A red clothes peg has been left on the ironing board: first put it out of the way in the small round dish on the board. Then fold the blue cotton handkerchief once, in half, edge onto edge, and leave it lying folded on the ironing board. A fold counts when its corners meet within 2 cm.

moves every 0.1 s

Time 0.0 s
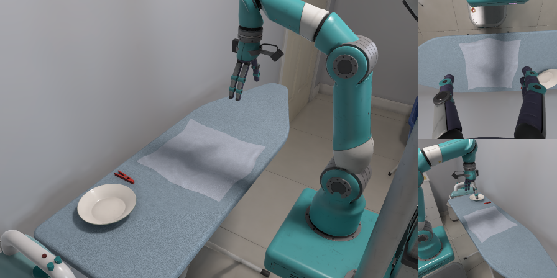C535 R524606463500600500447500416106t500437622i510562623m490562623e575573428

Rt500501500i500499500m500499500
R494503499500500501500t500509500i500491500m500491500
R485509497500500502500t500512500i500488500m500488500
R474515496501501503500t500511500i500489500m500489500
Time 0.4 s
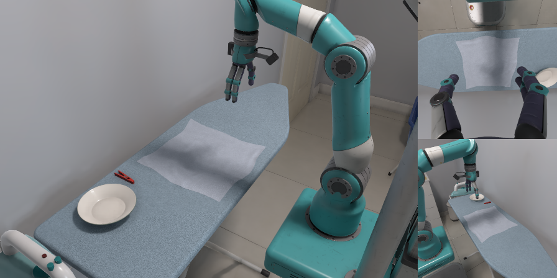C535 R520609462498600500446499416092t500446623i510552624m490552624e574573428

R464520495501501504500t500508499i500490499m500490499
R459522493501501505500t500507499i500490499m500490499
R457523493501501506500t500506500i500489500m500489500
R457524493500501506500t500506500i500488500m500488500
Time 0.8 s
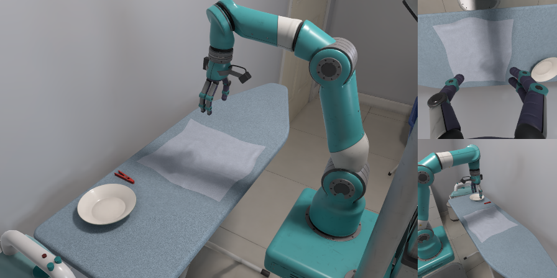C535 R504617460493600502445497416074t500454622i510542623m490542623e566575430

R457524493500501506500t500507500i500488500m500488500
R456524493501501507500t500508500i500488500m500488500
R457524493501501507500t500508500i500488500m500488500
R457524493501501506500t500508500i500495500m500495500
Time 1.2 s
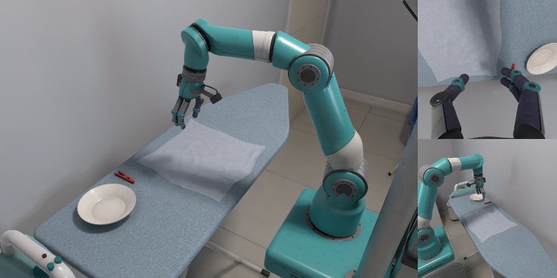C535 R485628457484599503444493417052t500462622i510529623m490529623e555579432

R456524493501501506500t500508500i500495500m500495500
R456524493501501506500t500511500i500496500m500496500
R457524493501501507500t500502500i500497500m500497500
R457524493501501507500t500511498i500490498m500490498
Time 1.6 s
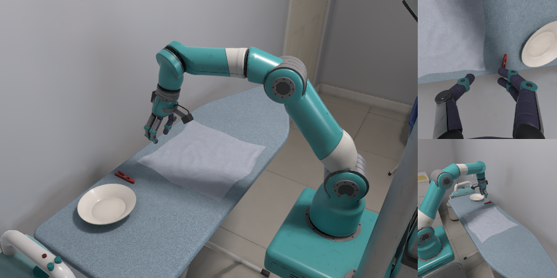C535 R466639454477597504443490418038t500472622i510524623m490524623e543587433

R457525493501501506500t500503500i500499500m500499500
R458527494501501506500t500511497i500493498m500493498
R460530494501501506500t500501501i500503501m500503501
R465533495501501505500
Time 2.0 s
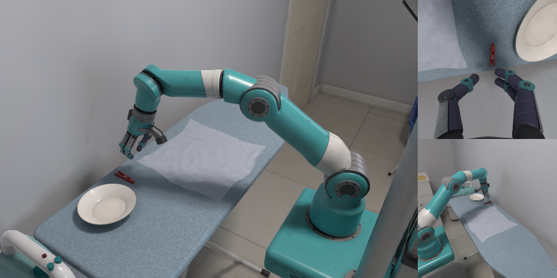C535 R448651451469595506443487419025t500479621i510518622m490518622e530599433

R472536496
R481533498500500502500
R491525499
R497514500
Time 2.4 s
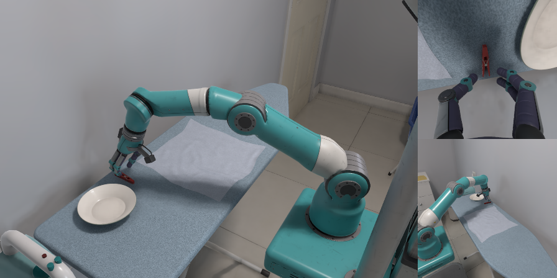C535 R439665449467594507443486419031t500477623i510522623m490522623e523609433

R499506500
hold
hold
hold
R500501499501498500500
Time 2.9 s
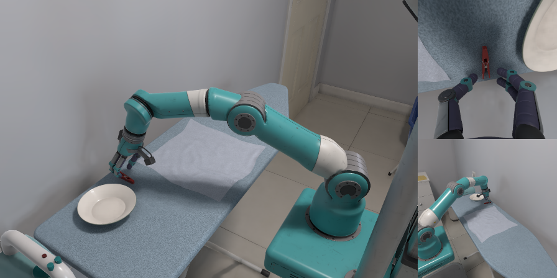C535 R439666449467594507443485419031t500477623i510522623m490522623e523609433

R500503498502495498500
R499504498502493497500
R499505498502492498500
R499506498502493498500
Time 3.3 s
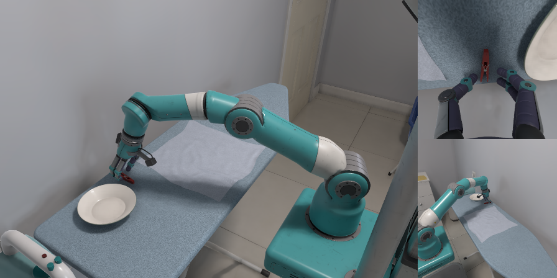C535 R439668448469595506451489414031t500477623i510522623m490522623e521611432

R500505499501496499500
R499505500
R500505500
R500506500
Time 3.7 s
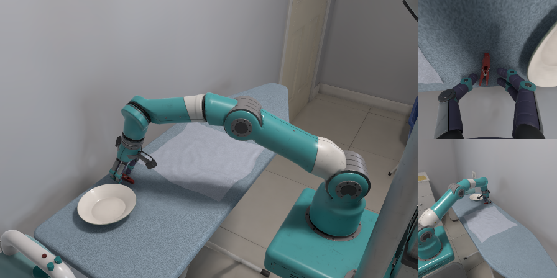C535 R439671448469595506454491412031t500477623i510522623m490522623e521612432

R500506500
R500500500
Rt500499500
hold
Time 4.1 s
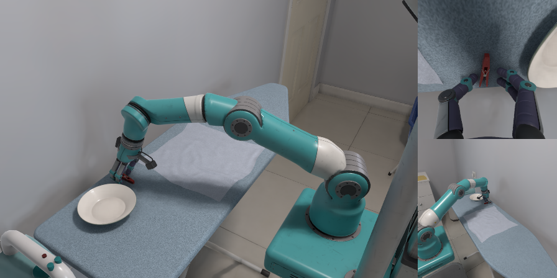C535 R439671448469595506454491412031t500477622i510522623m490522623e521612432

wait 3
Rt500502500i500497500m500497500
Rt500505500i500495500m500495500
Ri500495500m500495500
Rt500505500i500495500m500495500
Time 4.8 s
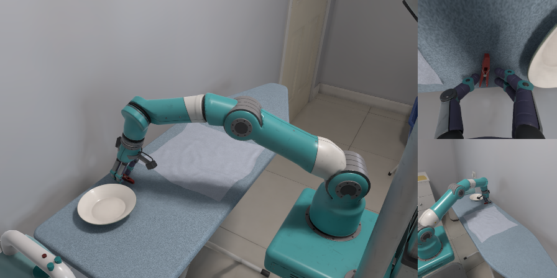C535 R439671448469595506454491412024t500480622i510518623m490518623e521612432

Rt500505500i500495500m500495500
Rt500505500i500494500m500494500
Rt500505500i500494500m500494500
Rt500505500i500494500m500494500
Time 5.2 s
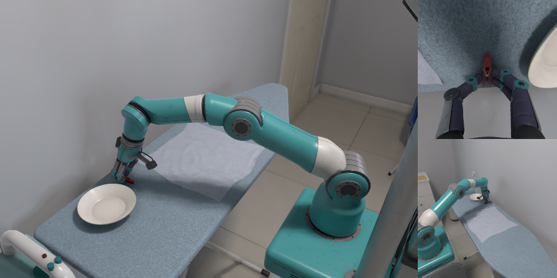C535 R439671448469595506454491412011t500486622i510512624m490512623e521612432

Rt500505500i500494500m500494500
Rt500500499i500499500m500494500
Rt500503499i500497499m500498499
Rt500506497i500494497m500497498
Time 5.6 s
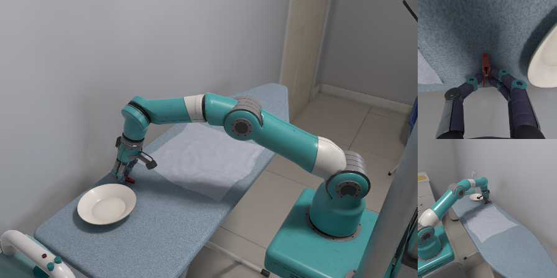C535 R439671448469595506454491412008t500487622i510510624m490509624e521612432

Rt500508498
Rt500508497m500496498
Rt500508497i500493497
Rt500508497i500492497m500496499
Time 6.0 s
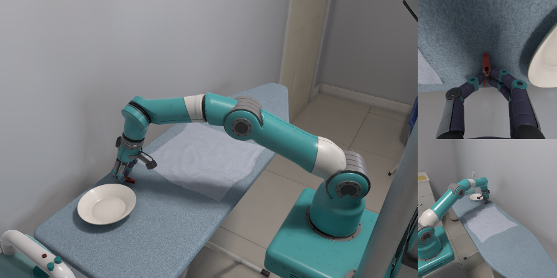C535 R439671448469595506454491412007t500488622i510510624m490508623e521612432

Rt500509496i500491496m500495498
R500500500
R500492500
R500482500
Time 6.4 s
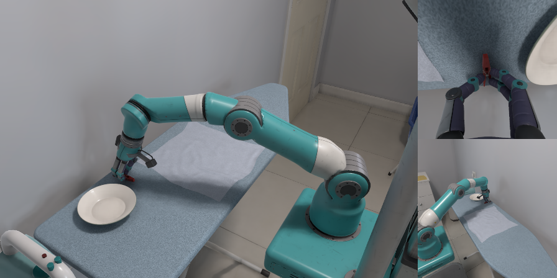C535 R439668448469595506454491412006t500489622i510510623m490508623e521612432

R500472496499499500500
R500465490
R500470478498499500500
R500480466
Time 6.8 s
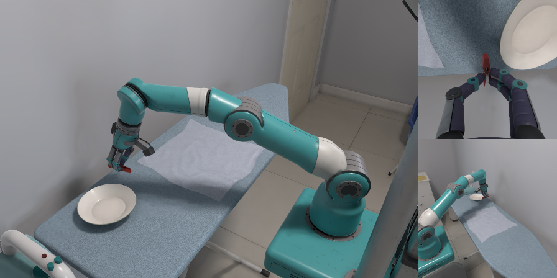C535 R439655441469595504455489411006t500489622i510510623m490508623e521612430

R499490458498500500500
R499497455497499500500
R499505458497499499500
R499512464498499498500
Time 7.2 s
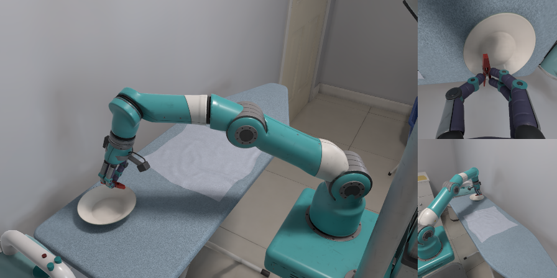C535 R438655422470595500456486411006t500489622i510510623m490508623e521610422

R499515477499499498500
R500516490500500498500
R500511497
hold
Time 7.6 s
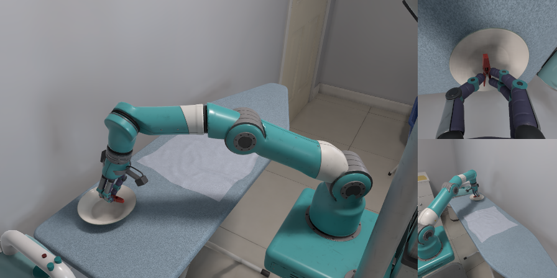C535 R438661418472596500455487411006t500489622i510510623m490508623e519612419

hold
hold
R501506498499499500500
R502512495499498500500
R502513495
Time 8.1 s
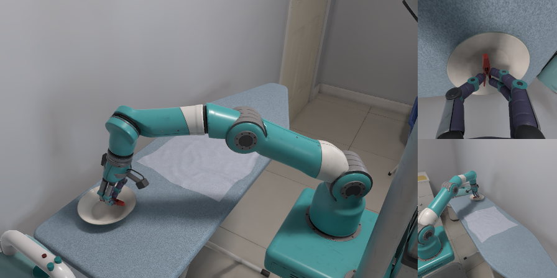C535 R438664417472596499457486411006t500489622i510510623m490508623e520611419

R501512497
R501507499
hold
hold
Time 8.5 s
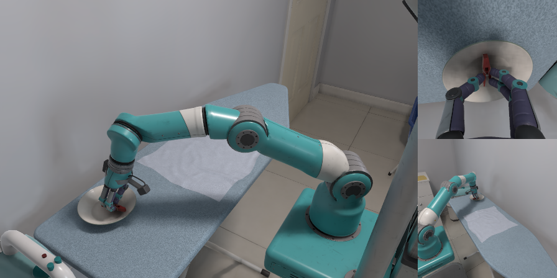C535 R439667416472596499457486411006t500489622i510510623m490508623e520610418

R500500500
Rt500507498i500493498m500496499
Rt500502499i500498499m500499499
Rt500499500i500501500m500501500
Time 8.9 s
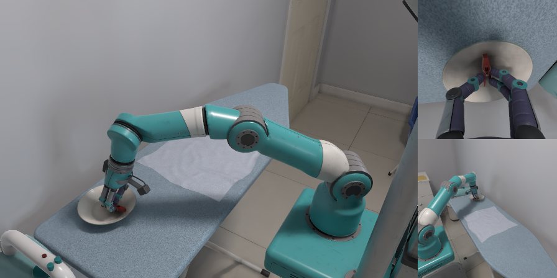C535 R439667416472596499457486411007t500488622i510511624m490508623e520610418

Rt500498500i500502500m500502500
Rt500497500i500503500m500504500
Rt500496500i500504500m500505500
Rt500496500i500505500m500507500
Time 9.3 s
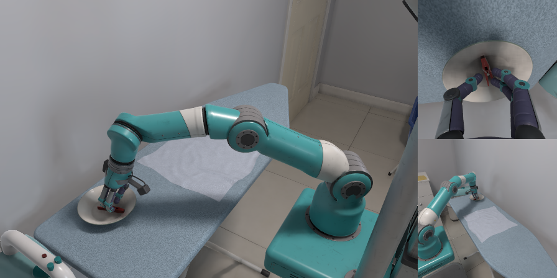C535 R439667416472596499457486411014t500485622i510514624m490512623e520610418

Rt500497500
Rt500498500
Rm500502500
hold
hold
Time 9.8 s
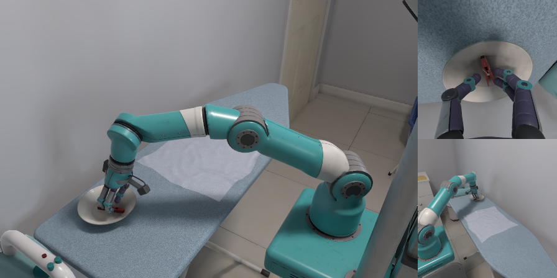C535 R439667416472596499457486411021t500482622i510517624m490517623e520610418

R500488500t500493500i500506499m500507500
R501475501
R506463503
R511456507500501499500t500498500i500503500
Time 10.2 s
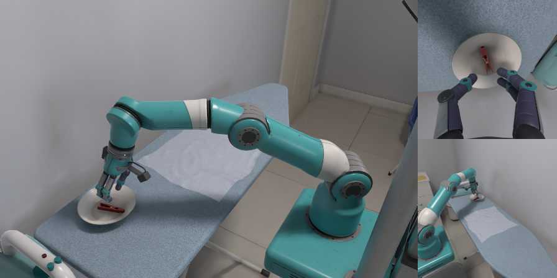C535 R440657416472596499457486411032t500476622i510522623m490523623e521609418

R519459517501502497500
R526469527501502494500
R530484535500501494500
R532497540500501495500
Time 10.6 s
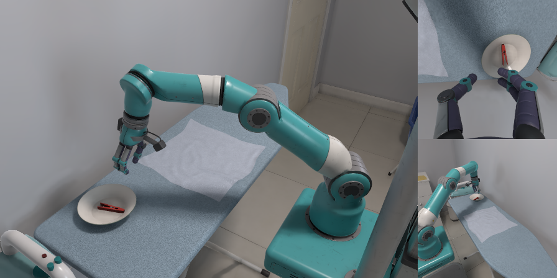C535 R452643429479598500454490412034t500476622i510523623m490524623e527600423

R534503542500501496500
R534505542500501496500
R533505542500501496500
R533505542500502496500
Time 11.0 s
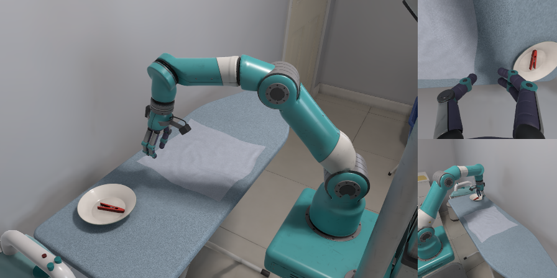C535 R465645445483599500452491412034t500476622i510523623m490524623e539590431

R533504542500502496500
R532504542501501496500
R532505542501501495500
R533505541500501495500
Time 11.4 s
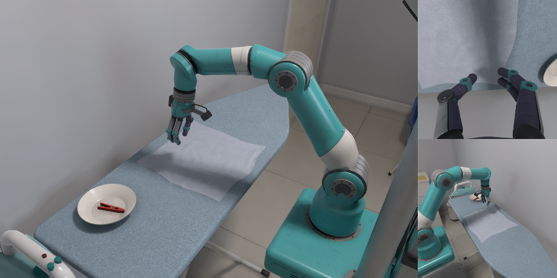C535 R482647466490599500450495414034t500476622i510523623m490524623e546586437

R533505542500501496500
R533504542501502496500
R532505542501502496500
R532505541500501496500
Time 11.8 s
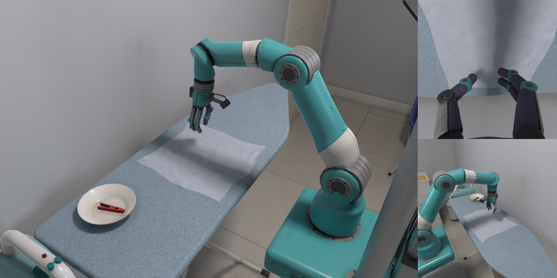C535 R494649482494600500448497415034t500476622i510523623m490524623e551585445

R532508541500501496500
R531512540501501496500
R525522533501501497500
R518531524
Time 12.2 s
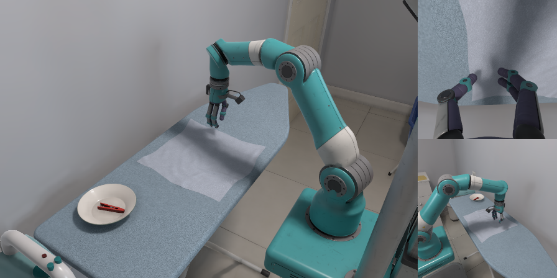C535 R509657500499600500447499415034t500476622i510523623m490524623e554588453

R510529513
R504522505
R501512501
hold
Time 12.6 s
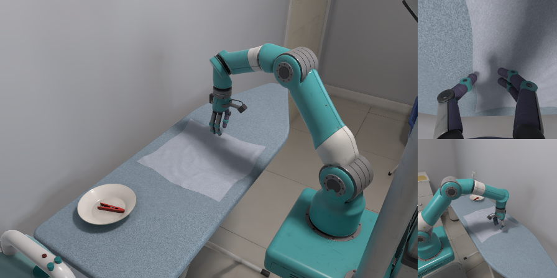C535 R511665503500600500447500415034t500476622i510523623m490524623e553590456

R500500500
hold
R500501500
R500505499
R499510498
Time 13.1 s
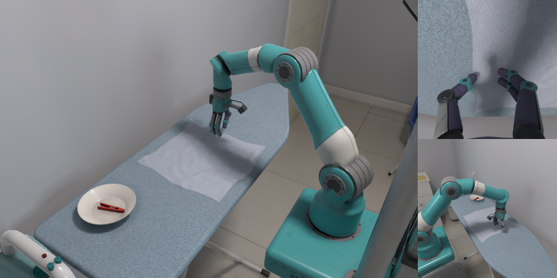C535 R511666503499600500447500415034t500476622i510523623m490524623e553590456

R498512498
R499510499
R500506500
hold
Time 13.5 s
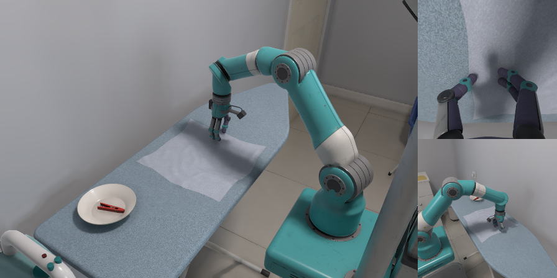C535 R510670502500600500447500416034t500476622i510523623m490524623e552591456

hold
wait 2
R500501500
R500502500
R500503500
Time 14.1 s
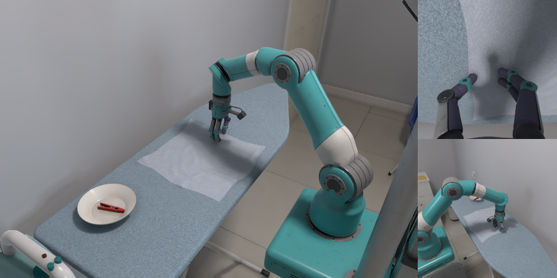C535 R510671502500600500447500415034t500476622i510523623m490524623e552591457

hold
hold
hold
R500501500
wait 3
R500502500t500505500i500495500m500495500
R499502499
R499502498t500505500
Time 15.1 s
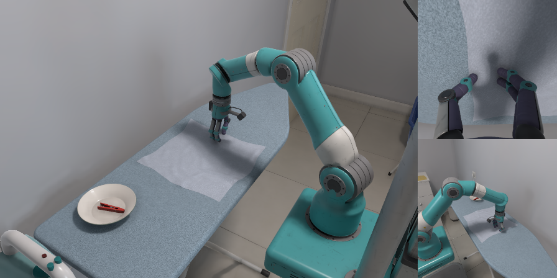C535 R510671502499600500447500415031t500477622i510522623m490522623e552591457

R498502497t500506500i500495500m500495500
R498502497i500495500m500495500
R498503497t500506499i500495500m500495500
R498503497t500501499i500495500m500495500
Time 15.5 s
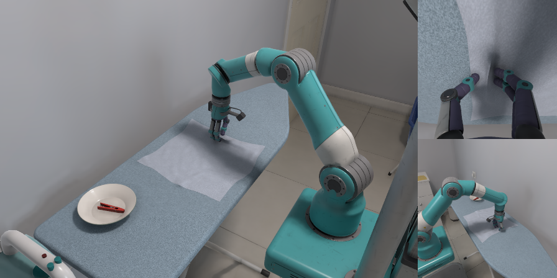C535 R510671501500600501446501416022t500480623i510516623m490516623e552591456

R498502497i500495500m500495500
R498502497i500496500m500495500
R498502497i500496500m500495500
Ri500496500m500496500
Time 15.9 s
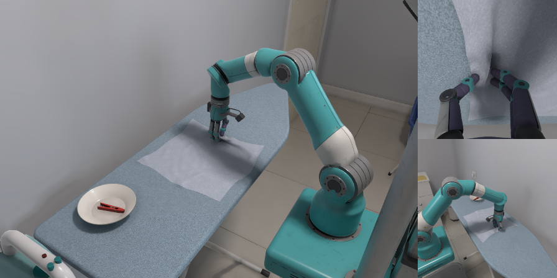C535 R509672500500600501447500415017t500479622i510511623m490510623e551591456

R498501498t500500501i500496500m500496500
R498502497i500496500m500495500
R498502497i500496500
Rt500501499i500496500m500495500
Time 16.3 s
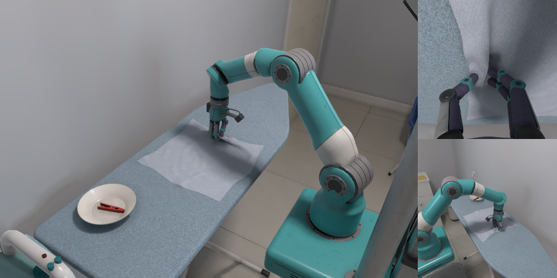C535 R508671499500600501447500415015t500478623i510507623m490506623e551590455

Rt500502499i500496500m500495500
Ri500496500m500495500
R499502499499500500500t500501500i500496500m500496500
Ri500495500
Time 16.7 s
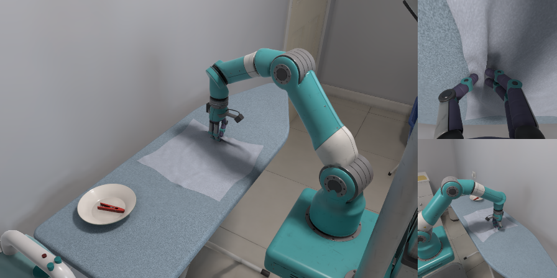C535 R508671499500600500447500415010t500478622i510503623m490501623e551591455

Rt500503499i500499499m500498499
Rt500507498i500497498m500496498
R500501500t500508498i500497498m500495498
Rm500497499
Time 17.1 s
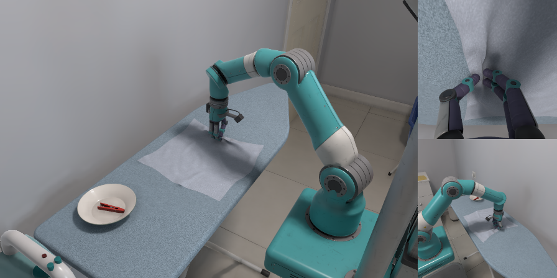C535 R508672499500600500447500415002t500482621i510500622m490497622e551591455

hold
Rm500499500
Ri500499500
Rt500501500
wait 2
R499489497
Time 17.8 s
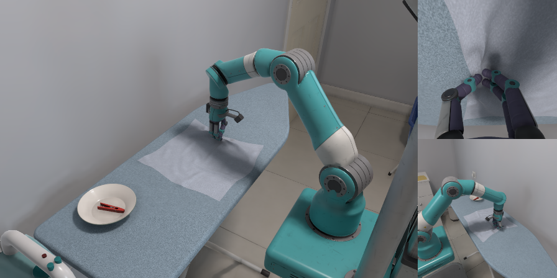C535 R508671499500600500446500416000t500485621i510498622m490496622e551591455

R497479495i500499500
R495477493t500501500
R495481493
R497489495t500501500i500499500
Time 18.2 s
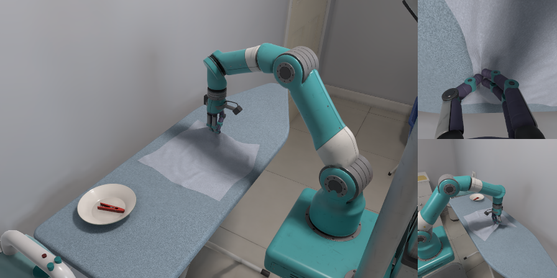C535 R506662496500600500447500416000t500485621i510498622m490496622e552588452

hold
R500500500t500501500
hold
R500500500i500499500
R496494494502500499500t500501500
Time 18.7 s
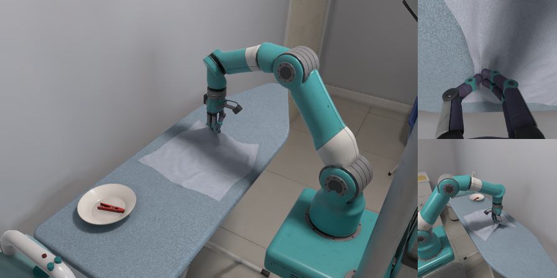C535 R506662495500600500446500416000t500485621i510497622m490496622e552588452

R491487486504500497500
R485481477506500496500t500502500
R481479471507500495500
R479483466508500495500i500499500
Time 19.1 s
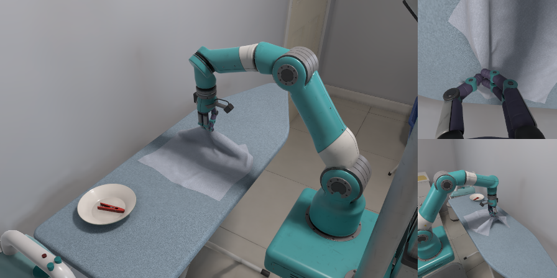C535 R499653485507599510447512416000t500486621i510496622m490496622e550586445

R478490464508500495500
R477498464508500495500
R477506464507500495500
R479515467506500496500
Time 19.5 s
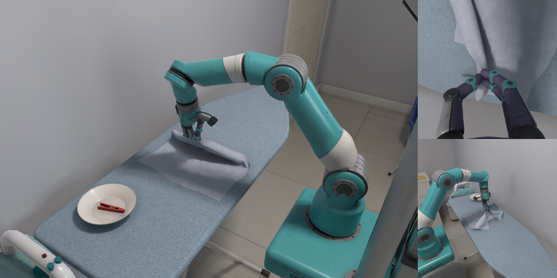C535 R489654469514597522449526418000t500486621i510496622m490496622e544587436

R481524471506500497500
R486526477
R490525484t500502499
R494521490
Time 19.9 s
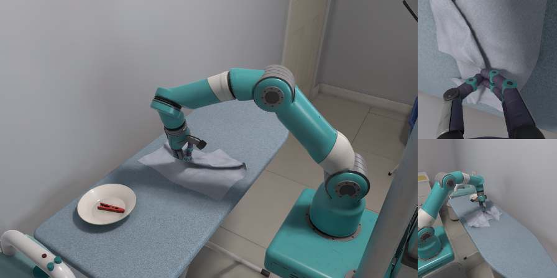C535 R484664460516595526449531420000t500486621i510496622m490496622e536592431

R495516492500500500500
R497509495
hold
hold
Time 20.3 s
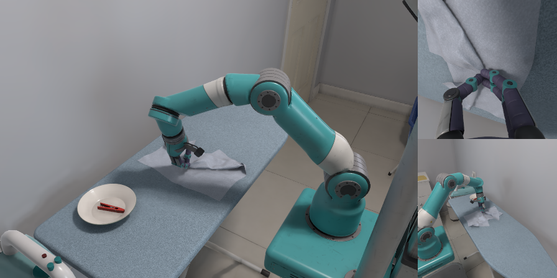C535 R482668458517595527449531420000t500487621i510496622m490496622e534593431

hold
R500500500
Rt500501500i500501500m500500499
Rt500499500i500508501m500507501
Rt500496501i500517501m500517501
Rt500494501i500520501m500520501
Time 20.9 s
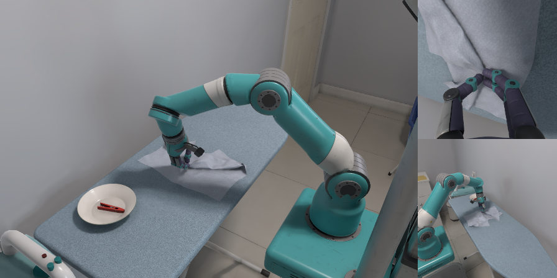C535 R482668458516595526449531420002t500486621i510502622m490502622e534593431

Ri500516501
hold
hold
hold
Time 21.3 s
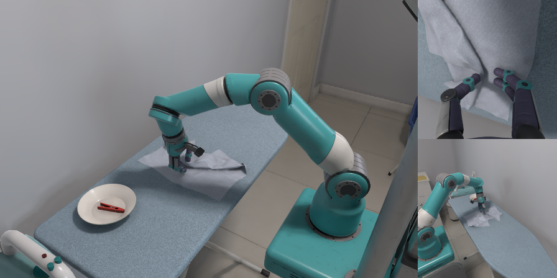C535 R482668458516595526449531420022t500481622i510517623m490517623e534593431

Rm500501500
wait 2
R498489496
R496478493500501500500
R496479494499507501500
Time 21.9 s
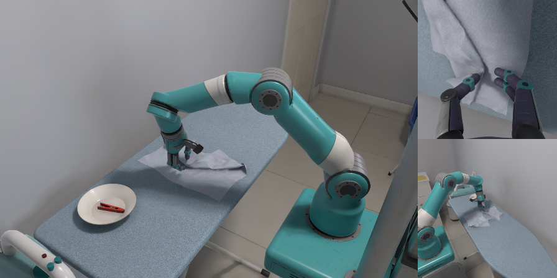C535 R482665457516595526449531420022t500481622i510518623m490518623e535593430

R497485497498513502500
R499488500498517502500
R500488500498518502500
R500489501497518502500
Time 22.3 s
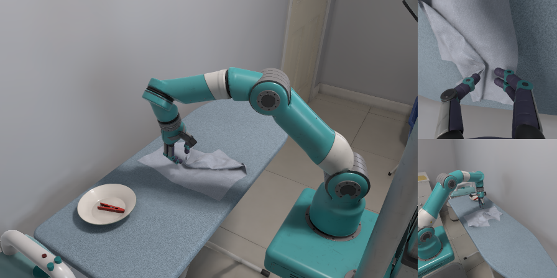C535 R481657456519596520431527433022t500481622i510518623m490518623e534594431

R501490501497518502500
R502489502498518502500
R504488503499518502500
R506490505499518503500
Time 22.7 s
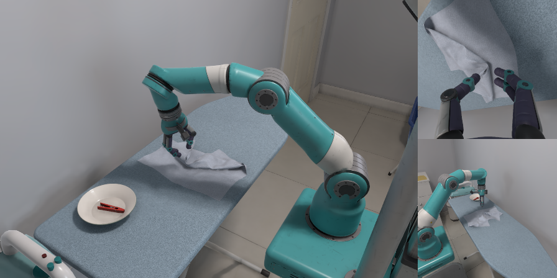C535 R482653456520597512416523451022t500481622i510518623m490518623e534594433

R507491506499518503500
R509492507499518503500
R510494507499518503500
R511497508499518503500
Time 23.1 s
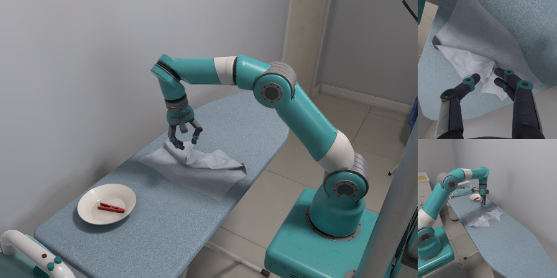C535 R486649459517598504404518480022t500481622i510518623m490518623e538591436

R511498508499518503500
R511499509500518503500
R512500509500518503500
R512500509500518503500
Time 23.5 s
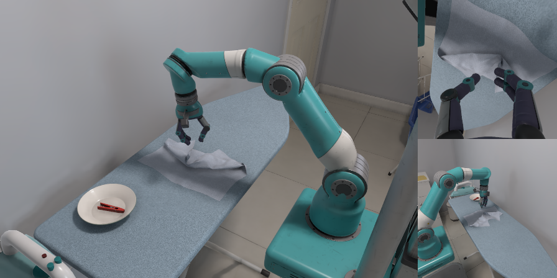C535 R490648463513599499401513507022t500481622i510518623m490518623e544587438

R512500509501518503500
R512500508501518503500
R513500509500518503500
R513501509501518503500
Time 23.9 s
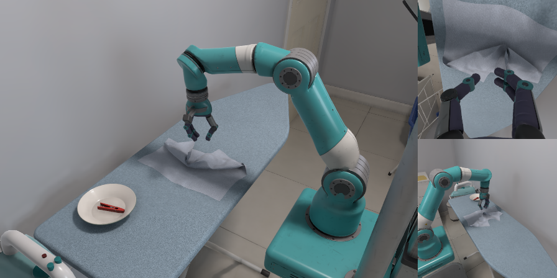C535 R496648467508600497406508534022t500481622i510518623m490518623e550584438

R512502509502518503500
R512503509502518502500
R512504509502517502500
R512505508502517503500
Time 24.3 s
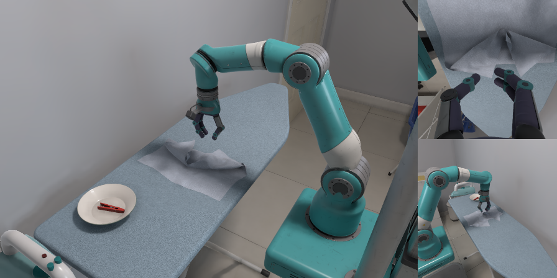C535 R500650470504600498417504556022t500481622i510518623m490518623e555581438

R512508507501517502500
R513516509501513502500
R513524510501508501500
R509525507501504500500
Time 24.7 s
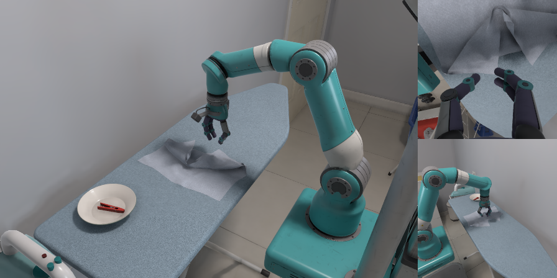C535 R507657474500600500432500574022t500481622i510518623m490518623e558580439

R504521503
R501512501500500500500
hold
R500500500
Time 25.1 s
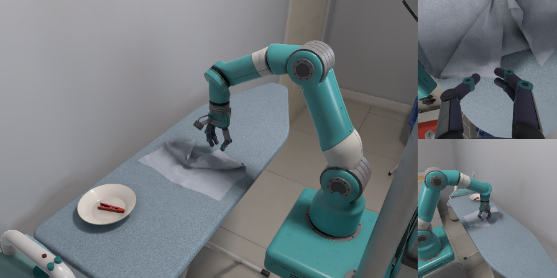C535 R508663475500600500433500574022t500481622i510518623m490518623e557581440

hold
R500501500500499500500
R501504502500495500500
R501508504500492500500
R501512503500492500500
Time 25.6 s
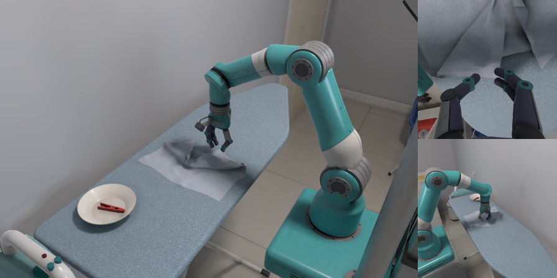C535 R508664476500600500428500570022t500481622i510518623m490518623e557581441

R501515502500495500500
R500515501500498500500
R500513500
R500507500
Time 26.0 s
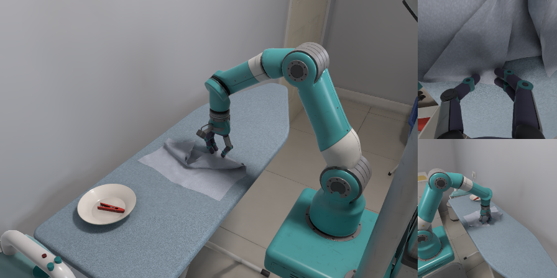C535 R508671476500600500425500566022t500481622i510518623m490518623e555582442

hold
R500500500
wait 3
R500501500
R500502500
hold
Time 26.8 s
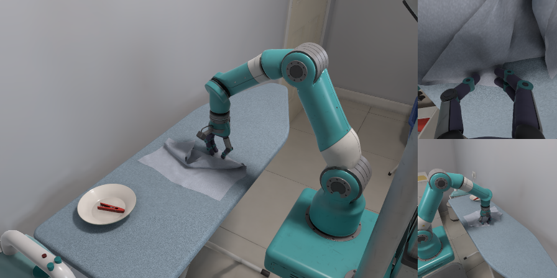C535 R508671476500600500425500566022t500481622i510518623m490518623e555583443

hold
Rt500505500i500495500m500496500
R501501499
R502502499t500505500m500496500
R502502498t500505500i500494500m500495500
R502502498t500505500
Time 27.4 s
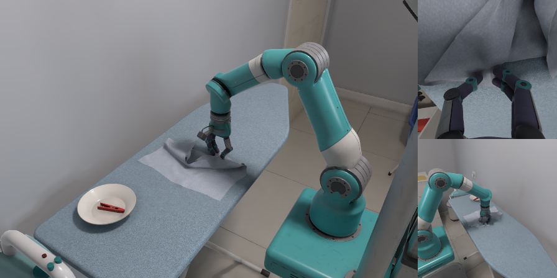C535 R509671476500600500425500566014t500486622i510515623m490513623e555582442

R502502498t500505500i500494500m500495500
R503502498t500505500i500499500m500495500
R503502498t500505500m500495500
R502502498t500505500m500495500
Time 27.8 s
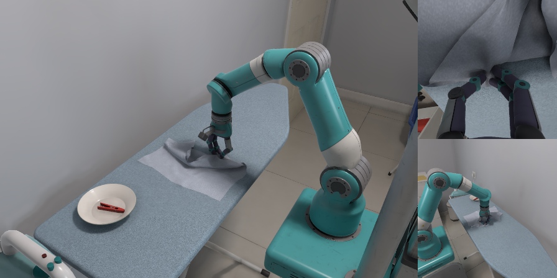C535 R509671475500600500425500566005t500492622i510515624m490508623e556582442

R502502498t500505500m500495500
R502502498t500505500m500495500
Rt500505500m500495500
Rm500494500
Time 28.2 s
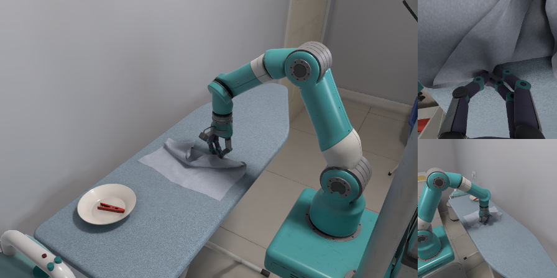C535 R510671475500600500425499566000t500496623i510516624m490504624e556582441

Rt500504498i500495498m500496498
Rt500507496i500492498m500493497
Rt500508496
Rt500506497
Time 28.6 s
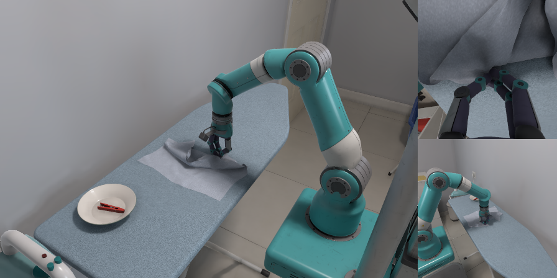C535 R510671475500600500425500566000t500500621i510509622m490503623e556582441

R501501500
Rt500504498i500499499
Rm500494497
Rm500494498
Ri500499500
R500500499t500503498
hold
R500497499
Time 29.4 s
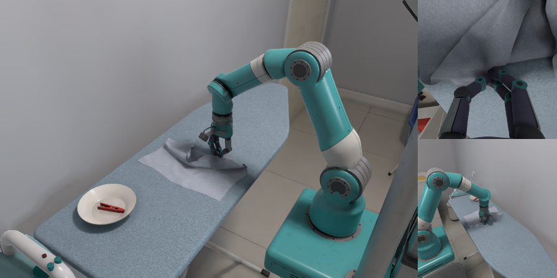C535 R510671475500600500425500566000t500500621i510509622m490503624e556582441

R500488497m500495498
R499480495
R499480494
R499485495t500504499
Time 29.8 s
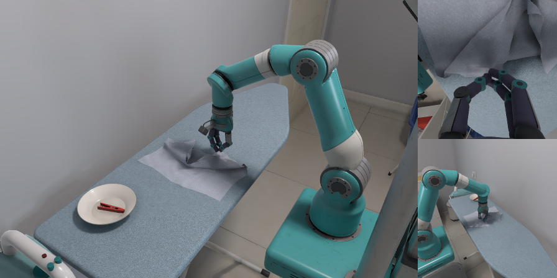C535 R510664473500600500425500566000t500500621i510508622m490503624e559580439

hold
R500498499
Rt500500499i500501500m500498498
Rt500499499
R500501501500499500500t500499499
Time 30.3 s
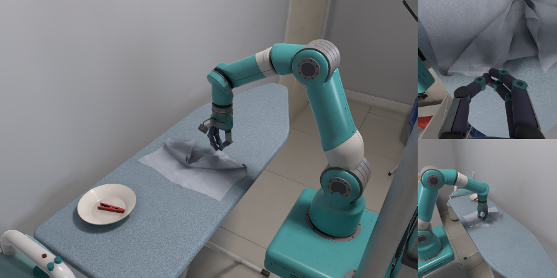C535 R510662472500600500425500566000t500499622i510509622m490503623e559579438

R500503504500498500500t500494501i500504501m500504500
R501504507500497500500t500484501i500511501m500514501
R501502506t500482501i500514501m500520501
Rt500481500i500512500m500518500
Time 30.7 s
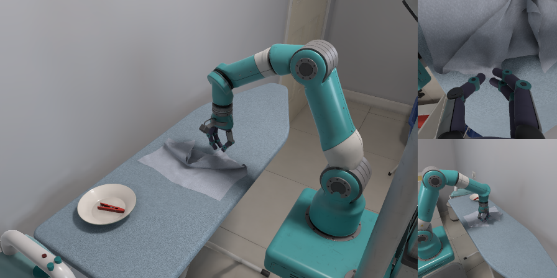C535 R510664474500600500423500564014t500486623i510517623m490513624e559580439

R500500500
hold
hold
R502505499500499500500
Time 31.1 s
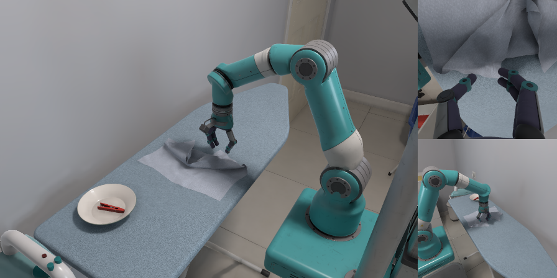C535 R510664474500600500423500564035t500475622i510524623m490524623e559580439

R505512499500498500500
R505516499500498500500
R503517500
R501512500
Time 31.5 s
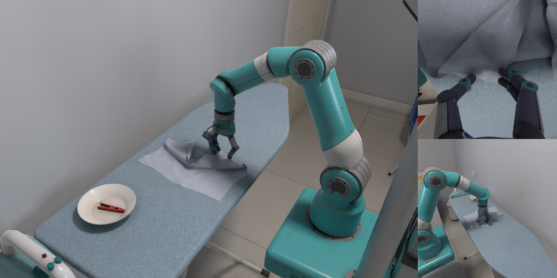C535 R512669474500600500422500562036t500474622i510524623m490524623e558580440

R500505500
hold
hold
hold
R500501500
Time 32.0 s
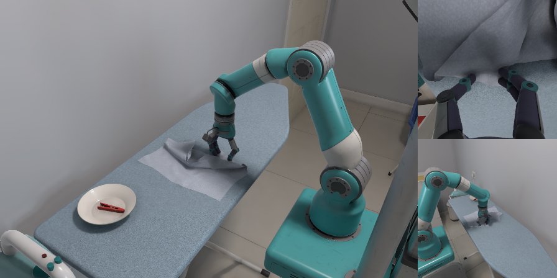C535 R512671474500600500422500562036t500474622i510524623m490524623e557581441

hold
hold
R500501500
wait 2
Rt500505500i500495500m500495500
R501502499
Rt500505500
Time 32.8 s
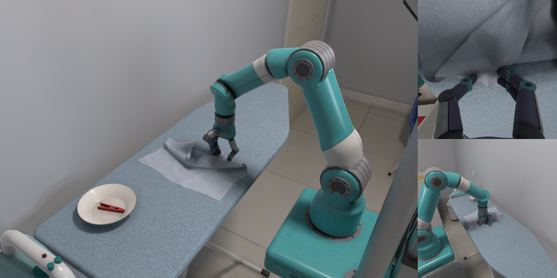C535 R512671474500600500422500562030t500477622i510521623m490522623e557581440

R502502499t500506500i500495500m500495500
R502502499i500495500m500495500
R502502498t500506500m500495500
Rt500506500i500495500m500495500
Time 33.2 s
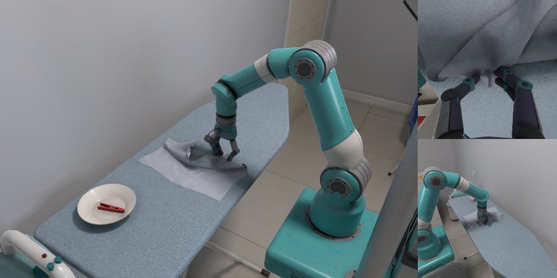C535 R513671473500600500422500562021t500481623i510516623m490518623e558580440

R501502499t500506500i500495500m500495500
R501502499t500502500i500495500m500495500
R501502499t500500499i500495500m500495500
R501502499i500495500m500495500
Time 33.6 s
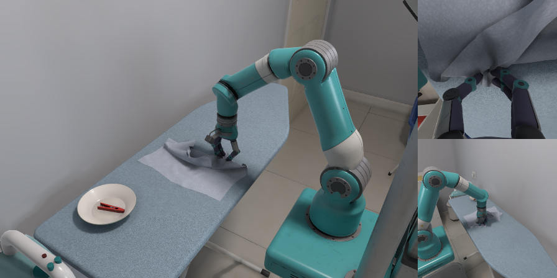C535 R513671472500600500422500562014t500484622i510511623m490514623e559580440

R502502498t500499500i500495500m500494500
R503502498i500495500m500499500
Ri500495500
Ri500495500
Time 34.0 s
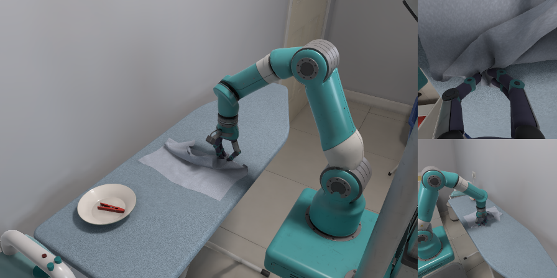C535 R514671472500600500422500562012t500483622i510506623m490512623e559580439

Ri500494500
hold
Rt500502499i500498499m500498499
Rt500506498i500496497m500495498
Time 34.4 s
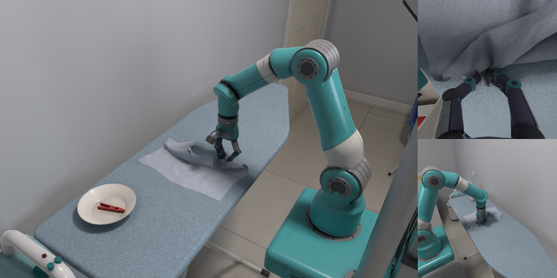C535 R514671472500600500422500562009t500484622i510503623m490512623e559580439

Rt500509497i500494497m500493498
Ri500495498m500494498
hold
R500500500t500504499i500497499m500497499
hold
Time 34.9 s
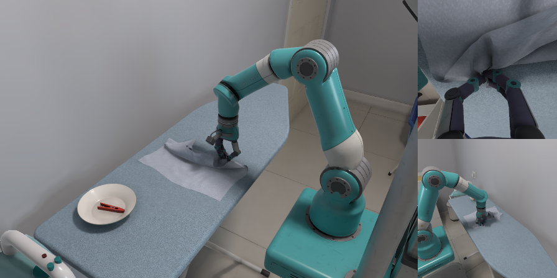C535 R514672472500600500422500562000t500490620i510500622m490505621e559580439

hold
Ri500496499m500498500
Rm500499500
Rt500503499i500497499
Rt500502500m500500501
hold
R500500500
Ri500497499
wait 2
R499490498
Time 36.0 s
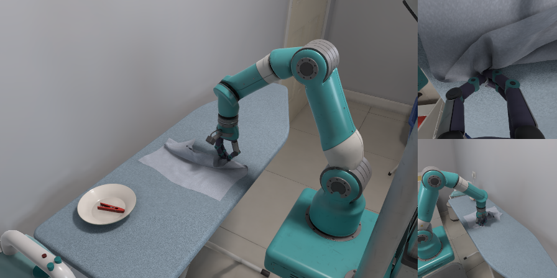C535 R514671472500600500422500562000t500490621i510500622m490504622e559580439

R499481496
R499480494
R498483494
R499490496
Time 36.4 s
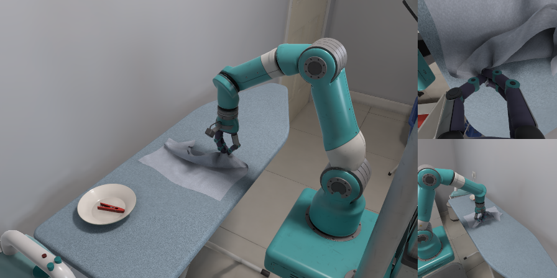C535 R514663469500600500422500562000t500490621i510500622m490504622e562578436

hold
hold
hold
R499497498501504501500
R498493495502510502500
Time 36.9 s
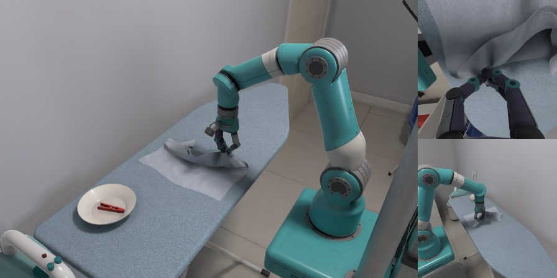C535 R513662469500600501423499564000t500490621i510500622m490504622e563577435

R498491491502514502500
R498490490502516502500
R498489489502517502500
R497489489503518503500
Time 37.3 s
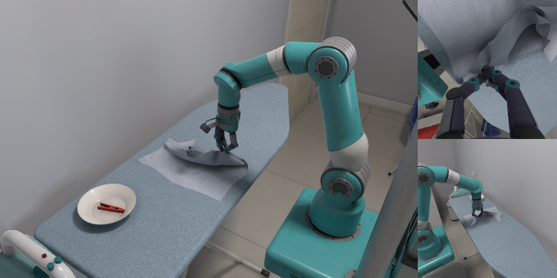C535 R512658465497600505440495580000t500490621i510500623m490504622e566575431

R497489487503518502500
R497489486503518502500
R496490485503518502500
R496492484503518501500
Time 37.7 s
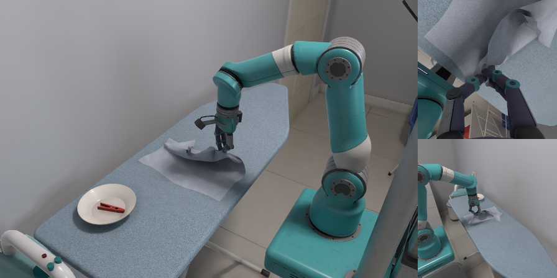C535 R511654460496599510462489592000t500490621i510500623m490504622e570574427

R495493483504518501500
R495495482504517501500
R495497480503517501500
R494499480503518500500
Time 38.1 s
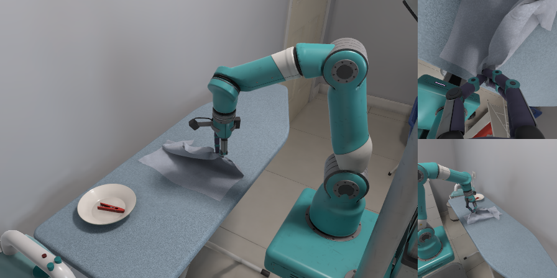C535 R509651451498598517490482598000t500490621i510500623m490504622e570574424

R494502480503518500500
R494504481503518500500
R495506481504518500500
R495508481504518499500
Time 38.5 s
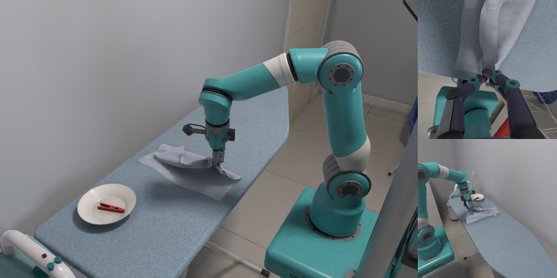C535 R506652442504597523517477596000t500490621i510500623m490504622e565575422

R495510482503518499500
R495513484503518499500
R496515486503518499500
R496517487503516499500
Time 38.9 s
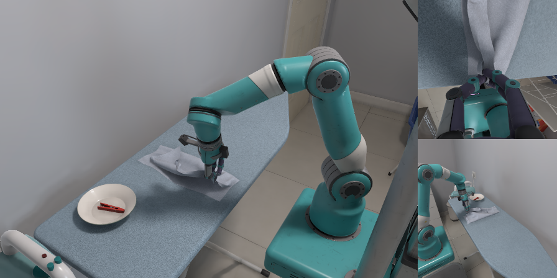C535 R504658435513596526542471586000t500490621i510500623m490504622e558577420

R497520489502511499500
R498522490501505500500
R498520492
R499515495
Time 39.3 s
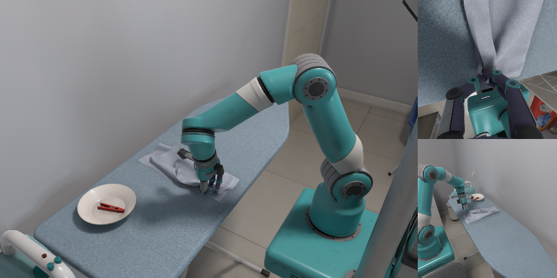C535 R503666431516595527551469580000t500490621i510500623m490504622e551580418

R499509498
hold
hold
hold
R499501496
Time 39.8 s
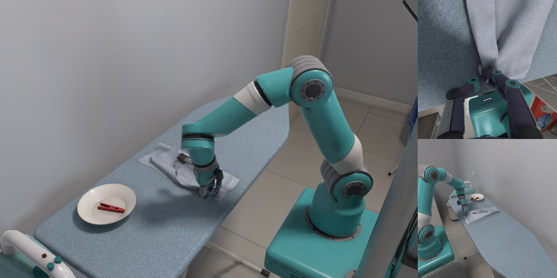C535 R503669430516595526551469581000t500490621i510500623m490504622e550581418

R498502493
R498501495
hold
R500500500
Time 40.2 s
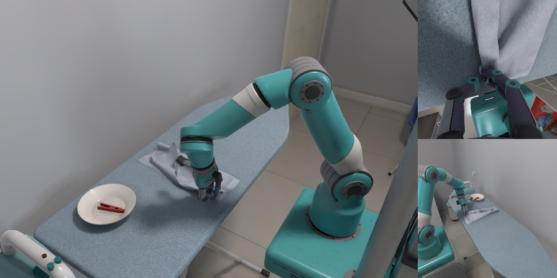C535 R502669428516595526550469581000t500490621i510500623m490504622e550581417

hold
Ri500497499
R499500499t500499500i500502500m500503501
R498499497t500496501i500510501m500509501
R498498496t500493501i500516500m500512501
R498498497t500493501
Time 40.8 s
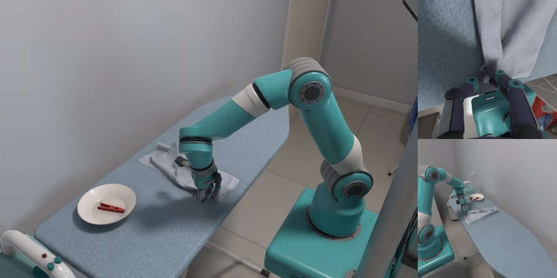C535 R502669427516595526550469581004t500488622i510504623m490509623e549582417

Ri500510500
hold
hold
Rm500501500
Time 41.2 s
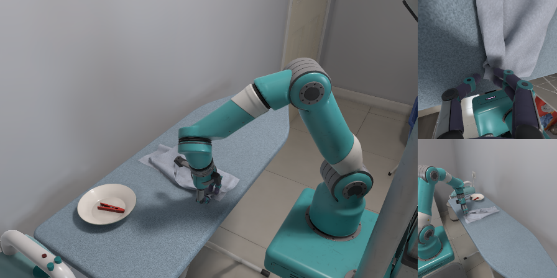C535 R502669426516595526550469581020t500482622i510517623m490516623e549582417

R500498500
R499489499
R498478498499501500500
R497469499496505503500
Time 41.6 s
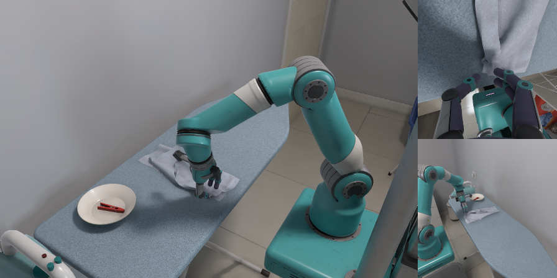C535 R501662426516596525552471580020t500482622i510517623m490517623e551581417

R495465504493508506500
R491468515491510507500
R486475525490510508500
R484482530491510508500
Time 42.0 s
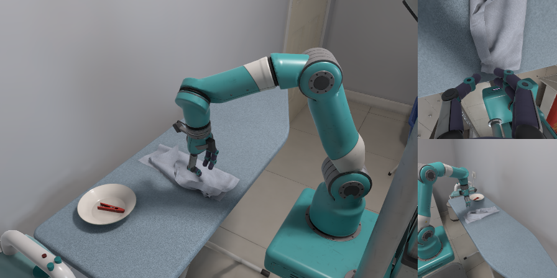C535 R496649433507599509566488574020t500482622i510517623m490517623e556578422

R485488530492509507500
R487493524493507505500
R491495516495505504500
R496498508
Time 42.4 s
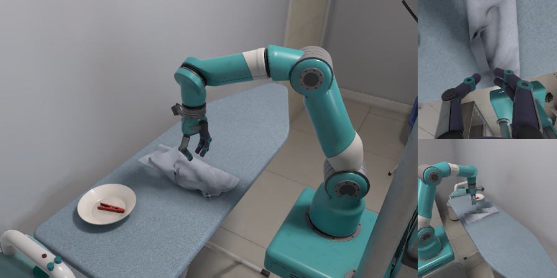C535 R491646442500600500573500568020t500482622i510517623m490517623e554579427

R499499502500501501500
R500500500
hold
R500500502t500501500
R498501511499498501500i500499500m500499500
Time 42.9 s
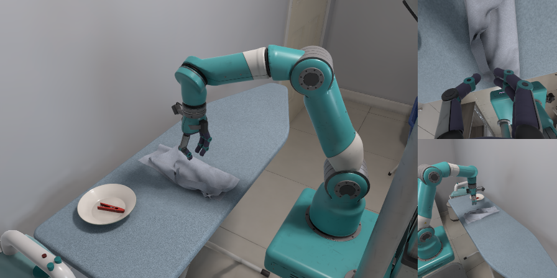C535 R491646443500600500574500568020t500482622i510517623m490517623e554579427

R495503523497495503500
R492504536495492506500
R490505545494490508500
R490506549494490508500
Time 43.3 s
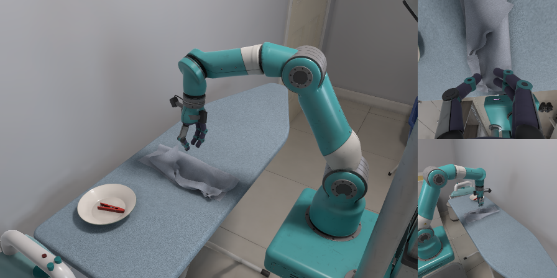C535 R488648457492599492565511575019t500483622i510516623m490516623e552582435

R490506550494489508500
R490508550493489508500
R490511549493489508500
R490515546494490508500
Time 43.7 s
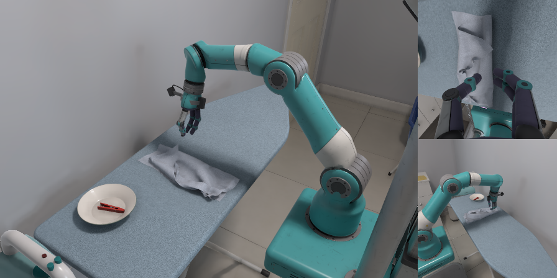C535 R483651479483596479550526582019t500483622i510516623m490516623e545592451

R491517541495491508500
R494516531496493506500
R496512520497495504500
R497506510499497502500
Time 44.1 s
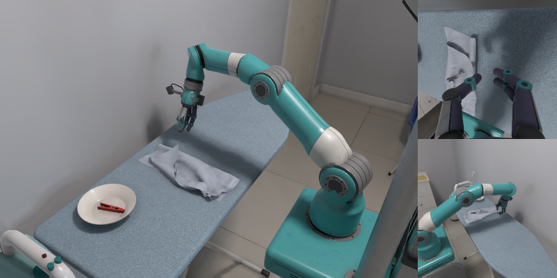C535 R480658493477593471538536585018t500483622i510516623m490516623e540606463

hold
R500500500
hold
R500499498t500496500i500504500m500504500
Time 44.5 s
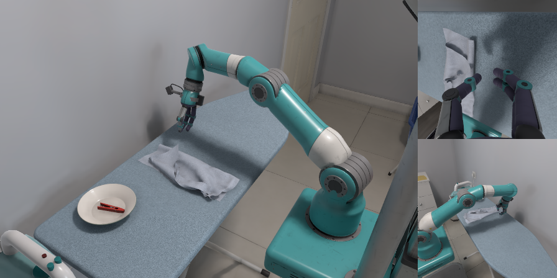C535 R480658493477593470537536586018t500483622i510516623m490516623e540608464

R500496489502501498500t500492500i500508500m500508500
R500492478504502496500t500493500i500507500m500507500
R500489465506503495500
R501488456508504493500
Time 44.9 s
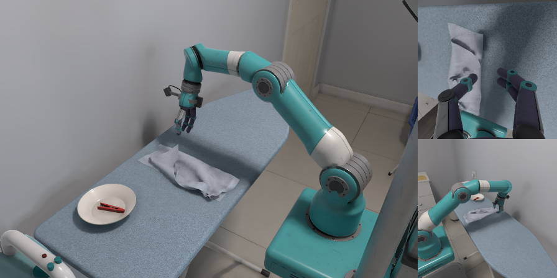C535 R480656484481595476541530586032t500476622i510523623m490523623e542599456

R502489450509504492500
R502492449509504492500
R502496449508504492500
R502500449508504492500
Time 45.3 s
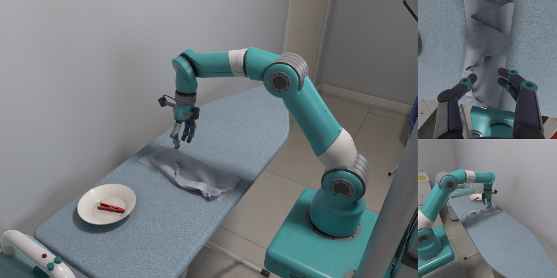C535 R481652465490599489548514586033t500476622i510523623m490523623e545588440

R502507452508504493500
R502513459506503494500
R501516474503502496500
R500517489
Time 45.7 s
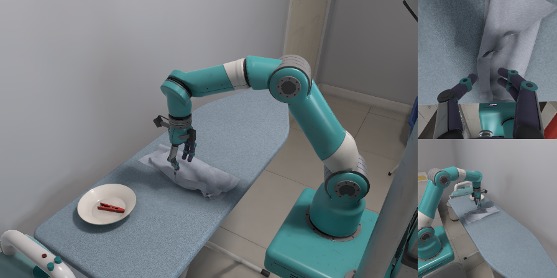C535 R482657445500600500553500584033t500476622i510523623m490523623e544586430

R500511497
hold
hold
R500500501
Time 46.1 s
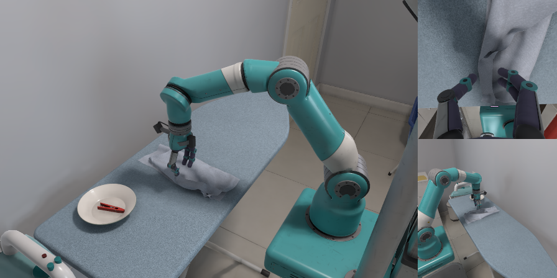C535 R482660444500600500554500584033t500476622i510523623m490523623e543586430

hold
hold
R499506498
R498513497
R498517497
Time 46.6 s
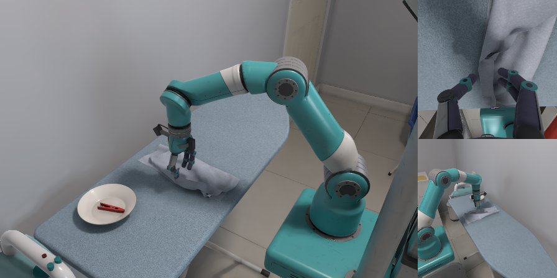C535 R481663444500600500554500584033t500476622i510523623m490523623e542587430

R499518498
R500516499
R500513500
R500507500
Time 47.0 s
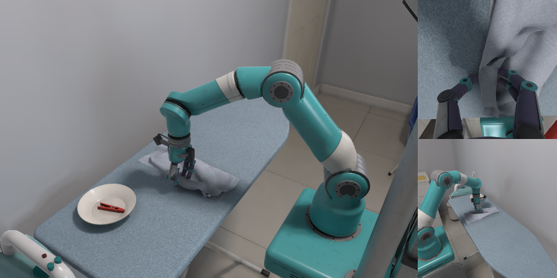C535 R481669443500600500554500584033t500476622i510523623m490523623e540588430

R500502500
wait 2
Rt500505500i500495500m500495500
hold
Rt500505500m500495500
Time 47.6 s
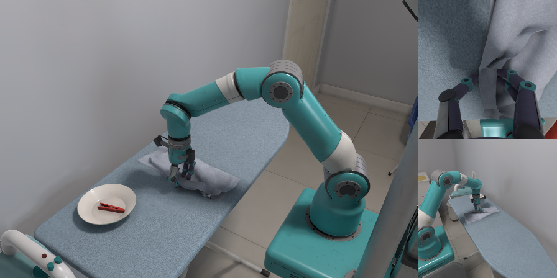C535 R481670443500600500554500584027t500479622i510520623m490520623e540588430

Rt500505500i500495500m500495500
Rt500505500i500495500m500495500
Rt500505500m500495500
Rt500505500i500495500m500495500
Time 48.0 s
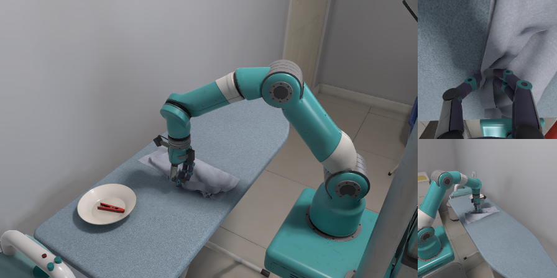C535 R481670443500600500554500584017t500484622i510515623m490515623e540588430

Rt500505500i500495500m500495500
Rt500505500i500495500m500495500
Rt500505500i500495500m500495500
Rt500505500i500495500m500495500
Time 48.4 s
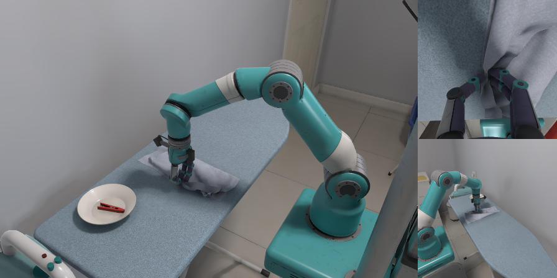C535 R481670443500600500554500584007t500489622i510511623m490510623e540588430

Rt500505500i500495500m500495500
Rt500505500i500495500m500495500
Rt500505500i500495500m500494500
Rt500506500i500495500m500493500
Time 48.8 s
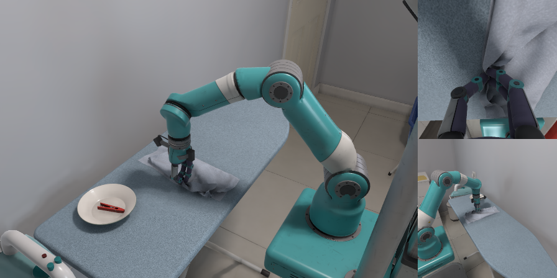C535 R481670443500600500554500584000t500494623i510506624m490507624e540588430

Ri500494500m500492499
Rt500504498i500497499m500495498
Rt500509496i500492497m500491496
hold
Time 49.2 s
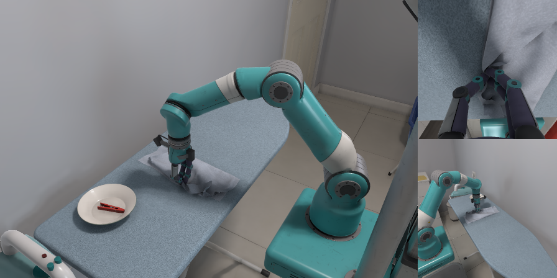C535 R481670443500600500554500584000t500495624i510504625m490505625e540588430

hold
R502490503
R504480507
R507477512t500509496
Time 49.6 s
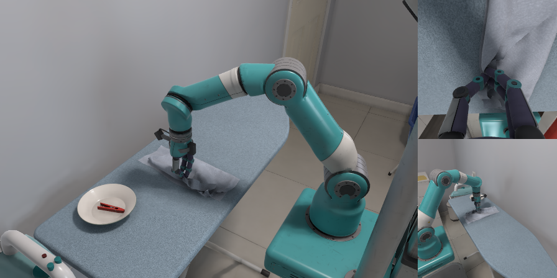C535 R482665445500600500554500584000t500495624i510504625m490505625e542587430

R510478515
R510481515
R509485514
R505493509
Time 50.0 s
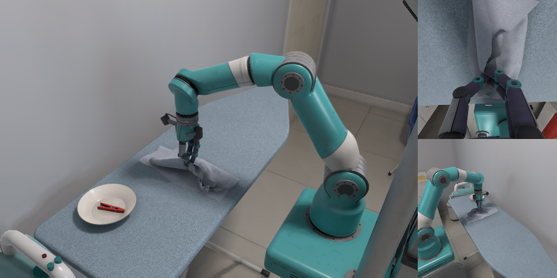C535 R486657451500600500554500584000t500495624i510504625m490505625e547584432

R501498503
hold
hold
R501500501
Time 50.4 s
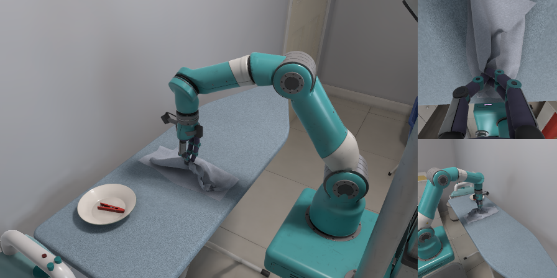C535 R486657452500600500554500584000t500495624i510504625m490505625e547584432

R505501507
R508501514
R511501519
R512502522
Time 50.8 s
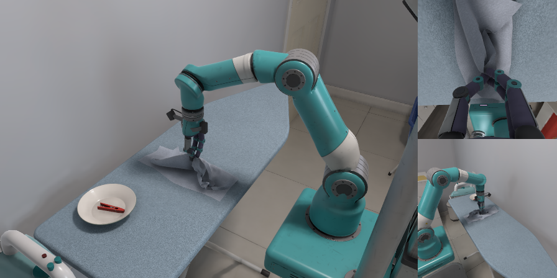C535 R490658458500600500554500584000t500495624i510504625m490505625e549583434

R513502522
R512501521
R510501518
R508501514
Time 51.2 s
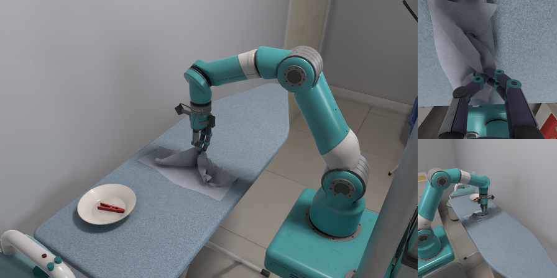C535 R495658467500600500554500584000t500495624i510504625m490505625e551583438

R505501508
hold
hold
hold
R494500490
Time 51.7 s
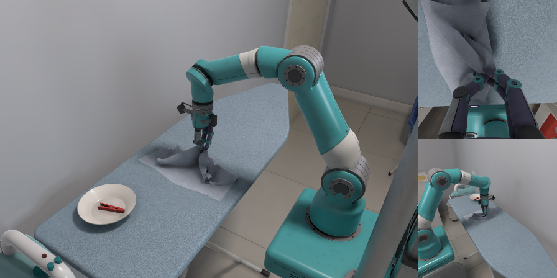C535 R496658468500600500554500584000t500495624i510504625m490505625e551583438

R488500479
R484501472
R482502470
R482504470
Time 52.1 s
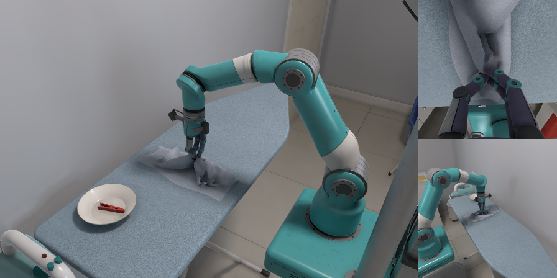C535 R489659457500600500554500584000t500495624i510504625m490505625e548584434

R482508470
R484513472
R486518475
R490520483
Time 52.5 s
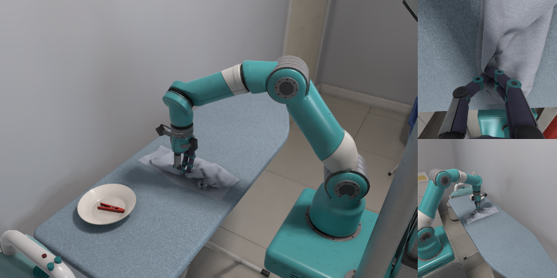C535 R483663446501600500554499584000t500495624i510504625m490505625e543587430

R494519491
R498511496
R500504499
hold
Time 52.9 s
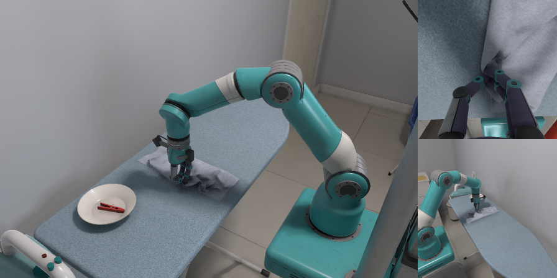C535 R481670442500600500554500584000t500495624i510504625m490505625e540588429

hold
Rt500508497i500494497m500493497
Rt500500498i500501498m500500498
Rt500490499i500510499m500510499
Rt500485499i500514499m500514498
Rt500485499i500513499m500514499
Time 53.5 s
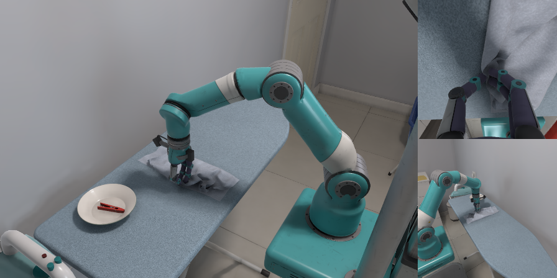C535 R481670442500600500554500584008t500488623i510511623m490511624e540588429

Rt500491500i500508500m500508500
Rt500497500m500504500
hold
hold
hold
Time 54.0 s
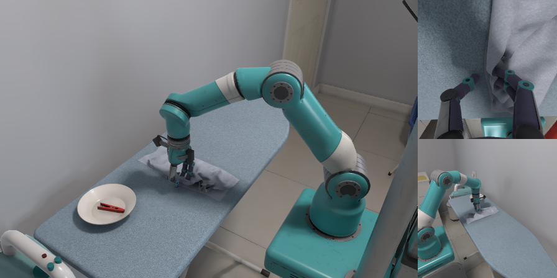C535 R481670442500600500554500584024t500480622i510519623m490519623e540588429

R500488501
R500476502
R502469508
R503467514
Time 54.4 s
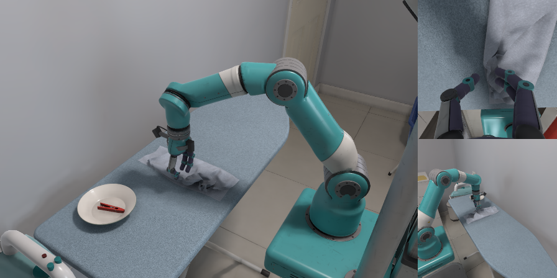C535 R481661444500600500554500584024t500480622i510519623m490519623e543586430

R503473515
R502481512
R501491507
hold
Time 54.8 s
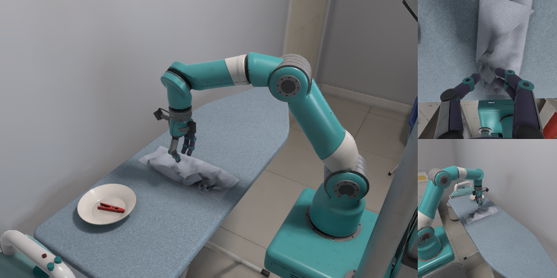C535 R482652449500600500554500584024t500480622i510519623m490519623e545585431

R500500500
hold
R500500501t500501500i500499500
R500501509501500501500m500499500
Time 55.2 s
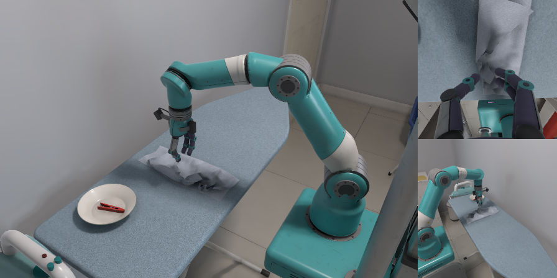C535 R482652449500600500554500584024t500480622i510519623m490519623e544585431

R499502519501500502500
R499502529501500502500
R499502537502500503500
R499503541502500503500
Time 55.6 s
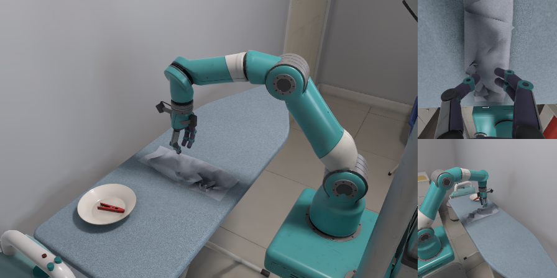C535 R481653461497600502554500584023t500481622i510518623m490518623e544587436

R499503543502500503500
R499503541502500503500
R499503536502500503500
R499502527502500502500
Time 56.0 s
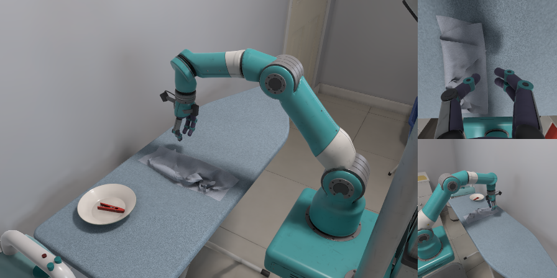C535 R481654479492600504554501584022t500481622i510518623m490518623e542591444

R499501518502500501500
R500501509
hold
hold
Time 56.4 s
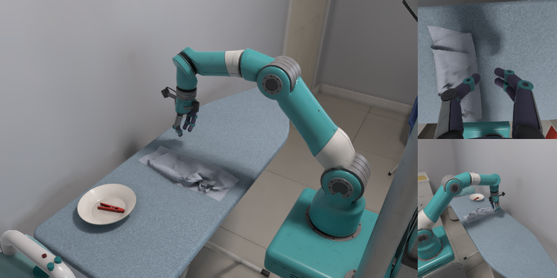C535 R481655484492599506554500584022t500481622i510518623m490518623e542592446

hold
R490499491499502499500t500497500i500503500m500503500
R480499482498504498500
R470500474498506497500t500497500i500503500
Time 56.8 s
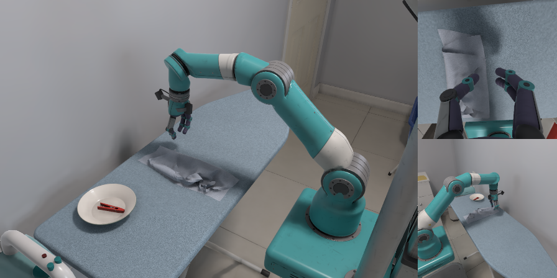C535 R475654478494600504557500582027t500479622i510520623m490520623e538595446

R464500468497507497500
R463505467497507499500
R467511470499507501500
R478516480
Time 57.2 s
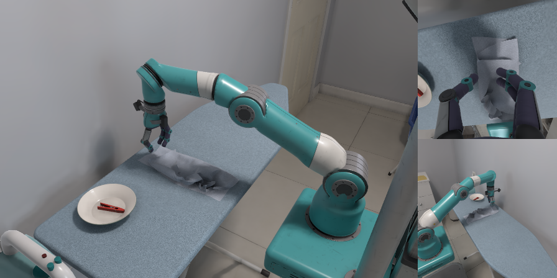C535 R461657466496600502565501576029t500478622i510521623m490521623e525609442

R489518491499501500500
R497511498
R499503500
R500500500
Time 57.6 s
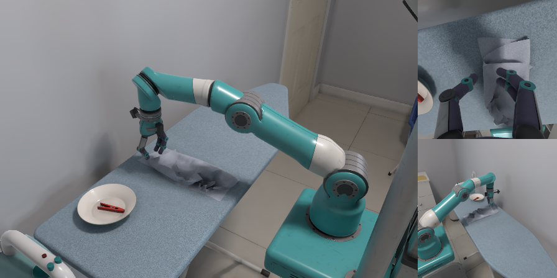C535 R459662463496600501565501576029t500478622i510521623m490521623e523613441

hold
R501501501
R502508499
R503517498
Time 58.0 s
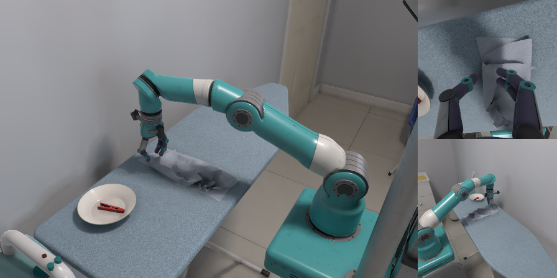C535 R459664463496600501565501576029t500478622i510521623m490521623e523612441

R502519499
R501517500
R500510500
hold
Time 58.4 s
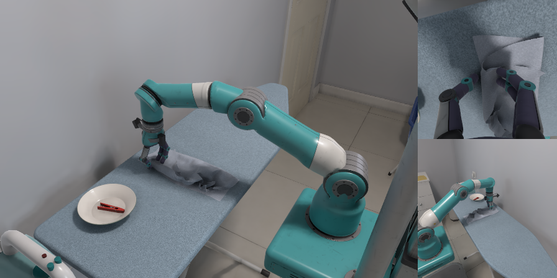C535 R460670463496600501565501576029t500478622i510521623m490521623e524610441

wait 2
Rt500506500i500495500m500495500
hold
Ri500495500m500495500
Rt500506500i500495500m500495500
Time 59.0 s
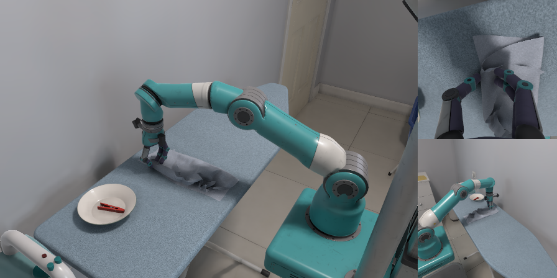C535 R460670463496600501565502576020t500483622i510517623m490517623e524610441

Rt500506500i500495500m500495500
Rt500506500i500495500m500495500
Rt500506500i500495500m500495500
Rt500506500i500495500m500495500
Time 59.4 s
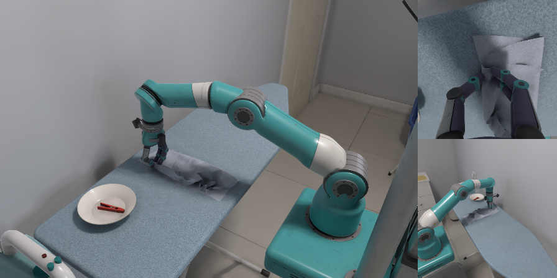C535 R460670463496600501565502576008t500490623i510512623m490512623e524610441

Rt500506500i500494500m500495500
Rt500506500i500494500m500495500
Rt500506500i500494500m500494500
Rt500507499i500494500m500493499
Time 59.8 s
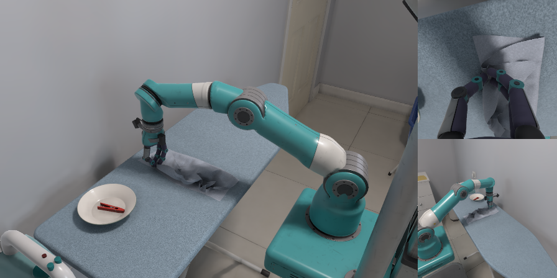C535 R460670463496600501565502576000t500494623i510506624m490510624e524610441

Rt500503498i500493499m500491498
Rm500493499
Rt500505498i500497498m500497498
Rt500509497i500496498m500496498
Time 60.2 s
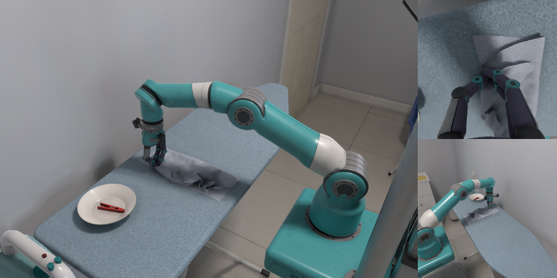C535 R460670463496600501565501576000t500495623i510502624m490504624e524610441

hold
Ri500496498
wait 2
R503497506
R506496511
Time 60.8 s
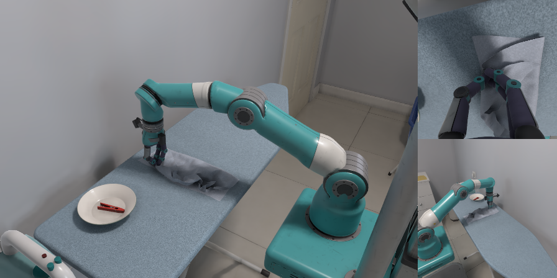C535 R460670464496600501565501576000t500497623i510503624m490506624e524610441

R508497515
R508499516
R507501514
R506502511
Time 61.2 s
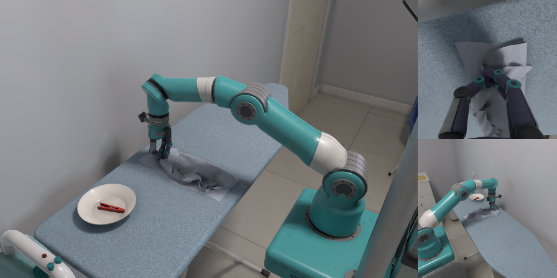C535 R463669470496600501565502576000t500497623i510503624m490506624e526609444

R504501506
hold
hold
hold
R504494505
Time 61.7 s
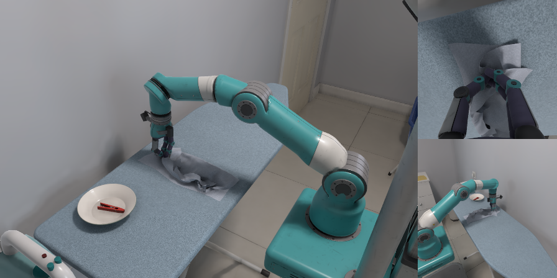C535 R464669472496600501565502576000t500497623i510503624m490506624e527608445

R509489511
R513491515
R515497517
R513504515
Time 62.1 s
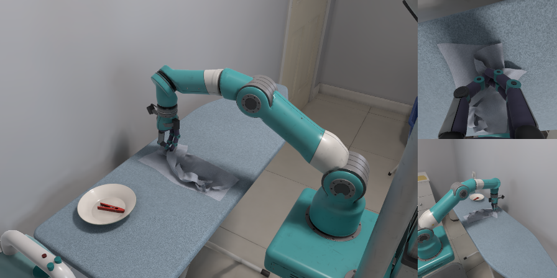C535 R469666478496600501565502576000t500497623i510503624m490506624e530605448

R509508511
R505506506
hold
hold
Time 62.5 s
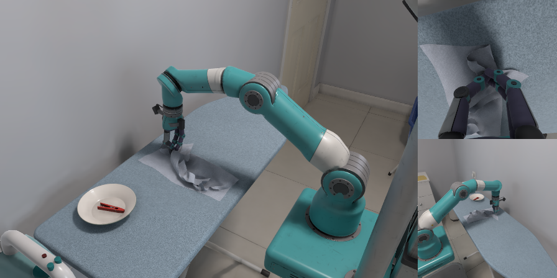C535 R472669481496600501565502576000t500497623i510503624m490506624e532604449

hold
R504495505
R509492510
R510499510
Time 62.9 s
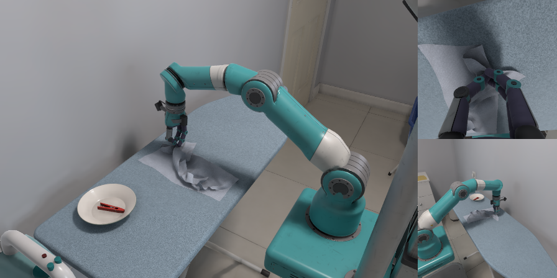C535 R475667484496600501565502576000t500497623i510503624m490506624e533603450

R508507507
R504506504
hold
hold
hold
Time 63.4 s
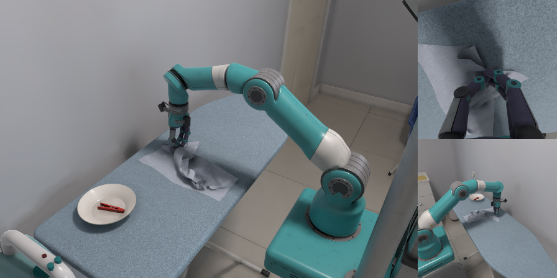C535 R476669485496600501565502576000t500497623i510502623m490506624e534602451

Rt500505497i500497498m500496497
Rt500498498i500503499m500501498
Rt500490499i500510500m500507499
Rt500487500i500511500m500509500
Rt500488500
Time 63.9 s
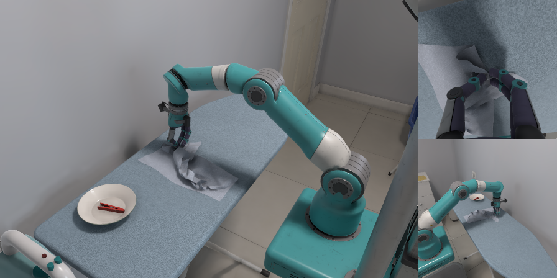C535 R476669485496600501565502576009t500488622i510511623m490512623e534602451

Rt500494500
hold
hold
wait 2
R500489500
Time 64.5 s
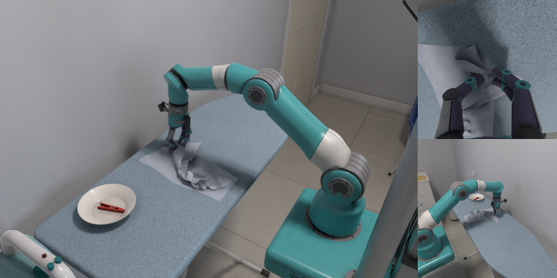C535 R476669485496600501565502576016t500484622i510514623m490515623e534602451

R501478500500501500500
R503480501500506500500
R505487503500511499500
R504493503499515499500
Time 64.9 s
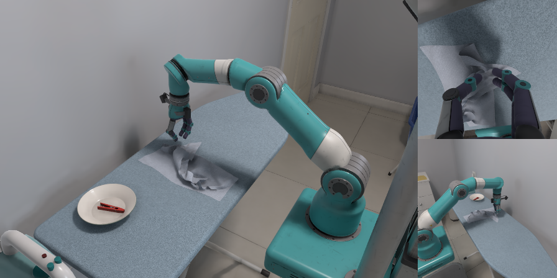C535 R477661485497600502572501570016t500484622i510514623m490515623e535601450

R503496502499517500500
R504498501499518500500
R504499501499518499500
R503499502500518499500
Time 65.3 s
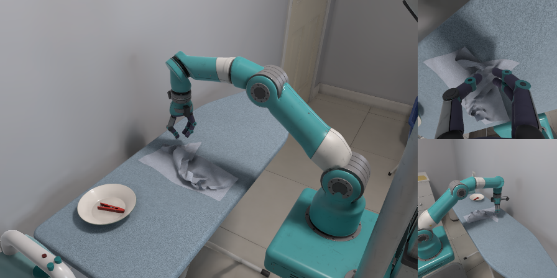C535 R479660486497600501586502551016t500484622i510514623m490515623e536600451

R503499502500517499500
R503499502499517500500
R503500502499518500500
R503500501499518499500
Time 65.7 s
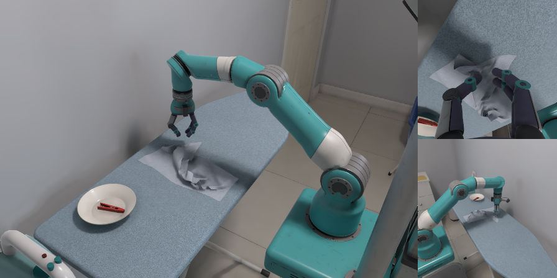C535 R480659487499600501597501522016t500484622i510514623m490515623e537600451

R503499501500517499500
R503499502500517500500
R503500502499517500500
R503500501499514499500
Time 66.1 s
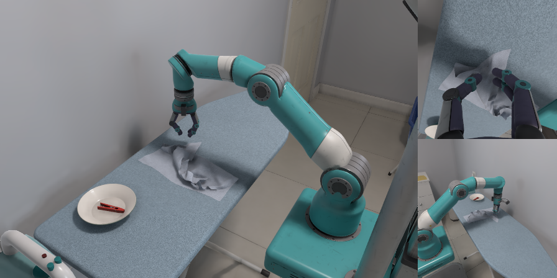C535 R482659488499600500600501496016t500484622i510514623m490515623e537600452

R502500501500509499500
R501500501500505500500
hold
R500500500
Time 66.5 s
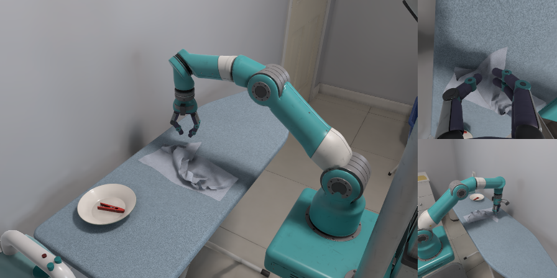C535 R482659488500600500599500487016t500484622i510514623m490515623e537600452

hold
Rt500496500i500505500m500504500
Rt500493500i500508500m500507500
Ri500507500
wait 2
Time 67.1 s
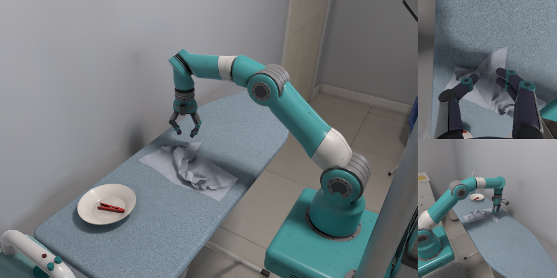C535 R482659488500600500599500487029t500478622i510521623m490521623e537600452

hold
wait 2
R505506497500505500500
R509513495500509500500
R507518496500506500500
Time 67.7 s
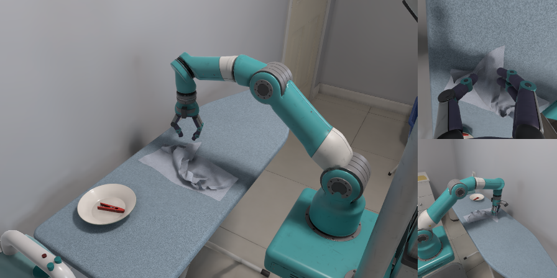C535 R484662487500600500598500480030t500477622i510522623m490522623e539598451

R503521498500502500500
R501520500
R500517500
R500510500
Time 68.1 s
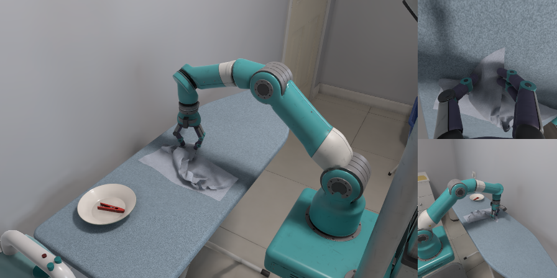C535 R485671486500600500598500478030t500477622i510522623m490522623e538598451

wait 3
R500501500
hold
R500501500
R500502500
hold
hold
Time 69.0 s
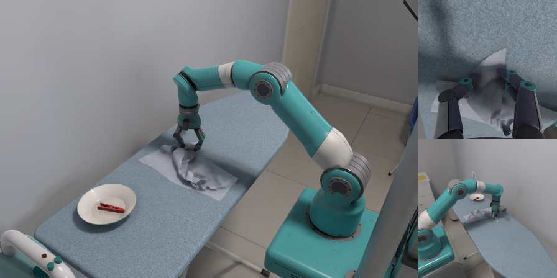C535 R485671486500600500598500479030t500477622i510521623m490521623e538598451

Rt500504500i500496500m500496500
Ri500495500m500495500
R499502500t500504500
Rt500504500i500495500m500495500
Rt500504500i500495500m500495500
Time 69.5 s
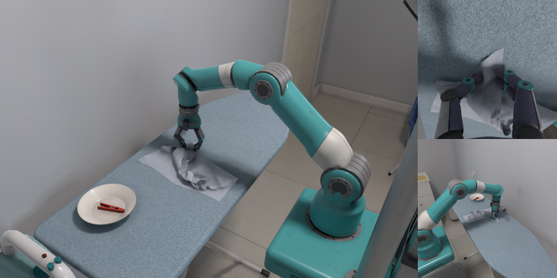C535 R485671486500600500598500479022t500482622i510517623m490519623e538598451

Rt500504500i500495500m500495500
Rt500504500i500495500m500495500
Rt500504500i500495500m500495500
Rt500504500i500495500m500495500
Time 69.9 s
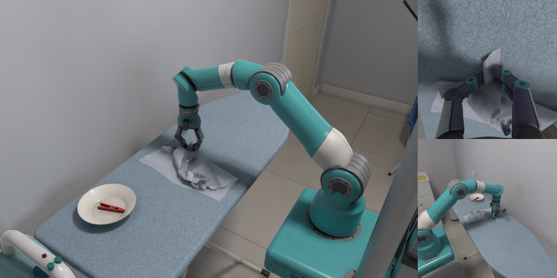C535 R485671486500600500598500479014t500486622i510513623m490515623e538598451

R499503501t500504500i500495500m500495500
Rt500504500i500495500m500495500
R499502500t500505500i500495500m500495500
Rt500505500i500494500m500494500
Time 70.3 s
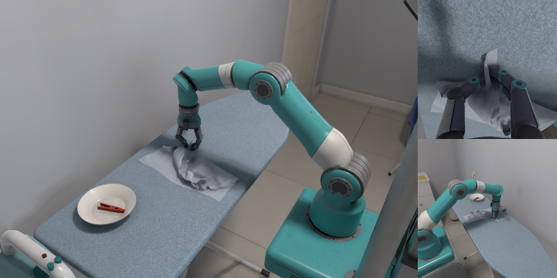C535 R485671486500600500598500478005t500491622i510509623m490511623e538598451

Rt500505500i500494500m500494500
Rt500505500i500494500m500494500
Rt500505500i500494500m500494500
R499502501t500506499i500498499m500493499
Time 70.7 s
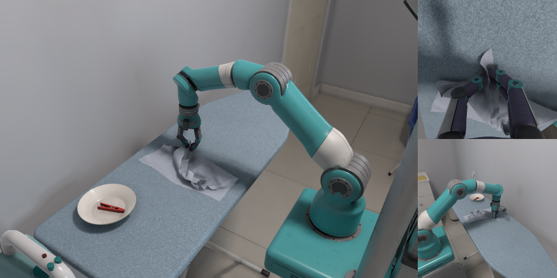C535 R485671486500600500598500478000t500494623i510506625m490507624e538598451

Rt500501499m500493499
Rt500504498i500495498m500496498
Rt500508497i500491497m500493497
Rt500511495i500489496m500491496
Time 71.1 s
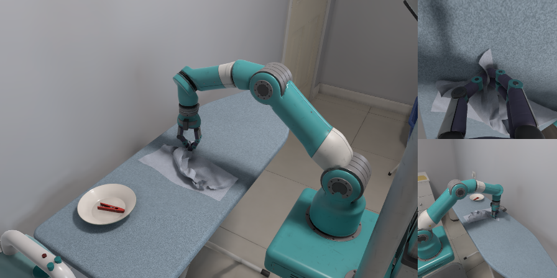C535 R485671486500600500598500479000t500494623i510506624m490506624e538598451

Rt500511495
hold
hold
hold
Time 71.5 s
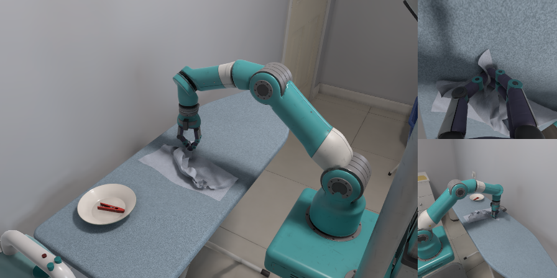C535 R485671486500600500598500478000t500495623i510505624m490506624e538598451

R499502501
R498502501
hold
hold
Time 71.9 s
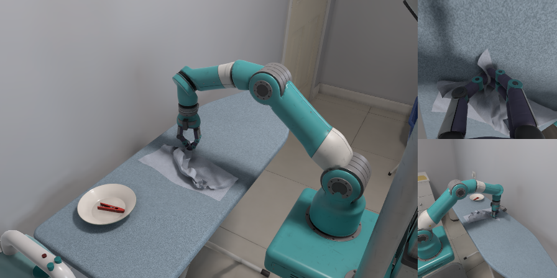C535 R484671486500600500598500478000t500495623i510505624m490506624e538599451

R498503500
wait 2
R498494500i500490496m500492496
R496485498t500509496
R495479496i500492497m500493497
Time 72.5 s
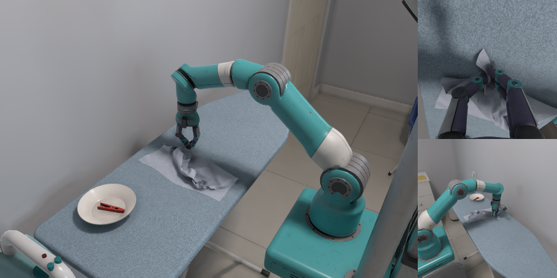C535 R484668486500600500598500478000t500495623i510505624m490505624e538599451

R493478495t500508496
R492481495
R493486495m500494498
R496493497t500508497i500493497
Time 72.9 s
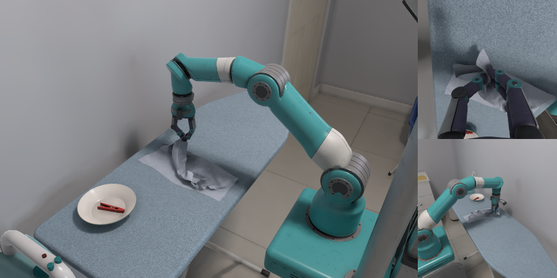C535 R481660484500600500598500479000t500495623i510505624m490505624e537599450

R499498499
hold
hold
R497497498500495500500m500494497
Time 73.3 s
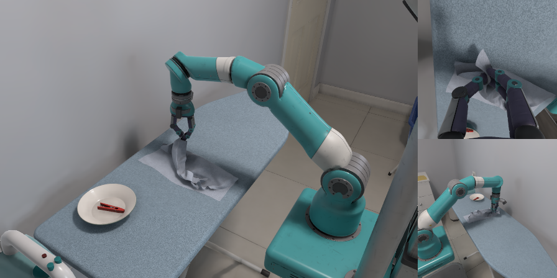C535 R480659483500600500598500479000t500495623i510505624m490506624e537599450

R494494495500490500500
R492492493500486500500t500507497
R491490492500483500500
R489489491500482500500
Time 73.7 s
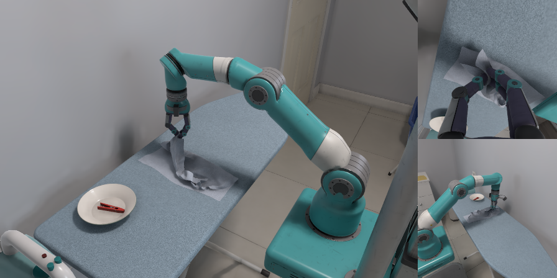C535 R476655480500600500600500502000t500495623i510505624m490506624e534601449

R488490490500482500500
R487492489500483500500
R486493488500483500500
R485494487501483501500
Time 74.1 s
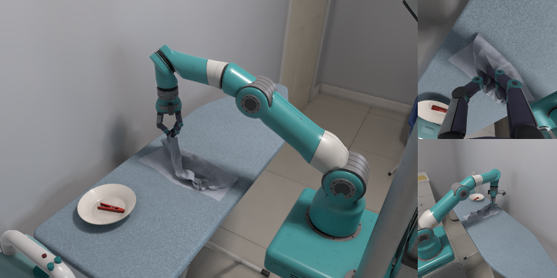C535 R470652475500600500596500529000t500495623i510505624m490506624e530606447

R485497487501483503500
R484500487501483504500
R484502487502483504500
R484504486503483504500
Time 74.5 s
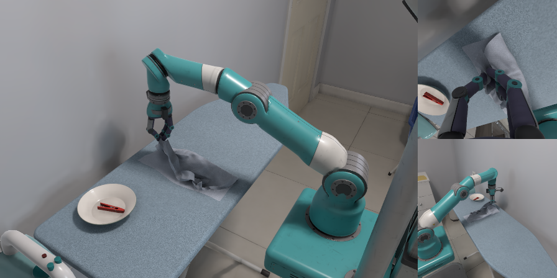C535 R464652470495600502587503550000t500495623i510505624m490506624e527608444

R485505486502483503500
R485507487502483503500
R484511488502483502500
R487514488502483501500
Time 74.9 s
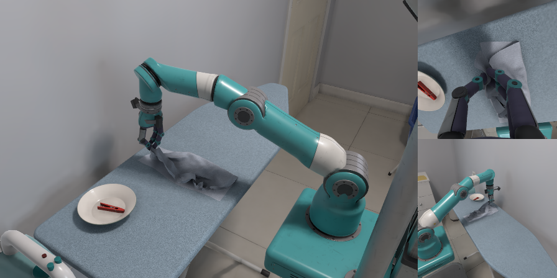C535 R457656463490599504568504573000t500495623i510505624m490505624e524610441

R489517491502483501500
R492518494501487500500
R495518498500491499500
R499517502500495498500
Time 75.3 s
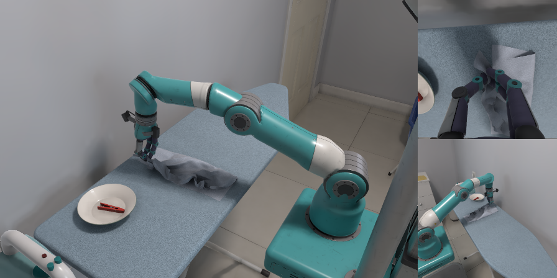C535 R454664461490600503554503584000t500495623i510505624m490505624e522614440

R501515504499499498500
R501508502
R500503501500500499500
hold
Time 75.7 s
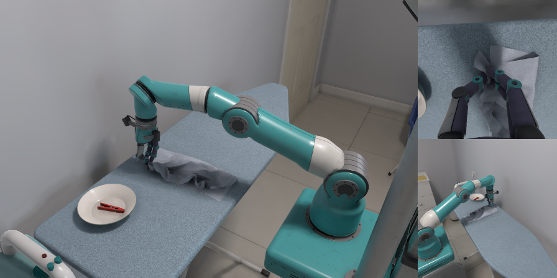C535 R454667462492600503553502584000t500495623i510505624m490505624e521616441

R500500500
hold
hold
R500501505500500501500
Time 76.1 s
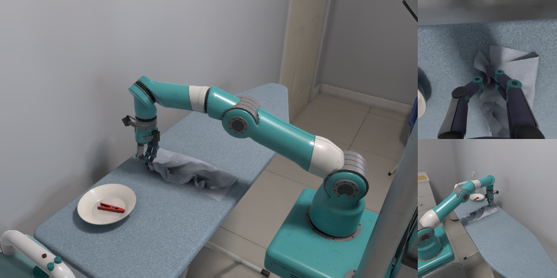C535 R454667462492600503553502584000t500495623i510505624m490505624e521616441

R501502510
R501505510
R500507507
R500505504
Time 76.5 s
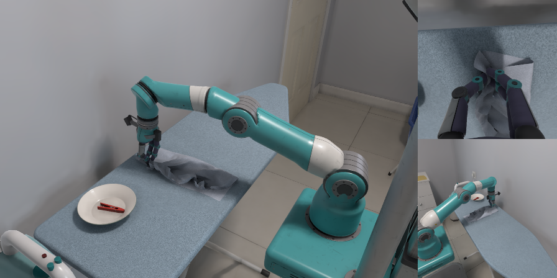C535 R454669466492600502553502584000t500495623i510505624m490505624e521617443

hold
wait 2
R500501500t500506497i500495497m500496498
R500502500t500500498i500501498m500501499
Rt500493499i500507499m500506499
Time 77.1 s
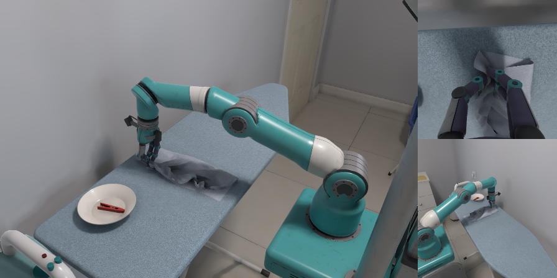C535 R454670466492600503553502584000t500495623i510505624m490506624e521617443

Rt500490499i500509499m500508499
hold
Rt500495500
hold
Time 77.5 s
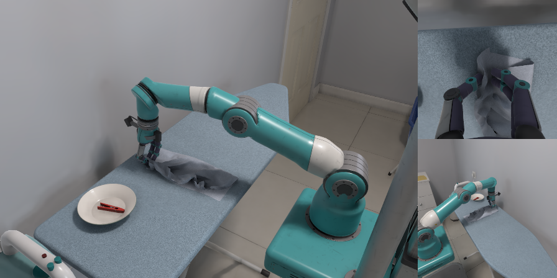C535 R454670466492600503553502584013t500485622i510513623m490513623e521617443

hold
R502489499500500501500
R504477498
R508470496
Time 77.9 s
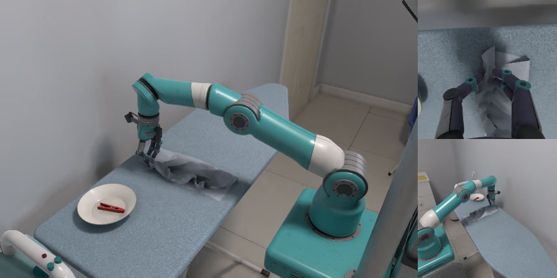C535 R455665466491600503553503584015t500485622i510514623m490514623e522614442

R510469493500500499500
R511472493
R509480495
R505490497
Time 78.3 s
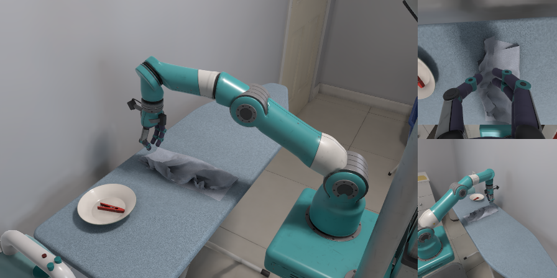C535 R459653463491600503554502584015t500485622i510514623m490514623e526607441

hold
R500500500
hold
R502500500t500495500i500505500m500505500
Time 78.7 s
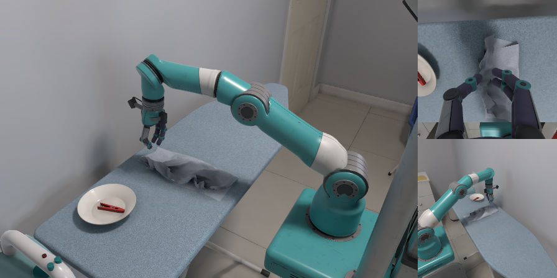C535 R460652463491600503553502584015t500485622i510514623m490514623e526607440

R511500497500500499500
R523500494
R536500490499500498500
R545501488499500497500
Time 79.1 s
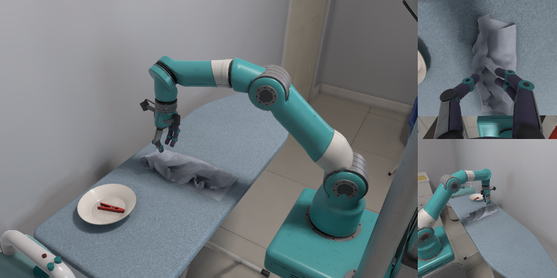C535 R472653459493600502553502584024t500480622i510519623m490518623e535594437

R549501487499500497500
R550501486499500496500
R548501486499500496500
R544502487499500496500
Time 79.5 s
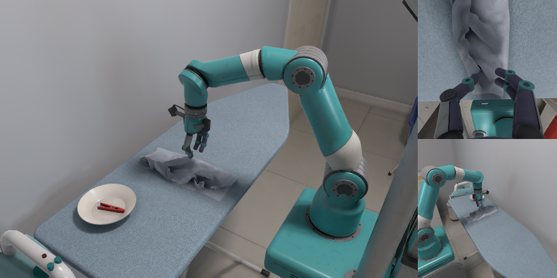C535 R493653453497600501554501584024t500480622i510519623m490519623e553581432

R535501491499500497500
R524501494499500498500
R512501497499500498500
hold
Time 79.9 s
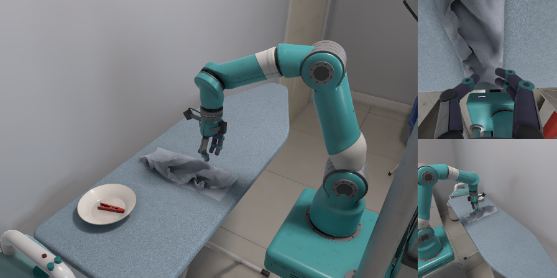C535 R502653451499600500554500584024t500480622i510519623m490519623e561577429

R500500500
hold
R500500499500499500500t500498500i500502500m500502500
R498502495500494500500
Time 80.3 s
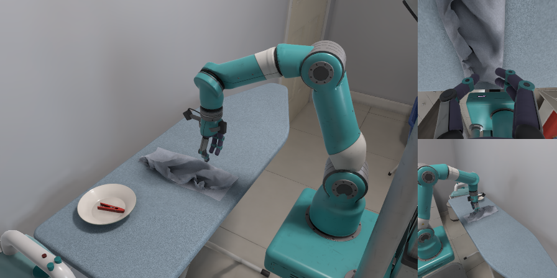C535 R502653451500600500553500585025t500480622i510519623m490519623e561577429

R496504491500489500500
R495505488500485500500
R494506487500483500500
R494507487500482500500
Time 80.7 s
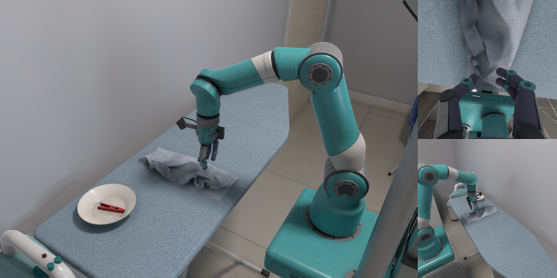C535 R500655446500600500534500594028t500478622i510521623m490520623e559577428

R495508487500483500500
R495512488500485500500
R495516489500487500500
R497519492500493500500
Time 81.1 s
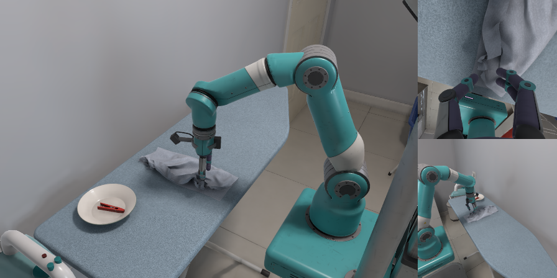C535 R497662440500600500510500600028t500478622i510521623m490520623e556578427

R499520496
R499518498
R499515499
R499508500
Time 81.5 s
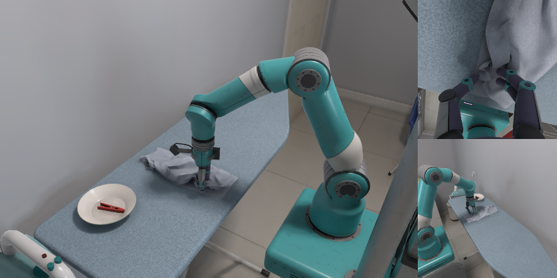C535 R497669439500600500510500600028t500478622i510521623m490520623e553580427

hold
hold
Rt500504500i500496500m500496500
Rt500505500i500495500
Rm500496500
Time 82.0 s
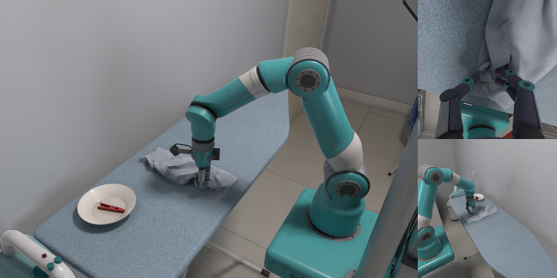C535 R497669439500600500510500600023t500481622i510518623m490518623e553580427

Rt500505500i500495500m500496500
Rt500505500i500495500m500496500
Rt500505500i500495500m500496500
Rt500505500i500495500m500496500
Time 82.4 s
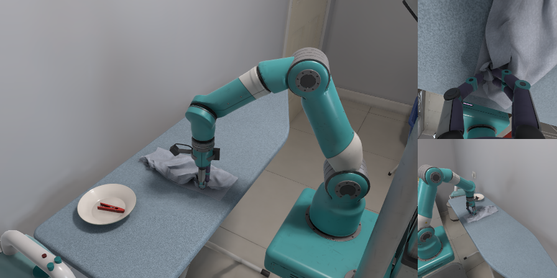C535 R497669439500600500510500600014t500486622i510514623m490514623e553580427

Rt500505500i500495500m500496500
Rt500505500i500495500m500496500
Rt500505500i500495500m500496500
Rt500505500i500495500m500496500
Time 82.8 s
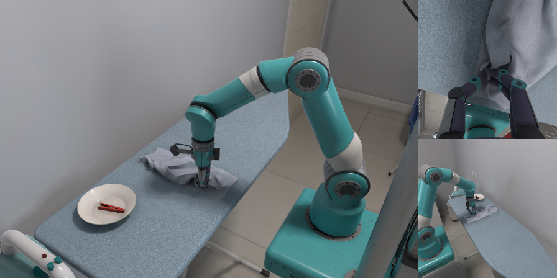C535 R497669439500600500510500600003t500492622i510508623m490510623e553580427

Rt500505500i500495500m500496500
Rt500505500i500494500m500495500
Rt500505500i500494500m500495500
Rt500505499i500493499m500495500
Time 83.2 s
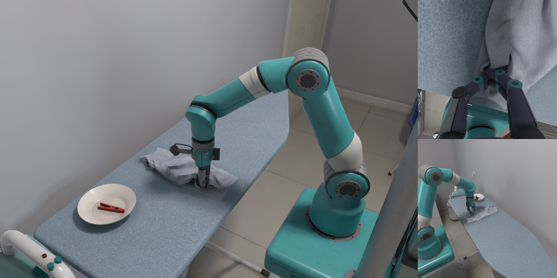C535 R497669439500600500510500600000t500495623i510506625m490505623e553580427

Rt500504499m500495500
Rt500504498i500494497m500498499
Rt500508496i500491496m500497498
Rt500509496m500497498
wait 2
R501495496
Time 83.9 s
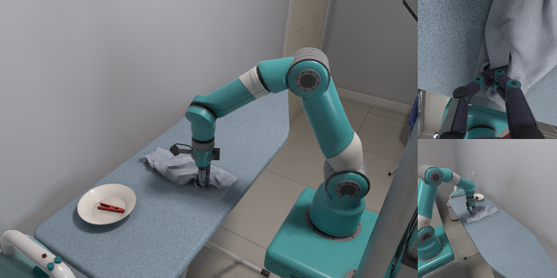C535 R497669439500600500510500600000t500496623i510505625m490502623e553580427

R502489492
R504489488
R504492485
R504495485
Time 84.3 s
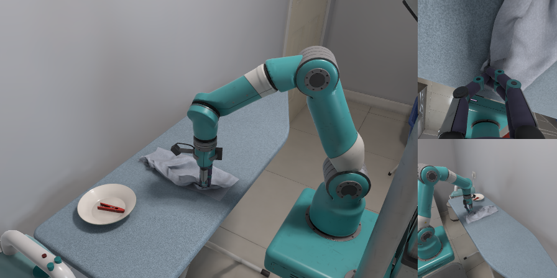C535 R498665434500600501510499600000t500496623i510505625m490502623e556578425

R503497488
R502499494
hold
hold
hold
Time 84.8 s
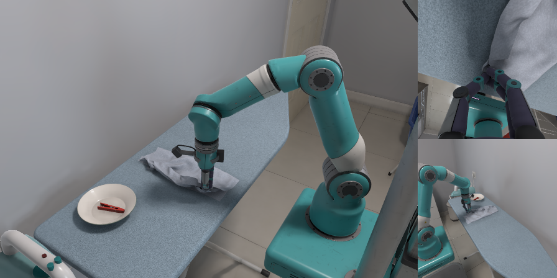C535 R499665431500600500510500600000t500496623i510505625m490502623e557578424

R501500497499507500500
R501501493499514500500
R502501492500517500500
R502501492500518500500
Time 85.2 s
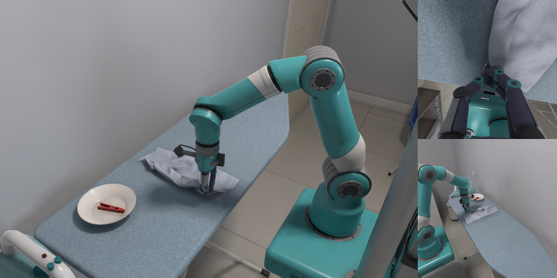C535 R500665428500600500530500595000t500496623i510505625m490502623e557578423

R502501492500518500500
R502501492500519500500i500490496
R502502492500519500500
R502503492500518500500
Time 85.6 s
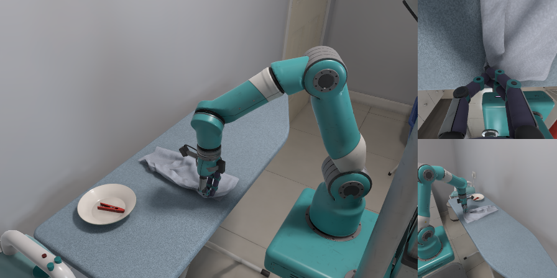C535 R500666425500600500556500583000t500496623i510505625m490502623e558577422

R503506493500513500500
R503508493500508500500
R502506496500504500500
hold
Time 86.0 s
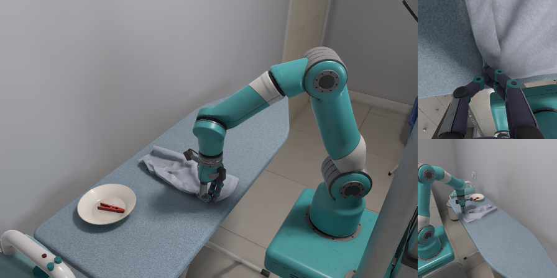C535 R501668423500600500565500576000t500496623i510505625m490502623e558577421

R500500500
hold
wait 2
R499503494500503500500
R498505489500506500500
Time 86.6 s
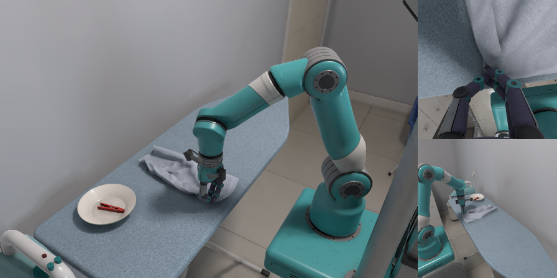C535 R501669422500600500566500575000t500496623i510505625m490502623e557578420

R499504492
hold
hold
hold
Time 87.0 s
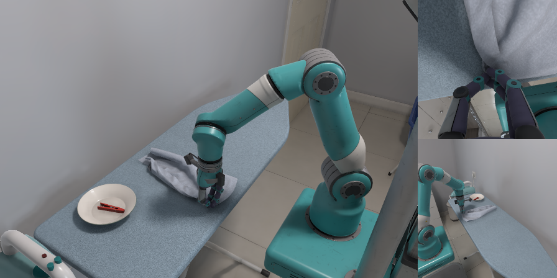C535 R501670419500600500569500573000t500496623i510505625m490502623e557578420

R499499499
R498499498t500504498i500494497m500500499
R498500497t500496499i500501498m500506501
R498500498t500490499i500507498m500511501
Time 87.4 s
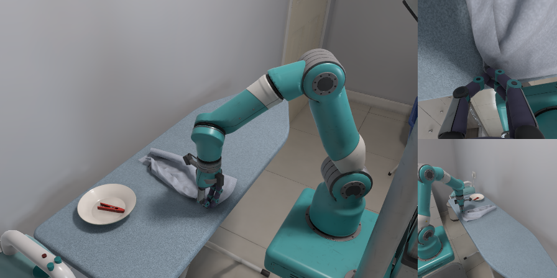C535 R500670419500600500569500573000t500496623i510506625m490503622e556578419

R498500499t500489499i500508498
Rm500507500
hold
Rt500499500
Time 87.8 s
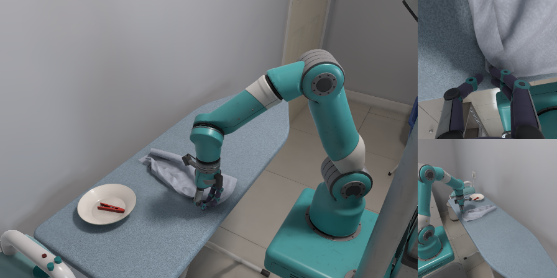C535 R500670418500600500569500573013t500485622i510513623m490513623e556578419

R500499500t500497500i500504500m500504500
R500490500500499500500t500490500i500510500m500511500
R500479500500497500500
R499472506500495500500
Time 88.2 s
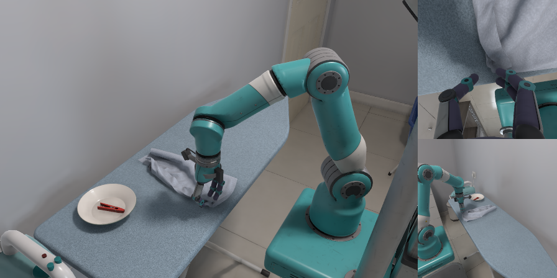C535 R500663419500600500566500575030t500477622i510521623m490521623e558577419

R497469513500494500500
R497473522500494500500
R498479529500494500500
R498486534500494499500
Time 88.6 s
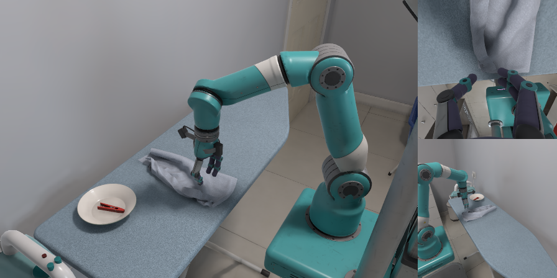C535 R499653427499600500560501580034t500475622i510523623m490524623e561576422

R499492535500494499500
R499497530501496500500
R500498522501497500500
R500499512
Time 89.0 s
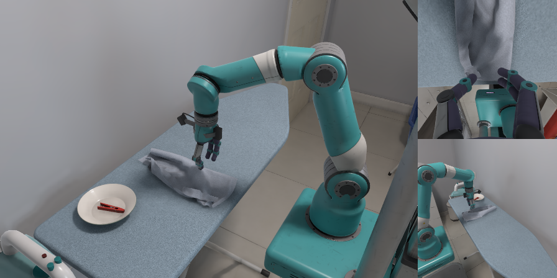C535 R498651441500600500554500584034t500475622i510523623m490524623e560577426

R500500504500499500500
hold
hold
R489501506
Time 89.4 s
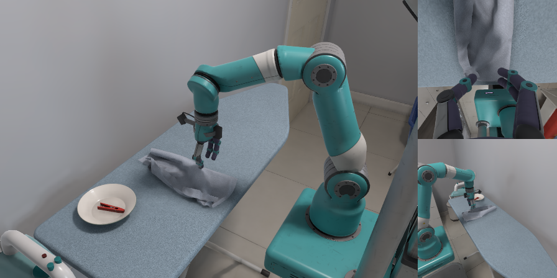C535 R498651441500600500553500585034t500475622i510523623m490524623e560577426

R477503513501500501500
R467505518
R462505521501500502500
R459506523
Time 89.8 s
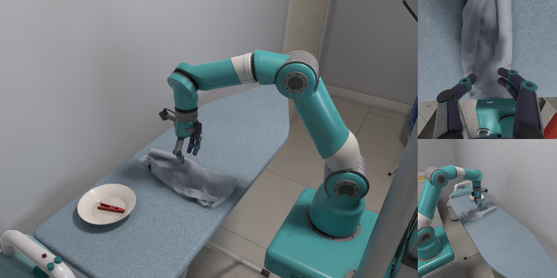C535 R483653450499600501553500585034t500475622i510523623m490524623e548583431

R458506523501500502500
R458506523501500502500
R460505522502500502500
R468505518
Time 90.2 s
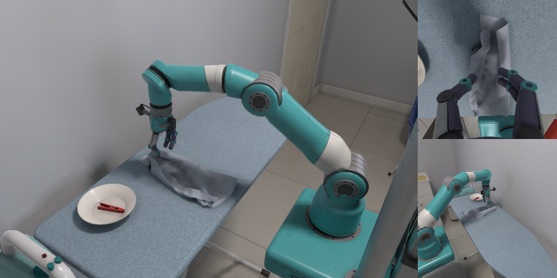C535 R467655459497600502553500585034t500475622i510523623m490524623e532598437

R478503512501500502500
R489501506
R496500502
hold
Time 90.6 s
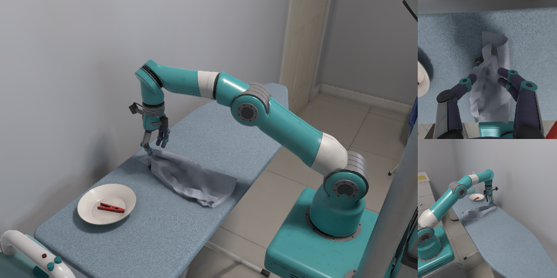C535 R461656462496600503553500585034t500475622i510523623m490524623e526607440

hold
R503506507500499500500t500504500i500496500m500496500
R506512514499498499500i500495500m500495500
R507513517499498499500t500504500i500495500m500495500
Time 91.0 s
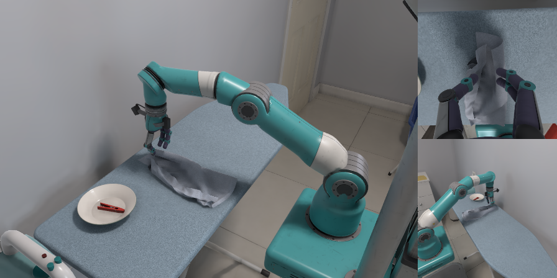C535 R463659466496600502552500586027t500479622i510520623m490520623e526607441

R506512514500498499500t500504500i500495500m500495500
R503507508t500504500i500495500m500495500
Rt500504500i500495500m500495500
Rt500504500i500495500m500495500
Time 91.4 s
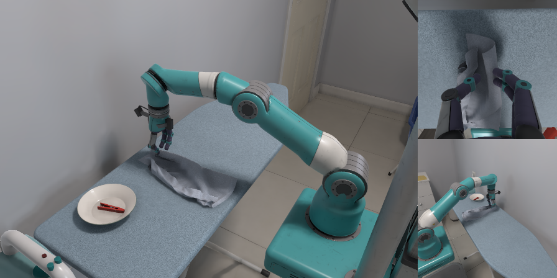C535 R464662469497600502551500586017t500483622i510514623m490515623e527607443

Rt500504500i500495500m500495500
Rt500504500i500495500m500495500
Rt500504500i500495500m500495500
Rt500504500i500495500m500495500
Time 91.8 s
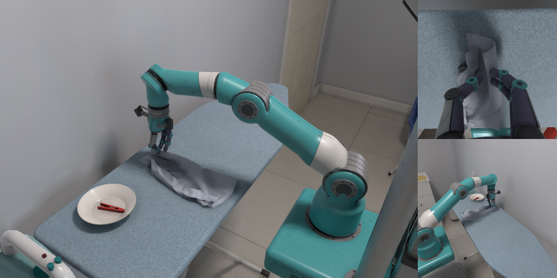C535 R464662469497600502551500586007t500488622i510509623m490510623e527607443

Rt500504500i500495500m500495500
Rt500504500i500495500m500495500
Rt500504500i500496500m500495500
Rt500504500
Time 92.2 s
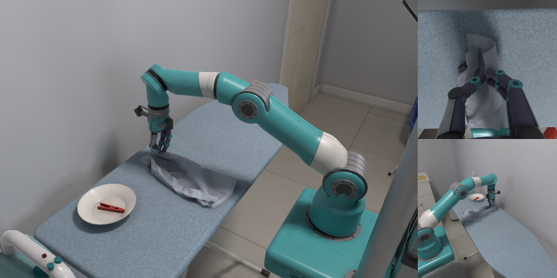C535 R464662469497600502551500586000t500492622i510504623m490504623e527607443

Rt500504501
Rt500502499i500497499m500498499
Rt500504498i500496498m500496498
hold
R500501500t500503499i500497499m500497499
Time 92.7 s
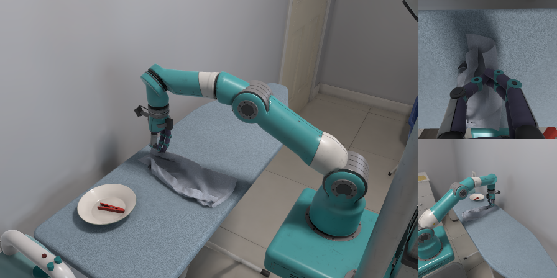C535 R464662469497600502551500586000t500495622i510502623m490502623e527607443

R500506500
R501512501
R502513503i500498499m500498499
R504511506t500504499i500496499m500496499
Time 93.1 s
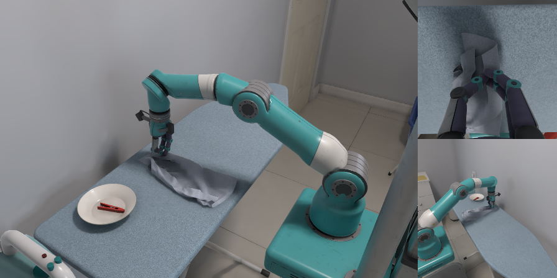C535 R465666470497600502551499586000t500495622i510502623m490502623e527607443

R506507510t500504498
R507504512
R508503513i500496498m500496498
R508502513
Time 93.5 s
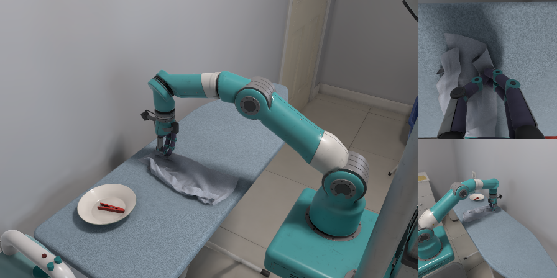C535 R468668475497600502551500586000t500495622i510501623m490501623e529606446

R508502512
R507502511
R504501506
hold
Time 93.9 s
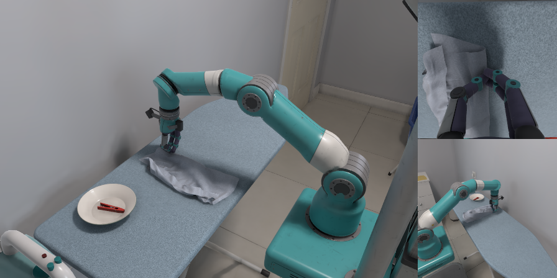C535 R470669478497600502551500586000t500495622i510501623m490501623e530605448

R500500500
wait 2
R500498500
R499490499
R497482496
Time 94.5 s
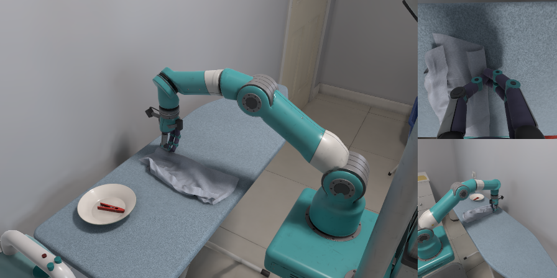C535 R470667478497600502551500586000t500495622i510501623m490501623e530605448

R492480487
R487481479500500501500
R484486474
R484490473t500503499i500499499m500499499
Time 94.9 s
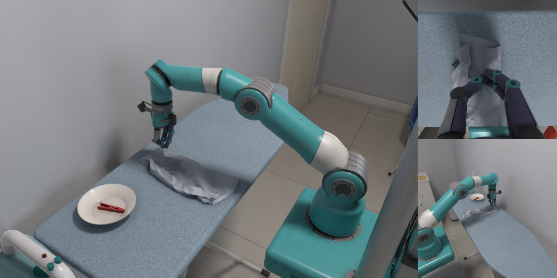C535 R466660472496600502551500586000t500495622i510501623m490501623e528606444

R486494477
R489496483500500501500
R494497492
R499499498500500500500
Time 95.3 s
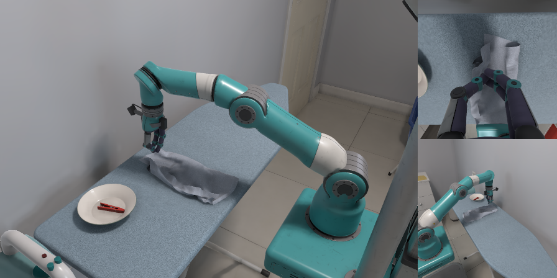C535 R460657463495600503551500586000t500495622i510502623m490502623e525609440

hold
hold
R502506509495500503500
R504512517489500507500
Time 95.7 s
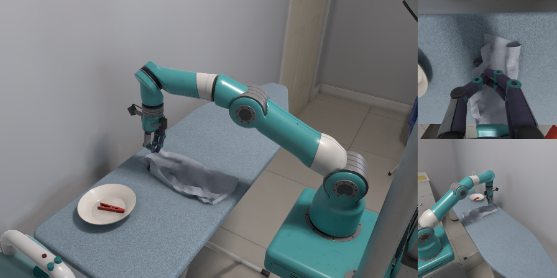C535 R460658464494600500551503586000t500495622i510502623m490502623e526608442

R505518518488500508500
R503521514490500507500
R501522507494500504500
R499520501
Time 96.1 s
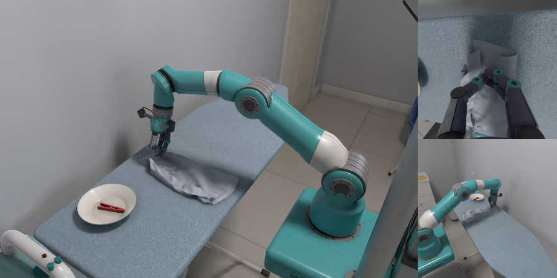C535 R462667469485598485550520584000t500495622i510502623m490502623e529607448

R499512498
hold
hold
hold
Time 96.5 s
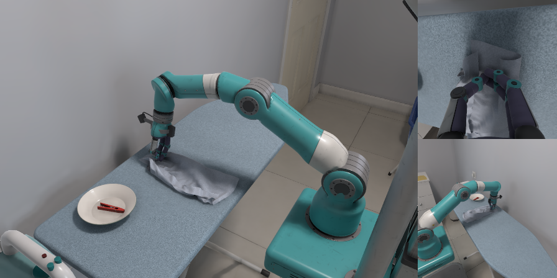C535 R461670469484598485550521584000t500495622i510502623m490502623e529607448

R500501500
hold
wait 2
R500501501
hold
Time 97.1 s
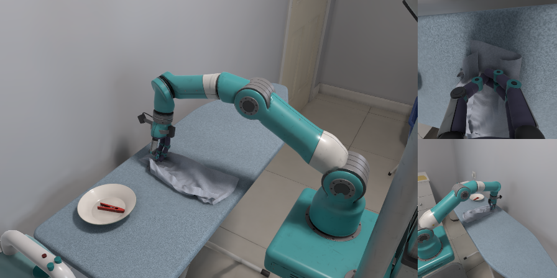C535 R461670469484598485550521584000t500495622i510502623m490502623e529607448

R500501500
Rt500504499i500495499m500496499
hold
Rt500504498
Rm500495498
hold
R500500501i500496498
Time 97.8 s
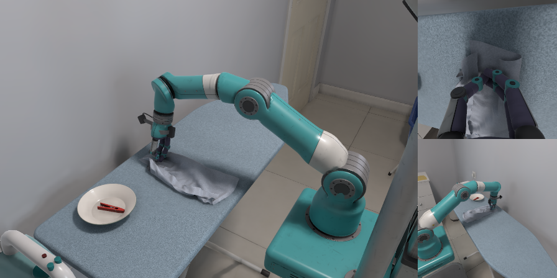C535 R461671469484598485550521584000t500495622i510501623m490501623e529607448

R501500503
R503500506
R504500508
R503500508
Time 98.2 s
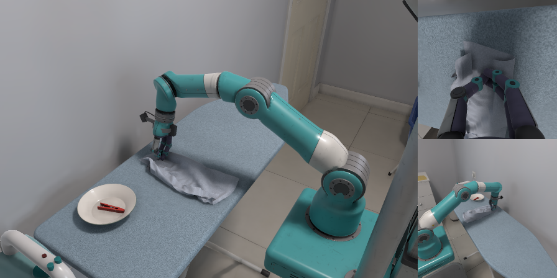C535 R463671472484598485550521584000t500495622i510500623m490501623e529608449

R503500507
R503500506
hold
hold
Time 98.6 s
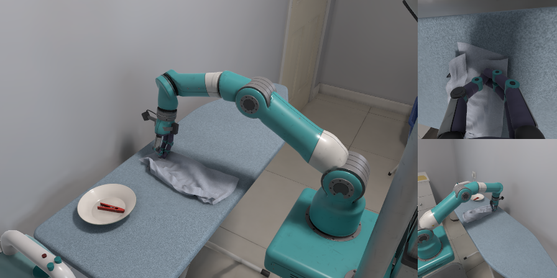C535 R464671474484598485550521584000t500495622i510500623m490501623e530608451

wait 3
R500501500
hold
R500501500
hold
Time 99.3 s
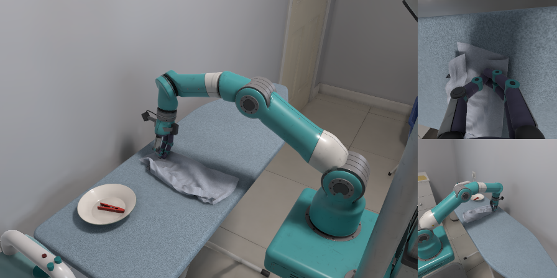C535 R463671474484598485550521584000t500495622i510500623m490501623e530608451

hold
R501500502
R502500505
R503500507
R503500508
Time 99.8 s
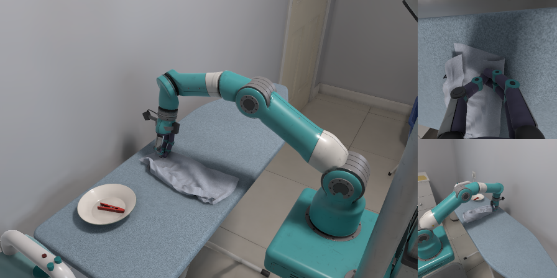C535 R464671475484598485550521584000t500495622i510500623m490501623e530608451

R503500508
R503500507
R502500504
hold
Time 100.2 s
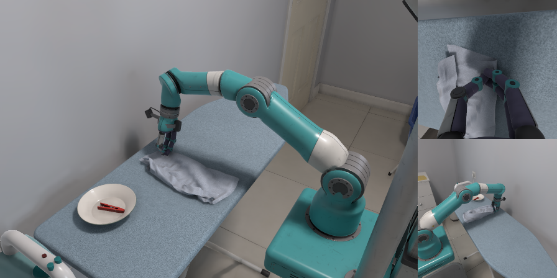C535 R465671478484598485550521584000t500495622i510500623m490501623e531609453

hold
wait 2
R499491497
R497483492
R493488484
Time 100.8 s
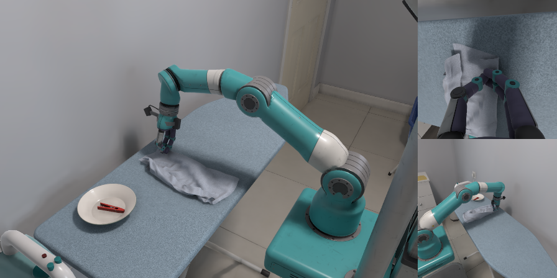C535 R465669477484598485550521584000t500495622i510500623m490501623e531608452

R491499478
R493510483
R496515491t500502499i500501499m500501499
R498511496
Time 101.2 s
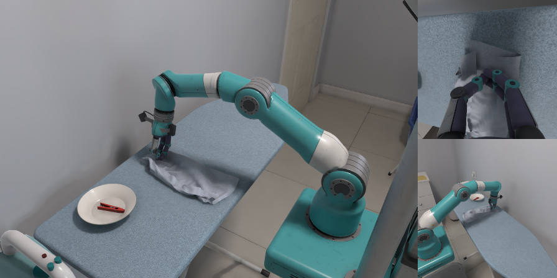C535 R462669470484598485550520584000t500495622i510501623m490501623e529607448

Ri500500499m500500499
Rt500505499i500495499m500495499
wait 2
Rt500504498i500495498
R500501500i500495498m500495498
hold
R500501500t500505498
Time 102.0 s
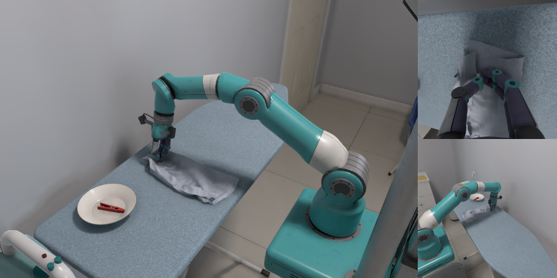C535 R462671469484598485550521584000t500495622i510501623m490500623e529607448

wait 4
R500501501
R501501503
R502501505
R503501506
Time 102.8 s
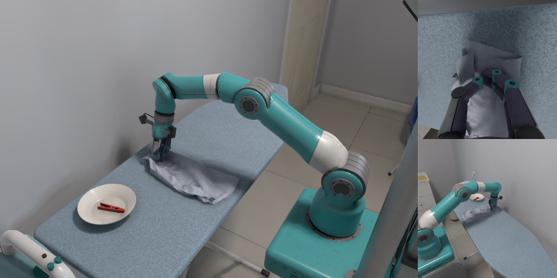C535 R462672470484598485550521584000t500495623i510500623m490499623e529608449

R503501506
R502502506
hold
hold
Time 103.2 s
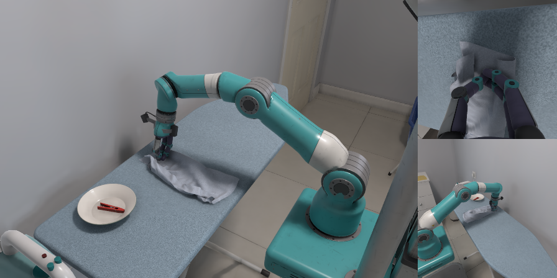C535 R463672472484598485550521584000t500495623i510500623m490499622e529608450

hold
hold
R501501503
R502501506
R502502509
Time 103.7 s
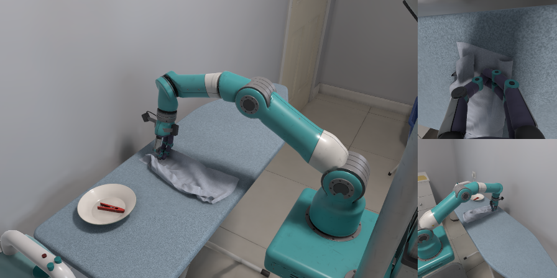C535 R464672474484598485550521584000t500495623i510500623m490499622e530608450

R503502511
R503502512
R503503513
R504503513
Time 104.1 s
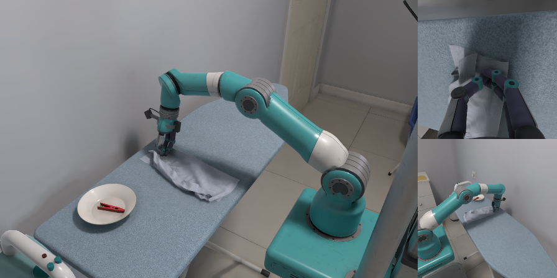C535 R465672479484598485550521584000t500494623i510499623m490498622e530610453

R504503513
R503503511
R502503508
R501503505
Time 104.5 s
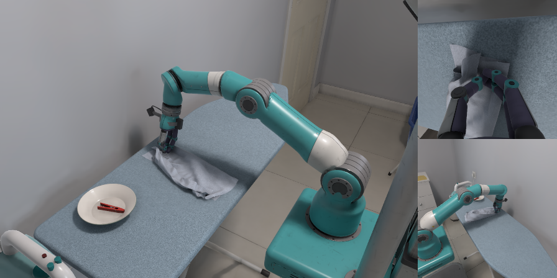C535 R466672482484598485550521584000t500494623i510499623m490498622e530611455

hold
hold
hold
R500492502
R501480503
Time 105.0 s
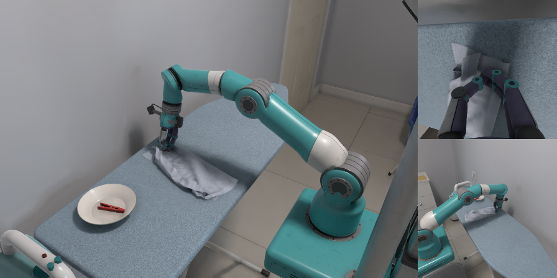C535 R466669483484598485550521584000t500495623i510500623m490500623e531611456

R504473498501496500500
R507475494501492499500
R506482493501488499500
R505491493502485498500t500501500i500503500m500503500
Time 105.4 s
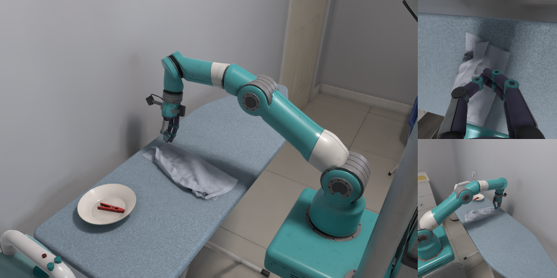C535 R469660481486598485540519590000t500495623i510500623m490500623e532608454

R505495493502483498500
R505496493502482498500
R505497492502482498500t500501499i500500499
R505498491502482499500t500501499i500499499m500499499
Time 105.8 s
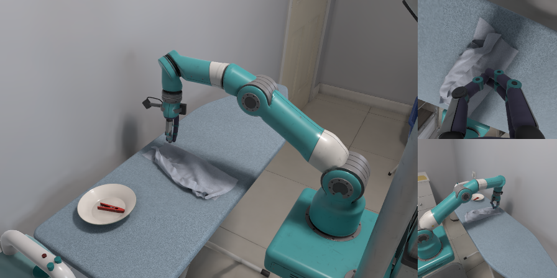C535 R471658477494599486512515598000t500496622i510503623m490503623e531607452

R506498490502483499500t500502499
R507497490502483499500i500498499m500498499
R507497491503482499500t500503498
R506498491503482499500t500502499
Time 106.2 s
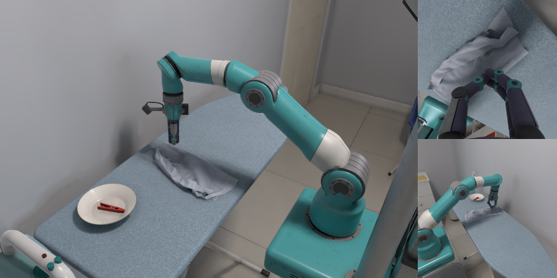C535 R474657473499599489485511598000t500496622i510503623m490503623e533603449

R507498490502483500500t500502499i500498499
R507498490502483500500t500503499m500498499
R508498489503483500500
R508499490503483500500
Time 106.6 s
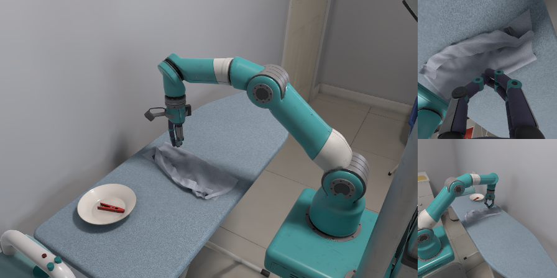C535 R477657468501600493460507591000t500496622i510503623m490503623e536597444

R509500491502482500500t500502499
R509501491502482500500
R509502491502483501500
R510503491502483501500
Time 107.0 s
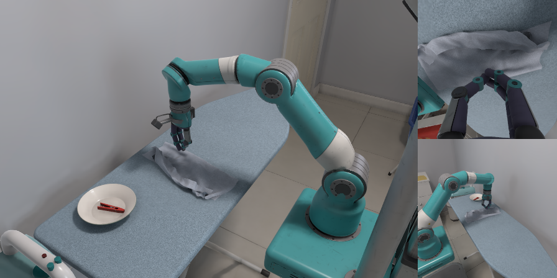C535 R481657465501600496437504577000t500496622i510503623m490502623e540592441

R510504492502483501500
R509504493502484501500
R507503495502487501500
R505502497501491501500
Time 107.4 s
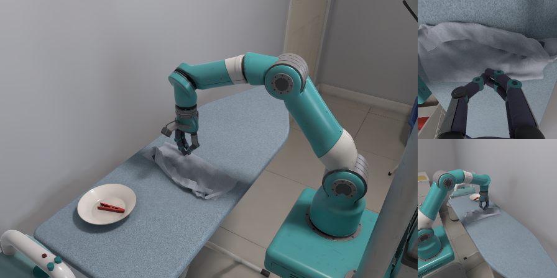C535 R485659462500600500421500562000t500496622i510503623m490502623e544587438

R502502498
R501501500500499500500
R500500500
hold
hold
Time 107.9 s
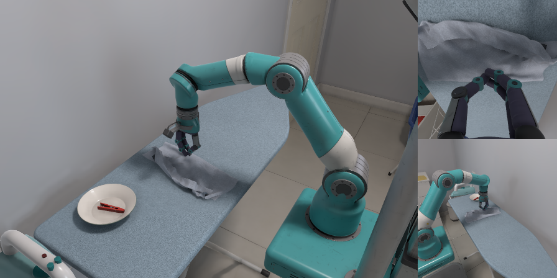C535 R485659462500600500420500560000t500496622i510503623m490502623e545587437

Rt500491504i500510504m500509504
Rt500460506i500540506m500540506
Rt500435496i500569495m500569495
Rt500425478i500576478m500577478
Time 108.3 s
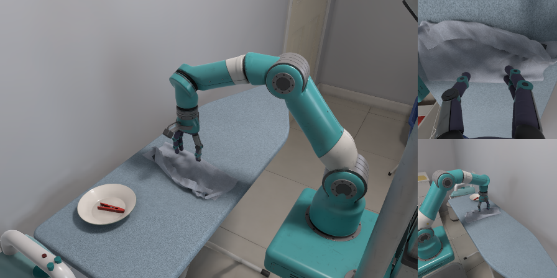C535 R485659462500600500420500560084t500451627i510549628m490549628e545587437

Rt500448476i500553476m500554476
Rt500472481
Rt500486487i500514487m500514487
hold
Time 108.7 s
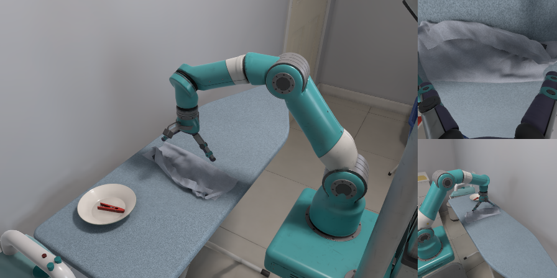C535 R485659462500600500420500560106t500409603i510590605m490590604e545587437

R500501501
R500509501500504500500
R500519502501508500500
R500525502501509500500i500501499
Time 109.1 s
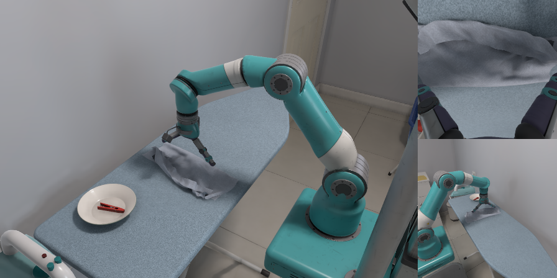C535 R485665462500600501425500566106t500407600i510593602m490593601e544588438

R499527501500509500500
R497525497500506501500
R495521493
R491512485
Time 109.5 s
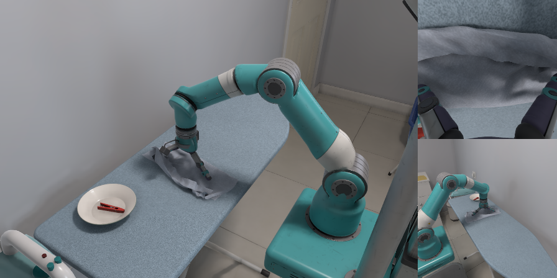C535 R484675460499600501430499571106t500407600i510593601m490593601e540590438

R487504479500500500500
R485501477
R485500477
R487500479
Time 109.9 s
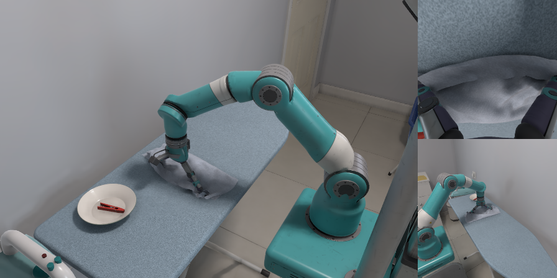C535 R477675450499600501430499571106t500407600i510593601m490593601e536592434

R489500482
R494499489
hold
R500500500
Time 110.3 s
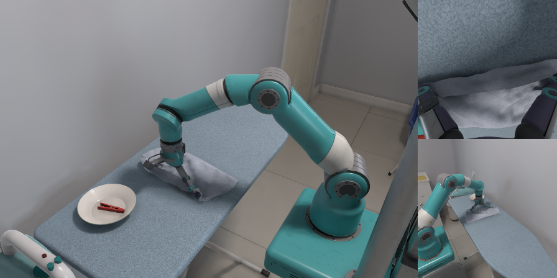C535 R475675446499600501430499571106t500407600i510593601m490593601e535593432

hold
hold
R496502494
R492503488500499500500
R490503485500498500500
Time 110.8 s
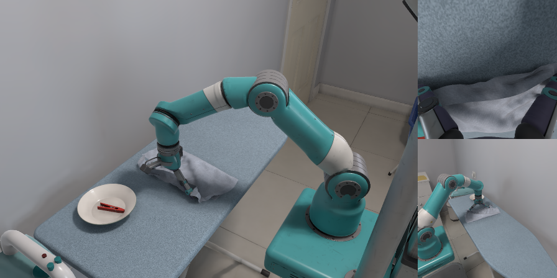C535 R473676444499600501429499571106t500407600i510593601m490593601e533595431

R490502485500498500500
R490501484499498500500
R491500485499498500500
R491499486500498500500
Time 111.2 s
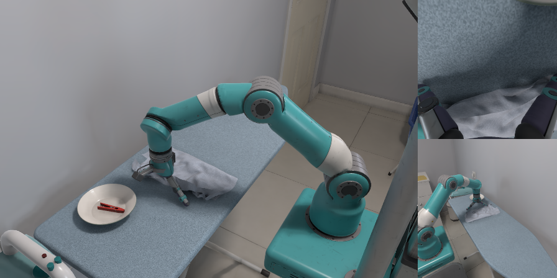C535 R469676437500600500427500568106t500407600i510593601m490593601e530597428

R493500488
R496500493500499500500
hold
hold
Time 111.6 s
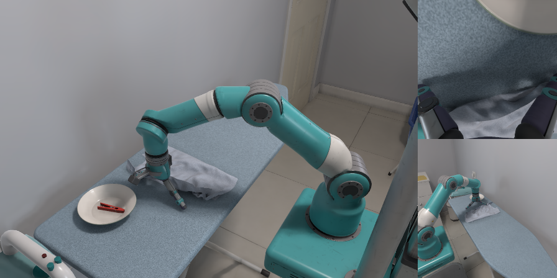C535 R467676433500600500426500567106t500407600i510593601m490594601e529599426

hold
hold
R499489499
R499477499
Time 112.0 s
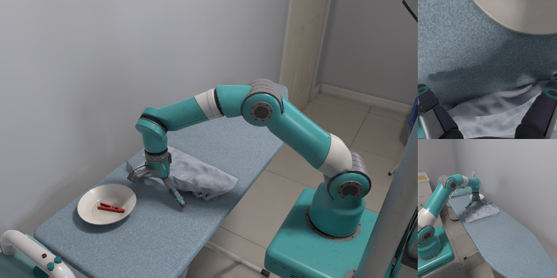C535 R467673433500600500426500567106t500407600i510593601m490594601e529598426

R502470500
R507468501
R517472506
R525480511
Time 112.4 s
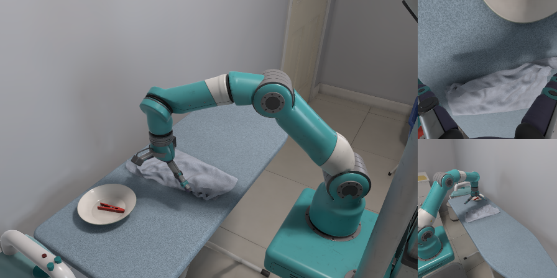C535 R472660435499600500426499567106t500407600i510593601m490594601e535592426

R524487511
R518492508
R510496504
hold
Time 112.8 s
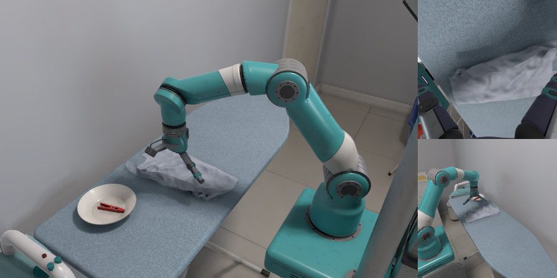C535 R478657438499600500426499567106t500407600i510593601m490594601e542586427

R500500500
hold
Rt500503504i500497504m500497504
hold
Rt500505505
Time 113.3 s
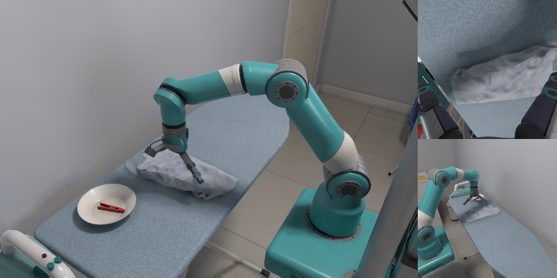C535 R478657438500600500426500567106t500409602i510591603m490591603e542587427

Rt500505504i500497503m500497503
Rt500504504i500497503m500497503
Rt500504503i500497503m500497503
Rt500504504i500497503m500497503
Rt500504504i500497503m500497503
Rt500504503i500497503m500497503
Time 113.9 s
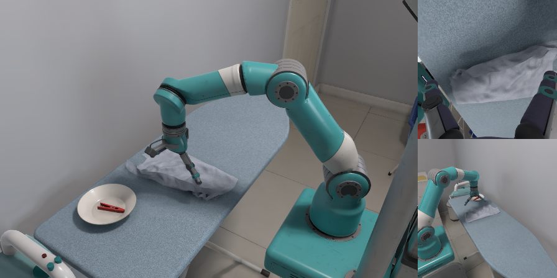C535 R478657438500600500426500567106t500416609i510587608m490587608e542587427

Rt500504503i500497503m500497503
Rt500504503i500496503m500497503
Rt500504503i500496503m500496503
Rt500504503i500496503m500496503
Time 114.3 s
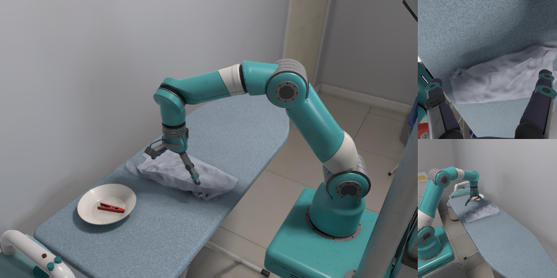C535 R478657438500600500426500567106t500422613i510582612m490582612e542587427

Rt500504503i500497503
Rt500504503i500495504m500496503
Rt500507504i500491506m500492506
Rt500510506i500487508m500486509
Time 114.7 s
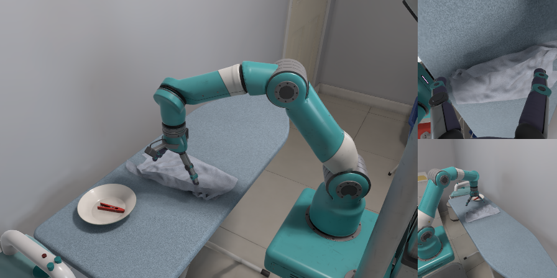C535 R478657438500600500426500567106t500428617i510575617m490577616e542587427

Rt500510506i500486507m500485508
Rt500507504m500491505
Rm500494502
Rm500497501
hold
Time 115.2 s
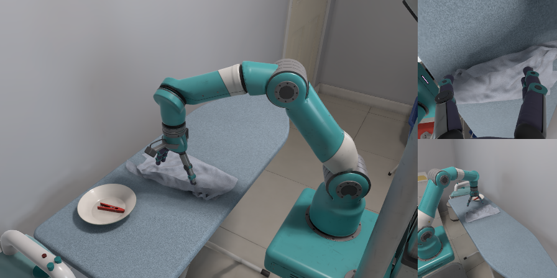C535 R478657438500600500426500567106t500436622i510564623m490564623e542587427

R500500502
R501502510500498500500
R501504519500496500500
R502506525500494500500
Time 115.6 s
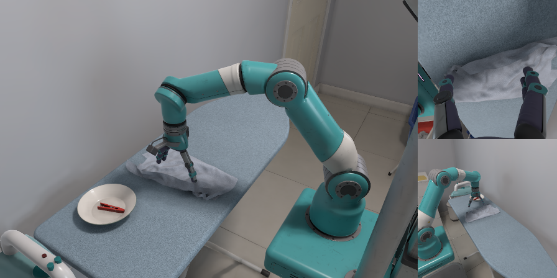C535 R479658442500600500424500565106t500436622i510563623m490563623e542587429

R502507528500493500500
R502511527501493501500
R501515523501494501500
R500517513
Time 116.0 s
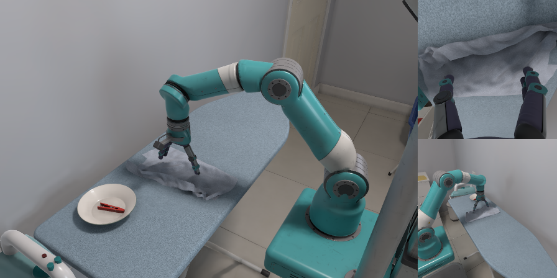C535 R479663453499600500418499557106t500436622i510563623m490563623e541589434

R499516504
R499510500
hold
hold
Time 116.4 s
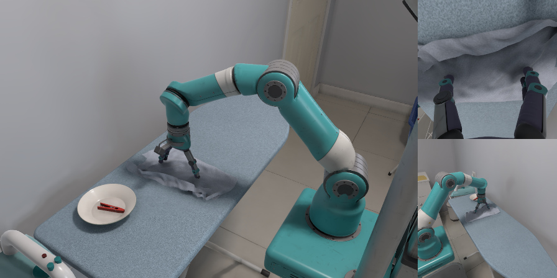C535 R479668454499600501418499557106t500436622i510563623m490563623e539590435

hold
R501504500500504500500
R501508501499508499500
R500509501499508499500
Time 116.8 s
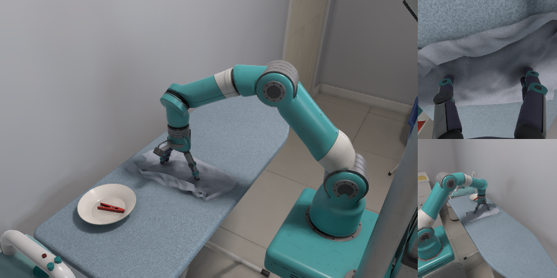C535 R479670455500600500422500563106t500436622i510563623m490563623e539591435

R500508500500505500500
hold
R500501500
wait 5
R500501500
hold
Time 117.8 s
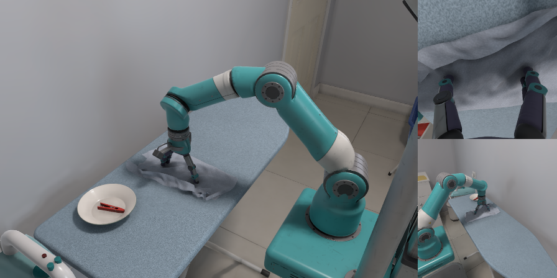C535 R479672455500600500424500565106t500436622i510563623m490563623e538591435

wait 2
R501500502
R503500504
R505500507
R506500509
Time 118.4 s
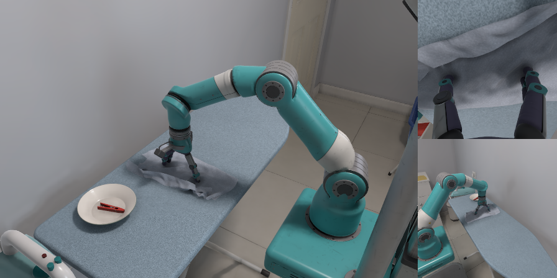C535 R480672456500600500424500565106t500436622i510563623m490563623e539591436

R506501509
R506501509
R505500508t500501500
R504500506
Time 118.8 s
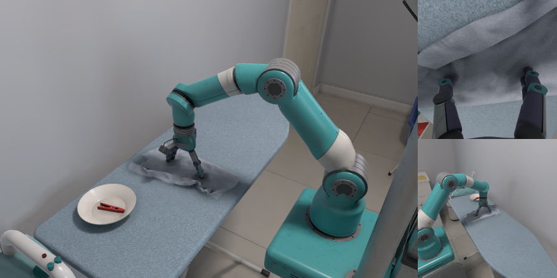C535 R483672460500600500424500565106t500436622i510563623m490563623e540590438

R502500503
hold
hold
R499496499500494500500
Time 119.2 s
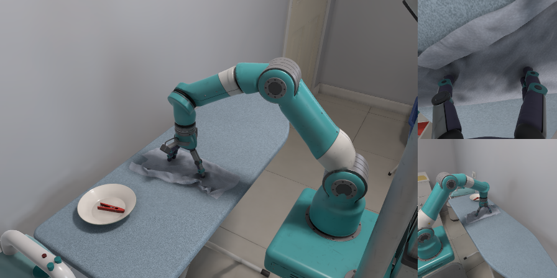C535 R484672461500600500424500565106t500436622i510563623m490563623e540590438

R498492498500489499500t500501501
R496494494500487499500
R494498492500486500500t500499500
R495504494499490500500t500499500
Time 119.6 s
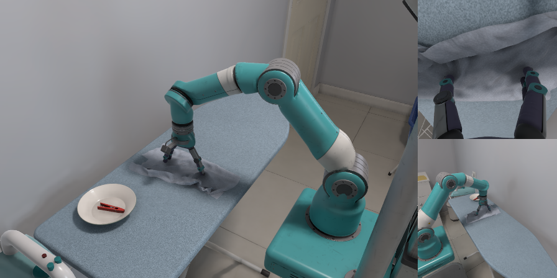C535 R482669458500600500413500549106t500437623i510563623m490563623e540590437

R497508496499495499500
R498506498
hold
hold
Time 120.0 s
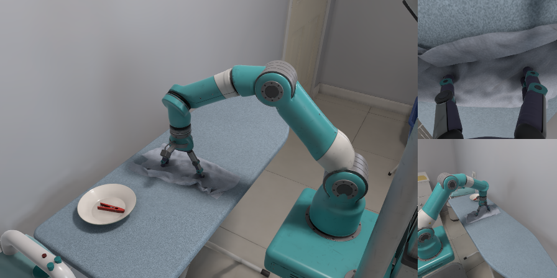C535 R481672457501600499411501545106t500436622i510563623m490563623e538591437

hold
R500501500
hold
R500501500500500500500
Rm500499500
Ri500499501
hold
Rt500501500
hold
Ri500499500
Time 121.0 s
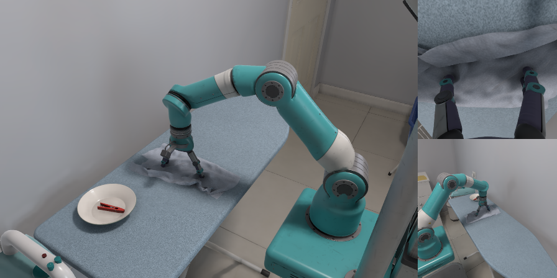C535 R481672457501600500411501545106t500436622i510563623m490563623e539591437

R501501502
R503501503500501500500
R504501506500503500500
R505501509500504500500
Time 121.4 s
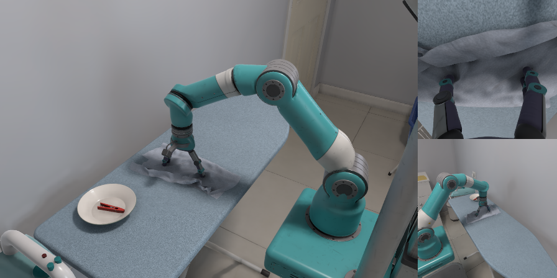C535 R482672459500600500412500547106t500437622i510563623m490563623e539591437

R506501510500504499500i500499500
R507501510500504499500
R505501508500504500500i500498501
R504501507500503500500
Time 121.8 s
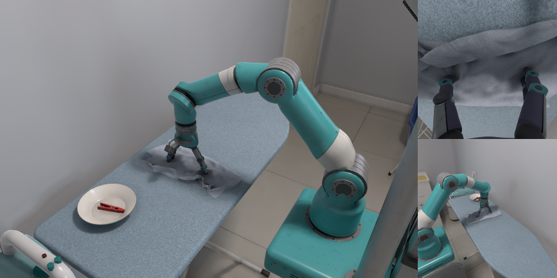C535 R484672462500600500415500552106t500436622i510563623m490563623e540590439

hold
R501501502m500500501
hold
hold
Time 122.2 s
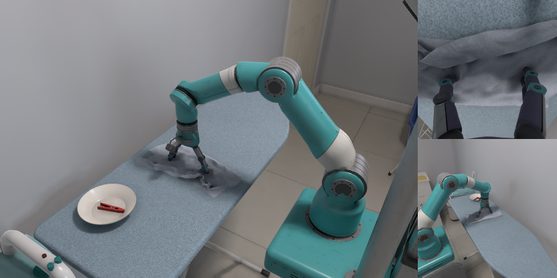C535 R485672464500600500415500553106t500436622i510563623m490563623e541590439

hold
hold
R501500500502500503500m500499500
R501498500504500506500
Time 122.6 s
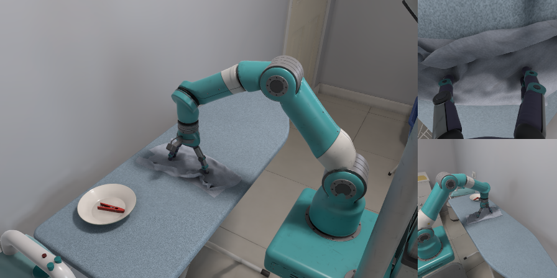C535 R485672464498600501415498553106t500436622i510562623m490563624e542589439

R503497500504500507500i500499500
R504497502504500507500i500501499
R506498505503500505500
R507500507
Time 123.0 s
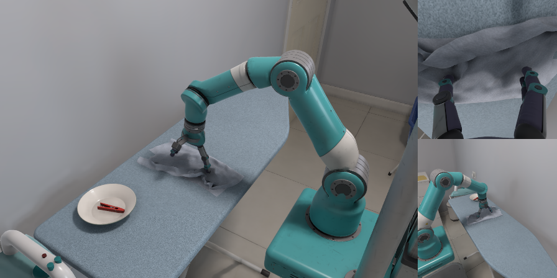C535 R487670465489599506416488554106t500436622i510562623m490562624e547585437

R508501509i500501500
R509501510
R508501509
R506501507
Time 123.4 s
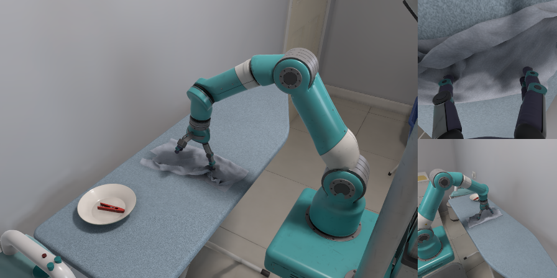C535 R490670468489599506416488554106t500436622i510563623m490562624e549584438

R503501504
hold
hold
R501488502t500505500i500496500m500496499
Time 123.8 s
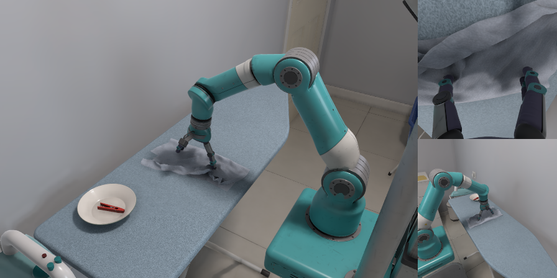C535 R491669469490599506416488554106t500436622i510563623m490562624e549584439

R500476503t500513500i500488500m500489499
R496471501501503501500t500512500i500488500m500489499
R491473500500506500500t500510500i500489500m500489500
R489482500499511500500t500507500i500489500m500488500
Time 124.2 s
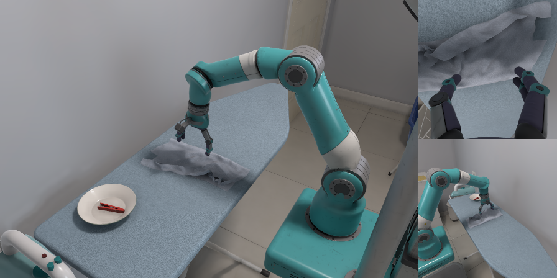C535 R489658470489599507420487559085t500450623i510549623m490549623e551583437

R488491500498516500500t500506500i500489500m500488500
R488496499498518500500t500505500i500489500m500489500
R488499499498519501500t500506500i500489500m500488500
R487499499498519501500t500507500i500489500m500488500
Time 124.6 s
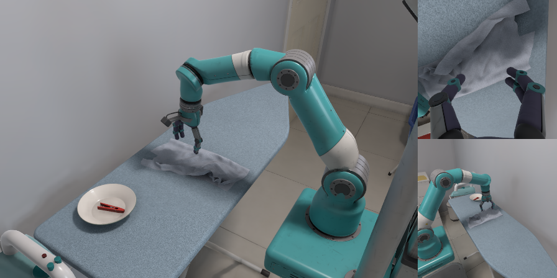C535 R483656469491599507440489579064t500457623i510536623m490535623e547585438

R487499499498518501500t500508500i500488500m500488500
R486499498498518501500t500509500i500488500m500488500
R485500498498518501500t500509500i500493500m500495500
R485500498498518501500t500508500i500494500m500495500
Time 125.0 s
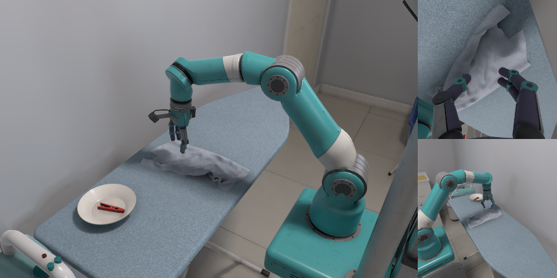C535 R477656469492599506464491593043t500467623i510525624m490524623e542589439

R485499499499518501500t500512500i500496500m500497500
R485499499499518502500t500502499i500497499
R485500498499518502500t500505499i500494499m500495499
R485499498499518502500i500499500m500499500
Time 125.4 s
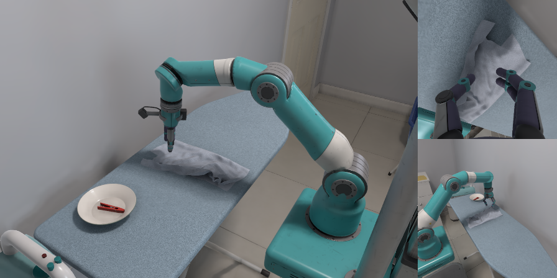C535 R470655468492599507492492599032t500473622i510520623m490520623e537594440

R484499498499518502500t500506499i500498499m500498499
R484500498498518502500t500503500i500501500m500501500
R484501499499518502500i500499500m500499500
R484502500499518502500t500503500i500498500m500498500
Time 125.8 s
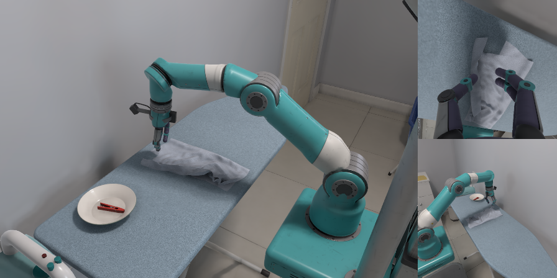C535 R463655467491599508520494598028t500477622i510519623m490519623e531600440

R484504499499518502500t500501500i500501500m500501500
R484506499500518502500
R485506500500517502500
R488505501500514503500
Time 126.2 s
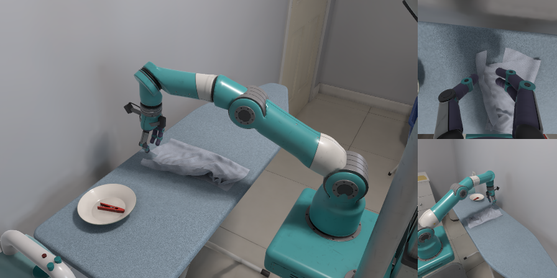C535 R457658467490599509545496589027t500478622i510520623m490520623e525609441

R492504501500510503500
R496502500500505502500
hold
hold
hold
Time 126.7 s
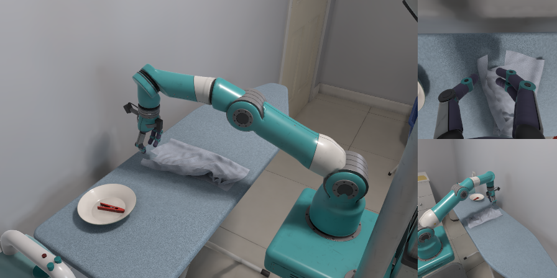C535 R455659467489599510551497586028t500478622i510520623m490520623e523611441

R496507499t500497500i500503500m500503500
R492516498
R492520498501500500500
R494521499
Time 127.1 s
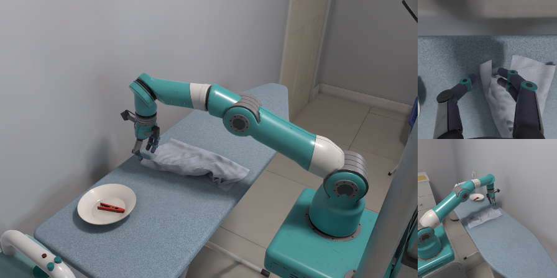C535 R452665466489599511551496586033t500476622i510523623m490523623e521615441

R497519500
R498516500
R500509500
hold
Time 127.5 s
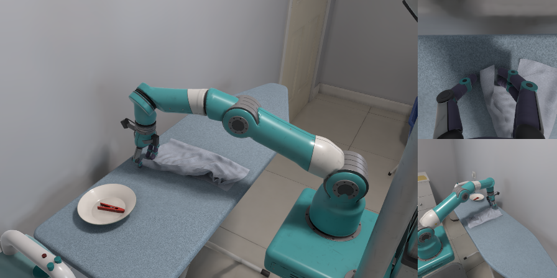C535 R452671466489599511551496586033t500475622i510523623m490523623e521616440

hold
Rt500503500i500496500m500496500
Rt500504500
Rt500504500i500496500m500496500
Rt500504500i500496500m500496500
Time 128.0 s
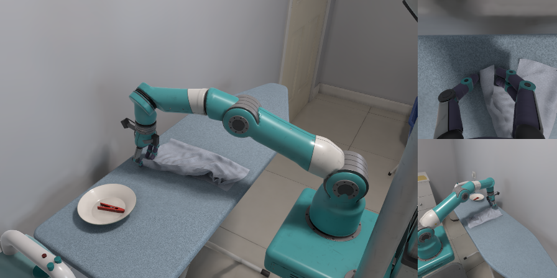C535 R452671466489599511551496586027t500479622i510520623m490520623e521616440

Rt500504500i500496500m500496500
Rt500504500i500496500m500496500
Rt500504500i500496500m500496500
Rt500504500i500496500m500496500
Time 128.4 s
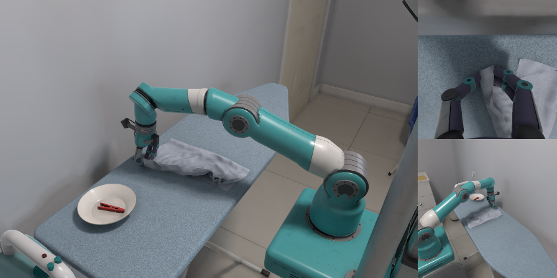C535 R452671466489599511551496586019t500483622i510516623m490516623e521616440

Rt500504500i500496500m500496500
Rt500504500i500496500m500496500
Rt500504500i500496500m500496500
Rt500504500i500496500m500496500
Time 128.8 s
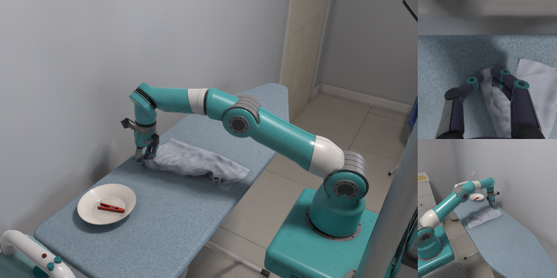C535 R452671466489599511551496586009t500488622i510511623m490511623e521616440

Rt500504500i500496500m500495500
Rt500504500i500496500m500495500
Rt500504500i500496500m500495500
Rt500504500i500495500m500495500
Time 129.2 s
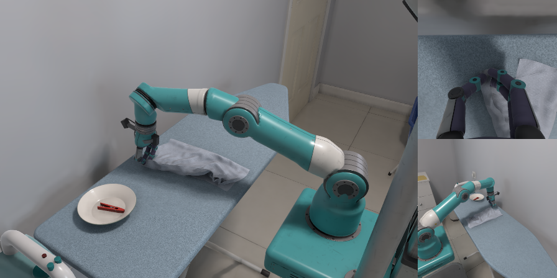C535 R452671466489599511551496586001t500492622i510507623m490507623e521616440

Rt500504500i500495500m500495500
Rt500504500i500495500m500495500
Rt500504500i500495500m500495500
Rt500505500
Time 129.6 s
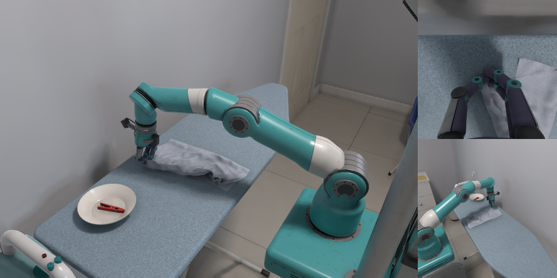C535 R452671467489599511551496586000t500495623i510503624m490503624e521616440

Rt500504498i500497499m500496498
Rt500507497i500495498m500493497
Rt500508496i500494497
Rm500492497
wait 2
R501492501
R502482502
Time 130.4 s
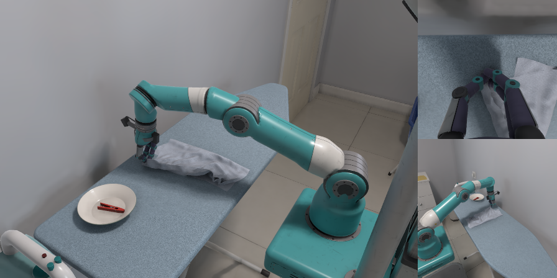C535 R452668467489599511551496586000t500495623i510501623m490503625e521615440

R504479504t500506497i500496498m500493497
R505482505
R503489503
hold
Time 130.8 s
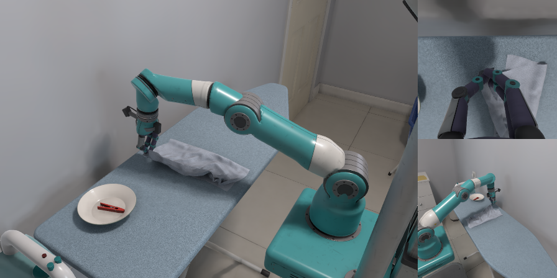C535 R454662468489599511551496586000t500495623i510501623m490503625e522614441

hold
hold
R507494508500501500500
R514486517
R519481525500502500500
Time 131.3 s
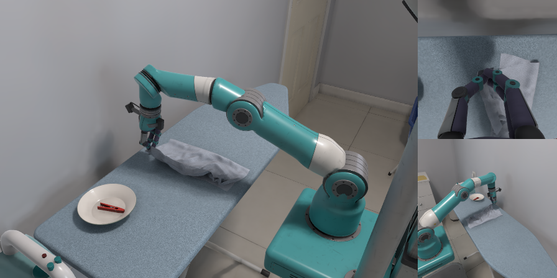C535 R457659472489599511552496586000t500495623i510501623m490503625e524611443

R522481529500503499500
R524484532499503499500
R526489534499503500500
R526494535500502500500
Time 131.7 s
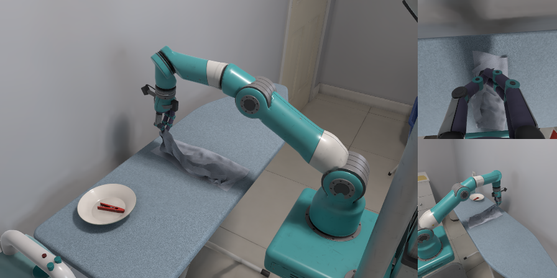C535 R465653484489599510555497584000t500495623i510501623m490503625e531606449

R526497535500502499500
R525498535500503499500
R524498535500503499500
R520499528500502499500
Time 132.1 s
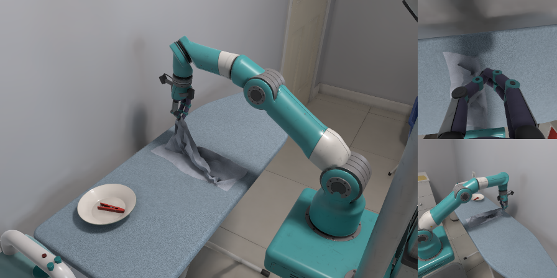C535 R478651501491599510558497581000t500495623i510501623m490503625e536605457

R514500520
R508499510500501500500
hold
R500500500
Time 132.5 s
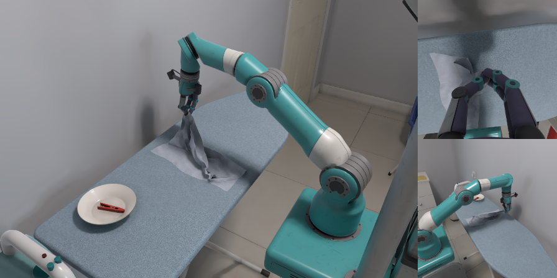C535 R482651507491599510560497580000t500495623i510501623m490503625e538605459

hold
hold
hold
R505503508501501500500
R510506517501503500500
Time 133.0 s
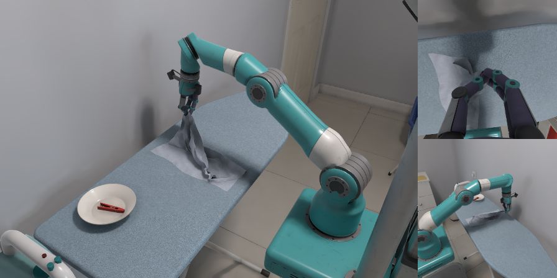C535 R482651507491599511560497580000t500495623i510501623m490503625e538605460

R514509524501504501500
R517511528501504501500
R519513530501504501500m500494497
R518515530501505501500
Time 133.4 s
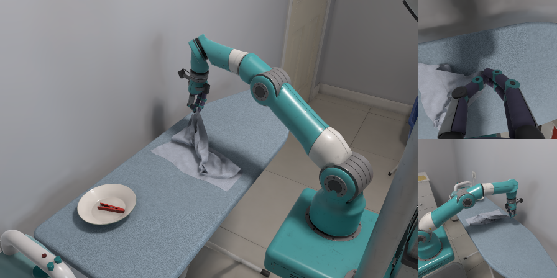C535 R490656520490599513565496576000t500495623i510501623m490503625e541608465

R517518528
R516520527501502500500t500506498
R513518523
R510516517
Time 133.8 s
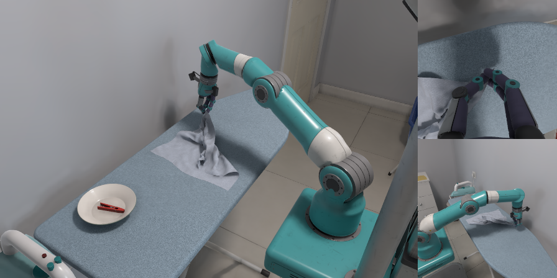C535 R497664531490599514568496573000t500495623i510501623m490503624e544614472

R507513512
R505510510
R503506506
hold
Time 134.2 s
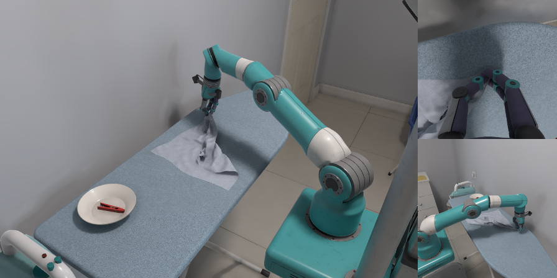C535 R500669535490599514568496573000t500495623i510501623m490503624e544618475

hold
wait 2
Rt500504498i500498499m500495498
Rt500496499i500506500m500504499
Rt500487499i500515500m500514499
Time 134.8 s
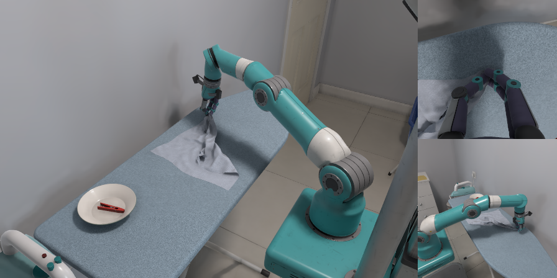C535 R500669535490599514568496573000t500494622i510504623m490504624e545617475

Rt500485499i500514499m500516499
Rt500486500i500515500m500515500
Rt500492500m500509500
hold
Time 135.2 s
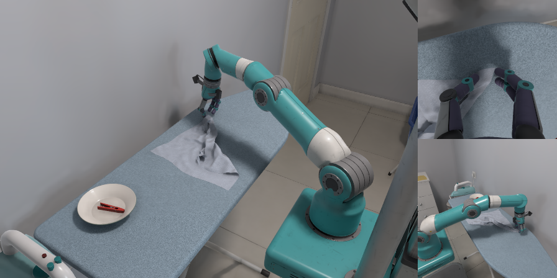C535 R500669535490599514568496573026t500479622i510519623m490520623e545617475

hold
hold
hold
R501487500501500501500
R502474499502500502500
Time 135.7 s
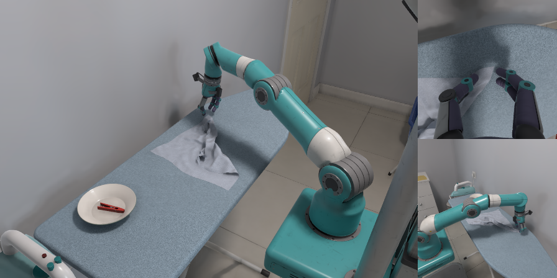C535 R500667535490598515568496573028t500478622i510521623m490521623e545616474

R502466490501499501500
R501464479499498499500
R498474464497498497500
R495487452496497496500
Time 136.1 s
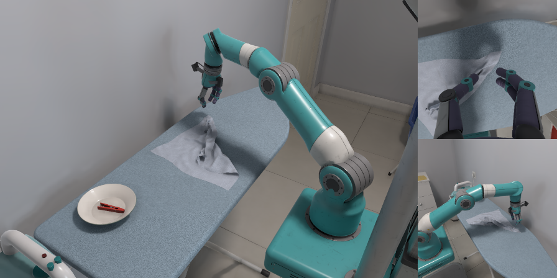C535 R500653524491599513566496575028t500478622i510521623m490521623e547605468

R495493447496496496500
R495495447496496497500
R495496447496496498500
R496498447496496497500
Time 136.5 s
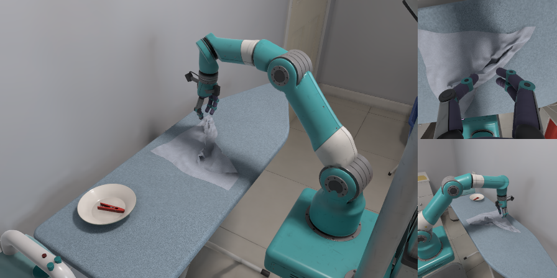C535 R498651503494599508561497579028t500478622i510521623m490521623e549591453

R499503447496496497500
R501507447496496497500
R503509449496496497500
R504510453496496498500
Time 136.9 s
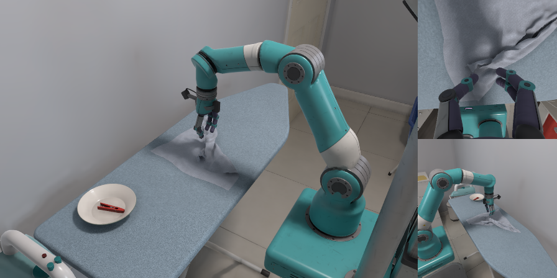C535 R498653479498600503556498583028t500478622i510521623m490521623e553583442

R503509464497497498500
R502506475
R501503488498499499500
hold
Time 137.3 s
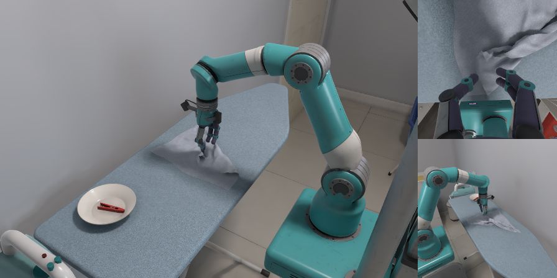C535 R499656468500600501553499585028t500478622i510521623m490521623e554581437

R500500500
R500500500
R500500500500499500500t500497500i500503500m500503500
R499501501500494500500
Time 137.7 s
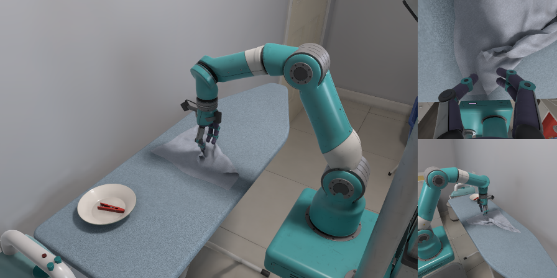C535 R499656468500600500552500586031t500477622i510522623m490522624e554581437

R499501501500488500500t500498500
R499501501500485500500
R499501501500483500500
R498501501500482500500
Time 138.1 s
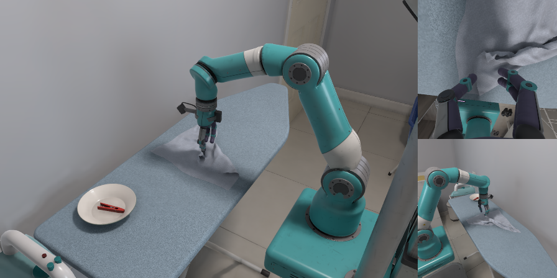C535 R498656468500600500533500594034t500476622i510523623m490524624e554581437

R498501501500482500500
R498502501500482500500
R498502501500482500500
R498501502500482500500
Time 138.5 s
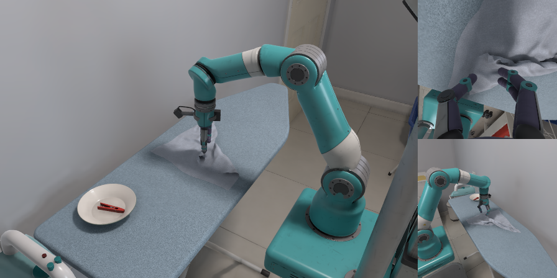C535 R497657468500600500503500600034t500476622i510524623m490524624e553582438

R499501502500482500500
R499502501500482500500
R498502501500482500500
R498502501500482500500
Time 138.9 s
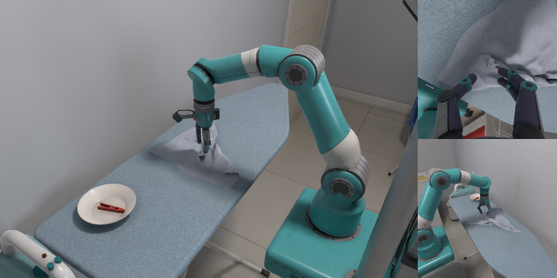C535 R497658469500600500478500598034t500476622i510524623m490524624e552583438

R498502502500482500500
R498501502500482500500
R498501501500482500500
R498502501500482500500
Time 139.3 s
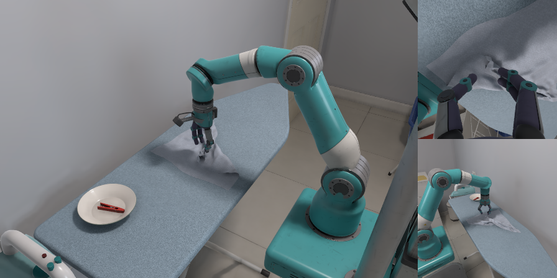C535 R496659470500600500449500586034t500476622i510524623m490524624e551583439

R498502501500482500500
R498502501500482500500
R498502501500482500500
R498502502500482500500
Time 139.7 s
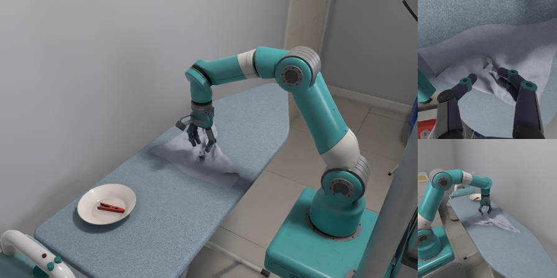C535 R495659470500600500427500569034t500476622i510524623m490524624e550584439

R498502502500482500500
R499503501500482500500
R499504501500483500500
R498509501500486500500
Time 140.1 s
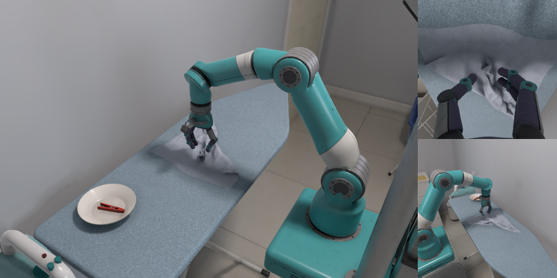C535 R494661471500600500412500547034t500476622i510524623m490524624e549585440

R498514501500490500500
R498518501
R499519501
R500512500
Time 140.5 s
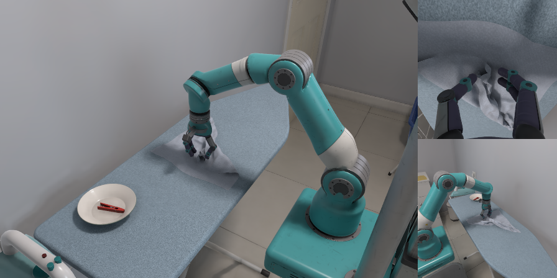C535 R494669471500600500409500541034t500476622i510524623m490524624e547587441

hold
hold
hold
R499500499t500504500i500495500m500495500
R497501498t500505500m500494500
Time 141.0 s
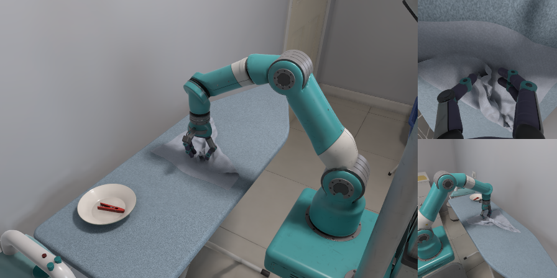C535 R494669471500600500409500542032t500476622i510523623m490523624e547587441

Rt500505500i500494500m500494500
Rt500505500i500494500m500494500
Rt500505500i500494500m500494500
Rt500505500i500494500m500494500
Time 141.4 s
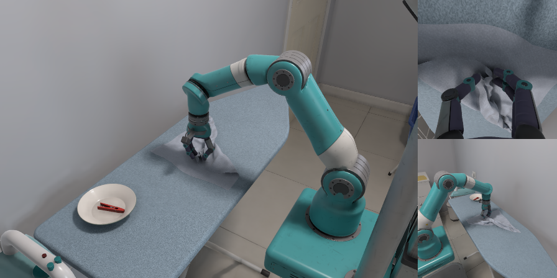C535 R493669470500600500409500542019t500483622i510516623m490516624e546587441

Rt500505500i500494500m500494500
Rt500505500i500494500m500494500
Rt500505500i500494500m500494500
Rt500505500i500494500m500494500
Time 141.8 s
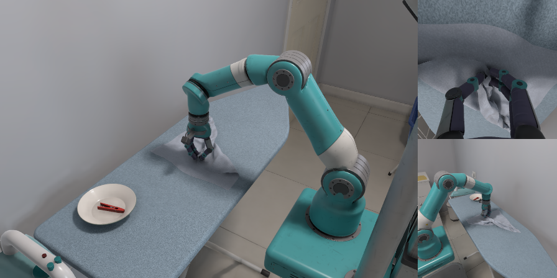C535 R493669471500600500409500542007t500488622i510509624m490509624e546587441

Rt500505500i500494500m500494500
Rt500505500i500494499m500493499
Rt500505500i500494499m500493499
Rt500505500i500494500
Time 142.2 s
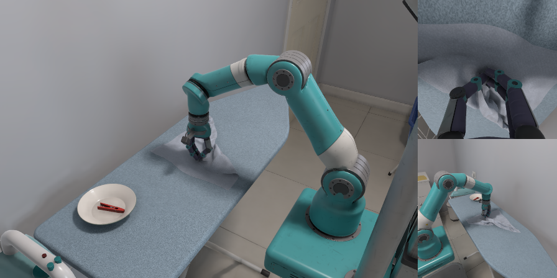C535 R493669471500600500409500542000t500493623i510503623m490504624e546587441

Rt500506499i500496500
R500499500t500504498i500499499m500496498
R503492501500498500500t500507497i500496498m500492497
R506485502500496500500t500508496i500495497
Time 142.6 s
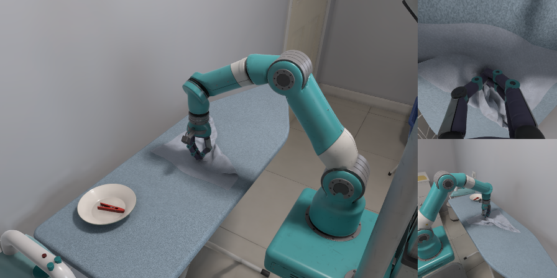C535 R493668471500600500409500540000t500494623i510501623m490504625e547586441

R512484505500495500500i500495498
R517485508500495500500
R518488508500495500500
R514492506500496499500
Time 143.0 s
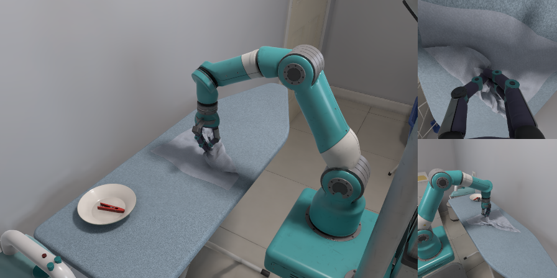C535 R500661473499600500406499533000t500494623i510500623m490504625e553583440

R508496503500498499500
hold
hold
hold
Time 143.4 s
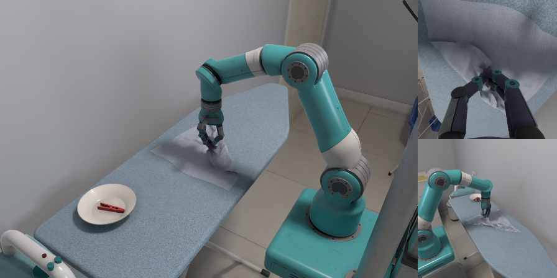C535 R502660474500600500405500532000t500494623i510500623m490504625e554582440

R511497506500496500500
R523493511500491500500
R532490515500488500500
R537490518500487500500
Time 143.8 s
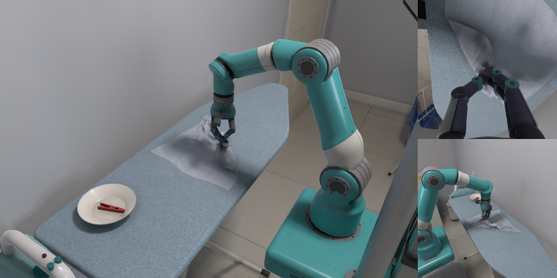C535 R513657479500600500402500518000t500494623i510500623m490504625e560580440

R540493519500486499500
R540496519500485499500
R539503520500485499500
R538510520500485499500
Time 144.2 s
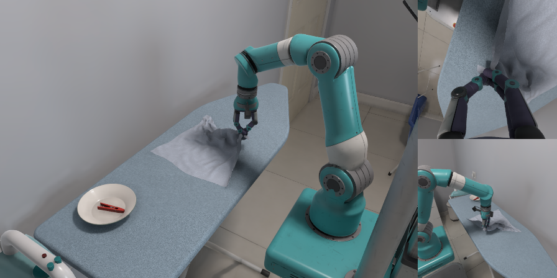C535 R530657488500600500400500496000t500494623i510500623m490504625e568577440

R536515520500486500500
R533518518500486500500
R528516515501488499500
R521513512501491499500
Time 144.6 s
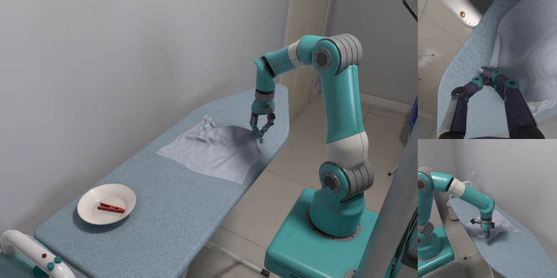C535 R544664495499600500403499477000t500494623i510500623m490504625e572577443

R517511509500493499500
R514509507500494499500
R508505504
R502501501
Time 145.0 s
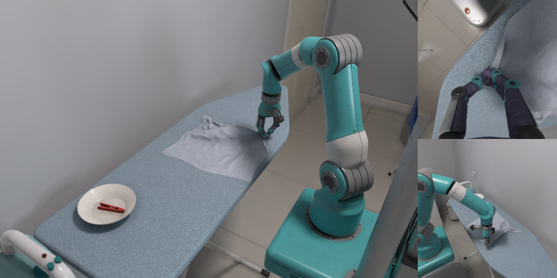C535 R549667498500600500405500470000t500494623i510500623m490504625e573578446

hold
hold
R500505503
R500510504
R500507503
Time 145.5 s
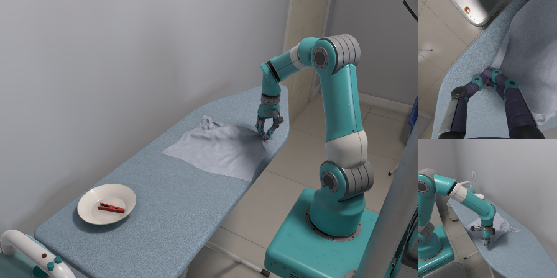C535 R549669499500600500405500470000t500494623i510500623m490504625e572579448

hold
R500500500
hold
Rt500507497
Rt500502498i500502500m500498498
Rt500492499i500513500m500509498
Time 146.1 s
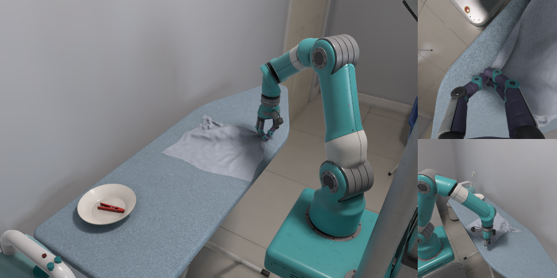C535 R549670499500600500405500470000t500494623i510501623m490504624e572579448

Rt500485499i500519500m500516498
Rt500484500i500518500m500517499
Rt500490500m500512500
Rm500505500
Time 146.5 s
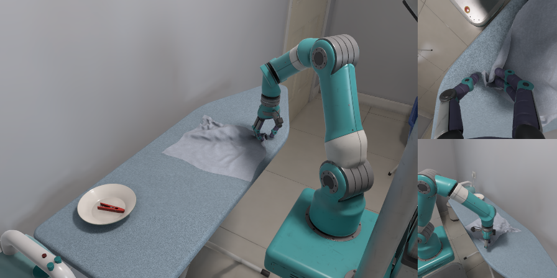C535 R549670499500600500405500470027t500479622i510519623m490520623e572579448

Rm500502500
hold
hold
R500490500
R500481500
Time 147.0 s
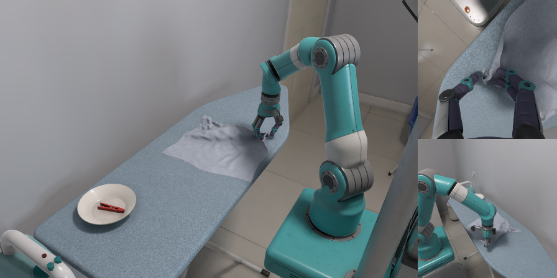C535 R549667499500600500405500470028t500478622i510521623m490521623e573578447

R500479500
R500482500
R500490500
hold
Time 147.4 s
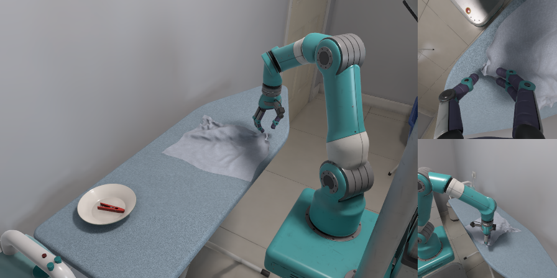C535 R549661499500600500405500470028t500478622i510521623m490521623e574577444

hold
R500502497500492500500t500497500i500503500m500503500
R500504493500485501500
R500505491500482501500
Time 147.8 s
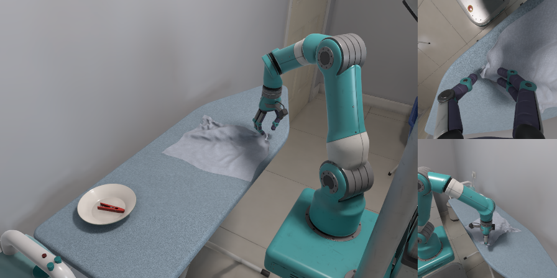C535 R549662497500600500409500459032t500476622i510523623m490523623e574577444

R501506491500482500500
R501506491499482500500
R500505492499482500500
R500506493500482500500
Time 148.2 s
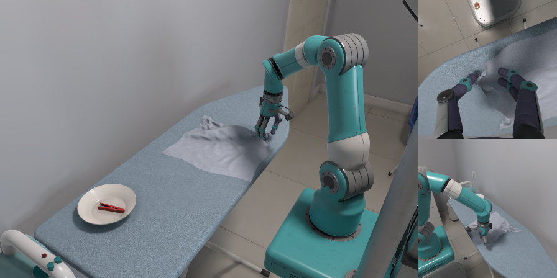C535 R549665493500600499426499433034t500475622i510524623m490524623e575576442

R500508494500483500500
R499513495500489500500
R497517498
R492513503
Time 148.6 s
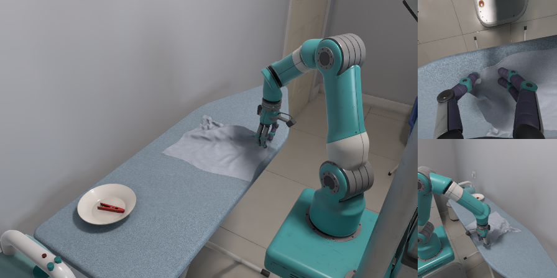C535 R548670492500600499435499424034t500475622i510524623m490524623e574577443

R488505507
R492501506
hold
hold
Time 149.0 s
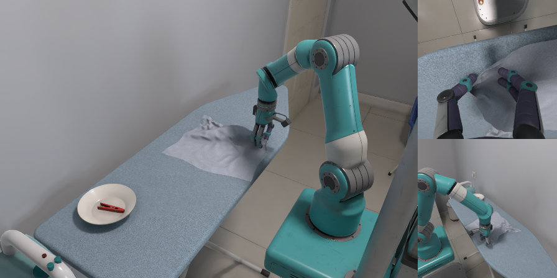C535 R545671494500600499435499424034t500475622i510524623m490524623e572578446

R500500500
hold
R498501501
R498503501
R498503501
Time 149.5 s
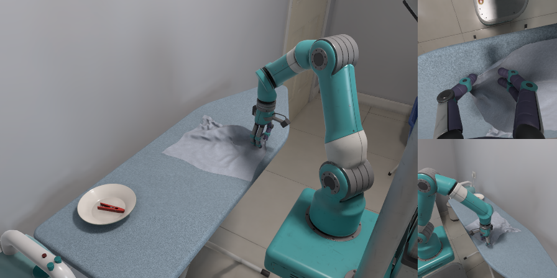C535 R545672494500600499435499424034t500475622i510523623m490524623e571578446

R499503501
Ri500501500
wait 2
R500503501t500490500i500510500m500510500
R501502502t500483500i500518500m500518500
R501502502t500480500i500520500m500520500
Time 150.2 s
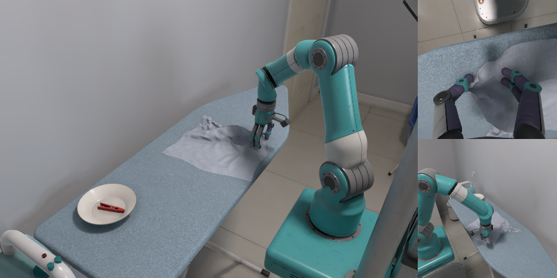C535 R545672494499600500435499424052t500466622i510532623m490532623e571578446

R502502502t500484499i500517500m500517500
R502502502t500490498i500513499m500513499
R501502502t500499500i500504500m500504500
R501501501500500500500t500509500i500493500m500493500
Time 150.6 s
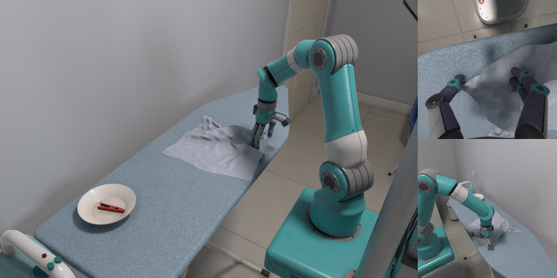C535 R545672495499600499435499424074t500455621i510544622m490543622e571579447

Rt500516500i500486500m500487500
Rt500519499i500483500m500483500
hold
Rt500507500m500492500
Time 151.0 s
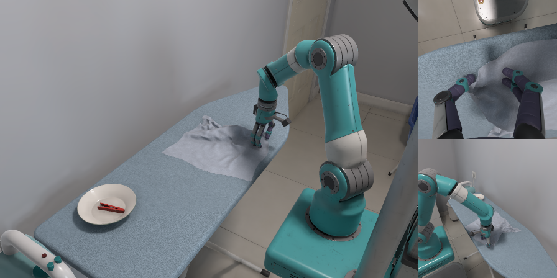C535 R545672495499600499435499424042t500474621i510530623m490530623e571579447

Rt500507499i500490499m500489499
Rt500507499i500490499m500490499
Rm500491499
R501501501t500497501i500501501m500501501
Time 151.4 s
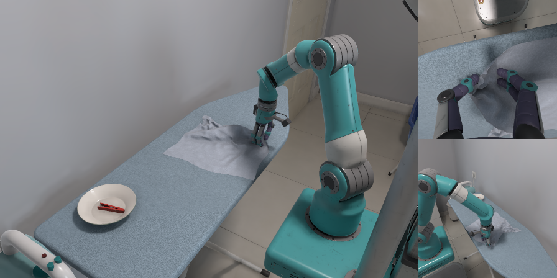C535 R545672495499600499435499424027t500480620i510521622m490522622e571579447

R502501502t500481503i500517502m500516502
R502501503t500473502i500527501m500527501
R502502502t500472500i500528500m500528500
R501502502t500477498i500525498m500525498
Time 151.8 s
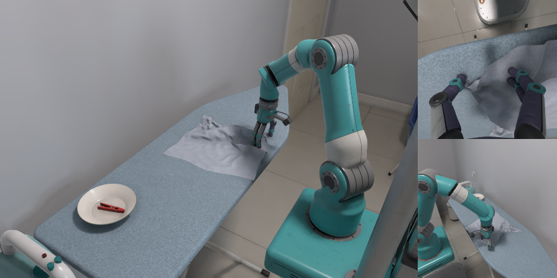C535 R547672496499600499435499424076t500453623i510544624m490543624e572579448

R501502502t500491499i500520497m500520497
R502501502t500498500i500509499m500514497
R502500502i500499500m500500501
Rt500501500i500494501m500494501
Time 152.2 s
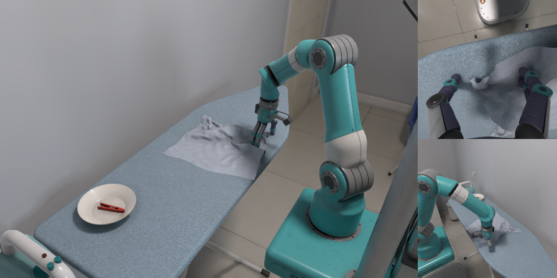C535 R547672497499600499435499424095t500448622i510556622m490558621e572579448

Rt500501500i500494501m500492502
hold
R500501500
hold
R500500500
R500497500m500498500
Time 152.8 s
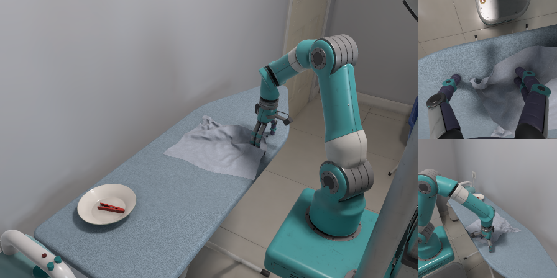C535 R547672497499600499435499424089t500448622i510551623m490551623e572579448

R500491500
R500485500
R500484500
R500491500
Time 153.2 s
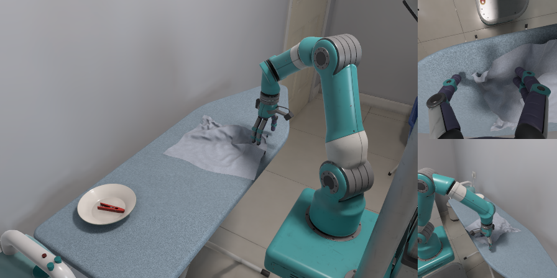C535 R547666497499600499435499424087t500449622i510551623m490550623e573578446

Rm500501500
hold
hold
R500494502500506500500t500506500i500493500m500493500
R499488504500512500500t500512500i500487500m500488500
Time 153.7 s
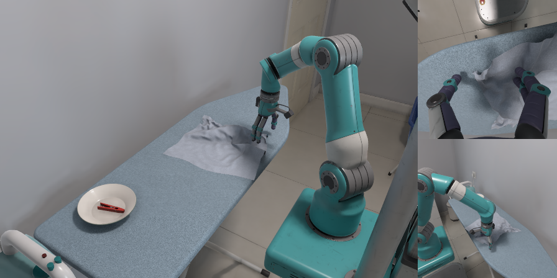C535 R547665497499600499432499426085t500450622i510549623m490549623e573578445

R498486507500516500500i500487500m500488500
R497487510500517499500t500508500i500487500m500488500
R496491513500518499500t500504500i500488500m500488500
R495495515500517500500t500504500i500488500m500488500
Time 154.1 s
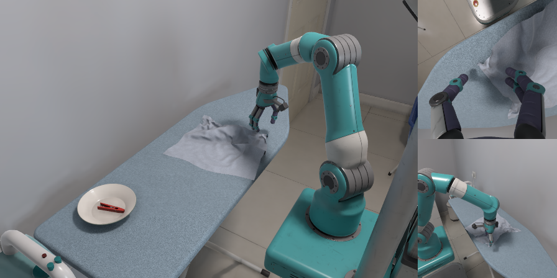C535 R546660501500600499418500443061t500461622i510536623m490536623e573578447

R496497515500515500500t500506500i500490500m500489500
R497498512501512500500t500508500i500495500m500495500
R498500507501507500500t500510500i500496500m500496500
Rt500502500i500498500
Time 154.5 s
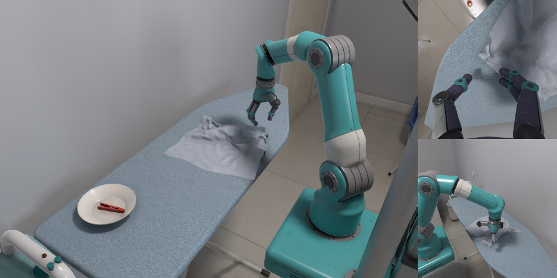C535 R544659507500600500408500462042t500469622i510525623m490526623e571580450

Rt500504499i500494499m500494499
Rt500505500i500499500m500499500
Rt500504500i500498500m500498500
R495498503i500502500m500501500
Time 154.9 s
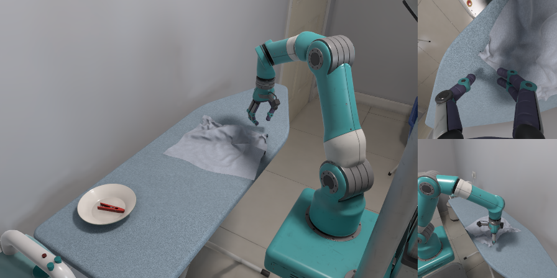C535 R544659507500600500408500462034t500474622i510522623m490523623e571580451

R486496510502501501500t500502500i500499500m500499500
R475493517503503502500i500501500m500501500
R465490523504504503500
R459490527505505503500
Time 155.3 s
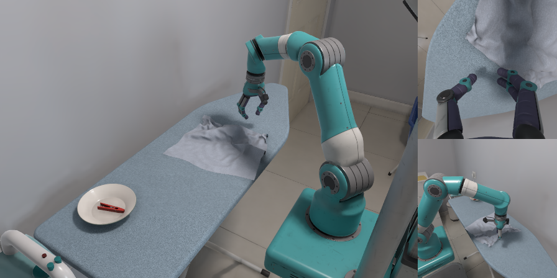C535 R534656514498600504406499465033t500475622i510523623m490523623e566584455

R457492529506505504500
R456497528506505504500
R456503527506504504500
R456508526506504504500
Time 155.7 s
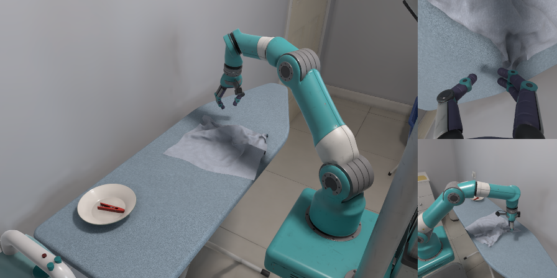C535 R515654526494599512404497472033t500476622i510523623m490523623e555595465

R457510525506505504500
R464509521505504504500
R474507515505502504500
R485504509505501503500
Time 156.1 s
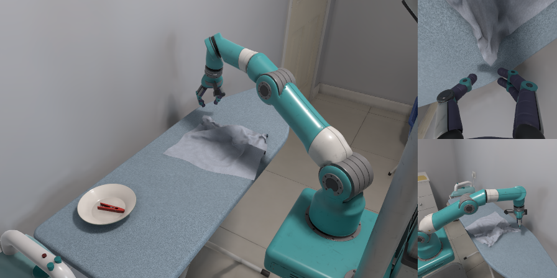C535 R501658534490598519403495477033t500476622i510523623m490523623e546612472

hold
hold
hold
hold
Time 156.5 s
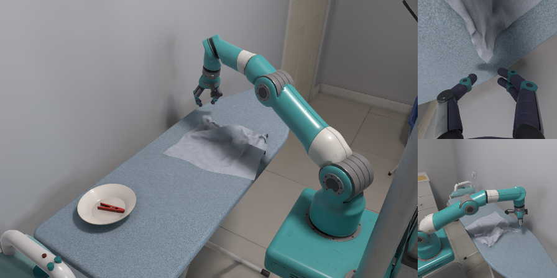C535 R498658536489597522403494477033t500476622i510523623m490523623e545612472

R499507495497496498500
R499515489494493497500
R499520489494492496500
R499521491495493496500
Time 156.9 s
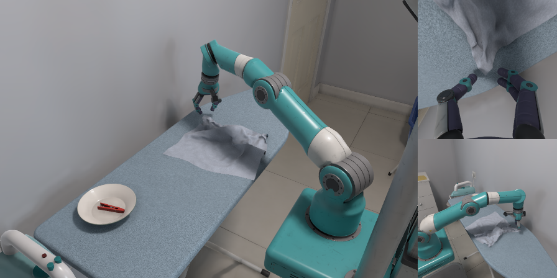C535 R498664532491598515405496469033t500476622i510523623m490523623e544614472

R499521494496496498500
R500518497
R501510499
hold
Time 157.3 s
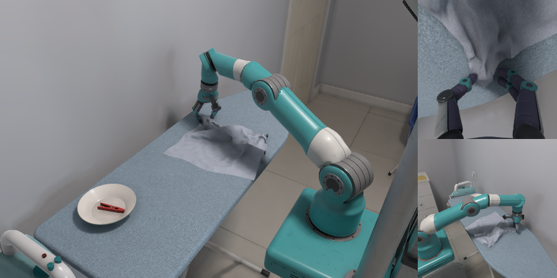C535 R498671531492599512406497466033t500476622i510523623m490523623e543615473

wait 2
Rt500505500i500496500m500495500
hold
Ri500496500
Rt500505500i500496500m500495500
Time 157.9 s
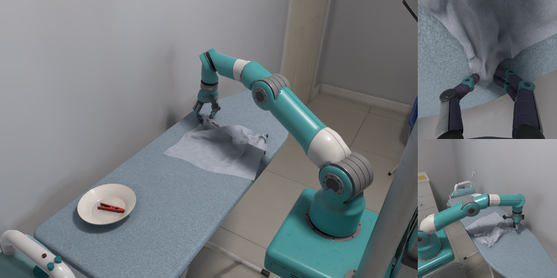C535 R498671531492599512406496466024t500480622i510519623m490519623e543615473

Ri500496500m500495500
Rt500505500i500496500
Rt500505500i500496500m500495500
Ri500496500m500495500
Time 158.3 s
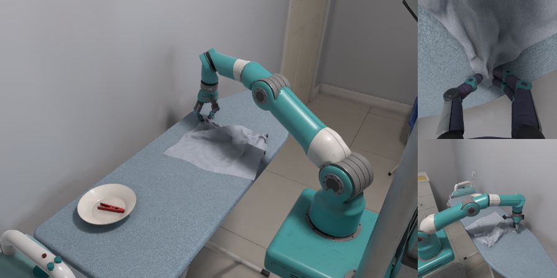C535 R498671531492599512406496466014t500486622i510515623m490514623e543615473

Rt500505500i500496500
Rt500505500i500496500m500495500
Ri500496500m500495500
Rt500505500i500496500m500495500
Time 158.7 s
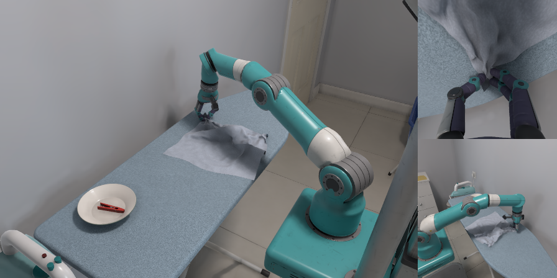C535 R498671531492599512406496466005t500491622i510511623m490509623e543615473

Rt500505500i500496500m500495500
Ri500496500m500495500
Rt500505500i500496500m500495500
Rt500505500i500495500m500495500
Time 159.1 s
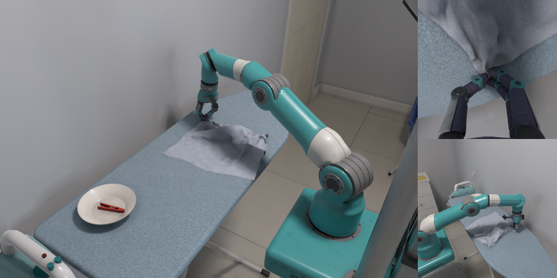C535 R498671531492599512406496466000t500495622i510507623m490504624e543615473

Rt500505500i500495500m500495500
Ri500494500
Ri500493499
Rt500504498i500496498m500496498
Rt500508496i500493497m500494497
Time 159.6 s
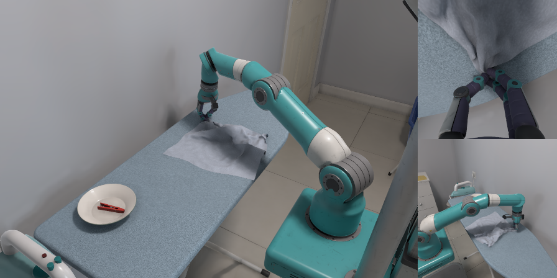C535 R498671531492599512406496466000t500496624i510506625m490501624e543615473

Rt500509496m500494497
hold
hold
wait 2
R499496504501500500500
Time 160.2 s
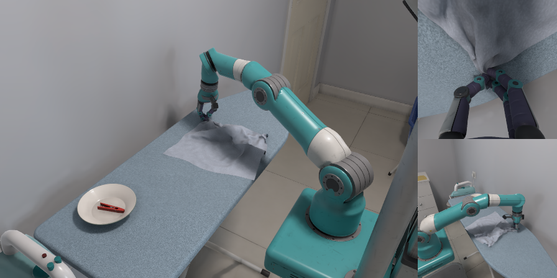C535 R498671531492599512406496466000t500497623i510506625m490500623e543615473

R499490507502500501500
R499490510504500503500
R499494511504500503500t500506497i500494497m500496498
R499497508503500502500
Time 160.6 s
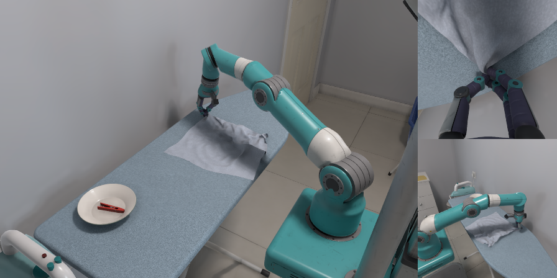C535 R497667535489598516406495466000t500497623i510506625m490500624e544617474

hold
hold
hold
hold
R499494497500495500500
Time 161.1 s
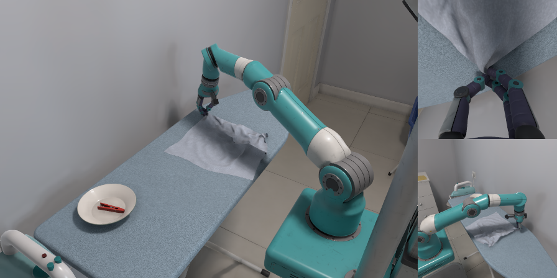C535 R497667535488598517406495466000t500497623i510506624m490500623e544616474

R497488494500490500500
R496484492501487500500
R495482490501484500500
R495481488501483500500
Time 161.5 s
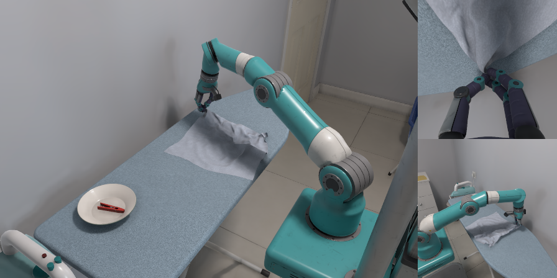C535 R495661532485598516414495448000t500497623i510506624m490500623e544613472

R494482486501483499500
R492483484500483498500
R490484481500482498500
R489487478500482498500
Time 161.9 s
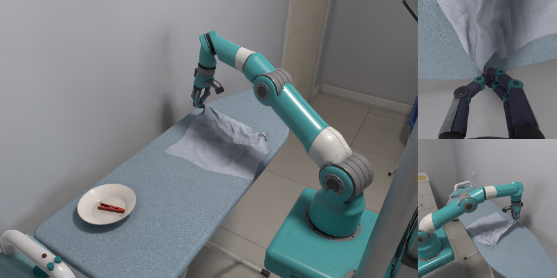C535 R492653525483598512431497428000t500497623i510506624m490500624e544609469

R488489477500483498500
R487492476500483497500
R487495475500483496500
R487497474499483496500
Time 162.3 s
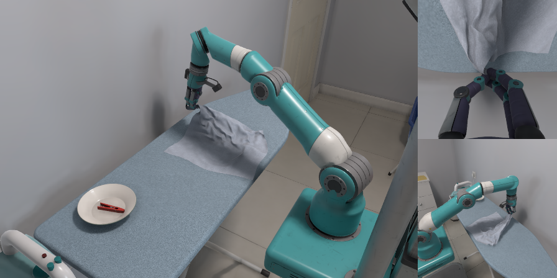C535 R486649514485599508453500412000t500498623i510506624m490500624e541607464

R487500474499484496500
R486503474499484496500
R487506474499483496500
R487510475499483495500
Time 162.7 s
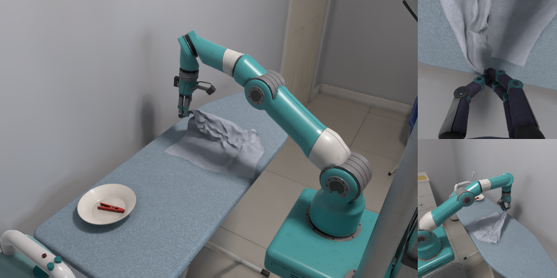C535 R481650504489599505473501404000t500498623i510505624m490500624e536607460

R487513476499483495500
R488516477499484495500
R489516478499485495500
R491513483499488497500
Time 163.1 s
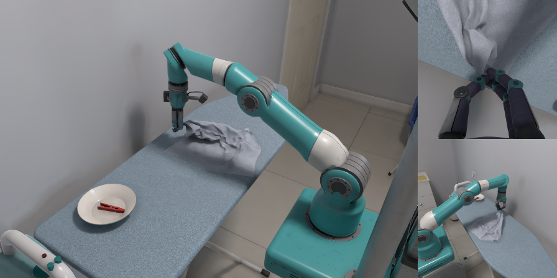C535 R476656493496600501498501400000t500498623i510505624m490500624e531611456

R494510489500491498500
R497505494500495499500
hold
hold
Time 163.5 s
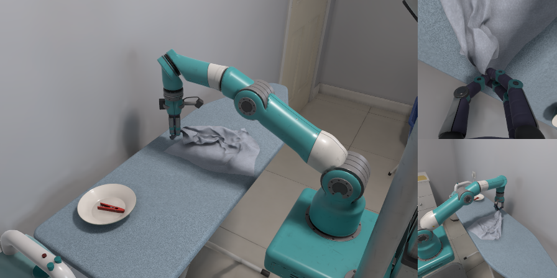C535 R473660489499600501510501400000t500498623i510505624m490500624e530612454

R501500501
hold
hold
R502493508501500502500
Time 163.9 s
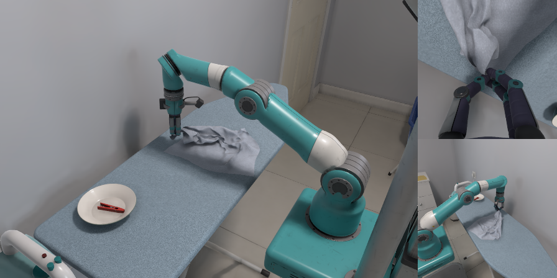C535 R473660489499600501510501400000t500498623i510505624m490500624e530611454

R504486515503500504500
R506483520504500505500
R507482522504500505500
R507483524505500505500
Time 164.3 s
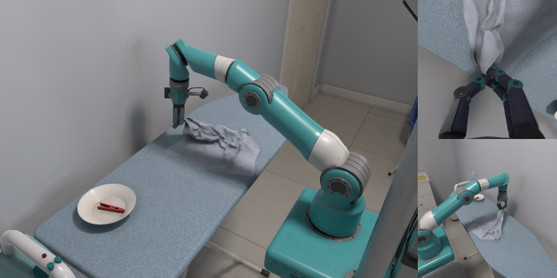C535 R475654496493600505510506401000t500498623i510505624m490500624e533608457

R508484525505500506500
R509487526505500505500
R510490527505500504500
R510494528505500504500
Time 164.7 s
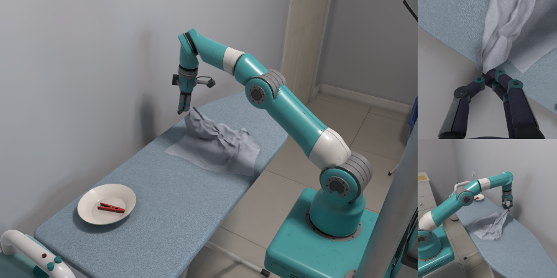C535 R480647509484598513509514401000t500498623i510505624m490500624e538606460

R511496528505500504500
R511499528505501503500
R511502528505501502500
R511506527504500502500
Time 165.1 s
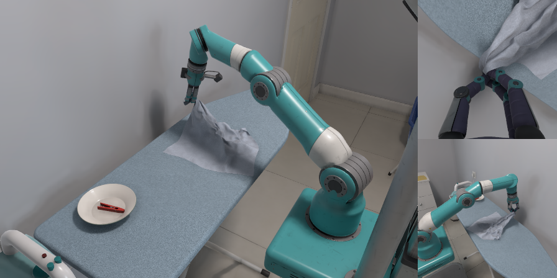C535 R484646521480596520507522403000t500498623i510505624m490500624e541607465

R512509526504500502500
R512512525504500501500
R511515524503500500500
R510518523502500500500
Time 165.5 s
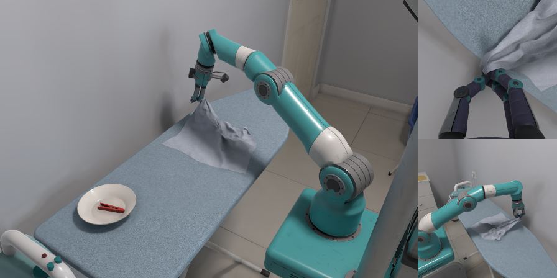C535 R489651531478595524507526404000t500498623i510505624m490500624e544609469

R509519521502500500500
R508517516
R506513513501501500500
R503507507
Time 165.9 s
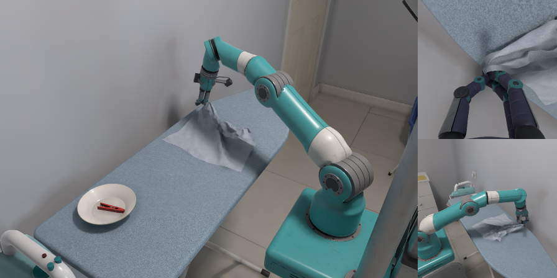C535 R493659540478594527506529404000t500498623i510505624m490500624e545614473

R501503502
hold
hold
R494496492500499499500
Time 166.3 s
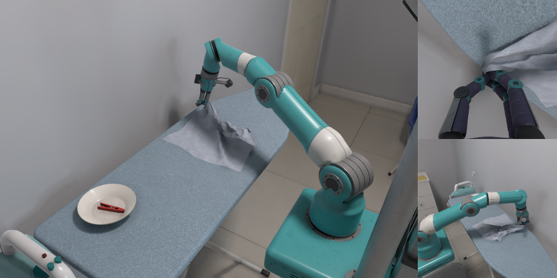C535 R494660541478594527506529404000t500498623i510505624m490500624e545614473

R489492483499499499500
R486491478498499499500
R485493477497498499500
R484495477497498499500
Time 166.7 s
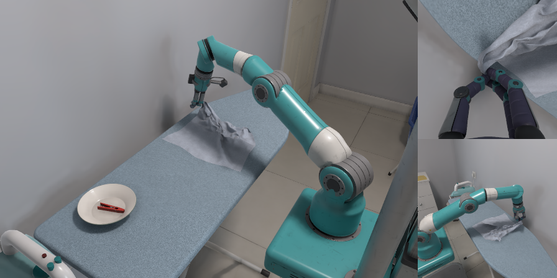C535 R488656532479595524509526404000t500498623i510505624m490500624e542611469

R485496476497498499500
R485498476497499498500
R485501476497499498500
R485504476497498499500
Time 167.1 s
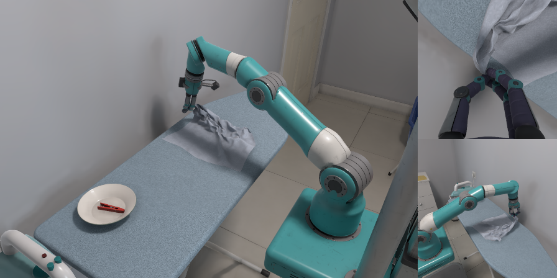C535 R482655523481596520511523403000t500498623i510505624m490500624e539611465

R486505476496498499500
R487508476497498499500
R487511477497499499500
R489510480497499499500
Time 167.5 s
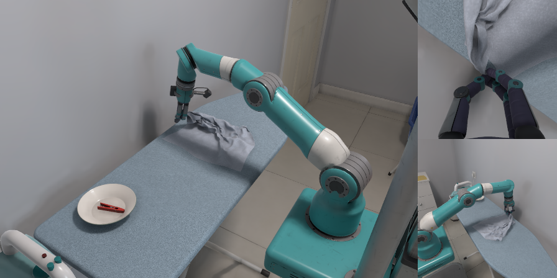C535 R475659511483597515514517402000t500498623i510505624m490500624e536609461

R491509485498499499500
R495505491
hold
hold
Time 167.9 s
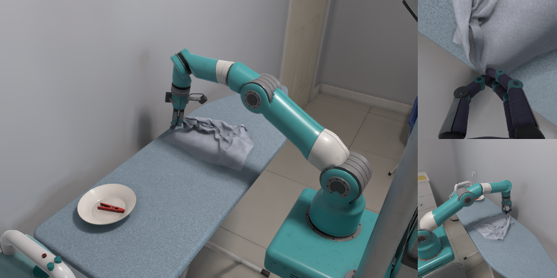C535 R472662506483598513515515402000t500498623i510505624m490500624e534609459

hold
hold
R497505496499500499500
R494511493498500498500
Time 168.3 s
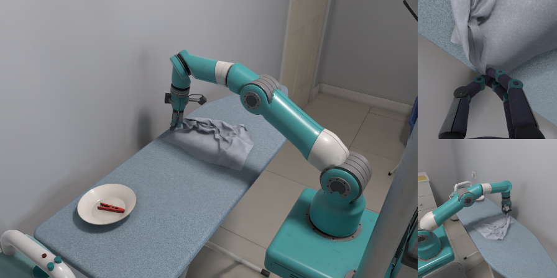C535 R472663505484598512515514402000t500498623i510505624m490500624e534610459

R494513492498500497500
R495513492498500497500
R496514493498500498500
R497514496498499498500
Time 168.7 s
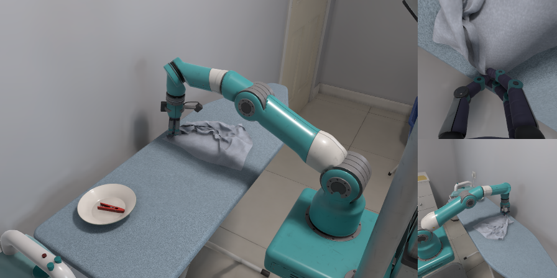C535 R470668502488599509515511402000t500498623i510505624m490500624e530615459

R498508498
R499502500
hold
hold
Rt500503498i500497499m500498499
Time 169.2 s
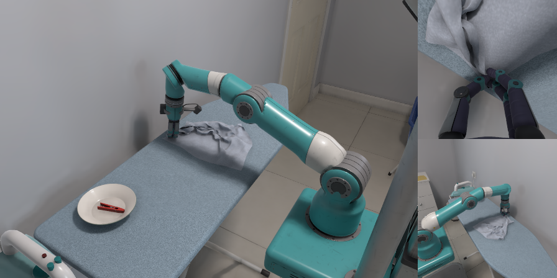C535 R469670502489599508516510402000t500498623i510505624m490500624e529618459

Rt500493500i500506500m500508500
Rt500485500i500515500m500515500
Rt500482499i500518499m500519500
Rt500483500m500518500
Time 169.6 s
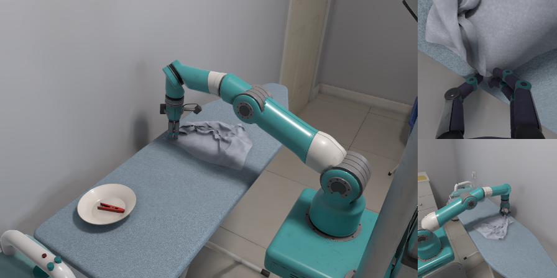C535 R469670502489599508516510402013t500486623i510516624m490511623e529618459

hold
Rt500495500
hold
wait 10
R500492500501500501500
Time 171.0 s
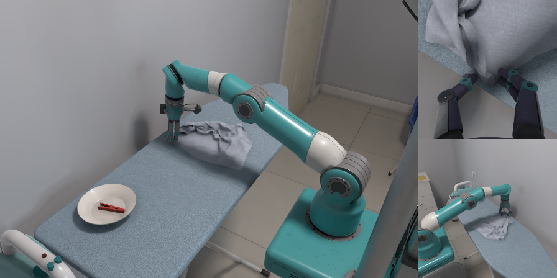C535 R469670502489599508516510402033t500476622i510524623m490523623e529618459

R500484500
R501480499501500502500
R500480500502500502500
R501481500502500502500
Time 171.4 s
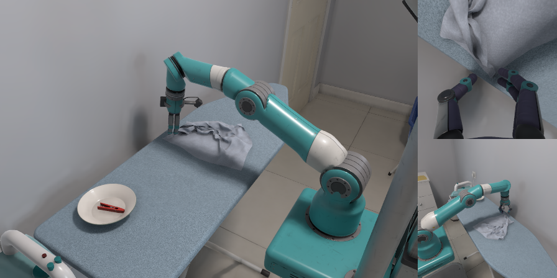C535 R469664502486599510516512402033t500476622i510524623m490523623e531614458

R500484500501500502500
R500491500
R500497500
hold
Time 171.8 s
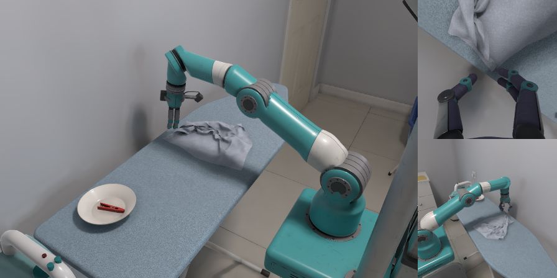C535 R469658502484598511516514402033t500476622i510524623m490523623e531612458

hold
R504499501500505500500
R508497503500509500500
R513496504499513499500
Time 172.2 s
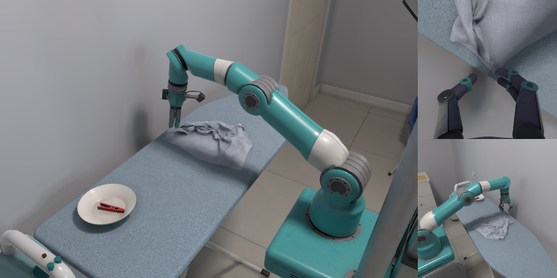C535 R472657503486598513507514401033t500476622i510524623m490523623e533610458

R515496505498516499500
R516495505498517499500
R516495505499518498500
R517495505499518498500
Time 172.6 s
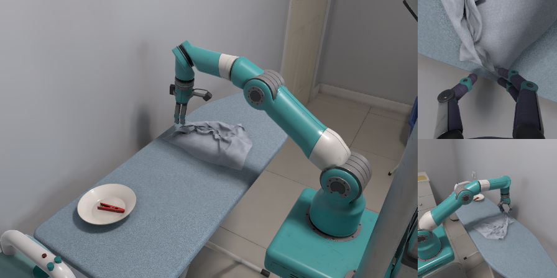C535 R479655505491599513480511403033t500476622i510524623m490523623e536606458

R517495505498517499500
R519495505498517499500
R520495506498518499500
R520495506498518499500
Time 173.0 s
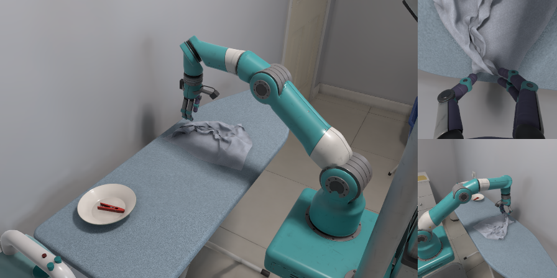C535 R488653507496599512455509411033t500476622i510524623m490523623e540602458

R520495506498517499500
R521496506498517499500
R521498505498517500500
R522499505498517500500
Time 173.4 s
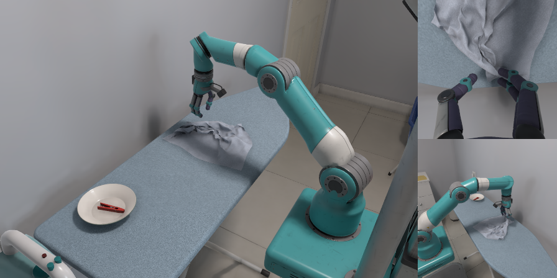C535 R497652510499600510433507426033t500476622i510524623m490523623e544598459

R523499505498518500500
R523500504498518500500
R523501504498517500500
R523502504498517500500
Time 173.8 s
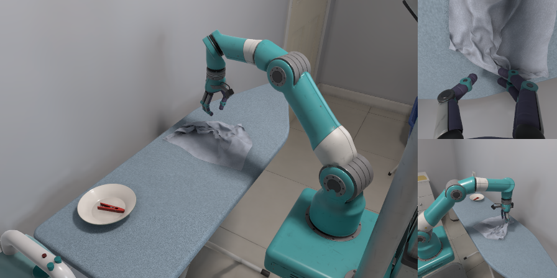C535 R506652511501600507418505443033t500476622i510524623m490523623e550594459

R523503503498517500500
R523503503498517500500
R524504503498518501500
R524505503498518501500
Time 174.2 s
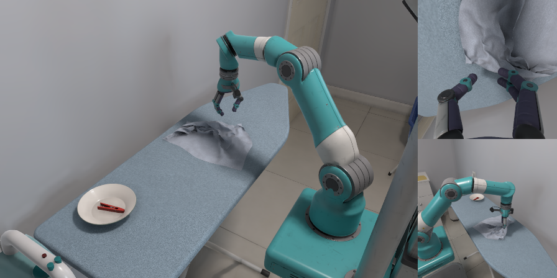C535 R516653513501600504406502467033t500476622i510524623m490523623e556590459

R524505502498517501500
R523504502498517501500
R522504502498516500500
R518503502499512500500
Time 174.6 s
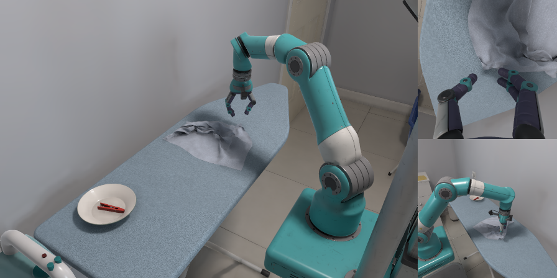C535 R527655513500600500400500493033t500476622i510524623m490523623e561588458

R512503502500508500500
R506501501500504500500
hold
hold
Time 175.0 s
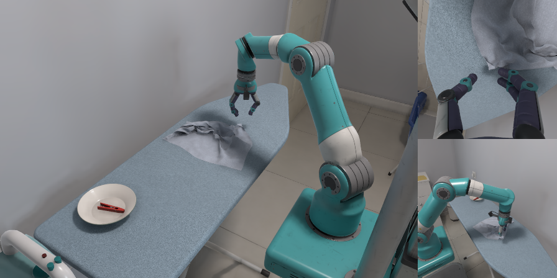C535 R530656514500600500400500500033t500476622i510524623m490523623e563587458

R499500499500500500500
hold
R500500500
R501501502498495503500
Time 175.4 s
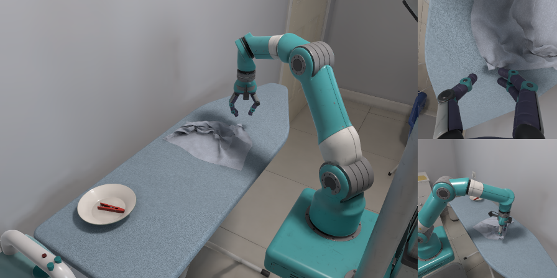C535 R530656514499600500400499499033t500476622i510524623m490523623e563587458

R501502503497490506500
R501502503496487507500
R501502503496485507500
R501503504496485508500
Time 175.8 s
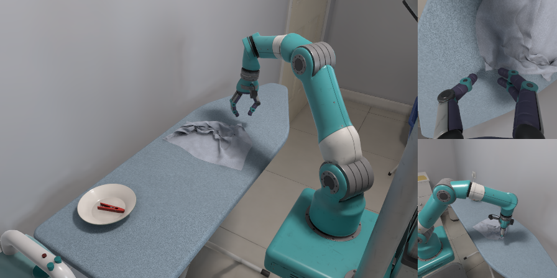C535 R530657515491599494402490482033t500476622i510524623m490523623e565588461

R501503504496485508500
R501503503496485508500
R501503503496485508500
R501503503496485508500
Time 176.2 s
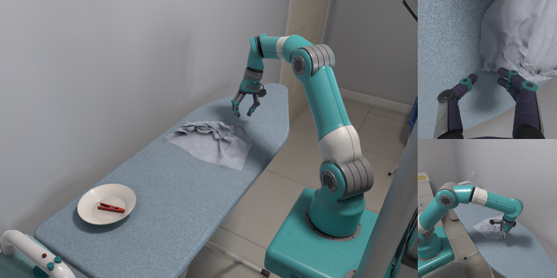C535 R530658516480597483412475459033t500476622i510524623m490523623e566591465

R501503503496485508500
R500503503496485508500
R500503503495485508500
R501503503495485508500
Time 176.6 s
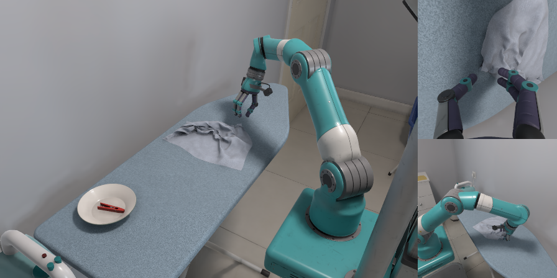C535 R530659517473592471428461443033t500476622i510524623m490523623e567596472

R501504503496485508500
R500504503496485508500
R500505503496486508500
R500511502497490506500
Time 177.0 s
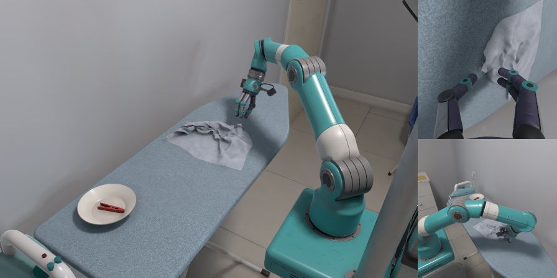C535 R530661519470587460447450432033t500476622i510524623m490523623e567604478

R499516501498494503500
R498515500499497501500
R498511498
R497507496
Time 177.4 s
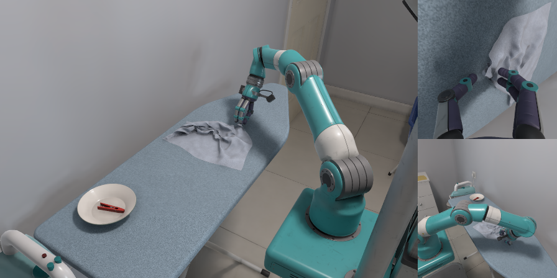C535 R530667518470585458450448430033t500476622i510524623m490523623e566608480

R496505494
R495503493
R496501493
R496500494
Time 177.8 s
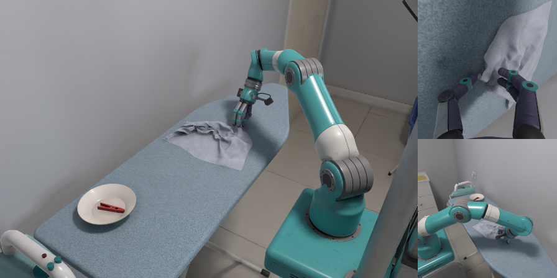C535 R528668515470586458450448430033t500476622i510524623m490523623e566605479

R495500493
R495500493
R496500494
R498500496
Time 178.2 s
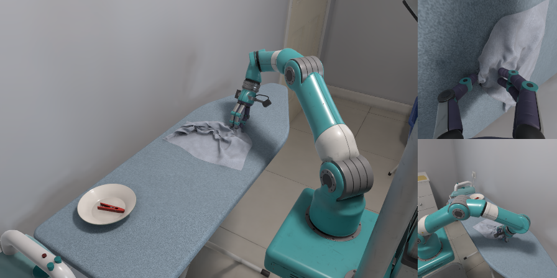C535 R526668512470586458450448430033t500476622i510524623m490523623e565603477

R499500499
hold
hold
hold
R500500500505500497500t500505500i500496501m500495500
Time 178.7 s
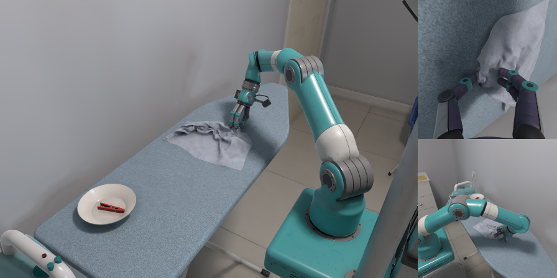C535 R526668512470586458450448430033t500476622i510524623m490523623e565603477

R500500500510500493500
R500499499512500492500t500505500i500496500m500495500
R500500499511500493500t500505500i500494500m500495500
R500500499509500493500t500505500i500494500m500495500
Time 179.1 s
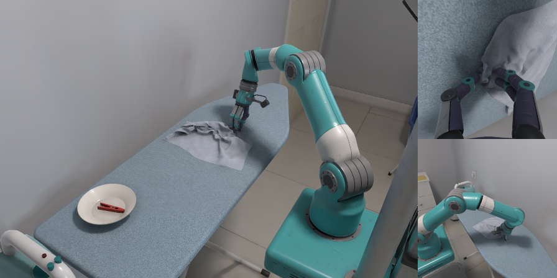C535 R526669512480594472446465424023t500482622i510519623m490518623e563597471

R500500500508500494500t500505500i500495500m500495500
R500500500t500505500i500494500m500495500
Rt500505500i500494500m500495500
Rt500505500i500494500m500495500
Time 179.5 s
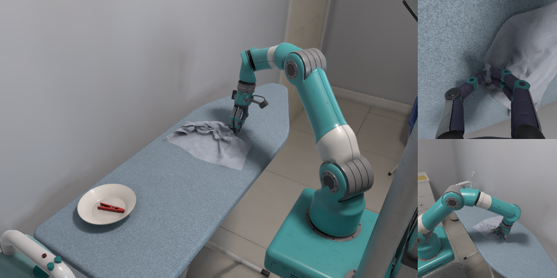C535 R526669512485596479444474421011t500488622i510513624m490512623e562595468

Rt500505500i500494500m500494500
Rt500505500i500494500m500494500
Rt500505500i500494500m500494500
Rt500505500i500494500m500494500
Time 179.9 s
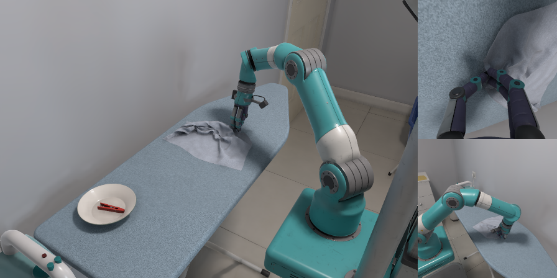C535 R526669512485596479444474421000t500493622i510506624m490506624e562595468

Rt500505500i500494500m500494500
Rt500506499i500494499m500494499
Rt500505498i500496498m500495498
Rt500508496i500494497m500493496
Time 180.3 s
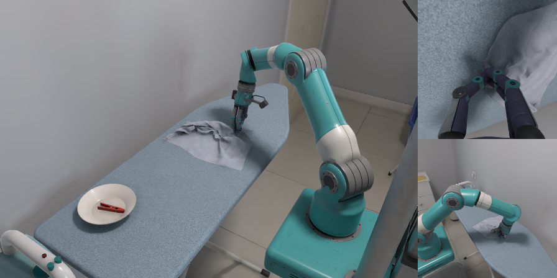C535 R526669512485596479444474421000t500495623i510502624m490504625e562595468

R500498500501500499500
R501494500503500498500m500492497
R503489500504500497500t500507497
R503487500504500497500
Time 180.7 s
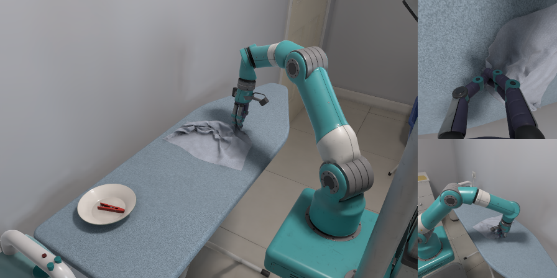C535 R527666513487598482443478421000t500496623i510501623m490504625e562593466

R503487501504500497500
R503489500504500497500
R502490500504500497500
hold
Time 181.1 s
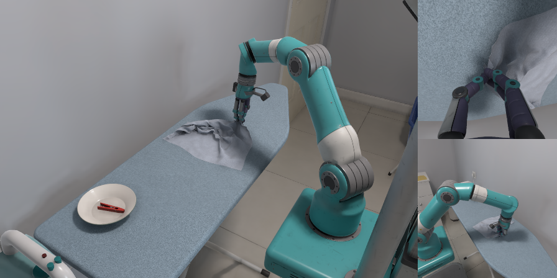C535 R528661513492599488443486419000t500496623i510501623m490504625e563590463

hold
hold
hold
R501495493502498499500
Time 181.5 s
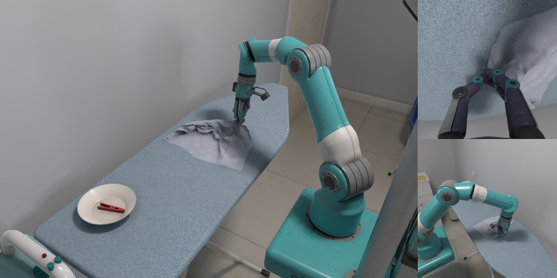C535 R528661513492599489443487419000t500496623i510501623m490504625e563590463

R503489486504496498500
R503488481505495497500
R503489480505494496500
R502491480505494497500
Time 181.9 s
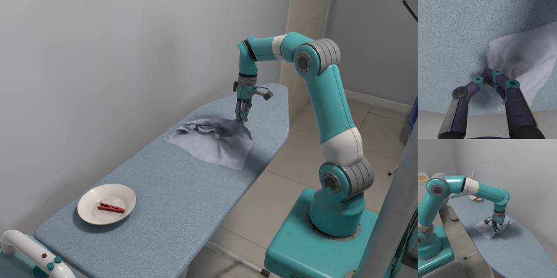C535 R529656505497600496449496414000t500496623i510501623m490504625e565584454

R503493478506495497500
R503496477506495497500
R502498478505494497500
R502499480504495497500
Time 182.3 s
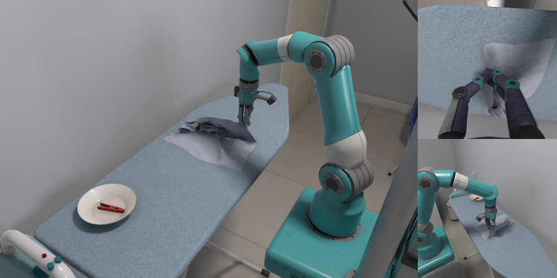C535 R531654495502600505456505410000t500496623i510501623m490504625e568578443

R502499483503497497500
R501499491502498498500
hold
hold
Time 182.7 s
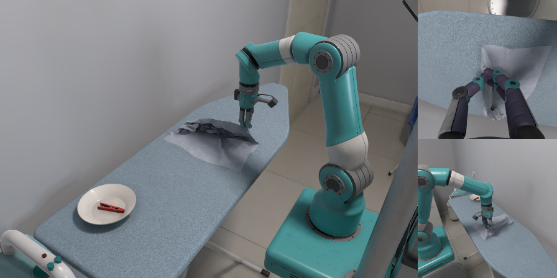C535 R531654492504600508459509409000t500496623i510501623m490504625e569576439

R500501500
R500501499
R500503493501500500500
R500506486502499499500
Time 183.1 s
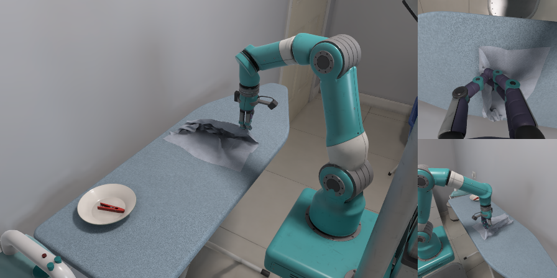C535 R531655489504600509459510409000t500496623i510501623m490504625e570576438

R499508481503499499500
R499510481503499499500
R500512483503499499500
R500514484503499498500
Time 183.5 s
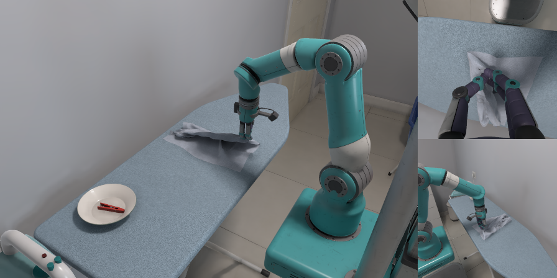C535 R531660482506599514461515409000t500496623i510501623m490504625e571575434

R499516486503499498500
R500517489503499499500
R500517491502499499500
R500516492502499499500
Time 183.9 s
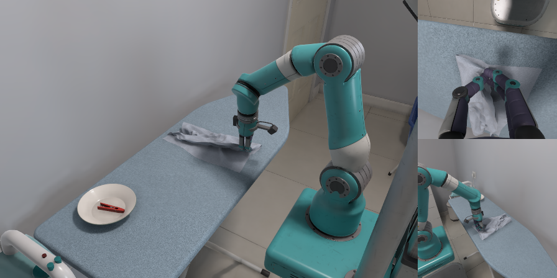C535 R531667477508598518463520409000t500496623i510501623m490504625e570575433

R500510496
hold
R500500500
hold
Rm500493497
Rt500501498i500501499m500498498
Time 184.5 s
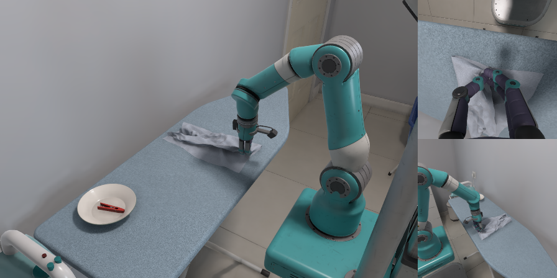C535 R531669476508598519463521409000t500496623i510501623m490504625e569575433

R500500500t500490500i500513501m500510499
Rt500483500i500517500m500516499
Rt500481500i500519500m500519499
Ri500514499
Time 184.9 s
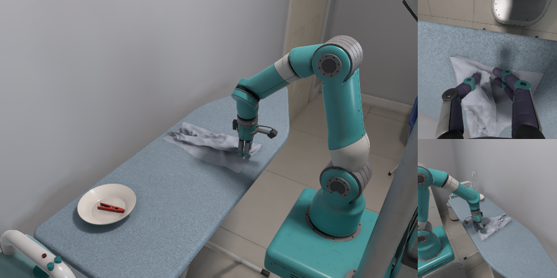C535 R531669476508598519463521409024t500479623i510517623m490519623e569575433

Rm500507500
Ri500504500m500503500
hold
hold
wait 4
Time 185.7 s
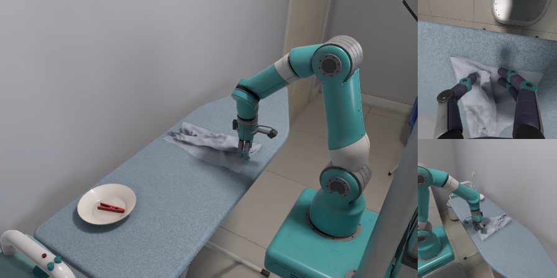C535 R531669476508598519463521409034t500475622i510523623m490524623e569575433

R500492501497500501500
R500484501493500503500
R500481502491500504500
R498481504491500504500
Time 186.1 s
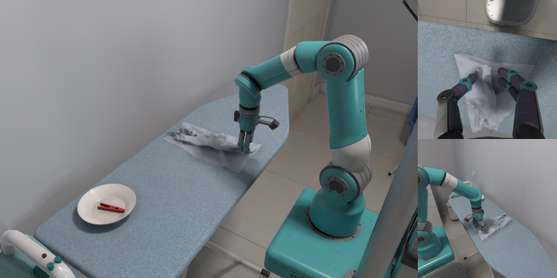C535 R531663476504599511462511408034t500475622i510523623m490524623e571575433

R496483505491500503500
R496486506492500503500
R498492504
hold
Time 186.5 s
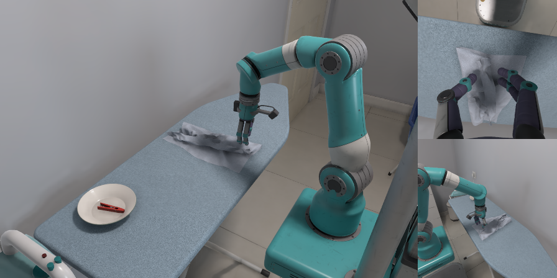C535 R529657478500600500462500407034t500475622i510523623m490524623e571575435

hold
hold
R502506504500498500500t500504500i500496500m500496500
R505512507500496500500t500505500i500495500m500495500
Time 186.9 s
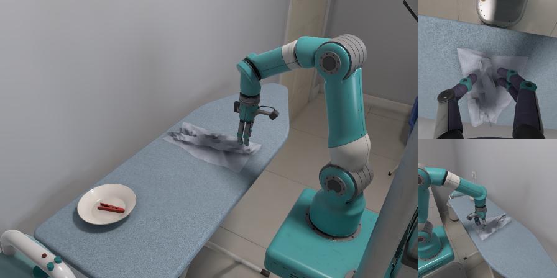C535 R530658479500600500463500407033t500476622i510523623m490523623e571575435

R506515509500496500500t500505500i500495500m500495500
R505515508500495500500t500505500i500495500m500495500
R504514505500496500500t500503499i500498499m500498499
R502513503t500505499i500496499m500496499
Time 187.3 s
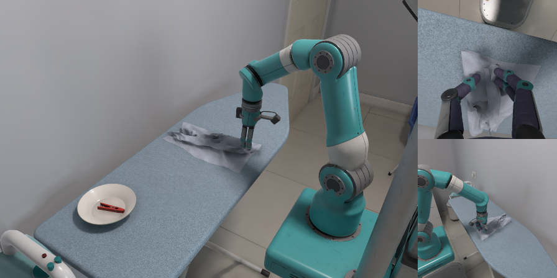C535 R532666482500600500470500405020t500482622i510517623m490517623e570576439

R501511502t500502500i500499500m500499500
R501509501t500504499i500497500m500497500
R500508500t500499501i500500501m500500501
R500507500
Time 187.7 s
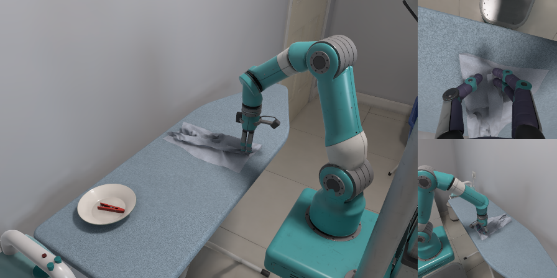C535 R532670482500600500470500405017t500485622i510515623m490516623e568577440

R500504500
hold
hold
R499500498t500505500i500495500m500495500
R498499496t500506500m500494500
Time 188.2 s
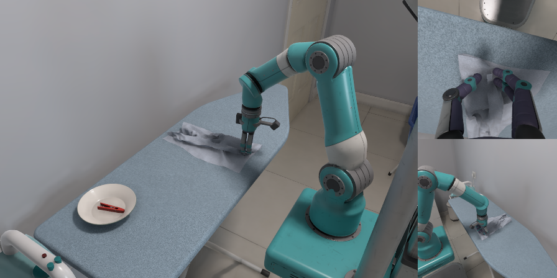C535 R532670482500600500470500405018t500483623i510516623m490516623e568577441

R498499496t500506500i500494500m500494500
R498499497500499500500t500506500i500494500m500494500
R499500498t500506500i500494500m500494500
Rt500506500i500494500m500494500
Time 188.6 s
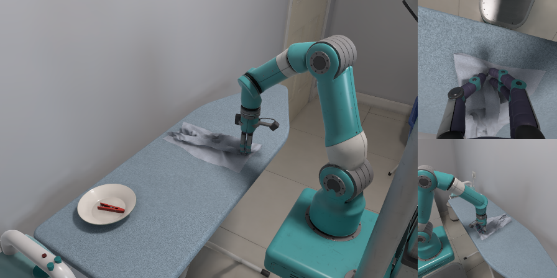C535 R531670481500600500470500405004t500491623i510509624m490509624e568577440

Rt500506500i500494500m500494500
Rt500506499i500494499m500494499
Rt500506499i500493499m500493499
Rt500505498i500495498m500496498
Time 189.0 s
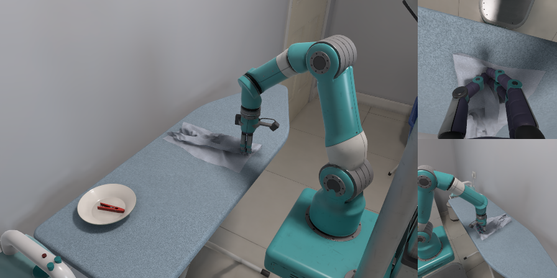C535 R531670481500600500470500405000t500496623i510505624m490503624e568577440

Rt500507497i500494497m500495498
Ri500493497
Rt500507497
R500499500
R500495499502500499500
R499490498504499499500m500496498
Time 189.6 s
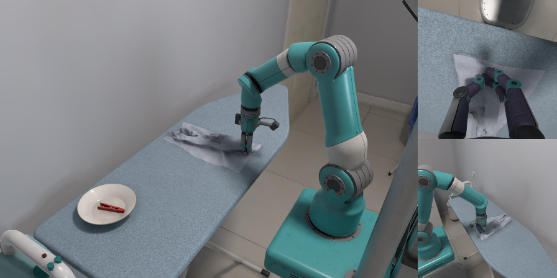C535 R531669481500600501470501404000t500497623i510504624m490501623e568577439

R498488497504499499500
R498488497504499499500
R498489495505499499500
R498490493505499498500
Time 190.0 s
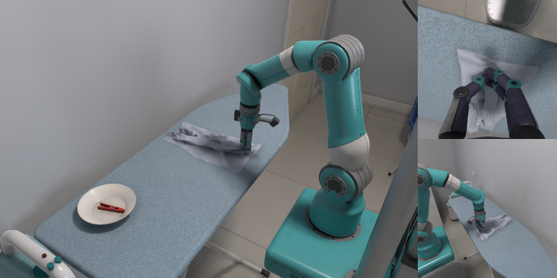C535 R531664480502600507472507404000t500497623i510504624m490501623e571575434

R498492492504499498500
R498494493503499499500
R499496496
hold
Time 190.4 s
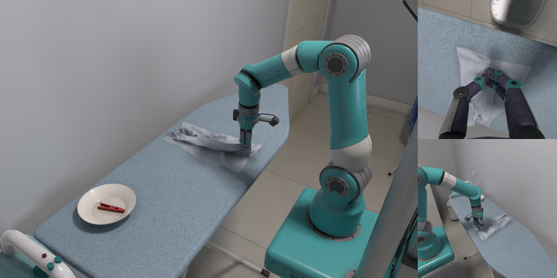C535 R530661476504599513473514405000t500497623i510504624m490501623e572574431

R499500500500500500500
hold
hold
hold
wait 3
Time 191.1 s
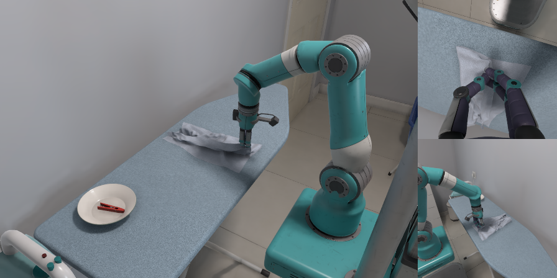C535 R530661476504599513473514405000t500497623i510504624m490501623e572574431

R498501492505498499500
R496502484510497498500
R495503480511497498500
R494504480511496498500
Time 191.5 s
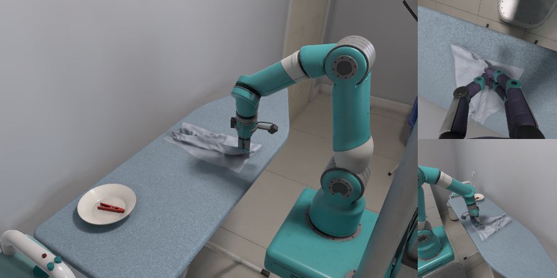C535 R528662470506596527478527406000t500498623i510504624m490501623e573573427

R494506481511496497500
R494507482512496498500
R495509483512496498500
R495511483511497498500
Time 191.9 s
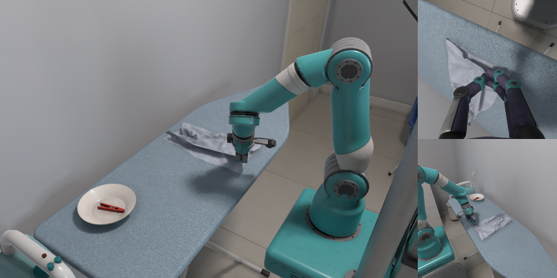C535 R526665463507590543485543411000t500498623i510504624m490501623e572573424

R495512485510497498500
R496511488509497499500
R498507493505498500500
hold
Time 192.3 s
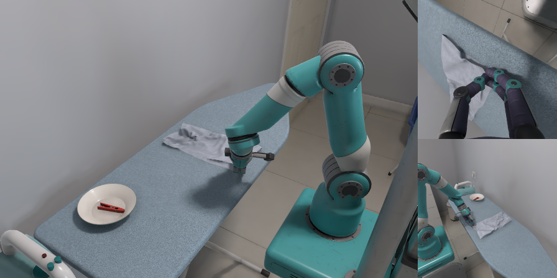C535 R524669458506584554489555417000t500498623i510504624m490501623e566575422

hold
hold
R500498500
R500497499500500499500t500500498i500499498m500501499
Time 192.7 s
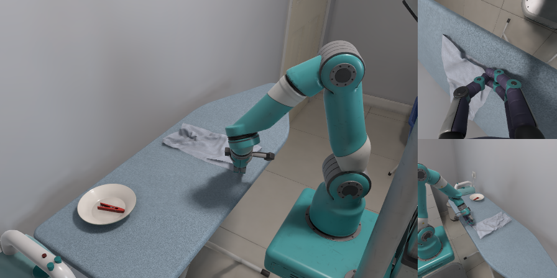C535 R524669458506584554489554417000t500498623i510504624m490501623e567574422

R500497498t500491500i500508499m500510500
R500497498t500485500i500513499m500516500
R500498498t500484501i500514500
R500499498t500490500
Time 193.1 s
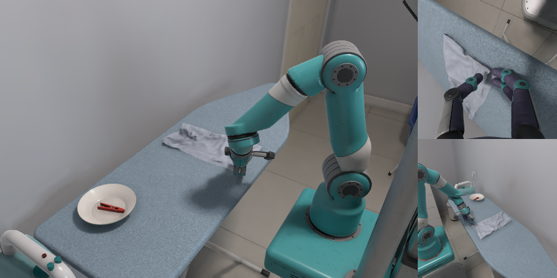C535 R524668457507584554490554417014t500486623i510513623m490513623e567574422

Ri500505500
hold
hold
hold
R499494496495503502500t500496500i500504500m500505500
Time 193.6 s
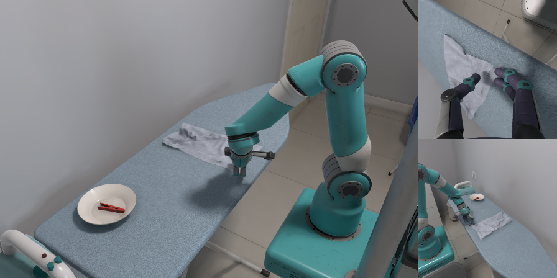C535 R524667457507584553489554416023t500481622i510518623m490518623e567574422

R499487491490506503500t500494500i500505500m500506500
R499482491488507504500t500495500
R498480495487507504500
R496482501486507504500
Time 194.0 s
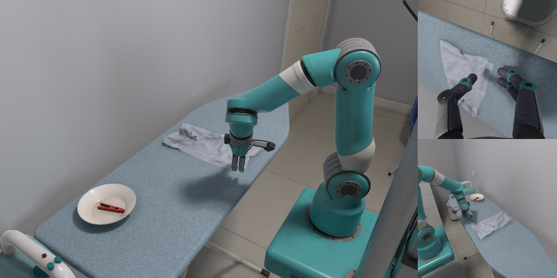C535 R523659453506593535477536410033t500476622i510523623m490523623e574573422

R492485507486507504500
R487490512487507504500
R485496514487507504500
R486499514489506504500
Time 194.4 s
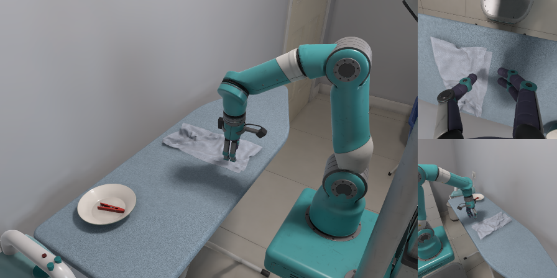C535 R517656458503599515465515407033t500476622i510523623m490523623e572573425

R489499512491505503500
R494499506495503502500
R498500502
R500500500500500500500
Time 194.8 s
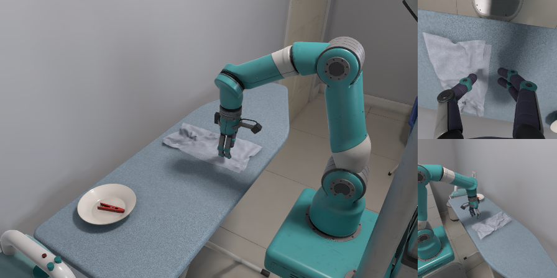C535 R515656460501600509462508408033t500476622i510523623m490523623e569574428

hold
hold
R493498509500501501500
R485496518500502502500
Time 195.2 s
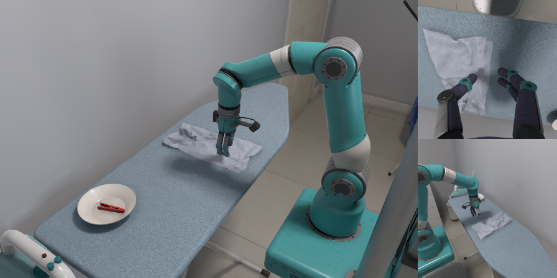C535 R513655463500600508461508408033t500476622i510523623m490523623e568575429

R478495526500503503500
R473494531501503504500
R471494534501503504500
R470495535501504504500
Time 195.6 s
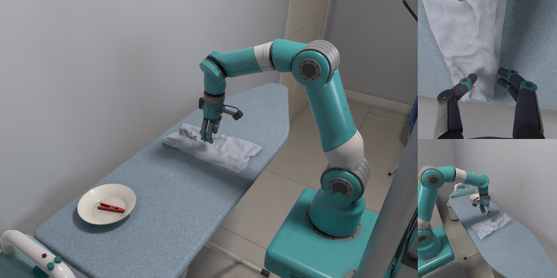C535 R503653475496600509457506410033t500476622i510523623m490523623e559579436

R470497535501504504500
R471499535501503504500
R471501535501503505500
R470503534501504505500
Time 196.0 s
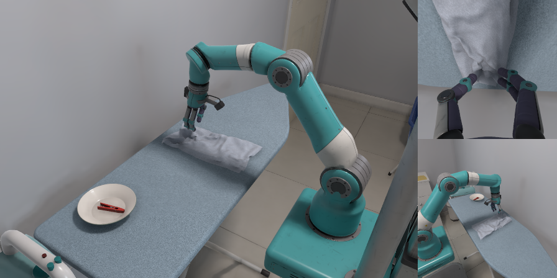C535 R490652490491599510452504413033t500476622i510523623m490523623e548588447

R470504534501504505500
R472505532501503504500
R478505525501503503500
R485503517501502503500
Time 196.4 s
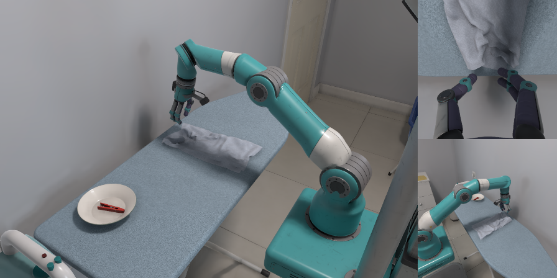C535 R477655504486598511447502416033t500476622i510523623m490523623e538603457

R492501509
hold
hold
hold
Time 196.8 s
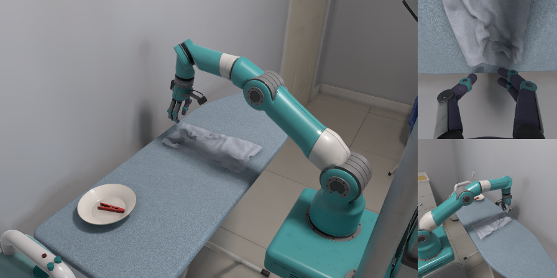C535 R476655506485598512446502416033t500476622i510523623m490523623e536607459

R504507501499499498500t500505500i500495500m500495500
R508515501497497495500
R508519501496497494500t500505500m500495500
R507520501496497495500t500504499i500497499
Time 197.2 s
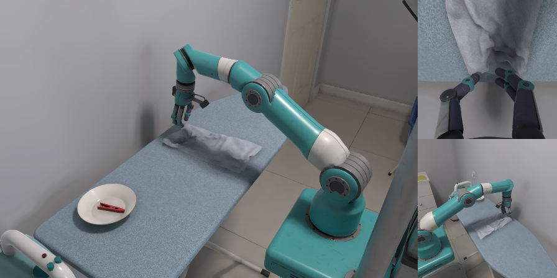C535 R479660506490599507449502414025t500480622i510519623m490519623e535610461

R505518501498498497500t500501500i500499500m500499500
R503516501
R501512500
R500510499
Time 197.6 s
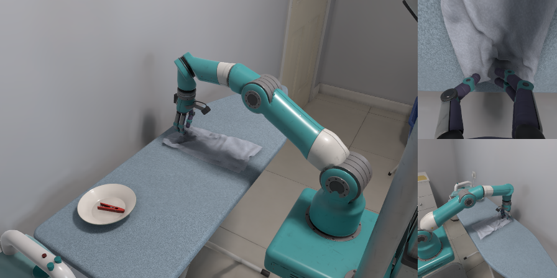C535 R480668506493600506451501413023t500481622i510518623m490518623e535611461

R500509500
R500507500
R500505500
hold
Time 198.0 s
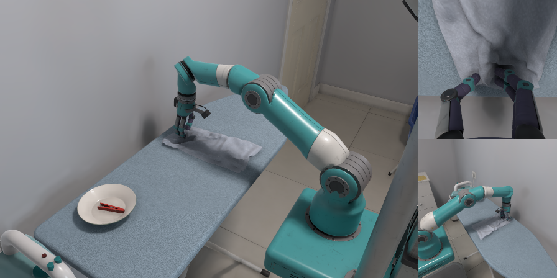C535 R480670506493600506451501413023t500481622i510518623m490518623e535611461

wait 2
R501499501t500505500i500495500m500495500
R501498502
R501498502t500505500i500495500m500495500
R501499502t500505500i500495500m500495500
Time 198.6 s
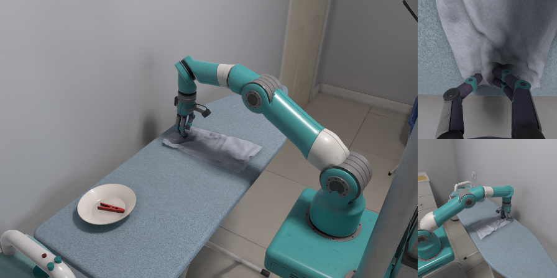C535 R480670507493600506451501413014t500485622i510514623m490514623e535611462

R500499502t500505500i500495500m500495500
R500499501t500505500i500495500m500495500
Rt500505500i500495500m500495500
Rt500505500i500494500m500495500
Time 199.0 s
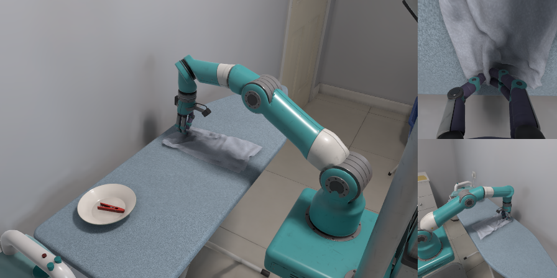C535 R481669507493600506451501413003t500491622i510509623m490509623e535611462

Rt500505500i500494500m500495500
Rt500506500i500494500m500495500
Rt500505500i500494500m500495500
Rt500506499i500494499m500494499
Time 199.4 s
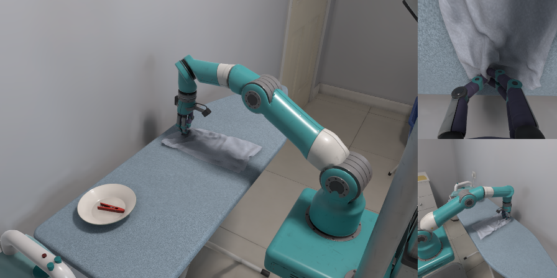C535 R481669507493600506451501413000t500495624i510505625m490505624e535611462

Rt500505498i500494498m500495498
Rt500509496i500492496m500493497
R500500501
R502497505
R503495510501500500500
R504496513501500501500
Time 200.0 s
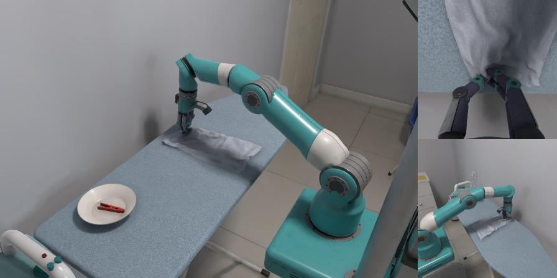C535 R481668509493600506451502413000t500495624i510505625m490505624e535613463

R504498515501500501500
R504499515502500501500
R504501514502500501500
R504502513502500502500
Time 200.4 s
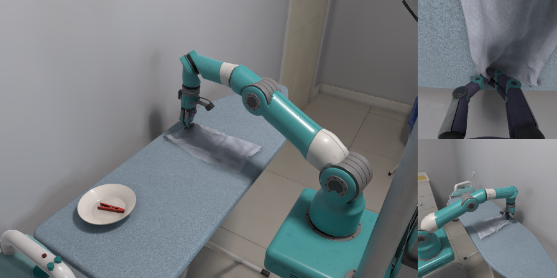C535 R483668516491599508451503413000t500495624i510505625m490505624e536616466

R504501513502500502500
R502500508
hold
R500500501
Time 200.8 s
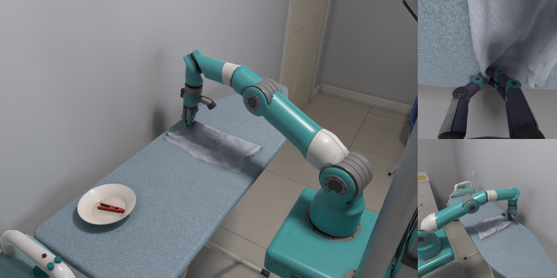C535 R484668519489599510451503413000t500495624i510505625m490505624e537617468

hold
hold
R501501500495499505500
R501502501490499510500
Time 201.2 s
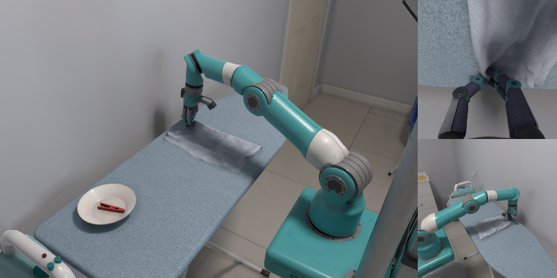C535 R484669519487599507451500413000t500495624i510505625m490505624e538617469

R502502503488498513500
R501503502488497514500
R501502502489497513500
R501502502491497511500
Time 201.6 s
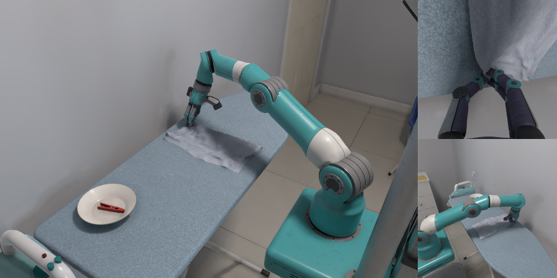C535 R484669520468594489457475413000t500495624i510504625m490505624e543618474

R501501501495498507500
hold
hold
hold
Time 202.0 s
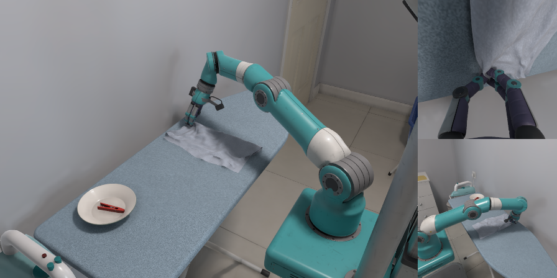C535 R484670520462591485460469414000t500495624i510504625m490505624e545619476

R500499501t500508496
R501498502t500503498i500497498m500498498
R502498503t500493499i500506499m500507499
R502498503t500487499i500513499m500513499
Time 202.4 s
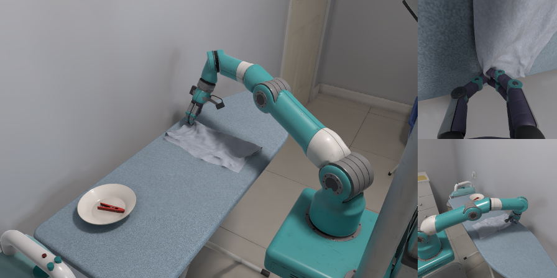C535 R485669521462591485460469414000t500492623i510506624m490507623e545620476

R502498503t500486499i500514499m500514499
R502498504t500491500i500510500m500509500
Rt500496500
R501500501
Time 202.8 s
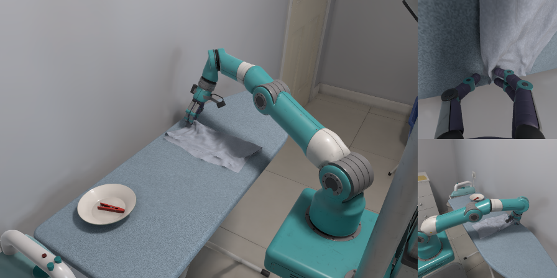C535 R486668522462591485460469414022t500481622i510518624m490518623e545622477

hold
hold
R503492504503501500500
R505483507507502500500
R503477503508503499500
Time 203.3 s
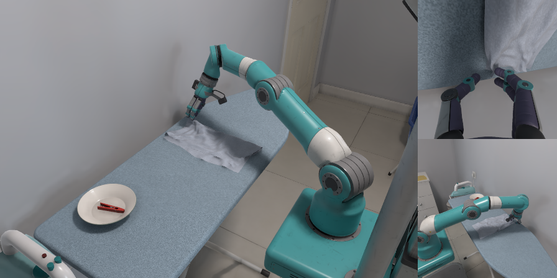C535 R487663524462592491458475413023t500481622i510518624m490518623e546617476

R497475496506503497500
R491481488504502495500
R486489481503502494500
R484495478503503493500
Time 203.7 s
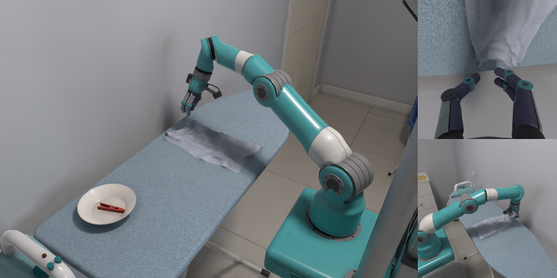C535 R483656518469595499453484413023t500481622i510518624m490518623e544611470

R483499477503503493500
R483501476503502493500
R483501476503502494500
R484501476504502495500
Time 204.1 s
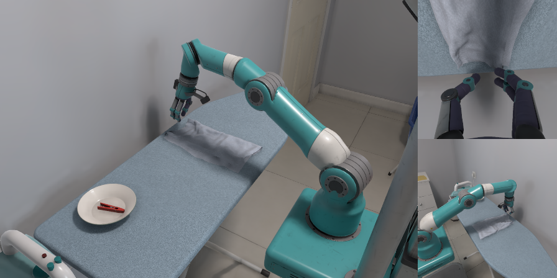C535 R475657508479598504449493414023t500481622i510518624m490518623e537610463

R484501477505502495500
R486501480504502496500
R489501484503502497500
R494501492
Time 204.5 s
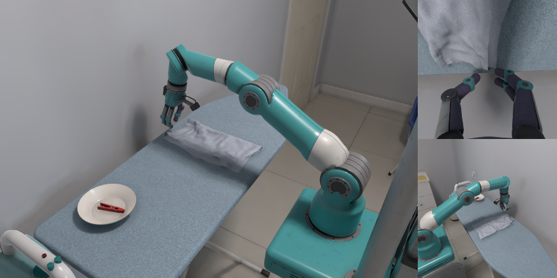C535 R470657500484598511446501416023t500481622i510518624m490518623e533609457

R498500498
hold
hold
R499507503500501500500
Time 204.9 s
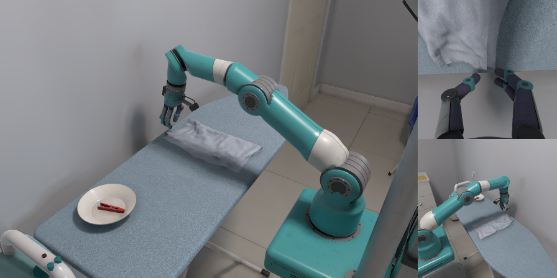C535 R470657500484598511446501416023t500481622i510518624m490518623e532610457

R498514507499503500500
R498517508499504500500
R499517506499503500500
R500515503
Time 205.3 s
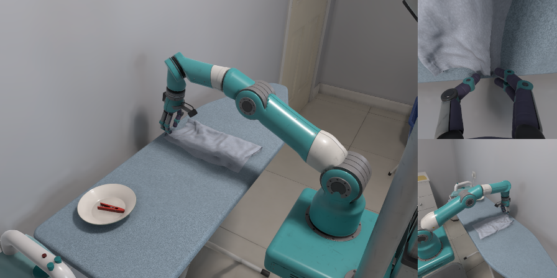C535 R469665503485598510442500418023t500481622i510518624m490518623e531614459

R499511502500501499500
R499509501
R500508500499500499500
R501507500
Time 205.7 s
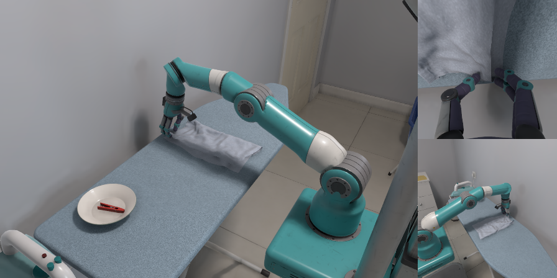C535 R469668503487599510442500419023t500481622i510518624m490518623e530616460

R500507500
R500504500500500499500
R500501500
hold
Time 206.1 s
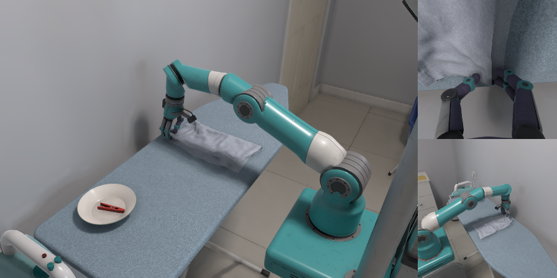C535 R469670503488599509442500419023t500481622i510518624m490518623e530618460

hold
R500499500t500505500i500495500m500496500
Rt500506500i500494500m500495500
R500498500t500506500i500494500m500495500
Rt500506500i500494500m500495500
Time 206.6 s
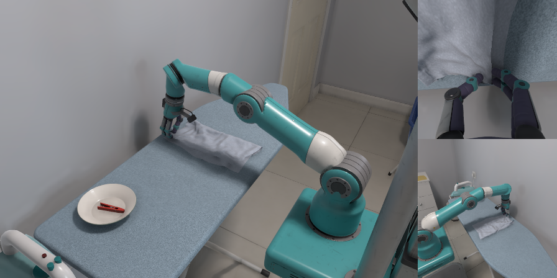C535 R469670503487599509442500419012t500487622i510513624m490513623e530618460

Rt500506500i500494500m500495500
Rt500506500i500494500m500495500
Rt500506500i500493500m500495500
Rt500506500i500493500m500495500
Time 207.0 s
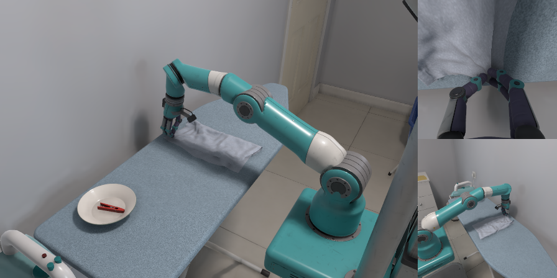C535 R469670503488599509442500419001t500493623i510507624m490509623e530618460

Rt500506500i500493499m500495500
Rt500506500i500494499m500494500
Rm500494500
Rt500504499m500494499
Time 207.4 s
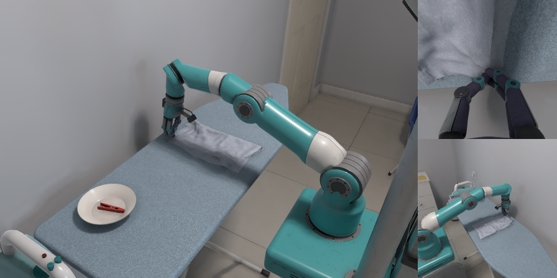C535 R469670503488599509442500419000t500497624i510503625m490504624e530618460

Rt500507497i500494498m500495498
Rt500508496i500492497m500495497
R499499500501500500500
R497498497506500497500
R495497494512501493500
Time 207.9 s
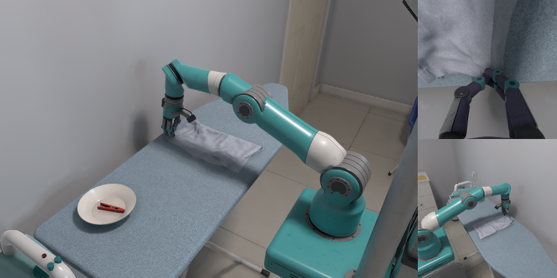C535 R469669503489599513442504419000t500498623i510502625m490503624e529617458

R494497491515502492500m500495498
R494499491515502492500
R494500492515502492500
R494502493514502493500
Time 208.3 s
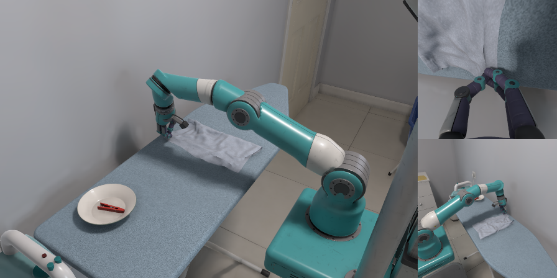C535 R466669500502594535442530424000t500498623i510502625m490503624e524618451

R496501495509501496500t500498499i500501499m500500499
hold
Rt500499499
Rt500501499i500499499m500499500
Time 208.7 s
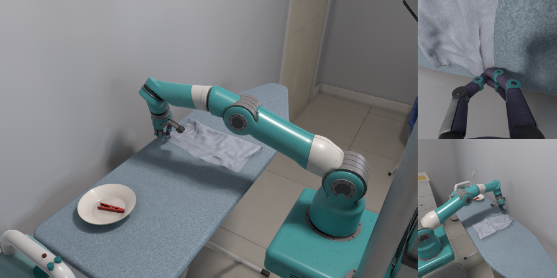C535 R465669499506590542442538427000t500496623i510503624m490504623e522619448

Rt500503499i500498499m500498500
hold
Rt500502499m500498499
Rt500501499i500499499
hold
R501499501496500502500t500499500i500501500m500501500
R502497502491499504500t500493500i500508500m500508500
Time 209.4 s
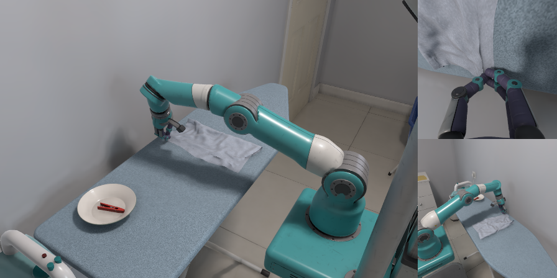C535 R465669499504592538442533426000t500495622i510504623m490504623e523619449

R504495504489498506500t500486500i500514500m500514500
R504495504488498507500t500486500i500515500m500515500
R504495503487499507500
R504496504487499507500
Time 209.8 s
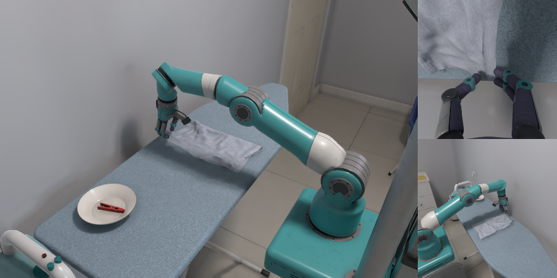C535 R467667500495597523441515421021t500482622i510517623m490517623e527616454

R504496504488498507500i500502500m500502500
R503496503489498507500
R502497502492499505500
hold
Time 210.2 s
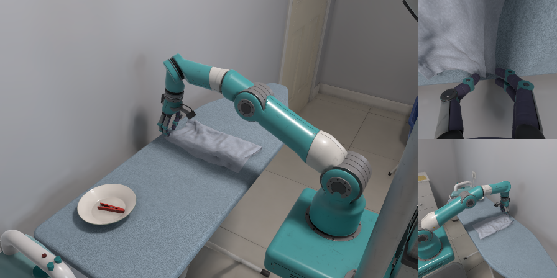C535 R468665501484599507442497418024t500480622i510519623m490519623e530616459

hold
hold
hold
R501504502
R501508503
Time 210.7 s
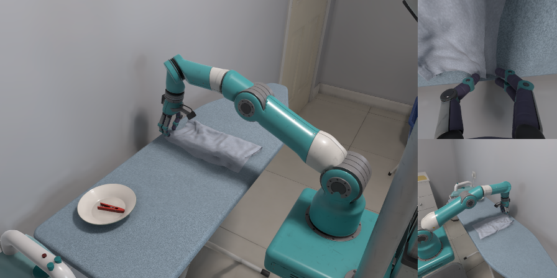C535 R468666501485599507442497418024t500480622i510519623m490519623e530616459

R501509503
R501508503
R501508502
R500508501
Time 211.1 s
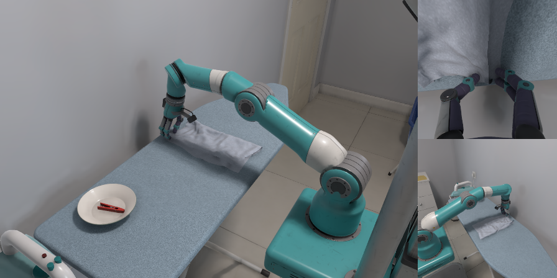C535 R468670502485599507442497418024t500480622i510519623m490519623e531616460

R500505500
hold
hold
hold
R499501500
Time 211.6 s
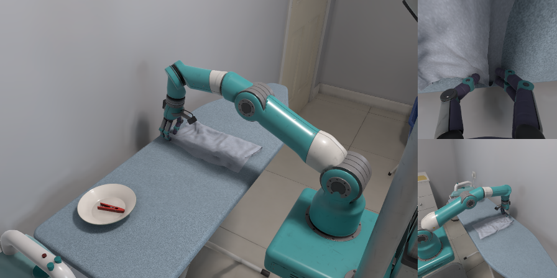C535 R468671502485599507442497418024t500480622i510519623m490519623e531616460

hold
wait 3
Rt500505500i500495500m500495500
R499501498
R498501497t500505500i500495500m500495500
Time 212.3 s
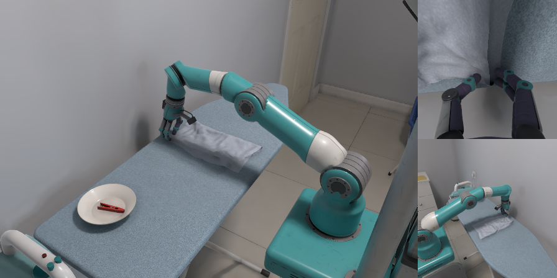C535 R468671502484599507442497418018t500483622i510516623m490516623e530616460

R497501497t500505500i500495500m500495500
R497501497t500505500i500495500m500495500
R498501497t500502499i500499500m500499500
Rt500506498i500497499m500496499
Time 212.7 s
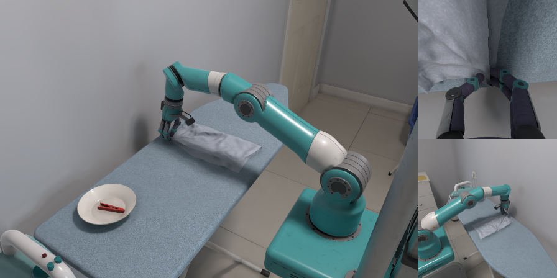C535 R467671500485599507442497418009t500488622i510510623m490511623e530616459

R499501499t500509496i500495498m500494497
Rt500507498i500496499m500495498
Rt500503499i500498499
Ri500499500m500499500
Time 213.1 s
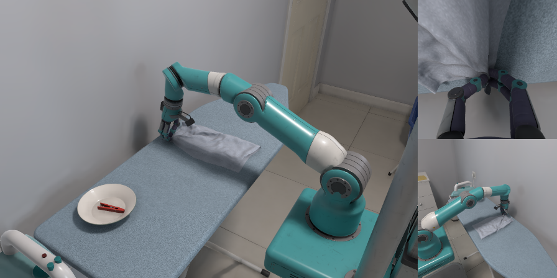C535 R467671500485599507442497418000t500494620i510508622m490507622e530616459

hold
Rt500501500
R500496500
R499488499
R500482498500500501500
R501481498
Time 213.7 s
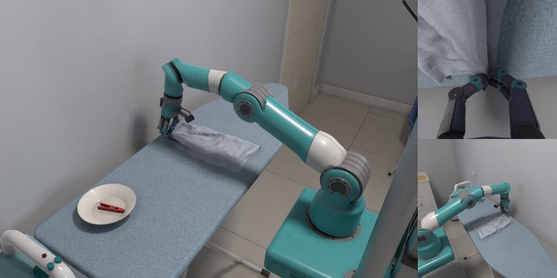C535 R467667500484598507442496418000t500494620i510507622m490507622e530615458

R501481499501500501500
R500482499501500501500t500499500
R501486499501500501500t500499501m500500501
R501493499i500500501
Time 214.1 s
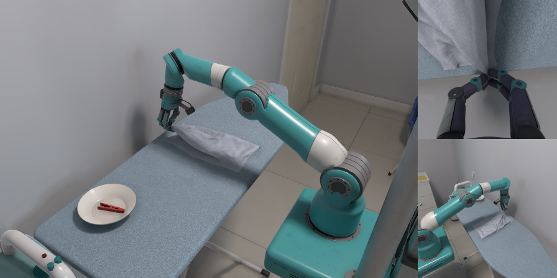C535 R467660499483598508442496418000t500494620i510507622m490507622e531613458

hold
hold
Rt500496501i500502501m500502501
hold
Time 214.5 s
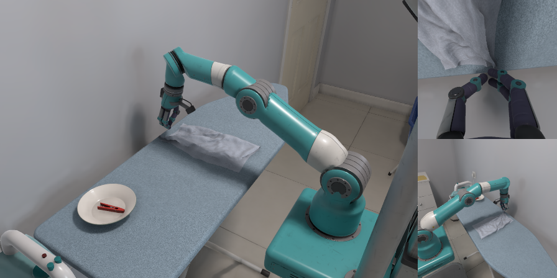C535 R467659499482598508442497418000t500493621i510508623m490507623e531613457

R503499498t500491501i500507500m500508500
R511497491499498499500t500485500i500515500m500515500
R522494482499497498500
R531492475499496497500t500491500
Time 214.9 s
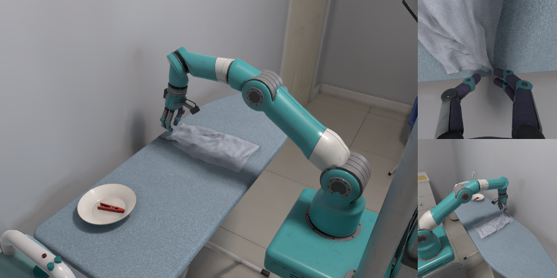C535 R472658495483598507444497417025t500480622i510519623m490519623e536603454

R536491471499495496500
R538493470498495495500
R539496471498495495500
R540500472498495495500
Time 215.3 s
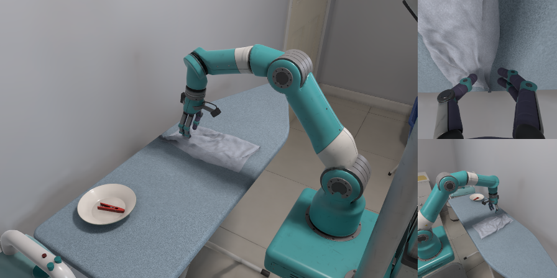C535 R488655482488599505451498413033t500476622i510523623m490523623e549586444

R540503472498495494500
R540506474498495494500
R540507475498495495500
R540508475498495495500
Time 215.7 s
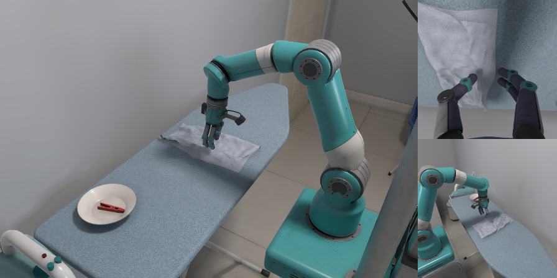C535 R506657470495600502457499410033t500476622i510523623m490523623e561578436

R536508477498496495500
R527506483499497496500
R518504489499498497500
R508502495
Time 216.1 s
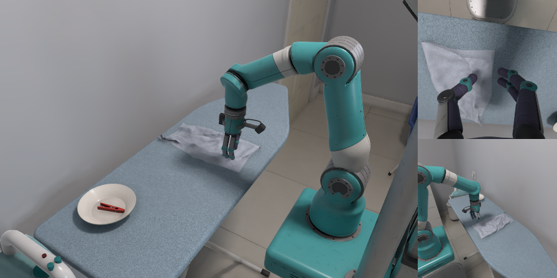C535 R518659463499600501461500408033t500476622i510523623m490523623e569575430

hold
hold
hold
R498507497494500502500
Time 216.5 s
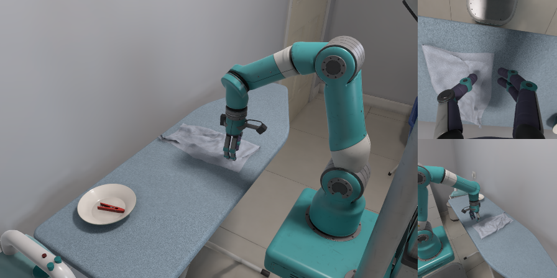C535 R519660462500600500462500408033t500476622i510523623m490523623e569575430

R495514495488500505500
R493517495486500506500
R494517495487500505500
R497513497493500503500
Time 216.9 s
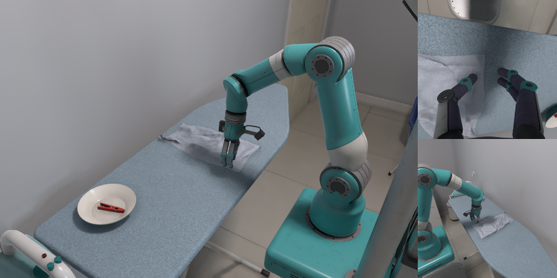C535 R517665460494598483462482409033t500476622i510523623m490523623e565577436

R499509499498500502500
R500507499
R500506500
hold
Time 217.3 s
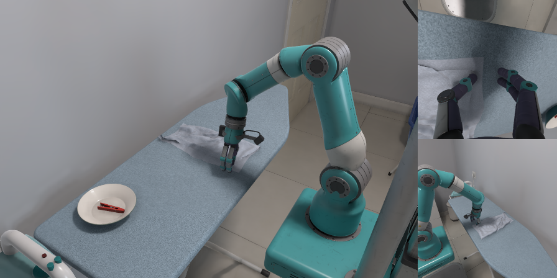C535 R516670459491597479463477410033t500476622i510523623m490523623e564577437

R500501500
hold
hold
hold
Rt500499500
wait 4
R501500499
R502500498
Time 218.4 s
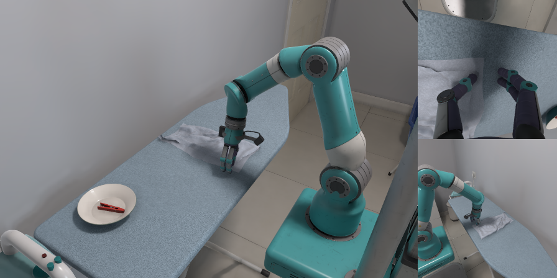C535 R516670459491597480463478410033t500476622i510523623m490523623e564577437

R504500497
R505500496
R505500496
R504500496
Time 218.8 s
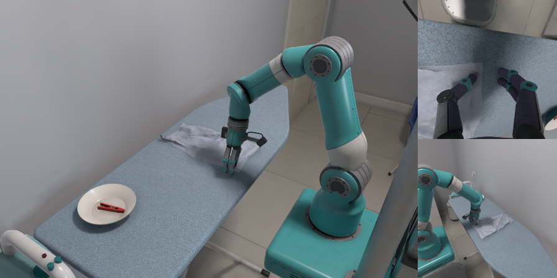C535 R518670458491597480463478410033t500475622i510523623m490523623e565577436

R504500496
R503500497
R502500498
hold
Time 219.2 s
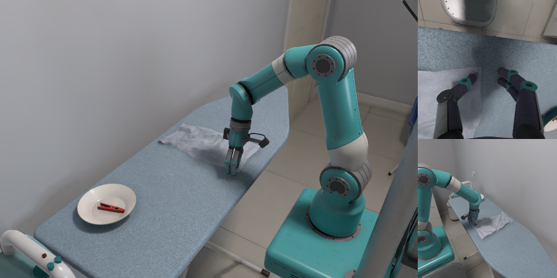C535 R519670456491597480463478410034t500475622i510523623m490523623e567576435

hold
hold
R500493501
R500485503
R500483506
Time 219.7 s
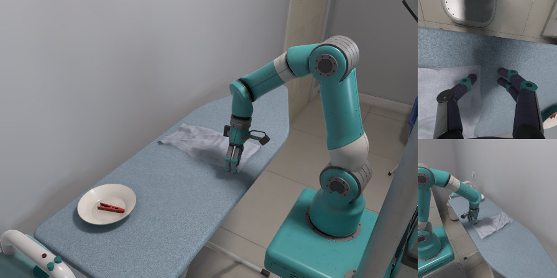C535 R519667456491597480463478410034t500475622i510523623m490523623e568576434

R500485508
R500486509
R500488508
R500493505
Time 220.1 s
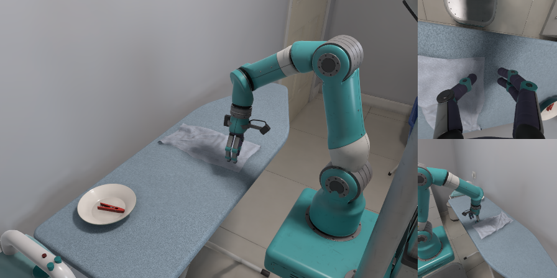C535 R520661460491597479463478410034t500475622i510523623m490523623e569575434

hold
hold
R500500500
R498500501t500496500i500505500m500505500
R492498503500504499500t500489500i500512500m500512500
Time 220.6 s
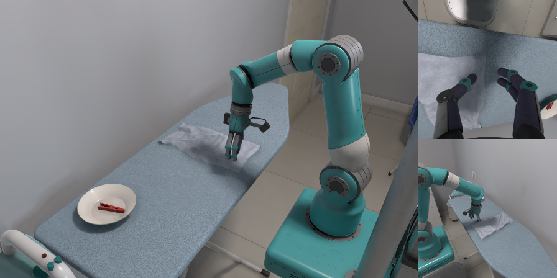C535 R519660461491597479463478410034t500475622i510523623m490523623e569575434

R484495505501509499500i500511500m500511500
R475492508502513500500
R470491511502516501500
R468491512502517501500
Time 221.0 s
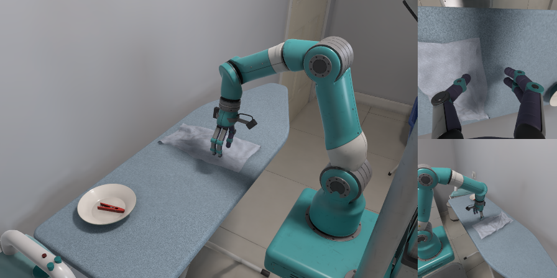C535 R509657464488598483447480418055t500465622i510534623m490534623e564577436

R467491512502517500500
R466493512503517500500
R466496513503517501500
R467498514503518501500
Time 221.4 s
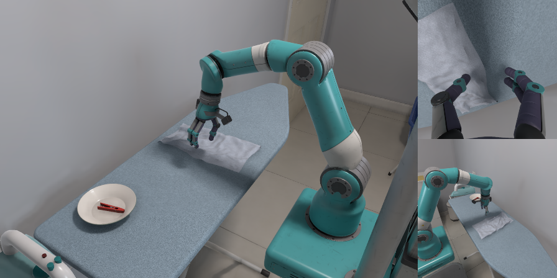C535 R494654470485598491427483434056t500465622i510535623m490535623e556581440

R467500514502518501500
R467502514502517501500
R467504515503517500500
R468506516503517500500
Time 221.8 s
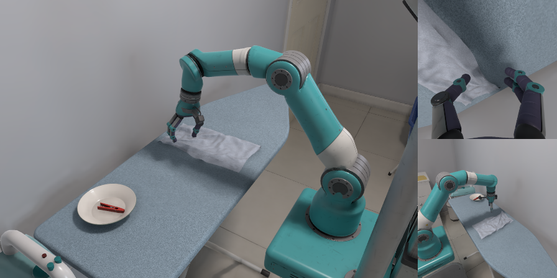C535 R480655477484599498412485455056t500465622i510535623m490535623e545589444

R468506515503517501500
R468506515503517501500
R470506514502516501500
R476505512502513501500
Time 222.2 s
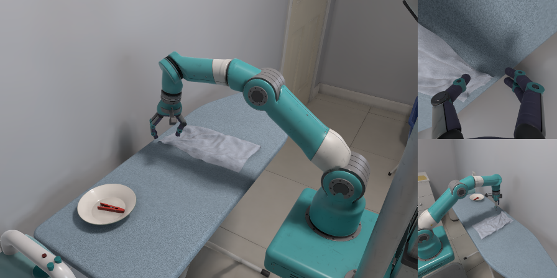C535 R466658483485599506403486478056t500465622i510535623m490535623e533603449

R484503509502509501500
R492501504
R497500501
R499499500500500500500
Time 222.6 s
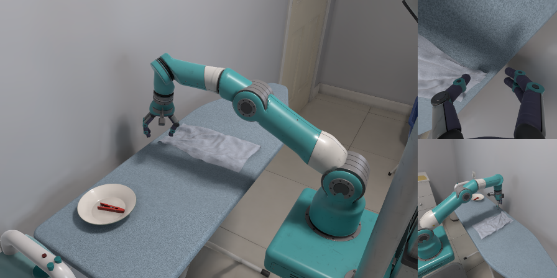C535 R462659485485598508402486486056t500465622i510535623m490535623e528610450

hold
hold
R499502500504505500500
R497504501508510500500
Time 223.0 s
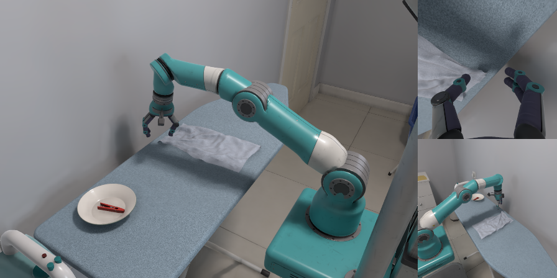C535 R461659486485598511401487489056t500465622i510535623m490535623e528610449

R495504500510513500500
R495505500510514500500
R496505500510514500500
R496505500510514500500
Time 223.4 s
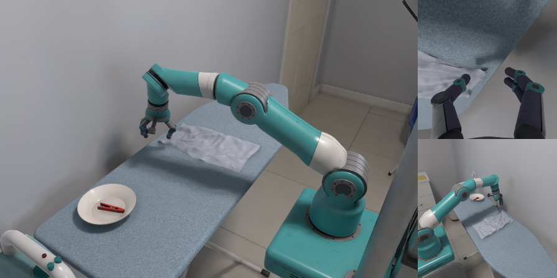C535 R459661486490595528401487508056t500465622i510535623m490535623e526609445

R495505500511514500500
R495505500511514500500
R495506500510514500500
R495506500510513501500
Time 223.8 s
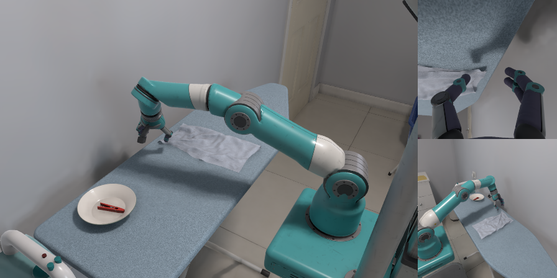C535 R458663486497590543404485524056t500465622i510535623m490535623e521615441

R495505500511513503500
R496504500511512504500
R497504500510511505500
R498504501508509504500
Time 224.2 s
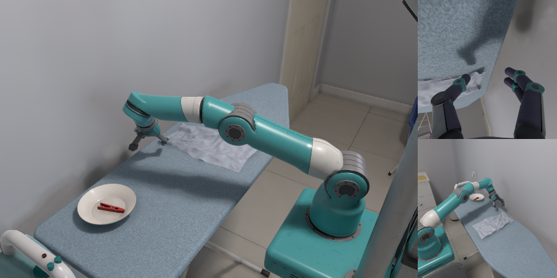C535 R456665487502583556411476539056t500465622i510535623m490535623e518620437

R498502500505505502500
R499501500
hold
hold
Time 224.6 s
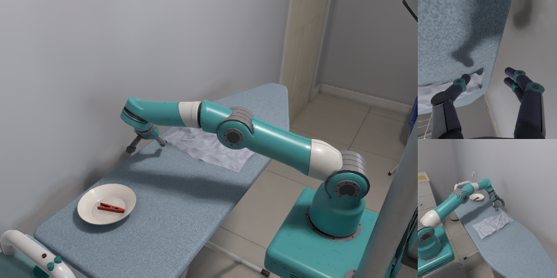C535 R456666487504579561415471543056t500465622i510535623m490535623e517622437

R501500506500500501500t500504500i500496500m500496500
R502500513t500508500i500492500m500492500
R503500516500500501500t500504500i500497500m500497500
R502500515t500502500i500498500m500497500
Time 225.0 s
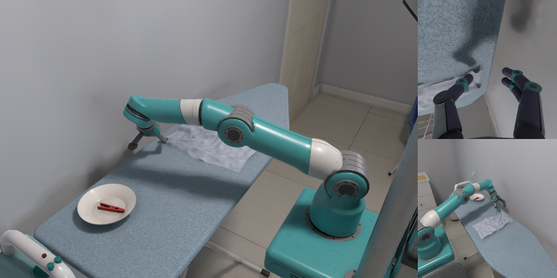C535 R456666491503579561415470543046t500470622i510530623m490530623e518621439

R502503512t500505500i500495500m500495500
R501506508
R500506504t500505500i500495500m500495500
R500505502i500498500m500498500
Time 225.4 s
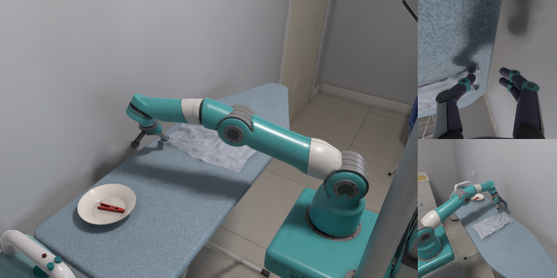C535 R457668495503579561415469543037t500474622i510526623m490526623e518623441

R501506501t500506499i500495499m500495499
R501506501500500499500t500502500i500498500m500498500
Rt500499500i500499500m500499500
Rt500498500
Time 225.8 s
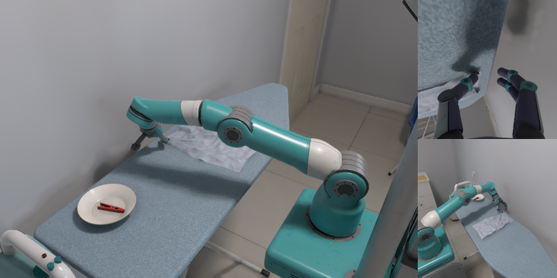C535 R457670495503579561415470543031t500477622i510523623m490523623e518624441

hold
hold
R500501501
R501501503
R502500504
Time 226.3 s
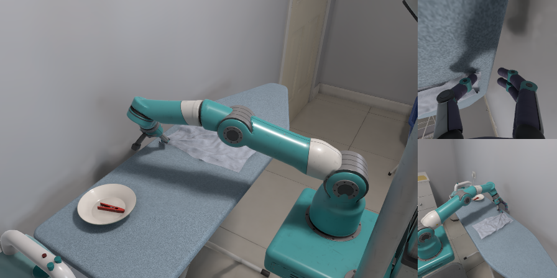C535 R457670496503579561415470543033t500476622i510523623m490523623e518624441

R503500504
R502500504
R502500504
R502500504
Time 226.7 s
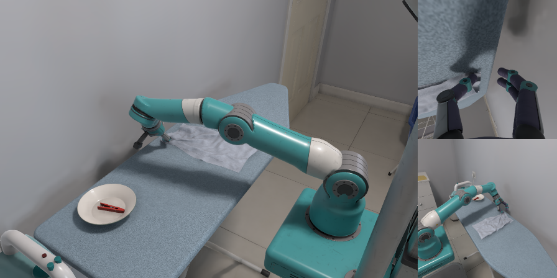C535 R458670498503579561415470543033t500476622i510523623m490523623e519622442

R501500504t500499501
hold
R501500501
hold
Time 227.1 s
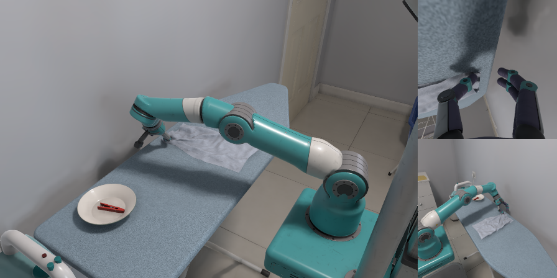C535 R459670499503579561415470543033t500476622i510523623m490523623e519622443

hold
R499493500t500496500i500503500m500503500
R499487499t500486500i500512500m500512500
R500488494t500489500i500511500
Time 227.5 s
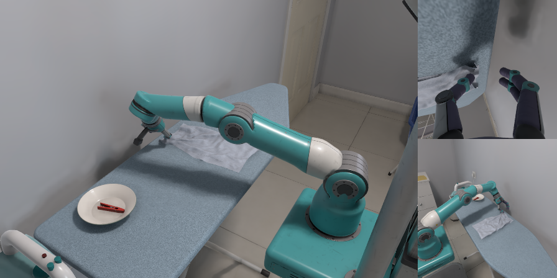C535 R459667499503579561415470543040t500472623i510526623m490526623e519622443

R499491489
R499495485
R499498484
R499498485
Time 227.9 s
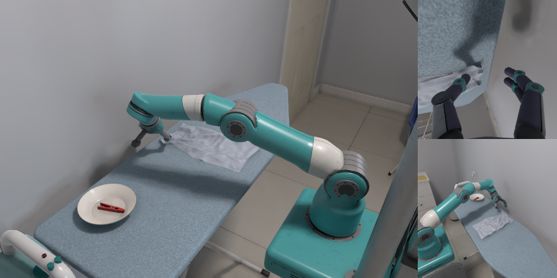C535 R458665493503579562415470543056t500464622i510534623m490534623e519618439

R499498486
R500500492
hold
hold
R500500500
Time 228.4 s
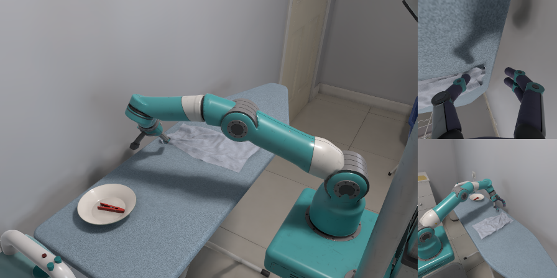C535 R458664489503579562415470543056t500464622i510534623m490535623e520617437

R500500500499500500500
R503499505495499501500
R507498511490499501500
R510497515486499501500
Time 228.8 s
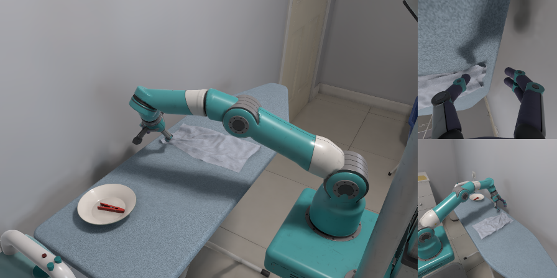C535 R460664492502585553415474545056t500464622i510534623m490535623e521616440

R510498515485498502500
R511498515485498503500
R511497515486499503500
R510498514488499504500
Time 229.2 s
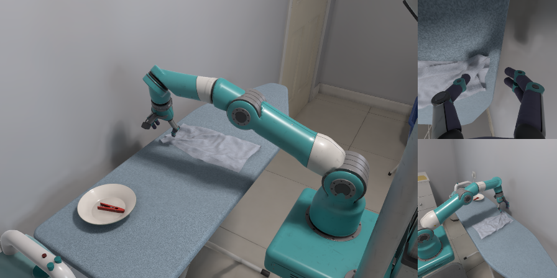C535 R464663498497594533415480548056t500464622i510534623m490535623e524616449

R508498512491498504500
R505498507495499503500
R502500502498500501500
R500500500
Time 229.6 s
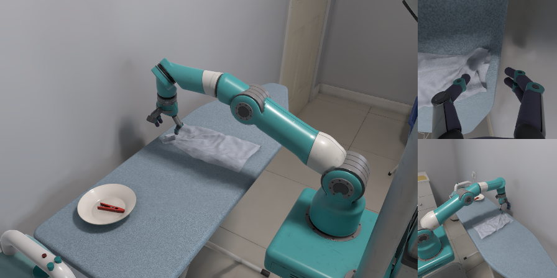C535 R466663500493596527415480548056t500464622i510534623m490535623e527614453

hold
hold
R498501499499493501500t500504500i500496500m500496500
R496501499499486502500t500505500i500495500m500495500
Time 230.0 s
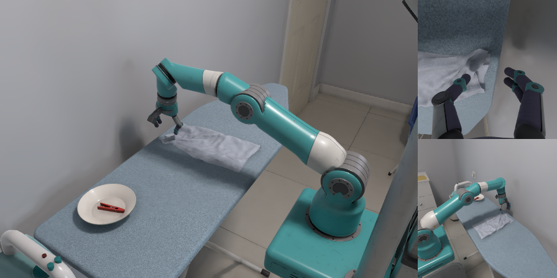C535 R466663500492596526413480545055t500465622i510534623m490534623e527614453

R496501499499483502500t500505500i500495500m500495500
R496501499499483502500t500505500i500495500m500495500
R496501499499483502500t500502500i500499500m500499500
R496501499498482502500t500505499i500496500m500496500
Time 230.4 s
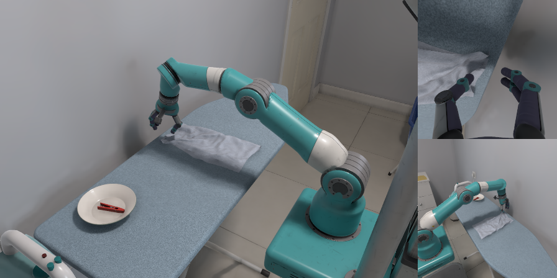C535 R464663499483596521405478521044t500470623i510529623m490529623e530610454

R495501499498482502500t500502500i500499500m500499500
R495501500499483503500t500505499i500496499m500496499
R495501499499483503500t500502500i500499500m500499500
R495501499498482502500t500499500m500499500
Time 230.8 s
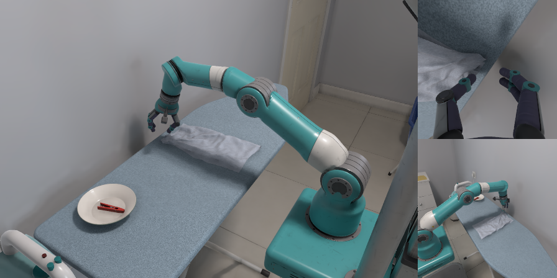C535 R461663499474596513403474496037t500474622i510526623m490526623e531610455

R495501500498482502500t500498500
R496502500499483502500
R496502499499483503500
R496503499499484503500
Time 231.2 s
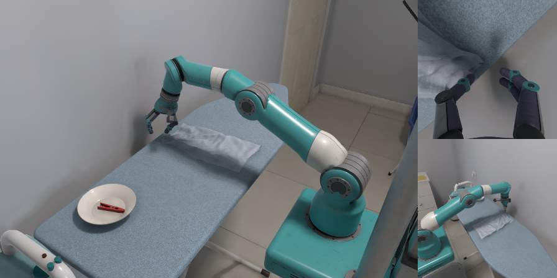C535 R459664498468595502410470468040t500473622i510526623m490526623e531614459

R497506500499489502500
R498509500499494501500
R498508500
R499507500500500499500
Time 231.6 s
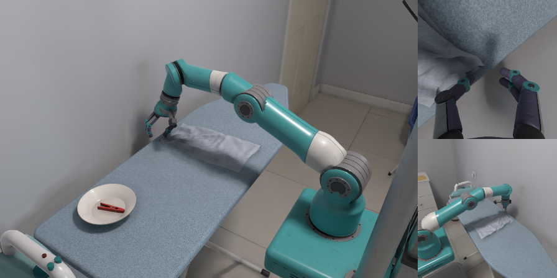C535 R458668498467594499413469461040t500472622i510526623m490526623e530618460

R500506500
R500506500
hold
R500501500
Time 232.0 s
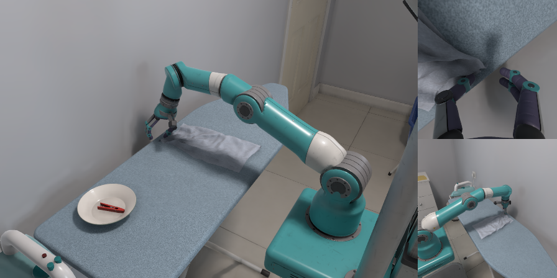C535 R458670498467595499413470461039t500473622i510526623m490526623e530618460

hold
hold
R498501499t500500501
R497501497
R496501496
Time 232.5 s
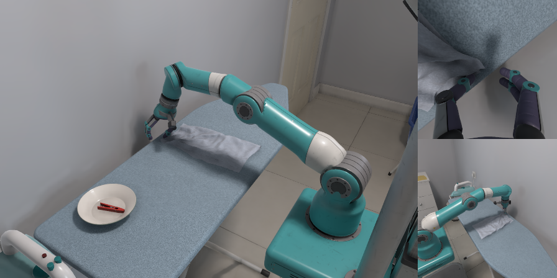C535 R458669498468595499413470461039t500473622i510526623m490526623e529618460

R496501497
R496501497
R496501497
R496501496500500501500
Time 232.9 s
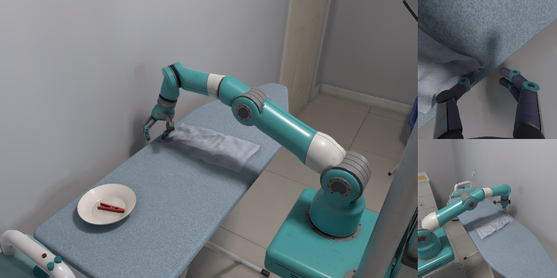C535 R456669496468595499413470461039t500473623i510526623m490526623e529620459

R497502496
R498502498
hold
hold
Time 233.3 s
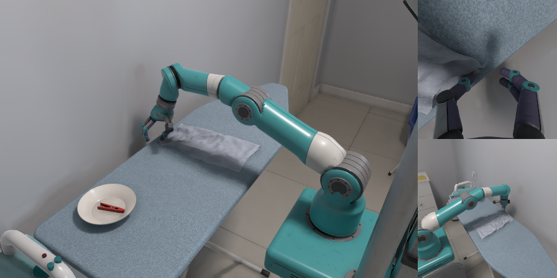C535 R456669495467594499413469461039t500473622i510526623m490526623e529619459

R499494500500500501500
R500487500
R504484503500500501500
R508486505
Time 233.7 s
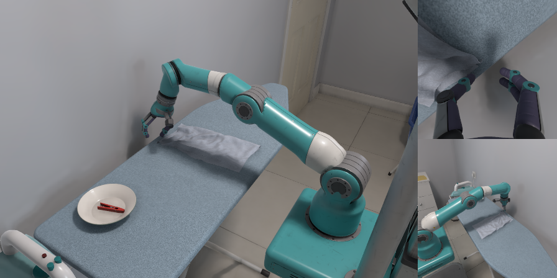C535 R456665496466594500413469461039t500473623i510526623m490526623e529617459

R510490507
R511493507500500499500
R507496504
hold
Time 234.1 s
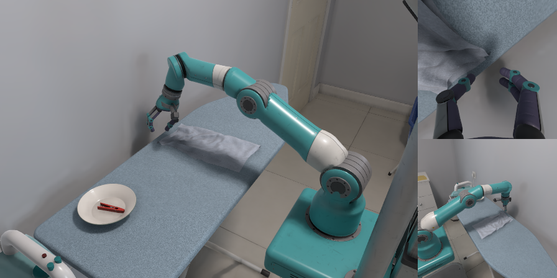C535 R460662498467594499413469461039t500473623i510526623m490526623e532614460

R500500500
hold
R501500501
R506499504502497498500
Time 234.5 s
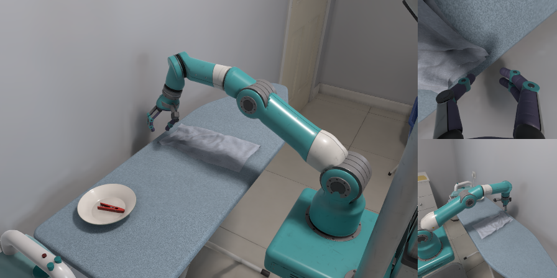C535 R461662499467594500413470460039t500473623i510526623m490526623e532614460

R511498509505493495500
R514498511507491494500
R516499512507490494500
R517498512507490493500
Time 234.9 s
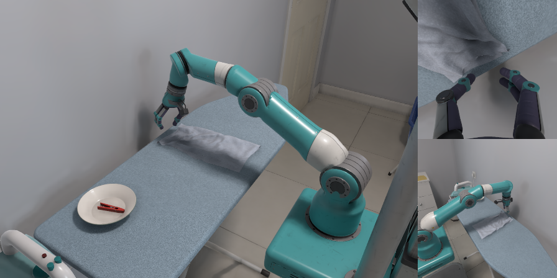C535 R467661504475597505418482446039t500473623i510526623m490526623e533613461

R515498512507491493500
R513498510506492494500
R511498508505494495500
R506499505503497496500
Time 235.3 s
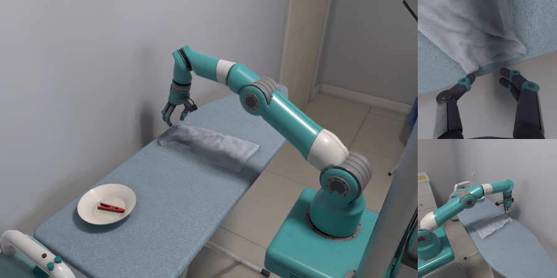C535 R472660508482598510423492437039t500473623i510526623m490526623e534612461

R502500502501499498500
R500501500
hold
R501501500500499500500t500505499i500496500m500496500
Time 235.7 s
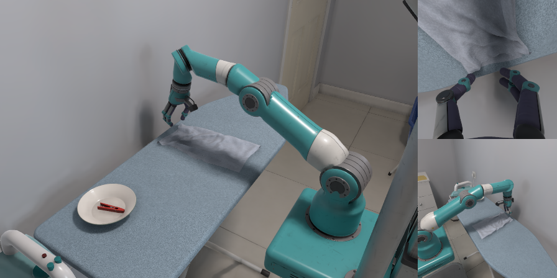C535 R473660508484598511423494436039t500473623i510526623m490526623e533613461

R505506503500494498500t500506499i500495500m500495500
R510510507499490496500i500495500
R511514508499489496500t500505500i500495500m500495500
R509515506499491496500i500495500m500495500
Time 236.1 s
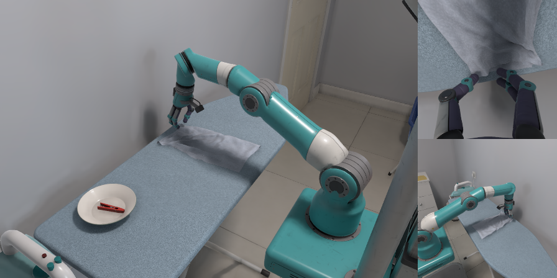C535 R477665511487599508433497426027t500479622i510521623m490521623e534615463

R505513502499495497500t500503500i500498500m500498500
R502510501t500501500i500498500m500498500
R501508500500500499500t500503500i500498500m500498500
R500507500500500499500t500499500i500499500m500501500
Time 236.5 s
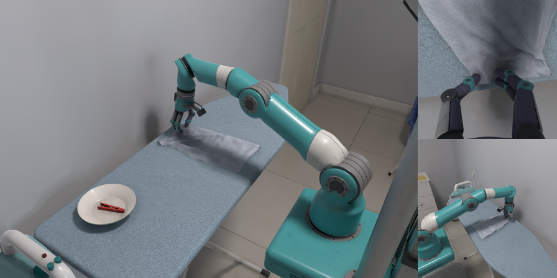C535 R478669511489599507435498424022t500482622i510518623m490518623e534616464

R499505500t500499500m500499500
Rt500499500
Rm500499500
hold
Rt500504500i500496500m500497500
R501500501i500495500m500496500
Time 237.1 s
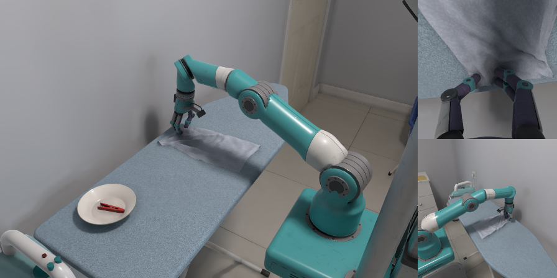C535 R478670511490599507435498424019t500483622i510516623m490517623e534617464

R502500502t500504500m500496500
R503500503t500504500i500495500m500496500
R502500503t500504500i500495500m500496500
R502500503t500504500i500495500m500496500
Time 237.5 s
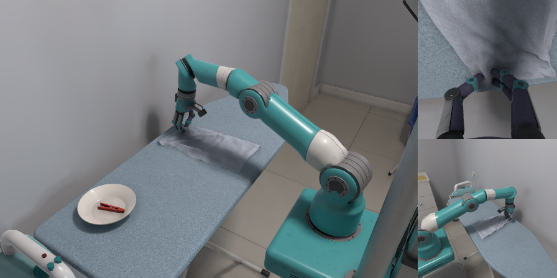C535 R479670512490599507435498424010t500487622i510511623m490512623e534617465

R502500503t500504500i500495500m500495500
R502500502t500504500i500495500m500495500
R502500502t500504500i500495500m500495500
Rt500504500i500495500m500495500
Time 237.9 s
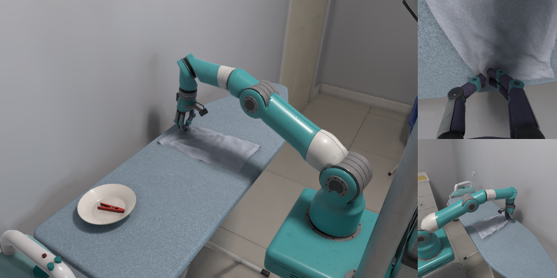C535 R480670513490599507435498424000t500492622i510505623m490507623e535617465

Rt500505500i500495500m500495500
Rt500505500i500494500m500495500
Rt500505500m500494500
Rt500507499
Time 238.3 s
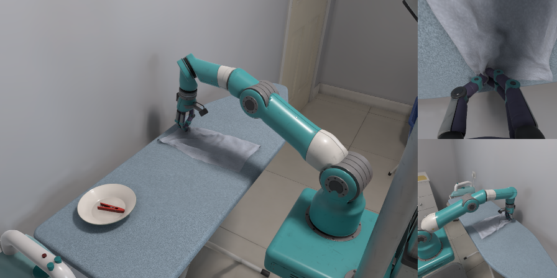C535 R480670513490599507435498424000t500493624i510503625m490504625e535617466

Rt500506497i500494497m500495498
Rt500511495i500490495m500492496
Rt500514493i500488494m500489494
Rm500490495
Rt500513494
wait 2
Rt500510495i500491496m500493497
R501499501t500499498i500503498m500504499
R502498502t500486499i500516499m500516499
R502497503t500482499i500516499m500517499
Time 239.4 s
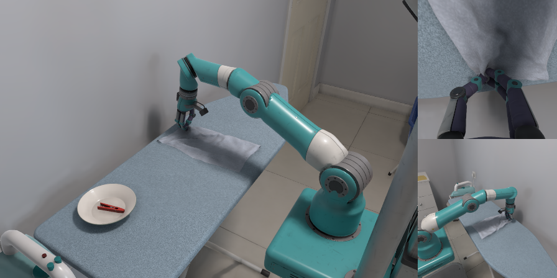C535 R480670513490599507435498424000t500492622i510506623m490507623e535617466

R502497503t500483500i500519500m500518500
R502497502t500491500i500511500m500510500
R502497502
R502495503m500502500
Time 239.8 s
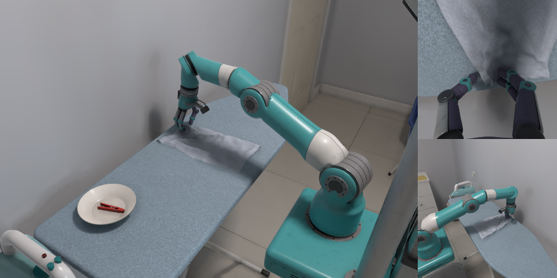C535 R481668514490599507435498424033t500476622i510523624m490523623e535618466

R502493502
R501492501
R500490500
R499489499500501500500
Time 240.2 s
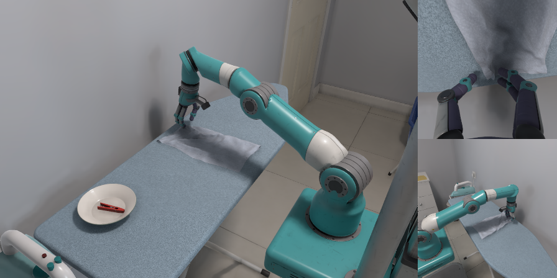C535 R481665515490599507435498424034t500475623i510524624m490523623e535619467

R497488496501505502500
R494489494501509505500
R490492490500512505500
R486496489500514504500
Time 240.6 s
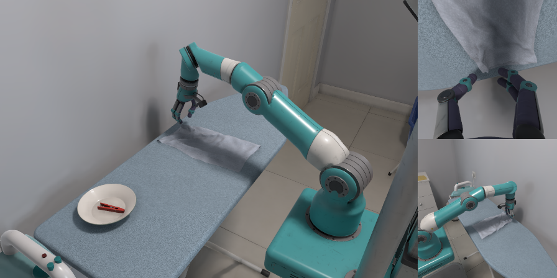C535 R479660512486599509426495432034t500475623i510524624m490523623e536614464

R484498489499514504500
R485499489499513504500
R487499490499512503500
R489499491499510503500
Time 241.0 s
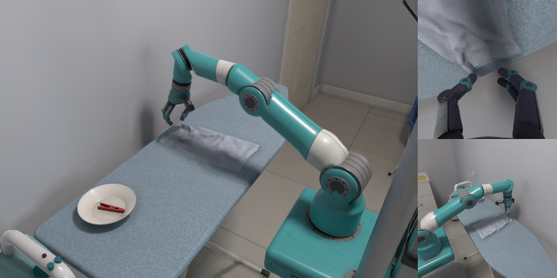C535 R473660508483598511416491447034t500475623i510524624m490523623e533613461

R494500495
hold
R500500501500500500500
hold
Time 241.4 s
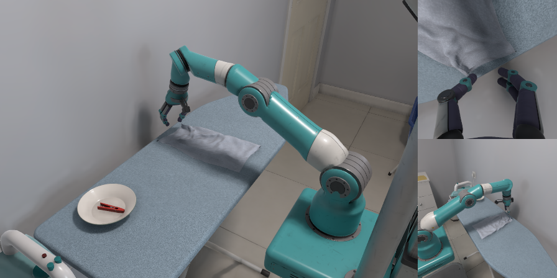C535 R470660506481598512413489453034t500475623i510524624m490523623e533613460

R500500500
R501500499
R509500493500500499500
R518499487499500498500
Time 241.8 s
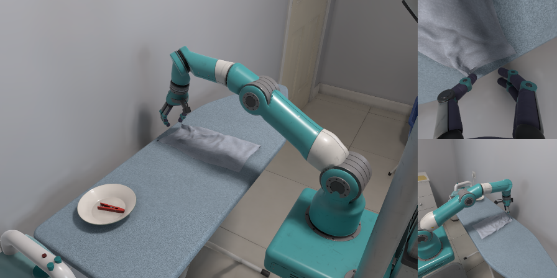C535 R471660506482598512413489453034t500475623i510524624m490523623e534609459

R527498479498500497500
R533500475497500496500
R536500473497500496500
R537500472497500495500
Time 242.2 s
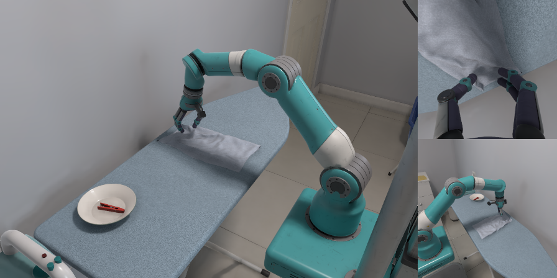C535 R485659495486599509412492453034t500475623i510524624m490523623e545592451

R538500472497500495500
R537500472497500495500
R537500473496500495500
R536501473496500495500
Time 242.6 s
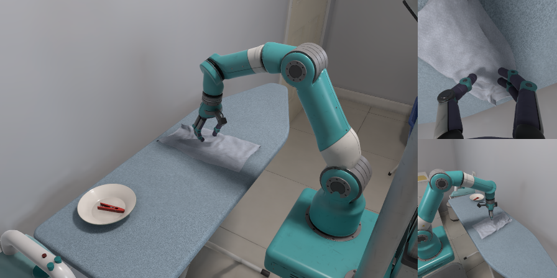C535 R502659483492600505412495453034t500475623i510524624m490523623e556582442

R536501473497500495500
R534500475497500495500
R526500480497500496500
R518500487498500497500
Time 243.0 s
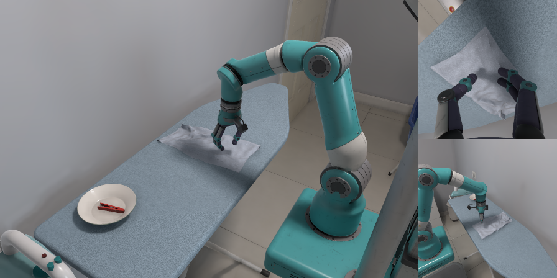C535 R515659473498600501411498454034t500475623i510524624m490523623e565576435

R509500493
hold
hold
hold
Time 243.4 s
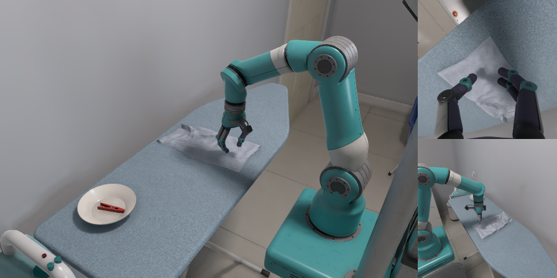C535 R518659470499600500411500454034t500475623i510524624m490523623e567576434

R498489499t500497500i500504500m500504500
R495476498t500488500i500512500m500512500
R492465496t500484500i500516500m500516500
R491458495
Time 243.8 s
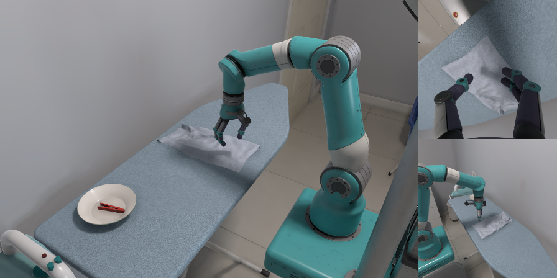C535 R516650469499600500411500453052t500466623i510533624m490532623e568575432

R491456495
R491459496
R492467497m500502500
R494477497
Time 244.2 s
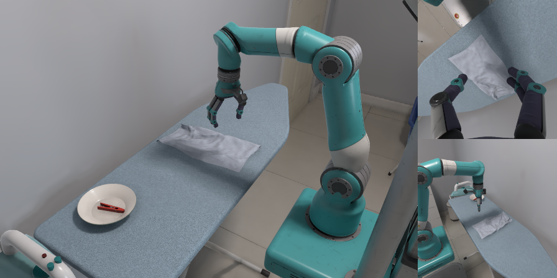C535 R513634467499600500411500453066t500459623i510540624m490539623e568575431

R497488499
hold
hold
hold
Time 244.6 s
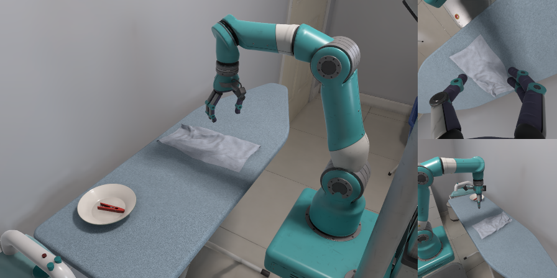C535 R512629467499600500411500453067t500459623i510540624m490540623e567575431

hold
hold
hold
hold
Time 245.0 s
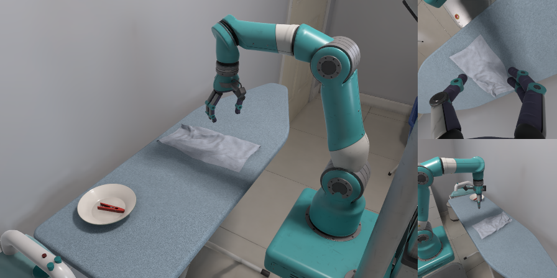C535 R512630467500600500411500453067t500459623i510540624m490540623e567575432

hold
hold
hold
hold
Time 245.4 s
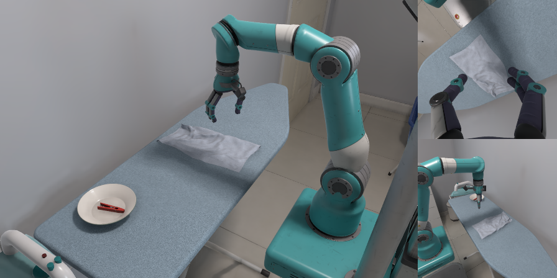C535 R512630467500600500411500453067t500459623i510540624m490540623e567575432

done
